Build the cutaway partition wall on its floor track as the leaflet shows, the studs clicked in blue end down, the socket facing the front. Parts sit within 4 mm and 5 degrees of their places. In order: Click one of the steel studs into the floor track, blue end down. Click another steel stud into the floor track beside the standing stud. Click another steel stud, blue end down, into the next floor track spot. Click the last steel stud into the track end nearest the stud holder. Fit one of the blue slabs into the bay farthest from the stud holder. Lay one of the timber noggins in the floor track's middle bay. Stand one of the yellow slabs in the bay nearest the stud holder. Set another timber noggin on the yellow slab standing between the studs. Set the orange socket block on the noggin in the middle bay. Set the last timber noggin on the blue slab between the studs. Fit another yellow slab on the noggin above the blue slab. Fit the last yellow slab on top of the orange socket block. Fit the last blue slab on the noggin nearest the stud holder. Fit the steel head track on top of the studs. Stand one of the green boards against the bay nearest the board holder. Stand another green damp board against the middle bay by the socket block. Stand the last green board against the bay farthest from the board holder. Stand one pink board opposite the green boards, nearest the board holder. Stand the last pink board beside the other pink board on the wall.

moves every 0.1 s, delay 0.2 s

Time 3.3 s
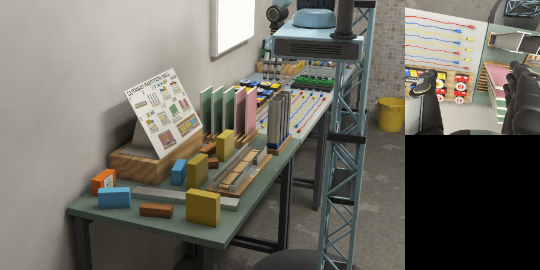C521 R586662898500600500468500405152t500408676i530590678m500590678r470590678e620488862

hold
B500500497
B498500490
B497500481
B495500471
R502500500 B494500461
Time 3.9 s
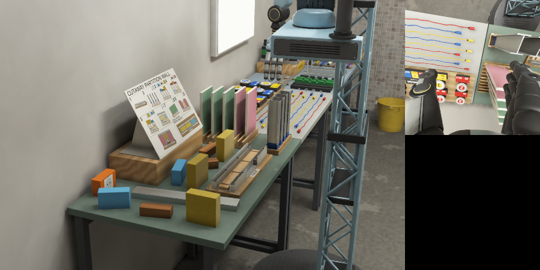C521 R592662899500600500464500407152t500408676i530590678m500590678r470590678e623488862

B493500453
B492500446
B490501439
B489501433
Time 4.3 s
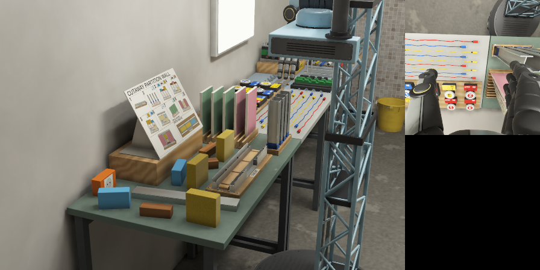C521 R617662899500600500451500413152t500408676i530590678m500590678r470590678e640488858

B488501429
R501500500 B488501427
B488501425
R500499499 B488501424
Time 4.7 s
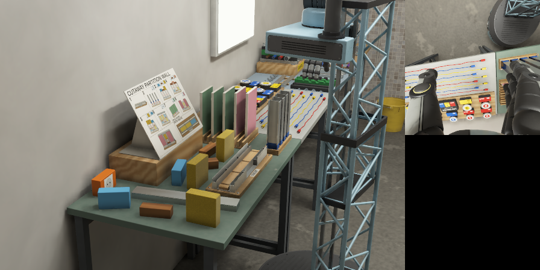C521 R653662893500600500433500426152t500408676i530590678m500590678r470590678e666488849

B488501425
B488501427
B489501431
B490501436
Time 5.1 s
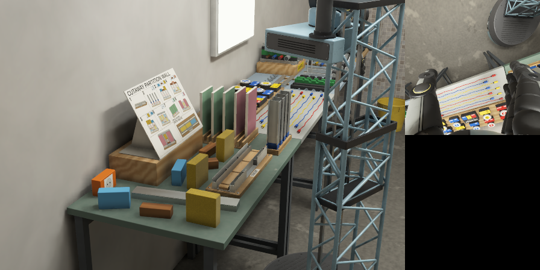C521 R684662881500600500420500440152t500408676i530590678m500590678r470590678e691488832

B491501441
B491501448
R499500500 B493501456
R499500501 B494500465
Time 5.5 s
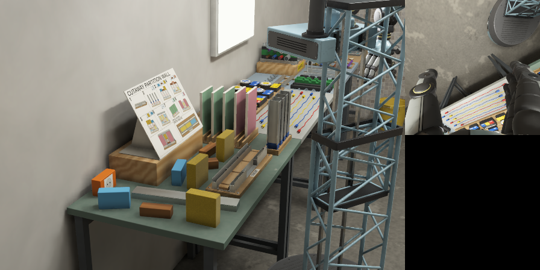C521 R709662865500600500410500456152t500408676i530590678m500590678r470590678e707488815

B496500473
B497500482
R499500500
B492500507
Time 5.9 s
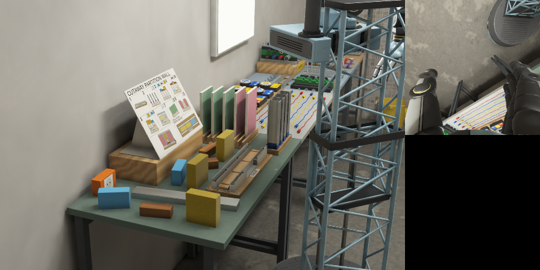C521 R720662856500600501407500464152t500408676i530590678m500590678r470590678e714488807

B477500524
R499499499 B462499540
B454498549
B455498548
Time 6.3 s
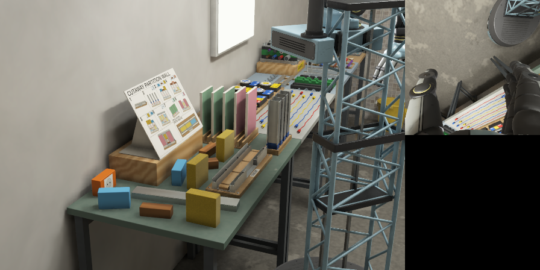C521 R716662853500600500409500458152t500408676i530590678m500590678r470590678e713488804

B463499538
B477499523
hold
R500500501
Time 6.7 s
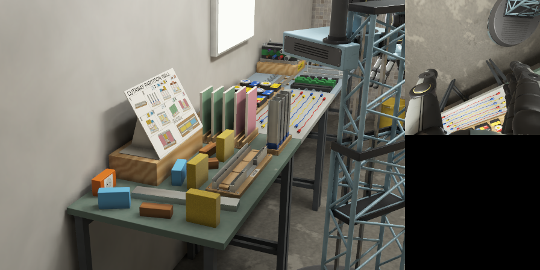C521 R710662847500600501414500448152t500408676i530590678m500590678r470590678e712488799

hold
hold
hold
hold
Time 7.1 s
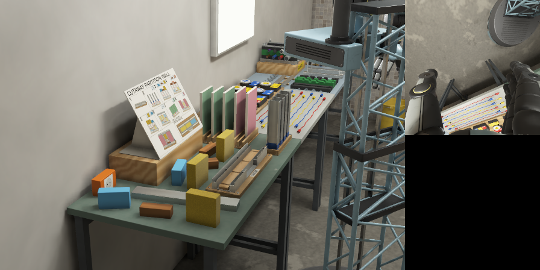C521 R710662848500600500415500448152t500408676i530590678m500590678r470590678e712488799

hold
hold
hold
hold
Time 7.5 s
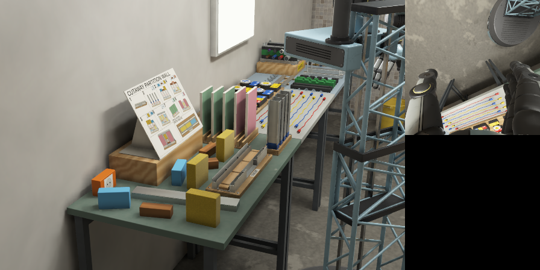C521 R710662848500600500414500448152t500408676i530590678m500590678r470590678e712488798

hold
hold
R500499500e500501496
Re500502494
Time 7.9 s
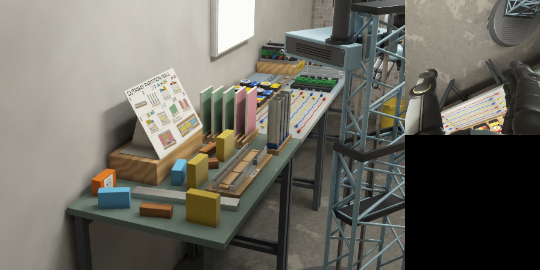C521 R710662848500600500414500448152t500408676i530590678m500590678r470590678e712488798

Re499503493
Re499502493
Re499503492
Re499504492
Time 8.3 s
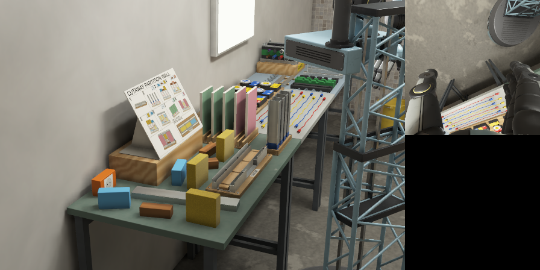C521 R710662848500600500414500448152t500408676i530590678m500590678r470590678e712489796

Re500505491
Re499505489
Re498506489
Re498506488
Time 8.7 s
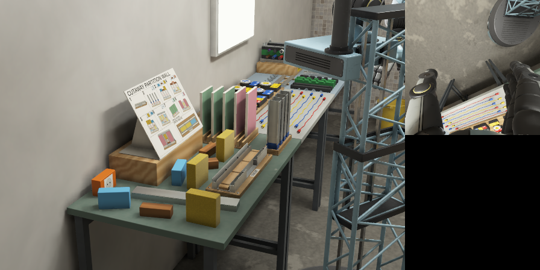C521 R710662848500600501414501448152t500408676i530590678m500590678r470590678e711491792

R500499500e498506487
Re498507487
Re498508487
Re497508486
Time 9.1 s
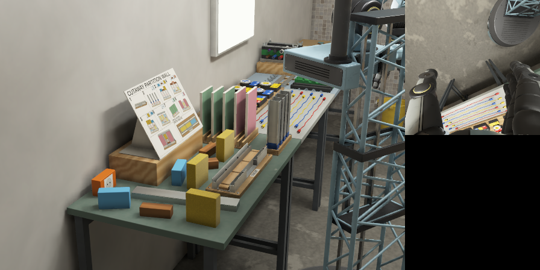C521 R710662848500600500414501448152t500408676i530590678m500590678r470590678e710494787

Re496509486
Re496509486
Re496509487
Re495509488
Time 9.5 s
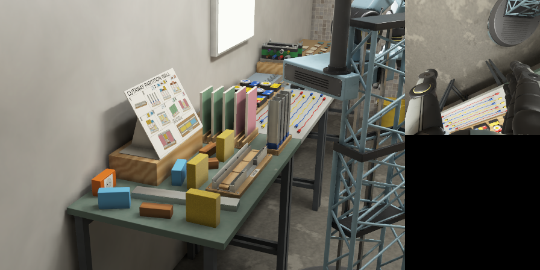C521 R710662848500600501414501448152t500408676i530590678m500590678r470590678e708498781

Re495509487
Re495510487
Re494510487
Re494511487
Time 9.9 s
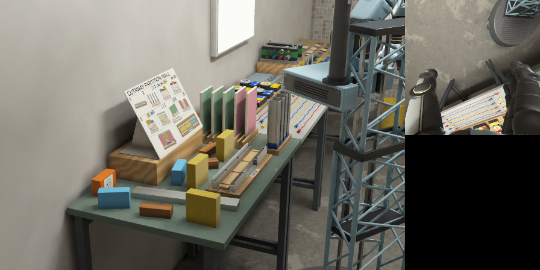C521 R710662848500600501414501448152t500408676i530590678m500590678r470590678e706502776

Re494511488
Re493511488
Re493511488
Re493511489
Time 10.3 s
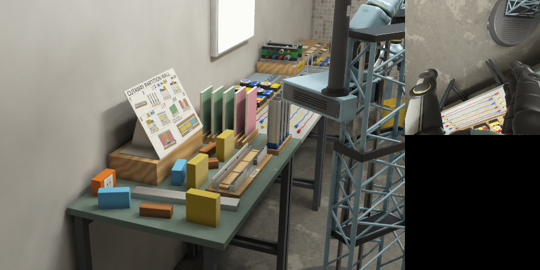C521 R710662848500600500414501448152t500408676i530590678m500590678r470590678e703506770

Re493511490
Re493512490
Re492512490
Re492512490
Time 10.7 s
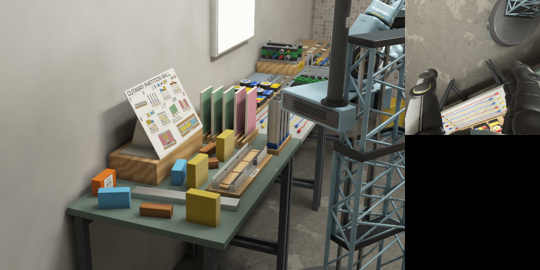C521 R710661848500600500414501448152t500408676i530590678m500590678r470590678e699511766

Re492512490
Re492513491
R500501500e492513491
Re492512492
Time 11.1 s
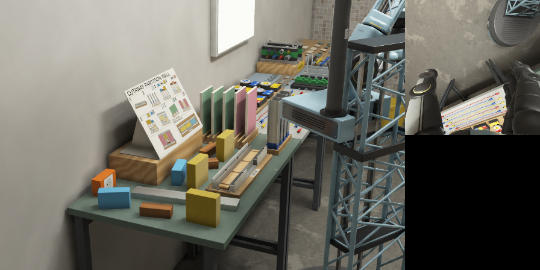C521 R710662848500600500414501448152t500408676i530590678m500590678r470590678e695516761

Re493511493
Re494509494
Re495508495
Re496507496
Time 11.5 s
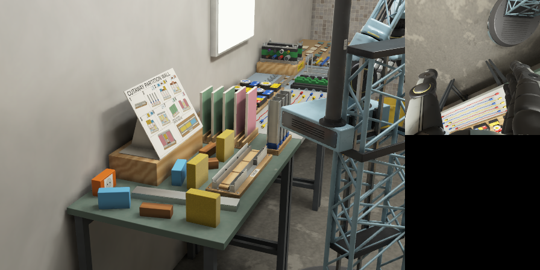C521 R710662848500600500414501448152t500408676i530590678m500590678r470590678e692521758

Re496506497
hold
Re498504498
R500501500
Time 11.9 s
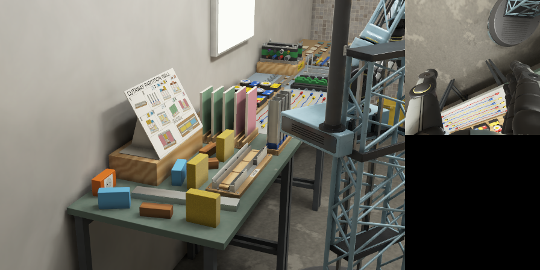C521 R710662848500600500414500448152t500408676i530590678m500590678r470590678e690523757

hold
hold
hold
hold
Ri500506497r500506497
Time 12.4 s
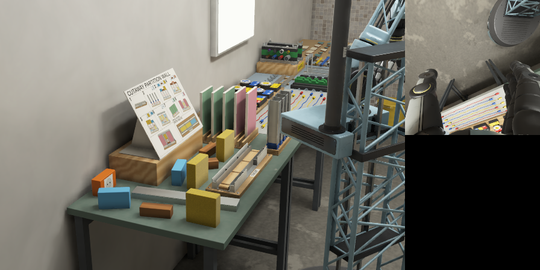C521 R710662848500600500414500448152t500408676i530590678m500590678r470590678e690524757

Ri500517492r500517492
Ri500522488r500522488
Ri500523487r500523487
Ri500518488r500518488
Ri500514489r500514489
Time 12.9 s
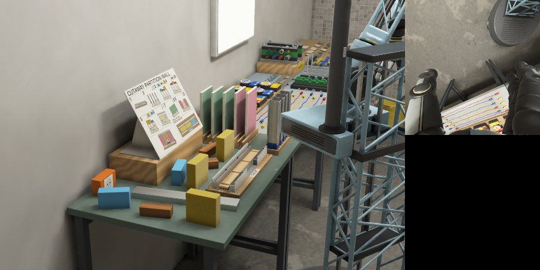C521 R710662848500600500414500448152t500408676i530607670m500590678r470607670e690524757

hold
hold
R491500498t500502500m500499500e488497502
R480501496t500505500m500495500e476491505
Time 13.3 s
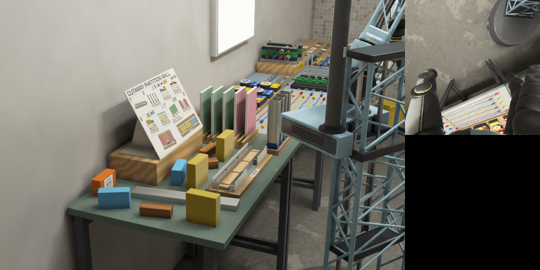C521 R710662848500600500414500448152t500407676i530621660m500590678r470621660e690524757

R465500494500502500500t500508500m500492500e464486507
R456500493500505500500t500510500m500490500e462485504
R450501491500508500500t500511500m500490500e466487500
R448501490500510500500t500509500m500489500
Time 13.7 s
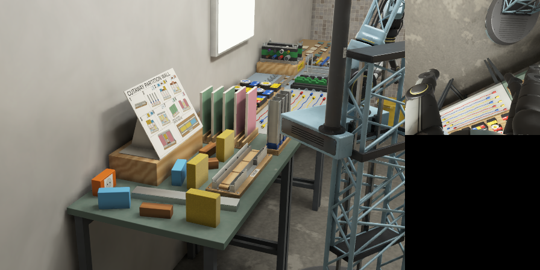C521 R696662846500600501413500451144t500415676i530621661m500582679r470621661e676519759

R448500491500511500500t500507499m500490499
R447501491499512501500t500506499m500490499
R447501491500513501500t500506499m500490499
R448501491500514501500t500507500m500489500
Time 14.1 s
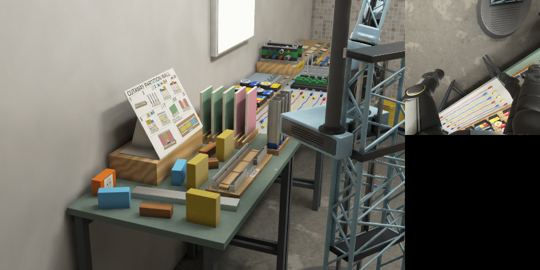C521 R673663842501600500406501467121t500425676i530621661m500569678r470621661e663514758

R448501491500514501500t500508500m500489500
R448501492499515501500t500509500m500488500
R448501492499515501500t500509500m500488500
R447501491500515501500t500509500m500488500
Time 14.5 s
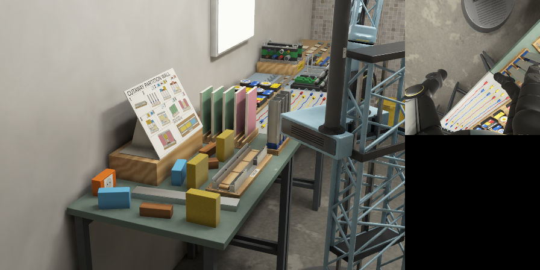C521 R648663838501600500400501491097t500434676i530621661m500554678r470621661e651511757

R447501491500515501500t500509500m500495500
R447501491500515501500t500509500m500495500
R448501492500514501500t500509500
R448502491500514501500t500509500e493501506
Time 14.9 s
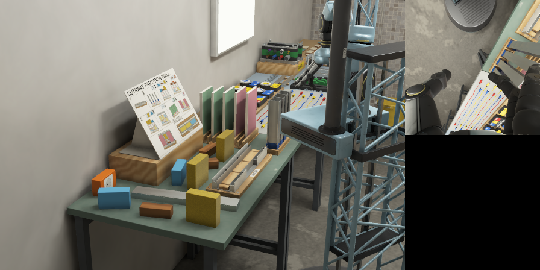C521 R627664834501600500401501512082t500442676i530621661m500547678r470621661e642510756

R447502491499513501500t500504500m500499500
R448501492499512501500t500507500i500503498m500487499r500503498
R447501492500511501500t500501500i500504496m500500501r500504496
R447501491500509501500t500504500m500502500
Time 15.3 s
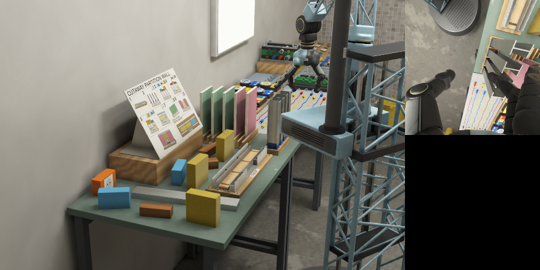C521 R604664831501600500405501531071t500449676i530621660m500543678r470621660e639511760

R451501492500507501500
R457501493500505501500m500503500
R469501495
R480501497t500501500
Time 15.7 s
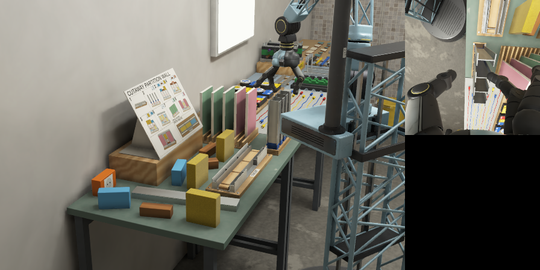C521 R583665827501600500409501542069t500452676i530624657m500544678r470624657e634512766

R491501499
hold
hold
hold
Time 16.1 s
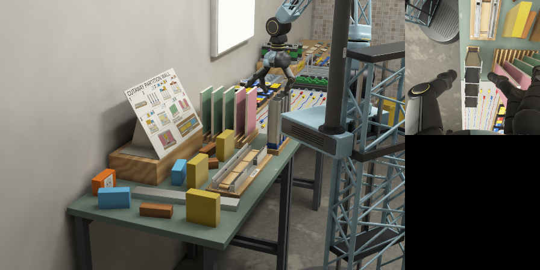C521 R578665827500600500409500542069t500453676i530625657m500545678r470625657e633513768

hold
hold
hold
R499505498
R499512496
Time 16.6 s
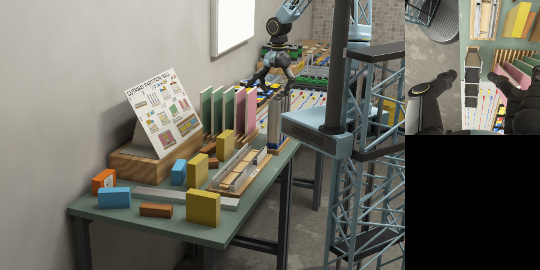C521 R578665827500600500409500542069t500453676i530625657m500545678r470625657e633513768

R499522497e502508523
R499530498
R500534500
R499533499t500502500m500498500
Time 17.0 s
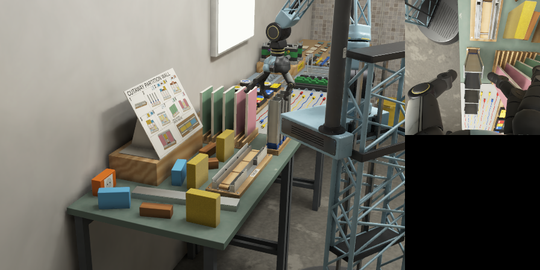C521 R577674826500600500409500542069t500453676i530625657m500545678r470625657e633516777

R499525499t500503500i500500501m500496500r500500501
R500516500t500511498i500496504m500484497r500496504
R501507500t500502500i500500501m500499500r500500501
hold
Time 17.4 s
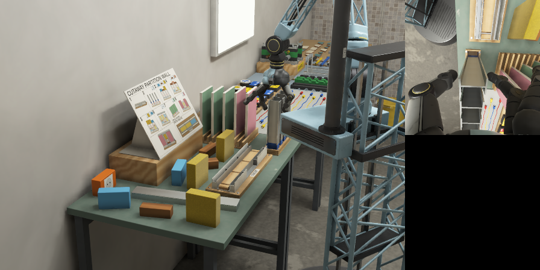C521 R577686825500600500409500542055t500458675i530623658m500537677r470623658e631520788

R500500500i500502498r500502498
Rt500502500i500501499m500498500r500501499
Rt500506500m500492500
Rt500510500m500489500
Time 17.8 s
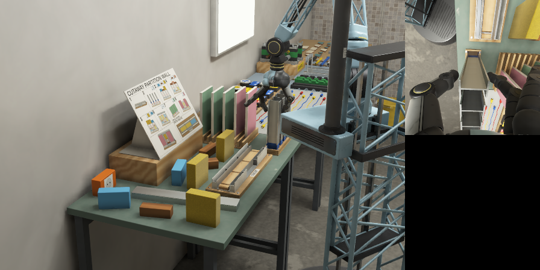C521 R577686825500600500409500542061t500457676i530623659m500541678r470623659e630521788

Rt500507500m500494500
Rt500509498i500500499m500487497r500500499
Rt500521494i500497502m500468489r500497502
Rt500532488i500494505m500452477r500494505
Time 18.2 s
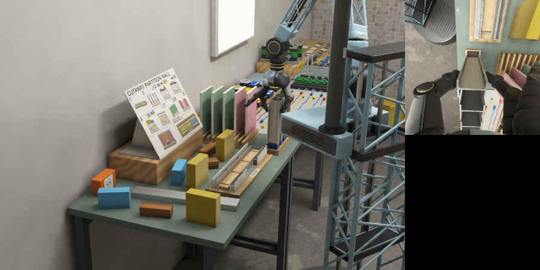C521 R577686825500600500409500542047t500464676i530623659m500534678r470623659e630521788

Rt500534487i500493505m500451475r500493505
R500498500t500536486i500495504m500450474r500495504
R500490500i500496503r500496503
R500480499i500499501r500499501
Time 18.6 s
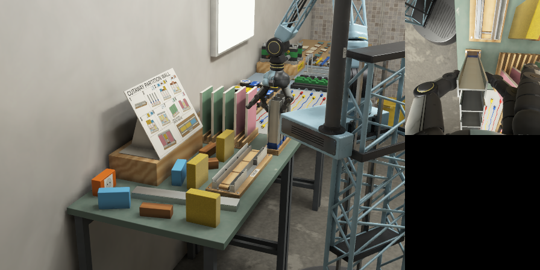C521 R577686825500600500409500542043t500465675i530610669m500531677r470610669e630521788

R499470498i500499501r500499501
R496465494
R489467483
R482472470
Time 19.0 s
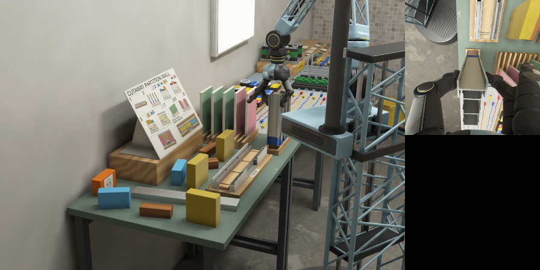C521 R577674824500600500409499542043t500466675i530608670m500532677r470608670e632515776

R476479460
R473485456
R472491454
R472495453
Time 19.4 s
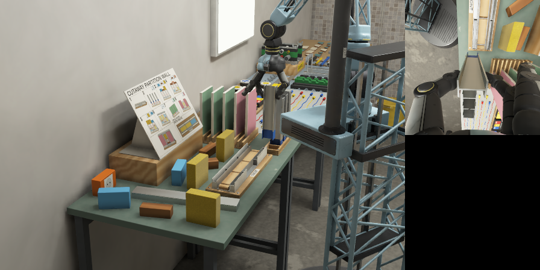C521 R565664806500600501409500542043t500466675i530607671m500532677r470607671e628510758

R472497452
R472498452
R472499453
R471499453e494501503
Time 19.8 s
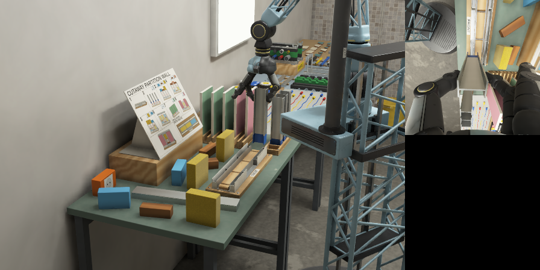C521 R554663788500600501409500542043t500466675i530607671m500532677r470607671e623509749

R471499452e493502508
R471499453e490503509
R471499452e487504513
R471500452499500500500e484506524
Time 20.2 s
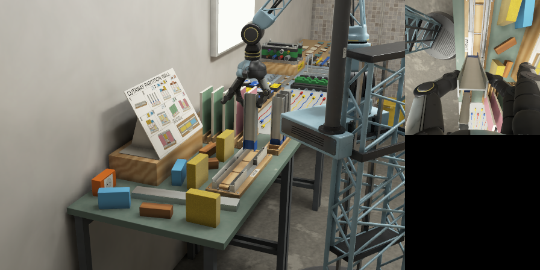C521 R542662768500600501409500542043t500466675i530607671m500532677r470607671e620510750

R472500453e480510535
R471500454e475513540
R472500455e470516541
R474500457e467518537
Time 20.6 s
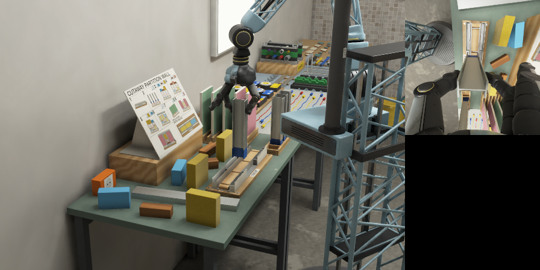C521 R528662745501600501409500542043t500466675i530607671m500532677r470607671e611513763

R478501463e468515521
R482503469e472510505
R487507477e477506495
R492511485
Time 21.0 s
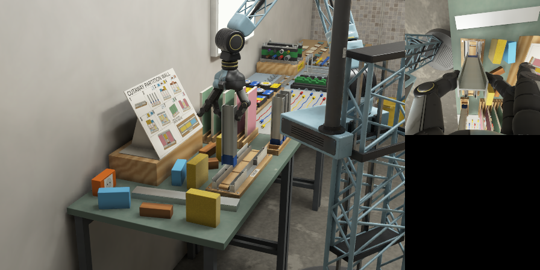C521 R519663730501600500409500542043t500466675i530607671m500532677r470607671e597519773

R496512493
R499510498
R501505501
hold
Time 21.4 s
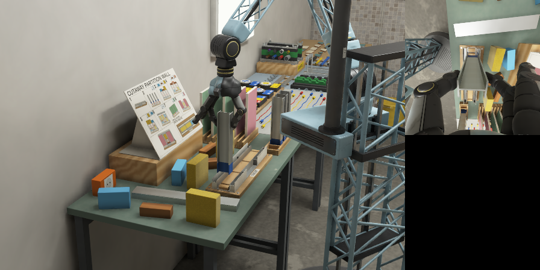C521 R517668727500600500409501543043t500466675i530607671m500532677r470607671e590522772

hold
hold
hold
hold
hold
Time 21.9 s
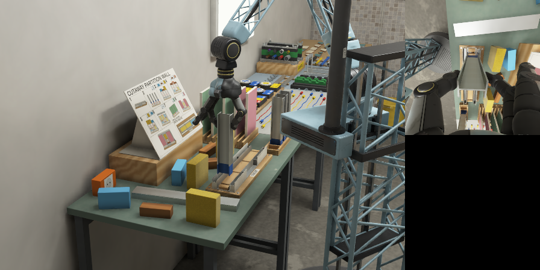C521 R517668727500600500409500542043t500466675i530607671m500532677r470607671e591522772

R500503498
R501506497
R502506496
R502506497500500501500
R501508498
R501510499
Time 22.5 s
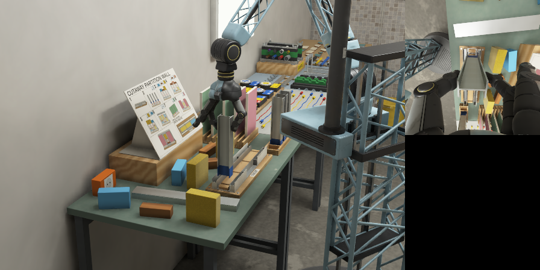C521 R517670726500600500409500542043t500466675i530607671m500532677r470607671e588522772

R500512500
R501513500
R500515500
R500515500
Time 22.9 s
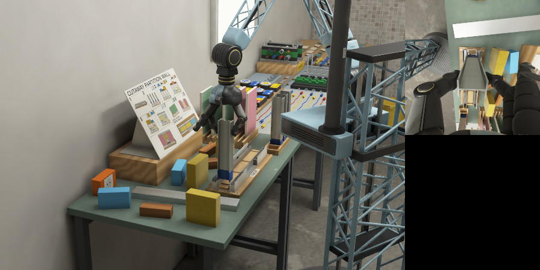C521 R517675725499600500409500542043t500466675i530607671m500532677r470607671e584524772

R500513500
R500509500
R500509501
R500510500e491506503
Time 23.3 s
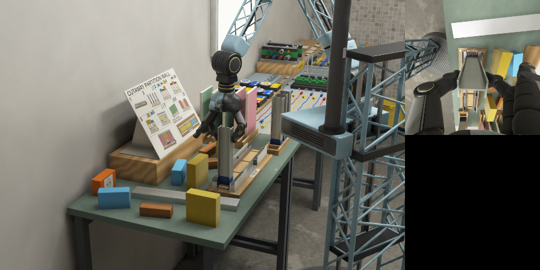C521 R517682725500600499409500542043t500466675i530607671m500532677r470607671e579527772

R501513500
R500514501
R500515501
R499514501
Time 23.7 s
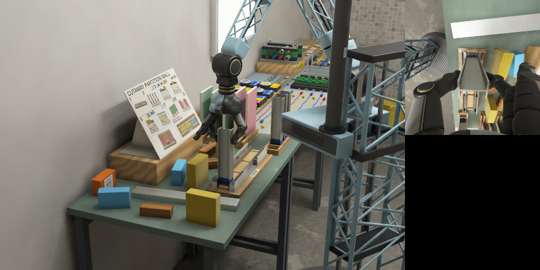C521 R518683725499600499409500542042t500467674i530607671m500533677r470607671e578527773

hold
hold
R499508501
R499503501
R500499501
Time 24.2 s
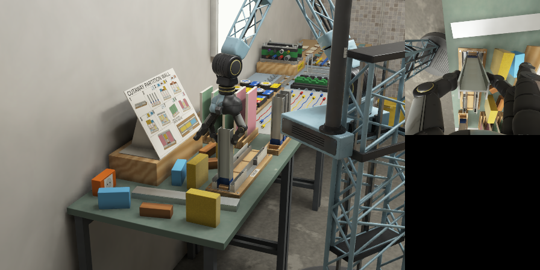C521 R518683725499600499409500542042t500467674i530607671m500533676r470607671e578527773

R500496501
hold
hold
R500499500t500526491i500501500m500460484r500501500
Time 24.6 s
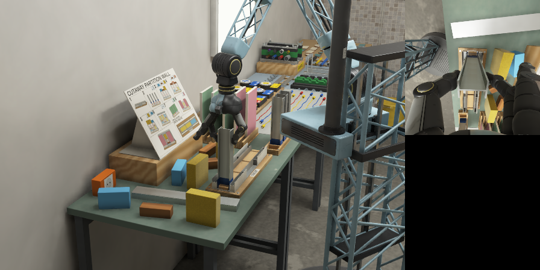C521 R518682725499600499409500542043t500466675i530607671m500532677r470607671e579527773

R499501500t500509498m500486497
R499502500t500499500m500500501
R499500500i500501500m500499500r500501500
R500492500i500498502m500500499r500498502
R500481500t500501500i500498501m500500499r500498501
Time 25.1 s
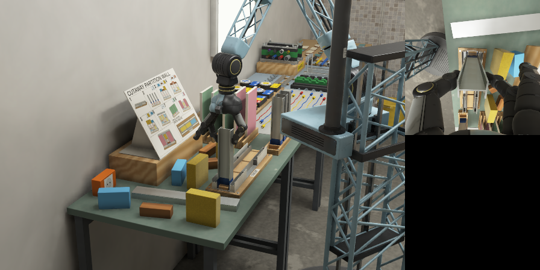C521 R517682725499600500409500542047t500463675i530608670m500533678r470608670e579527773

R501467500t500499500i500499501m500502500r500499501e526488499
R502461502t500495500i500506496m500507500r500506496
R506469512t500489500i500513491m500512501r500513491
R512482523m500509501
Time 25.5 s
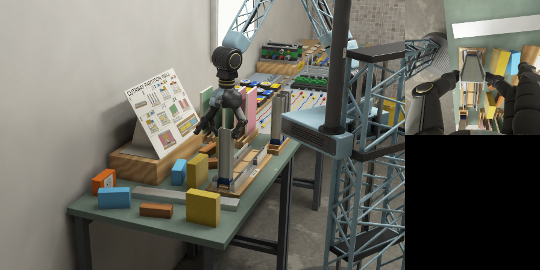C521 R518672725499600500409499542049t500462675i530606671m500535677r470606671e590522771

R520492536t500494501e535486489
R525496545i500506495r500506495e538482474
R528498547i500506495r500506495e536483466
R528499548e530486464
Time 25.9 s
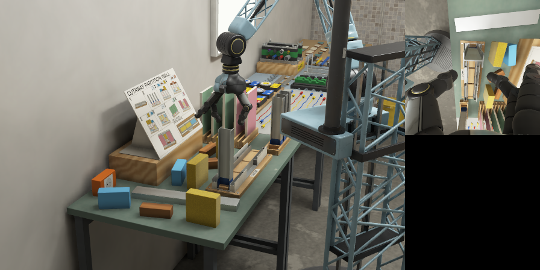C521 R526665740499600500409499542068t500453676i530618663m500544678r470618663e605515765

R528500549500501499500i500505496r500505496e523490467
R528499549i500503497r500503497e518493476
R528499549e516495486
R529500549i500503497r500503497
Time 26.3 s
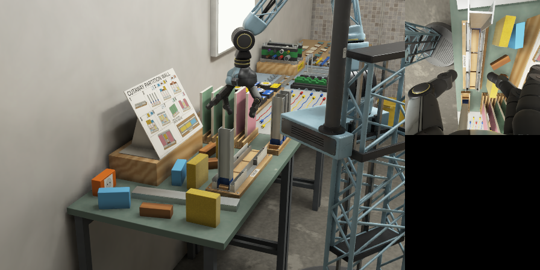C521 R536665758499600499410500543068t500453676i530623659m500544678r470623659e616510752

R529501548i500504496r500504496
R528501548
R528501549
R528500549i500505496r500505496
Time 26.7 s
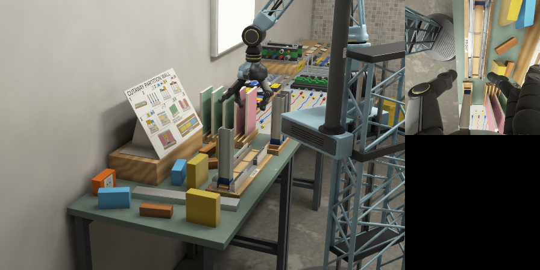C521 R549665779499600499410500543068t500453676i530622660m500544678r470622660e621510750

R528500549
R528500549i500503497r500503497
R528501549
R528501548
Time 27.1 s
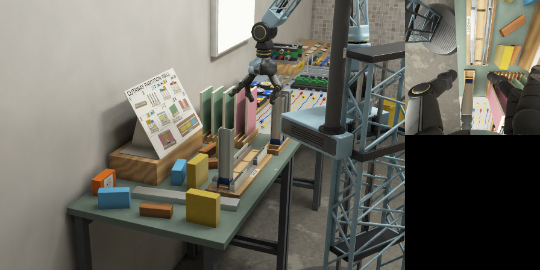C521 R562665800499600499410500543068t500453676i530625657m500544678r470625657e625510756

R527501549e512505524
R527502548e513506526
R525503546e512507526
R522503541e510506523
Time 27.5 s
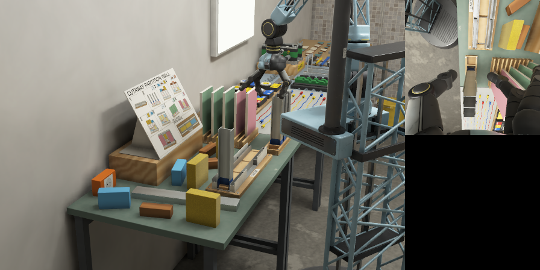C521 R574665821499600499410500543068t500453676i530625656m500544678r470625656e630512766

R516502530e507505517
R510502518e504503511
R504501508
R500500502
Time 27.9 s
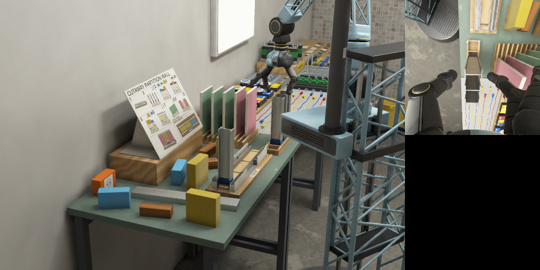C521 R583666837499600499410500543068t500453676i530625656m500544678r470625656e633515774

hold
R500500500501500500500
hold
hold
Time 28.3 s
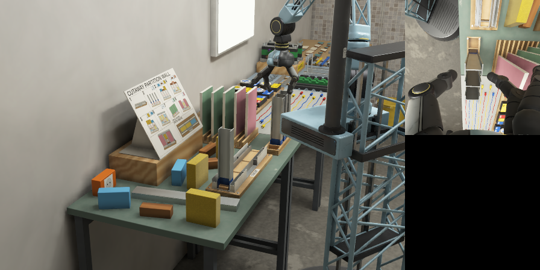C521 R583666838500600500410500543068t500453676i530625656m500544678r470625656e633515774

hold
R500507500
R500516500
R499525500500499500500
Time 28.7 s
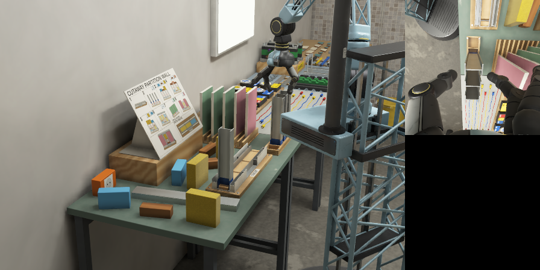C521 R583668838500600500410500543068t500453676i530625656m500544678r470625656e633515775

R499529500
R499529500
R500527500t500502500m500498500
R500520500t500503500i500499501m500496500r500499501
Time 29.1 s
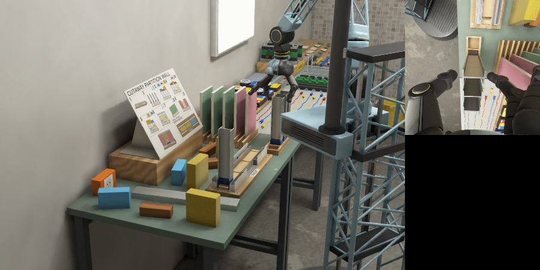C521 R583681838500600500409500542068t500453676i530625656m500544678r470625656e632520786

R500513500t500510499i500495505m500486498r500495505
Rt500502500i500500501m500498500r500500501
Rm500502500
Rt500497500
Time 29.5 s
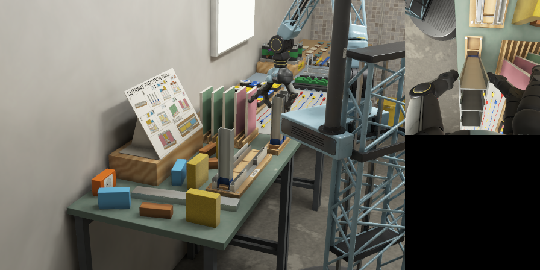C521 R583686838500600500409500542054t500459676i530623659m500536677r470623659e630522791

Rt500502500m500498500
R500500500t500507500m500492500
Rt500510500m500489500
Rt500501500m500499500
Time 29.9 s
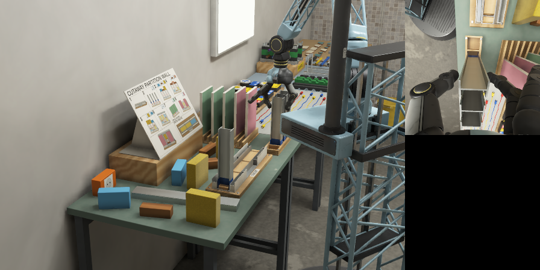C521 R583686838500600500409500542056t500459676i530623658m500538678r470623658e630522791

Rt500510498i500499500m500487497r500499500
Rt500522493i500497503m500468488r500497503
Rt500534487i500493505m500452477r500493505
Rt500534486i500493506m500452476r500493506
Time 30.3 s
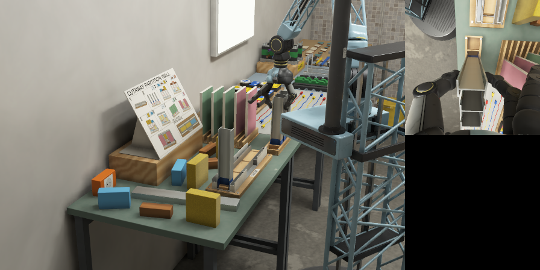C521 R583686838500600500409500542045t500464676i530620661m500532677r470620661e630522791

R500498500t500535487i500492506m500450476r500492506
R500490500i500492506r500492506
R500481500i500492505r500492505
R500472498i500493504r500493504
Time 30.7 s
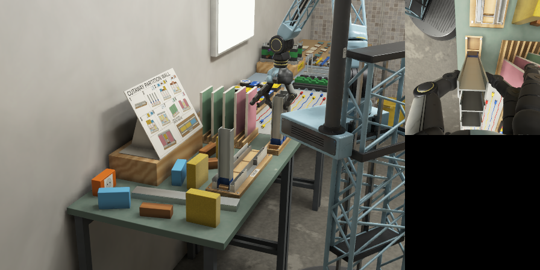C521 R583683838500600500409500542043t500466675i530611668m500532677r470611668e631521789

R497468494t500533487i500495503r500495503
R490473483i500494504r500494504
R482480471i500493504r500493504
R477485462i500496502r500496502
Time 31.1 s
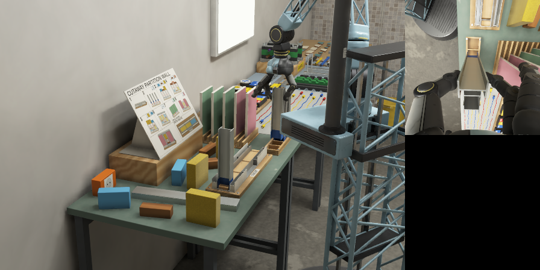C521 R580671833500600501409499542043t500466675i530604673m500532677r470604673e631516777

R474486457
R473488454i500499500r500499500
R472490454i500498501m500450475r500498501
R472494454
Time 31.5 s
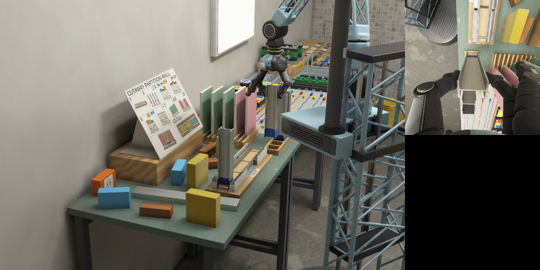C521 R569666814500600501409500542043t500466675i530600674m500532677r470600674e627511763

R473496454i500497501r500497501
R472498453
R472498453
R472499454i500498501r500498501e495500496
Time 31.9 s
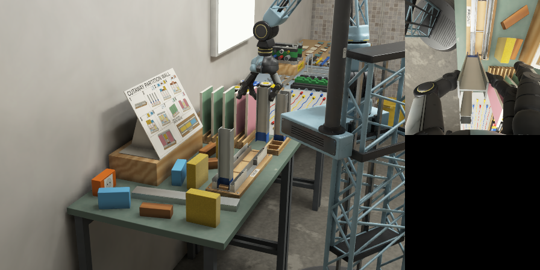C521 R558664797500600501409500542043t500466675i530597676m500532677r470597676e623510753

R472499454e494501501
R472500454e491501502
R472500454e489503504
R473501456e487503507
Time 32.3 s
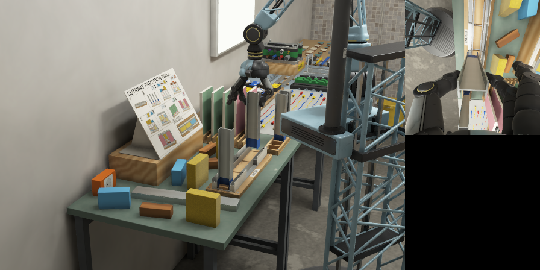C521 R546664777500600501409500542043t500466675i530595676m500532677r470595676e620510751

R475501459e485504508
R478501464e485504509
R481503470e485505510
R487508479e484506513
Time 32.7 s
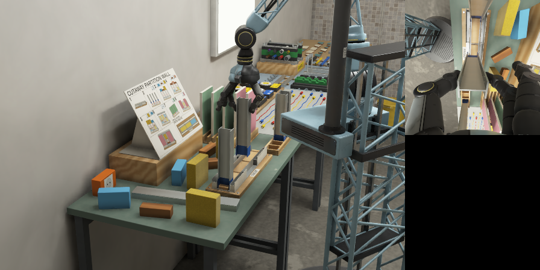C521 R534664757500600501409500542043t500466675i530595676m500532677r470595676e614511754

R492512487e484506514
R496512494e487505512
R499510498e491504508
hold
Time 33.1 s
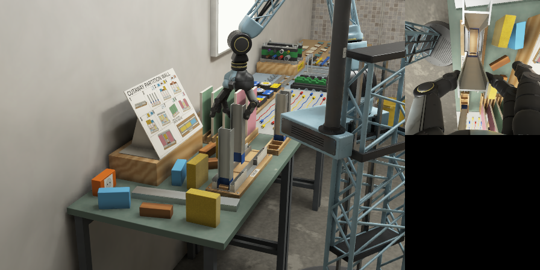C521 R530669752500600500409500542043t500466675i530595676m500532677r470595676e607513759

R501501500500500500500
hold
hold
hold
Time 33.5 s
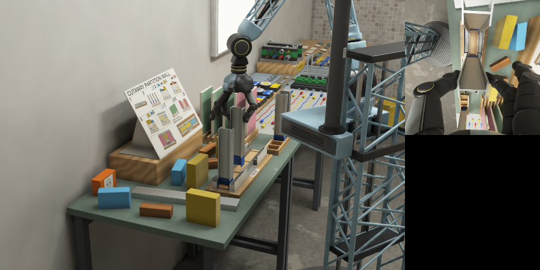C521 R531670752500600500409500542043t500466675i530595676m500532677r470595677e606514760

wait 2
R499501501
R499502502
R499502502
R500503501500500501500
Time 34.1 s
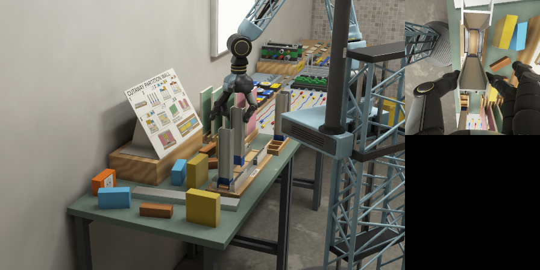C521 R530671753500600500409500542043t500466675i530595676m500532677r470595677e605514761

R500506500
R500509500
R500511500
R500513500
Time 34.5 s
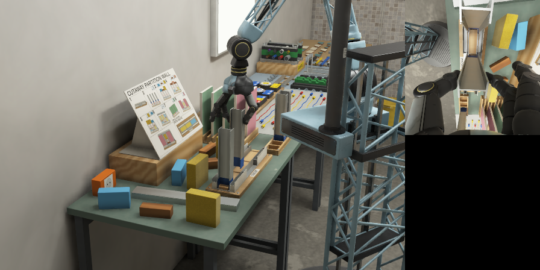C521 R530674753499600500409499542043t500466675i530595676m500532677r470595677e603515763

R500514500
R500515500
R500513500
R500510500
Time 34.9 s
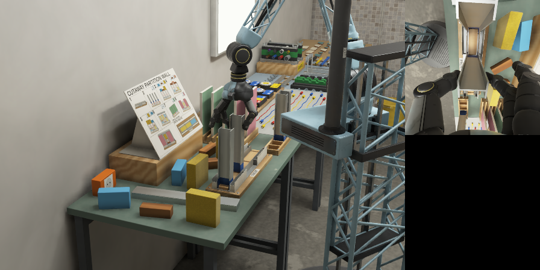C521 R530680753499600500409499542043t500466675i530595676m500532677r470595677e598517766

R501509500
R501510500
R501513500
R499514500
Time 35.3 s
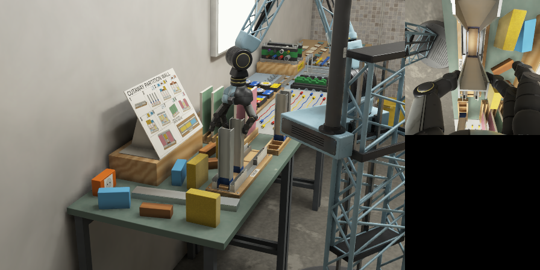C521 R530683753499600500409499542042t500467674i530595677m500532677r470595677e595519768

R499514500
R500514501
Rm500451478
hold
R500512500
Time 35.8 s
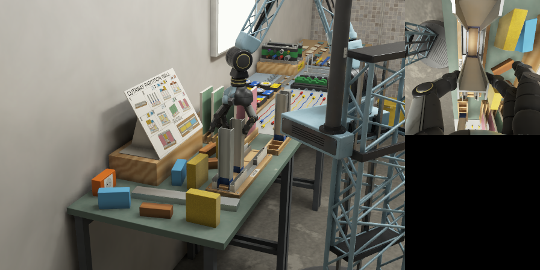C521 R530683753499600500409499542042t500466674i530595677m500532676r470595677e594519768

R500508500
R500503500
R500499500
R500496500
R500496500
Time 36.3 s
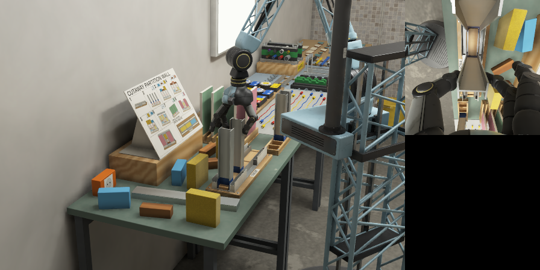C521 R530683753499600500409499542043t500466674i530595677m500531676r470595677e595519767

hold
hold
R500500500t500518495m500473491
R500502500t500500499m500499500
Rt500499500m500500501
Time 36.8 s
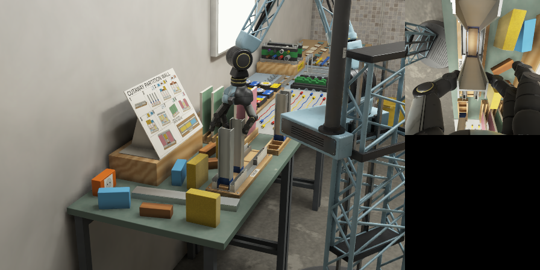C521 R530683753499600500409499542043t500465675i530595677m500532677r470595677e595518767

R500500500m500499500
R501492500m500499500
R501482500t500501500m500500499
R501469500t500497500m500503500
R501462501t500492501i500514493m500509500r500514493
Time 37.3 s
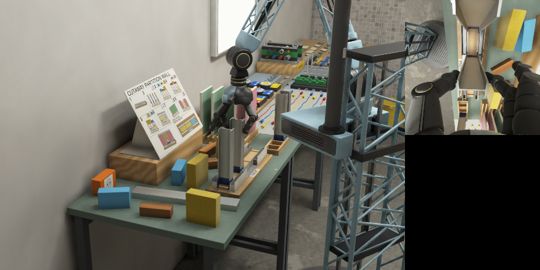C521 R530680753499600500409499542048t500463675i530595677m500534678r470595677e599517765

R505469510t500488501i500517491m500512500r500517491
R511481521t500492501i500521487m500509501r500521487
R519491534i500517487m500504500r500517487e522495493
R525496543t500499500i500512491r500512491
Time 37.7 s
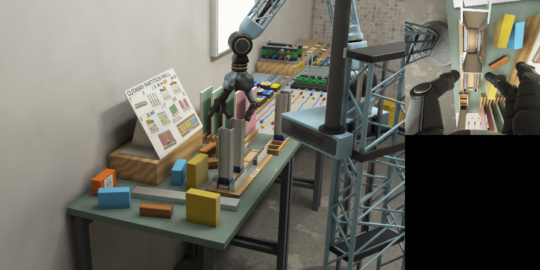C521 R532667756499600501409498542064t500455676i530608670m500543678r470608670e612512756

R529498548i500509493r500509493
R529499548i500505496r500505496
R528500547500500499500
R528500547
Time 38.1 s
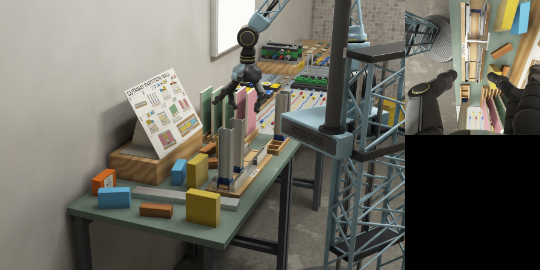C521 R544665776499600500409499542068t500453676i530624658m500544678r470624658e619510753

R528500547r500501499
R528501547i500501499
R528501547
R528501547
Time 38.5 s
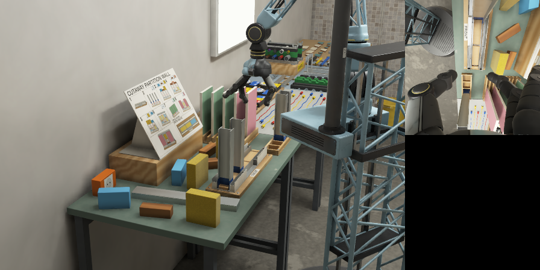C521 R555665794499600499409499542068t500453676i530624658m500544678r470624658e623510757

R528500547
R528500547r500502498e512505520
R528501547e513506522
R528501548e513506523
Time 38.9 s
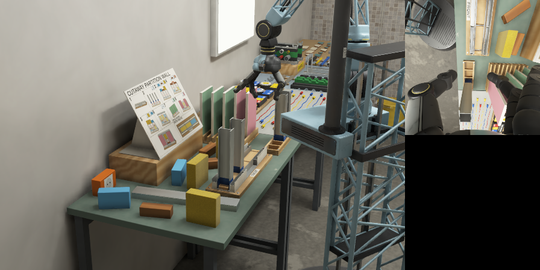C521 R567665815499600499409500542068t500453676i530623658m500544678r470623658e628512764

R527501547e512507524
R527501547i500502498e512508524
R525502544e512509523
R522503539e511509522
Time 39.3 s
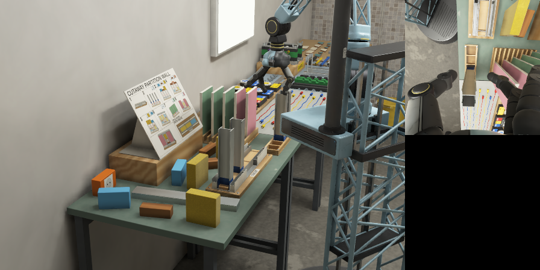C521 R580666835499600499409500542068t500453676i530623658m500544678r470623659e634515775

R516503528e507507516
R509502517e504504510
R503501507
R501500502
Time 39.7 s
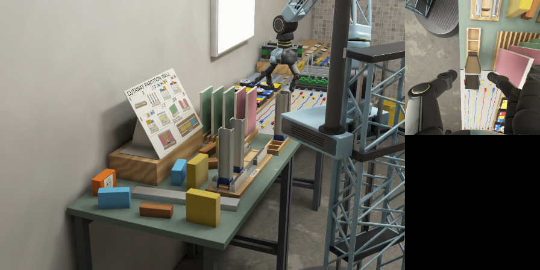C521 R589667850499600499409500542068t500453676i530623659m500544678r470623659e638518782

hold
hold
hold
hold
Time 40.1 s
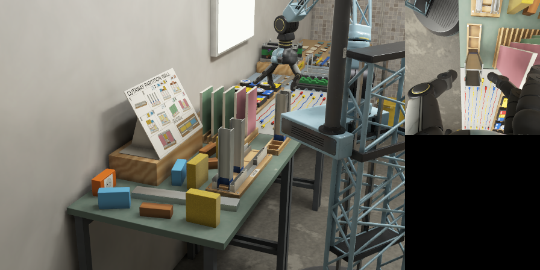C521 R589667851500600500409500542068t500453676i530623659m500544678r470623659e638518783

hold
R500507500
R499515500
R499524500
R499529500
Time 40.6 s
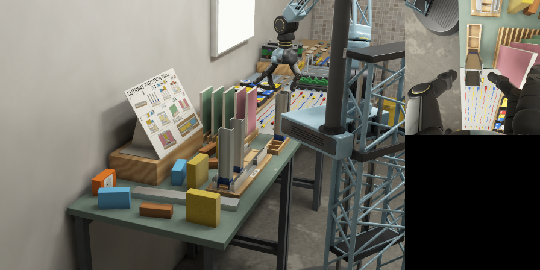C521 R589669851500600500409500542068t500453676i530623659m500544678r470623659e638519785

R500529499
R500527499t500502500i500502498m500499500r500502498
R500520499t500503500m500496500
R500512500t500510499i500499501m500485498r500499501
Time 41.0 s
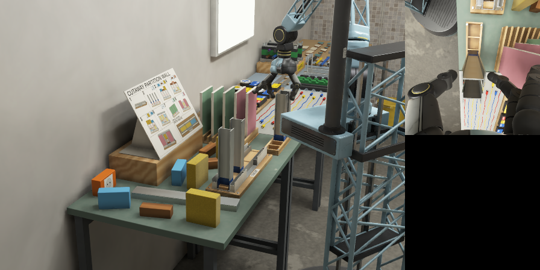C521 R589682851500600500409500542068t500453676i530623659m500544678r470623659e637524795

R500506500t500501500i500502498m500499500r500502498
Ri500503497m500502501r500503497
Rt500497500
R500499500t500502500m500498500
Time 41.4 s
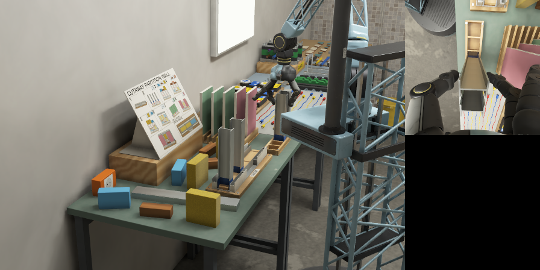C521 R589686851500600500409500542056t500458676i530622660m500537677r470622660e636526797

Rt500506500m500493500
Rt500510500m500489500
Rt500508500m500494500
Rt500509498i500502498m500487497r500502498
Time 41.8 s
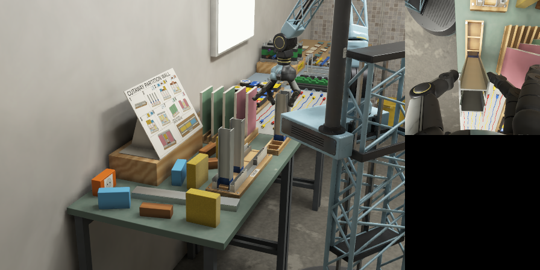C521 R589686851500600500409500542055t500459676i530622660m500537678r470621660e636526797

Rt500520494i500499501m500469489r500499501
Rt500531488i500495504m500452477r500495504
Rt500534487i500493506m500450475r500493506
R500498500t500535487i500492506m500450475r500492506
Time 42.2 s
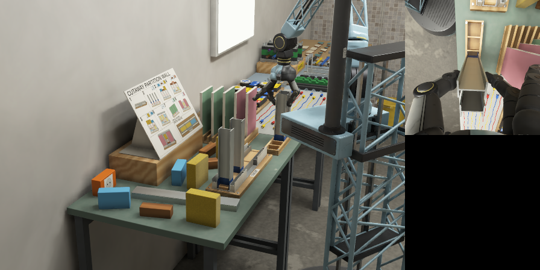C521 R589686851500600500409500542043t500465675i530618663m500532677r470618663e636526797

R500490500t500534487i500492506r500492506
R500481500i500493505r500493505
R500473499i500494504r500494504
R498469496i500497502r500497502
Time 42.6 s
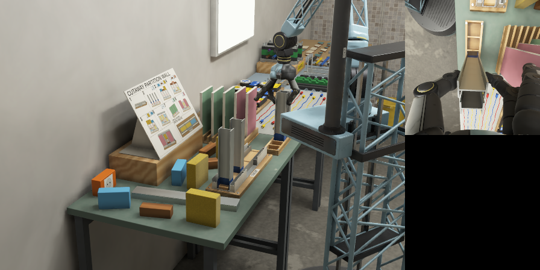C521 R589682851500600500409500542043t500466675i530610669m500532677r470610669e636524794

R491474486
R484483475i500498501r500498501e495489478
R478489465e491490477
R474490459e488490474
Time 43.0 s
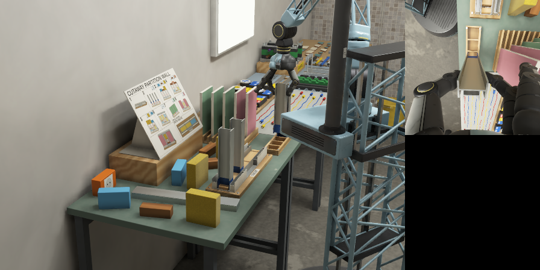C521 R584671843500600500409500542043t500466675i530606671m500532677r470606671e636518783

R472490455i500497501r500497501
R472491456
R472492457i500496502r500496502
R472493456499500500500i500495503r500495503
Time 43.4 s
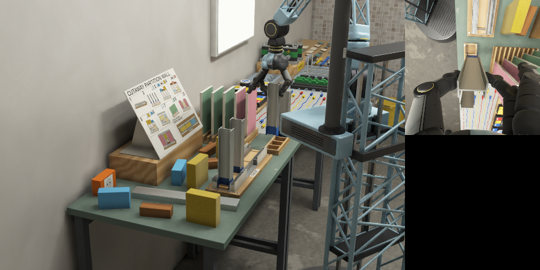C521 R573667827500600501409500542043t500466675i530603673m500532677r470603673e630514771

R472494455
R472495456
R472497456
R472499456
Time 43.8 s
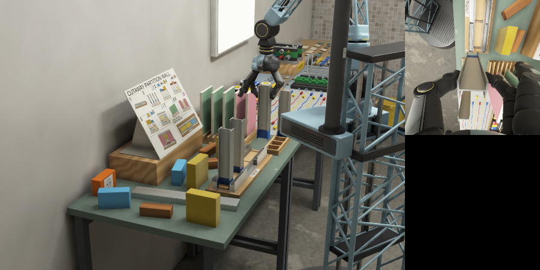C521 R559665805500600501409500542043t500466675i530598675m500532677r470598675e625511761

R473499458
R475500462
R479501467
R483503473
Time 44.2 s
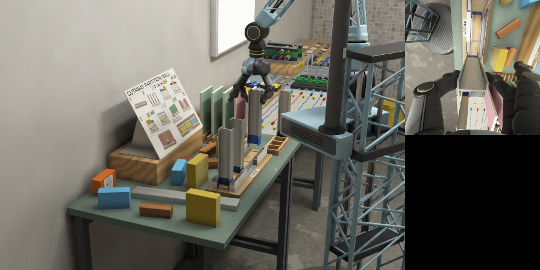C521 R548664787500600501409500542043t500466675i530598676m500532677r470598676e620511756

R488507481e493503512
R492511488e492505518
R496512495e493505516
R499510498500500500500
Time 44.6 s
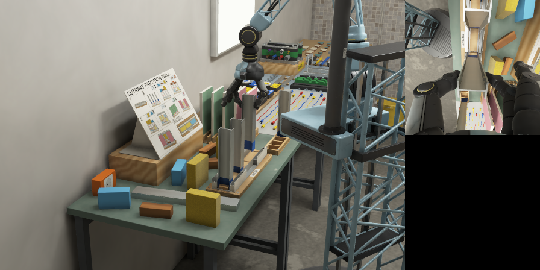C521 R543668780500600500409500542043t500466675i530598676m500532677r470598676e617512760

R500505500
R500501500
hold
hold
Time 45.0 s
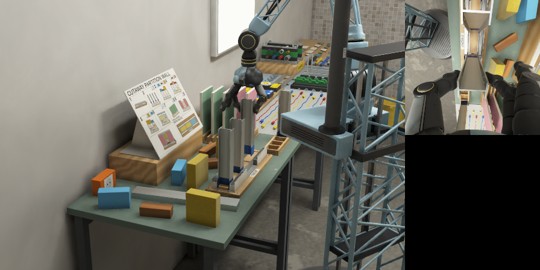C521 R543670780500600500409500542043t500466675i530598676m500532677r470598676e615513764

hold
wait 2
R500501501
R500502501
R500503501500500501500
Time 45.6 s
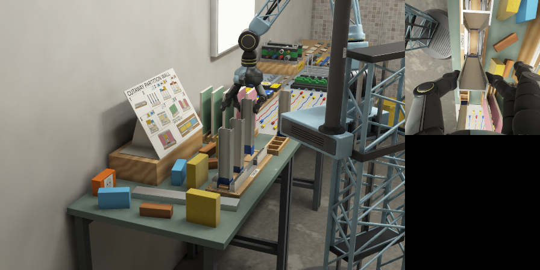C521 R543670780500600500409500542043t500466675i530598676m500532677r470598676e615513764

R500503501
R500505500
R500509500
R500512500
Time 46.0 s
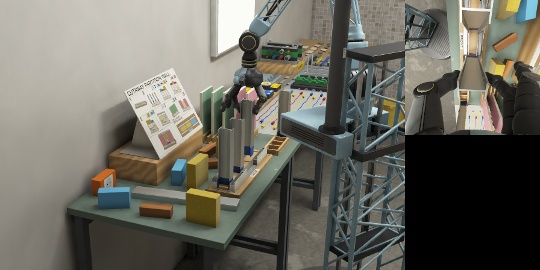C521 R543672780499600500409499542043t500466675i530598676m500532677r470598676e614513765

R500513500
R500515500
R500515500
R500512500
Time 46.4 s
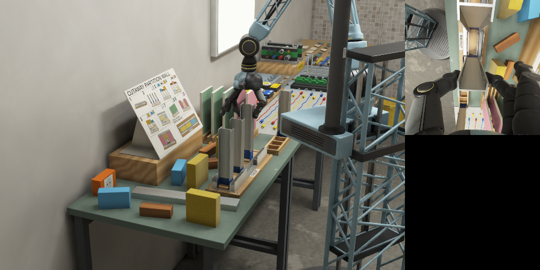C521 R542677780500600500409500542043t500466675i530598676m500532677r470598676e610516771

R501509500
R501509500
R500511500
R500514500
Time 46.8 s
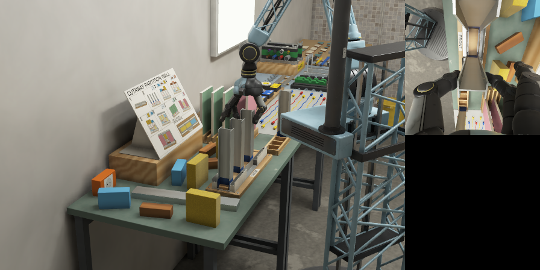C521 R542682780499600500409499542042t500466675i530598676m500532677r470598676e607517774

R500515501
hold
hold
hold
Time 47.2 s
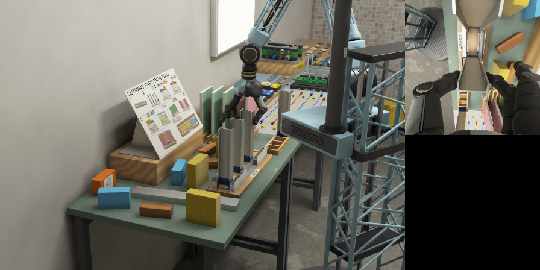C521 R542683780499600500409499542042t500467674i530598676m500532676r470598676e606518775

R500508501
R500503500
R501500500
R501497500
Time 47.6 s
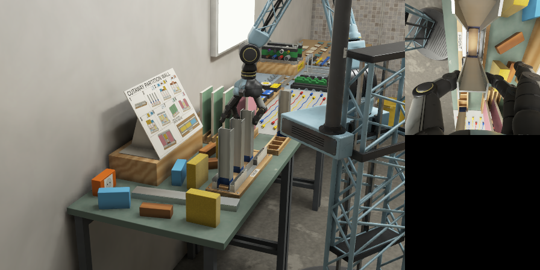C521 R542683780499600500409499542042t500466674i530598676m500531676r470598676e607518774

R500496501
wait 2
R500500500t500518495m500473491
R500502500t500501500m500499500
Rt500499500m500501500
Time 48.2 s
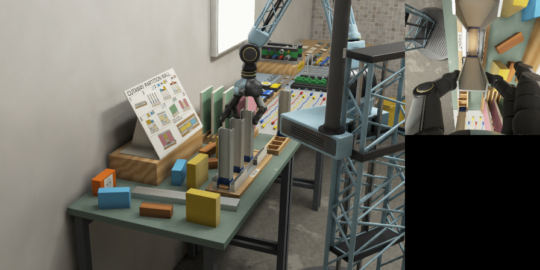C521 R542683780499600500409499542043t500465675i530598676m500532677r470598676e607517774

R500500501m500499500
R500493501m500499500
R501482500m500499500
R501469500t500497500m500503500
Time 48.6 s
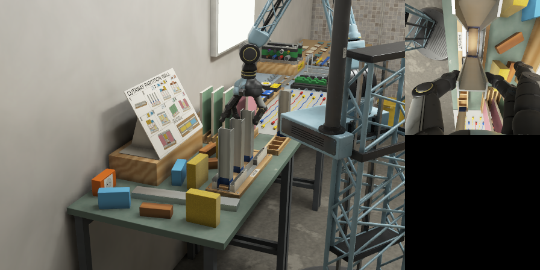C521 R542681780500600500409500542048t500463675i530598676m500534677r470598676e608517773

R501463501t500492500i500512493m500509500r500512493
R505469508t500488500i500515491m500512500r500515491
R510480517t500491501i500515490m500509501r500515490
R518490530t500496501i500513491m500504501r500513491e514498497
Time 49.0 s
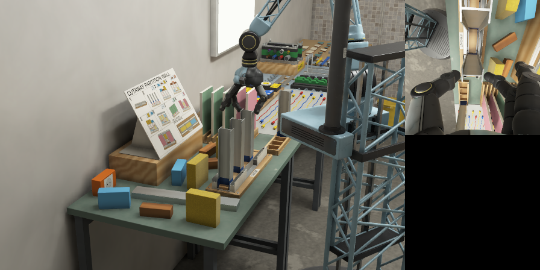C521 R543668782499600501409499542060t500457675i530606671m500541677r470606671e617512760

R524496540i500512490r500512490e513500506
R528499545i500510492r500510492e512501508
R528500545i500505495r500505495
R529500545i500505496r500505496
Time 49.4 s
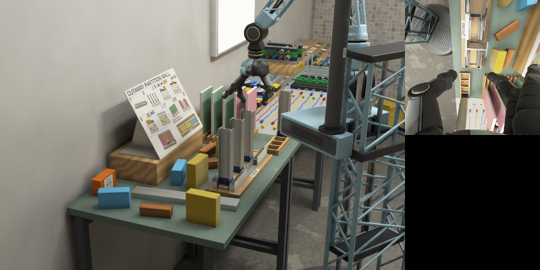C521 R554665800499600500409499542068t500453676i530620661m500545678r470620661e623511760

R529500545i500505496r500505496
R528500545i500503497r500503497
R528501545i500503497r500503497
R528501546
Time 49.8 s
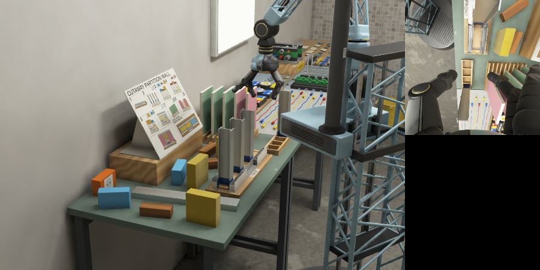C521 R567665819499600500409499542068t500453676i530623659m500545678r470623659e628512766

R529501545
R528500544i500501499r500501499
R528500545e515509523
R528501545
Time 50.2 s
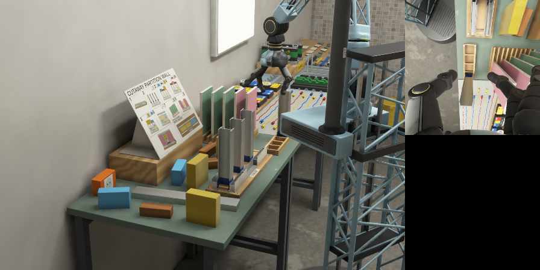C521 R578665836499600500409499542068t500453676i530624657m500545678r470624657e633515775

R528502545
R525502541
R521502536
R515503527
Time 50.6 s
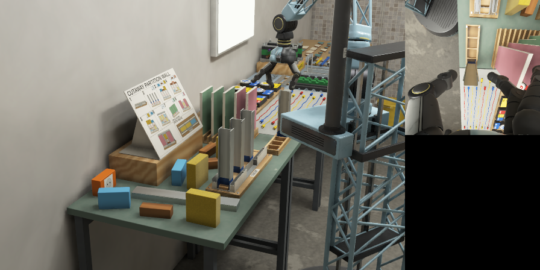C521 R590666855499600500409500542068t500453676i530625657m500545678r470625657e640520785

R509502517
R504501507
hold
hold
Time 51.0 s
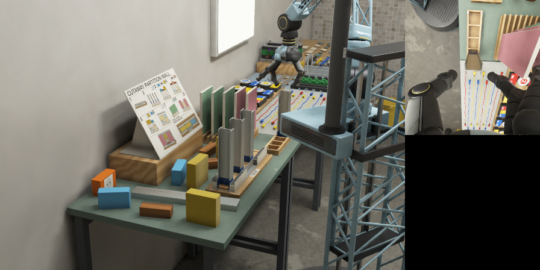C521 R595667864499600500409500542068t500453676i530625657m500545678r470625657e643522790

hold
hold
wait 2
R500507500
R499515500
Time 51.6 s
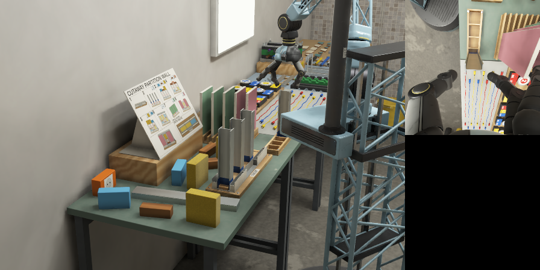C521 R595667864500600500409500542068t500453676i530625657m500545678r470625657e642522790

R499524501
R499529500
R499530500e500513522
R499527500t500502500m500498500
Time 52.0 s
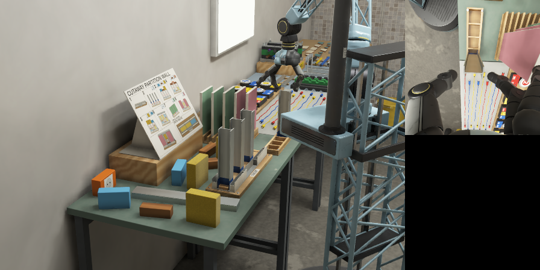C521 R595676864500600500409500542068t500453676i530625657m500545678r470625657e642526796

R500520500t500503499i500499501m500495499r500499501
R500512500t500510499i500495504m500485498r500495504
R500505499t500502500i500500501m500498500r500501500
Ri500501499m500502501r500501499
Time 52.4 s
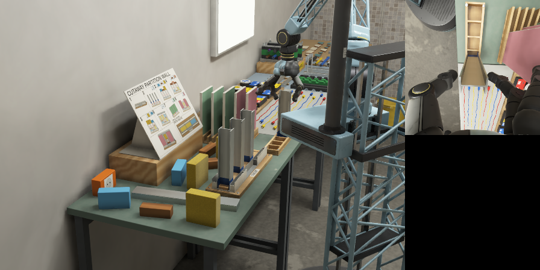C521 R594685864500600500409500542060t500456675i530624658m500540677r470624658e641530803

Rt500497501m500507501
R500500500t500502500m500498500
Rt500506500m500492500
Rt500510500m500488500
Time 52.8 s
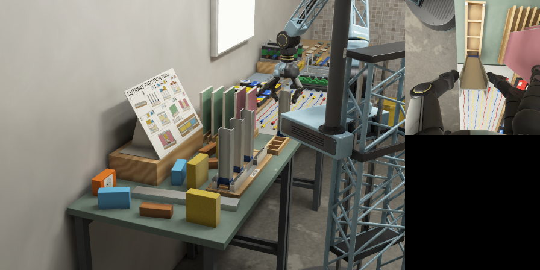C521 R595686864500600500409500542061t500457676i530624657m500541678r470624657e641530803

Rt500503500m500499500
Rt500510498i500497502m500487497r500497503
Rt500521494i500494505m500468488r500494505
Rt500533488i500492506m500451477r500493506
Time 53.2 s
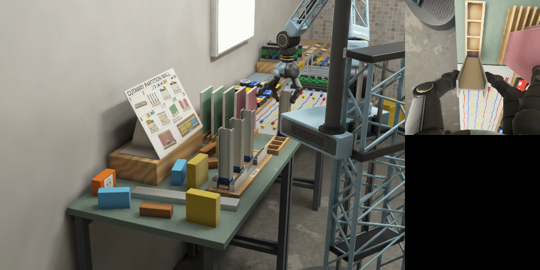C521 R595686864500600500409500542048t500463676i530624657m500535678r470624657e641530803

Rt500534486i500492506m500451475r500492506
R500498500t500535486i500492506m500450475r500492506
R500489500i500492505r500492506
R500479500i500492505r500492505
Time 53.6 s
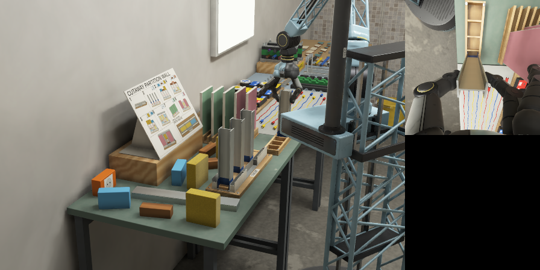C521 R595686864500600500409500542043t500466675i530615664m500532677r470615664e641530803

R499471498i500492505r500492505
R496469494i500493504r500492505
R489475483i500494504r500492505
R481484470i500494504r500492505
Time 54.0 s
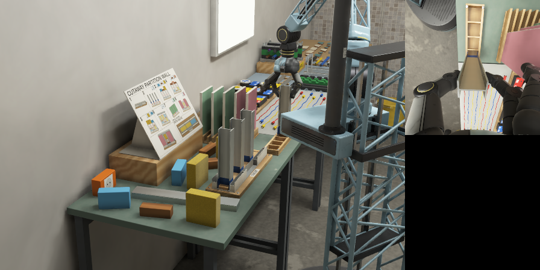C521 R594676863500600501409499542043t500466675i530607669m500532677r470607670e642525795

R474489460i500495503r500493504
R470490456t500534487i500493504
R470491454
R470492454e488491476
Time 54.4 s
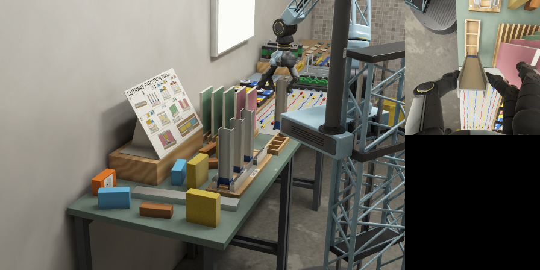C521 R585669850500600501409499542043t500466675i530600673m500532677r470599675e636518783

R469493454
R469494455499500500500
R468495456
R470496458
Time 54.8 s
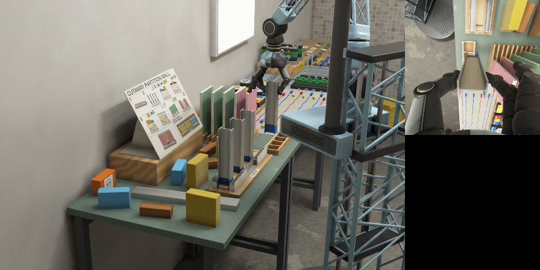C521 R570666827500600501409500542043t500466675i530596676m500532677r470597676e629514772

R474497464
R479499470
R485506479
R490511487
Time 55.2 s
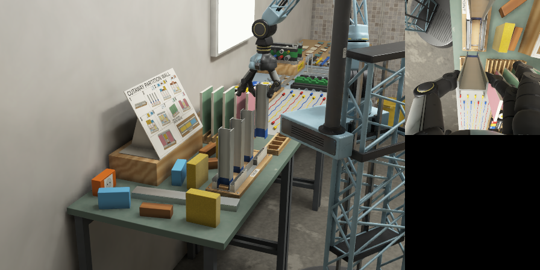C521 R559665813500600501409500542043t500466675i530596676m500532677r470597676e624512766

R495512494
R498510498
R500506500
hold
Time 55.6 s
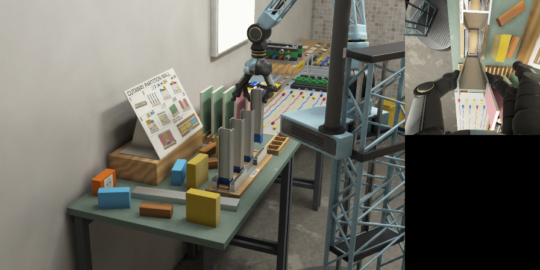C521 R555669808500600500409500542043t500466675i530596676m500532677r470597676e622514770

hold
hold
hold
hold
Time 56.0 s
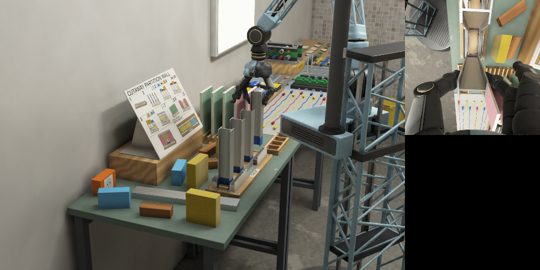C521 R555670808500600500409500542043t500466675i530596676m500532677r470597676e622514771

hold
R500501500
R500502500
R500502500
R500503500
R500506500
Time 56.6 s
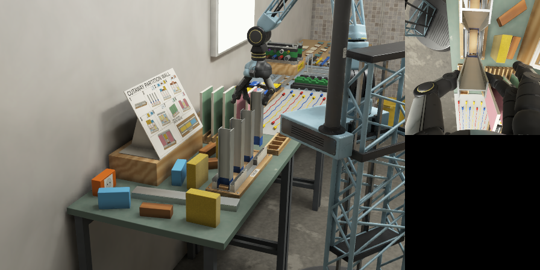C521 R555671808500600500409500542043t500466675i530596676m500532677r470597676e622514772

R500509501
R500511501
R500513500
R500515499
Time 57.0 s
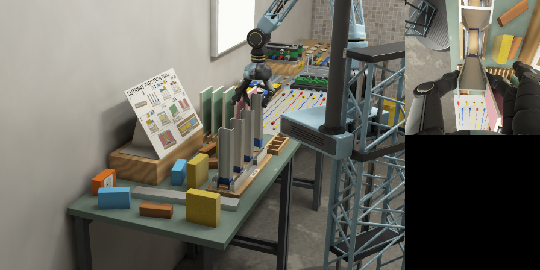C521 R555675808500600500409500542043t500466675i530596676m500532677r470597676e620516775

R500515500
R500512500
R500510500e498505511
R500509500e498505511
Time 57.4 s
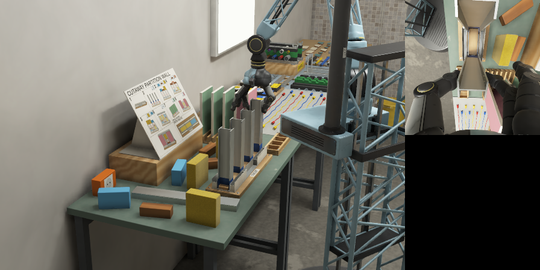C521 R555681808500600500409500542043t500466675i530596676m500532677r470597676e617518781

R500510500e495505509
R500514500
R500515500
R500515500
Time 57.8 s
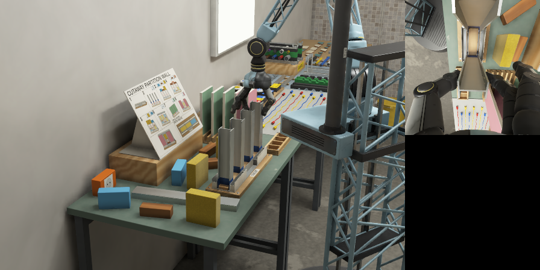C521 R555683808500600500409500542042t500466674i530596676m500532677r470597676e617519783

hold
hold
R500509500
R500503500
R500500500
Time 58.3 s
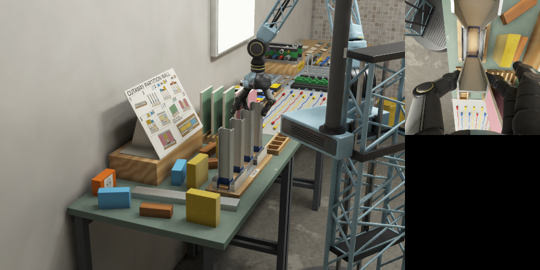C521 R555683808500600500409500542042t500466674i530596676m500532676r470597676e617519783

R501497500
R501497500
R500497500
hold
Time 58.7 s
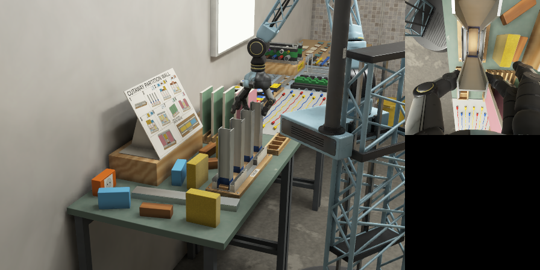C521 R555682808500600500409500542043t500465675i530596676m500531677r470597676e617519782

hold
R500500500t500518495i500499500m500473491
R500501500t500501500i500501500m500499500
R500502501t500499500i500501500m500501500
R500501500i500501500m500499500
R500496500i500499500m500499500
R500488500m500499500
R500476500t500497500m500503500
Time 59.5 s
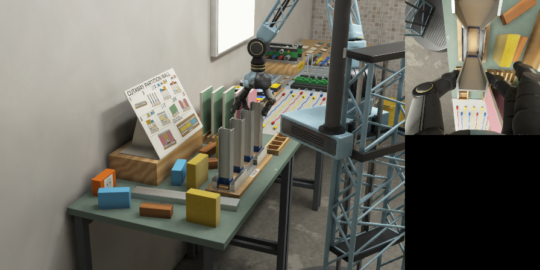C521 R555682808500600500409500542047t500463675i530597676m500534677r470597676e617519782

R500467500t500492500i500513493m500509500r500512493
R500467500t500488500i500520489m500512500r500520488
R500472500t500491500i500520488m500509500r500520487
R500481500499500500500t500496501i500516489m500504501r500514490
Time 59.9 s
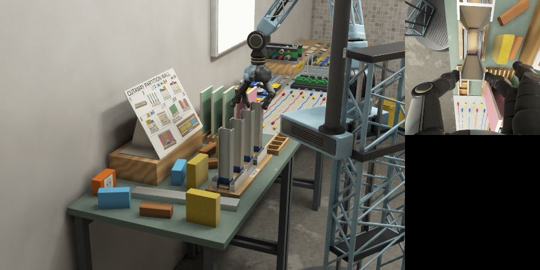C521 R555671808500600501409499542056t500459675i530601673m500538677r470602673e622514770

R500488500i500511491r500506495
Ri500508493r500505496
R501499500r500505496
Rr500505496
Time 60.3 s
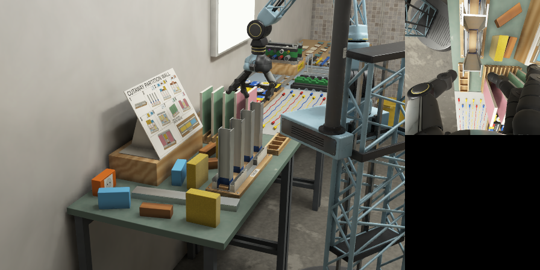C521 R555664808499600500409499542068t500453676i530622659m500545678r470618663e624512764

Rr500505495
R500500500
Rt500493502i500496504m500507502r500498501
Rt500478504i500485511m500518503r500489508
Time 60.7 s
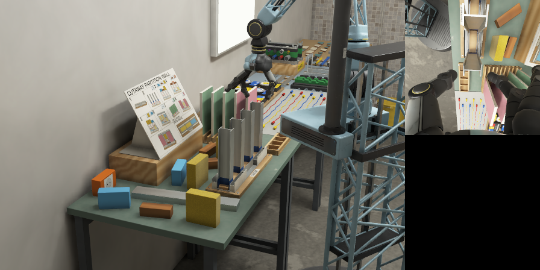C521 R555664808500600500409500542068t500453676i530624657m500545678r470621660e624512764

Rt500464502i500474517m500534501r500478513
Rt500461498i500473516m500534499r500481511
Ri500479511r500487506
Rm500516497r500491504
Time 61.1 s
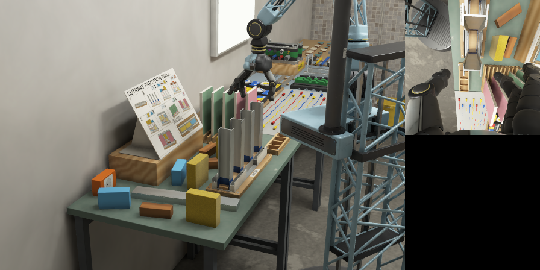C521 R555664808500600500409500542127t500424680i530602672m500574681r470600674e624512764

Rt500491497m500509498r500494502
Rt500496499
R499500499t500499499i500497500m500499499r500496500
R492499493t500505500i500494500m500494500r500494500
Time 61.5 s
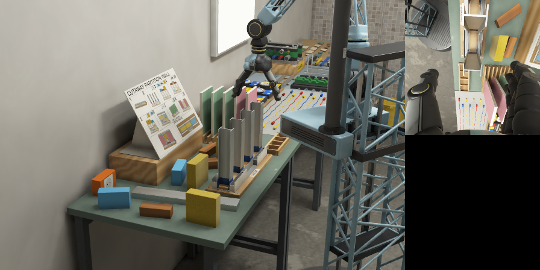C521 R555664808500600500409500542152t500408676i530591678m500590678r470591678e624512764

R484498486t500509500i500491500m500491500r500492500
R472497476500501500500t500510500i500490500m500490500r500490500
R463496468500503500500t500511500i500490500m500489500r500490500
R458496464500505500500t500509500i500490500m500489500r500489500e483504507
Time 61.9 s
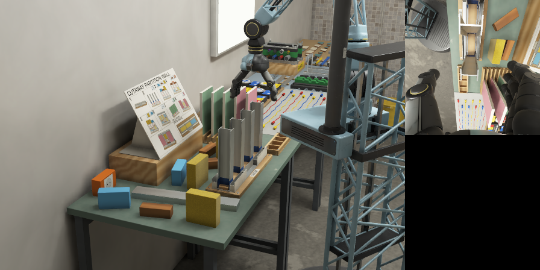C521 R548663802500600500410500543142t500416676i530581678m500581678r470582678e621512764

R457496464500507500500t500507500i500489500m500489500r500489500
R458497464500508500500t500506500i500489500m500489500r500489500
R458497463499508500500t500506500i500488500m500489500r500489500
R458498463499509500500t500507499i500488500m500489500r500488500
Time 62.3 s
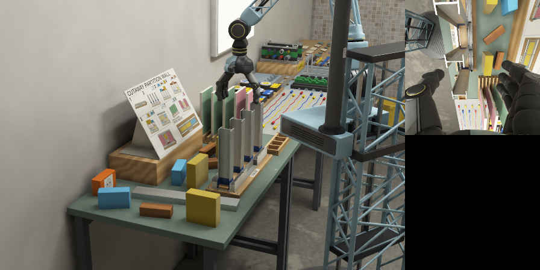C521 R529661786500600500414500552119t500425677i530569678m500567678r470569678e612514767

R458500464499510500500t500508499i500488500m500489500r500488500
R458502464500511500500t500509499i500489500m500489500r500488500
R457504464500511500500t500509500i500489500m500489500r500488500e465513507
R458507464499511500500t500510500i500488500m500488500r500488500e463515507
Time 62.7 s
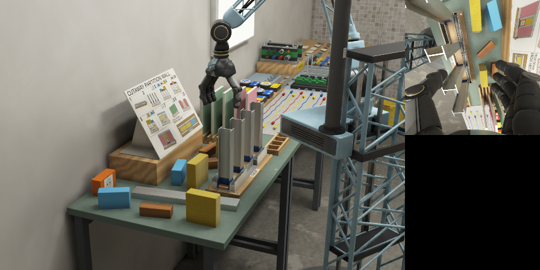C521 R511661771501600499423501564098t500433676i530555678m500555678r470555678e599518770

R460510464499512501500t500511500i500488500m500489500r500488500e461516502
R461513463500512501500t500511500i500495500m500495500r500495500
R462515462500512500500t500511500i500495500m500496500r500495500
R463517463499512500500t500510500
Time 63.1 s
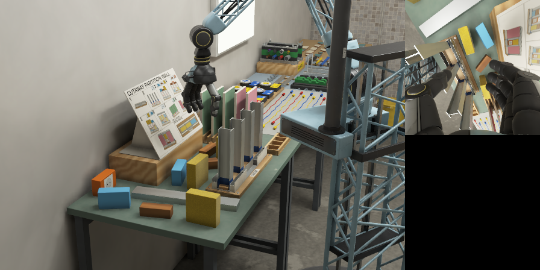C521 R491666753502600499437502578074t500445676i530542678m500542678r470542678e582525771

R464519463499512501500t500511500i500498500r500498500
R464520463500512501500t500508499i500495499m500494499r500495499
R464520463500512501500t500501500i500499500m500499500r500499500e461524486
R463521464499512501500t500501500
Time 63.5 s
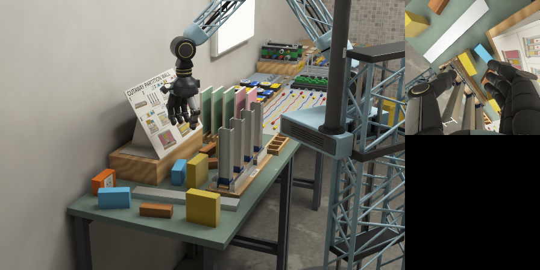C521 R476673739502600498451503587062t500455676i530540678m500540678r470540678e563534766

R463522467499512501500t500502500i500502500r500502500
R462523467500511501500m500501500
R461524469500511501500i500501500r500501500
R459525473499510501500
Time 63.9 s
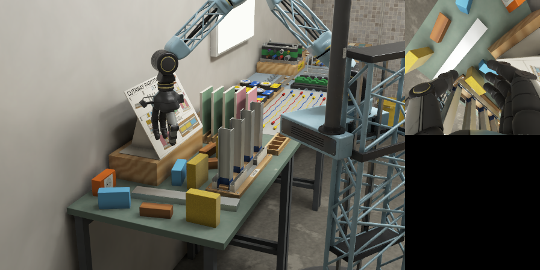C521 R460683724502600496467504594060t500457676i530540678m500540678r470540678e546546759

R459526475499510501500e465536484
R458527476500509501500e467539483
R457528477500508501500
R458528478499507501500
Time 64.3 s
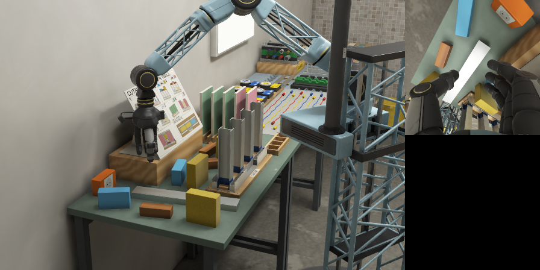C521 R439696711502600496483505599059t500458676i530540678m500540678r470540678e530562750

R458527478499507501500
R460525479500505502500
R464522481500502502500
R474516487
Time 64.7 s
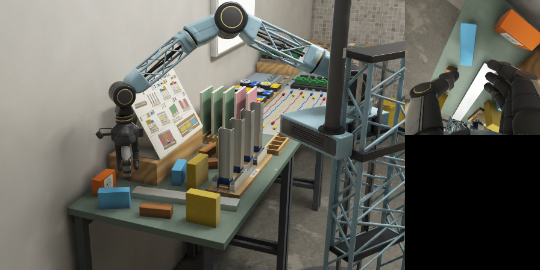C521 R423706702502600495492505600059t500458676i530540678m500540678r470540678e518582740

R484510494
R493503498
hold
hold
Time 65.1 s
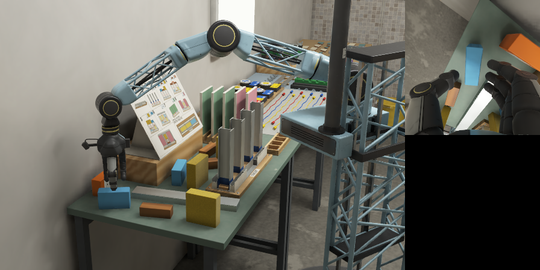C521 R415711698501600495492505600059t500458676i530540678m500540678r470540678e514593735

hold
hold
hold
hold
hold
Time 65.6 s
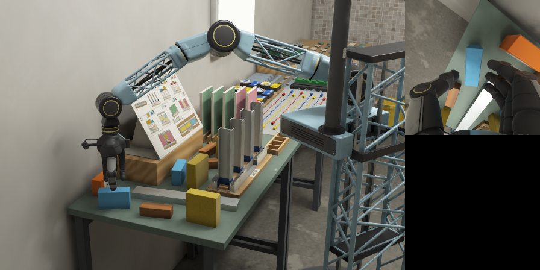C521 R415711698500600495492505600059t500458676i530540678m500540678r470540678e514592735

R500507499500501500500
R500514499500502500500
R500521498500502500500
R500522498500502500500t500501500i500498500m500498500r500498500e495515500
R501519498i500499500m500499500r500499500
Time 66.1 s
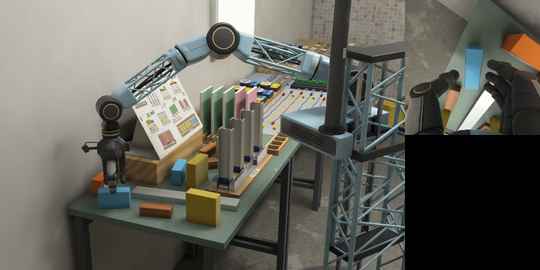C521 R415718698501600495495505600059t500458676i530540678m500540678r470540678e513595735

R500512500t500506500i500497500m500497500r500497500
R501506500t500502500i500498500m500498500r500498500
Rt500505500i500497500m500497500r500497500
Rt500499500i500499500m500499500r500499500
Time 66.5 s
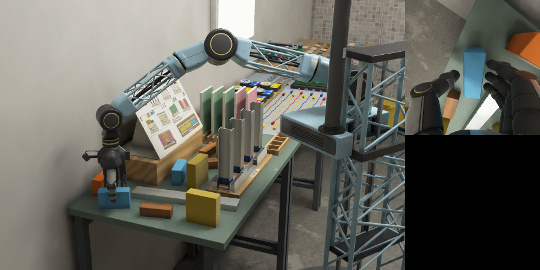C521 R415723697501600495495505600054t500460676i530538678m500538678r470538678e511600735

Rt500501500i500499500m500498500r500499500
Rt500504500i500496500m500495500r500496500
Rt500508500i500492500m500492500r500492500
Rt500511500i500489500m500489500r500489500
Rt500510500i500490500m500495500r500490500
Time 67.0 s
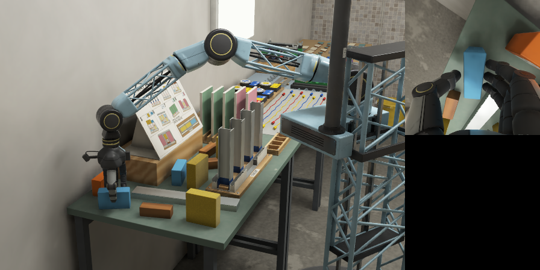C521 R415723697501600495495505600043t500465676i530532678m500532678r470532678e512599735

Rt500501500i500495500m500499500r500495500
Rt500503499i500499499m500498499r500499499
Rt500509497i500497498m500495498r500497498
Rt500515495i500495498m500493498r500495498
Ri500494498m500493498r500494498
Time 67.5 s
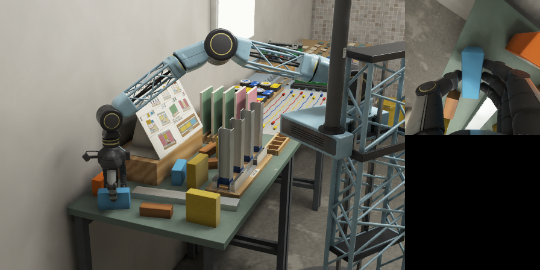C521 R415723697501600495495505600038t500467676i530529678m500529678r470529678e512599735

R500498500t500514496i500493498m500492498
R500490500r500493498
R502480501
R511472505500498500500
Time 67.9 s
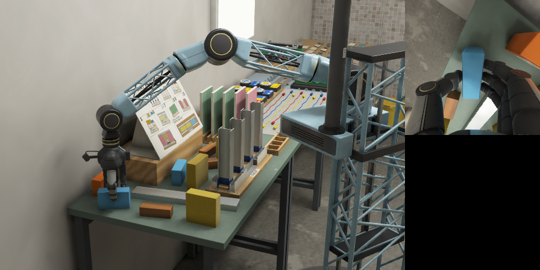C521 R415721697501600495495505600036t500469675i530529678m500528678r470529678e512598735

R522468510500496500500
R532466515500494500500
R539467517500491499500e523453525
R541468518500489499500
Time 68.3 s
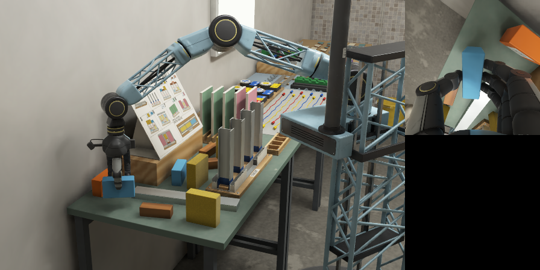C521 R424708701500600495490505599036t500469675i530529678m500528678r470529678e518582740

R542469518500488499500
R542468517500487499500
R542469518500487499500
R542470519499486499500
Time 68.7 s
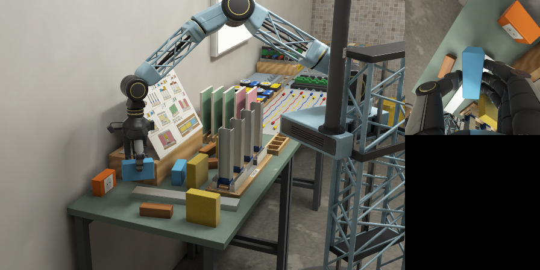C521 R442695708501600495472505596036t500469675i530529678m500528678r470529678e530562749

R543470519499485498500e533467524
R543470519500485498500e534469522
R542470519500485499500e536470519
R542470518500484499500e538470517
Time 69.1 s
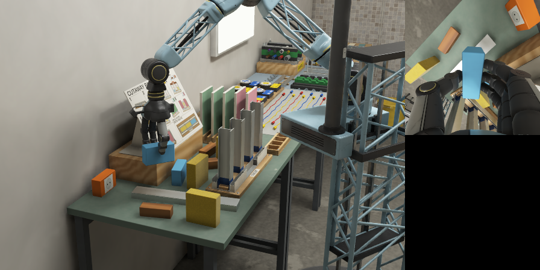C521 R462680717502600496450505587036t500469675i530529678m500528678r470529678e545546758

R542470519500484499500e539472515
R542470519500485498500
R542470518500485498500
R543470518500485499500
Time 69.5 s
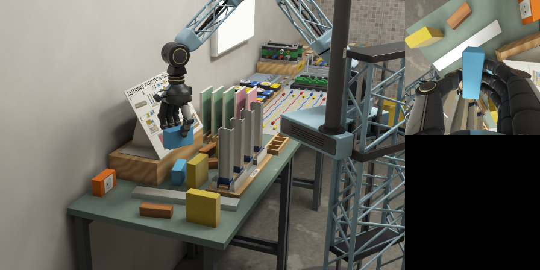C521 R479669724503600496434504575036t500469675i530529678m500528678r470529678e563533764

R543471518500485499500
R544472518499486498500
R544474518499487498500e549478496
R544478516500488499500e549479490
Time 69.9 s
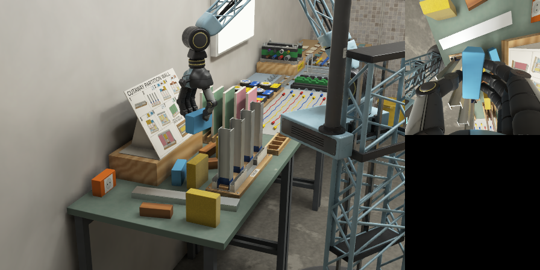C521 R497657732503600497419504559036t500469675i530529678m500528678r470529678e585521763

R543483514500490499500
R539489511500492499500
R533495509500493499500
R525503507
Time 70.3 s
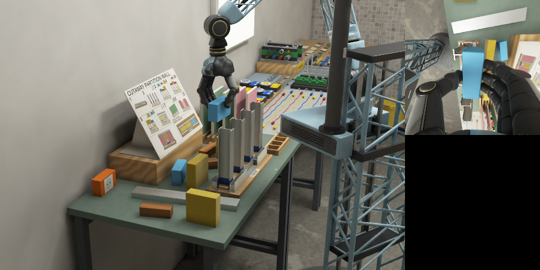C521 R516650737504600498411504546036t500469675i530529678m500528678r470529678e605513755

R516509504
R507511502
R502510501499499499500
R501506500
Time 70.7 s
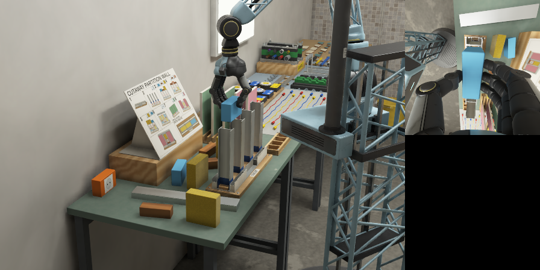C521 R524653739505600498410505542036t500469675i530529678m500528678r470529678e610511751

R500502500500500500500
hold
hold
hold
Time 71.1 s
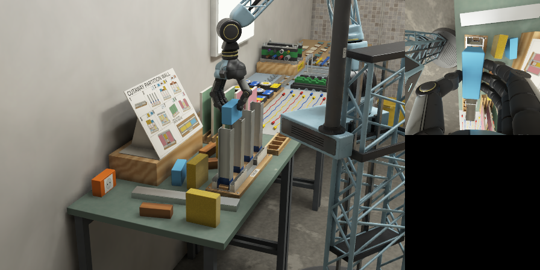C521 R524654739505600498409505542036t500469675i530529678m500528678r470529678e609512753

hold
hold
R501501500
R501502501501500501500
R501502501
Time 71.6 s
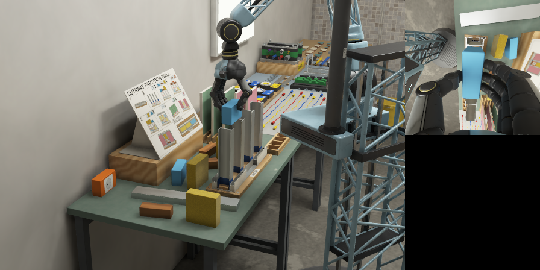C521 R524655739505600498409505542036t500469675i530529678m500528678r470529678e609512753

R501503500
R500506500500500501500
R500509500
R500511500
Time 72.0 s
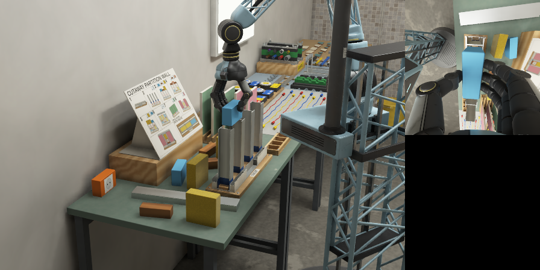C521 R524656740504600499409504542036t500469675i530529678m500528678r470529678e608512753

R500513500
R500516501
R501519500
R500523500499499498500
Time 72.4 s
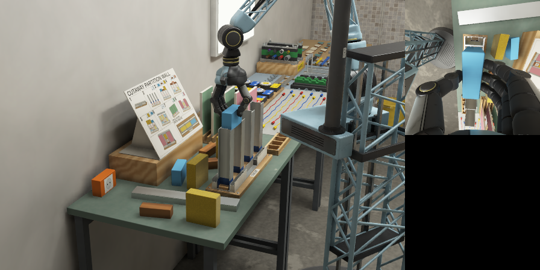C521 R524663740503600498409504542036t500469675i530529678m500528678r470529678e604513757

R499526500499500496500
R498527501498500495500
R499526500497500494500e469520528
R499525501497500493500
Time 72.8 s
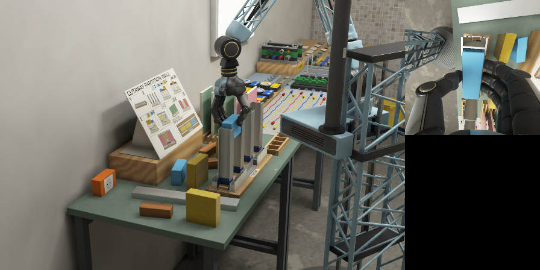C521 R524673740509600497410509542036t500469675i530529678m500528678r470529678e592519766

R499526502497500493500
R499526501497500493500
R499527501496500492500i500495499m500494499r500495499
R499527501496500492500
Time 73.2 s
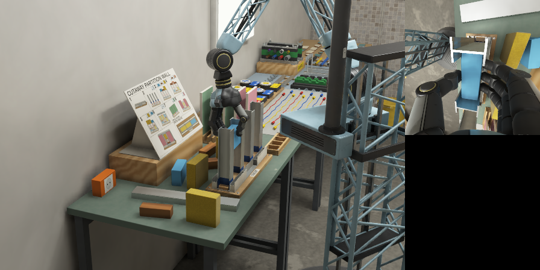C521 R523684740518598492411520541037t500468676i530528677m500527677r470528677e579528777

R500528501497500493500
R500530501
R501532501499500498500e475524512
R501533500
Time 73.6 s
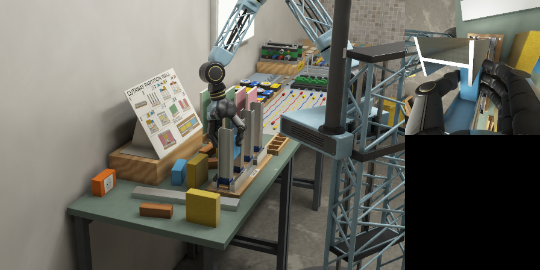C521 R523697740526596488413528540038t500467676i530528677m500527677r470528677e567539783

R501532501
R501529501
R500524500
R500518500
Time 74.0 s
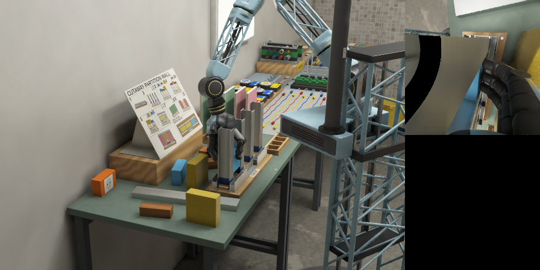C521 R523709740526596488413529540038t500467676i530528677m500528677r470528677e558547786

R500512500t500516495m500495500
hold
R500502500
hold
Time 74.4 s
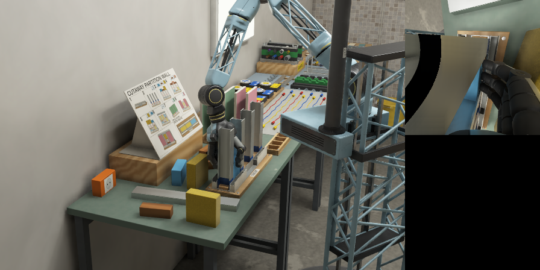C521 R523715740526596488413529540038t500467676i530528677m500528678r470528677e554551786

hold
Rt500508498i500498500m500497500r500498500
Rt500500501i500499500m500499500r500499500
Rt500499500i500501500m500501500r500501500
hold
Rt500500499i500501500m500501500r500501500
Rt500499499i500502500m500502500r500502500
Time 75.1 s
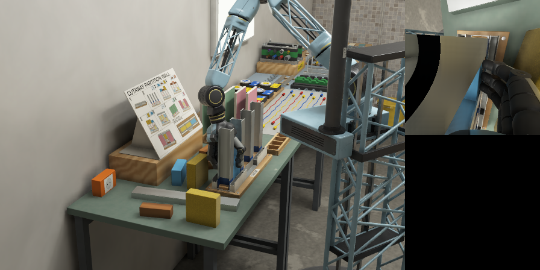C521 R523715740526596488413529540041t500465677i530529677m500529678r470529677e554551786

Rt500495499i500506500m500506500r500505500
Rt500492499i500510500m500511499r500510500
Rt500494500i500508501m500508500r500508501
Rt500497500
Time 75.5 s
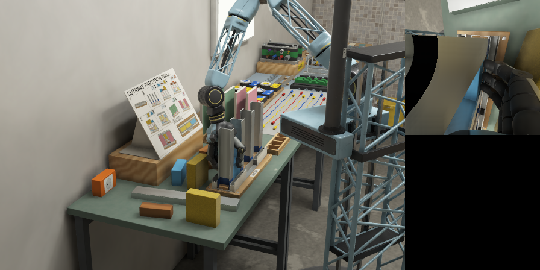C521 R523715740527596488413529540050t500461676i530534677m500534678r470534677e554551786

hold
hold
R500495500
R500485500
R501472500
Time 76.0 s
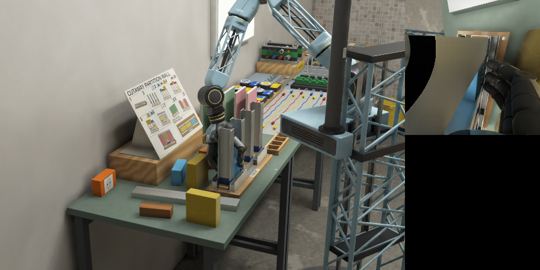C521 R523714740527596488413530540058t500458676i530539678m500539678r470539678e554551786

R501459500e528476499
R500452500e534473498
R500450500e535473495
R501452499
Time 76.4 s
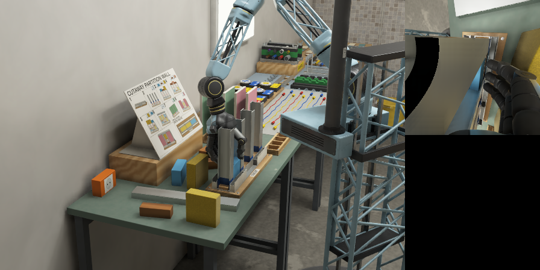C521 R523701740526596488413529540058t500458676i530539678m500539678r470539678e566541785

R501456500t500501500
R497467502499501499500t500499500i500501500m500501500r500501500
R491483504500503500500
R484500508500507501500
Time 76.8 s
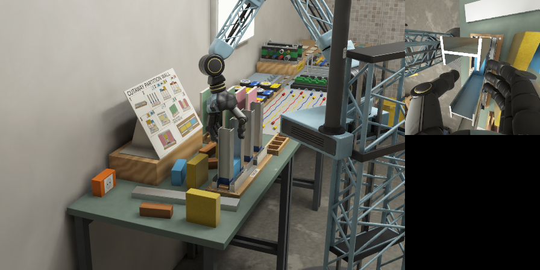C521 R523681740526596488413529540057t500458676i530539678m500539678r470539678e579531780

R479513514501512502500r500501500
R476520518502515503500
R477522519503517504500
R480522520503518504500
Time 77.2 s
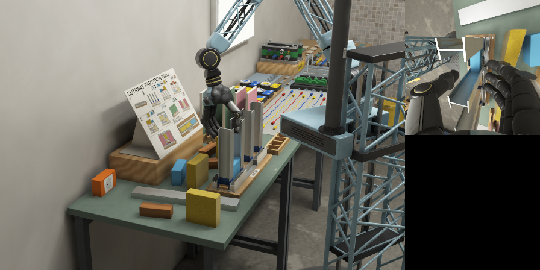C521 R515682745522596486419526552059t500458676i530540678m500540678r470540678e575533782

R484521522504518504500
R488521524504518504500e493506504
R491521526504518504500
R493521529504518504500
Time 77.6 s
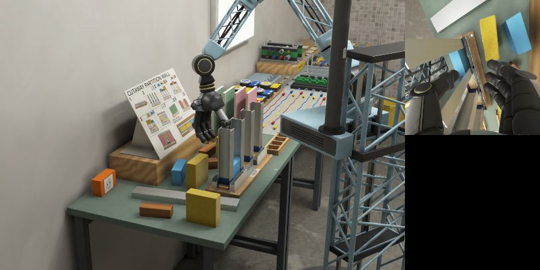C521 R507692754514598486434520573059t500458676i530540678m500540678r470540678e571537784

R494522530505518504500
R493524530505518503500
R492527530505518502500
R491531530505517502500
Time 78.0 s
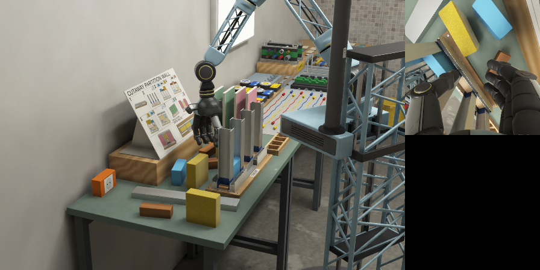C521 R503703768505599489459512590059t500458676i530540678m500540678r470540678e567540785

R491533528505515502500
R493529524504510501500
R496520517502504501500
R499511509501501501500
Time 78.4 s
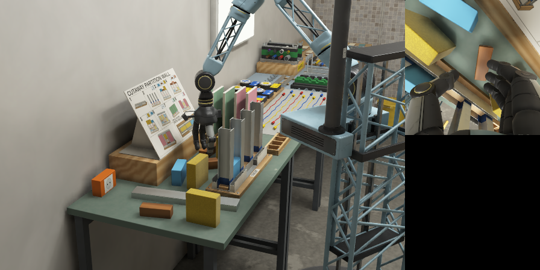C521 R500715779502600494478507597059t500458676i530540678m500540678r470540678e558548786

R500504504
hold
hold
hold
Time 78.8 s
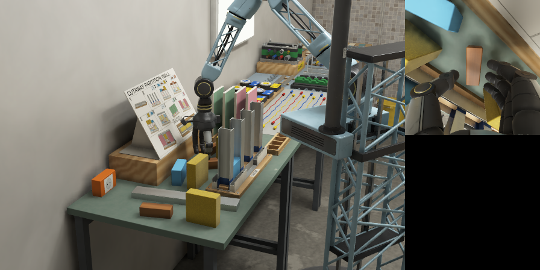C521 R499719783501600495480506598059t500458676i530540678m500540678r470540678e556550787

hold
hold
hold
R500506499e497505503
R500514498e492510504
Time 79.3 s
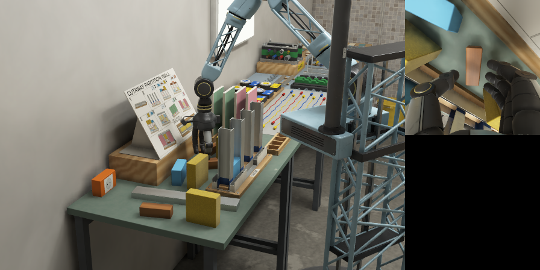C521 R499719783501600495480505598059t500458676i530540678m500540678r470540678e556550787

R500521498
R500523499500499500500t500502500i500498500m500498500r500498500
R500519499t500503500r500499500
R501513500t500509498i500495499m500495499r500495499
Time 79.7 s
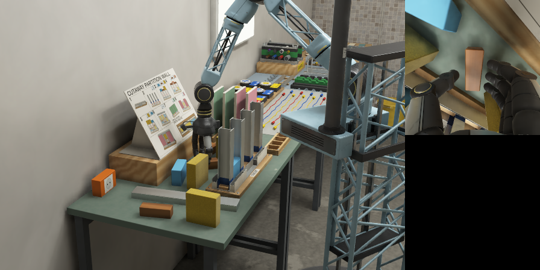C521 R499728782501600495479506598058t500458676i530539678m500539678r470539678e551555788

R501506500t500502500i500499500m500499500r500499500
Rr500499500
hold
Rt500501500i500498500m500499500r500499500
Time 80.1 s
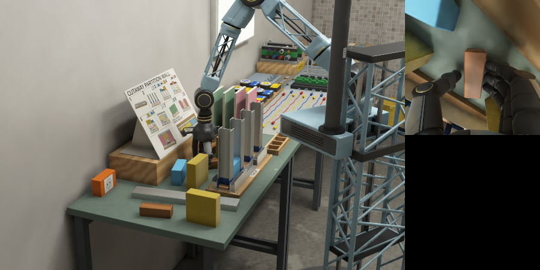C521 R499731782501600495479505598053t500461676i530537678m500537678r470537678e549558788

Rt500505500i500495500m500495500r500495500
Rt500509500i500491500m500491500r500492500
Rt500511500i500489500m500489500r500489500
Rt500502500i500499500m500499500r500499500
Rt500506498i500497499m500498499r500498499
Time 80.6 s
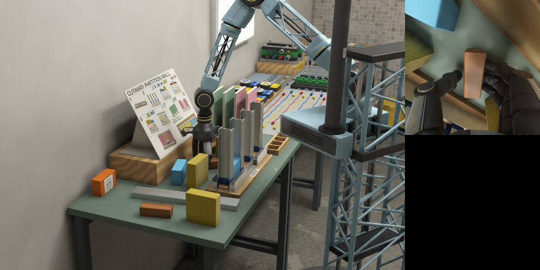C521 R499731782501600495479505598039t500468676i530530678m500530678r470531678e549558788

Rt500513495i500495498m500495498r500495498
Rt500518493i500491497m500491497r500491497
R500498500t500517495r500491498
R500490500t500517495i500489497m500490498r500489498
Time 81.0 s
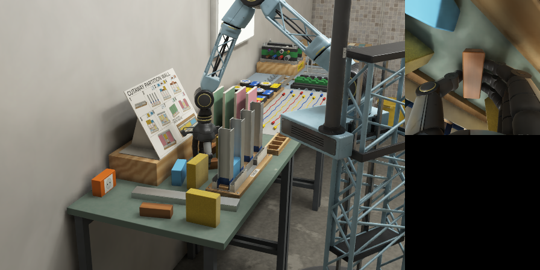C521 R499731782501600495479505598036t500470675i530530678m500530678r470530677e549558788

R501479499
R502464495500497500500
R504453492500494500500
R508447491500490500500e536466495
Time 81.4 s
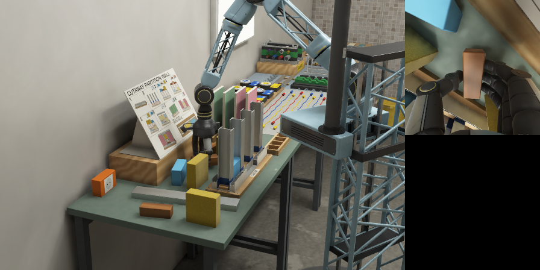C521 R499719781501600495476505597036t500470675i530529678m500529678r470530678e554551787

R512447493500486499500e540467498
R514448496499483499500
R516449496499482499500
R516452496499481500500
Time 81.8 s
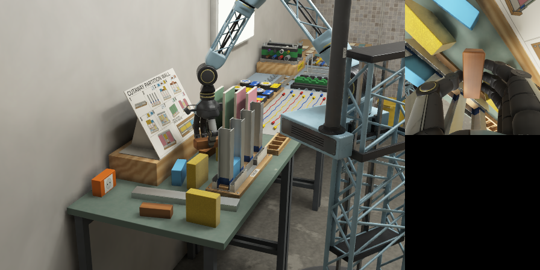C521 R504699778502600496459505591036t500470675i530529678m500529678r470530678e571537784

R516454496499481500500
R516456496499482499500
R518456495500481499500
R521457493500481499500
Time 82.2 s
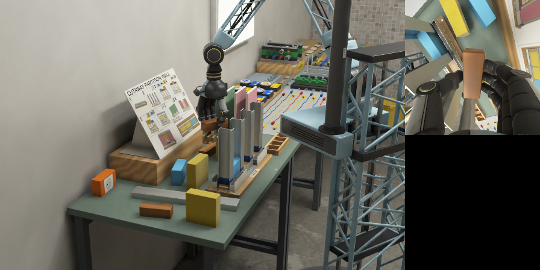C521 R511679776503600496436505576036t500470675i530529678m500529678r470530678e588525779

R524459492499482499500
R530466490499483499500
R535473488499484499500
R536483486499487499500
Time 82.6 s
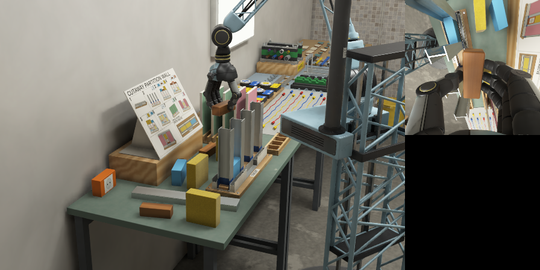C521 R524660772504600498416505553036t500470675i530529678m500529678r470530678e605516767

R532492488499491499500
R523503491499494499500
R516510494
R508512498500499500500
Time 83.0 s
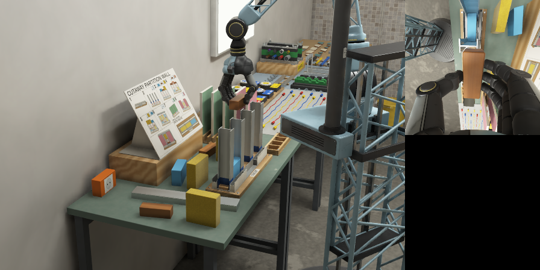C521 R535658767505600498410505543036t500470675i530529678m500529678r470530678e615510753

R503510499e497503512
R500505499e497503511
Re498501504
R500500500
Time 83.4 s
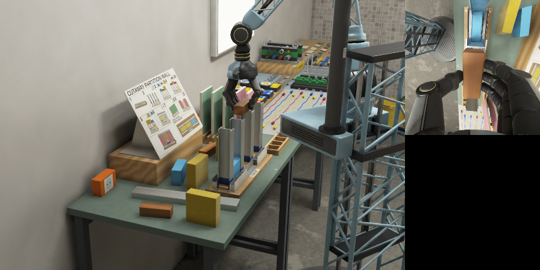C521 R537662766505600498409505542036t500470675i530529678m500529678r470530678e615511756

hold
hold
hold
hold
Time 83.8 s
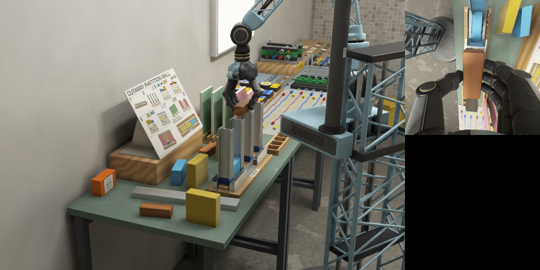C521 R537662766505600498409505542036t500470675i530529678m500529678r470530678e614511756

R500500501
R500502501501500502500
R500503501502501503500
R500503501502501502500
R499505501
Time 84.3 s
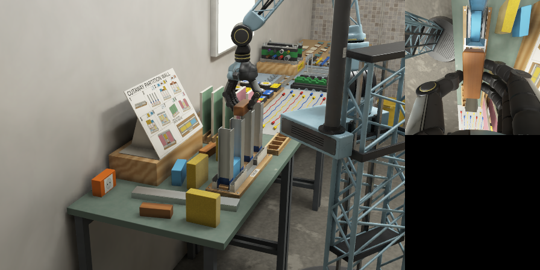C521 R537663767502600499409502542036t500470675i530529678m500529678r470530678e615511755

R500508501
R501510500
R500512500
R500515500
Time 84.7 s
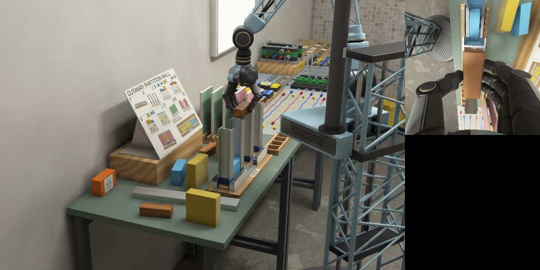C521 R537667767502600500410502543036t500470675i530529678m500529678r470530678e613512758

R500518500
R500522500499500498500
R499525501498500495500
R497526502497500492500
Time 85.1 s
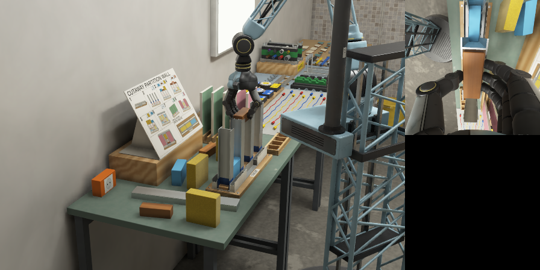C521 R537674767503600500410503543036t500470675i530529678m500529678r470530678e607515766

R498526501496500490500
R497525501495500489500
R497525501495500489500
R498528501496500491500i500492499
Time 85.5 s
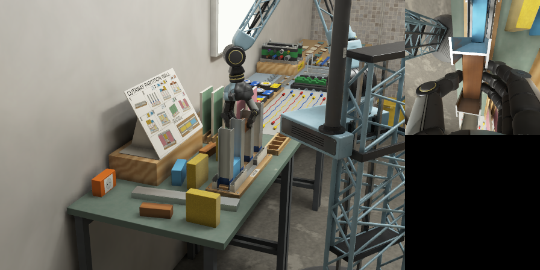C521 R536685767517598493411518542036t500469675i530528677m500528677r470529678e592525781

R499530501497500493500e470530527
R499532501498500495500
R500534500
R500534500
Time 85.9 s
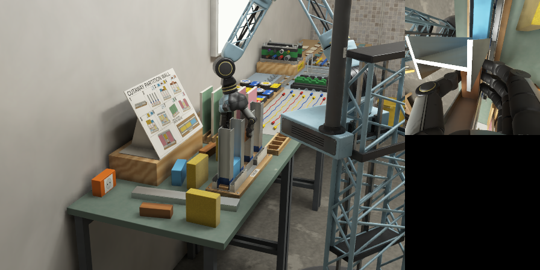C521 R535697768527596489413529541037t500468676i530527677m500528677r470528677e580536792

R500533500
R501530500
R501526500i500493498m500493498r500493498
R500520500
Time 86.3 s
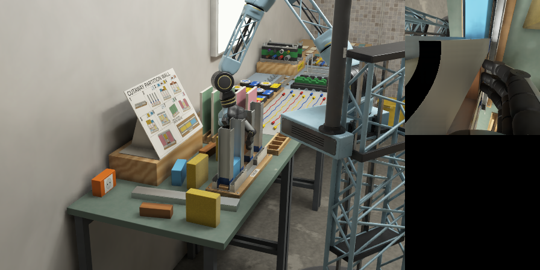C521 R535712767527596489414530541037t500468676i530527677m500528677r470528677e571544796

R500514500
hold
hold
R501501500
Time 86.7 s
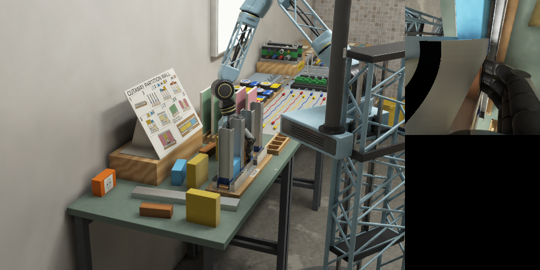C521 R535716767527596488413529541037t500468676i530528677m500528677r470528677e566548797

hold
Rt500515496i500495499m500495499r500494499
Rt500505499i500498500m500498500r500498500
Rt500499500i500501500m500501500r500501500
hold
Rt500499500i500501500m500501500r500501500
R500500500i500501500m500501500r500501500
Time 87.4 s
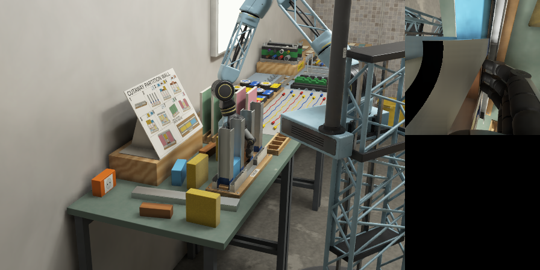C521 R535717767527595488414530541040t500466676i530529677m500529677r470530677e566548797

Rt500497500i500503500m500503500r500503500
Rt500493499i500508500m500508500r500508500
Rt500492499i500508500r500508500
Rt500495500m500506501
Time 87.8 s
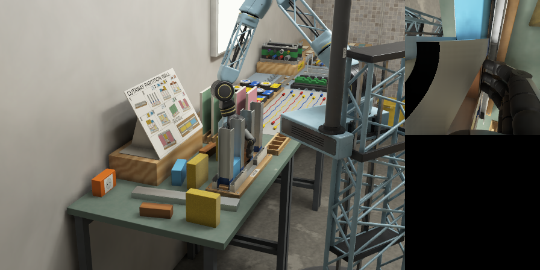C521 R535717767528595488414530541043t500465676i530531677m500531677r470532677e566549797

Ri500504501
Rm500503501r500502501
R500499501i500504501r500502501
R500491501m500503501
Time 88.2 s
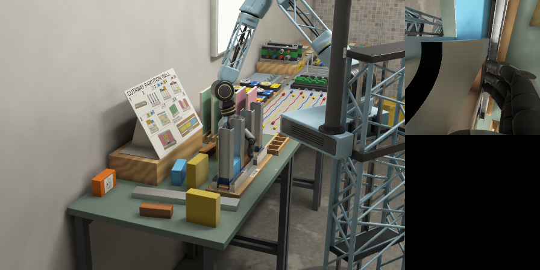C521 R536716767528595488414530541055t500459676i530537678m500537678r470538678e566548797

R500480500i500504501e516488498
R500466500i500501500m500501500e526479495
R500455500i500499500e532472490
R500451500m500499500e534469486
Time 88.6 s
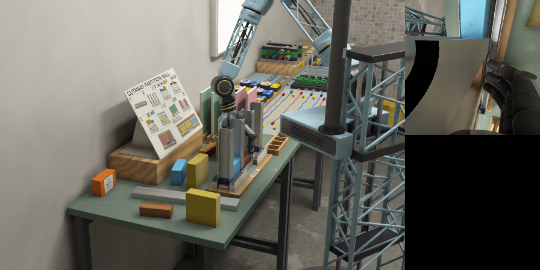C521 R536708768528595489414530541058t500459676i530540679m500540679r470539678e573543796

R500451500m500499500e534471483
R500452500e533474482
R499455500t500499500i500501500m500501500e529478482
R494467502e519485489
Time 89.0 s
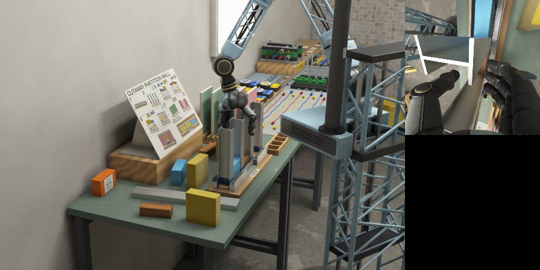C521 R536687768527596489413529541057t500459676i530539678m500539678r470539678e588530788

R487480505500500500500
R474494511501500502500
R463504517501500504500
R459511525502500506500
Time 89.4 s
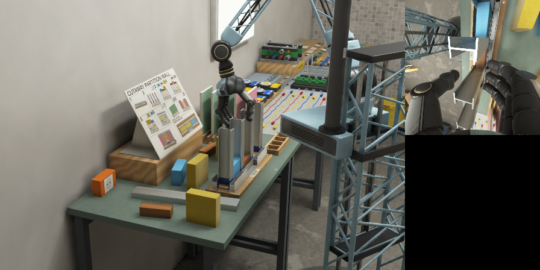C521 R528677771525596490413527541059t500458676i530540678m500540678r470539678e591527785

R462514533503501508500
R475516540504501510500
R489520546504500510500e505507516
R504524547504500510500e510506517
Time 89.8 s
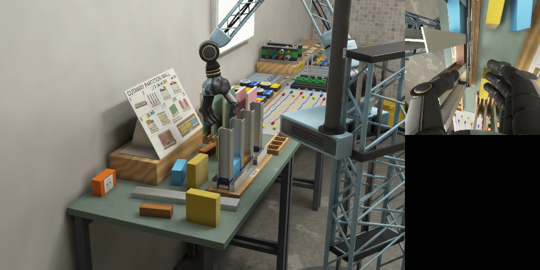C521 R514684786514599494411515543059t500458676i530540678m500540678r470539678e585533791

R514527545504501510500e513504515
R519526540504501508500e512503513
R520523534503500506500e510504513
R516517525
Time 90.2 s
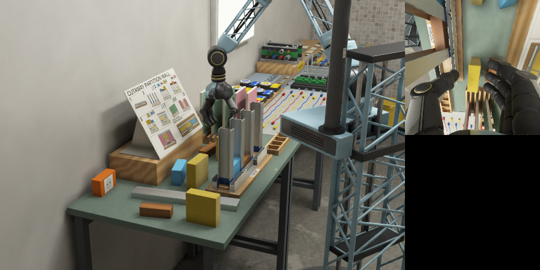C521 R518694803503600498410504544059t500458676i530540678m500540678r470539678e590536799

R510510515
R505505507
hold
hold
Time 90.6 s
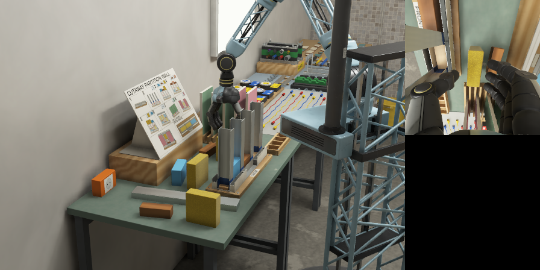C521 R523699811501600499410501543059t500458676i530540678m500540678r470539678e592538803

hold
hold
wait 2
R499504501501501501500
R499510503501502501500
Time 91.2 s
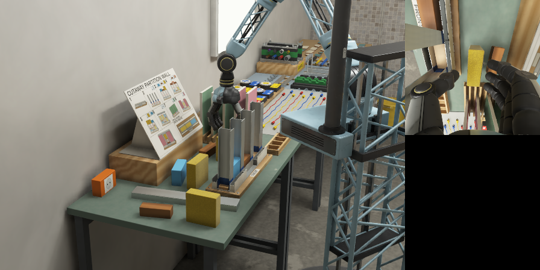C521 R523699810501600500410501543059t500458676i530540678m500540678r470539678e591537802

R499518502
R500522501t500502500i500498500m500498500r500498500
R500519500t500503500
R500512500t500507499i500496499m500496499r500496499
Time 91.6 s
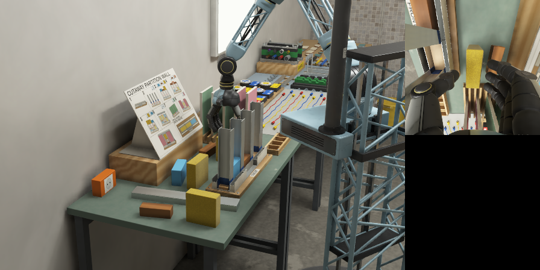C521 R522705811500600500411500545059t500458676i530540678m500540678r470539678e587541804

R500506500500500500500t500501500i500499500m500499500r500499500
Ri500499500m500499500
hold
R501499500t500502500i500498500m500498500r500498500
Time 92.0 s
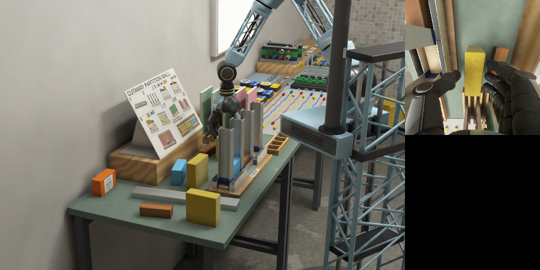C521 R522710811500600500411500545052t500462676i530538678m500537678r470537678e584543805

Rt500506500i500495500m500495500r500495500
Rt500509500i500492500m500491500r500491500
Rt500512500i500489500m500489500r500489500
Rt500502500i500499500m500499500r500499500
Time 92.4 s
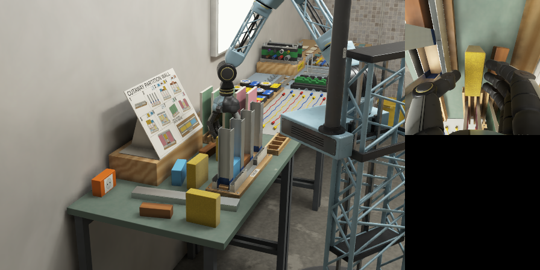C521 R523709811500600500411500545045t500465676i530534678m500533678r470533678e585543805

Rt500506498i500497499m500498499r500498499
Rt500510496i500496498m500496498r500496498
Rt500513496i500493498m500492498r500493498
R500498500
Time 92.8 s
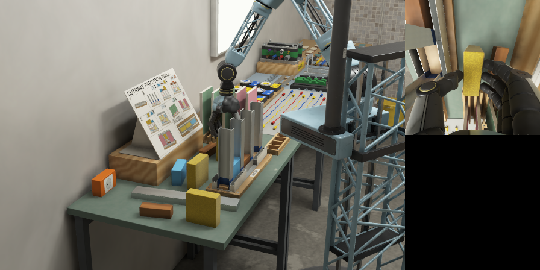C521 R523709811500600500411500545037t500469675i530530678m500530678r470530678e585543805

R500491500t500512497i500493499r500492499
R500482500
R502468498
R504457496m500493498r500493498e529477486
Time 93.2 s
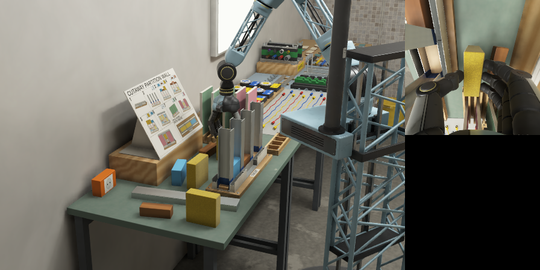C521 R522707811500600500411500545036t500470675i530530678m500529678r470529678e587540804

R506451494e533474482
R507450493
R507450492
R509450492499499500500
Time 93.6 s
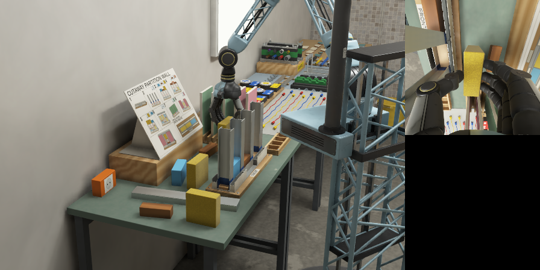C521 R524688809500600501411499545036t500470675i530529678m500529678r470529678e600529795

R510450493
R510450493499499499500
R510450493
R511450493
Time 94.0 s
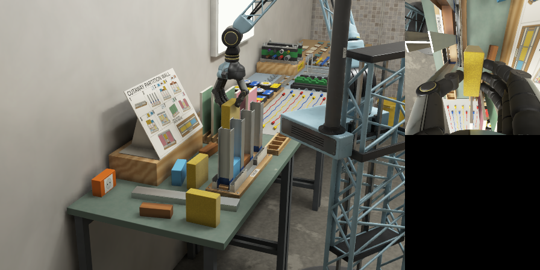C521 R528666806499600500410499544036t500470675i530529678m500529678r470529678e613519780

R514452492500499500500
R516456490
R520466488
R524477488499499499500
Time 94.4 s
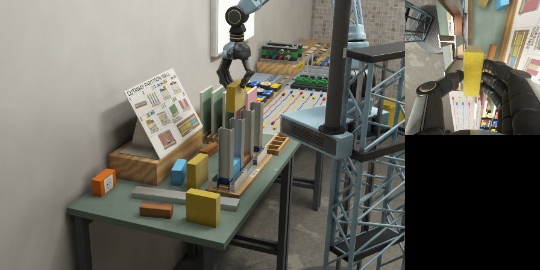C521 R534645802499600501410499543036t500470675i530529678m500529678r470529678e621511757

R526486487
R526493487
R522501489
R515508493
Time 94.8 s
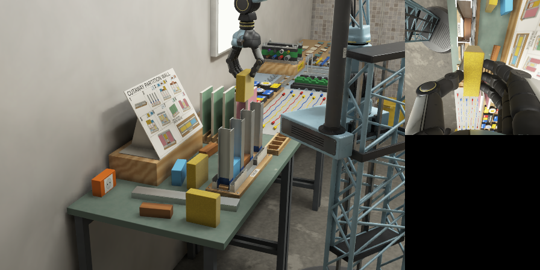C521 R544636796500600501409499542036t500470675i530529678m500529678r470529678e624508734

R508512497
R503511499
R500507500
hold
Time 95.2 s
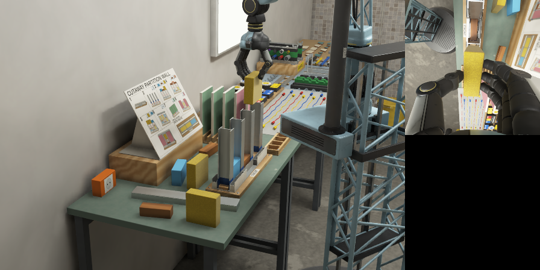C521 R550640793500600500409500542036t500470675i530529678m500529678r470529678e624508731

R500500500
hold
hold
hold
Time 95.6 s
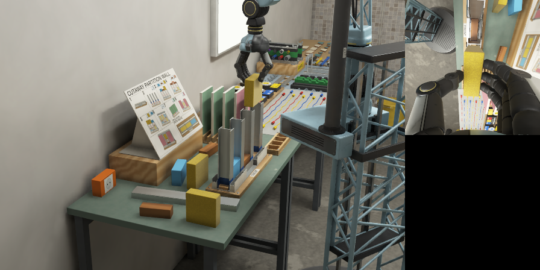C521 R549641793500600500409500542036t500470675i530529678m500529678r470529678e624508732

hold
R500501500
R499502501500499500500
R498503501
R498504501
R499505500
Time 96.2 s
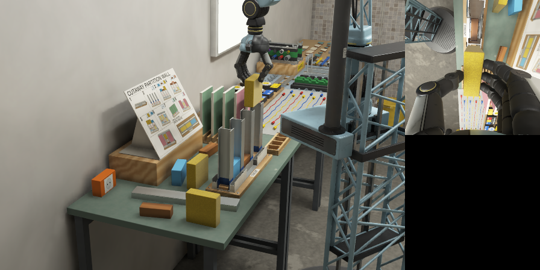C521 R549642794500600500409500541036t500470675i530529678m500529678r470529678e624508734

R500507500
R501510499
R500512500
R500515500500499500500
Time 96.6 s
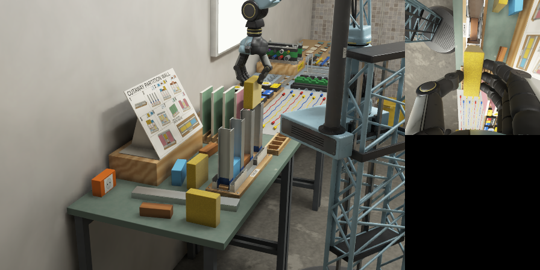C521 R549645794500600500409500541036t500470675i530529678m500529678r470529678e624508738

R500519500
R500527500500500500500e499504537
R500535500e498507547
R501540501
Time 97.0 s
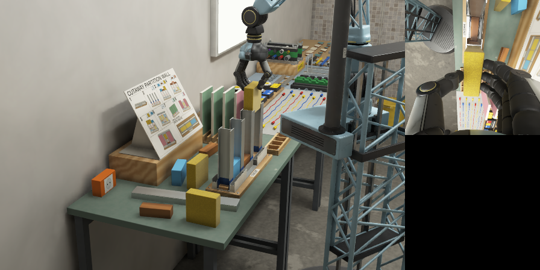C521 R549652794500600500409500541036t500470675i530529678m500529678r470529678e623509749

R500540500
R500539499
R500539500
R500540500
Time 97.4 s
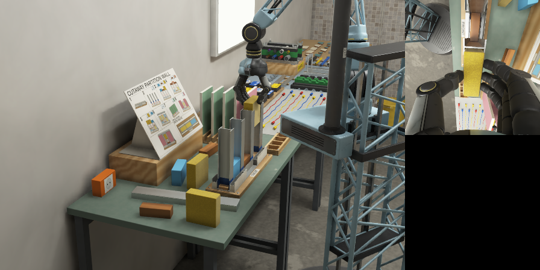C521 R549669794501600500409501541036t500470675i530529678m500529678r470529678e619514770

R500539500
R500538500
R500537500
R500530500
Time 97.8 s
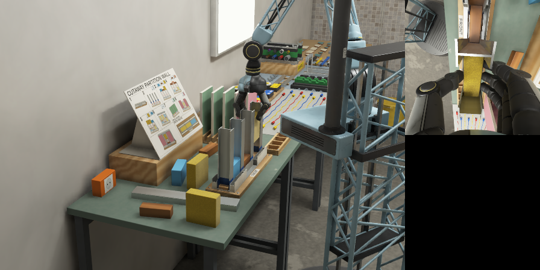C521 R549689794501600499409501541036t500470675i530529678m500529678r470529678e608521784

R501522500
R501514500
R500509500
R500504500
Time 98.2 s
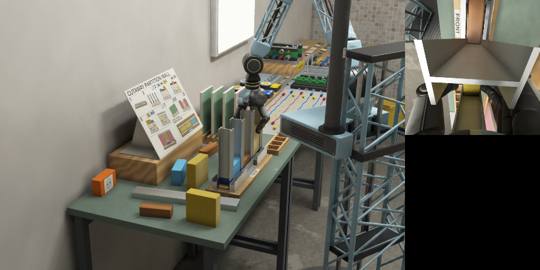C521 R549700794500600500409501541036t500470675i530529678m500529678r470529678e599527790

R500501500
hold
hold
Rt500509498i500495499m500495499r500495499
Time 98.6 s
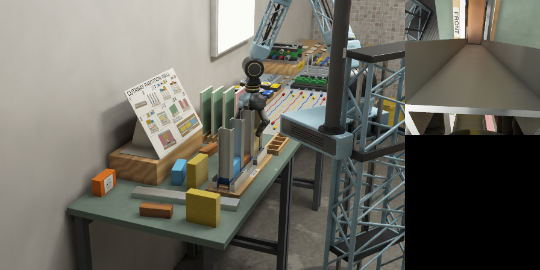C521 R549701794500600500409500541036t500470675i530529678m500529678r470529678e598527790

Rt500503500i500498500m500498500r500498500
Rt500499500i500501500m500501500r500501500
hold
Ri500501500m500501500r500501500
Rt500499500i500501500m500501500r500501500
Rt500497500i500503500m500503500r500503500
Rt500493500i500506500m500506500r500506500
Ri500505500m500505500
hold
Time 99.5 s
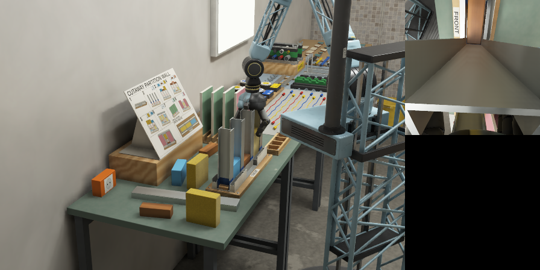C521 R548701794500600500409500541044t500466676i530533678m500533678r470533678e598527790

Rt500498500
hold
R501499500
R501491500
R500480500e520491494
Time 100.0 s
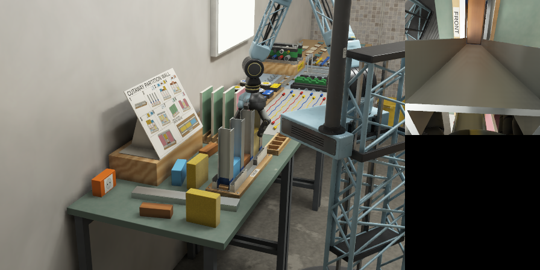C521 R549701794500600500409500541052t500461676i530536678m500536678r470536678e598527790

R500467500
R500458500
R500454499
R500456499
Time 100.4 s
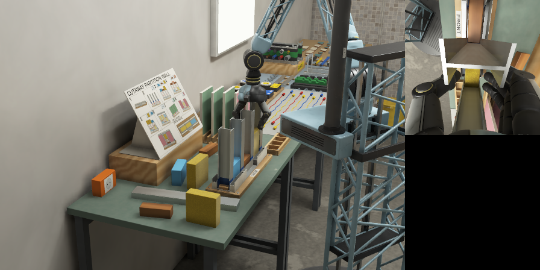C521 R549688794500600500409500541052t500461676i530536678m500536678r470536678e609521783

R497465500
R492477501499498500500t500498500i500502500m500502500r500502500
R483493502499493499500t500495500i500505500m500505500r500505500
R476507503499489499500t500492500i500508500m500509500r500508500
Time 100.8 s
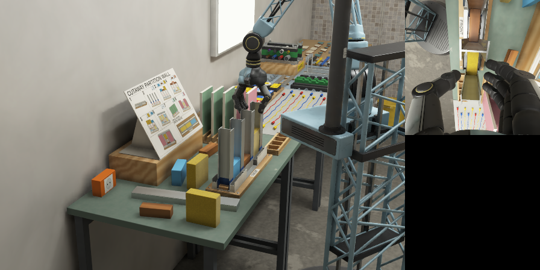C521 R547672794500600500408500540052t500461676i530537678m500537678r470537678e618515771

R472514503500485500500t500489500i500511500m500511500r500511500
R471515502500483501500t500488500i500512500m500512500r500512500e481517533
R473514499500482501500t500487500i500512500m500512500r500512500e481518530
R474514500500482501500t500487500i500512500m500512500r500512500e481517526
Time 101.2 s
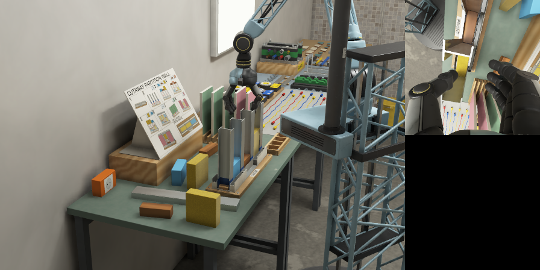C521 R536677795501600500402501520072t500452676i530547678m500547678r470547678e611521784

R475514499501482500500t500487500i500512500m500512500r500512500e481517522
R477513499501482500500t500487500i500512500m500512500r500512500e482517521
R479513501500482501500t500487500i500512500m500512500r500512500e484516519
R482513502500483501500t500487500i500512500m500512500r500512500e486516519
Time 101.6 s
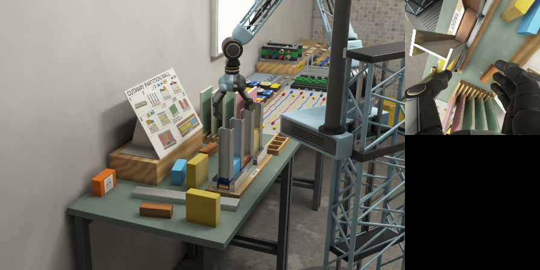C521 R524684795501600500401501489104t500436676i530563679m500563678r470563679e603529795

R486513505500483501500t500488500i500511500m500511500r500511500e489516519
R488513508500482501500i500507499
R490514510500482501500
R492514510500482500500
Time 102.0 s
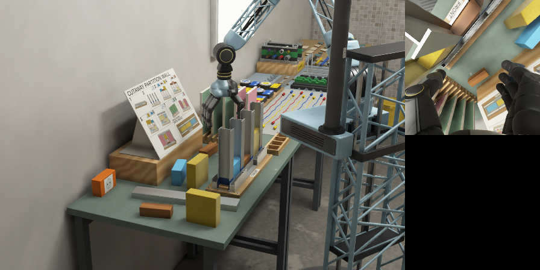C521 R518689797500600500406500466127t500424676i530574679m500574679r470574679e597536804

R492514512500483500500
R492514513500483501500
R493514513500482501500
R493514513501482500500
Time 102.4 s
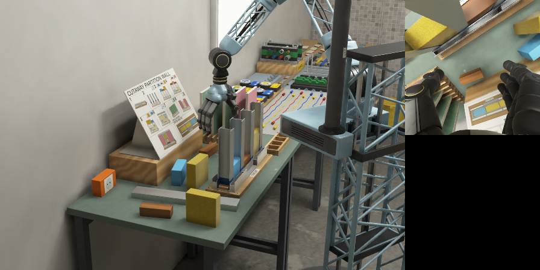C521 R514696803500600500421500439130t500422676i530575678m500575679r470575679e595544812

R492516514501483500500
R491517515500483500500e498523521
R492518517500482500500
R492519519500483501500
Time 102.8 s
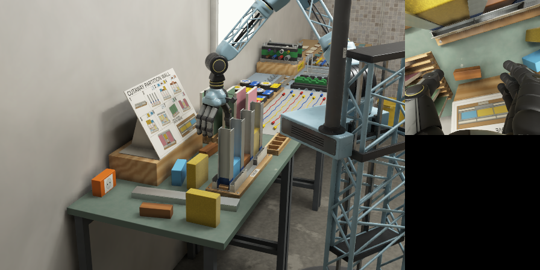C521 R511702808500600500437500422130t500422676i530575678m500575679r470575679e593553820

R490521518500484501500
R490521518500487500500
R492517516500492500500
R494511511
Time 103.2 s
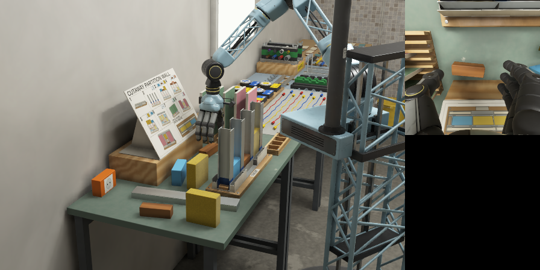C521 R507711816500600499457500410130t500422676i530575678m500575679r470575679e591564829

R497505505501500501500
hold
hold
hold
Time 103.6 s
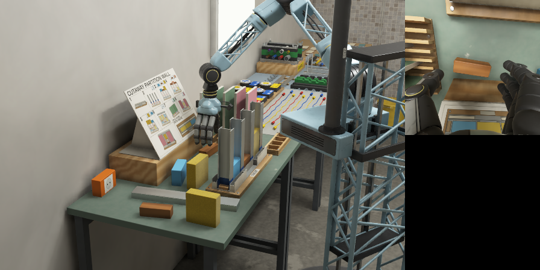C521 R505714819500600500460500408130t500422676i530575678m500575679r470575679e590567830

hold
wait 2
R500506500
R500513501
R499520501
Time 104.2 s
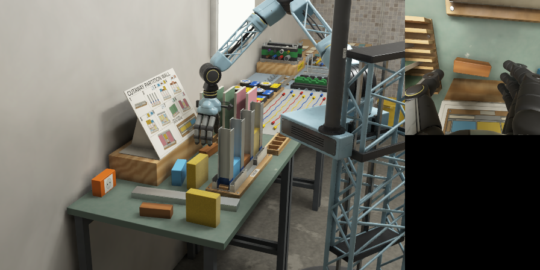C521 R506714819500600500460500409130t500422676i530575678m500575679r470575679e590567830

R499524500e491517507
R500525500
R501523500t500502499i500499500
R500517499t500503500i500498500
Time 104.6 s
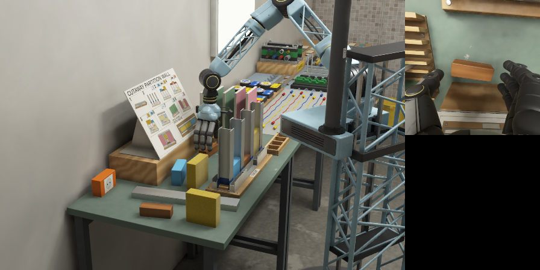C521 R505725820500600500459500409130t500422676i530575678m500575679r470575679e586574833

R500512499t500507501i500496501m500498500r500498500
Rt500499500i500499500r500499499
R500501500t500503501i500498501m500499500r500499500
Rt500497500i500501500
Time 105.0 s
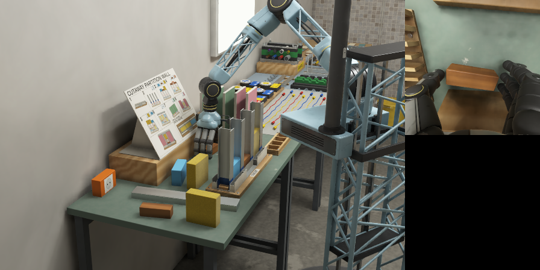C521 R505730820500600500460500409126t500426676i530573678m500575679r470575679e583577833

Rt500501500i500497500m500498500r500498500
Rt500504500i500494500m500495500r500494500
Rt500509500i500490500m500491500r500491500
Rt500510500i500490500m500489500r500489500
Rt500508500i500496500m500491500r500496500
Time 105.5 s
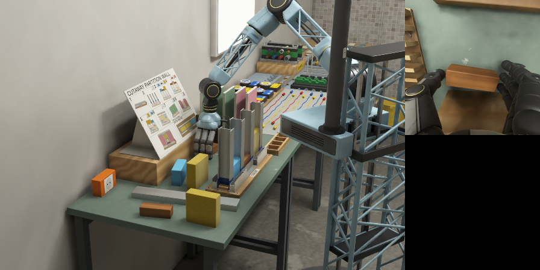C521 R505730820500600500460500409118t500428676i530567678m500570679r470569678e583577833

Rt500496500i500496500m500502500r500496500
Rt500498500i500499500m500499500r500499500
Rt500506501i500495500m500495500r500495500
Rt500517500i500490500m500488500r500490500
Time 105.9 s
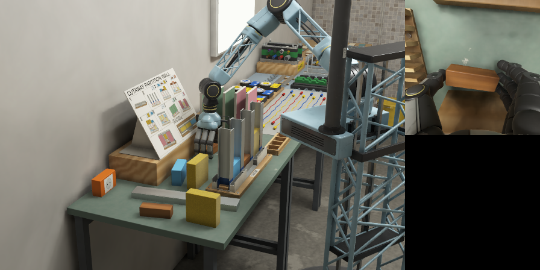C521 R505730820500600500460500409114t500429677i530561678m500567678r470564678e583577833

Rt500520500i500489500m500488500r500489500
R500495500t500519500i500490500m500486500r500488500
R500487500t500519500m500484501r500486500
R501479499t500518500
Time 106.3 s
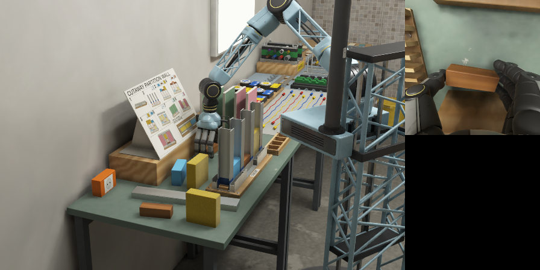C521 R505730820500600500460500409109t500434676i530551678m500566678r470563678e584576833

R502476495500499500500t500515500m500487501r500487500
R503480486t500511500i500502500m500489500r500490500
R502489474500498500500t500508500i500504500m500490500r500492500e498489492
R500496461500497499500t500506500i500505500m500492500r500493500
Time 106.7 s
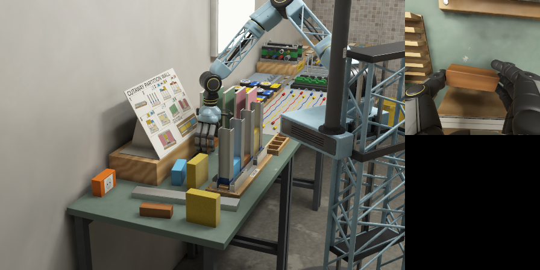C521 R506721817500600500460500408110t500433676i530549678m500566678r470562678e586569830

R497498453500497499500t500505501i500505500m500493501r500495501
R494498449500496500500t500504501i500504500m500494501
R495499451499496500500i500503500m500495501
R496500458499496500500r500496500e482498487
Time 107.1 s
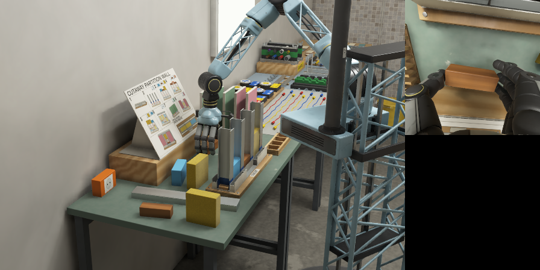C521 R505720798500600501465501406111t500431676i530554678m500565678r470562678e579566823

R498501464t500508501i500500499m500494500r500495500e484500489
R499504473500498500500t500512501i500498500m500492500r500494500e486502491
R500508484t500515501i500496500m500490500r500492500
R500508494
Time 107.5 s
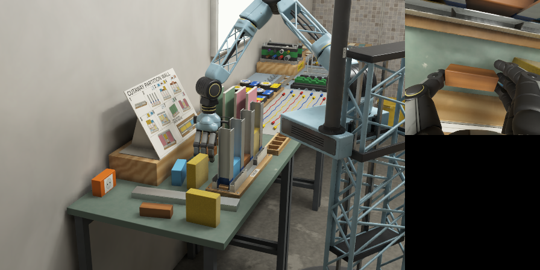C521 R503720782500600500469500405111t500431676i530555678m500565678r470561678e571565818

R500504499499500500500i500496500m500489501r500490500
Rt500513501i500498500r500491500
Rt500511501i500499500m500490501r500492500
Rt500510500i500502500m500491500r500493500
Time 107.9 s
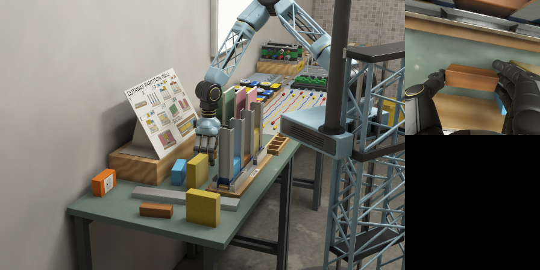C521 R503723780500600500470500405110t500432676i530551678m500565678r470561678e569566818

Rt500508500i500503500m500492500r500494500
Rt500506500m500493500
Rt500505500i500503500r500495500
Rm500494501r500496500
Rt500505501i500502500
Rm500495501
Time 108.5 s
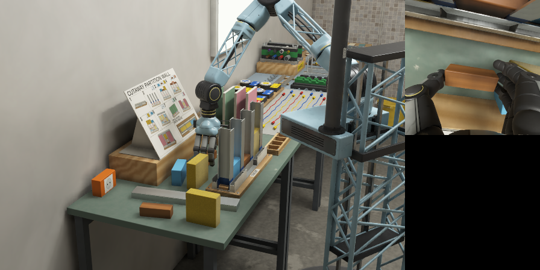C521 R503723780500600500470500405111t500430675i530554678m500565678r470561678e569566818

R500501500t500507501m500494500
R500504499501500500500t500510501i500499500m500493500r500495500
R499508499t500512501i500498500m500492500r500494500
R499512499i500497500r500493500
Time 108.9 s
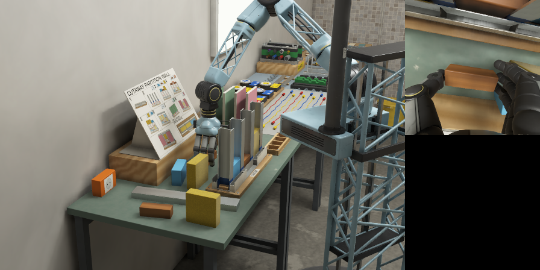C521 R503724780500600500470500405111t500430676i530555678m500565678r470561678e568567818

R500512500
R501510500t500510501i500499500
R500507500r500494500
R500505500t500508501i500501500m500493500
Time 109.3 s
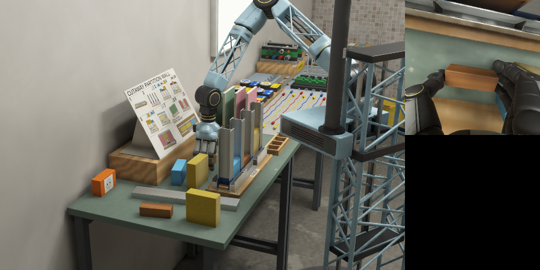C521 R503729780500600500470500405110t500431676i530552678m500565678r470561678e565570817

R500503500r500495500
Rt500507501i500502500
R501500500t500506501m500494501r500496500
R501500500i500502500
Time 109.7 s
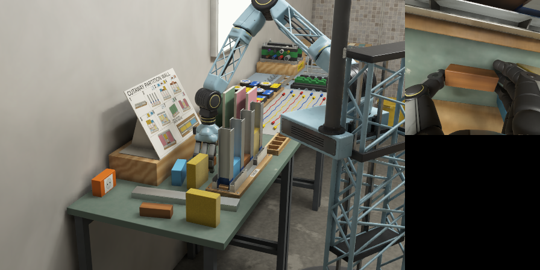C521 R503730780500600500470501405111t500431676i530553678m500565678r470561678e564571817

hold
Rt500503500m500497500r500498500
R500500500t500501500i500499500m500500499r500499500
Rt500499500i500499500m500501500r500501500
Ri500501500m500501500
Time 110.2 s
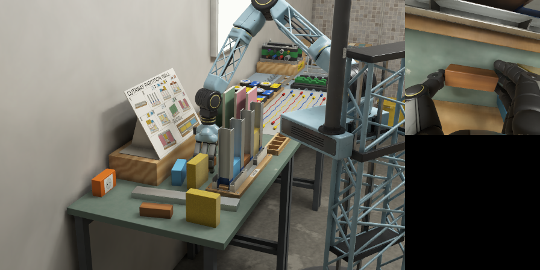C521 R503730780500600500470501405112t500430676i530555678m500565678r470562678e564571817

Rt500499500m500501500r500501500
Rt500499500i500502500m500501500r500502500
Rt500495500i500506500m500504500r500505500
Rt500494500i500512500m500507500r500508500
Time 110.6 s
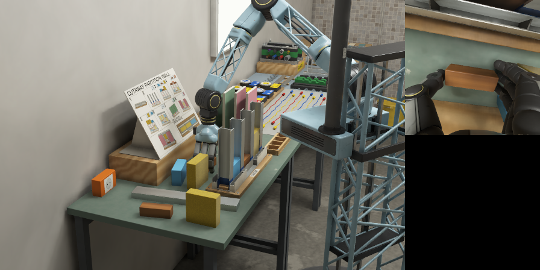C521 R503730780500600500470500405115t500429676i530555678m500567678r470563678e564571817

Rt500493500i500518500m500510500r500510500
Rt500496500m500507500
Rt500499500m500503500
Rm500499500r500502500
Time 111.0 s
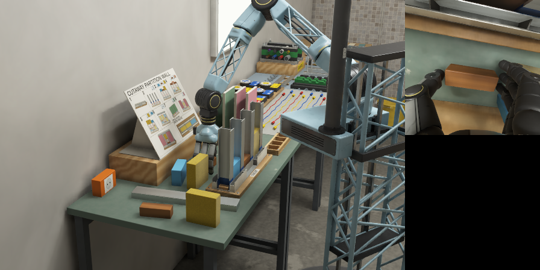C521 R503730780500600500470500405130t500423676i530571678m500576678r470573678e564571817

hold
hold
R500494500
R500485500
R501476501t500505500i500497500m500496500r500497500
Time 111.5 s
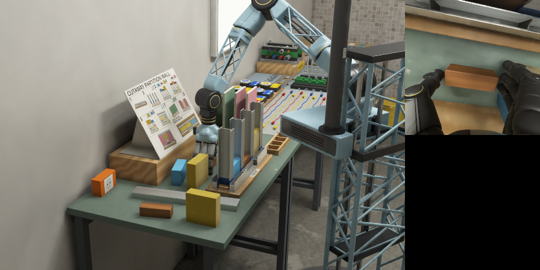C521 R503729780500600500470500405128t500423676i530574678m500575678r470574678e565570817

R502469502500501500500t500508500i500494500m500492500r500493500e519481500
R504472504500506500500t500511500i500490500m500489500r500490500
R506483507500512500500t500510500i500489500m500489500r500489500
R506492508500516500500i500488500m500489500r500488500
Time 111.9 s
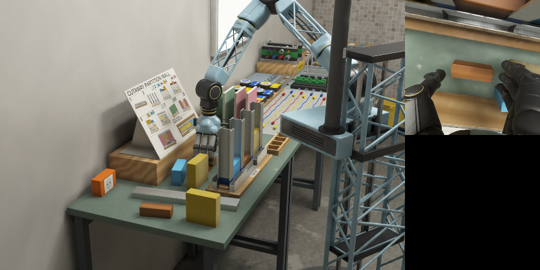C521 R504718781500600501466501406116t500429676i530569678m500568678r470569678e572562816

R503496507500518500500t500505500i500489500m500488500r500488500
R502496506500519500500t500505500i500488500m500488500r500488500
R500496504500518500500t500507500i500488500m500488500r500488500
R500497503500518499500t500509500i500488500m500488500r500488500e500496497
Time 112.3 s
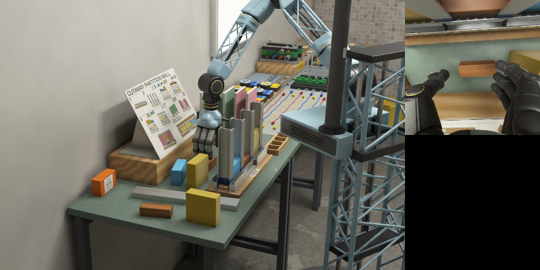C521 R505715784500600501443500418095t500436676i530555678m500555678r470555678e574558814

R501498502500519500500t500510500i500489500m500489500r500489500
R501498501500519500500t500510500i500495500m500495500r500495500
R501497499500518500500t500510500i500495500m500496500r500495500
R501498498500518500500t500510500
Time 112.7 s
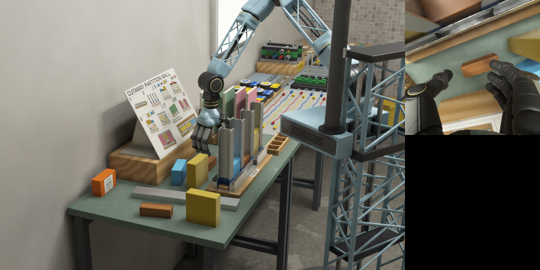C521 R506714785500600501420500440072t500447676i530543678m500542678r470543678e573555811

R502498497500518500500t500501500i500498500m500499500r500499500
R502498496500518500500t500506499i500495499m500495499r500495499
R502498496500518500500t500502500i500499500m500499500r500499500
R501498496500518500500t500505500e497495491
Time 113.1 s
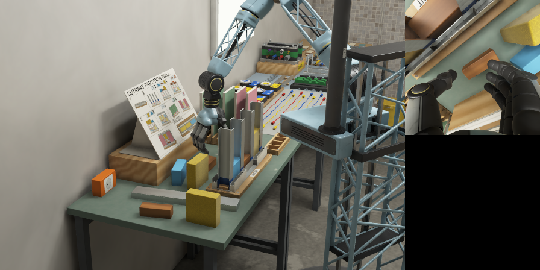C521 R506713784500600500408500461065t500452676i530540678m500541678r470540678e572552806

R500498496500519500500i500499500m500499500r500499500e497495492
R499499496500519500500t500510499i500496500m500495500r500496500
R498499497500518500500t500502500i500501500m500501500r500501500
R498500498500518500500
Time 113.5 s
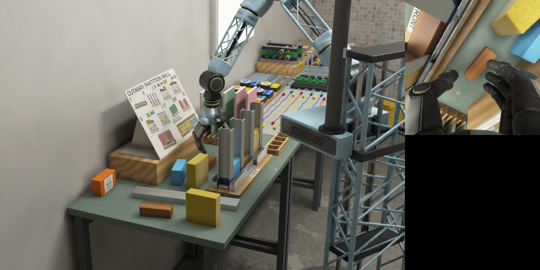C521 R506713782500600500401500489058t500457676i530538678m500538678r470538678e570549802

R498500498500518500500
R497501499500519500500
R496503498500519500500
R496506499500517500500
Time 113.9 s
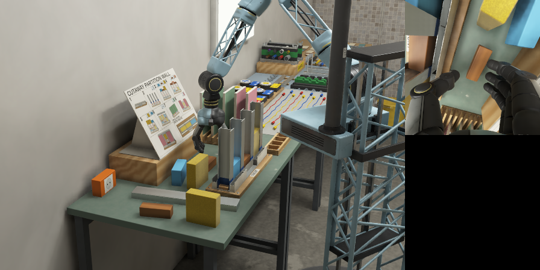C521 R505713781500600500401500517058t500459676i530539678m500540678r470540678e567548798

R495508499500516500500
R494510501500513500500
R494512501501507500500e489509499
R495510501e492508501
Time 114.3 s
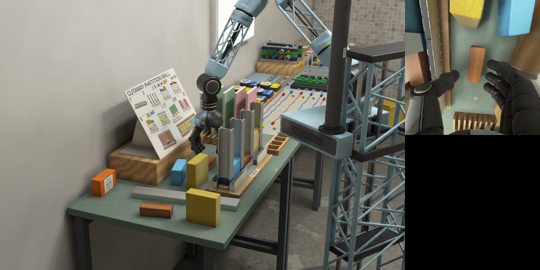C521 R503716781500600500408500540058t500458676i530540678m500540678r470540678e562549794

Re497503500
hold
hold
hold
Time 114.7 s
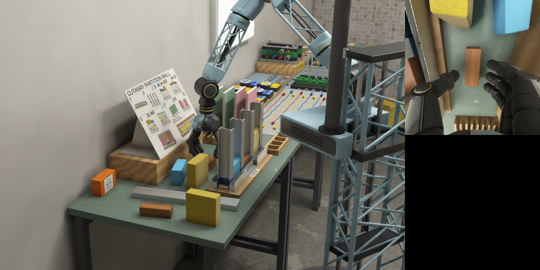C521 R501719781500600501409500542058t500458676i530540678m500540678r470540678e560552795

hold
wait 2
R500506500
R501512500
R501517500499500501500
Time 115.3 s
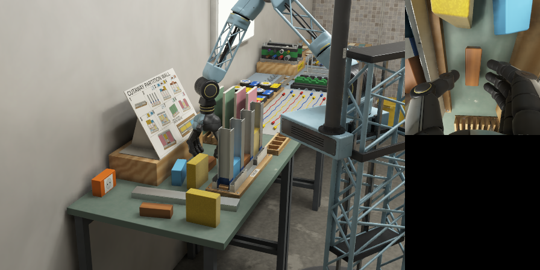C521 R501721781500600501409500542059t500458676i530540678m500540678r470540678e560552795

R500519499t500501500i500498500m500499500r500499500
R501516499t500502500i500499500
R500511499t500508499i500496500m500496500r500496500
R500505500t500502500i500499500m500498500r500498500
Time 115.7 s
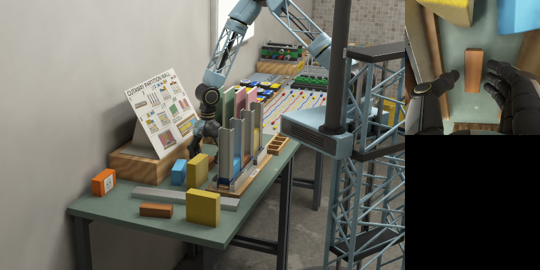C521 R502727781500600500409500542058t500459676i530539678m500540678r470539678e555557795

Rt500506499i500496499m500497500r500497499
Rt500498500i500501500m500500501r500501500
Rt500501500i500499500m500499500r500499500
Rt500503501i500496501m500496501r500496501
Rt500507501i500492500m500492500r500492500
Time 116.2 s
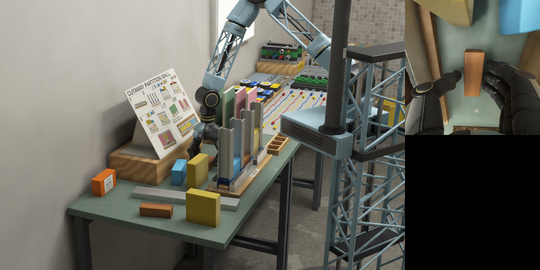C521 R502729781500600500409500542051t500463675i530537678m500537678r470537678e554557795

Rt500510500i500489500m500490500r500489500
Rt500501500i500499500m500499500r500499500
Rt500504498i500498499m500498499r500499499
Rt500511496i500496498m500496498r500496498
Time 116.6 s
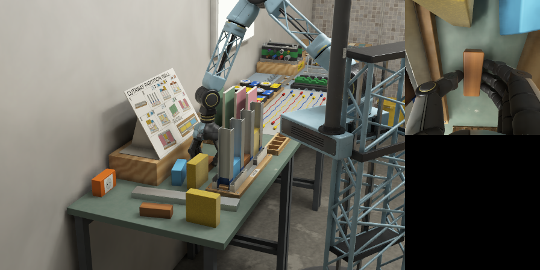C521 R501729781500600500409500542039t500468676i530530678m500530678r470530678e554557795

Rt500518494i500491497m500491497r500491497
R500498500i500491498r500491498
R500490500t500517495i500490498m500491498r500490498
R501479501
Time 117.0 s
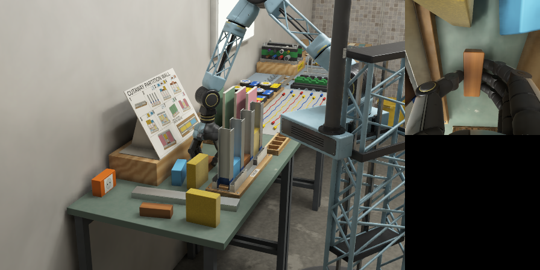C521 R501728781500600500409500542036t500471675i530529677m500530677r470530677e554557795

R505465504
R509453508m500491498
R512448512e543469505
R513448514e545471504
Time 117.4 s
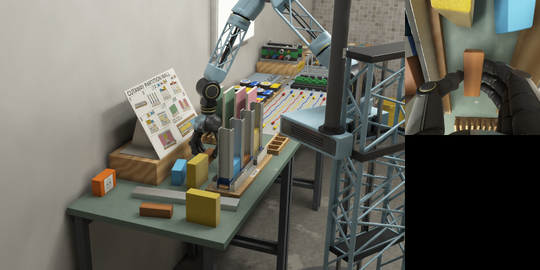C521 R504711783499600500409499542036t500471675i530529678m500530678r470530677e565548795

R514449516e545472500
R515449515e545473496
R517449514e545473492
R520451513e544474487
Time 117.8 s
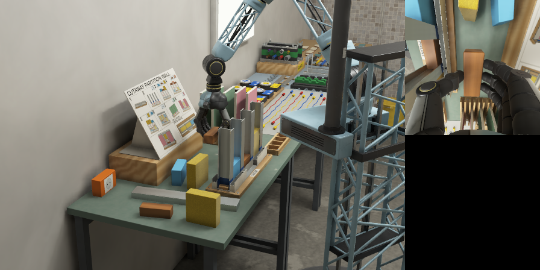C521 R510689789499600500409499542036t500471675i530529678m500530678r470530678e585534794

R525452512e545474481
R528454510e544475476
R531459507
R533464505
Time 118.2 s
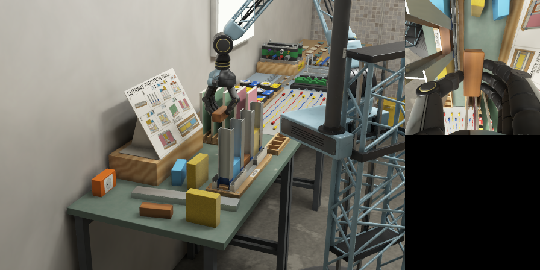C521 R520671794499600500409499542036t500471675i530529678m500530678r470530678e604523785

R535470503
R537476501
R537483500
R535489499
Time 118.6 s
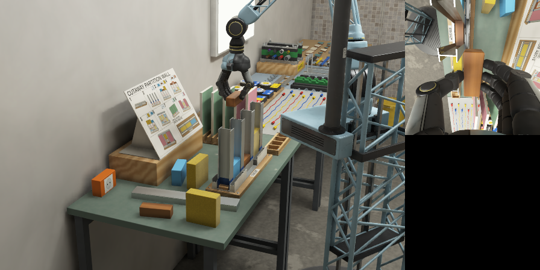C521 R537657795499600500409499542036t500471675i530529678m500529678r470530678e619513768

R530497498
R523505499
R514511500
R506511500
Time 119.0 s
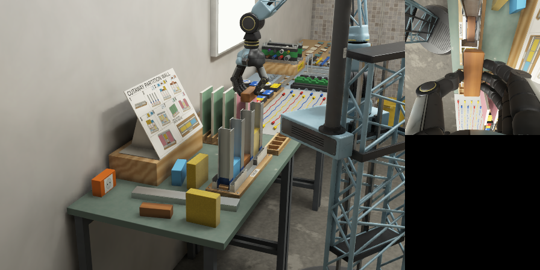C521 R549657794499600500409499542036t500471675i530529678m500529678r470530678e624510753

R501508500
R500504500
R500501500
hold
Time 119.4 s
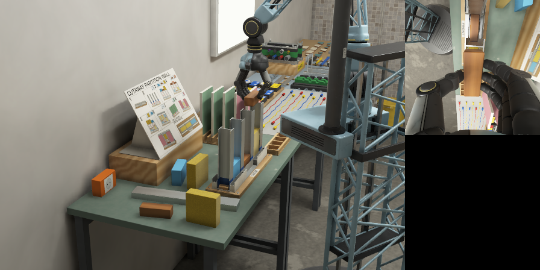C521 R549660794500600500409500542036t500471675i530529678m500529678r470530678e624510757

hold
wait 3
R500501500500500501500
R500502500
R500502500501501502500
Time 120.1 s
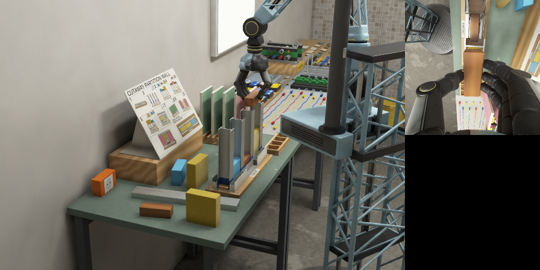C521 R549660794499600500409499542036t500471675i530529678m500529678r470530678e624510756

R499503500
R500505499
R500508500
R500511501
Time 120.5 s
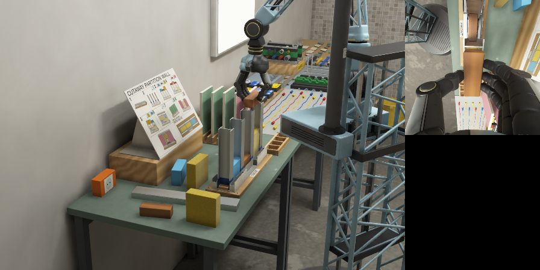C521 R549662794497600501409497542036t500471675i530529678m500529678r470530678e623510757

R500512500
R500514499
R500517500
R500525500e492509529
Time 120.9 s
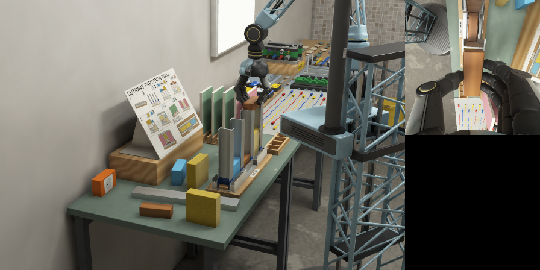C521 R549667794498600501410497543036t500471675i530529678m500529678r470530678e622512764

R500533501e486513535
R500536500e480514533
R500534499
R500527499
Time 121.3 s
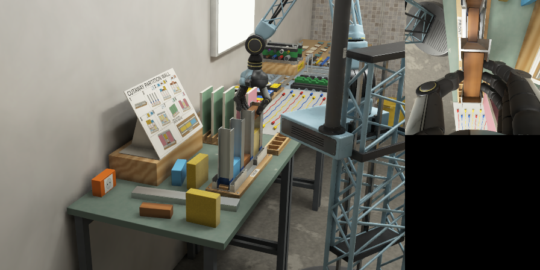C521 R549683794498600500409498542036t500471675i530529678m500529678r470530678e616517778

R500519500
R501513500
R501509500
hold
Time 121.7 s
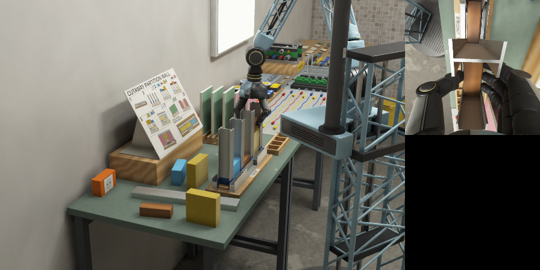C521 R549690794497600501409497542036t500471675i530529678m500529678r470530678e609522785

hold
hold
R500500500
Rt500512497i500492498m500493498r500492498
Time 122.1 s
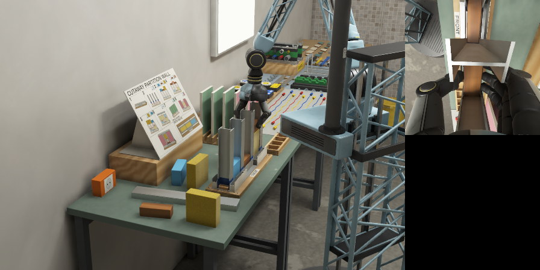C521 R549691794497600501410497542036t500471675i530529678m500529678r470530678e608522785

Rt500504499i500497499m500498499r500497499
Rt500499500i500501500m500501500r500501500
hold
Ri500501500m500501500r500501500
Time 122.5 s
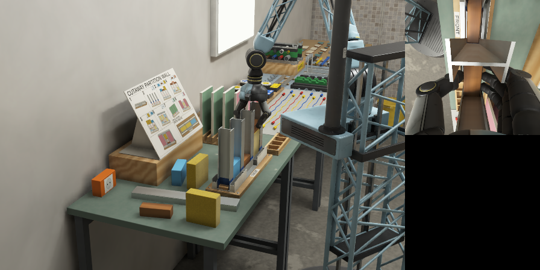C521 R549691794497600501409497542038t500469675i530530678m500531678r470531678e608522785

Rt500499500i500501500m500501500r500501500
Rt500497500i500503500m500503500r500503500
Rt500494500i500506500m500505500r500506500
Rt500493500i500505500r500505500
Rr500503500
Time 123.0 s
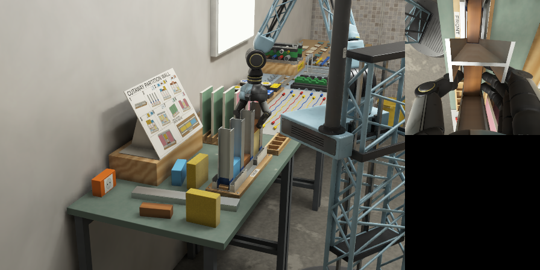C521 R549691794497600501409497542046t500465675i530534678m500534678r470535678e608522785

R500498500
R500490500
R500480500
R501466500e522483470
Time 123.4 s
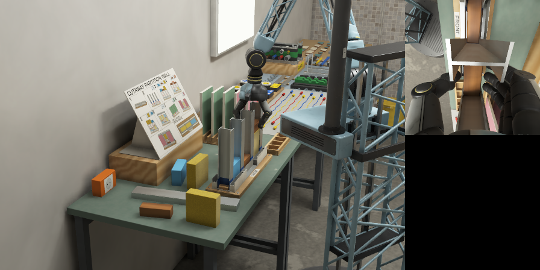C521 R549690794497600501409497542052t500461675i530536678m500536678r470536678e609521784

R500456500t500498501i500503500m500503500r500503500e525480458
R495454497t500494501i500506500m500506500r500506500
R489457494t500491500i500509500m500510500r500509500
R477465488500500501500t500489500i500511500m500511500r500511500
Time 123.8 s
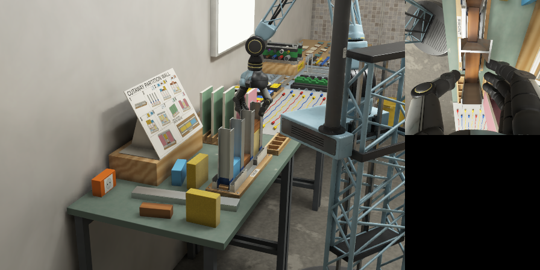C521 R548670793497600501409497542058t500458676i530540678m500539678r470540678e619514768

R465472480t500488500i500512500m500512500r500512500
R457482475500500501500
R454492474500499502500e484506516
R455500474500499502500e479509525
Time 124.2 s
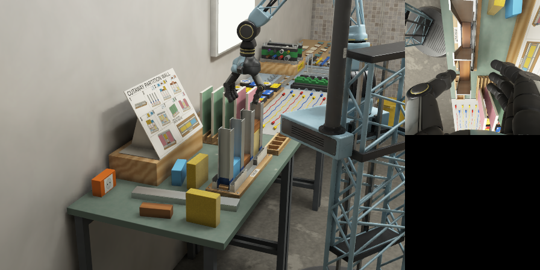C521 R532660784496600502409495542081t500447676i530552678m500552678r470552678e618512760

R457505474500500502500e474511524
R458508473501500502500e470511518
R459509472501499503500e468511513
R460510471501499503500e466512510
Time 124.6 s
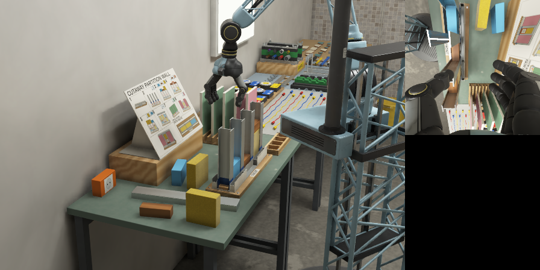C521 R515662775494600503409493542084t500446676i530553678m500553678r470553678e606516769

R460511471501500503500
R459512469501500503500
R459513468501499503500
R459515468501499503500
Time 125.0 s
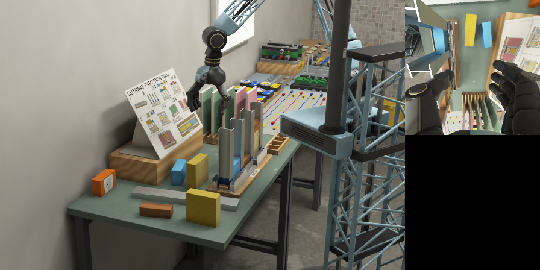C521 R497666762491599504409490541084t500446676i530553678m500553678r470553678e590522773

R459516468501500503500
R459515467501500503500e460519493
R459515467501499504500
R459516468501499504500
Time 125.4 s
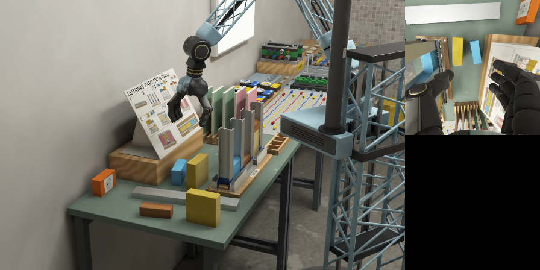C521 R479673748488599506410486540084t500445676i530553678m500553678r470553678e572530771

R459517469501499503500
R457518471501499503500
R456519476501500504500e463527487
R455521482
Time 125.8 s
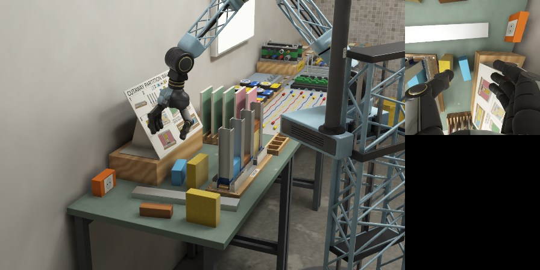C521 R460681734484598507410483539084t500445676i530553678m500553678r470553678e554540765

R453523487501499503500
R452525492501499503500
R452526496501500503500
R452526499501500503500
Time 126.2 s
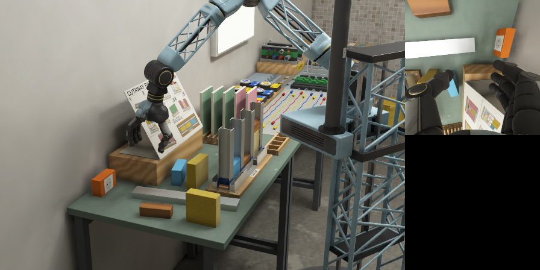C521 R440691728481598508410479538084t500445676i530553678m500553678r470553678e538555760

R452526500e471542494
R454525500500499503500e473543496
R457524502e476541494
R465518502e481534493
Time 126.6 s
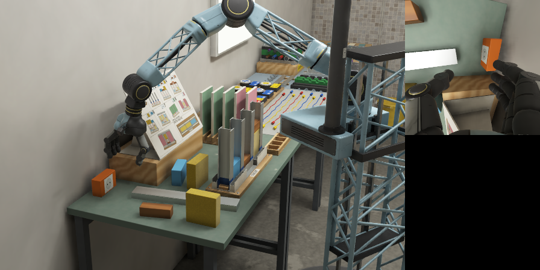C521 R419702727479597509410477538084t500445676i530553678m500553678r470553678e525574758

R477512501e488523495
R488505502e494512498
R496501502e498504500
hold
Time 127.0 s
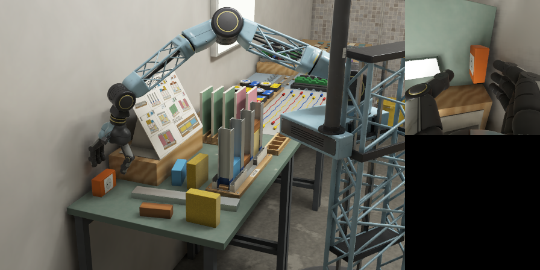C521 R408708728478597509410477538084t500445676i530553678m500553678r470553678e519585755

hold
hold
hold
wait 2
R495504502
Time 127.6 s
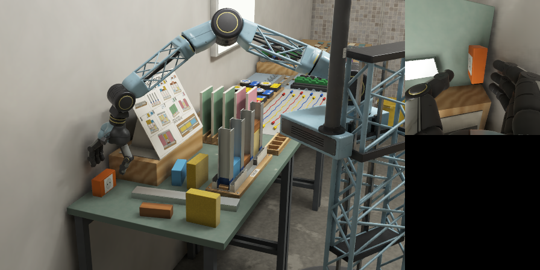C521 R408708728478597509410476538084t500445676i530553678m500553678r470553678e519585755

R490510504
R492522504
R497530502501500500500
R501534500
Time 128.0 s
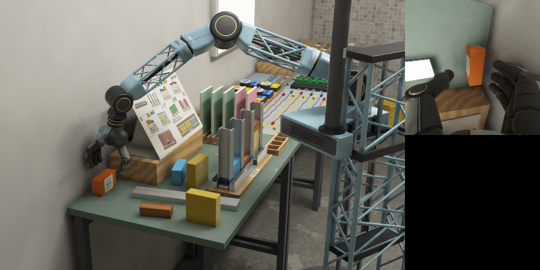C521 R405713729478597509410476538084t500445676i530553678m500553678r470553678e517590755

R500532499
R501524501
R500515501e498510502
R501507500
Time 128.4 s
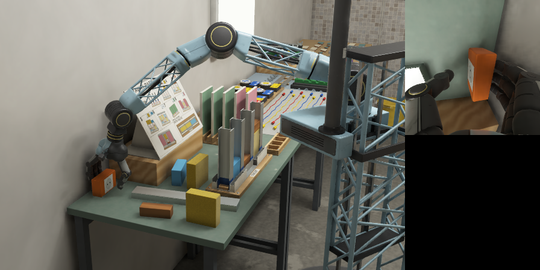C521 R405727729478597510410476537084t500445676i530553678m500553678r470553678e514598753

hold
hold
Rt500502500i500498500m500498500r500498500
Rt500505500i500495500m500495500r500494500
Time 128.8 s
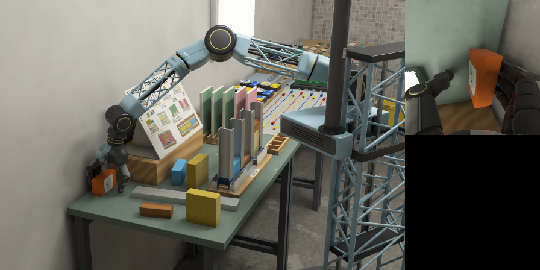C521 R405728729478597510410476537084t500445676i530553678m500553678r470553678e513600754

Rt500509500i500491500m500491500r500491500
Rt500511500i500489500m500489500r500489500
Rt500512500i500488500m500488500r500488500
Rt500512500i500488500m500488500r500488500
Rt500512500i500488500m500488500r500488500
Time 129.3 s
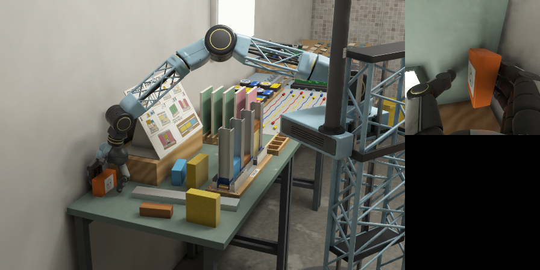C521 R405728729478597510410476537067t500454676i530544678m500544678r470544678e513600754

Rt500512500i500488500m500488500r500488500
Rt500512500i500489500m500489500r500489500
Rt500502499i500500499m500501500r500501500
Rt500507497i500499499m500500499r500500499
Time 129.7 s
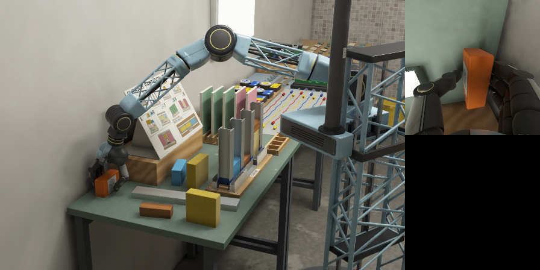C521 R405728729478597510410476537041t500466676i530531678m500530678r470530678e513600754

Rt500515494i500496498m500496498r500496498
Ri500493498m500493498r500493498
Rt500517495i500489498m500489498r500489498
R500498500i500489497
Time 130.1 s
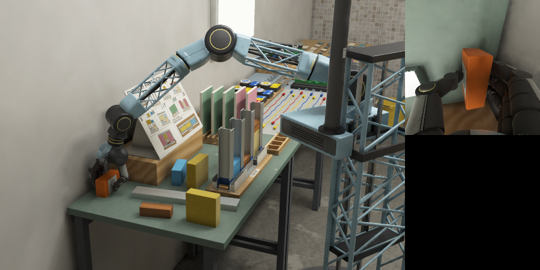C521 R405729729478597510410476537038t500469675i530531678m500531678r470531678e513600754

R500490500
R502480500t500517495i500490498
R512471499i500491498
R523466498
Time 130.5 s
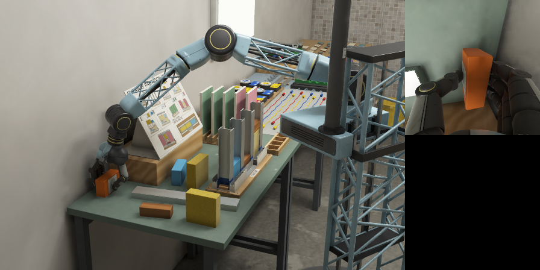C521 R405726729478597510410476537037t500469675i530529677m500529678r470529678e514597754

R534465497
R541467497499501499500e523453509
R544469496e525454508
R545469497e527455506
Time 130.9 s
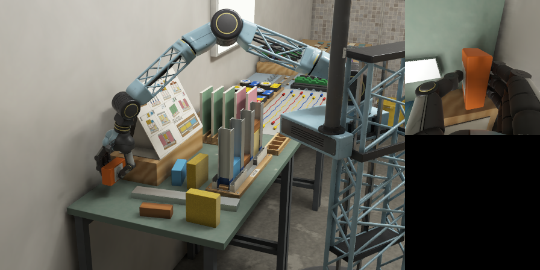C521 R416712728477597510411475537037t500469675i530529678m500529678r470529678e522577756

R546469497e528457504
R546470499e530459504
R546471503500501498500e531461505
R546472506
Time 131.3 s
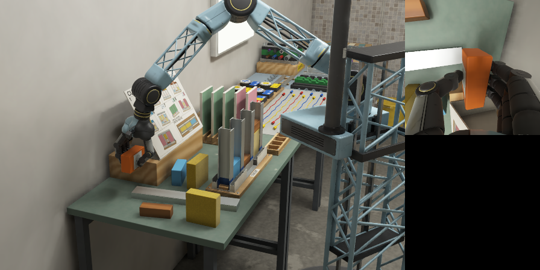C521 R438698726477597509411475538037t500469675i530529678m500529678r470529678e535558757

R546473510
R546474513499500498500
R546475517
R545476519
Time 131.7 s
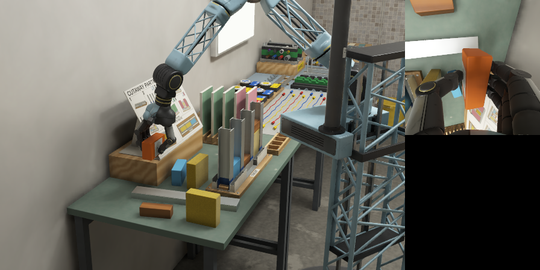C521 R456687729478597510411476539037t500469675i530529678m500529678r470529678e551541759

R544477520500501498500e541473510
R544477521
R544477523
R544477522
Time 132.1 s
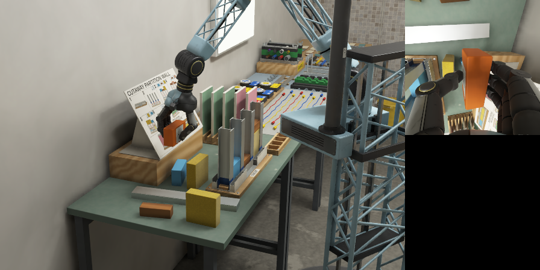C521 R477676739479597509411477539037t500469675i530529678m500529678r470529678e570529762

R544478522499501498500
R544478523
R543479522
R542481520e546482481
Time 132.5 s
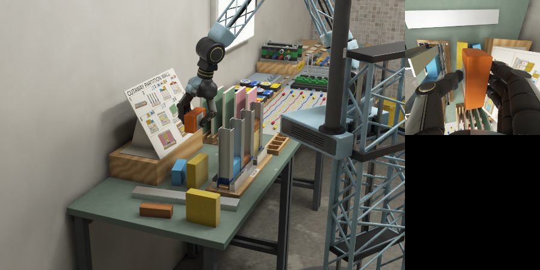C521 R494668747480598509411478540037t500469675i530529678m500529678r470529678e591518760

R541483520e543484470
R541484520e542486465
R542485519e540489464
R542488519499501499500e536492463
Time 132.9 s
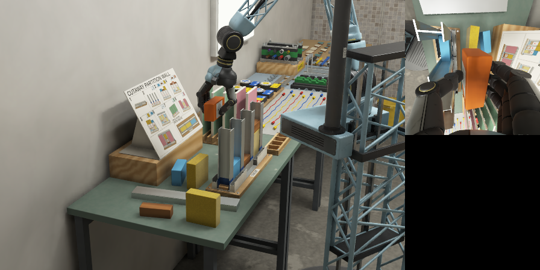C521 R513660756481598509411479540037t500469675i530529678m500529678r470529678e611510748

R538492518e529496465
R533495515
R527501511500500498500
R519507508
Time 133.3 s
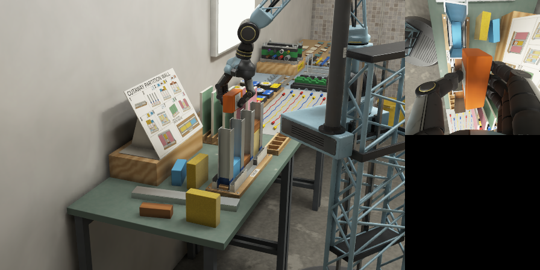C521 R532656764481598508411479541037t500469675i530529678m500529678r470529678e624508732

R510511505
R504511502
R501507500
hold
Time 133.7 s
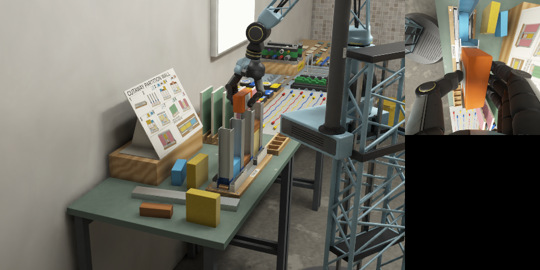C521 R537660766482598508411481541037t500469675i530529678m500529678r470529678e624508733

hold
hold
hold
R500500500
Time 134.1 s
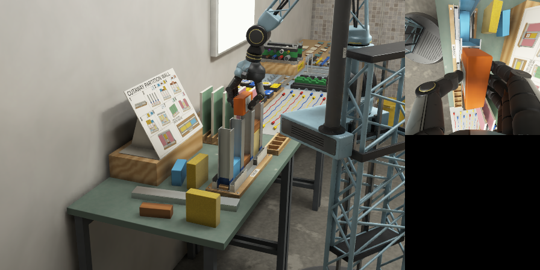C521 R537660766483598508411481541037t500469675i530529678m500529678r470529678e624508734

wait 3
R500501500501500501500
R500502501502500502500
R500502501502499503500
R500503500502499503500
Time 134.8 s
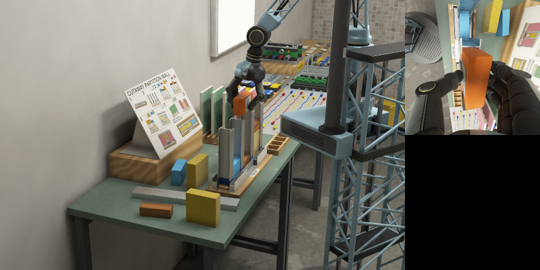C521 R537661766481598510411478541037t500469675i530529678m500529678r470529678e624508733

R500505500
R500508500
R500510501
R500511500
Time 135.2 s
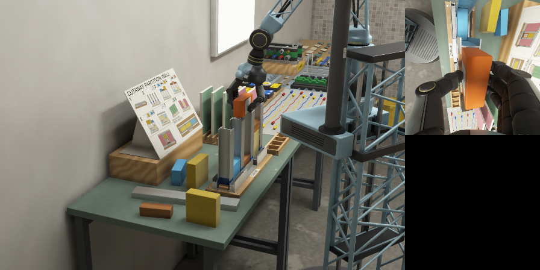C521 R537663766479597511411476540037t500469675i530529678m500529678r470529678e623508735

R500507500
hold
hold
hold
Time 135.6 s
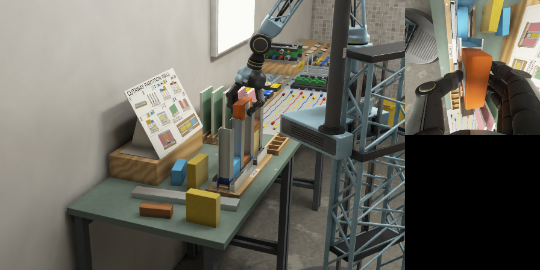C521 R537667766479597511411476540037t500469675i530529678m500529678r470529678e620508739

R500508500500500499500
R500517500499500498500
R499524501498500496500
R498526501497500494500
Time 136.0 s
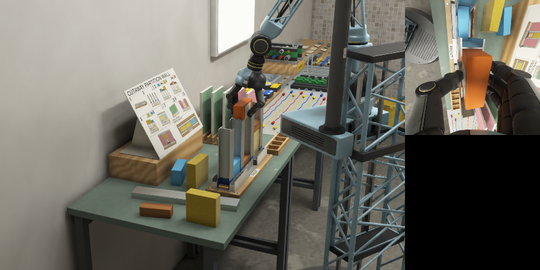C521 R537670766480597511411477540037t500469675i530529678m500529678r470529678e617509744

R498527501497500493500
R498527501497500493500e467514535
R498527501497500493500e467516533
R498527501497500493500e467518530
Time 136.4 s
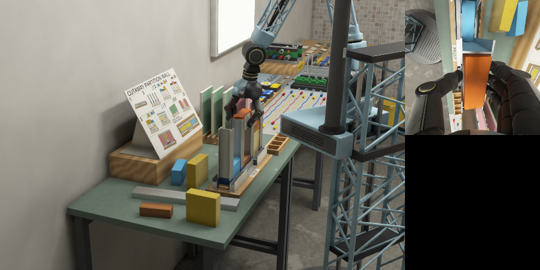C521 R536683767491599505409489541036t500468676i530528677m500528677r470528677e603514759

R498527501498500493500
R498528501498500494500t500519494i500494499m500493498r500493498
R498528500
R499526500
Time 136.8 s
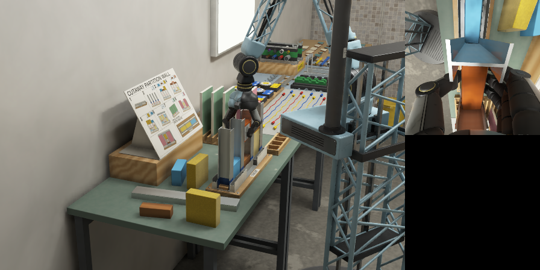C521 R536694767499600502409498541036t500468676i530527677m500527677r470527677e589522771

R499519500
R499513501
R499506501
hold
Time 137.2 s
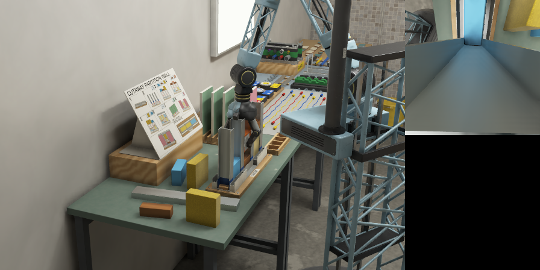C521 R536704767499600502409499541036t500467676i530527677m500526677r470526677e579527772

hold
Rt500515496i500496499m500496499r500495499
Rt500505499i500499500m500499500r500498500
Rt500499500i500501500m500501500r500501500
hold
Ri500501500m500501500r500501500
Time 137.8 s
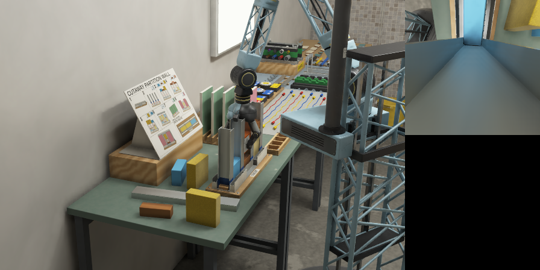C521 R536704767499600502409499541038t500466676i530527677m500527677r470527677e578527772

Rt500500499i500501500m500501500r500501500
Rt500498500i500503500m500503500r500503500
Rt500494499i500507500m500506500r500507500
Rm500507501r500507501
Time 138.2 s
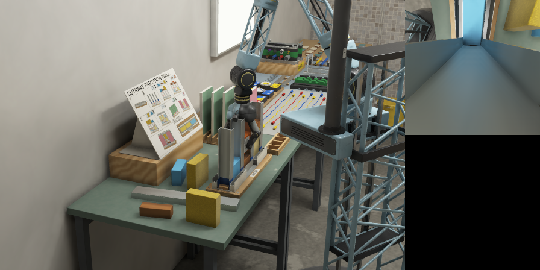C521 R536704767500600502409499541040t500465676i530529677m500528677r470528677e578527772

Rt500497500i500505501r500506501
R501499500i500503501
R501491500t500501500m500502500
R500481500t500501500
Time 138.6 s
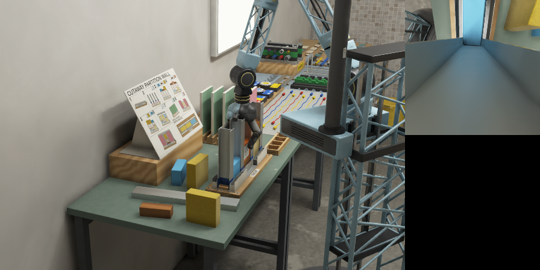C521 R536703767500600502409499541051t500460676i530535678m500535678r470535678e579527772

R500467500m500501500
R500457499
R501453499
R499452500t500499500i500502500m500502500r500503500
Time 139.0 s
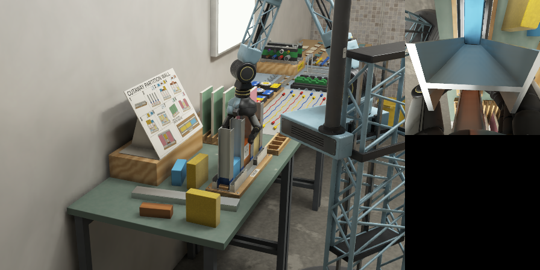C521 R536693767500600502409499541052t500461676i530536678m500536678r470536678e592520769

R492452501499502500500t500497500i500504500m500504500r500504500
R485454500499504500500
R476461496499508499500
R468470491499511499500
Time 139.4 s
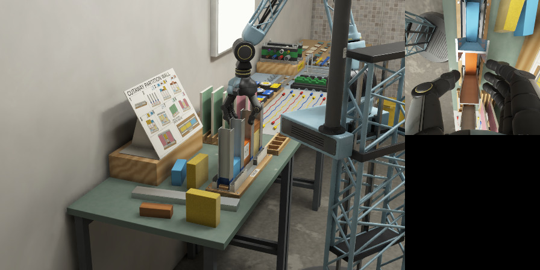C521 R533670767499600502410498544056t500459676i530539678m500539678r470539678e608513758

R461483482500513500500e484505507
R459494475500515500500
R459504471500516500500
R460511470499516500500
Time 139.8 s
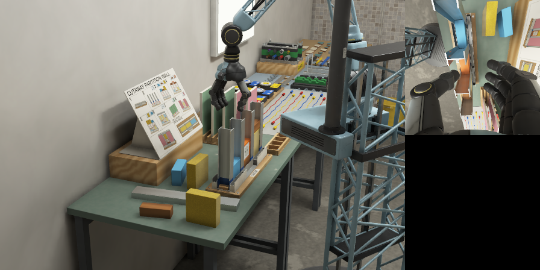C521 R520661761500600502418499558058t500458676i530540678m500540678r470540678e603514759

R463517469499517501500
R465521469500518501500
R468523467500518501500
R470525466500517501500
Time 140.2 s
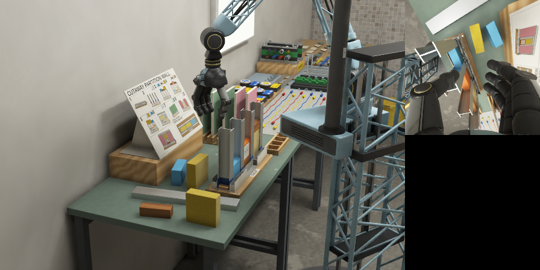C521 R503667748501600501436500577058t500458676i530540678m500540678r470540678e584521762

R474526465500517501500
R476527464500518501500
R476528463500518501500e463520482
R475528462500517501500e464521480
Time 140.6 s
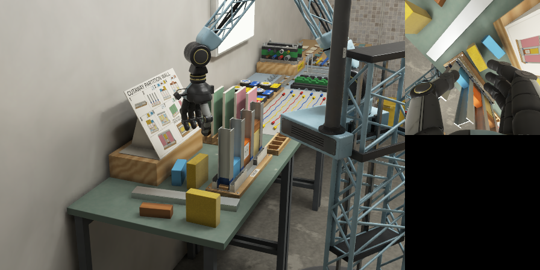C521 R489679732501600500462500592058t500458676i530540678m500540678r470540678e566529757

R476528463500517502500e466522476
R476528463500517502500e468522473
R476528463500516501500e469524472
R476528463500515501500e470525471
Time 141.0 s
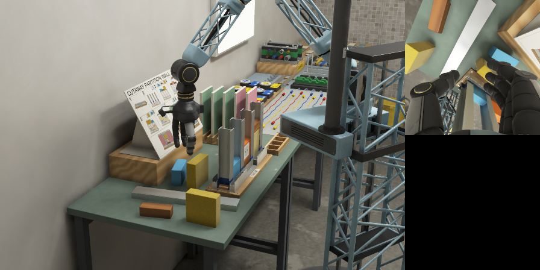C521 R478692715501600500487500599058t500458676i530540678m500540678r470540678e550539747

R476528462500514501500e472526470
R476528462500513501500e474527470
R476528463500512501500e475529470
R476528463500510501500e478529470
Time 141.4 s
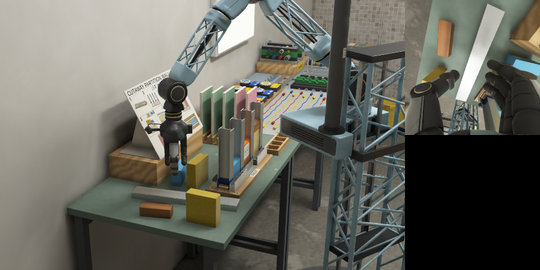C521 R468703701501600500506500600058t500458676i530540678m500540678r470540678e537551734

R479526466500507501500e480529473
R481523469500504501500e484527477
R485516478500502502500e489520484
R491510487e493512491
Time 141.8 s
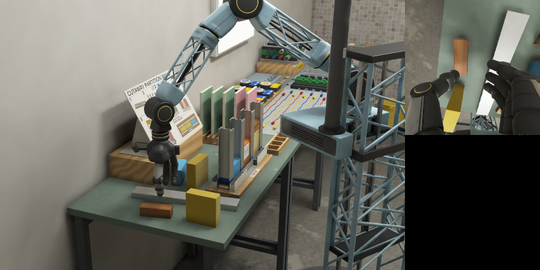C521 R457716684501600500520499598058t500458676i530540678m500540678r470540678e528565723

R497504494e497505496
Re499501499
hold
hold
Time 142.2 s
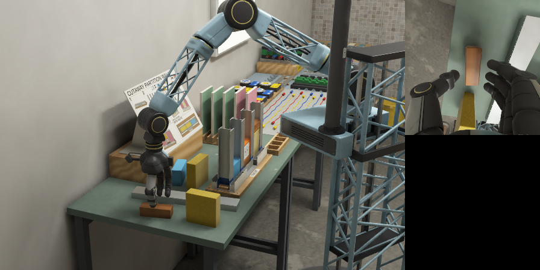C521 R454719680500600501521499598058t500458676i530540678m500540678r470540678e526568720

hold
hold
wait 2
R500505500
R500512500
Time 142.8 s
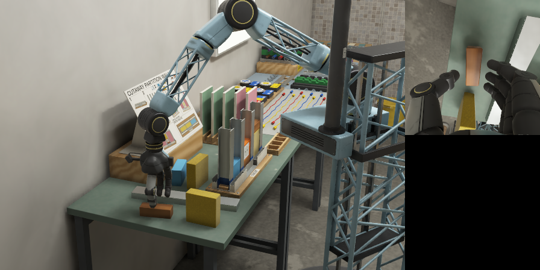C521 R454719680500600500521500598058t500458676i530540678m500540678r470540678e526568720

R500517500500501499500
R500519501t500502500i500498500m500499500r500498500
R500516501i500499500r500499500
R501510500t500508499i500495500m500496500r500496500
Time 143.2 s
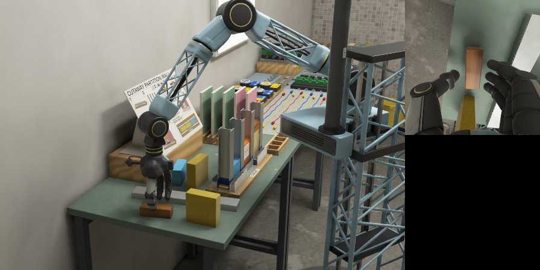C521 R454725680501600500521500598058t500458676i530540678m500540678r470539678e523572719

R501505500t500501500i500499500m500498500r500499500
Rt500506499i500496499m500497500r500496499
Rt500498500i500501500m500500501r500501500
Rt500501500i500498500m500499500r500498500
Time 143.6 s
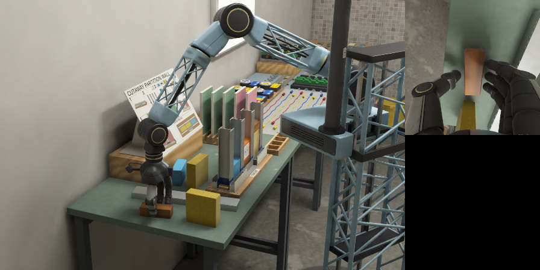C521 R454728680500600500521500598052t500462675i530537678m500537678r470537678e522574719

Rt500503500i500495500m500496500r500496500
Rt500507501i500491500m500492500r500492500
Rt500510501i500489500m500489500r500489500
Rt500501500i500499500m500499500r500499500
Rt500505498i500499499m500499499r500499499
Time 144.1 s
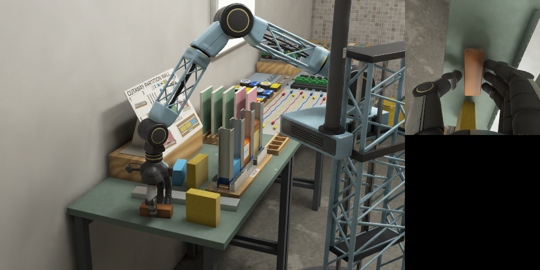C521 R454728680500600500521500598043t500466676i530531678m500532678r470532678e522574719

Rt500512495i500496498m500497498r500496498
Rt500517494i500492497m500493497r500492497
R500498500t500515495m500493498r500492498
R500489500t500516495i500489498m500491498r500489498
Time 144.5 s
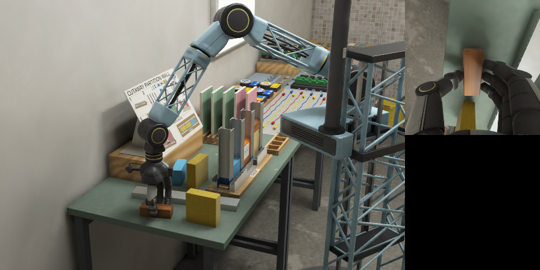C521 R454728680500600500521500598037t500470675i530530678m500530677r470530677e522574719

R502479502r500490498
R508469509500497500500i500490498
R514462518500493500500
R520460527499489500500
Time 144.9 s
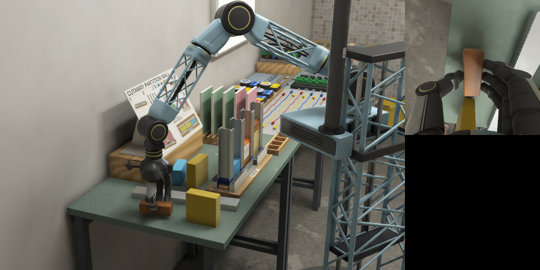C521 R456721682500600500520500598036t500470675i530529678m500529677r470529677e526568720

R525461531499486500500e525463533
R526462533500484499500e526465534
R526463532500482499500e527468532
R525465531500481499500e528471531
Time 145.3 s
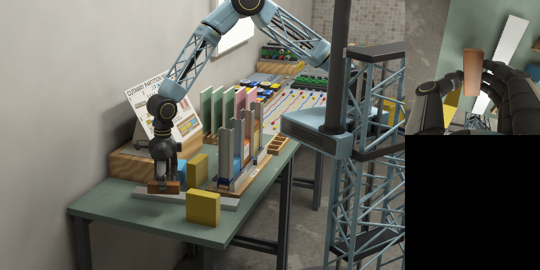C521 R465704694499600500500500600036t500470675i530529678m500529677r470529677e537552733

R524467531500481499500e529474530
R523468529500481499500e529476528
R522469528500481499500
R522469528500481499500
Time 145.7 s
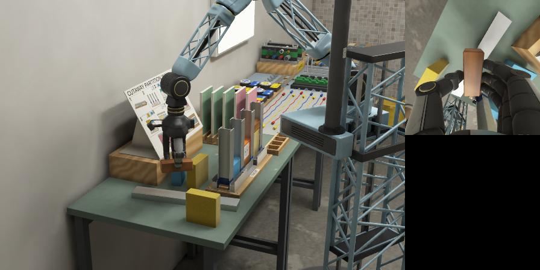C521 R475691706499600500476500597036t500470675i530529678m500529677r470529677e550539745

R522470528500481499500
R522470527500482499500
R523469527500482499500
R525469527500481499500
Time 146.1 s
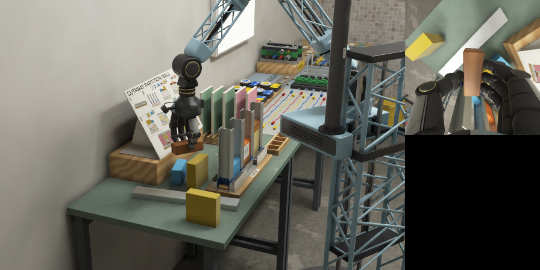C521 R486676719499600500446500584036t500470675i530529678m500529677r470529677e565530754

R527470527500481499500
R530472525500482499500e542481509
R534474522500482499500e545481504
R540478519500484499500e547481495
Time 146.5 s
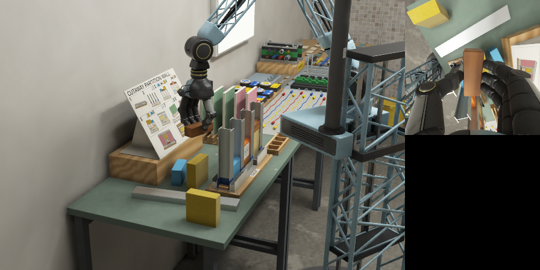C521 R496665729500600500427500568036t500470675i530529678m500529677r470529677e583521758

R543482516500485499500
R541488513500488499500
R535493510500491499500
R527501506500494499500
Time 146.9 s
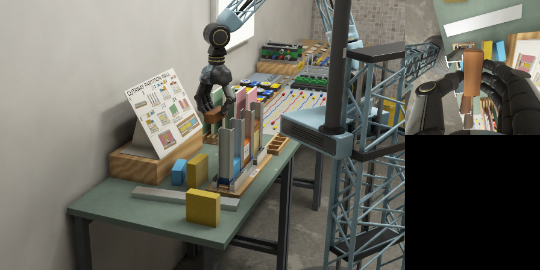C521 R516656737499600500412499547036t500470675i530529678m500529677r470529677e603513753

R519508504500497499500
R509512502
R503511501
R500506500500500500500
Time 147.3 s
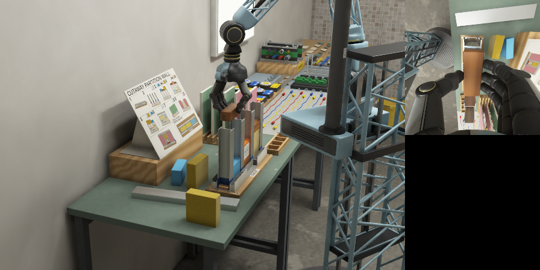C521 R524658739500600500409500542036t500470675i530529678m500529677r470529677e609511749

hold
hold
hold
R500500500
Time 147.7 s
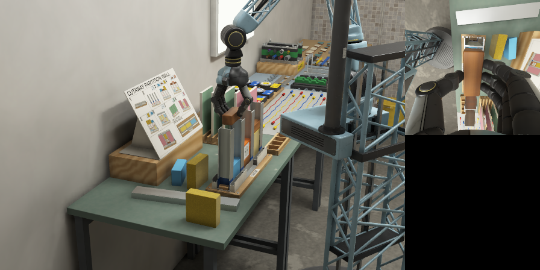C521 R524660739500600500409500542036t500470675i530529678m500529677r470529677e608511750

hold
hold
R500501500500500501500
R500502500500500502500
R501502501501501503500
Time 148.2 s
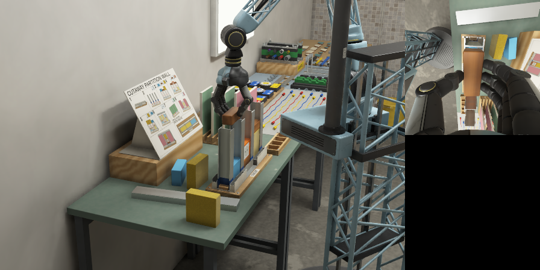C521 R524661739499600500409499542036t500470675i530529678m500529677r470529677e608511750

R501503501501501503500
R501505500
R500508500
R500511500
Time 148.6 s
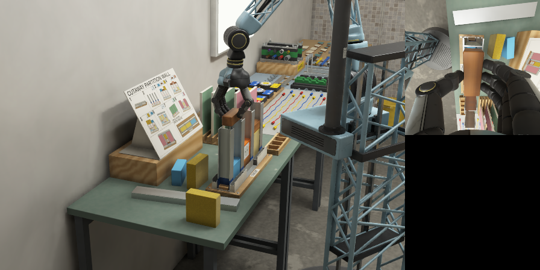C521 R524662739496600501410496543036t500470675i530529678m500529677r470529677e608511749

R500513500
R500514500
R500518500
R500527500
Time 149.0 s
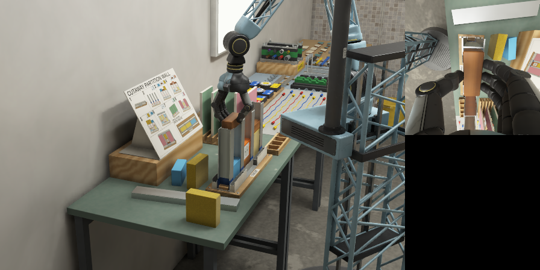C521 R524668739496600501410496543036t500470675i530529678m500529677r470529677e603513753

R500535500
R500539500
R501539500e462517511
R501539500e462517506
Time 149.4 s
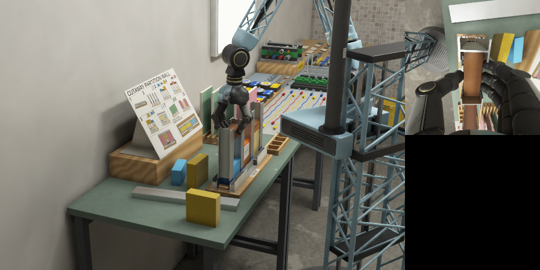C521 R524684739497600501410496543036t500470675i530529678m500529677r470529677e590518759

R500537500e463517500
R500530500t500515496i500489497e470514496
R500521500e478511494
R501514500e485507494
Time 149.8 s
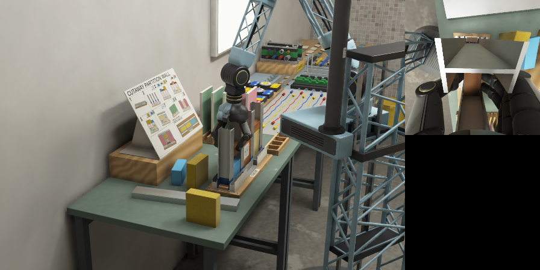C521 R524698739497600501410497543036t500470675i530528678m500529677r470529677e574526761

R500509500e490505495
R501505500501500500500e495503497
hold
R501500501
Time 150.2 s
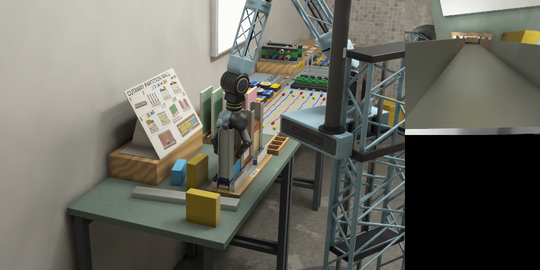C521 R524703739497600502410496543036t500470675i530528678m500529677r470529677e569528760

hold
Rt500512497i500492498m500494499r500493498
Rt500504499i500497499m500498499r500498499
Rt500499500i500501500m500501500r500501500
hold
Rt500499500i500501500m500501500r500501500
Rt500499500i500501500m500501500r500501500
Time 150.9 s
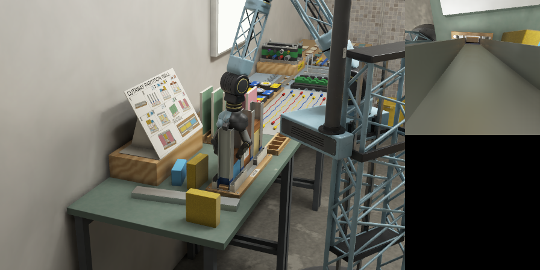C521 R524703739497600502410496543039t500468675i530530678m500531677r470531678e569528760

Rt500497500i500503500m500503500r500503500
Rt500494500i500506500m500505500r500505500
Rt500494500
hold
R500498500i500502500m500502500
R500491500
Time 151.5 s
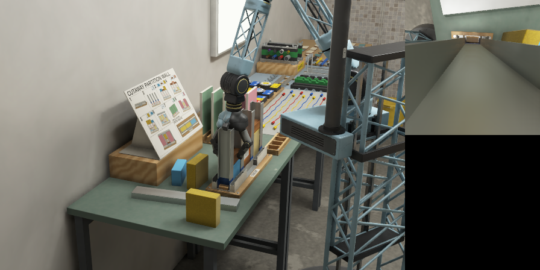C521 R524703739497600502410496543049t500463675i530535678m500535677r470535678e569528760

R501481500
R501467500
R500457500
R500453500
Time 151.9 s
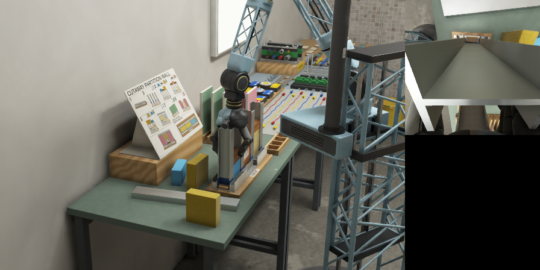C521 R524697739497600502410496543051t500461675i530536678m500536677r470536678e577524760

R500453500t500497501i500503500m500503501r500503501
R499454497t500496501i500504500m500504501r500504501
R497457493499498500500r500504500
R493464483499492499500t500498500m500502500
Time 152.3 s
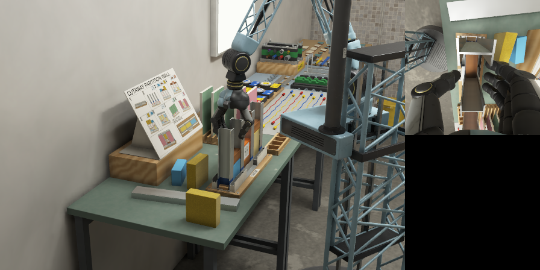C521 R524674739496600502410495543055t500460676i530538678m500538678r470538678e597515756

R490472474499486499500
R489484469500483499500
R490492467500482499500e488504506
R491499467499482499500
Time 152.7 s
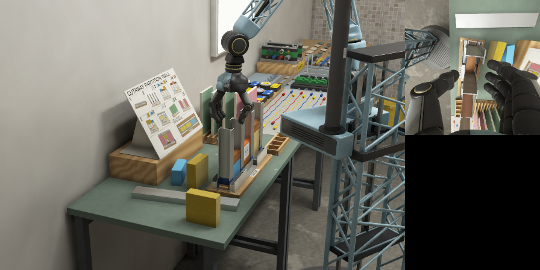C521 R521662729496600501404496526059t500458676i530540678m500540678r470540678e603512751

R491503469499482500500
R492506470499482500500
R492508472500483499500
R492510475500483499500
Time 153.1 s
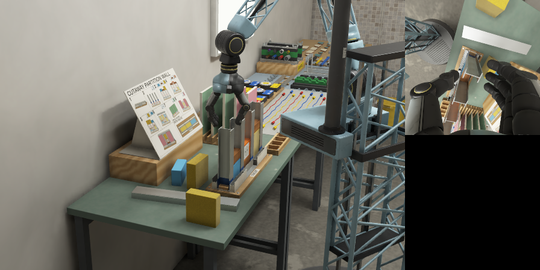C521 R517662717497600500400497502059t500458676i530540678m500540678r470540678e595516755

R492512476499482500500
R492514477499482500500
R492516479500482500500
R491517479500482500500
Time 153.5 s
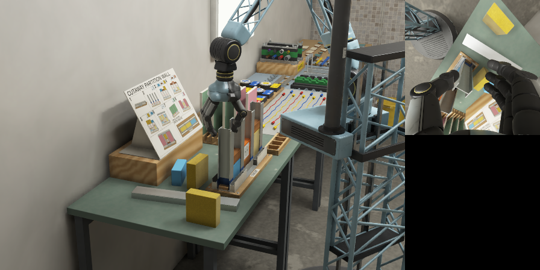C521 R513668704498600499404498473059t500458676i530540678m500540678r470540678e582521758

R491516479500482500500
R491517480500483500500
R491518479500483500500e469520502
R491518478500482500500
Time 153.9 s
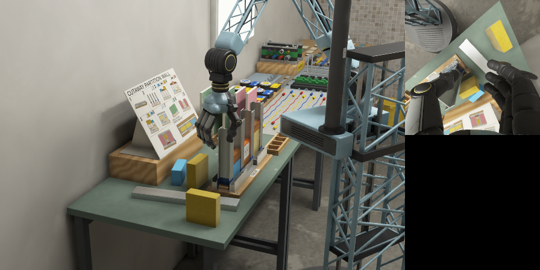C521 R509674697499600499413499450059t500458676i530540678m500540678r470540678e568528758

R490518478500482500500
R490519476500482500500
R490521475500482500500
R488523473500483501500
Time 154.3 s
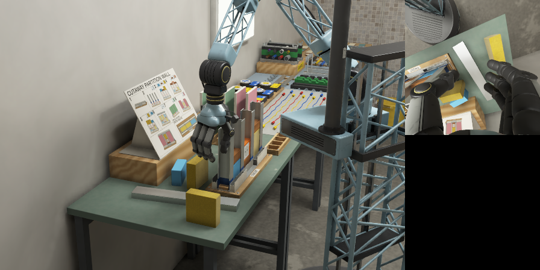C521 R505682687500600500429500429059t500458676i530540678m500540678r470540678e554538757

R487525470500483501500
R487526469500485500500
R488524471500489500500
R491518478500494501500
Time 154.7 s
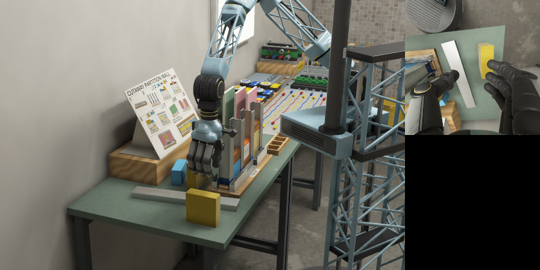C521 R499693675500600500450500413059t500458676i530540678m500540678r470540678e540550751

R495511487
R498504494e495506499
Re498502503
hold
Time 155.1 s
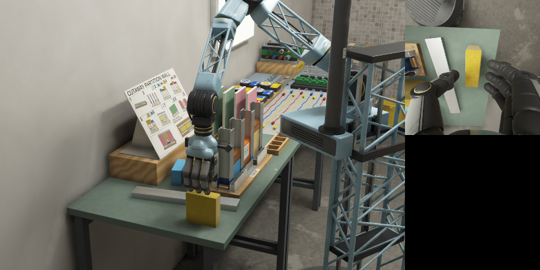C521 R496700666500600501457501410059t500458676i530540678m500540678r470540678e534557746

hold
hold
hold
hold
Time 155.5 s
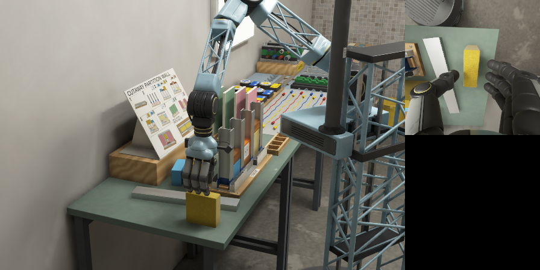C521 R496700666500600500457500410059t500458676i530540678m500540678r470540678e534556746

R499505503
R499510505
R499516504
R500520501t500502500i500498500m500498500r500499500
R500517500i500499500m500499500
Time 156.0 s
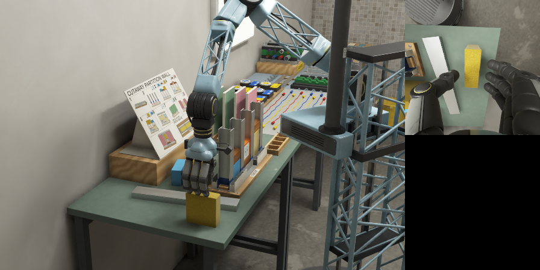C521 R495704668500600500457500410059t500458676i530540678m500540678r470540678e532558746

R500511500t500506499i500497500m500497499r500497500
R501505501t500502500i500498500m500498500
Rt500504500i500498500m500497500
R500500500t500499500m500499500
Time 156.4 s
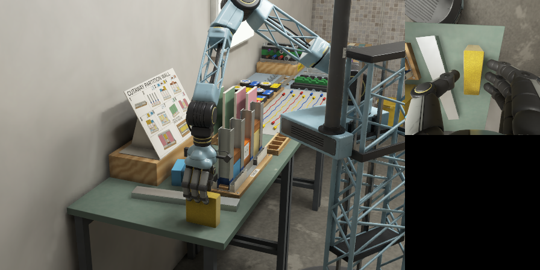C521 R495710668500600500457500410053t500461675i530538678m500538678r470538678e530561744

Rt500501500i500499500m500499500r500499500
Rt500504500i500495500m500496500r500495500
Rt500508500i500492500m500493500r500492500
Rt500511500i500489500m500490500r500489500
Rt500501500i500499500m500499500r500500501
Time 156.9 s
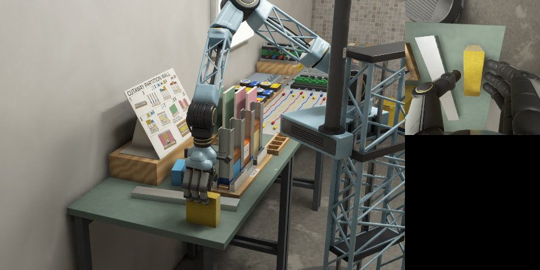C521 R495710668500600500457500410046t500464676i530534678m500534678r470534678e530561744

Rt500503500i500499500m500498500r500499500
Rt500508498i500497499m500497499r500497499
Rt500513496i500493498m500493498r500493498
R500498500
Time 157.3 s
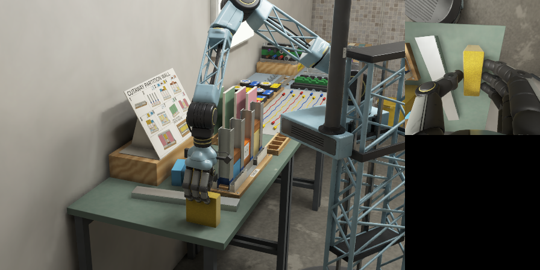C521 R495710668500600500457500410039t500469676i530530678m500530678r470531678e530561744

R500489500t500513496i500492498m500492498r500492498
R501479501500501500500
R504465508500504500500
R506454515500507500500e527471520
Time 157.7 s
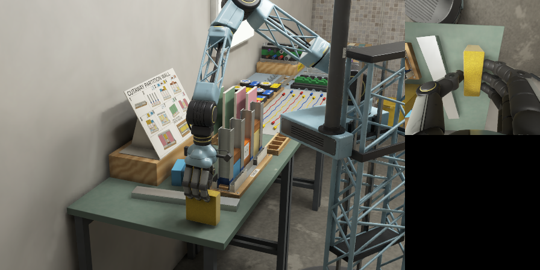C521 R495705668500600500456500410036t500470675i530529678m500530678r470530678e532559745

R508450521500511500500
R509452525500515499500
R509455524500518499500
R509458523500519499500
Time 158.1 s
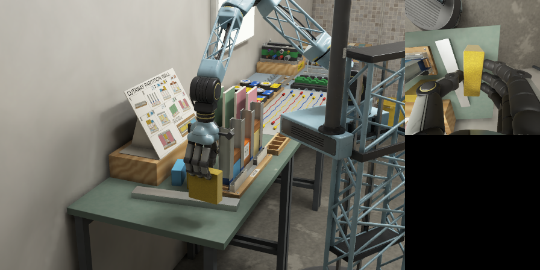C521 R498685676499600500443500418036t500470675i530529678m500530678r470530678e547544753

R509461523500519499500
R509463522500519499500
R508465521500519499500e536477505
R507465520500519499500e535479503
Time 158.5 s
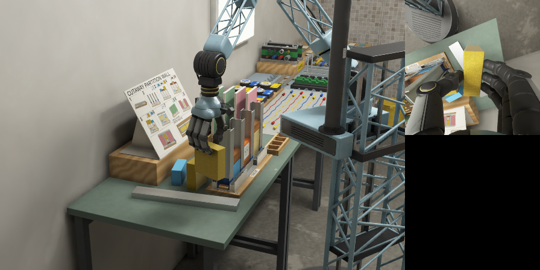C521 R502668686500600499422499437036t500470675i530529678m500530678r470530678e564531757

R507467520501519499500e536480500
R508467519501519500500
R508468519500518500500
R508470520500518499500
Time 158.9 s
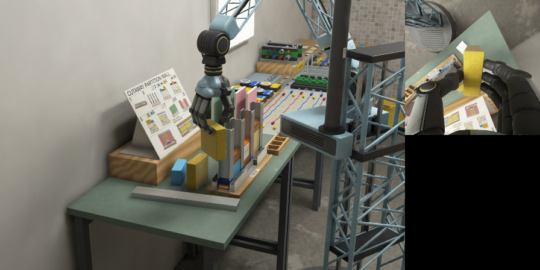C521 R506653694499600500407499462036t500470675i530529678m500530678r470530678e581521756

R508473523500519499500
R509476525500519499500
R512480527501519499500
R512484530501518500500
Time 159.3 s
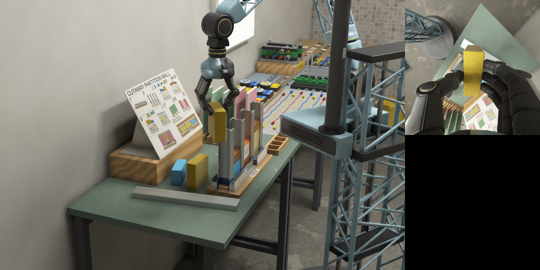C521 R510640705500600499400500493036t500470675i530529678m500530678r470530678e598514751

R513488533500518500500
R515492537500518499500
R517496540500518499500
R517499542501517500500
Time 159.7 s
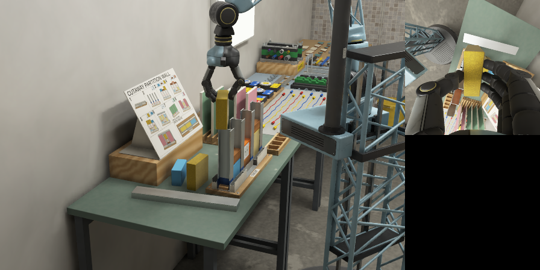C521 R516635720500600499402500521036t500470675i530529678m500530678r470530678e614509741

R516500538501515500500
R514502533500512499500
R510507525500507499500
R507512517501503500500
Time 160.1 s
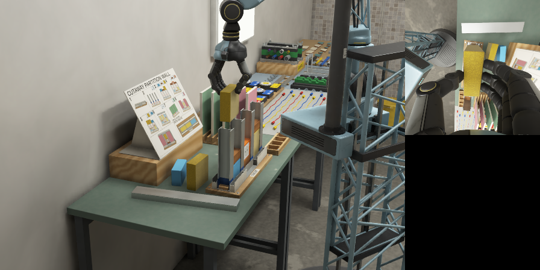C521 R523636734500600499408500539036t500470675i530529678m500530678r470530678e622508731

R504512508
R501510502
R500506500
hold
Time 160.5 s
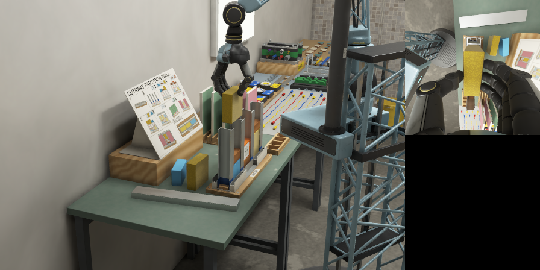C521 R524641739500600500409500542036t500470675i530529678m500530678r470530678e621508734

hold
hold
hold
hold
hold
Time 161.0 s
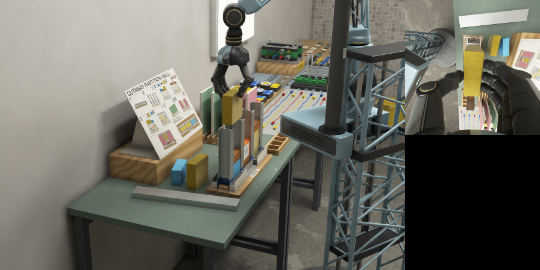C521 R524641739500600500409500542036t500470675i530529678m500530678r470530678e621508734

R500501500
R500502501
R500503501
R500503501500500501500
R500506501
R500508500
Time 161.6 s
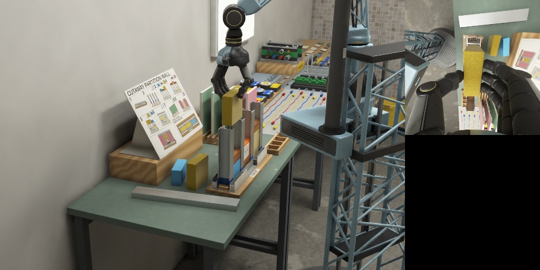C521 R524643739499600500409499542036t500470675i530529678m500530678r470530678e621508735

R500511500
R500513500
R501515500
R500518500
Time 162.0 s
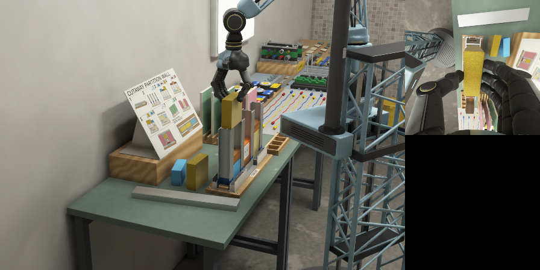C521 R524647739499600500409499542036t500470675i530529678m500530678r470530678e618509739

R500526500e480505529
R500534500e473508535
R500538501e470511532
R500537500
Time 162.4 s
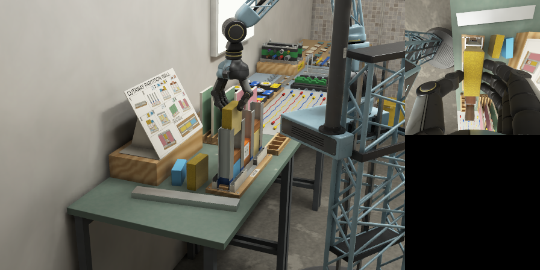C521 R524658739499600500409499542036t500470675i530529678m500530678r470530678e609511751

R501530499
R500521500
R500514500
R501509500
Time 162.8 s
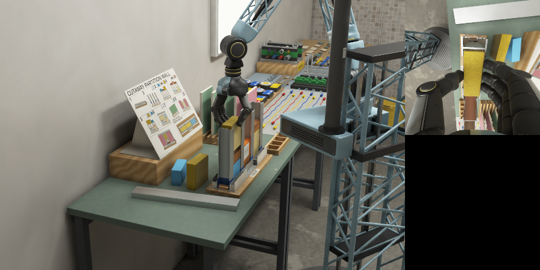C521 R524672739499600500409499542036t500470675i530529678m500530678r470530678e598516760

R501505500
hold
hold
Rt500506498i500496499m500496499r500496499
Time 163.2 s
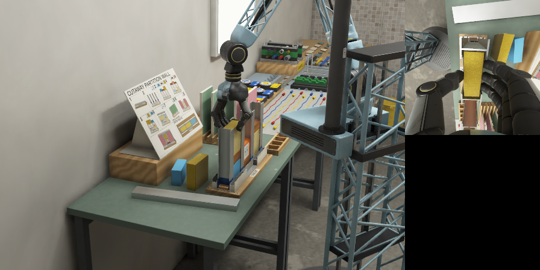C521 R524674739499600500409499542036t500470675i530529678m500530678r470530678e596516761

Rt500501500i500499500m500499500r500499500
Rt500499500i500501500m500501500r500501500
hold
Rt500499500i500502500m500502500r500501500
Rr500502500
Rt500495500i500505500m500505500r500506500
Rt500492500i500505500m500505500
Rt500494500r500504500
hold
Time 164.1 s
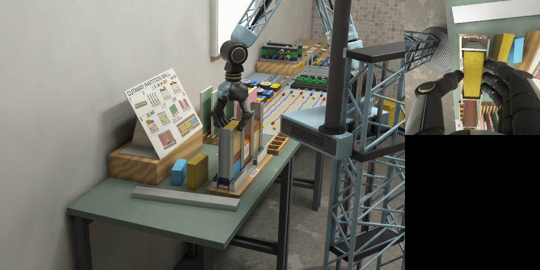C521 R524674739499600500409499542046t500465676i530534678m500534678r470535678e596516761

hold
hold
R500495500
R500486500
R497480502t500496500i500504500m500504500r500504500
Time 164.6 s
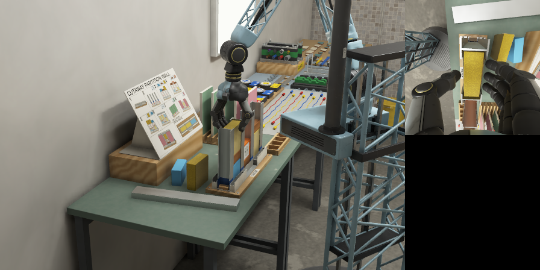C521 R524674739499600500409499542052t500462676i530536678m500536678r470536678e597516760

R490479504
R477483508500501499500m500503500r500503500
R463488512
R455498513500501500500
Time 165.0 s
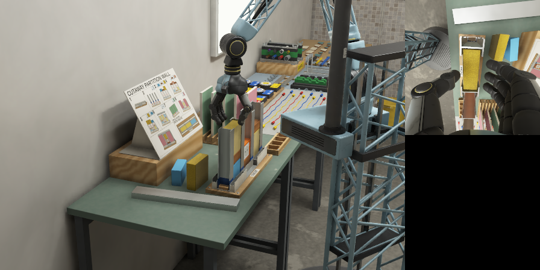C521 R519665741499600500409499542058t500459675i530540678m500540678r470540678e600515759

R457508513500501500500
R463521509500502500500
R469535506e457526521
R475545502500501501500e455529517
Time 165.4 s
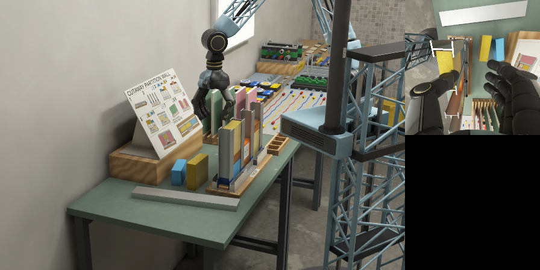C521 R503666746500600500410500544058t500458675i530540678m500540678r470540678e585523769

R480549498500502501500e456529510
R486548493e459527503
R493545489501501501500e464523497
R497536488
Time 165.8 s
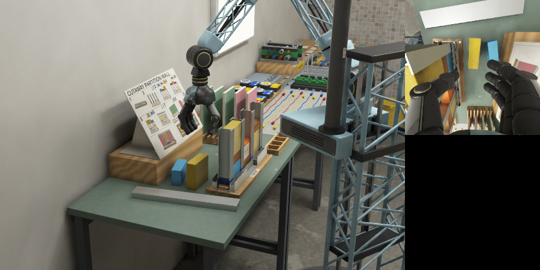C521 R493686747501600499411501546058t500458675i530540678m500540678r470540678e566535775

R500524490
R501512494
R501504498
R500501500500500500500
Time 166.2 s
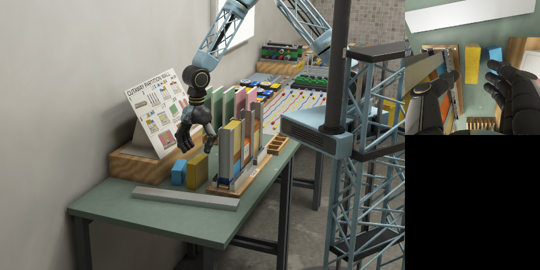C521 R491700742500600500412500547058t500458675i530540678m500540678r470540678e557541773

hold
hold
hold
hold
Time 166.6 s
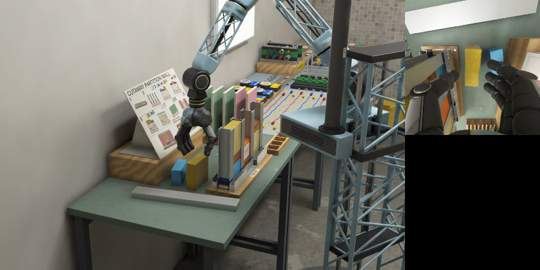C521 R491700742500600500412500547058t500458675i530540678m500540678r470540678e557541773

hold
R501505500
R502511500
R501517499
R501519499t500501500i500498500m500498500r500498500
R501516500i500499500m500499500r500499500
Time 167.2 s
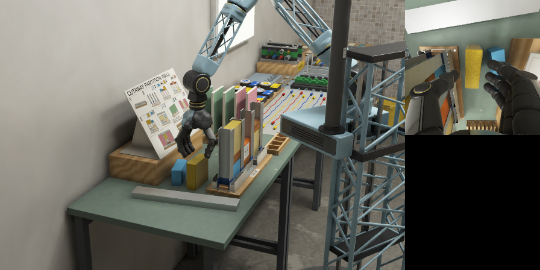C521 R491704742500600500412500547058t500458675i530540678m500540678r470540678e554543773

R501511500t500506500i500497500m500497500r500497500
Rt500502500i500498500m500499500r500499500
Rt500504500i500497500m500497500r500497500
Rt500499500i500499500m500499500r500499500
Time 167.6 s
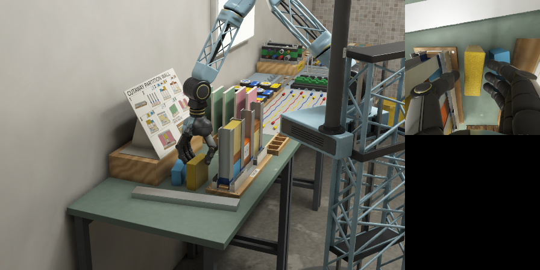C521 R492709742500600500412500547053t500461676i530538678m500538678r470538678e551546772

Rt500503500i500497500m500497500r500497500
Rt500506500i500494500m500494500r500494500
Rt500510500i500491500m500491500r500491500
Rt500511500i500489500m500489500r500489500
Rt500503500i500498500m500499500r500498500
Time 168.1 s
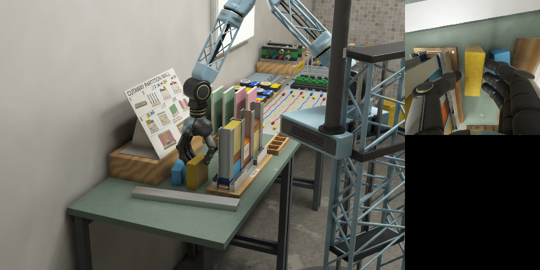C521 R492709742500600500412500547043t500466676i530532678m500532678r470532678e551546772

Rt500506498i500498499m500498499r500498499
Rt500512496i500496498m500496498r500496498
Ri500494498m500494498r500494498
Rt500513496i500492498m500492498r500492498
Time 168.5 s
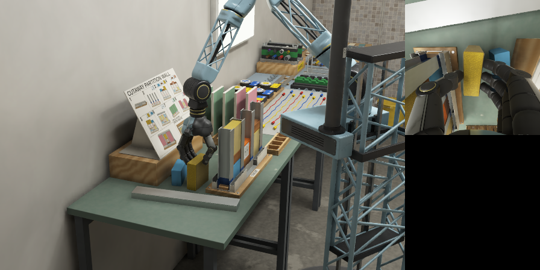C521 R492709742500600500412500547037t500469675i530530678m500530678r470530678e551546772

Re500497490
Re499494482
R500500500e499494480
Re498494481
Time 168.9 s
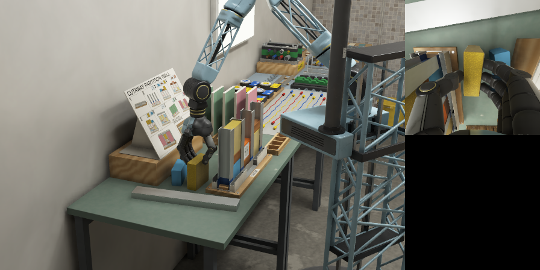C521 R491709742500600500411500547036t500470675i530529678m500529678r470529678e551545768

Re498495482
Re499495482
Re499496482
R500498500e500495484
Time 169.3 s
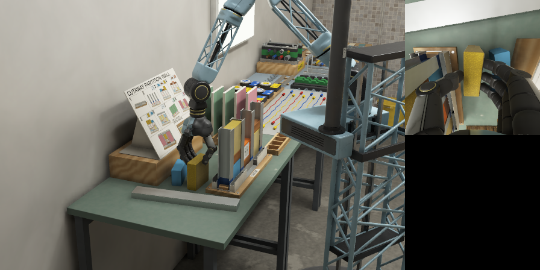C521 R491709742500600500412500547036t500470675i530529678m500529678r470529678e550542760

R500490500e506492491
R501479501
R503465509
R505455515
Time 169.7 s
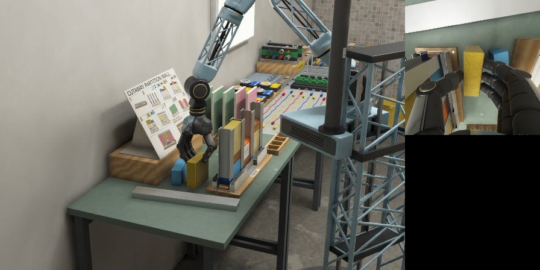C521 R491705742500600500412500547036t500470675i530529678m500529678r470529678e553539756

R509450518500499500500
R513450519
R517451519
R520452518499499499500
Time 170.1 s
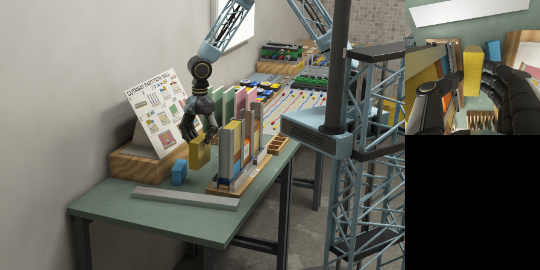C521 R495685749499600500411499546036t500470675i530529678m500529678r470529678e570527758

R523453517
R523453517500499499500
R523452516
R524453516500499499500
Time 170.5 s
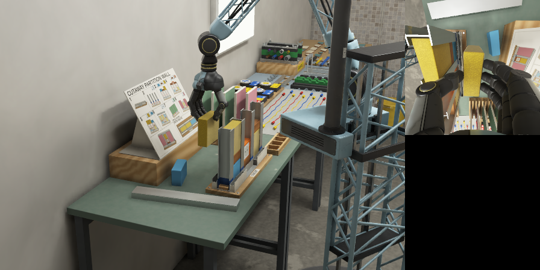C521 R506661758499600500410500545036t500470675i530529678m500529678r470529678e591517755

R526454516
R529456516500499499500
R534464513
R539474509500499499500
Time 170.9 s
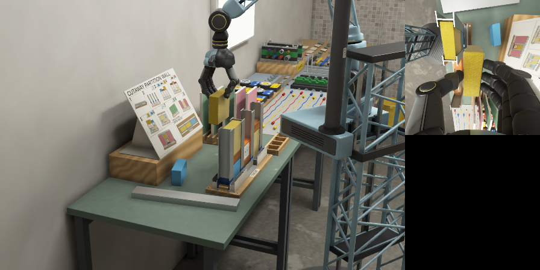C521 R518642764500600500410500543036t500470675i530529678m500529678r470529678e611510745

R538485506
R534493504500499499500
R526503502
R517510501
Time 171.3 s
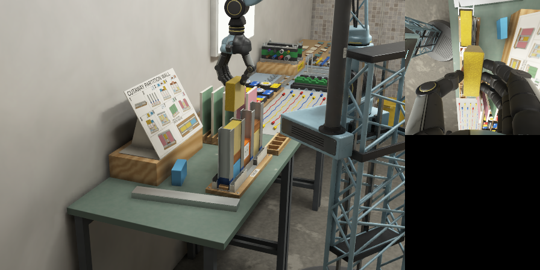C521 R532636766500600500409500542036t500470675i530529678m500529678r470529678e626508732

R508512501
R502510501500500500500
R501506500
hold
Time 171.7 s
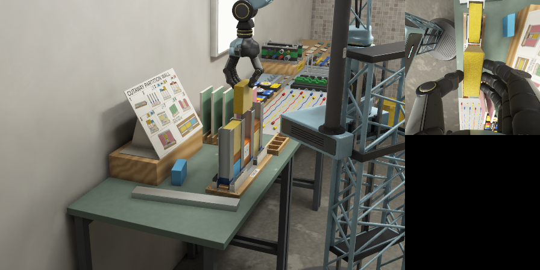C521 R537641766500600500409500542036t500470675i530529678m500529678r470529678e627508732

hold
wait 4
R499501500
R499502500500500499500
R498503501
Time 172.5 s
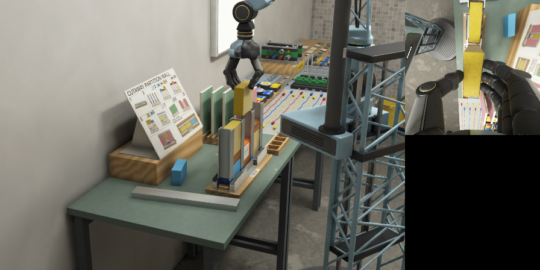C521 R537641766500600500409500542036t500470675i530529678m500529678r470529678e626508732

R498504501
R500505500500499500500
R501507500
R500510500
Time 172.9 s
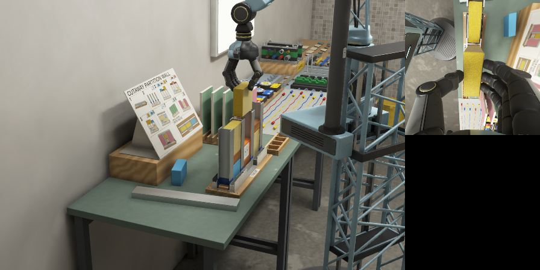C521 R536643766501600500409501542036t500470675i530529678m500529678r470529678e625508734

R500512500
R500514500
R500517500
R500526500
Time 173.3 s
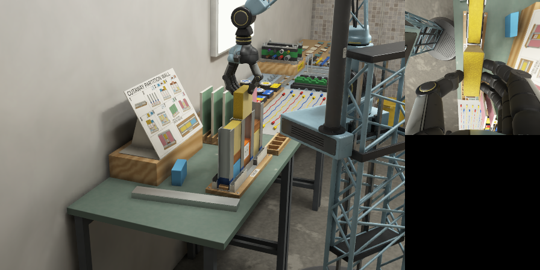C521 R536648766501600500409501541036t500470675i530529678m500529678r470529678e622508737

R500535500
R500538500
R500537500
R500529500
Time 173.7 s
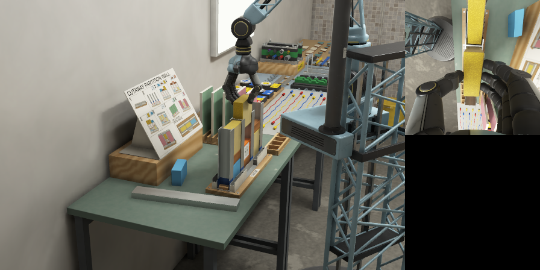C521 R536660767501600500409501541036t500470675i530529678m500529678r470529678e613510745

R500521500
R501514500
R501510500
hold
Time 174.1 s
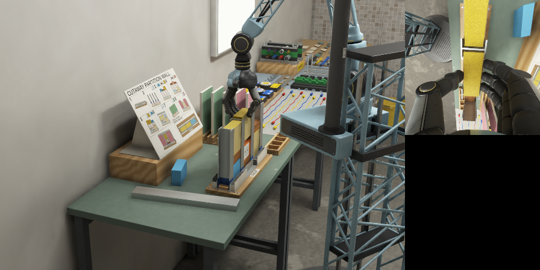C521 R536672766501600500409501541036t500470675i530529678m500529678r470529678e605512752

R500501500
hold
hold
Rt500506498i500496499m500497499r500496499
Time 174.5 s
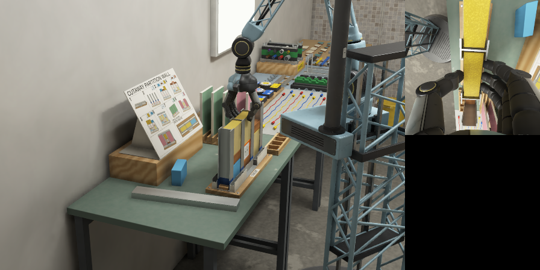C521 R536674766501600500409501541036t500470675i530529678m500529678r470529678e604513752

Rt500500501i500499500m500499500r500499500
Rt500499500i500501500m500501500r500501500
hold
Rt500500499i500502500m500502500r500502500
Rt500499500
Rt500495500i500505500m500505500r500505500
Rt500493500i500505500m500505500r500505500
Rt500494500
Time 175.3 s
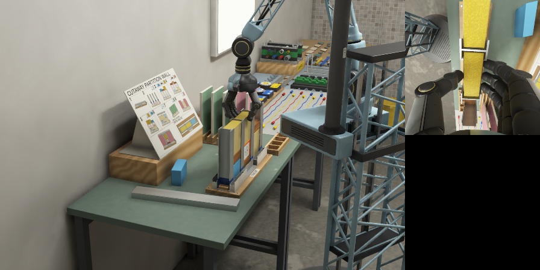C521 R536674766501600500409501541042t500467675i530532678m500532678r470532678e604513752

Rt500497500
Ri500501500m500501500r500501500
hold
R500495500
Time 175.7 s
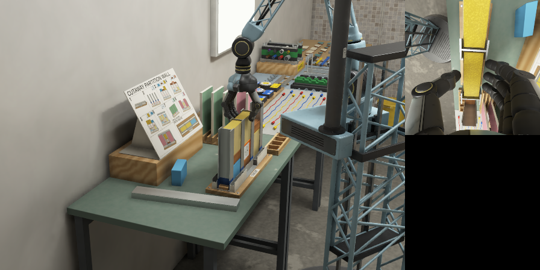C521 R536674766501600500409501541051t500462675i530536678m500536678r470536678e604513752

R500486500
R496479500500498500500t500496500i500504500m500504500r500504500
R488478499500496500500t500493500i500507500m500507500r500508500
R478482498500491500500t500489500i500510500m500510500r500511500
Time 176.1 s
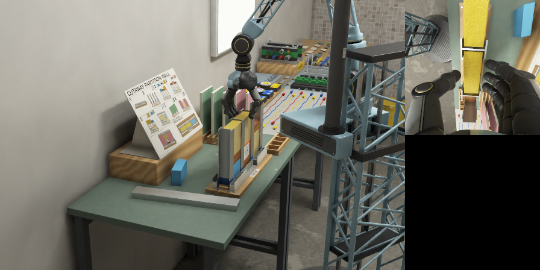C521 R535667766501600500408501540054t500460675i530538678m500538678r470537678e608511749

R470487498500486500500t500488500i500512500m500512500r500512500
R468492497500483500500t500487500i500512500m500512500r500512500
R470495497500482500500t500487500i500512500m500512500r500512500
R472497497500481500500t500487500i500512500m500512500r500512500
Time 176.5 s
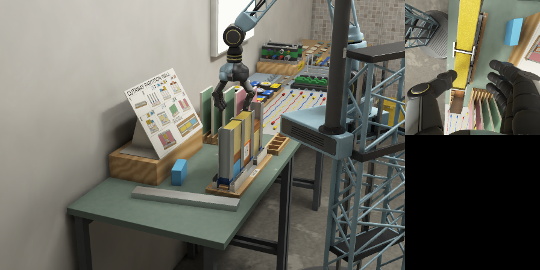C521 R524662766501600500403501523076t500450676i530549678m500549678r470549678e605512751

R474499498499481500500t500487500i500512500m500512500r500512500
R476502498499482500500t500487500i500512500m500512500r500512500
R478505498500482501500t500487500i500512500m500512500r500512500
R479507497500482501500t500487500i500512500m500512500r500512500
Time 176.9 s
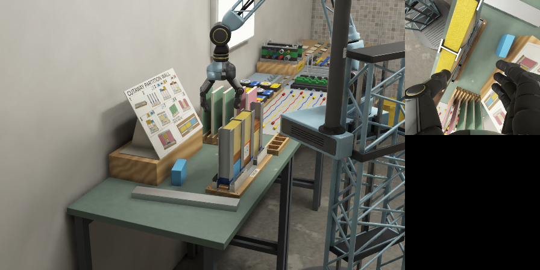C521 R511662764502600500400501491108t500434676i530565678m500565678r470565678e597515757

R480510496500482501500i500509500m500509500
R481514496500481501500
R482516495500482501500
R484518495500482500500
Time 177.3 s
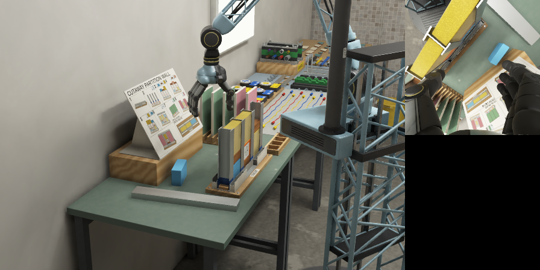C521 R502667763501600500407501463128t500424676i530575678m500575678r470575678e589520763

R485519495500482500500
R485520495500482501500
R485521495500482501500e479516517
R484521495500482501500e478518517
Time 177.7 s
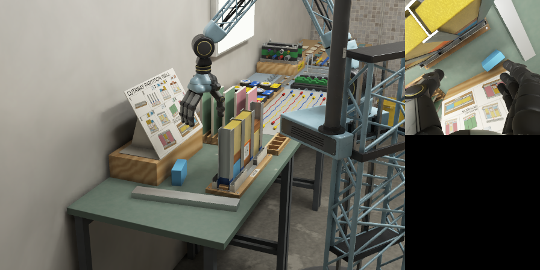C521 R496675761501600500418501442129t500423676i530575678m500575678r470575678e579526769

R483522495500482501500e478518514
R483523494500481500500e476519512
R482524493500481500500e475521511
R481526493499482501500e475523510
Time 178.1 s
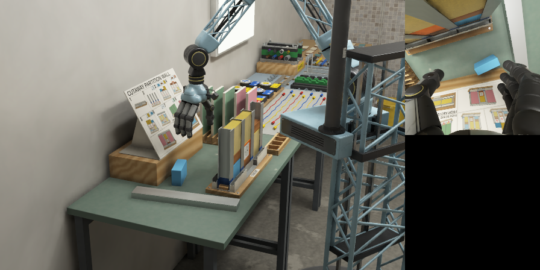C521 R488686758501600500441501419129t500423676i530575678m500575678r470575678e569534776

R479528493499482501500e473525509
R478530493500483501500e471528508
R476533492500486501500
R480529492500490501500
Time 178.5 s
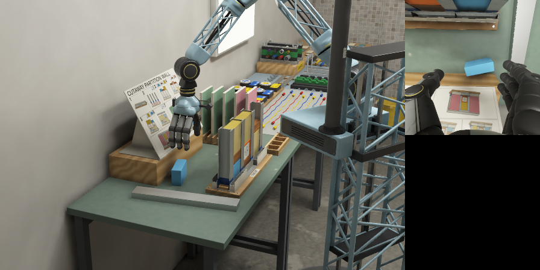C521 R480697756501600500461500408129t500423676i530575678m500575678r470575678e557545780

R486519494
R493509497
R497503499
hold
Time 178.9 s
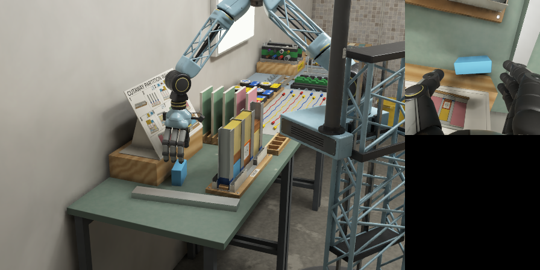C521 R473706753500600500470500405129t500423676i530575678m500575678r470575678e548554781

hold
hold
hold
hold
hold
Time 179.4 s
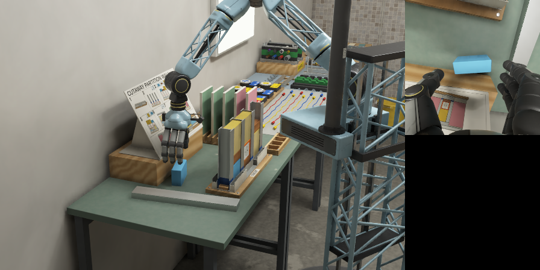C521 R473706753500600500470500405129t500423676i530575678m500575678r470575678e548554781

R500506501
R500513501
R499520501
R499524501
R500525500
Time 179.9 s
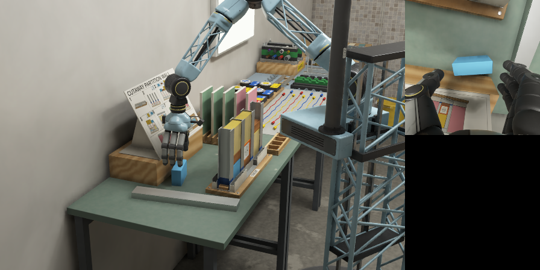C521 R472713754500600500470500405129t500423676i530575678m500575678r470575678e546557781

R501523500t500501500i500499500m500499500r500499500
R501517500
R500511500
hold
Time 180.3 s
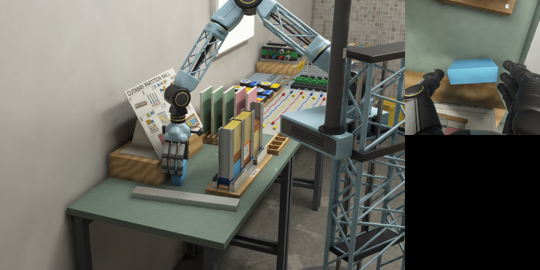C521 R472721754500600500470500405128t500424676i530574678m500574678r470574678e541562781

R500502500
hold
Rt500501500m500499500r500499500
Rt500505500i500496500m500496500r500496500
Rt500508500i500492500m500492500r500492500
Rt500511500i500489500m500490500r500490500
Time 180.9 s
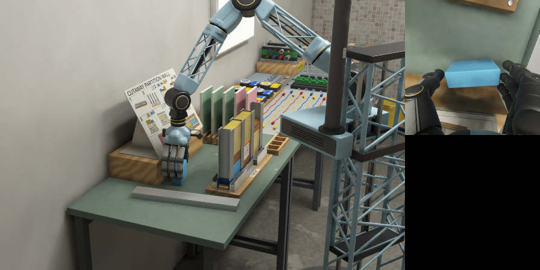C521 R472722754500600500470500405125t500425676i530574678m500573678r470573678e540563781

Rt500509500i500489500m500490500r500490500
Rt500507500i500496500m500496500r500496500
Rt500495500i500501500m500499500r500501500
Rt500502501i500498500m500496500r500499500
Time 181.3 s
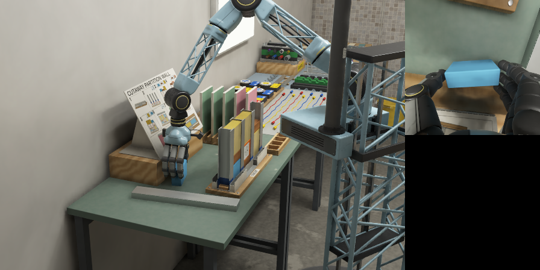C521 R472722754500600500470500405111t500432676i530563678m500566678r470563678e540563780

Rt500510502i500494500m500492501r500494500
Rt500518502i500490501m500490501r500491501
R501498500i500492500m500490501r500492500
R500491500t500519500i500487500m500485500r500491500
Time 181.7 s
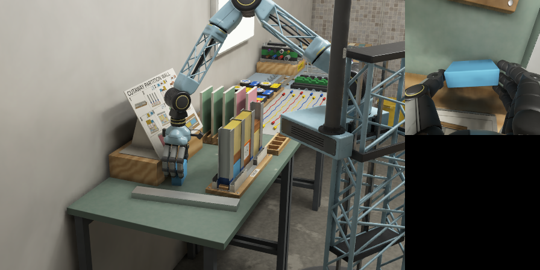C521 R472722754500600500470500405110t500433677i530563678m500566678r470558679e540563780

R501483501m500484500
R504478502i500486500m500483501r500495500
R508477504500501499500
R517483511500503499500t500515500i500488500m500486501r500500499
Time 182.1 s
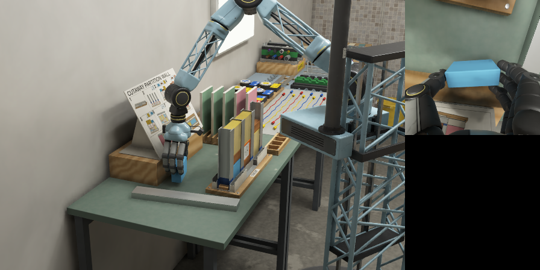C521 R473716754500600500470500405109t500433677i530562678m500566678r470551678e544559781

R526492520500505500500t500512500i500490500m500488500r500502500
R534497530500508500500t500509500i500492500m500490500r500504500
R536498536500510500500t500506500i500493500m500491500r500505500
R534499537500510500500t500505500i500494500m500492500r500505500
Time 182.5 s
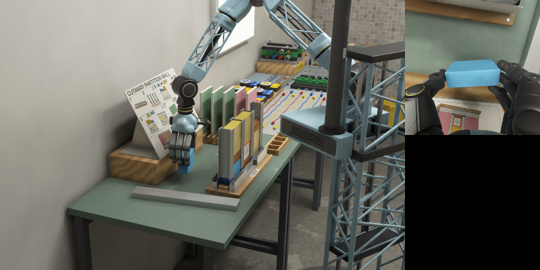C521 R486711764500600500461500408110t500432676i530562678m500566678r470552678e552552783

R532500535500510499500t500504501i500495500m500493501r500504500
R527501529500508499500i500496500m500494501r500503500
R522503523500505500500t500505501i500497500r500502500
R515507515500503500500t500508501i500496500m500494500r500501500
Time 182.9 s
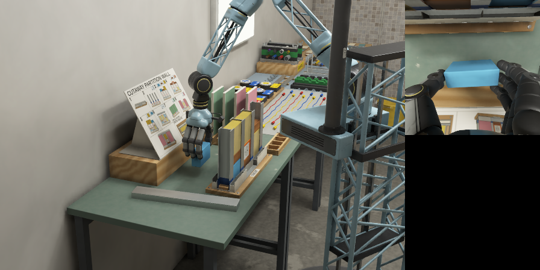C521 R497711776500600500450500414111t500430676i530561678m500565678r470556678e561547788

R508509508t500512501i500494500m500492500r500498500
R502506502t500516501i500492500m500490500r500496500
R500502500t500516501m500489501r500495500
Rt500517500i500490500m500487500r500495500
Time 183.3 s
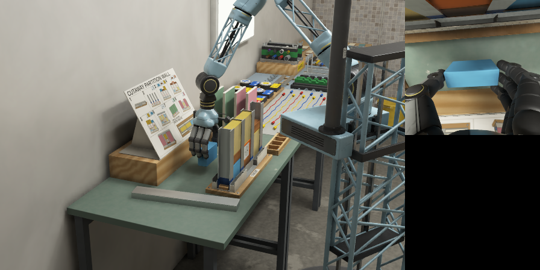C521 R501714781500600500447500415110t500432676i530561678m500565678r470555678e562547791

Rt500515500r500497500
Rt500513500i500491500m500488500r500499500
Rt500510501m500490501r500502500
Rt500508501i500493501m500491501r500503500
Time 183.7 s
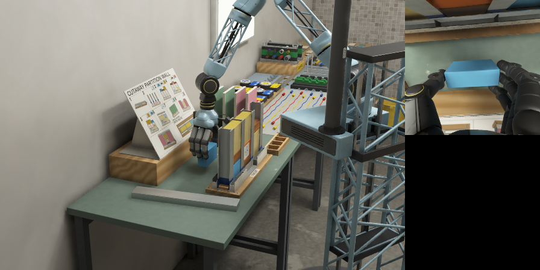C521 R502714781500600500447500415110t500432676i530561678m500565678r470552678e562547790

Rt500506501i500494501m500492501r500504500
Rt500505501
Ri500495500m500493500r500503500
Rt500507501i500495500m500492501r500501500
R499503499501500499500t500510501i500494500r500499500
R499506499502500499500t500512501m500491501
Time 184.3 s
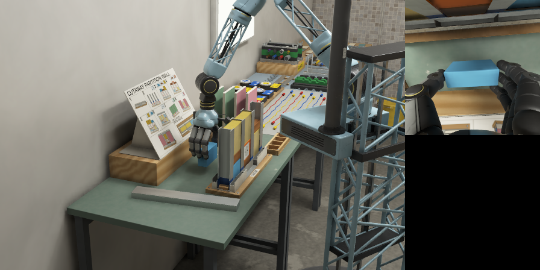C521 R501714781500600500447500415111t500430676i530561678m500564678r470556678e562547790

R499510499t500513501i500493500m500491500r500498500
R500512499t500514501i500492500m500490500r500497500
R501512500r500498500
R500509500t500513501
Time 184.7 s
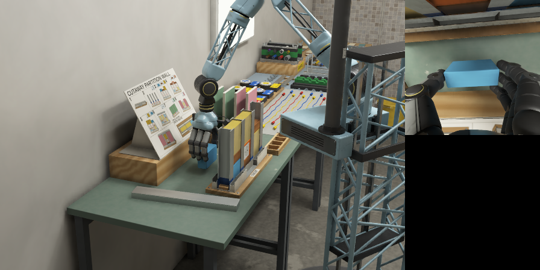C521 R501718780501600502447502415110t500431676i530561678m500565678r470555678e558550789

R500507500t500511500i500493500
R500505500t500510500m500491500r500501500
Rt500509500i500494500
Rt500508501m500492500r500502500
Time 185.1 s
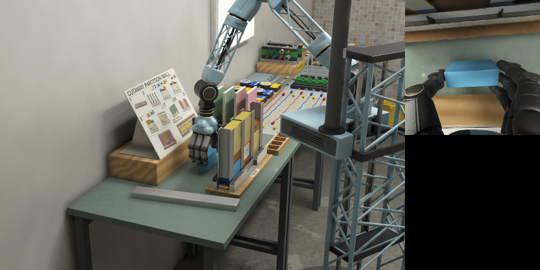C521 R501722780501600502448502415110t500432676i530561678m500565678r470553678e555552789

Rt500507501i500495500r500502500
Rt500506501m500493501r500502500
Rt500505501i500497500m500495501
R501500500t500502500i500499500m500498500r500499500
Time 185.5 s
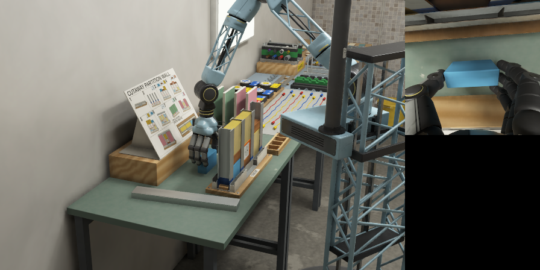C521 R501722780501600502447502415111t500431675i530561678m500564678r470555678e555552789

Rt500501500i500501500m500501500r500499500
Rt500499500r500501500
Ri500501500m500501500
Rt500499500i500501500m500501500r500502500
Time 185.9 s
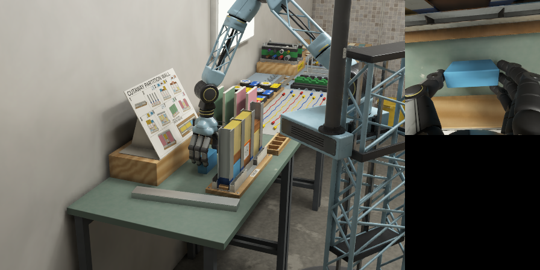C521 R501722780501600502447502415113t500429675i530562678m500566678r470555678e555552789

Rt500497500i500503500m500503500r500503500
Rt500494500i500507500m500506500r500509500
Rt500494500i500510500m500509500r500515500
Rt500494500i500510500m500509500r500516500
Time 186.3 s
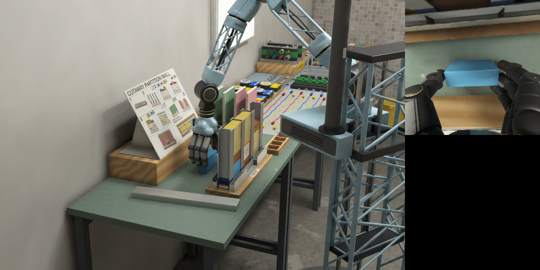C521 R501722780501600502447502415121t500426675i530567678m500570678r470561679e555552789

Rt500498500i500506500m500505500
Rm500501500
Rm500498500
hold
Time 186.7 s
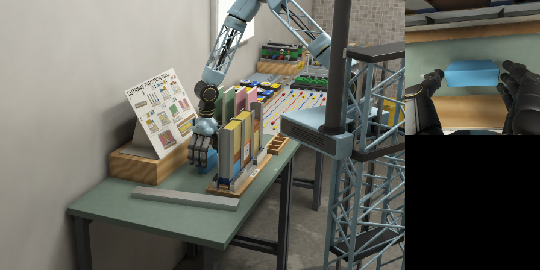C521 R501722780501600502447502415129t500423675i530574678m500576678r470574679e555552789

R500498500
R500491500
R500482500
R500474500
R500472500500501500500t500503501i500499500m500498500r500499500e519484501
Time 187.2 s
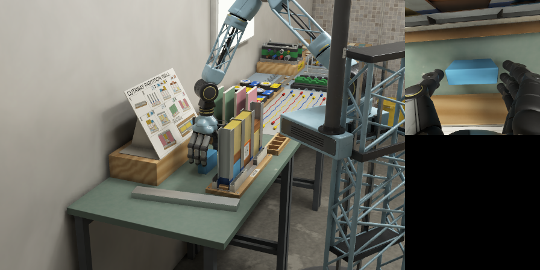C521 R501718780501600502447502415128t500423675i530574678m500575678r470574679e558549788

R500479501500505500500t500506501i500495500m500494500r500496500e514488500
R500489501500509500500t500509501i500492500m500491500r500493500e507493498
R500496501500513500500t500511500i500489500m500489500r500490500
R501498501500517500500i500489500m500489500r500489500
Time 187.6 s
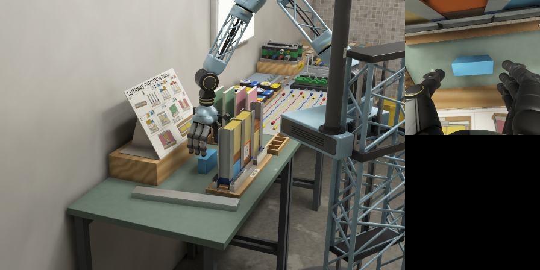C521 R501709781500600502442502419119t500427676i530570678m500570678r470571678e564544788

R502498500500518500500t500507500i500488500m500489500r500489500
R503499499500518500500t500505500i500488500m500488500r500489500
R504500498500518500500t500506500i500488500m500488500r500489500
R505500498500518500500t500507500i500488500m500488500r500489500
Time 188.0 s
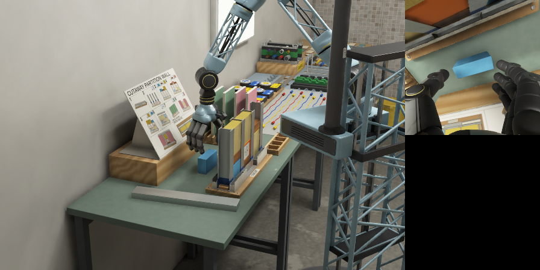C521 R502709781501600502422502437098t500436676i530557678m500557678r470558678e563542784

R505500498500517500500t500509500i500488500m500488500r500489500
R505500498500517500500t500510500i500495500m500495500r500488500
R504500498499518500500t500510500i500495500m500495500r500495500
R504499498500518500500t500509500i500496500m500496500r500495500
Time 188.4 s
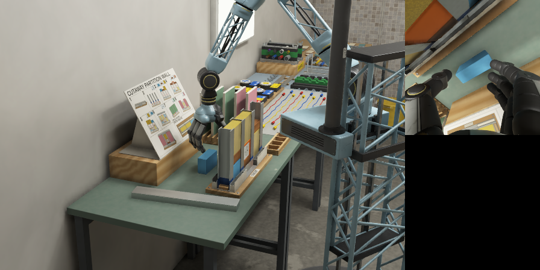C521 R504709780501600501407501463075t500445676i530544678m500544678r470543678e563541780

R504500499500517500500t500510500
R502500499500517500500t500502500i500498500m500499500
R500501500500518500500t500507499i500495499m500495500r500495499
R500501501500518500500t500502500i500499500m500499500r500499500
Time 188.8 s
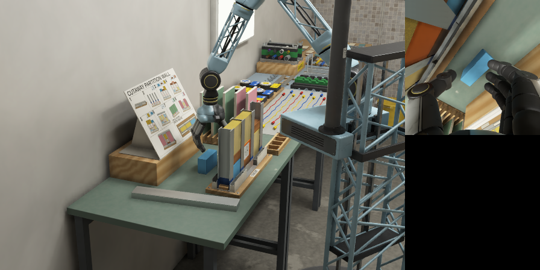C521 R505709779501600500401501486064t500453676i530540678m500540678r470541678e562539777

R499501501500517501500t500501500
R498501502500518501500t500503500i500502500m500502500
R497501501500518500500r500501500
R496502501500517500500m500501500
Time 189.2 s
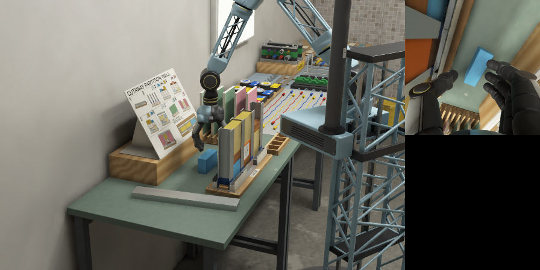C521 R505709780500600500401500517060t500456676i530539678m500539678r470539678e560539774

R495502502500516500500
R496502503500514500500
R496502502500510500500
R496502502501506500500
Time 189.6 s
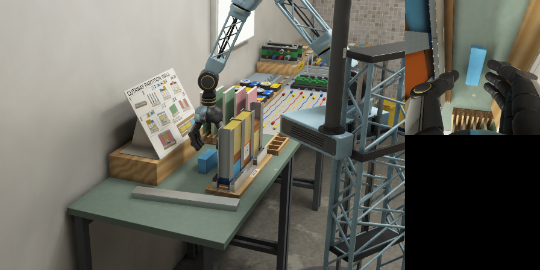C521 R502710780501600500408501539059t500458676i530540678m500540678r470540678e558540772

R497501502
hold
hold
hold
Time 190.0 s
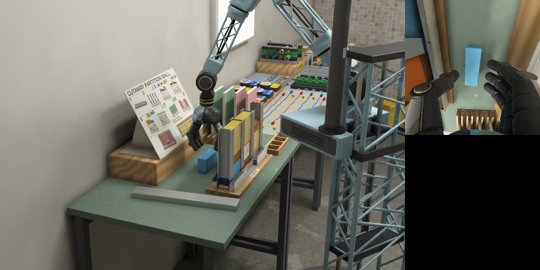C521 R501711781501600500409500542059t500458676i530540678m500540678r470540678e557541771

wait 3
R501505499
R501512498499501500500
R501518499
R501520499500501501500t500502500i500499500m500498500r500498500
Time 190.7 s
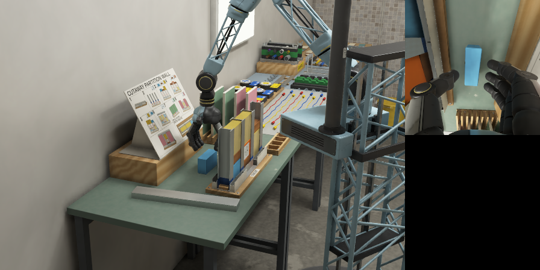C521 R502713780501600500409501542059t500458676i530540678m500540678r470540678e555542771

R501516499m500499500r500499500
R501510499t500506499i500497500m500497500r500496499
R500505500t500502500m500498500r500498500
Rt500505500m500497500r500497500
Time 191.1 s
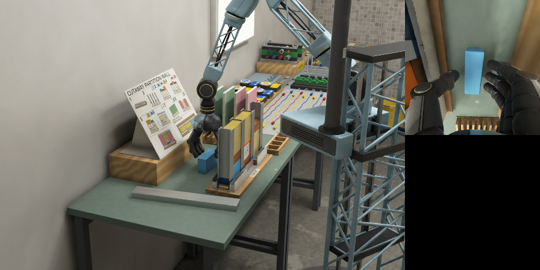C521 R502720780500600500410500543057t500459676i530540678m500539678r470539678e551546772

Rt500499500m500499500r500500501
Rt500501500i500499500m500499500r500499500
Rt500504500i500495500m500496500r500496500
Rt500508500i500492500m500492500r500492499
Rt500511500i500489500m500489500r500489500
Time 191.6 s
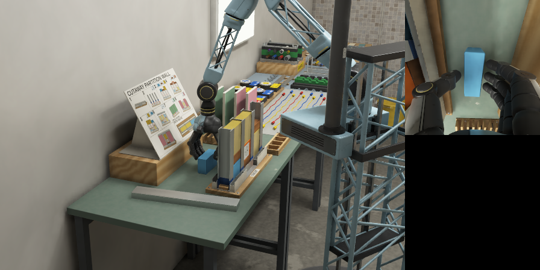C521 R502721780500600500410500543052t500462676i530537678m500537678r470537678e550547772

Rt500501500i500499500m500499500r500499500
Rt500505499i500498500m500498500r500498500
Rt500509497i500497499m500497499r500496499
Rt500513496i500494498m500493498r500493498
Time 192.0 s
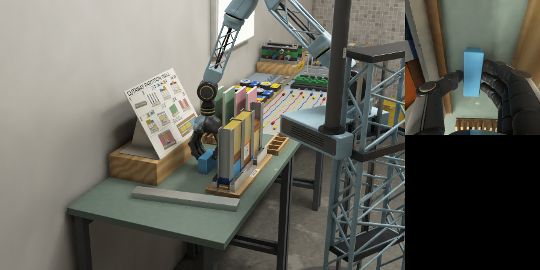C521 R502720780500600500410500543040t500468676i530531678m500530678r470530678e551547772

R500498500i500494498r500493498
R501490500t500512497i500492498m500492498r500492498
R501480501
R504465504
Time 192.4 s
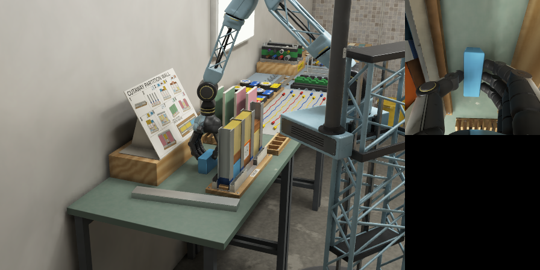C521 R502720780500600500410500543036t500470675i530530678m500530678r470529678e552546772

R509454507i500493499
R513449510
R515449511
R516449512
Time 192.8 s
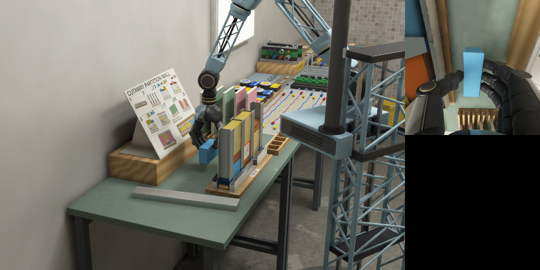C521 R504704782499600500410499543036t500470675i530529678m500529678r470529678e566534770

R518450512
R521451512
R523452511
R526453511
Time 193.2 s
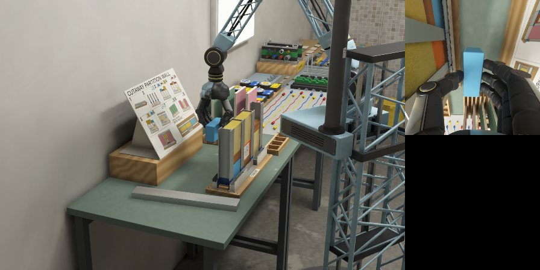C521 R513679788499600500410499543036t500470675i530529678m500529678r470529678e585522765

R529454510
R530456510
R532458510500499499500
R536465508
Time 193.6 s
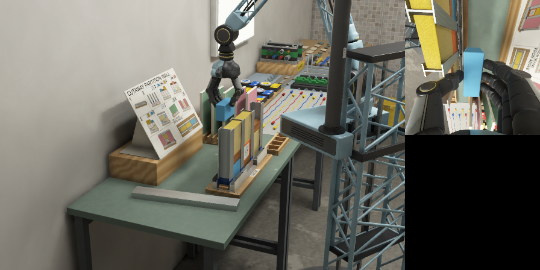C521 R524661791499600500410499543036t500470675i530529678m500529678r470529678e604513755

R539474505
R538485502
R534494500499500499500
R525503500
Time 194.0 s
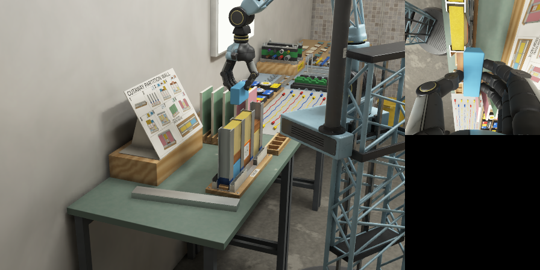C521 R539648794499600500409499542036t500470675i530529678m500529678r470529678e619509743

R516510501
R507513501
R502511500
hold
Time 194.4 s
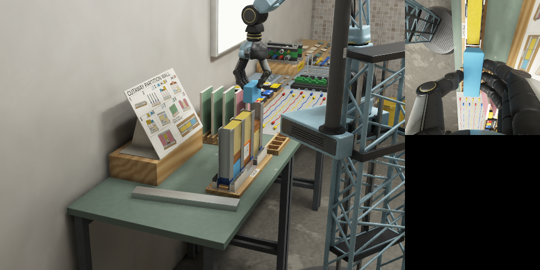C521 R549650794500600500409500542036t500470675i530529678m500529678r470529678e622508741

hold
hold
R500500500
hold
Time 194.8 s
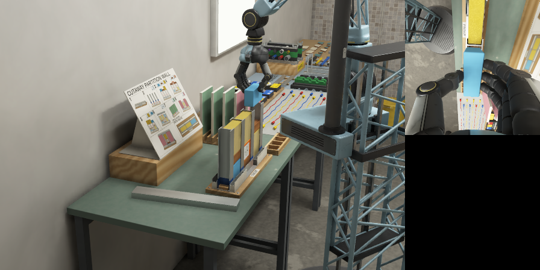C521 R549652794500600500409500542036t500470675i530529678m500529678r470529678e621509742

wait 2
R500501500
R499502501500499501500
R499503501
R499504500499499501500
R499506500
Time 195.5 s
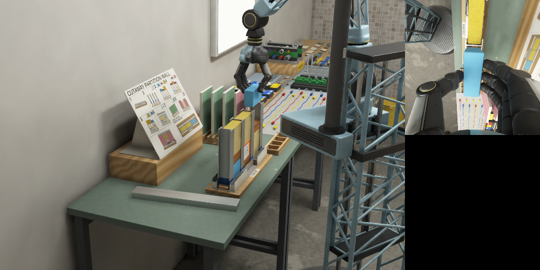C521 R549653794499600500409499541036t500470675i530529678m500529678r470529678e621509742

R500508500
R500511500
R500512500
R500514501
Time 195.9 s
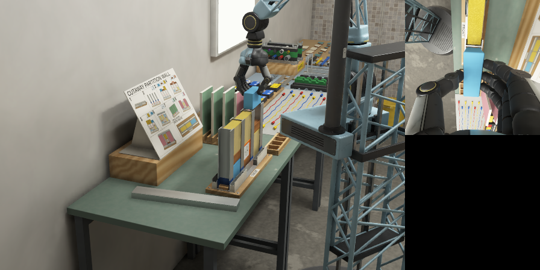C521 R549657794499600499409499540036t500470675i530529678m500529678r470529678e619509745

R500516500
R500522500
R500528500
R500526500
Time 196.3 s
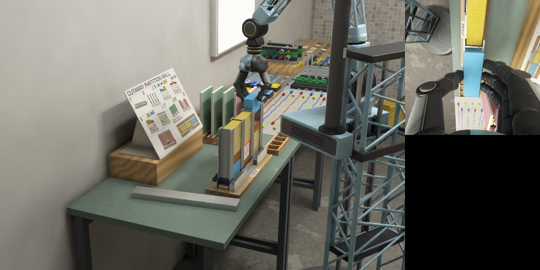C521 R549664794499600499409499541036t500470675i530529678m500529678r470529678e614510750

R500518500
R501512499
R501509500
hold
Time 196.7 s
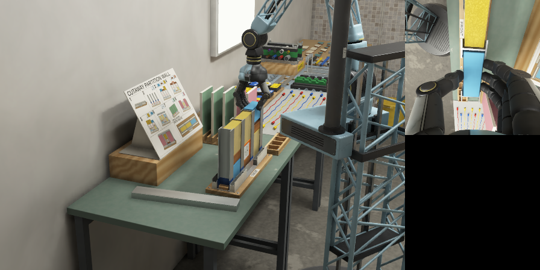C521 R549673794499600499409499541036t500470675i530529678m500529678r470529678e609512756

hold
hold
hold
R500500500t500510497i500495498m500495499r500495499
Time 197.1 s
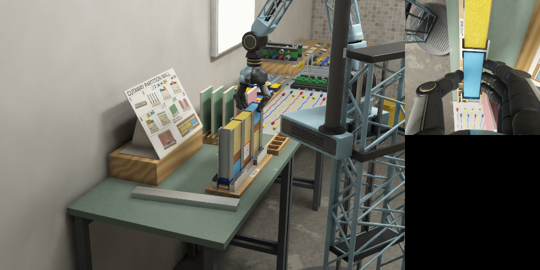C521 R549674794499600499409499541036t500470675i530529678m500529678r470529678e608512757

Rt500503500i500498500m500498500r500498500
Rt500499500i500501500m500501500r500501500
hold
Rt500499500i500501500m500501500r500501500
Ri500501500m500501500r500501500
Rt500497500i500503500m500503500r500503500
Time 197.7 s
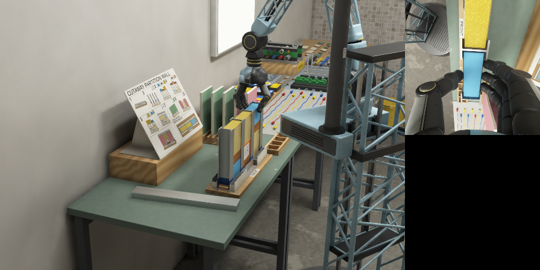C521 R549674794499600499409499541041t500467676i530532678m500531678r470531678e608512757

Rt500493500i500506500m500506500r500506500
Ri500505500
hold
Rt500498500
hold
R500498500
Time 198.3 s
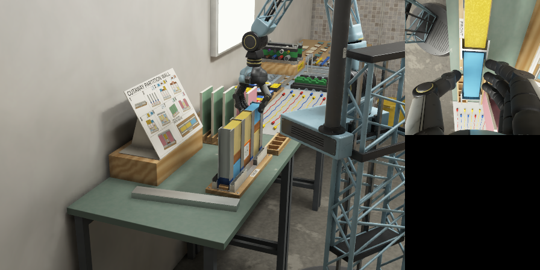C521 R549674794499600499409499541052t500461676i530536678m500537678r470536678e608512757

R500491500
R499482499t500498500i500502500m500502500r500502500
R492476496500502500500t500495500i500505500m500505500r500505500
R483475493500504500500t500492500i500508500m500508500r500509500
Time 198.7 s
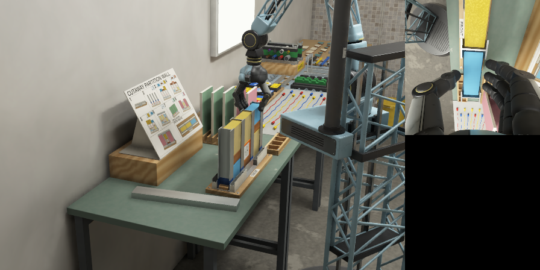C521 R548670794498600499409499540052t500461676i530537678m500537678r470537678e611511754

R469480488500508500500t500489500i500511500m500510500r500511500
R458486482500512500500m500508500
R452494479500515499500
R453502478500517499500
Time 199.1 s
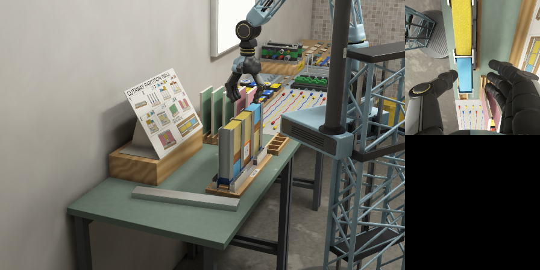C521 R533661788498600500416499554073t500451676i530547678m500547678r470547678e610511750

R456509477500518500500
R461513475500518501500
R466517474500517501500
R471520473500518501500
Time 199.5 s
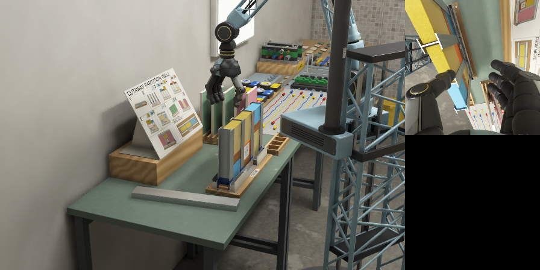C521 R517664779500600500430500572075t500450676i530548678m500548678r470548678e597515754

R475523471500518501500
R479524469500518500500
R482525468500518500500
R484527467500518501500
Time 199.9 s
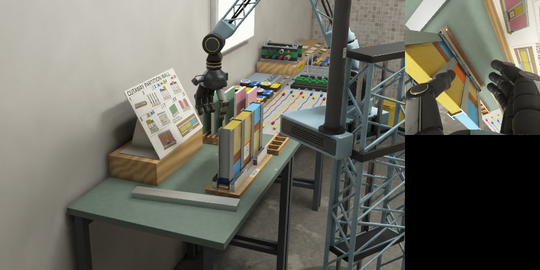C521 R504675765500600500456500590075t500450676i530549678m500548678r470548678e583520753

R486528465501517501500
R486528464500517500500
R485528464500518500500
R484529464500518501500
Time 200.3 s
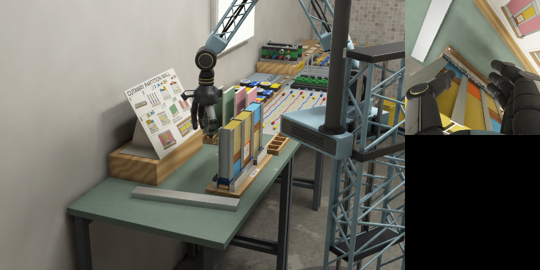C521 R497687749500600500481500598075t500449676i530549678m500548678r470548678e569526747

R485530462500518501500
R484531461500517501500
R484532460500516500500
R484532460500515500500
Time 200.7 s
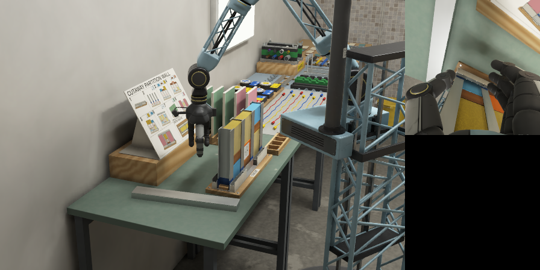C521 R490701733500600500507500600075t500449676i530549678m500548678r470548678e556534736

R484531461500513501500
R484530461500511501500
R486529464500508501500
R488526468500505501500
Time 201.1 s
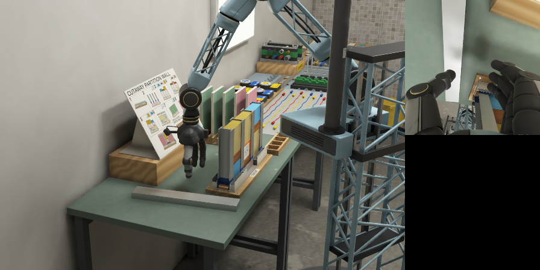C521 R484713718501600500525500597075t500449676i530549678m500548678r470548678e543545722

R491518477
R494510486
R498504495
R500501499
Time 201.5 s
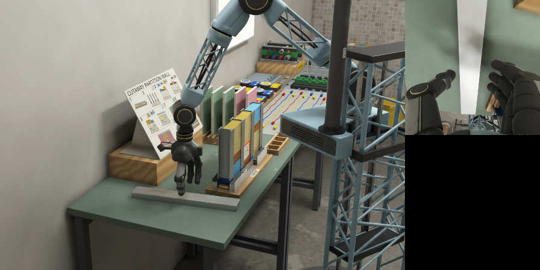C521 R479721707500600500529500596075t500449676i530549678m500548678r470548678e538553714

hold
hold
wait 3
R501506499
R501513498
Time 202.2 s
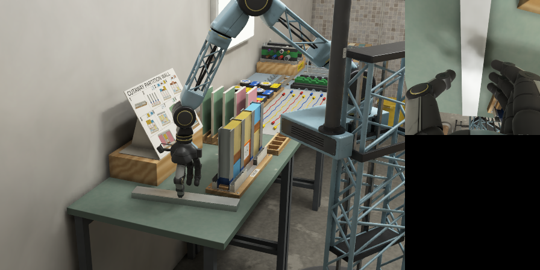C521 R479722707500600500529500596075t500449676i530549678m500548678r470548678e538553714

R501519498
R501520498t500502500i500498500m500498500r500498500e488514502
R501517499t500503500e490512502
R501511500t500509499i500495499m500495499r500495499
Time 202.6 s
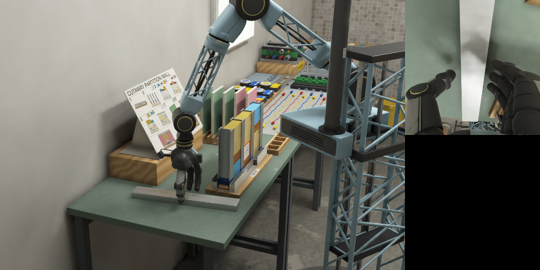C521 R480729706500600500529500596075t500450676i530548678m500548678r470548678e534558714

R500505500t500501500i500499500m500499500r500499500
hold
Ri500501500
Rt500502500i500498500m500498500r500498500
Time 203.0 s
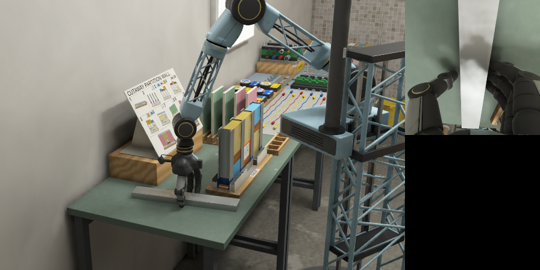C521 R479732706500600500529500596070t500452676i530546678m500546678r470546678e532560714

Rt500506500i500494500m500494500r500494500
Rt500510500i500491500m500491500r500491500
Rt500511500i500489500m500489500r500489500
Rt500504500i500498500m500498500r500498500
Rt500512497i500495499m500495499r500495499
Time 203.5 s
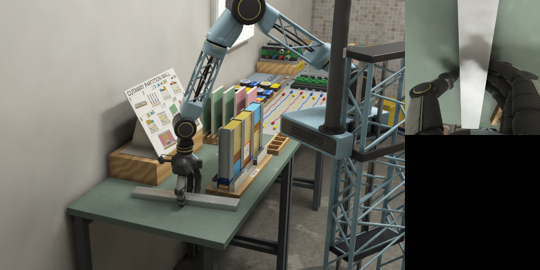C521 R480732706500600500529500596056t500460676i530539678m500539678r470539678e532560714

Rt500525492i500489497m500489497r500489497
Rt500534488i500483496m500483496r500483496
R501498500t500532489i500483496m500483496
R500490500t500534488i500480495m500479495r500480495
R498480501
R488472504500498500500
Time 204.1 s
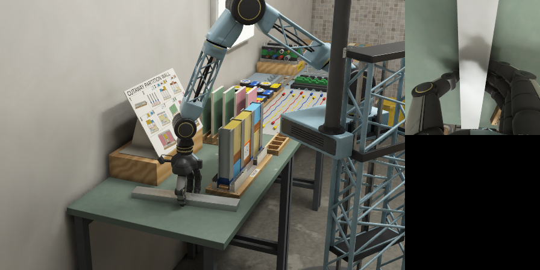C521 R480732706500600500529500596052t500463675i530538678m500538678r470538678e533559714

R476469507500496499500
R465469511500493499500
R458470514500490500500
R457470518500487500500
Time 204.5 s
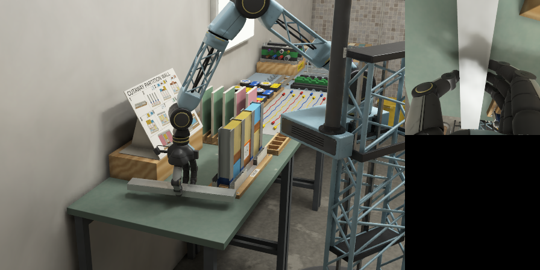C521 R473720708500600500525500597051t500463675i530538678m500538678r470538678e536555718

R461470521499485500500
R472470523499483501500
R484470525500483501500
R499470526500482500500
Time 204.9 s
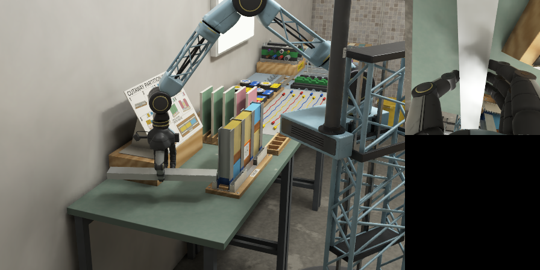C521 R455707716501600500504500600051t500463675i530538678m500537678r470538678e535554727

R511472527500482500500
R522473528499482500500
R529473528499482500500
R533474528500482500500
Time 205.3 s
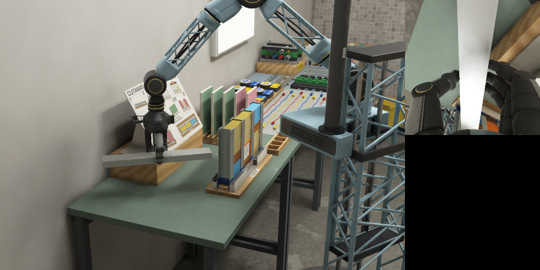C521 R456695728500600500477500597051t500463675i530538678m500537678r470538678e542546737

R536475527500482500500
R539475527500482499500
R540475528500482499500
R541475529500482499500
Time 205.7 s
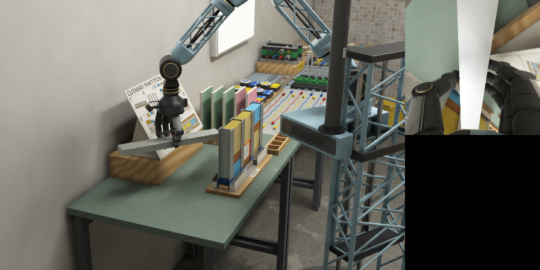C521 R473683741499600500448500586051t500463675i530538678m500537678r470538678e557534746

R541475529500482499500
R541475528500483499500
R542476527500484499500
R543476526500485499500
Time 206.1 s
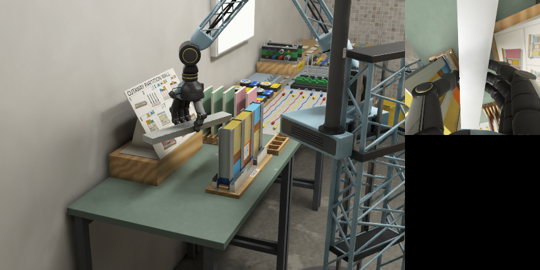C521 R491673753499600500427499568051t500463675i530538678m500537678r470538678e575523752

R543477526499486499500
R541479524499488499500
R538481522500490499500
R533483519500492499500
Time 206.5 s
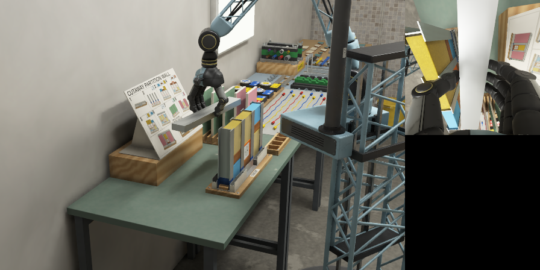C521 R507664763499600500415500553051t500463675i530538678m500537678r470538678e594515752

R527488516500494499500
R521496512500496499500
R515503509
R508508504
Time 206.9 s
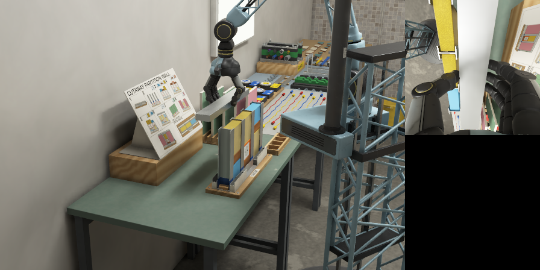C521 R521658771500600500410500543051t500463675i530538678m500537678r470538678e605512749

R502509502
hold
R500501500
hold
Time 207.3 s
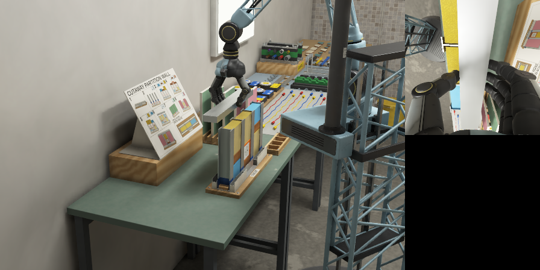C521 R524662772500600500409500542051t500463675i530538678m500537678r470538678e604512750

hold
hold
hold
hold
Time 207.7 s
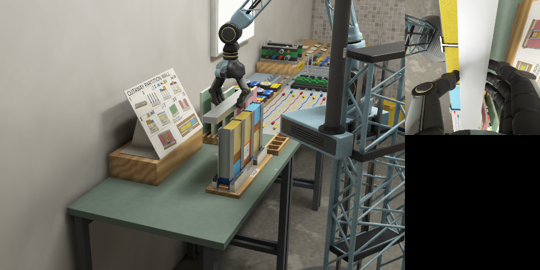C521 R524662772500600500409500542051t500463675i530538678m500537678r470538678e604512750

R508499497
R516499493
R524500489
R526501488
R521506490
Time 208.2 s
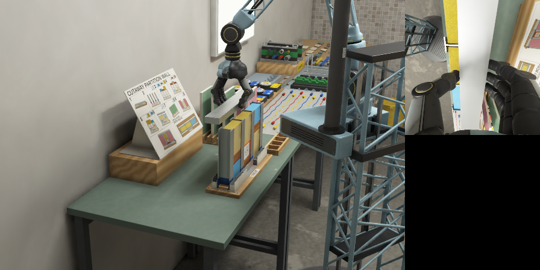C521 R529662770500600500409500542051t500463675i530538678m500537678r470538678e608511747

R513511494
R506514498
R502513499
R501511499
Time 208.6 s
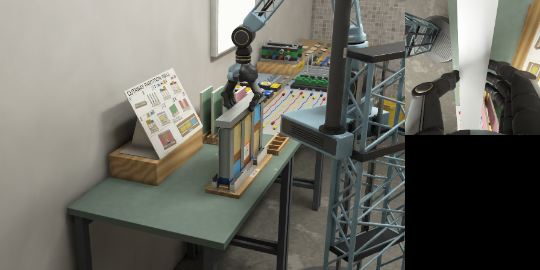C521 R536665766500600500409500542051t500463675i530538678m500537678r470538678e610510746

R500511500
R499511500
R500509500
R500505499
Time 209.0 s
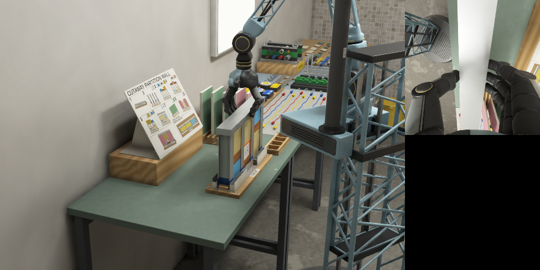C521 R536671767501600500409500542051t500463675i530537678m500537678r470537677e605512749

hold
hold
R500493499
R500485499
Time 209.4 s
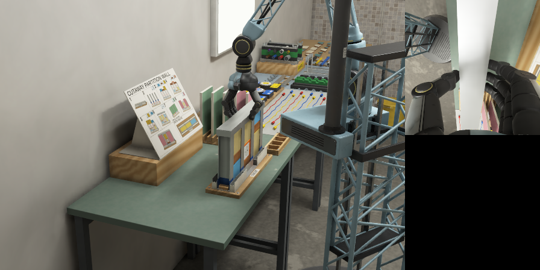C521 R536673767500600500409500542051t500463675i530537678m500537678r470537677e605512749

R500477499
R498474499500500500500
R490480502
R483490507500500500500
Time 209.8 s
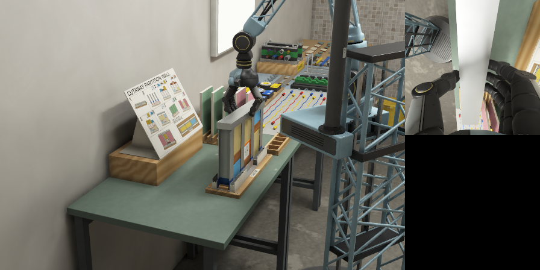C521 R536665767500600499409500542051t500463675i530537678m500537678r470537677e611510745

R477497512499500500500
R476499512
R481499509
R487499506500499501500
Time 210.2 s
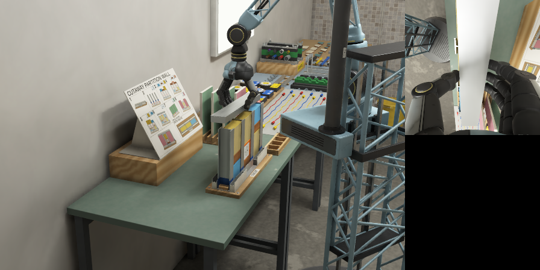C521 R529662770500600499409500542051t500463675i530537678m500537678r470537677e606511749

R493499503
hold
hold
hold
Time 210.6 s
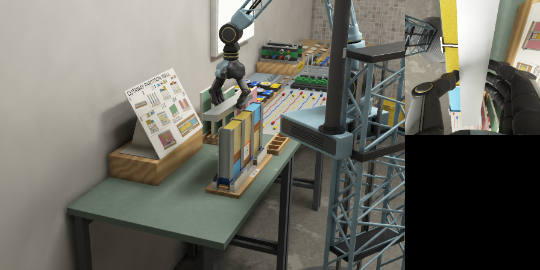C521 R524662772499600498409500541051t500463675i530537678m500537678r470537677e604512751

R501499500
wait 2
R508499497
R516499493501501499500
R524498489503501499500
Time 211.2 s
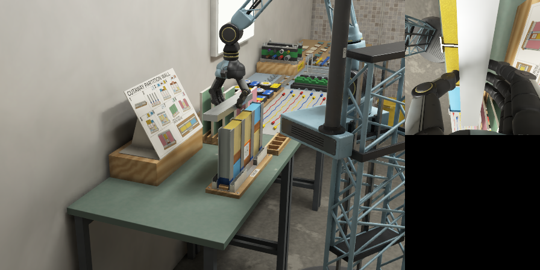C521 R524662772499600498409500541051t500463675i530537678m500537678r470537677e605512750

R526499487504500499500
R522504490503500499500
R514510494501500499500
R506513498
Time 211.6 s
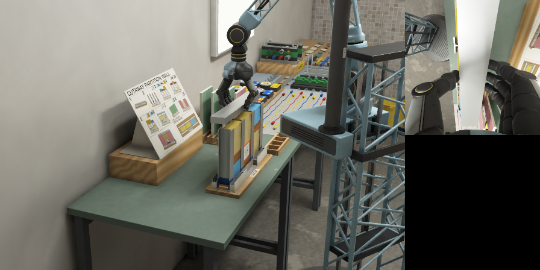C521 R534662767500600503409499542051t500463675i530537678m500537678r470537677e611510744

R502513499500500499500
R500512500
R500511500
R500511500
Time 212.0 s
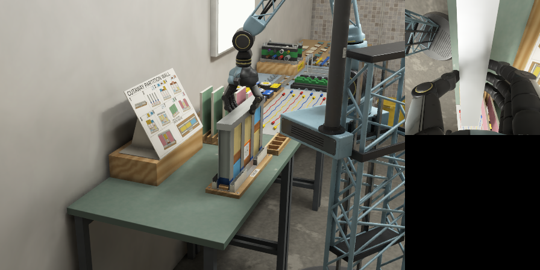C521 R537668766501600503409500542051t500463675i530537678m500537678r470537677e607511746

R500508500
R500505500
hold
hold
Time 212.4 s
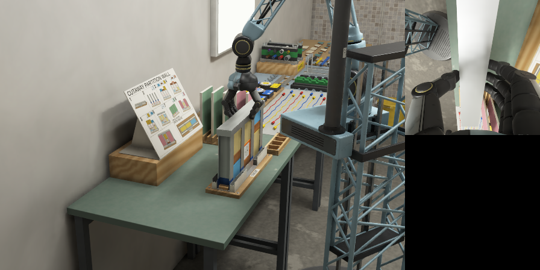C521 R537672766502600503409500542051t500463675i530537677m500537678r470537677e604512748

R501493500
R501485500
R500477499
R499475500
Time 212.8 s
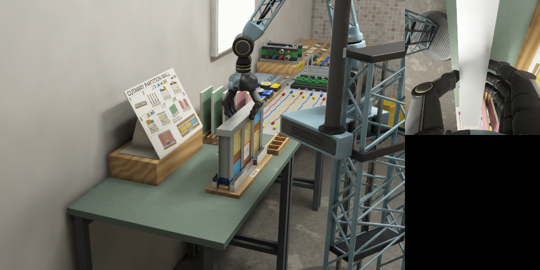C521 R537671767501600503409500542051t500463675i530537678m500537678r470537677e607511747

R492481504
R483490508499500500500
R476497512
R475500512499500500500
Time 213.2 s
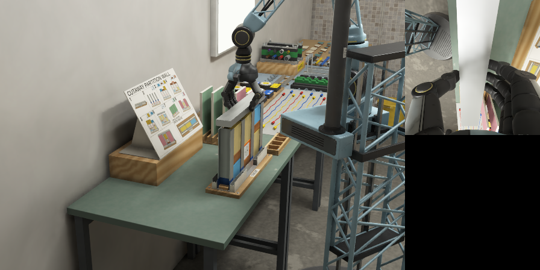C521 R534662767501600503409500542051t500463675i530537678m500537678r470537677e610510745

R481499509
R487499506499500501500
R494499503
hold
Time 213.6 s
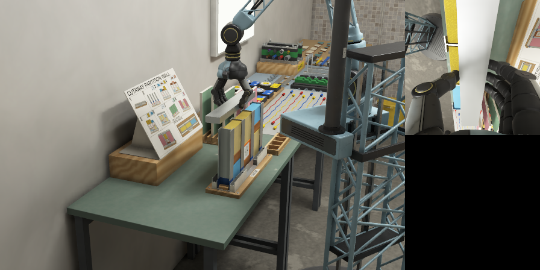C521 R525662772501600502409500542051t500463675i530537678m500537678r470537677e604512750

hold
hold
hold
hold
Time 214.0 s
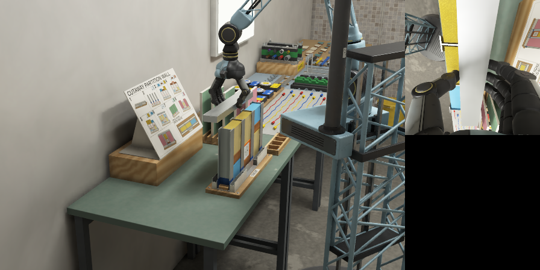C521 R524662772501600501409500542051t500463675i530537678m500537678r470537677e604512750

hold
R507499496
R516499493501500500500
R524499489502500499500
R527500488
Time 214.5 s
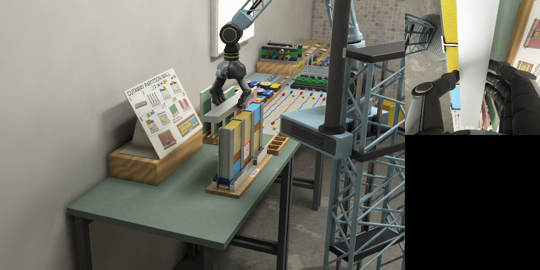C521 R527662771501600502409500542051t500463675i530537678m500537678r470537677e606511748

R521506491
R514511494501500500500
R506513497
R502512499
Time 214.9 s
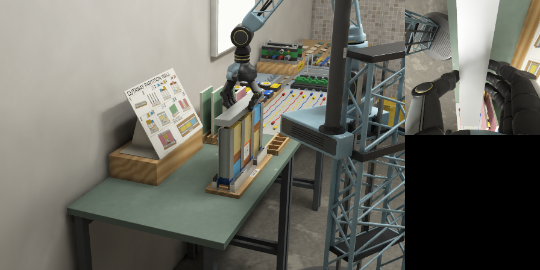C521 R536665767501600504409499542051t500463675i530537678m500537678r470537677e611510744

R500511501
R500511501
R500511500
R500509500
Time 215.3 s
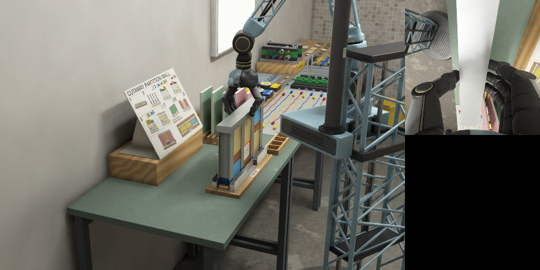C521 R537670767501600504409500542051t500463675i530537678m500537678r470537677e606511747

hold
hold
R500501499
hold
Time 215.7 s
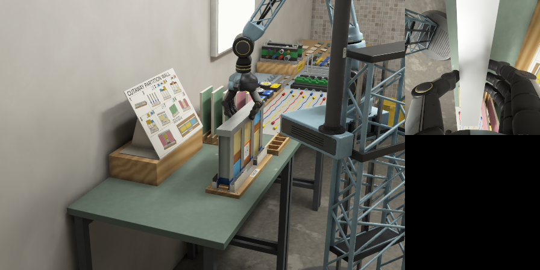C521 R537672767501600504409499542051t500463675i530537677m500537678r470537677e604512748

Rt500526493i500485497m500484496r500486498
Rt500509498i500495499m500494499r500495499
Rt500499500i500501500m500501500r500501500
hold
R501501500i500501500m500501500r500501500
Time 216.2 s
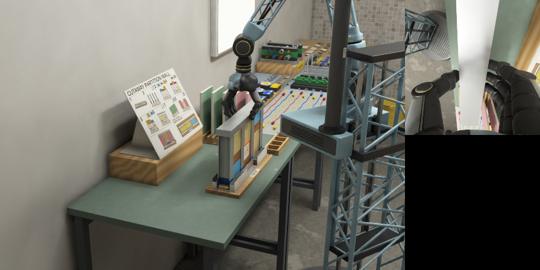C521 R536673767501600504409499542055t500460675i530538677m500538678r470538677e605512748

Rt500500499i500501500m500501500
Rt500498500i500503500m500503500r500503500
Rt500492500i500507500m500507500r500507500
Rt500491500i500507500m500507500r500509500
R500500500t500493500i500504500m500504500r500505500
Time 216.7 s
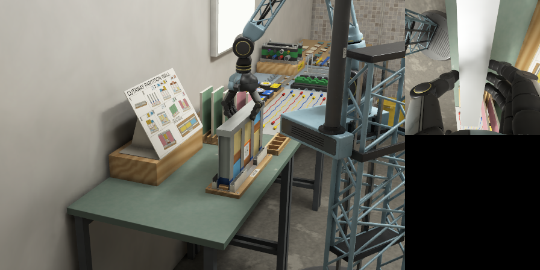C521 R537673767501600504409500542060t500458675i530542677m500542678r470541677e604512748

Rt500497500r500501500
Rt500499501r500499501
R500498500
R500491500
R500483501t500502500i500499500m500498500r500498500
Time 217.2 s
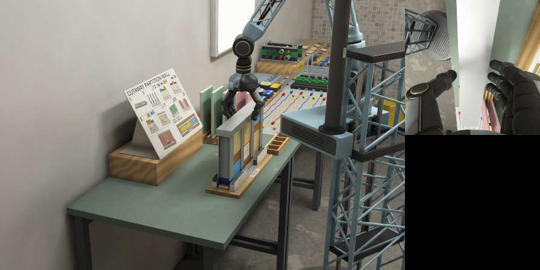C521 R537673767501600504409500542070t500452675i530546677m500546678r470546678e604512748

R500477505t500505500i500495501m500495500r500495500
R499476512t500509500i500492501m500492500r500492500
R498481527t500511500i500489500m500489500r500489500
R497488540499500500500t500512500i500488500m500488500r500488500
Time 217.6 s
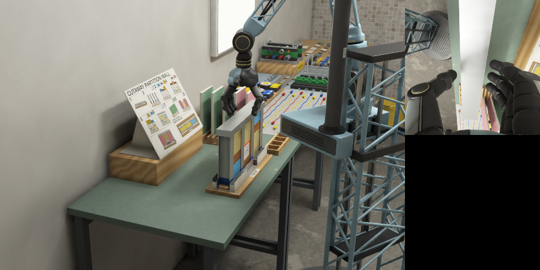C521 R537665768501600504409499542066t500454676i530544678m500543678r470543678e611510744

R495493548499500501500t500512500i500488500m500488500r500488500
R496495551500500501500t500512500i500488500m500488500r500488500
R496497551501500502500i500493500m500494500r500493500
R496499552t500509498i500495499m500496499r500495499
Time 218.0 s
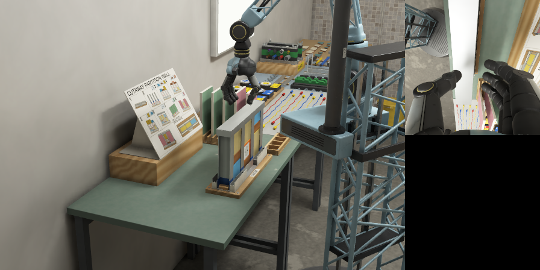C521 R535660788500600503409499541037t500468676i530528678m500528678r470528678e610511750

R496501552501500501500t500501500i500499500m500499500r500498500
R496502552500500502500t500503500i500496500m500496500r500496500
R496504552t500506498i500497499m500497499r500496499
R497505552501500502500t500519493i500490497m500490497r500490497e492510530
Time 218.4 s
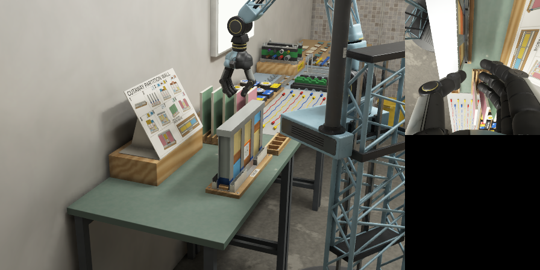C521 R534660808498600503409497541027t500474675i530524678m500525678r470524678e606514760

R497506551t500501500i500499500m500499500r500499500e493511531
R497506551501500502500t500504499i500497500m500498500r500497500
R496506551t500492504i500503502m500503502r500504502
R496507552501500502500
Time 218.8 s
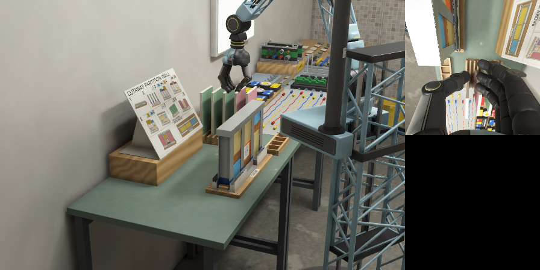C521 R532662834496600503409495541014t500482673i530519677m500519677r470519677e602519774

R497507551
R497506550
R497506547500501501500
R497506541
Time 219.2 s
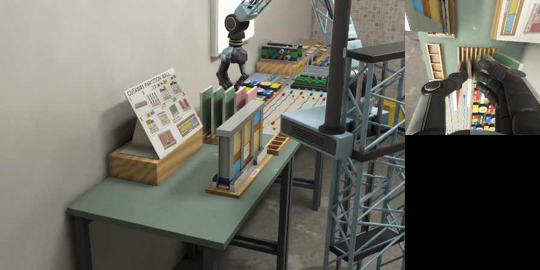C521 R531665853494600503409494541020t500478676i530521678m500521678r470521678e599526788

R499504529501500501500
R499502517
R499500507
hold
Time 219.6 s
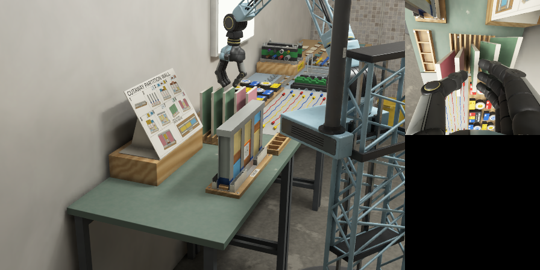C521 R530667870493600503409493542020t500477676i530521678m500521678r470521678e597531797

hold
hold
hold
hold
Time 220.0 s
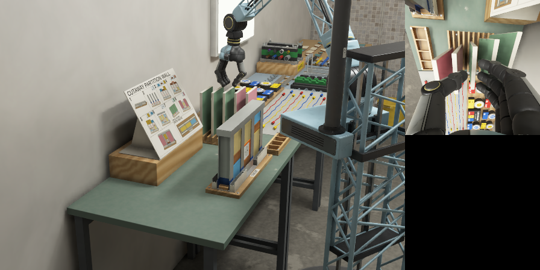C521 R530667870493600503409492542021t500477676i530521678m500521678r470521678e597531797

hold
R499504502
R498509504
R498514503
R499516501
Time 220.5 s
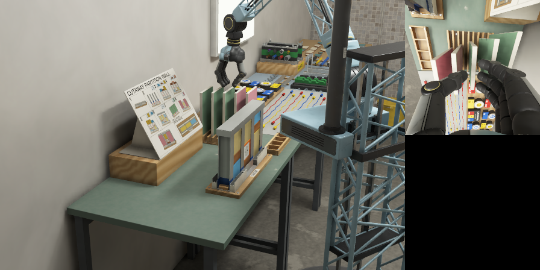C521 R530669871493600503409492542021t500477676i530521678m500521678r470521678e596532798

R500514500
R500510500
hold
hold
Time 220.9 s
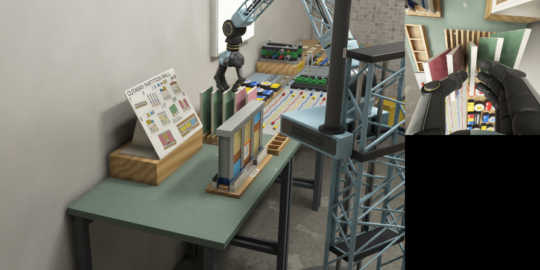C521 R529675871493600503409492542021t500477676i530521678m500521678r470521678e595535801

Rt500502500i500498500m500499500r500498500
Rt500505500i500495500m500495500r500495500
Rr500494500
Rt500505500i500495500m500495500r500494500
Rt500505500i500495500m500495500r500494500
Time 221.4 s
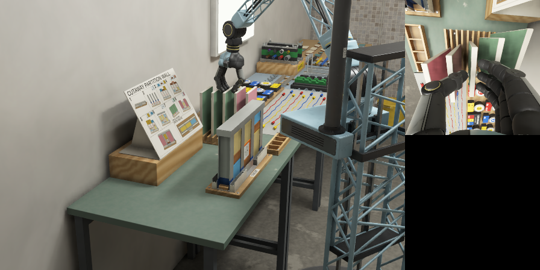C521 R529675871493600503409492542014t500480676i530517678m500518678r470518678e595535801

Rt500502500i500495500m500495500r500494500
Rt500499500i500499500m500495500r500500499
Rt500513495i500494497m500495498r500493497
Rt500526487i500488494m500489495r500488494
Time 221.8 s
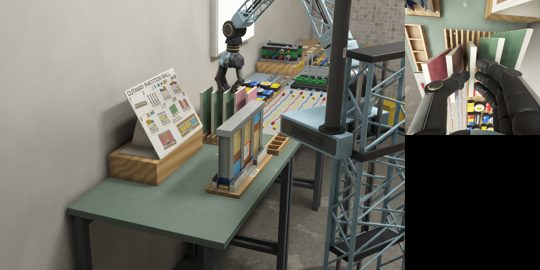C521 R529675871493600503409492542009t500482677i530514679m500514678r470514679e595535801

Rt500535480i500483492m500484492r500482492
R500499500t500533481
R500491500i500483492m500483492r500482492
R500480500
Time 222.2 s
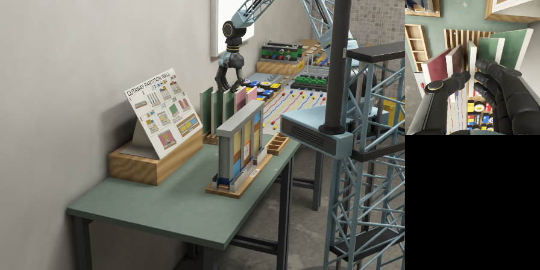C521 R529675871493600503409492542006t500484675i530513678m500513678r470513678e595535801

R500470499i500483493
R499465497
R496471488
R491481476
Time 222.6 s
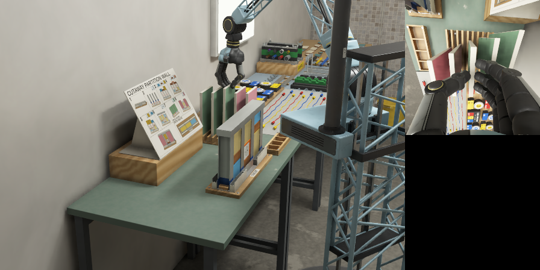C521 R529664871493600504409492542006t500484675i530513678m500513678r470513678e597531796

R485489463
R482491454
R485492449
R490492448
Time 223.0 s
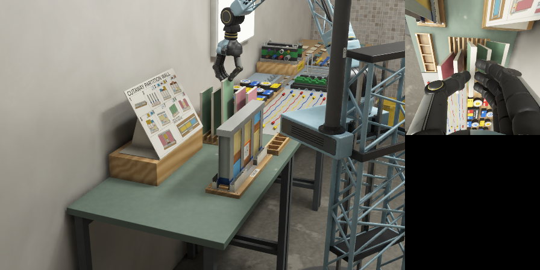C521 R523658856493600504409492542006t500484675i530513678m500513678r470513678e597525786

R502493449
R513493450
R521493452
R525493453
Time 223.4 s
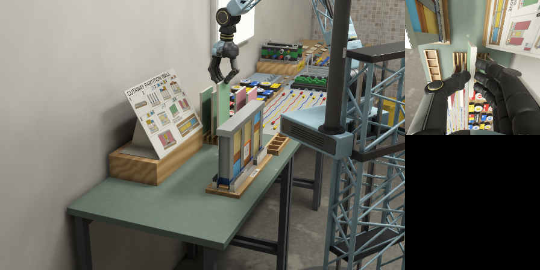C521 R523655834493600504409492542006t500484675i530513678m500513678r470513678e601518773

R525495456
R524495458
R521496464
R518499470
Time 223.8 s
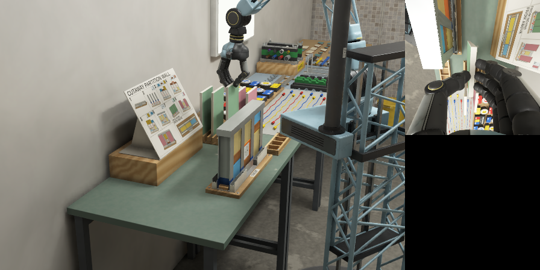C521 R532654816493600504409492542006t500484675i530513678m500513678r470513678e611512758

R513505479
R508510487
R503511494
R501510498
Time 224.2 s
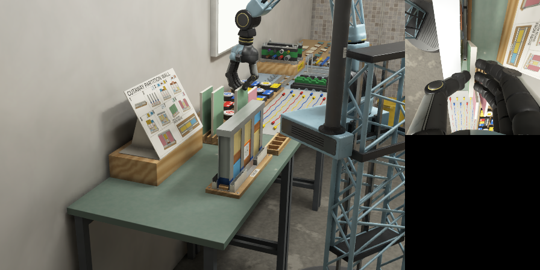C521 R539655805493600504409492542006t500484675i530513678m500513678r470513678e615510751

hold
hold
hold
hold
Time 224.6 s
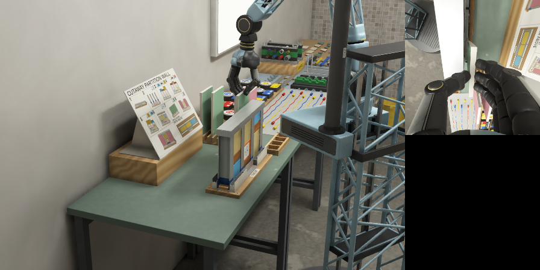C521 R539658804493600503409492542006t500484675i530513678m500513678r470513678e613511753

hold
hold
hold
R502501498500500501500
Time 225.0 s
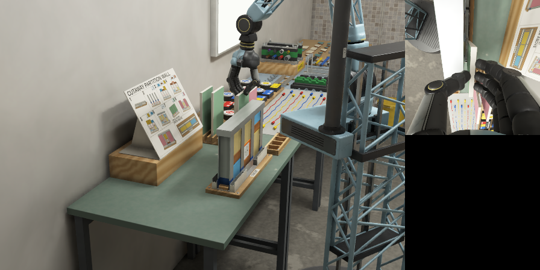C521 R539658804493600503409492542006t500484675i530513678m500513678r470513678e613511753

R505503496
R506503494501499501500
R505502494
R503503497
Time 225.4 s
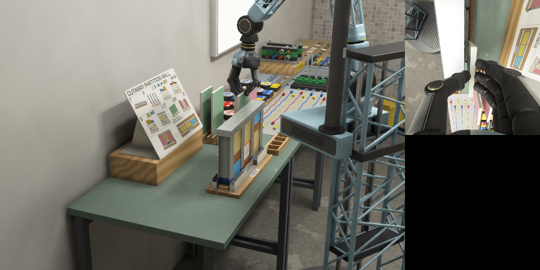C521 R540659803492600503409491542006t500484675i530514678m500513678r470513678e614510752

R501505499
R499506501
R498506501
R499506500
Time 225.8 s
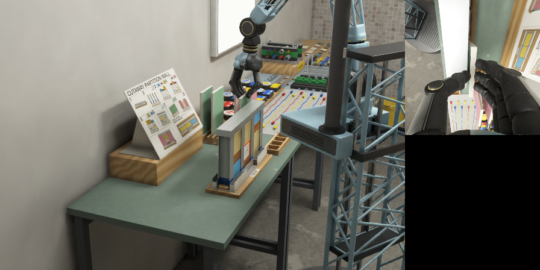C521 R541662802492600504409491541006t500484675i530514678m500513678r470513678e614511752

R501506500
R502506499
R502505499
R501503500
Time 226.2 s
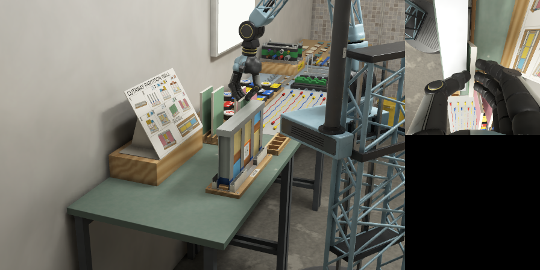C521 R541664802492600504409491541006t500484675i530514678m500513678r470513678e612511755

hold
hold
Rt500531483i500482492m500482491r500482493
R500499500t500524488i500486494m500486494r500486495
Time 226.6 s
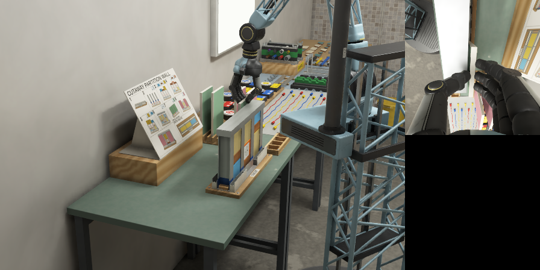C521 R541666801492600504409491541006t500484675i530514678m500513678r470513678e611511755

Rt500509496i500495498m500495498r500495498
Rt500499500i500501500m500501500r500500499
Rr500501500
Ri500501500m500501500
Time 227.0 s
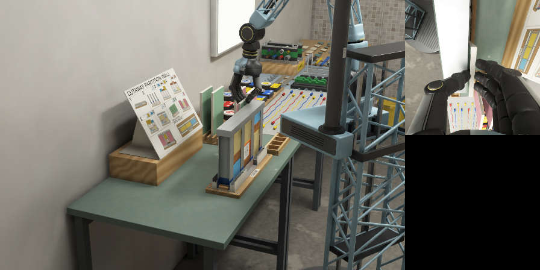C521 R541666801492600504409491541008t500483675i530514678m500514678r470514678e611511755

Rt500500499i500501500m500501500r500501500
Rt500496500i500505500m500505500r500505500
hold
hold
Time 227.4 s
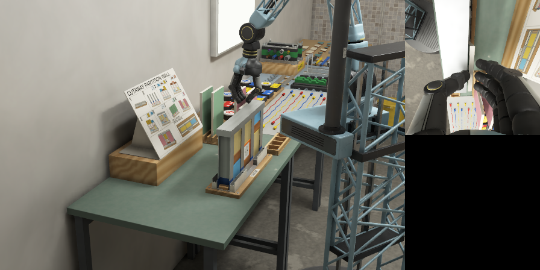C521 R541666801492600504409491541011t500482675i530516678m500516678r470516678e612511755

hold
R500499500t500498500i500502500m500502500r500502500
R500491500r500502500
R500483501
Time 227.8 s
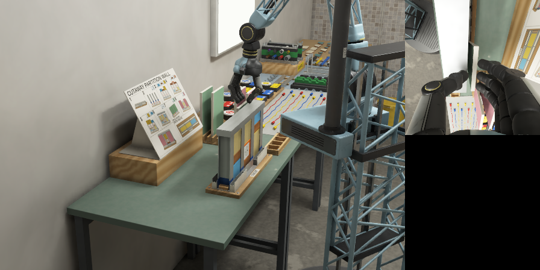C521 R541665801492600504409491541019t500478675i530520678m500520678r470520678e612511755

R498481507
R494485516
R488494531t500499500
R485501542
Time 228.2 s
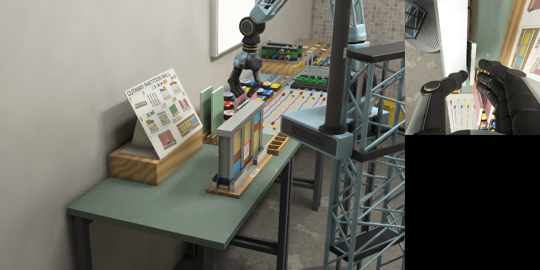C521 R540658806491600504409491541020t500477675i530521678m500521678r470521678e614511752

R482505549
R481505551500501500500
R481505551
R482506551
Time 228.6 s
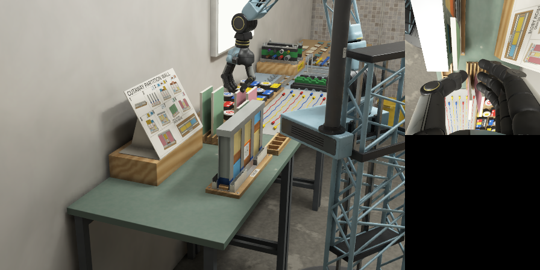C521 R533660825492600503409491541021t500477675i530521678m500521678r470521678e606515767

R482506551500500500500
R482506550
R481506551
R482507550
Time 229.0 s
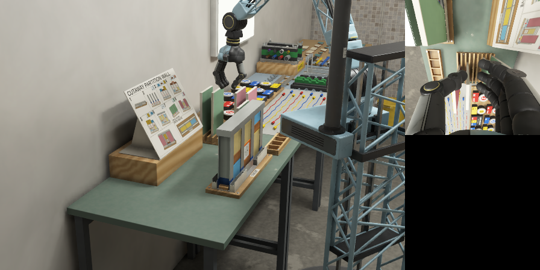C521 R524662850493600502409492541021t500477675i530521678m500521678r470521678e598523783

R484508547
R486508541
R489507529
R493505517
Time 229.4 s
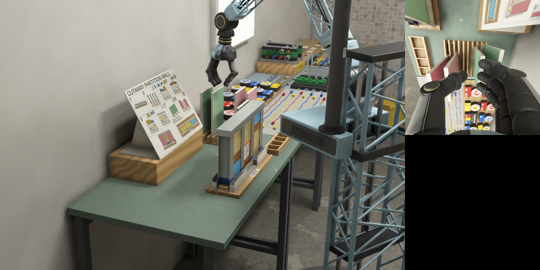C521 R518665868493600502409492542021t500477675i530521678m500521678r470521678e591533797

R497502507
hold
hold
hold
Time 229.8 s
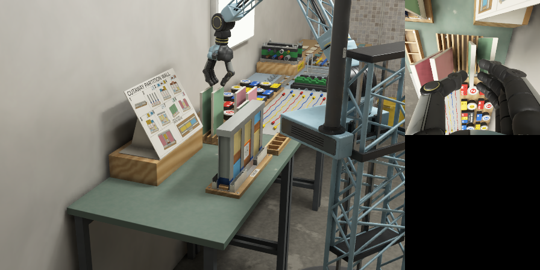C521 R517667872492600503409492541021t500477675i530521678m500521678r470521678e590536800

hold
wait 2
R500505500
R500510500
R500515500
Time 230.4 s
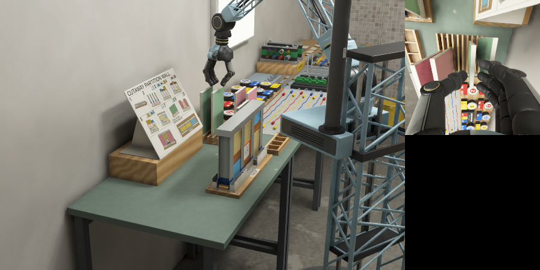C521 R517668872492600503409492542021t500477675i530521678m500521678r470521678e590536800

R499516500
R500513500
R500509500
hold
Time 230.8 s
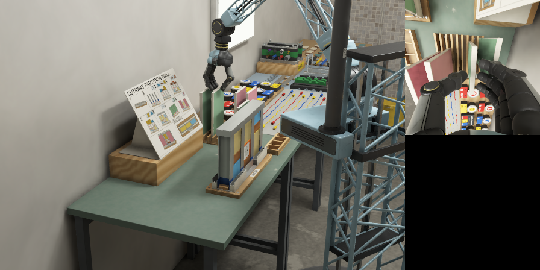C521 R516674872492600503409492541021t500477675i530521678m500521678r470521678e588539802

R500501500
Rt500501500i500499500m500499500r500498500
R500500500500500499500t500504500i500495500m500495500r500495500
hold
Rt500504500i500495500m500495500r500495500
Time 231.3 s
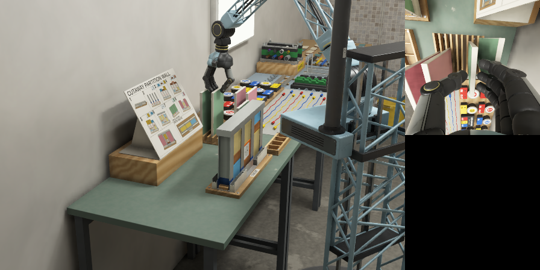C521 R516675872493600503409492542019t500477675i530520678m500520678r470520678e587539803

Rt500504500i500495500m500495500r500495500
Rt500504500i500495500m500495500r500495500
Rt500501501i500495500m500495500r500495500
Rt500505499i500497499m500497499r500497499
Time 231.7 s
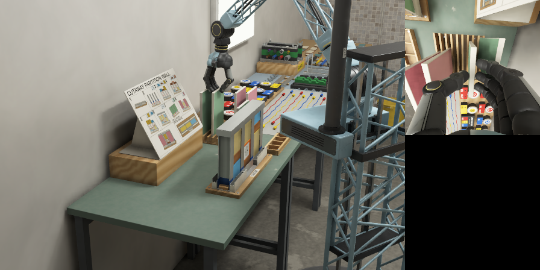C521 R516675872493600503409492542010t500481676i530514678m500514678r470514678e587539803

Rt500518492i500492496m500492496r500491496
Rt500530484i500486493m500486493r500485493
R500499500t500533481i500483492m500483492r500483492
R501490500m500483492r500482492
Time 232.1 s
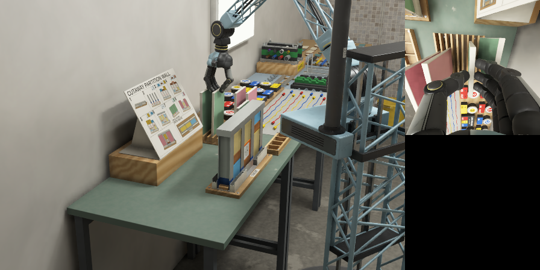C521 R516675872493600503409492541007t500483675i530513678m500513678r470513678e587539803

R500479500
R500469500i500483493
R501465497t500531483
R502472486
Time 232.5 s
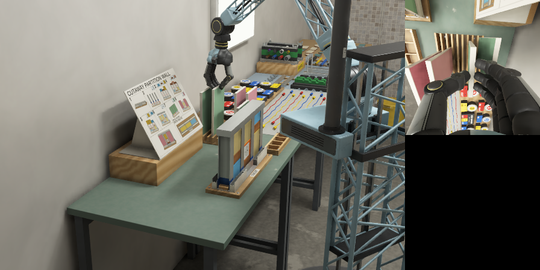C521 R516667872493600503409492541006t500483675i530513677m500513677r470513678e589536800

R503482472
R503490458
R504492450
R504493446
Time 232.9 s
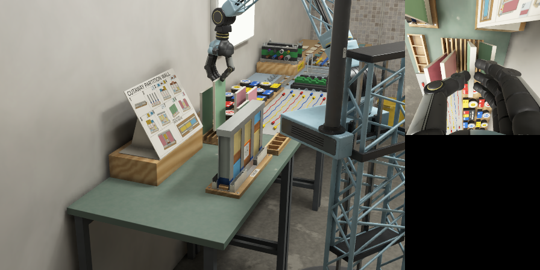C521 R517659859493600504409492542006t500483675i530513678m500513677r470513678e593529791

R504494445
R503495445
R503495446
R503494446
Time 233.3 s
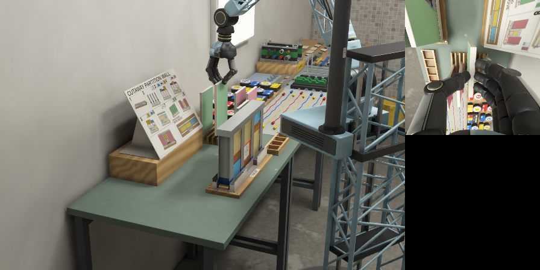C521 R518657838493600504409492541006t500483675i530513678m500513677r470513678e597521776

R503495446
R503495445
R504495446
R504495446
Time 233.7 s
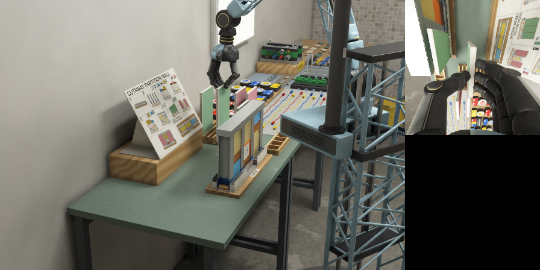C521 R519655814493600504409492541006t500483675i530513678m500513677r470513678e602515763

R503495446
R503496448
R505496452
R508498459
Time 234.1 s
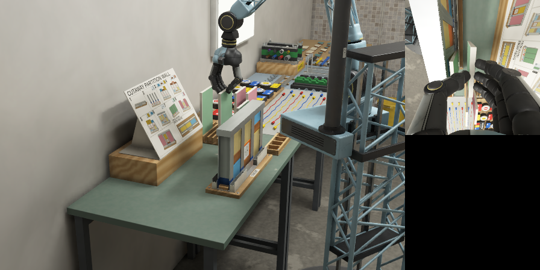C521 R521653788493600504409492542006t500483675i530513678m500513677r470513678e607512751

R509500467
R508505477
R506509485
R504512493
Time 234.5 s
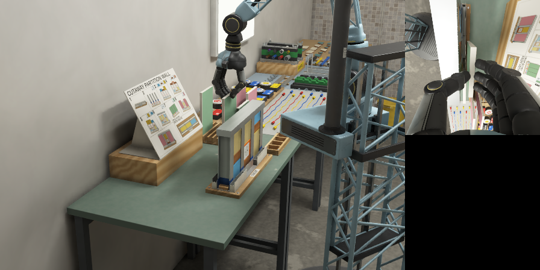C521 R524654776493600504409492541006t500483675i530513678m500513677r470513678e612510745

R501510498500500500500
R500505500
hold
hold
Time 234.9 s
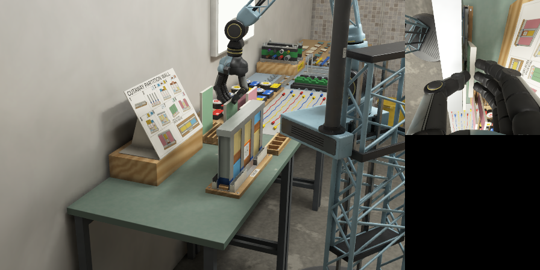C521 R524659774493600504409492541006t500483675i530513678m500513677r470513678e610510746

hold
hold
hold
hold
R503501497
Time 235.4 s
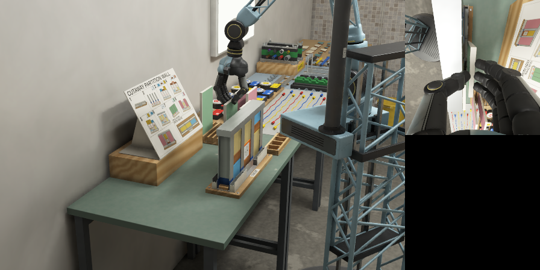C521 R525658774493600504409492542006t500483675i530513678m500513677r470513678e610510746

R506502494
R507502493500500501500
R506502494
R504504496
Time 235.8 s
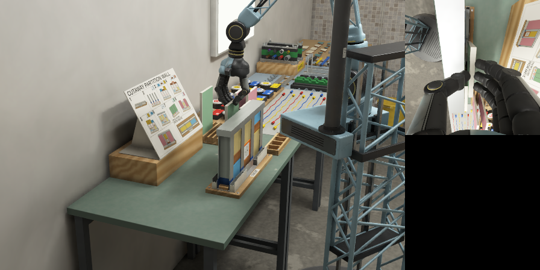C521 R526659772492600504409491542006t500483675i530513678m500513677r470513678e611510745

R501505498
R498506500
R498506501
R499505501
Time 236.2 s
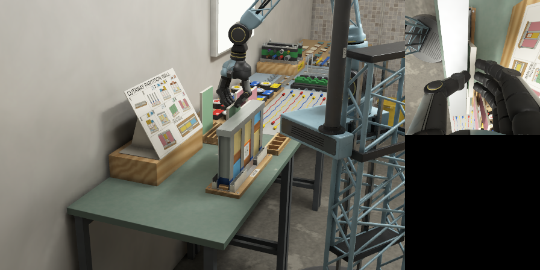C521 R527662770492600503409491542006t500483675i530513678m500513677r470513678e610510745

R501505500
R502506500
R501506500
R501503500
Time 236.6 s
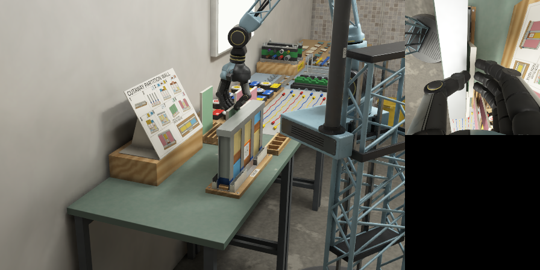C521 R527665771492600503409491542006t500483675i530513678m500513677r470513678e608511747

hold
hold
hold
R500500500t500524488i500486494m500487495r500486494
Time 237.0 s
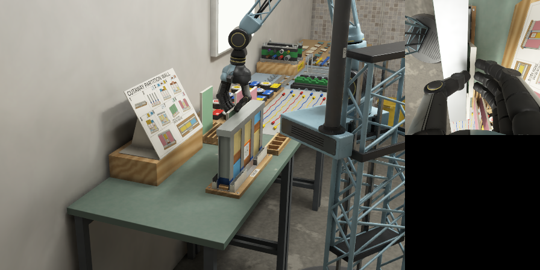C521 R527666771492600503409491542006t500483675i530513678m500513677r470513678e607511747

Rt500508496i500495498m500495498r500495498
Rt500499500i500501500m500501500r500501500
hold
Ri500501500m500501500r500501500
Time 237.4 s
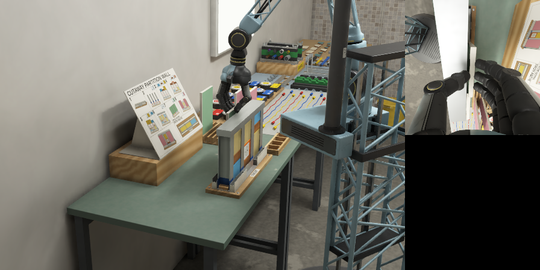C521 R527666771492600503409491542008t500482675i530513678m500513678r470513678e607511748

Rt500500499i500501500m500501500r500501500
Rt500496500i500505500m500505500r500506500
Ri500505500m500505500
Rt500497501
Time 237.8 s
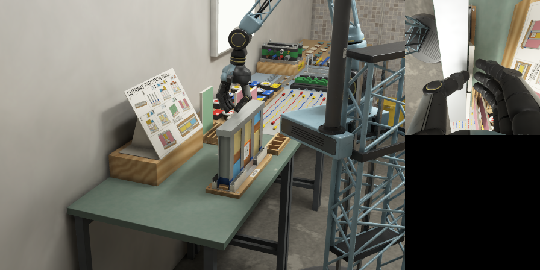C521 R527666771492600503409491542011t500481675i530515678m500515678r470515678e607511747

hold
R500499500t500498501i500503500m500503500r500502500
R500492500
R500484501
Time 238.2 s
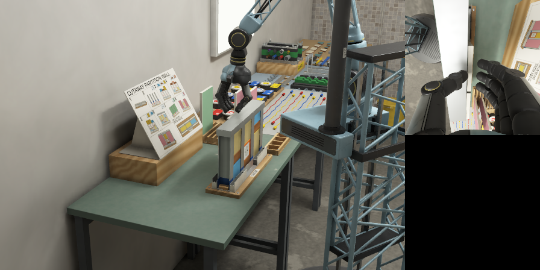C521 R527666771492600503409491542018t500478676i530519678m500519678r470520678e607511747

R499481507
R496483516
R492491530
R490499541
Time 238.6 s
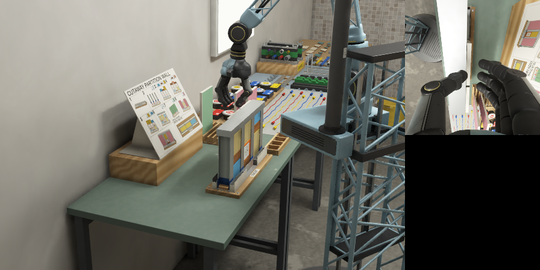C521 R526658775492600504409491541021t500477676i530521678m500521678r470521678e611510745

R488502549
R488503551
R488503550
R488503550
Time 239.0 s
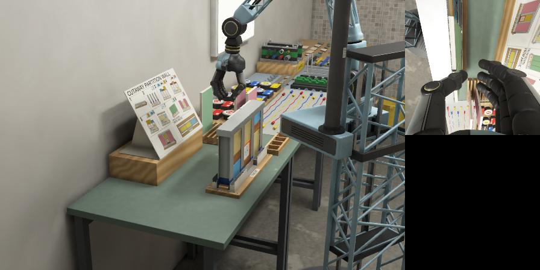C521 R521659796492600503409492542021t500477676i530521678m500521678r470521678e605513755

R488504551
R488504550
R488504550
R487504550
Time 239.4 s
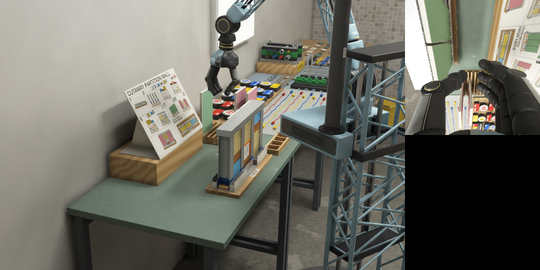C521 R517660816492600503409492542021t500477676i530521678m500521678r470521678e598518767

R488504551
R488504550
R488504550
R487504550
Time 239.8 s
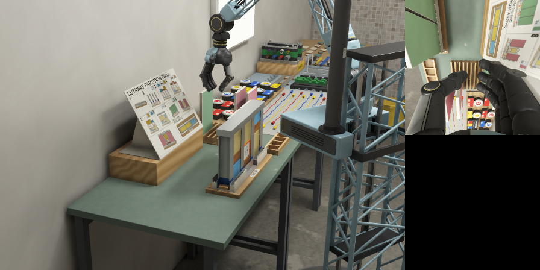C521 R512662838493600503409492542021t500477676i530521678m500521678r470521678e592524781

R488505550
R489505549
R490506545501500500500
R491507540
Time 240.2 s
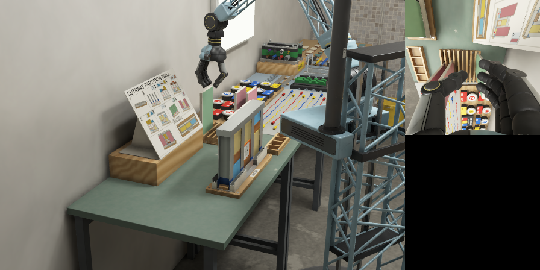C521 R506664862493600503409492542021t500477676i530521678m500521678r470521678e586534794

R493507528
R496505516
R499502506
R500499502
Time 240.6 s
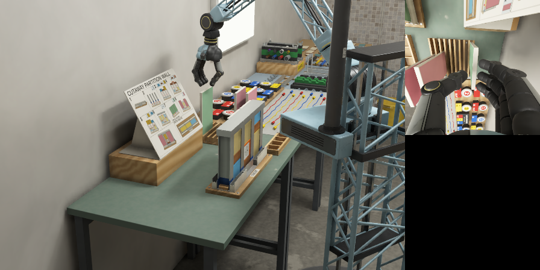C521 R504667873493600503409492541021t500477676i530521678m500521678r470521678e582541802

hold
R500500500
hold
hold
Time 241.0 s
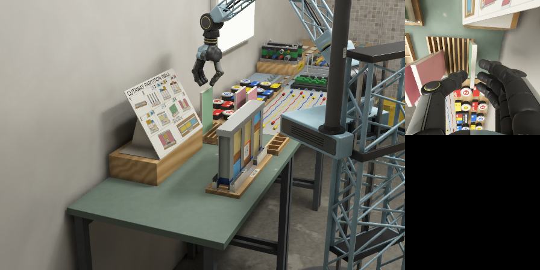C521 R504667873493600504409492542021t500477676i530521678m500521678r470521678e583541802

hold
R499504500
R498509501
R498514501
R499517500
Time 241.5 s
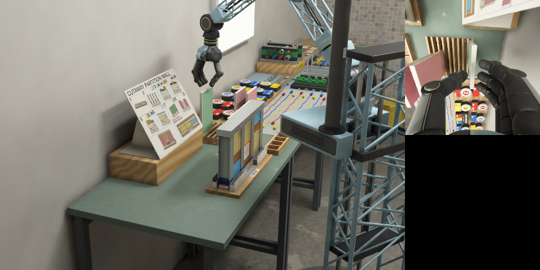C521 R503669874493600504409492542021t500477676i530521678m500521678r470521678e582542803

R500514499
R500509500
R501504500
R501502500
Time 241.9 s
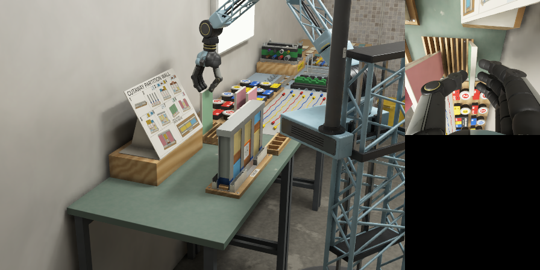C521 R503674873493600504409492542021t500477676i530521678m500521678r470521678e580544804

hold
Rt500502500i500499500m500499500r500498500
Rt500505500i500495500m500496500r500495500
hold
Rt500505500i500495500m500496500r500495500
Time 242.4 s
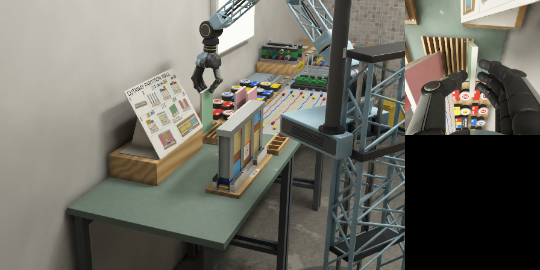C521 R503675873493600504409492542019t500478676i530520678m500520678r470520678e580545805

Rt500505500i500495500m500495500r500495500
Rt500505500i500495500r500495500
Rt500500499i500499500m500495500r500499500
Rt500506498i500497499m500498499r500496499
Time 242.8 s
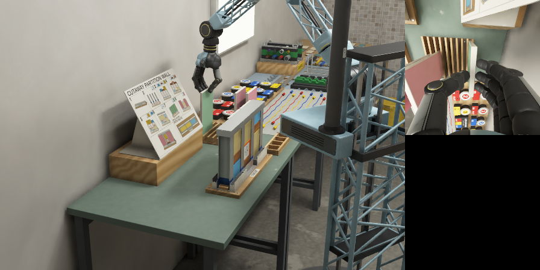C521 R503675873493600504409492541010t500482677i530515679m500515678r470515679e580545805

Rt500519491i500490496m500492497r500490496
Rt500531484i500484493m500486494r500484493
R500498500t500534481i500482492m500483493r500482492
R500490500i500482492m500483492r500481491
R500479500
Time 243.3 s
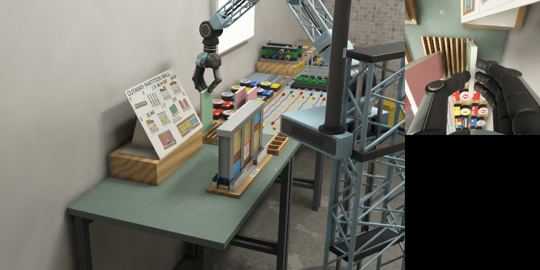C521 R503675873493600504409492542006t500485675i530514678m500514678r470514678e580545805

R501469499
R503464498
R514471491
R526480483
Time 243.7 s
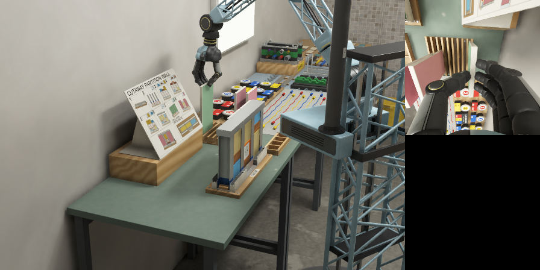C521 R504662873492600504409491541006t500485675i530514678m500514678r470514678e583540801

R532487471
R530489461499500500500
R521492452
R511494448
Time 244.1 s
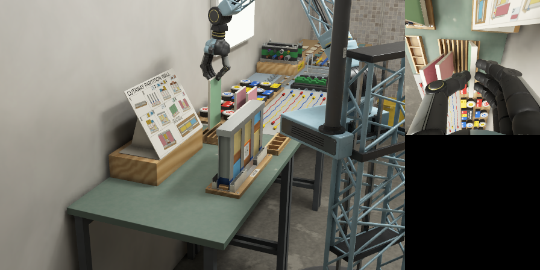C521 R516657859492600504410491542006t500485675i530514678m500514677r470513678e593529790

R502495445
R498496444
R496496445
R494496446
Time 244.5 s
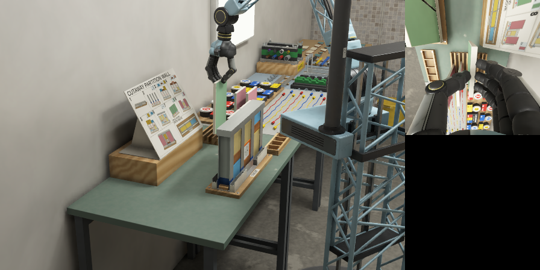C521 R517656835492600504410491542006t500485675i530514678m500514677r470513678e597521776

R493496445
R493497445
R493497445
R494497445
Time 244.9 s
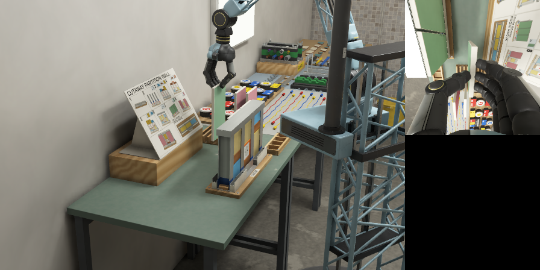C521 R514654811492600504410491542006t500485675i530514678m500514677r470513678e599516765

R494496445
R494496446
R493496446
R493497445
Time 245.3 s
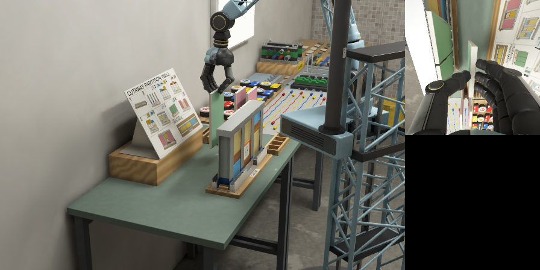C521 R511653790492600504410491542006t500485675i530514678m500514677r470513678e602513755

R492497446
R493498446
R496498448
R500498450
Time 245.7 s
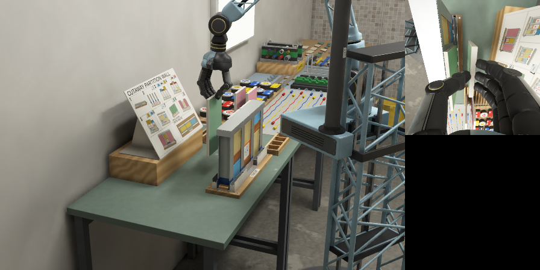C521 R507653763492600504409492542006t500485675i530514678m500514677r470513678e602512748

R505499457
R508501465
R508506475
R507510484500500499500
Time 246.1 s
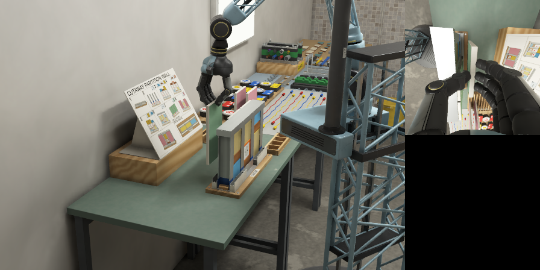C521 R509653747492600503409491542006t500485675i530514678m500514677r470513678e604511742

R504511492
R501509498
R500505500
hold
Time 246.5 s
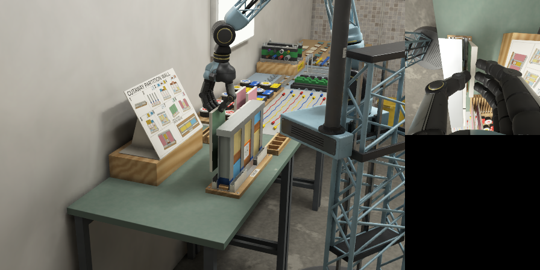C521 R510658743493600504409492542006t500485675i530514678m500514677r470513678e602512742

hold
hold
R501499501
hold
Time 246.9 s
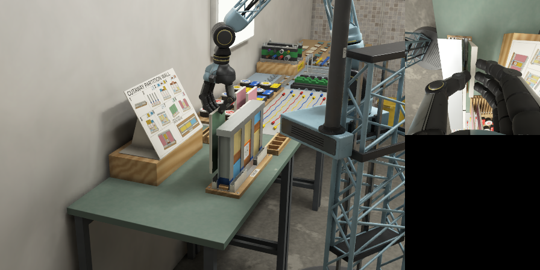C521 R510658743493600503409492542006t500485675i530514678m500514677r470513678e601512742

hold
hold
R503501496
R506502493
R508503492500499500500
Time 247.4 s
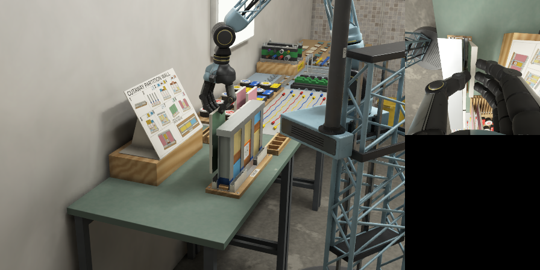C521 R511658742493600503409492542006t500485675i530514678m500514677r470513678e601512742

R507502493
R504504496
R501506498
R499507500
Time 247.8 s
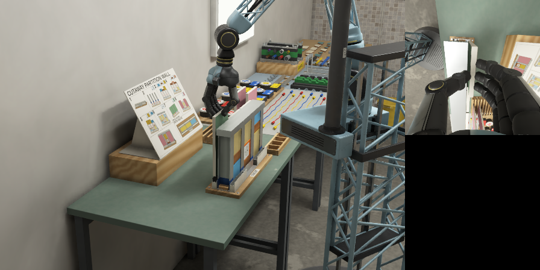C521 R513660739493600503409492541006t500485675i530514678m500514677r470513678e602512741

R498506501
R499505501
R500505500t500531483i500481492
R502505500
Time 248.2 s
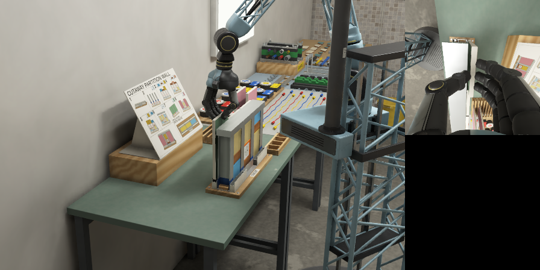C521 R513663739493600503409492541006t500485675i530514678m500514677r470514678e599512742

R502505500
hold
R500500500
hold
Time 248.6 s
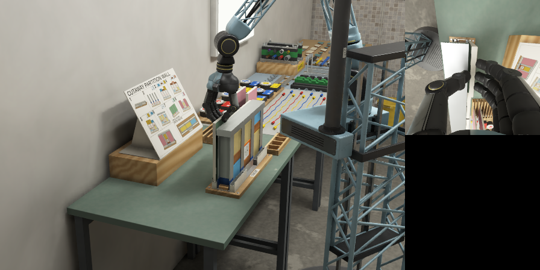C521 R513666739493600503409492541006t500485675i530514678m500514677r470513678e598513743

hold
R500500500t500517492i500490496m500491496r500491496
Rt500501500i500499500m500499500r500499500
Rt500499500i500501500m500501500r500501500
hold
Rt500500499i500501499m500501499r500500499
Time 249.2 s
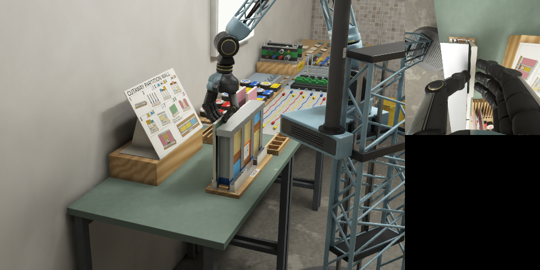C521 R513666739493600503409492541009t500483676i530515678m500515678r470515679e597513743

Rt500499500i500502500m500502500r500502500
Rt500496500i500504500m500504500r500505500
Rt500495500
Rt500496500i500503500
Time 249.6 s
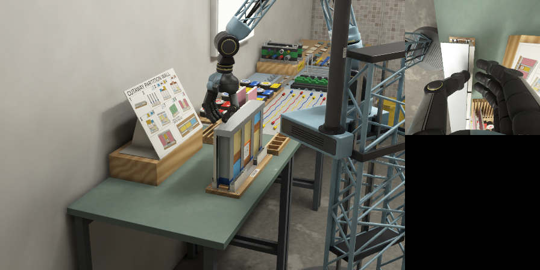C521 R513666739493600503409492541013t500481676i530518678m500518678r470517678e598513743

hold
R500495500t500497500i500502500m500503500r500502500
R500486500t500498500
R502481504
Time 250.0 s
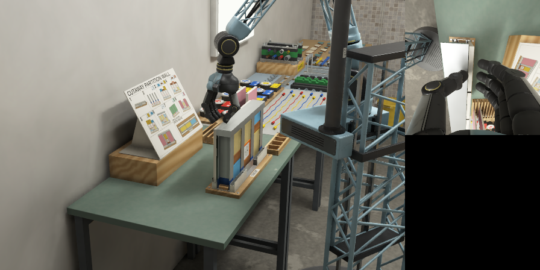C521 R513665739493600503409492541018t500478676i530520678m500519678r470520678e598513743

R505482513
R508488527
R513495540
R515499549
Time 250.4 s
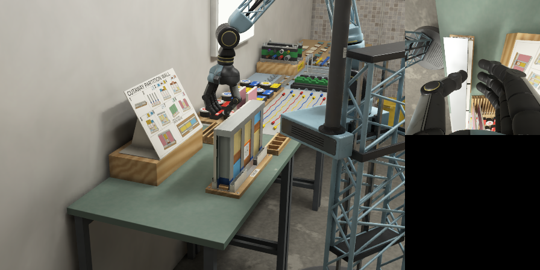C521 R515658745493600503409492541021t500477676i530521678m500522678r470521678e605511741

R516501552
R516502552
R517502552
R517502553
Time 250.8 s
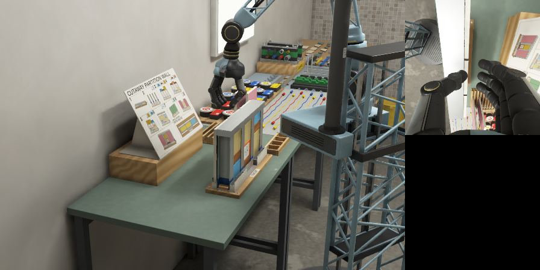C521 R522658767493600503409492541022t500477676i530521678m500522678r470521678e609510745

R516503552
R516503552
R516503552
R516503553
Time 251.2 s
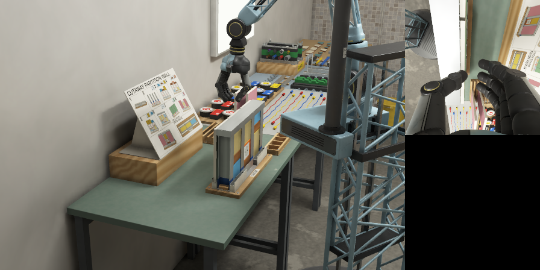C521 R529659790493600503409492541022t500477676i530521678m500522678r470521678e610511750

R516503553
R516503552500501500500
R516503552
R517504552
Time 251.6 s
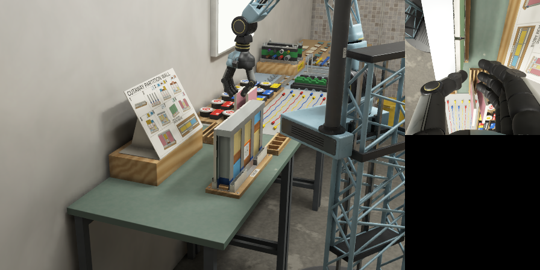C521 R537661813493600502409493541022t500477676i530521678m500522678r470521678e608513759

R517505552
R517505552
R516504552
R517505552
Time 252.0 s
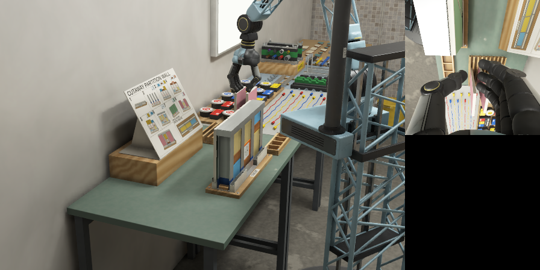C521 R545663838493600502409493542022t500477676i530521678m500522678r470521678e607516770

R517506552
R516506550
R515506545501501501500
R513505536
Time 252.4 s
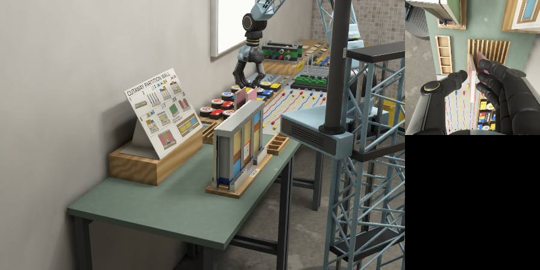C521 R553665860493600502409493542022t500477676i530521678m500522678r470521678e607521784

R509504524
R504502513
R501501504
hold
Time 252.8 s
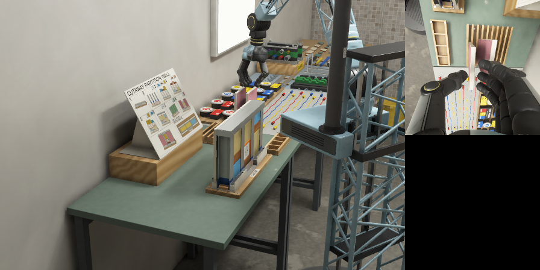C521 R556667869492600503410492542022t500477676i530521678m500522678r470521678e607525791

hold
hold
hold
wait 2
R500504500
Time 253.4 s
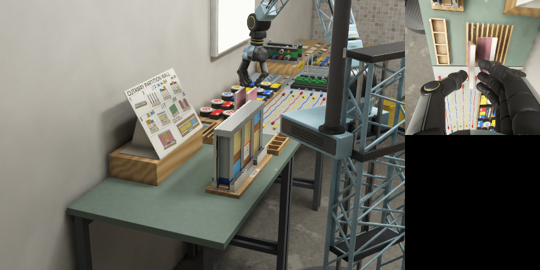C521 R556667869492600503410492542022t500477676i530521678m500522678r470521678e607525790

R500510500
R501515500500499500500
R501517499
R500513499
R500508500
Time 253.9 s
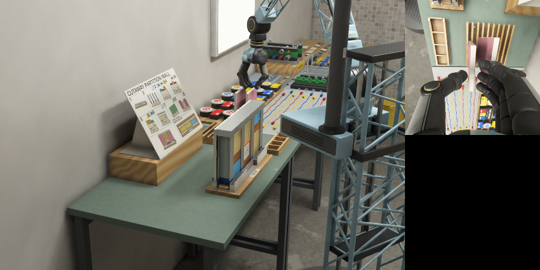C521 R556672869492600503409492542022t500477676i530521678m500522678r470521678e606527793

R500504500
hold
hold
Rt500501500i500498500m500499500r500498500
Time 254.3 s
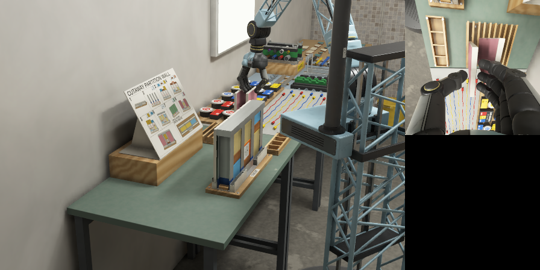C521 R556675869492600503409492541022t500477676i530521678m500522678r470521678e606527795

Rt500505500i500495500m500496500r500495500
hold
Ri500495500m500496500r500495500
Rt500505500i500495500m500496500r500495500
Rt500505500i500495500m500496500r500495500
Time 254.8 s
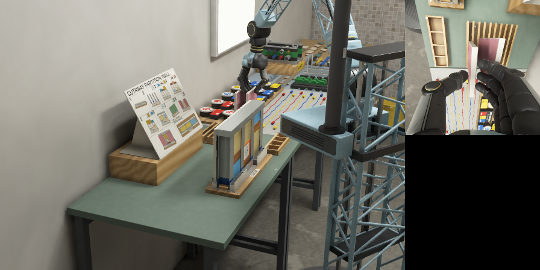C521 R556675869492600503409492541015t500480676i530517678m500518678r470517678e606527795

Rt500499500i500498500m500496500r500498500
Rt500499500i500500499m500496501r500500499
Rt500502499i500498499m500501500r500498499
Rt500515494i500493497m500496498r500492497
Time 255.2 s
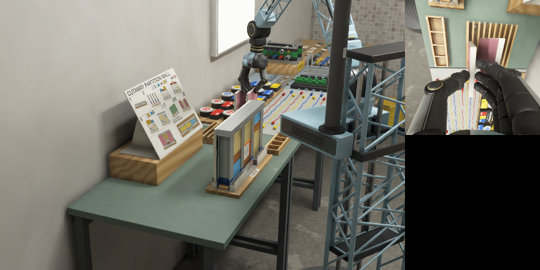C521 R556675869492600503409492541010t500480676i530514678m500514678r470515678e606527795

Rt500527488i500486495m500489495r500486495
Rt500535481i500481492m500483492r500481492
R500498500r500481492
R500490500t500532482i500481492
R500480500
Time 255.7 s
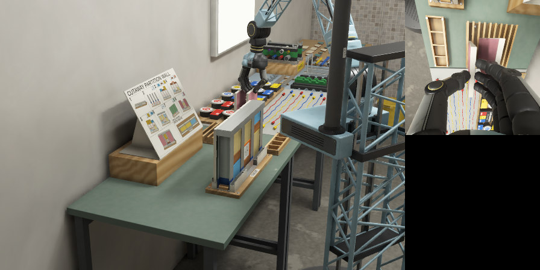C521 R556675869492600503409492541006t500484675i530513678m500514677r470514678e606527795

R501470500
R502465497
R507472488
R513482476
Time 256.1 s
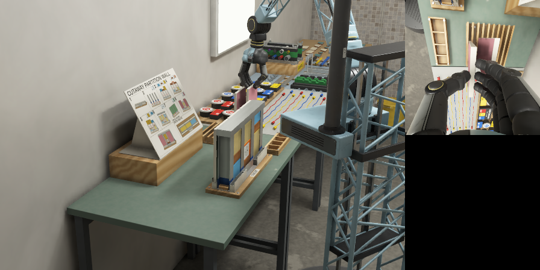C521 R556666869492600504409491541006t500484675i530513678m500514677r470513678e609523788

R520490464
R525492456
R527493453
R527494453
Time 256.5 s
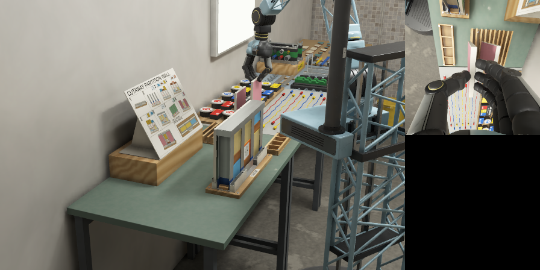C521 R564658854492600504409491541006t500484675i530513678m500514677r470513678e615516775

R526495452499500499500
R525495452
R520495451
R513494450
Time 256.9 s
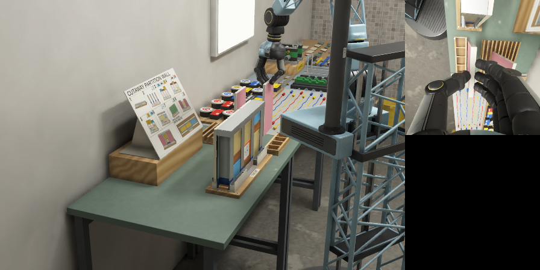C521 R575656834492600504409491541006t500484675i530513678m500514677r470513678e622510756

R500494449
R489494449
R482494453
R480495457
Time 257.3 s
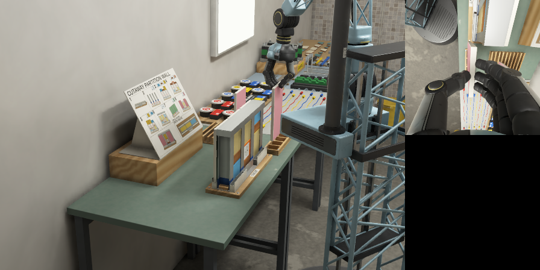C521 R577655814493600504409492541006t500484675i530513678m500514677r470513678e628508737

R479496464
R479498472
R483504481
R488510488
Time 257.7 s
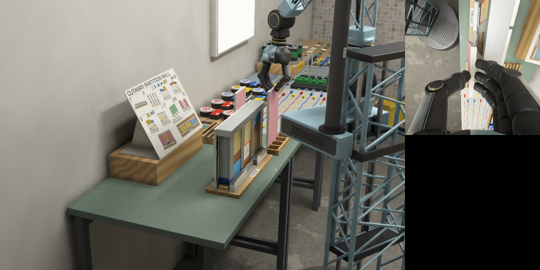C521 R567653796493600504409492541006t500484675i530513678m500514677r470513678e631508729

R494512495
R498510499
hold
R500500500
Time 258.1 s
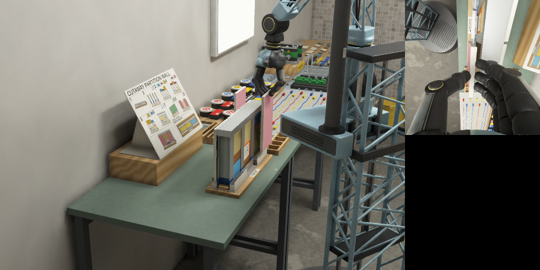C521 R564658792493600503409492542006t500484675i530513678m500514677r470514678e628508733

hold
hold
hold
hold
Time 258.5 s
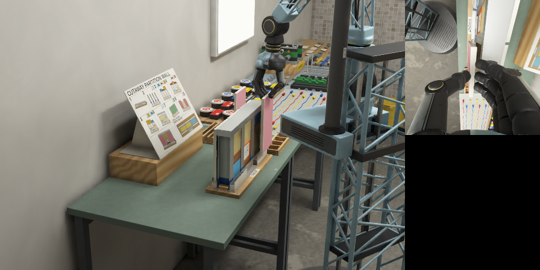C521 R564658792493600503409492541006t500484675i530513678m500514677r470513678e628508733

hold
R497500501t500531483i500480491r500480491
R493500502
R491500503
R490501502
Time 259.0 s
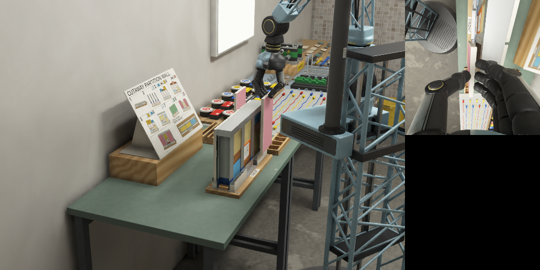C521 R563658793493600503409492542006t500484675i530513678m500514677r470513678e627508735

R491501501500499501500
R493501502
R497503501
R499507500
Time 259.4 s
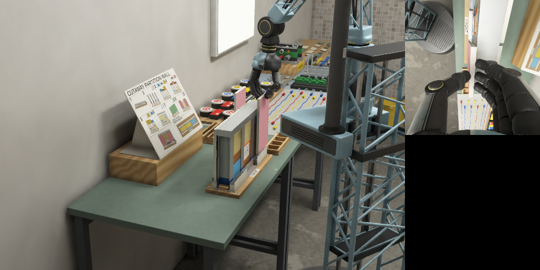C521 R559659794492600503409492541006t500484675i530513678m500514677r470513678e625508738

R501508500
R502507500
R502506499
R501507499
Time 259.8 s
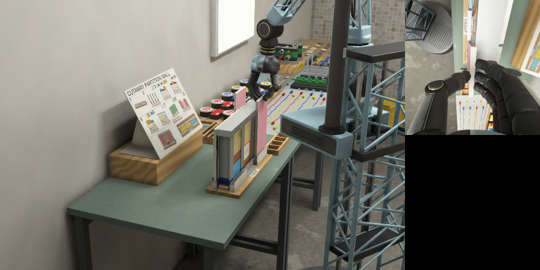C521 R559662794492600503409492541006t500484675i530513678m500514677r470513678e623508741

R499507500
R499506501
R499503501
hold
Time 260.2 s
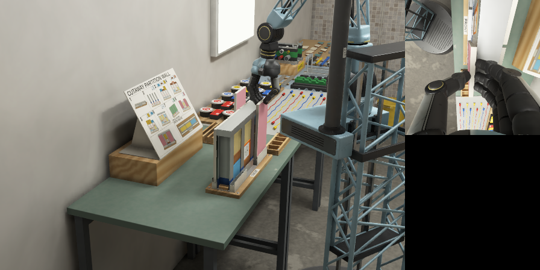C521 R559666794492600503409491541006t500484675i530513678m500514677r470513678e622509744

hold
hold
R500500500t500516493i500489496m500492497r500490496
Rt500499500i500499500m500499500r500499500
Ri500501500m500501500r500501500
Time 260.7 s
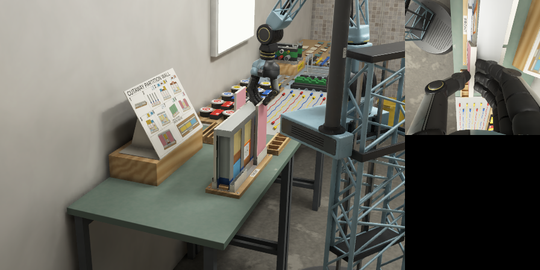C521 R559666794492600503409491541006t500484675i530513678m500514677r470513678e621509745

hold
Rt500501499i500501499m500501499r500501499
Rt500498500i500503500m500503500r500503500
Rt500496500i500505500m500505500r500505500
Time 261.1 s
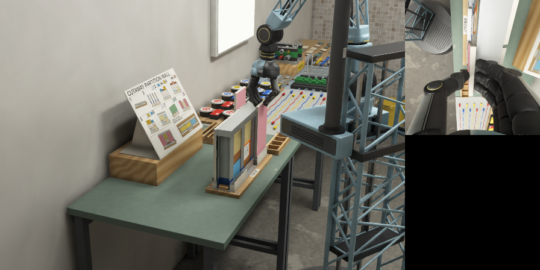C521 R558666794492600503409491541009t500482676i530514678m500514677r470514678e621509745

Rm500504501
Rt500497500r500503500
hold
R501495500t500498500i500502500m500502500r500502500
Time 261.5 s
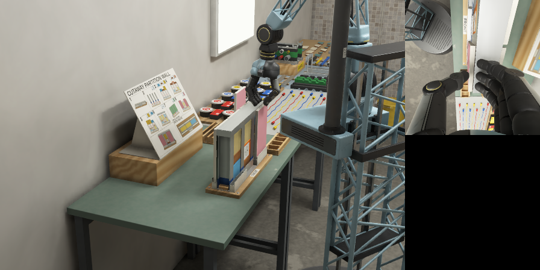C521 R558666794492600503409491541017t500479676i530519678m500519678r470519678e621509745

R501486500t500498500m500502500r500502500
R499481504
R497482513
R494489527
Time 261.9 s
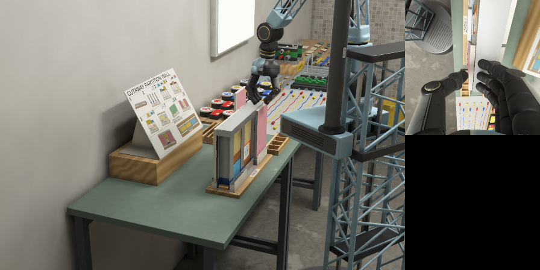C521 R559662794492600503409491541020t500477676i530520678m500520678r470521678e624508740

R491497541
R489503551
R488505555
R488505554501501500500
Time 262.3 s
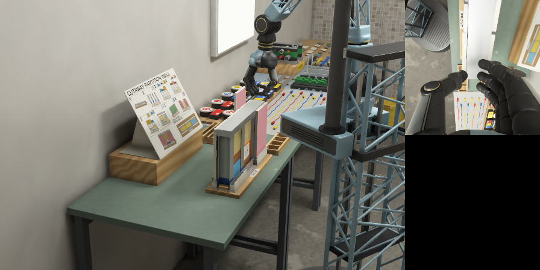C521 R555659811492600503409492541021t500477676i530521678m500521678r470521678e620510750

R488505554e487512542
R488505554
R488506555
R488506554501500500500
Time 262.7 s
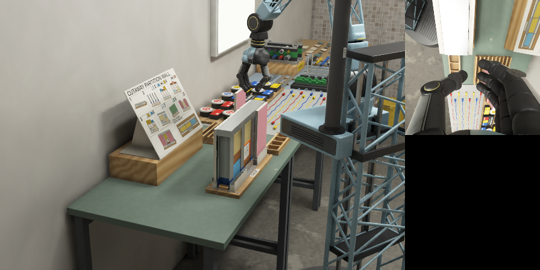C521 R550661834492600503409492542021t500477676i530521678m500521678r470521678e613515769

R488506554
R488506553
R490507548
R492508538
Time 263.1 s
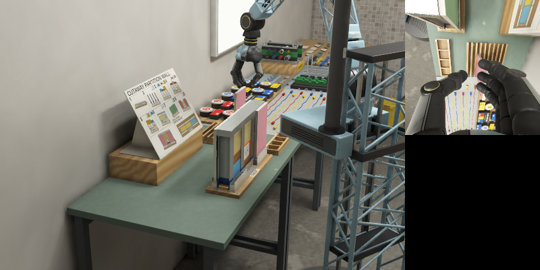C521 R546663855493600503409492542021t500477676i530521678m500521678r470521678e608523787

R495506526
R497503514
R499501505
hold
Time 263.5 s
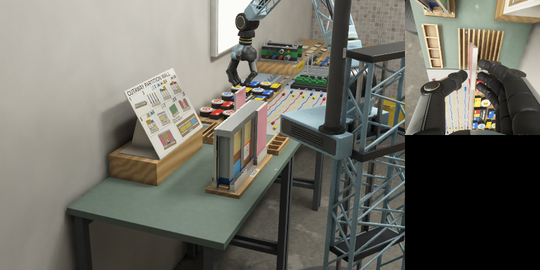C521 R543666870493600503409492542021t500477676i530521678m500521678r470521678e605528796

hold
hold
hold
hold
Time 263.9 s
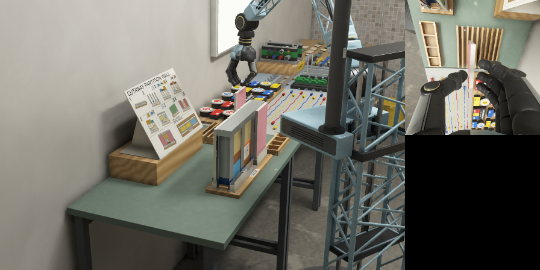C521 R543667871493600503409492542021t500477676i530521678m500521678r470521678e605528796

hold
R500505499
R500510499
R500515499
R500517499
R500514500
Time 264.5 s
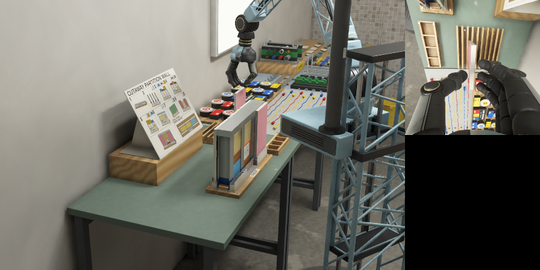C521 R543669870493600503409492542021t500477676i530521678m500521678r470521678e604529797

R500509500
R500504500
hold
hold
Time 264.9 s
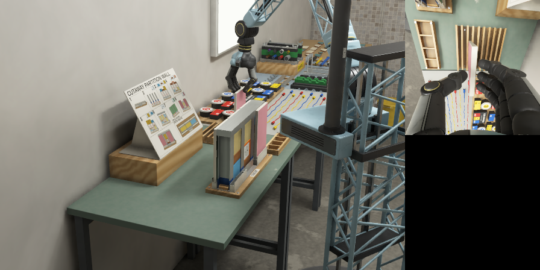C521 R543675870493600503409492542021t500477676i530521678m500521678r470521678e603531799

Rt500503500i500497500m500497500r500497500
Rt500505500i500496500m500495500r500495500
Ri500496500
Rt500505500i500495500m500495500r500495500
Rt500505500i500495500m500495500r500495500
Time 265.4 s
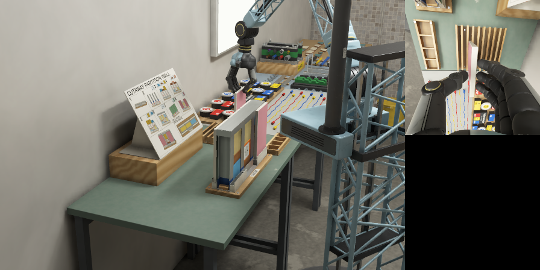C521 R543675870493600503409492541014t500480676i530518678m500517678r470517678e603531799

Rm500495500r500495500
Rt500501500i500500499m500499500r500499500
Rt500513494i500494497m500494497r500494497
Rt500525487i500488494m500488494r500488494
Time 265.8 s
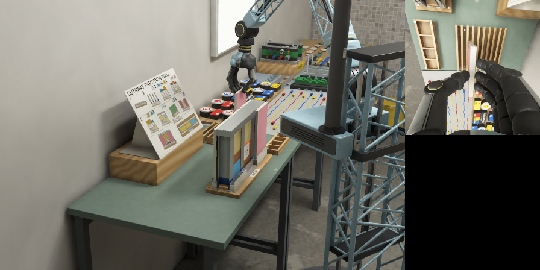C521 R543675870492600504409492541009t500482676i530515678m500514679r470514679e603531799

Rt500533481i500482493m500482492r500483492
hold
Re492499495
Re487499491
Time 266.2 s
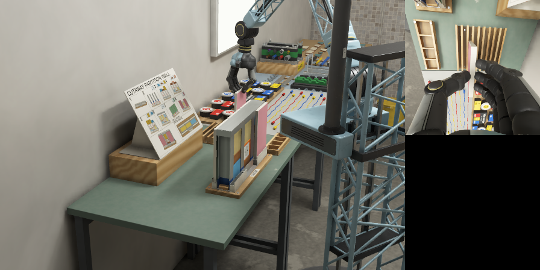C521 R543675870492600503409492541006t500484675i530514677m500514678r470513677e603531799

Rt500531483e487499491
Re487499492
Re487499492
Re487500492
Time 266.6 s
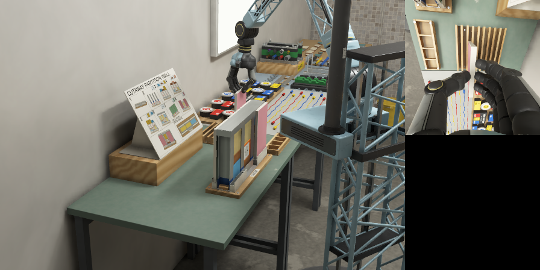C521 R543675870492600503409492541006t500484675i530514677m500514678r470513677e598531796

R500499499500501499500e487500492
Re487500492
Re487500492
Re487501492
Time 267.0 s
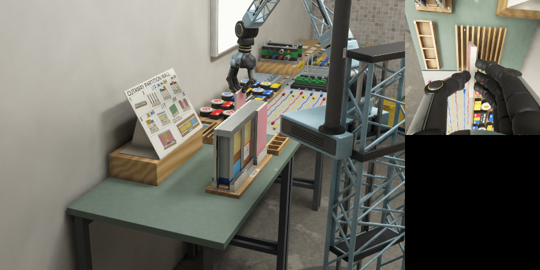C521 R543675870493600503410492542006t500484675i530514677m500514678r470513677e592531793

Re487501492
R500499500500500500500e487501492
R501492500e493498491
R501482500e501495489
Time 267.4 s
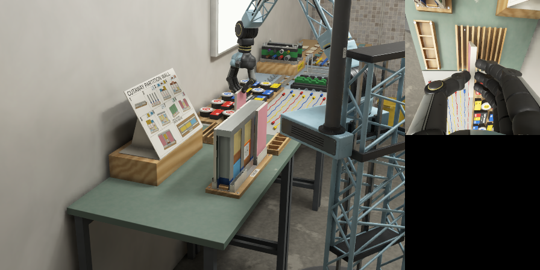C521 R543675870493600503410492542006t500484675i530514677m500514678r470513677e587531789

R501472499
R502465498
R509469491
R521479480
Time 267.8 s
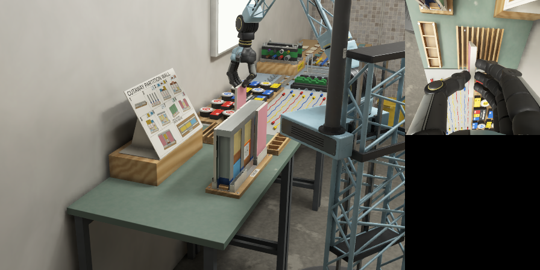C521 R543665870492600504410492542006t500484675i530514677m500514678r470513677e589527784

R531487470
R537490464
R539491460
R539492460
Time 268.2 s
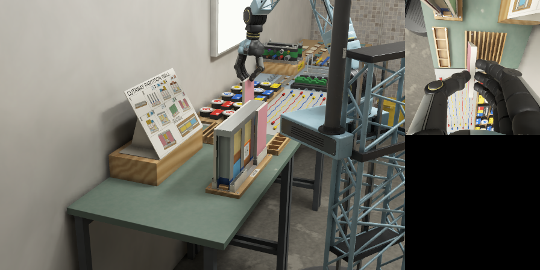C521 R557658856492600504410491542006t500484675i530514677m500514678r470513677e600519772

R538492459
R538492458
R535492456
R531492454
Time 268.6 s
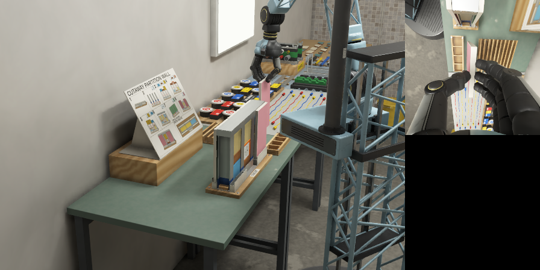C521 R571655840492600504410491542006t500484675i530514677m500514678r470513677e614512757

R521492451
R511492447
R499492446
R488493447
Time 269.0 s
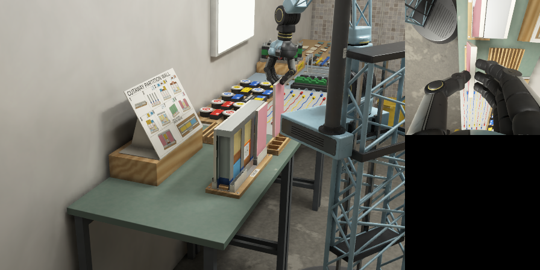C521 R581652819492600504410491542006t500484675i530514678m500514678r470513677e630508739

R479494449
R475494450
R473493450
R473493450
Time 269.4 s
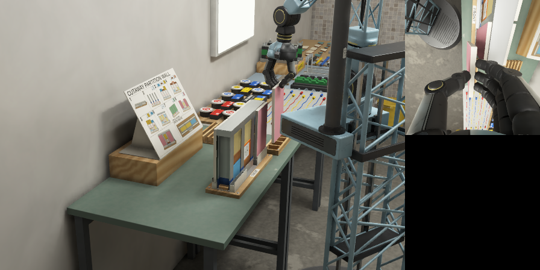C521 R572649793493600504410492542006t500484675i530514678m500514678r470513677e640508727

R472494450
R473496450
R474498449
R475500449
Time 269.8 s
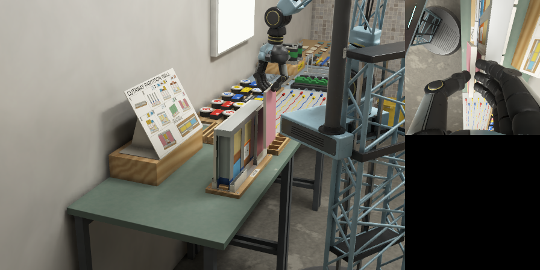C521 R562647775493600505410492542006t500484675i530514678m500514678r470513677e644509722

R475502449
R474503449
R472505451
R471507455
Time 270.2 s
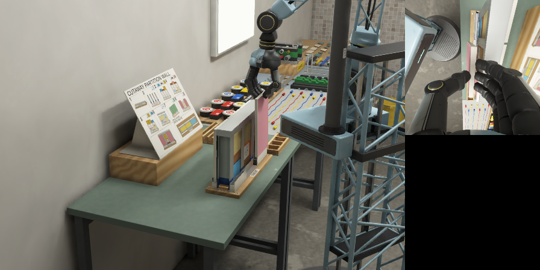C521 R550649750493600504410492542006t500484675i530514678m500514678r470513677e643509722

R472507462
R474507468
R480510476
R485513484
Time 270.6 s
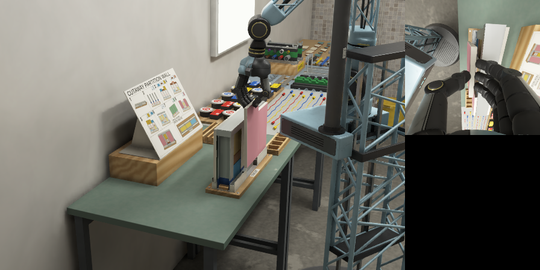C521 R540652736493600504410492542006t500484675i530514678m500514678r470513677e632508727

R491513491
R496511497
R500506499
R501502500
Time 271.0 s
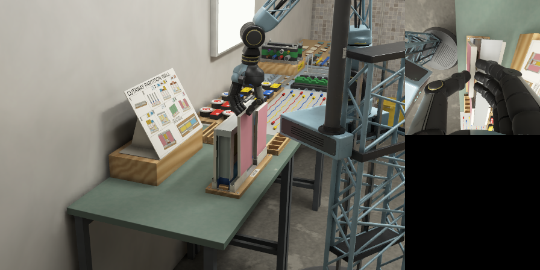C521 R535658732493600503410492542006t500484675i530514678m500514678r470513677e623508731

hold
R500499500
hold
R500499500
hold
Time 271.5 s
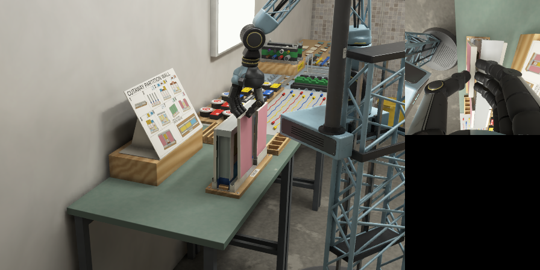C521 R535658732493600503410492542006t500484675i530514678m500514678r470513677e623508732

hold
R496500500500499501500
R491501500
R489501500501499501500
R490501500501500502500
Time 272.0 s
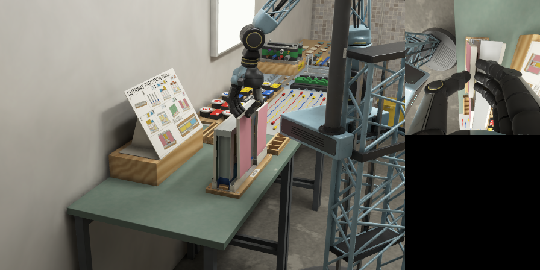C521 R533659732492600503409491541006t500484675i530514678m500514678r470513677e621508732

R495504499
R499507500
R501508500
R502506499
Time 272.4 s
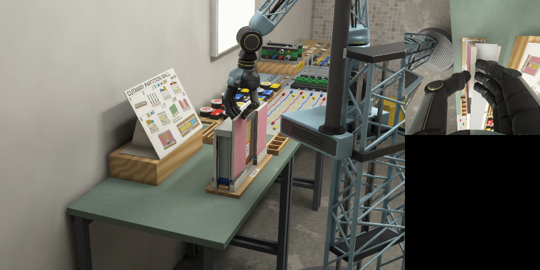C521 R531661732490599504409490541006t500484675i530514678m500514678r470513677e617509734

R502506499
R500507500
R499507501t500530484i500482492m500482492
R499506501
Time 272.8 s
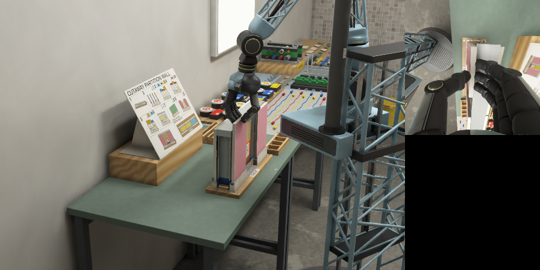C521 R531664732490599504409489541006t500484675i530514678m500514678r470513677e614509736

R500503500
hold
hold
R500500500t500523489i500487494m500486494r500488495
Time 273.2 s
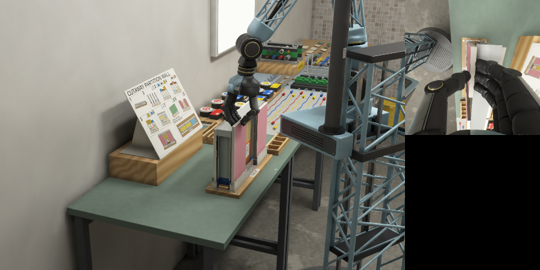C521 R531666732490599504409489541006t500484675i530514677m500514678r470513677e612510737

Rt500508497i500495499m500495499r500496499
Rt500499500i500501500m500501500r500501500
hold
Rt500500499m500501499
Rt500500499i500501499r500501499
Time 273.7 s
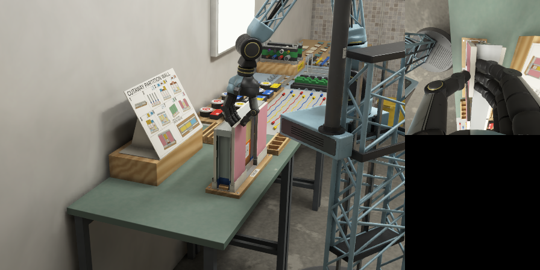C521 R530667732490599504409489541009t500482676i530515678m500515678r470515678e612510737

Rt500496500i500504500m500505500r500504500
Rt500496501i500505501r500505501
Rt500496501i500504501r500504501
R501500500
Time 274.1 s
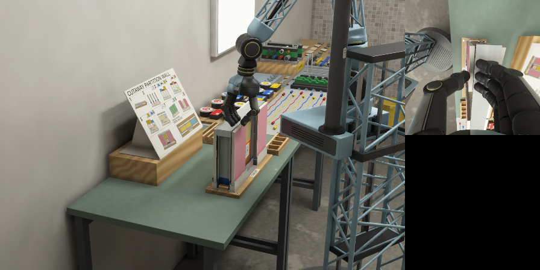C521 R530666732490599504409489541012t500481675i530517677m500517678r470517677e612510737

R501499500t500497500i500502500m500502500r500502500
R500491500i500502500r500502500
R500484500t500498500
R501488500
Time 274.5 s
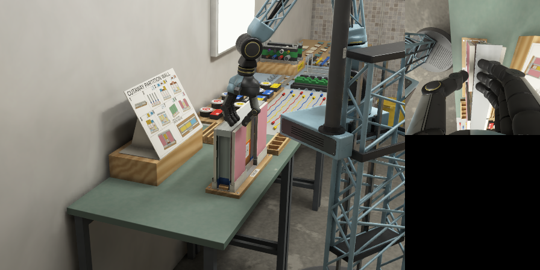C521 R531666732490599504409489541019t500478676i530520678m500520678r470520678e614509736

R500496500
hold
hold
hold
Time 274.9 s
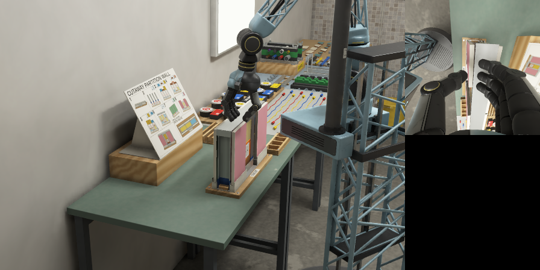C521 R531662732490599504410489541021t500477675i530521678m500521678r470521678e617509735

hold
Re499499504
hold
hold
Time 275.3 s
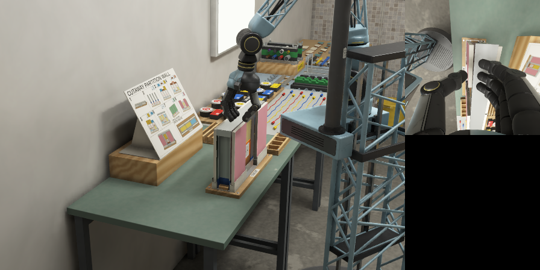C521 R531662732490599504409489541021t500477675i530521678m500521678r470521678e616509735

R500494500t500497500i500503500m500503500r500503500
R499475497t500494500i500506500m500507500r500506500
R497460492t500490500i500509500m500510500r500510500
R492459481t500488500i500511500m500511500r500511500
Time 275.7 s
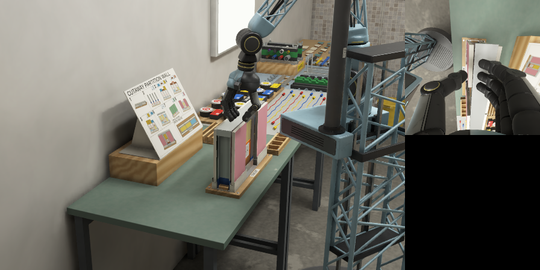C521 R530660732490599504409490541023t500476676i530522678m500522678r470522678e620508733

R486465471t500488500i500512500m500512500r500512500
R482472463t500488500i500512500m500512500r500512500
R482475458t500488500i500512500m500512500r500512500
R481477457t500487500i500512500m500512500r500512500
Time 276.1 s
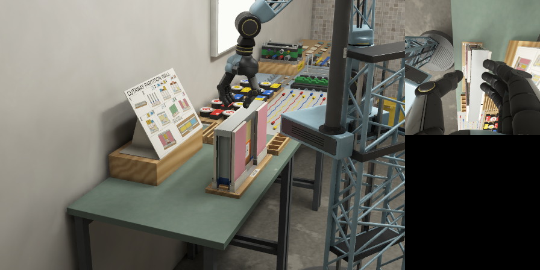C521 R525642720490599504410489541051t500462676i530536678m500537678r470536678e627508728

R481478459t500488500i500511500m500511500r500511500
R483480462m500507500
R486483468499499500500
R490488478e487502509
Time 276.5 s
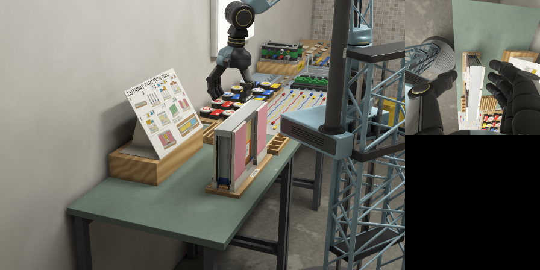C521 R517632702490599504409489541076t500450676i530549678m500549678r470549678e621508730

R494493487
R497495493
hold
hold
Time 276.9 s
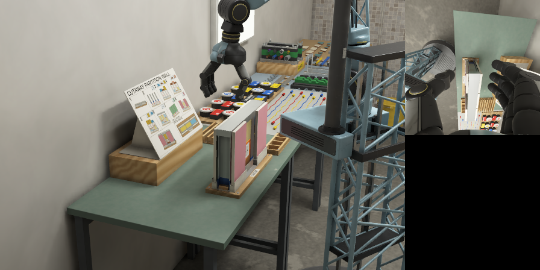C521 R514628695490599504409490541079t500448676i530550678m500550678r470550678e617509733

hold
hold
hold
hold
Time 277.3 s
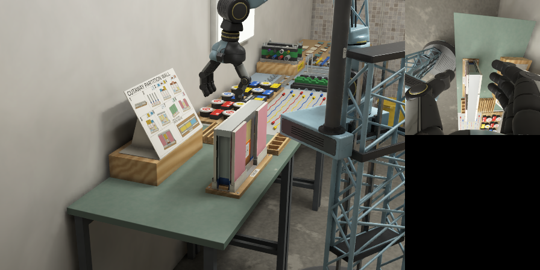C521 R514628695490599503409490541079t500448676i530550678m500550678r470550678e617509733

hold
hold
hold
hold
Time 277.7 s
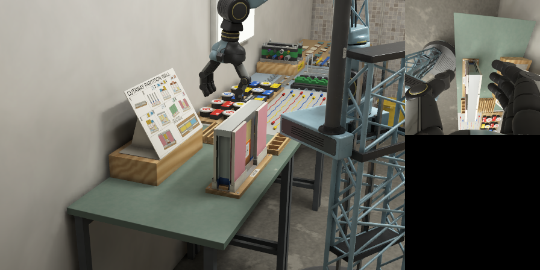C521 R514628695490599503409490541079t500448676i530550678m500550678r470550678e617509733

hold
hold
hold
hold
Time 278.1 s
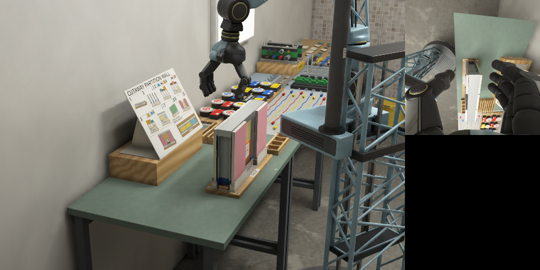C521 R514628695490599503409490541079t500448676i530550678m500550678r470550678e617509733

done
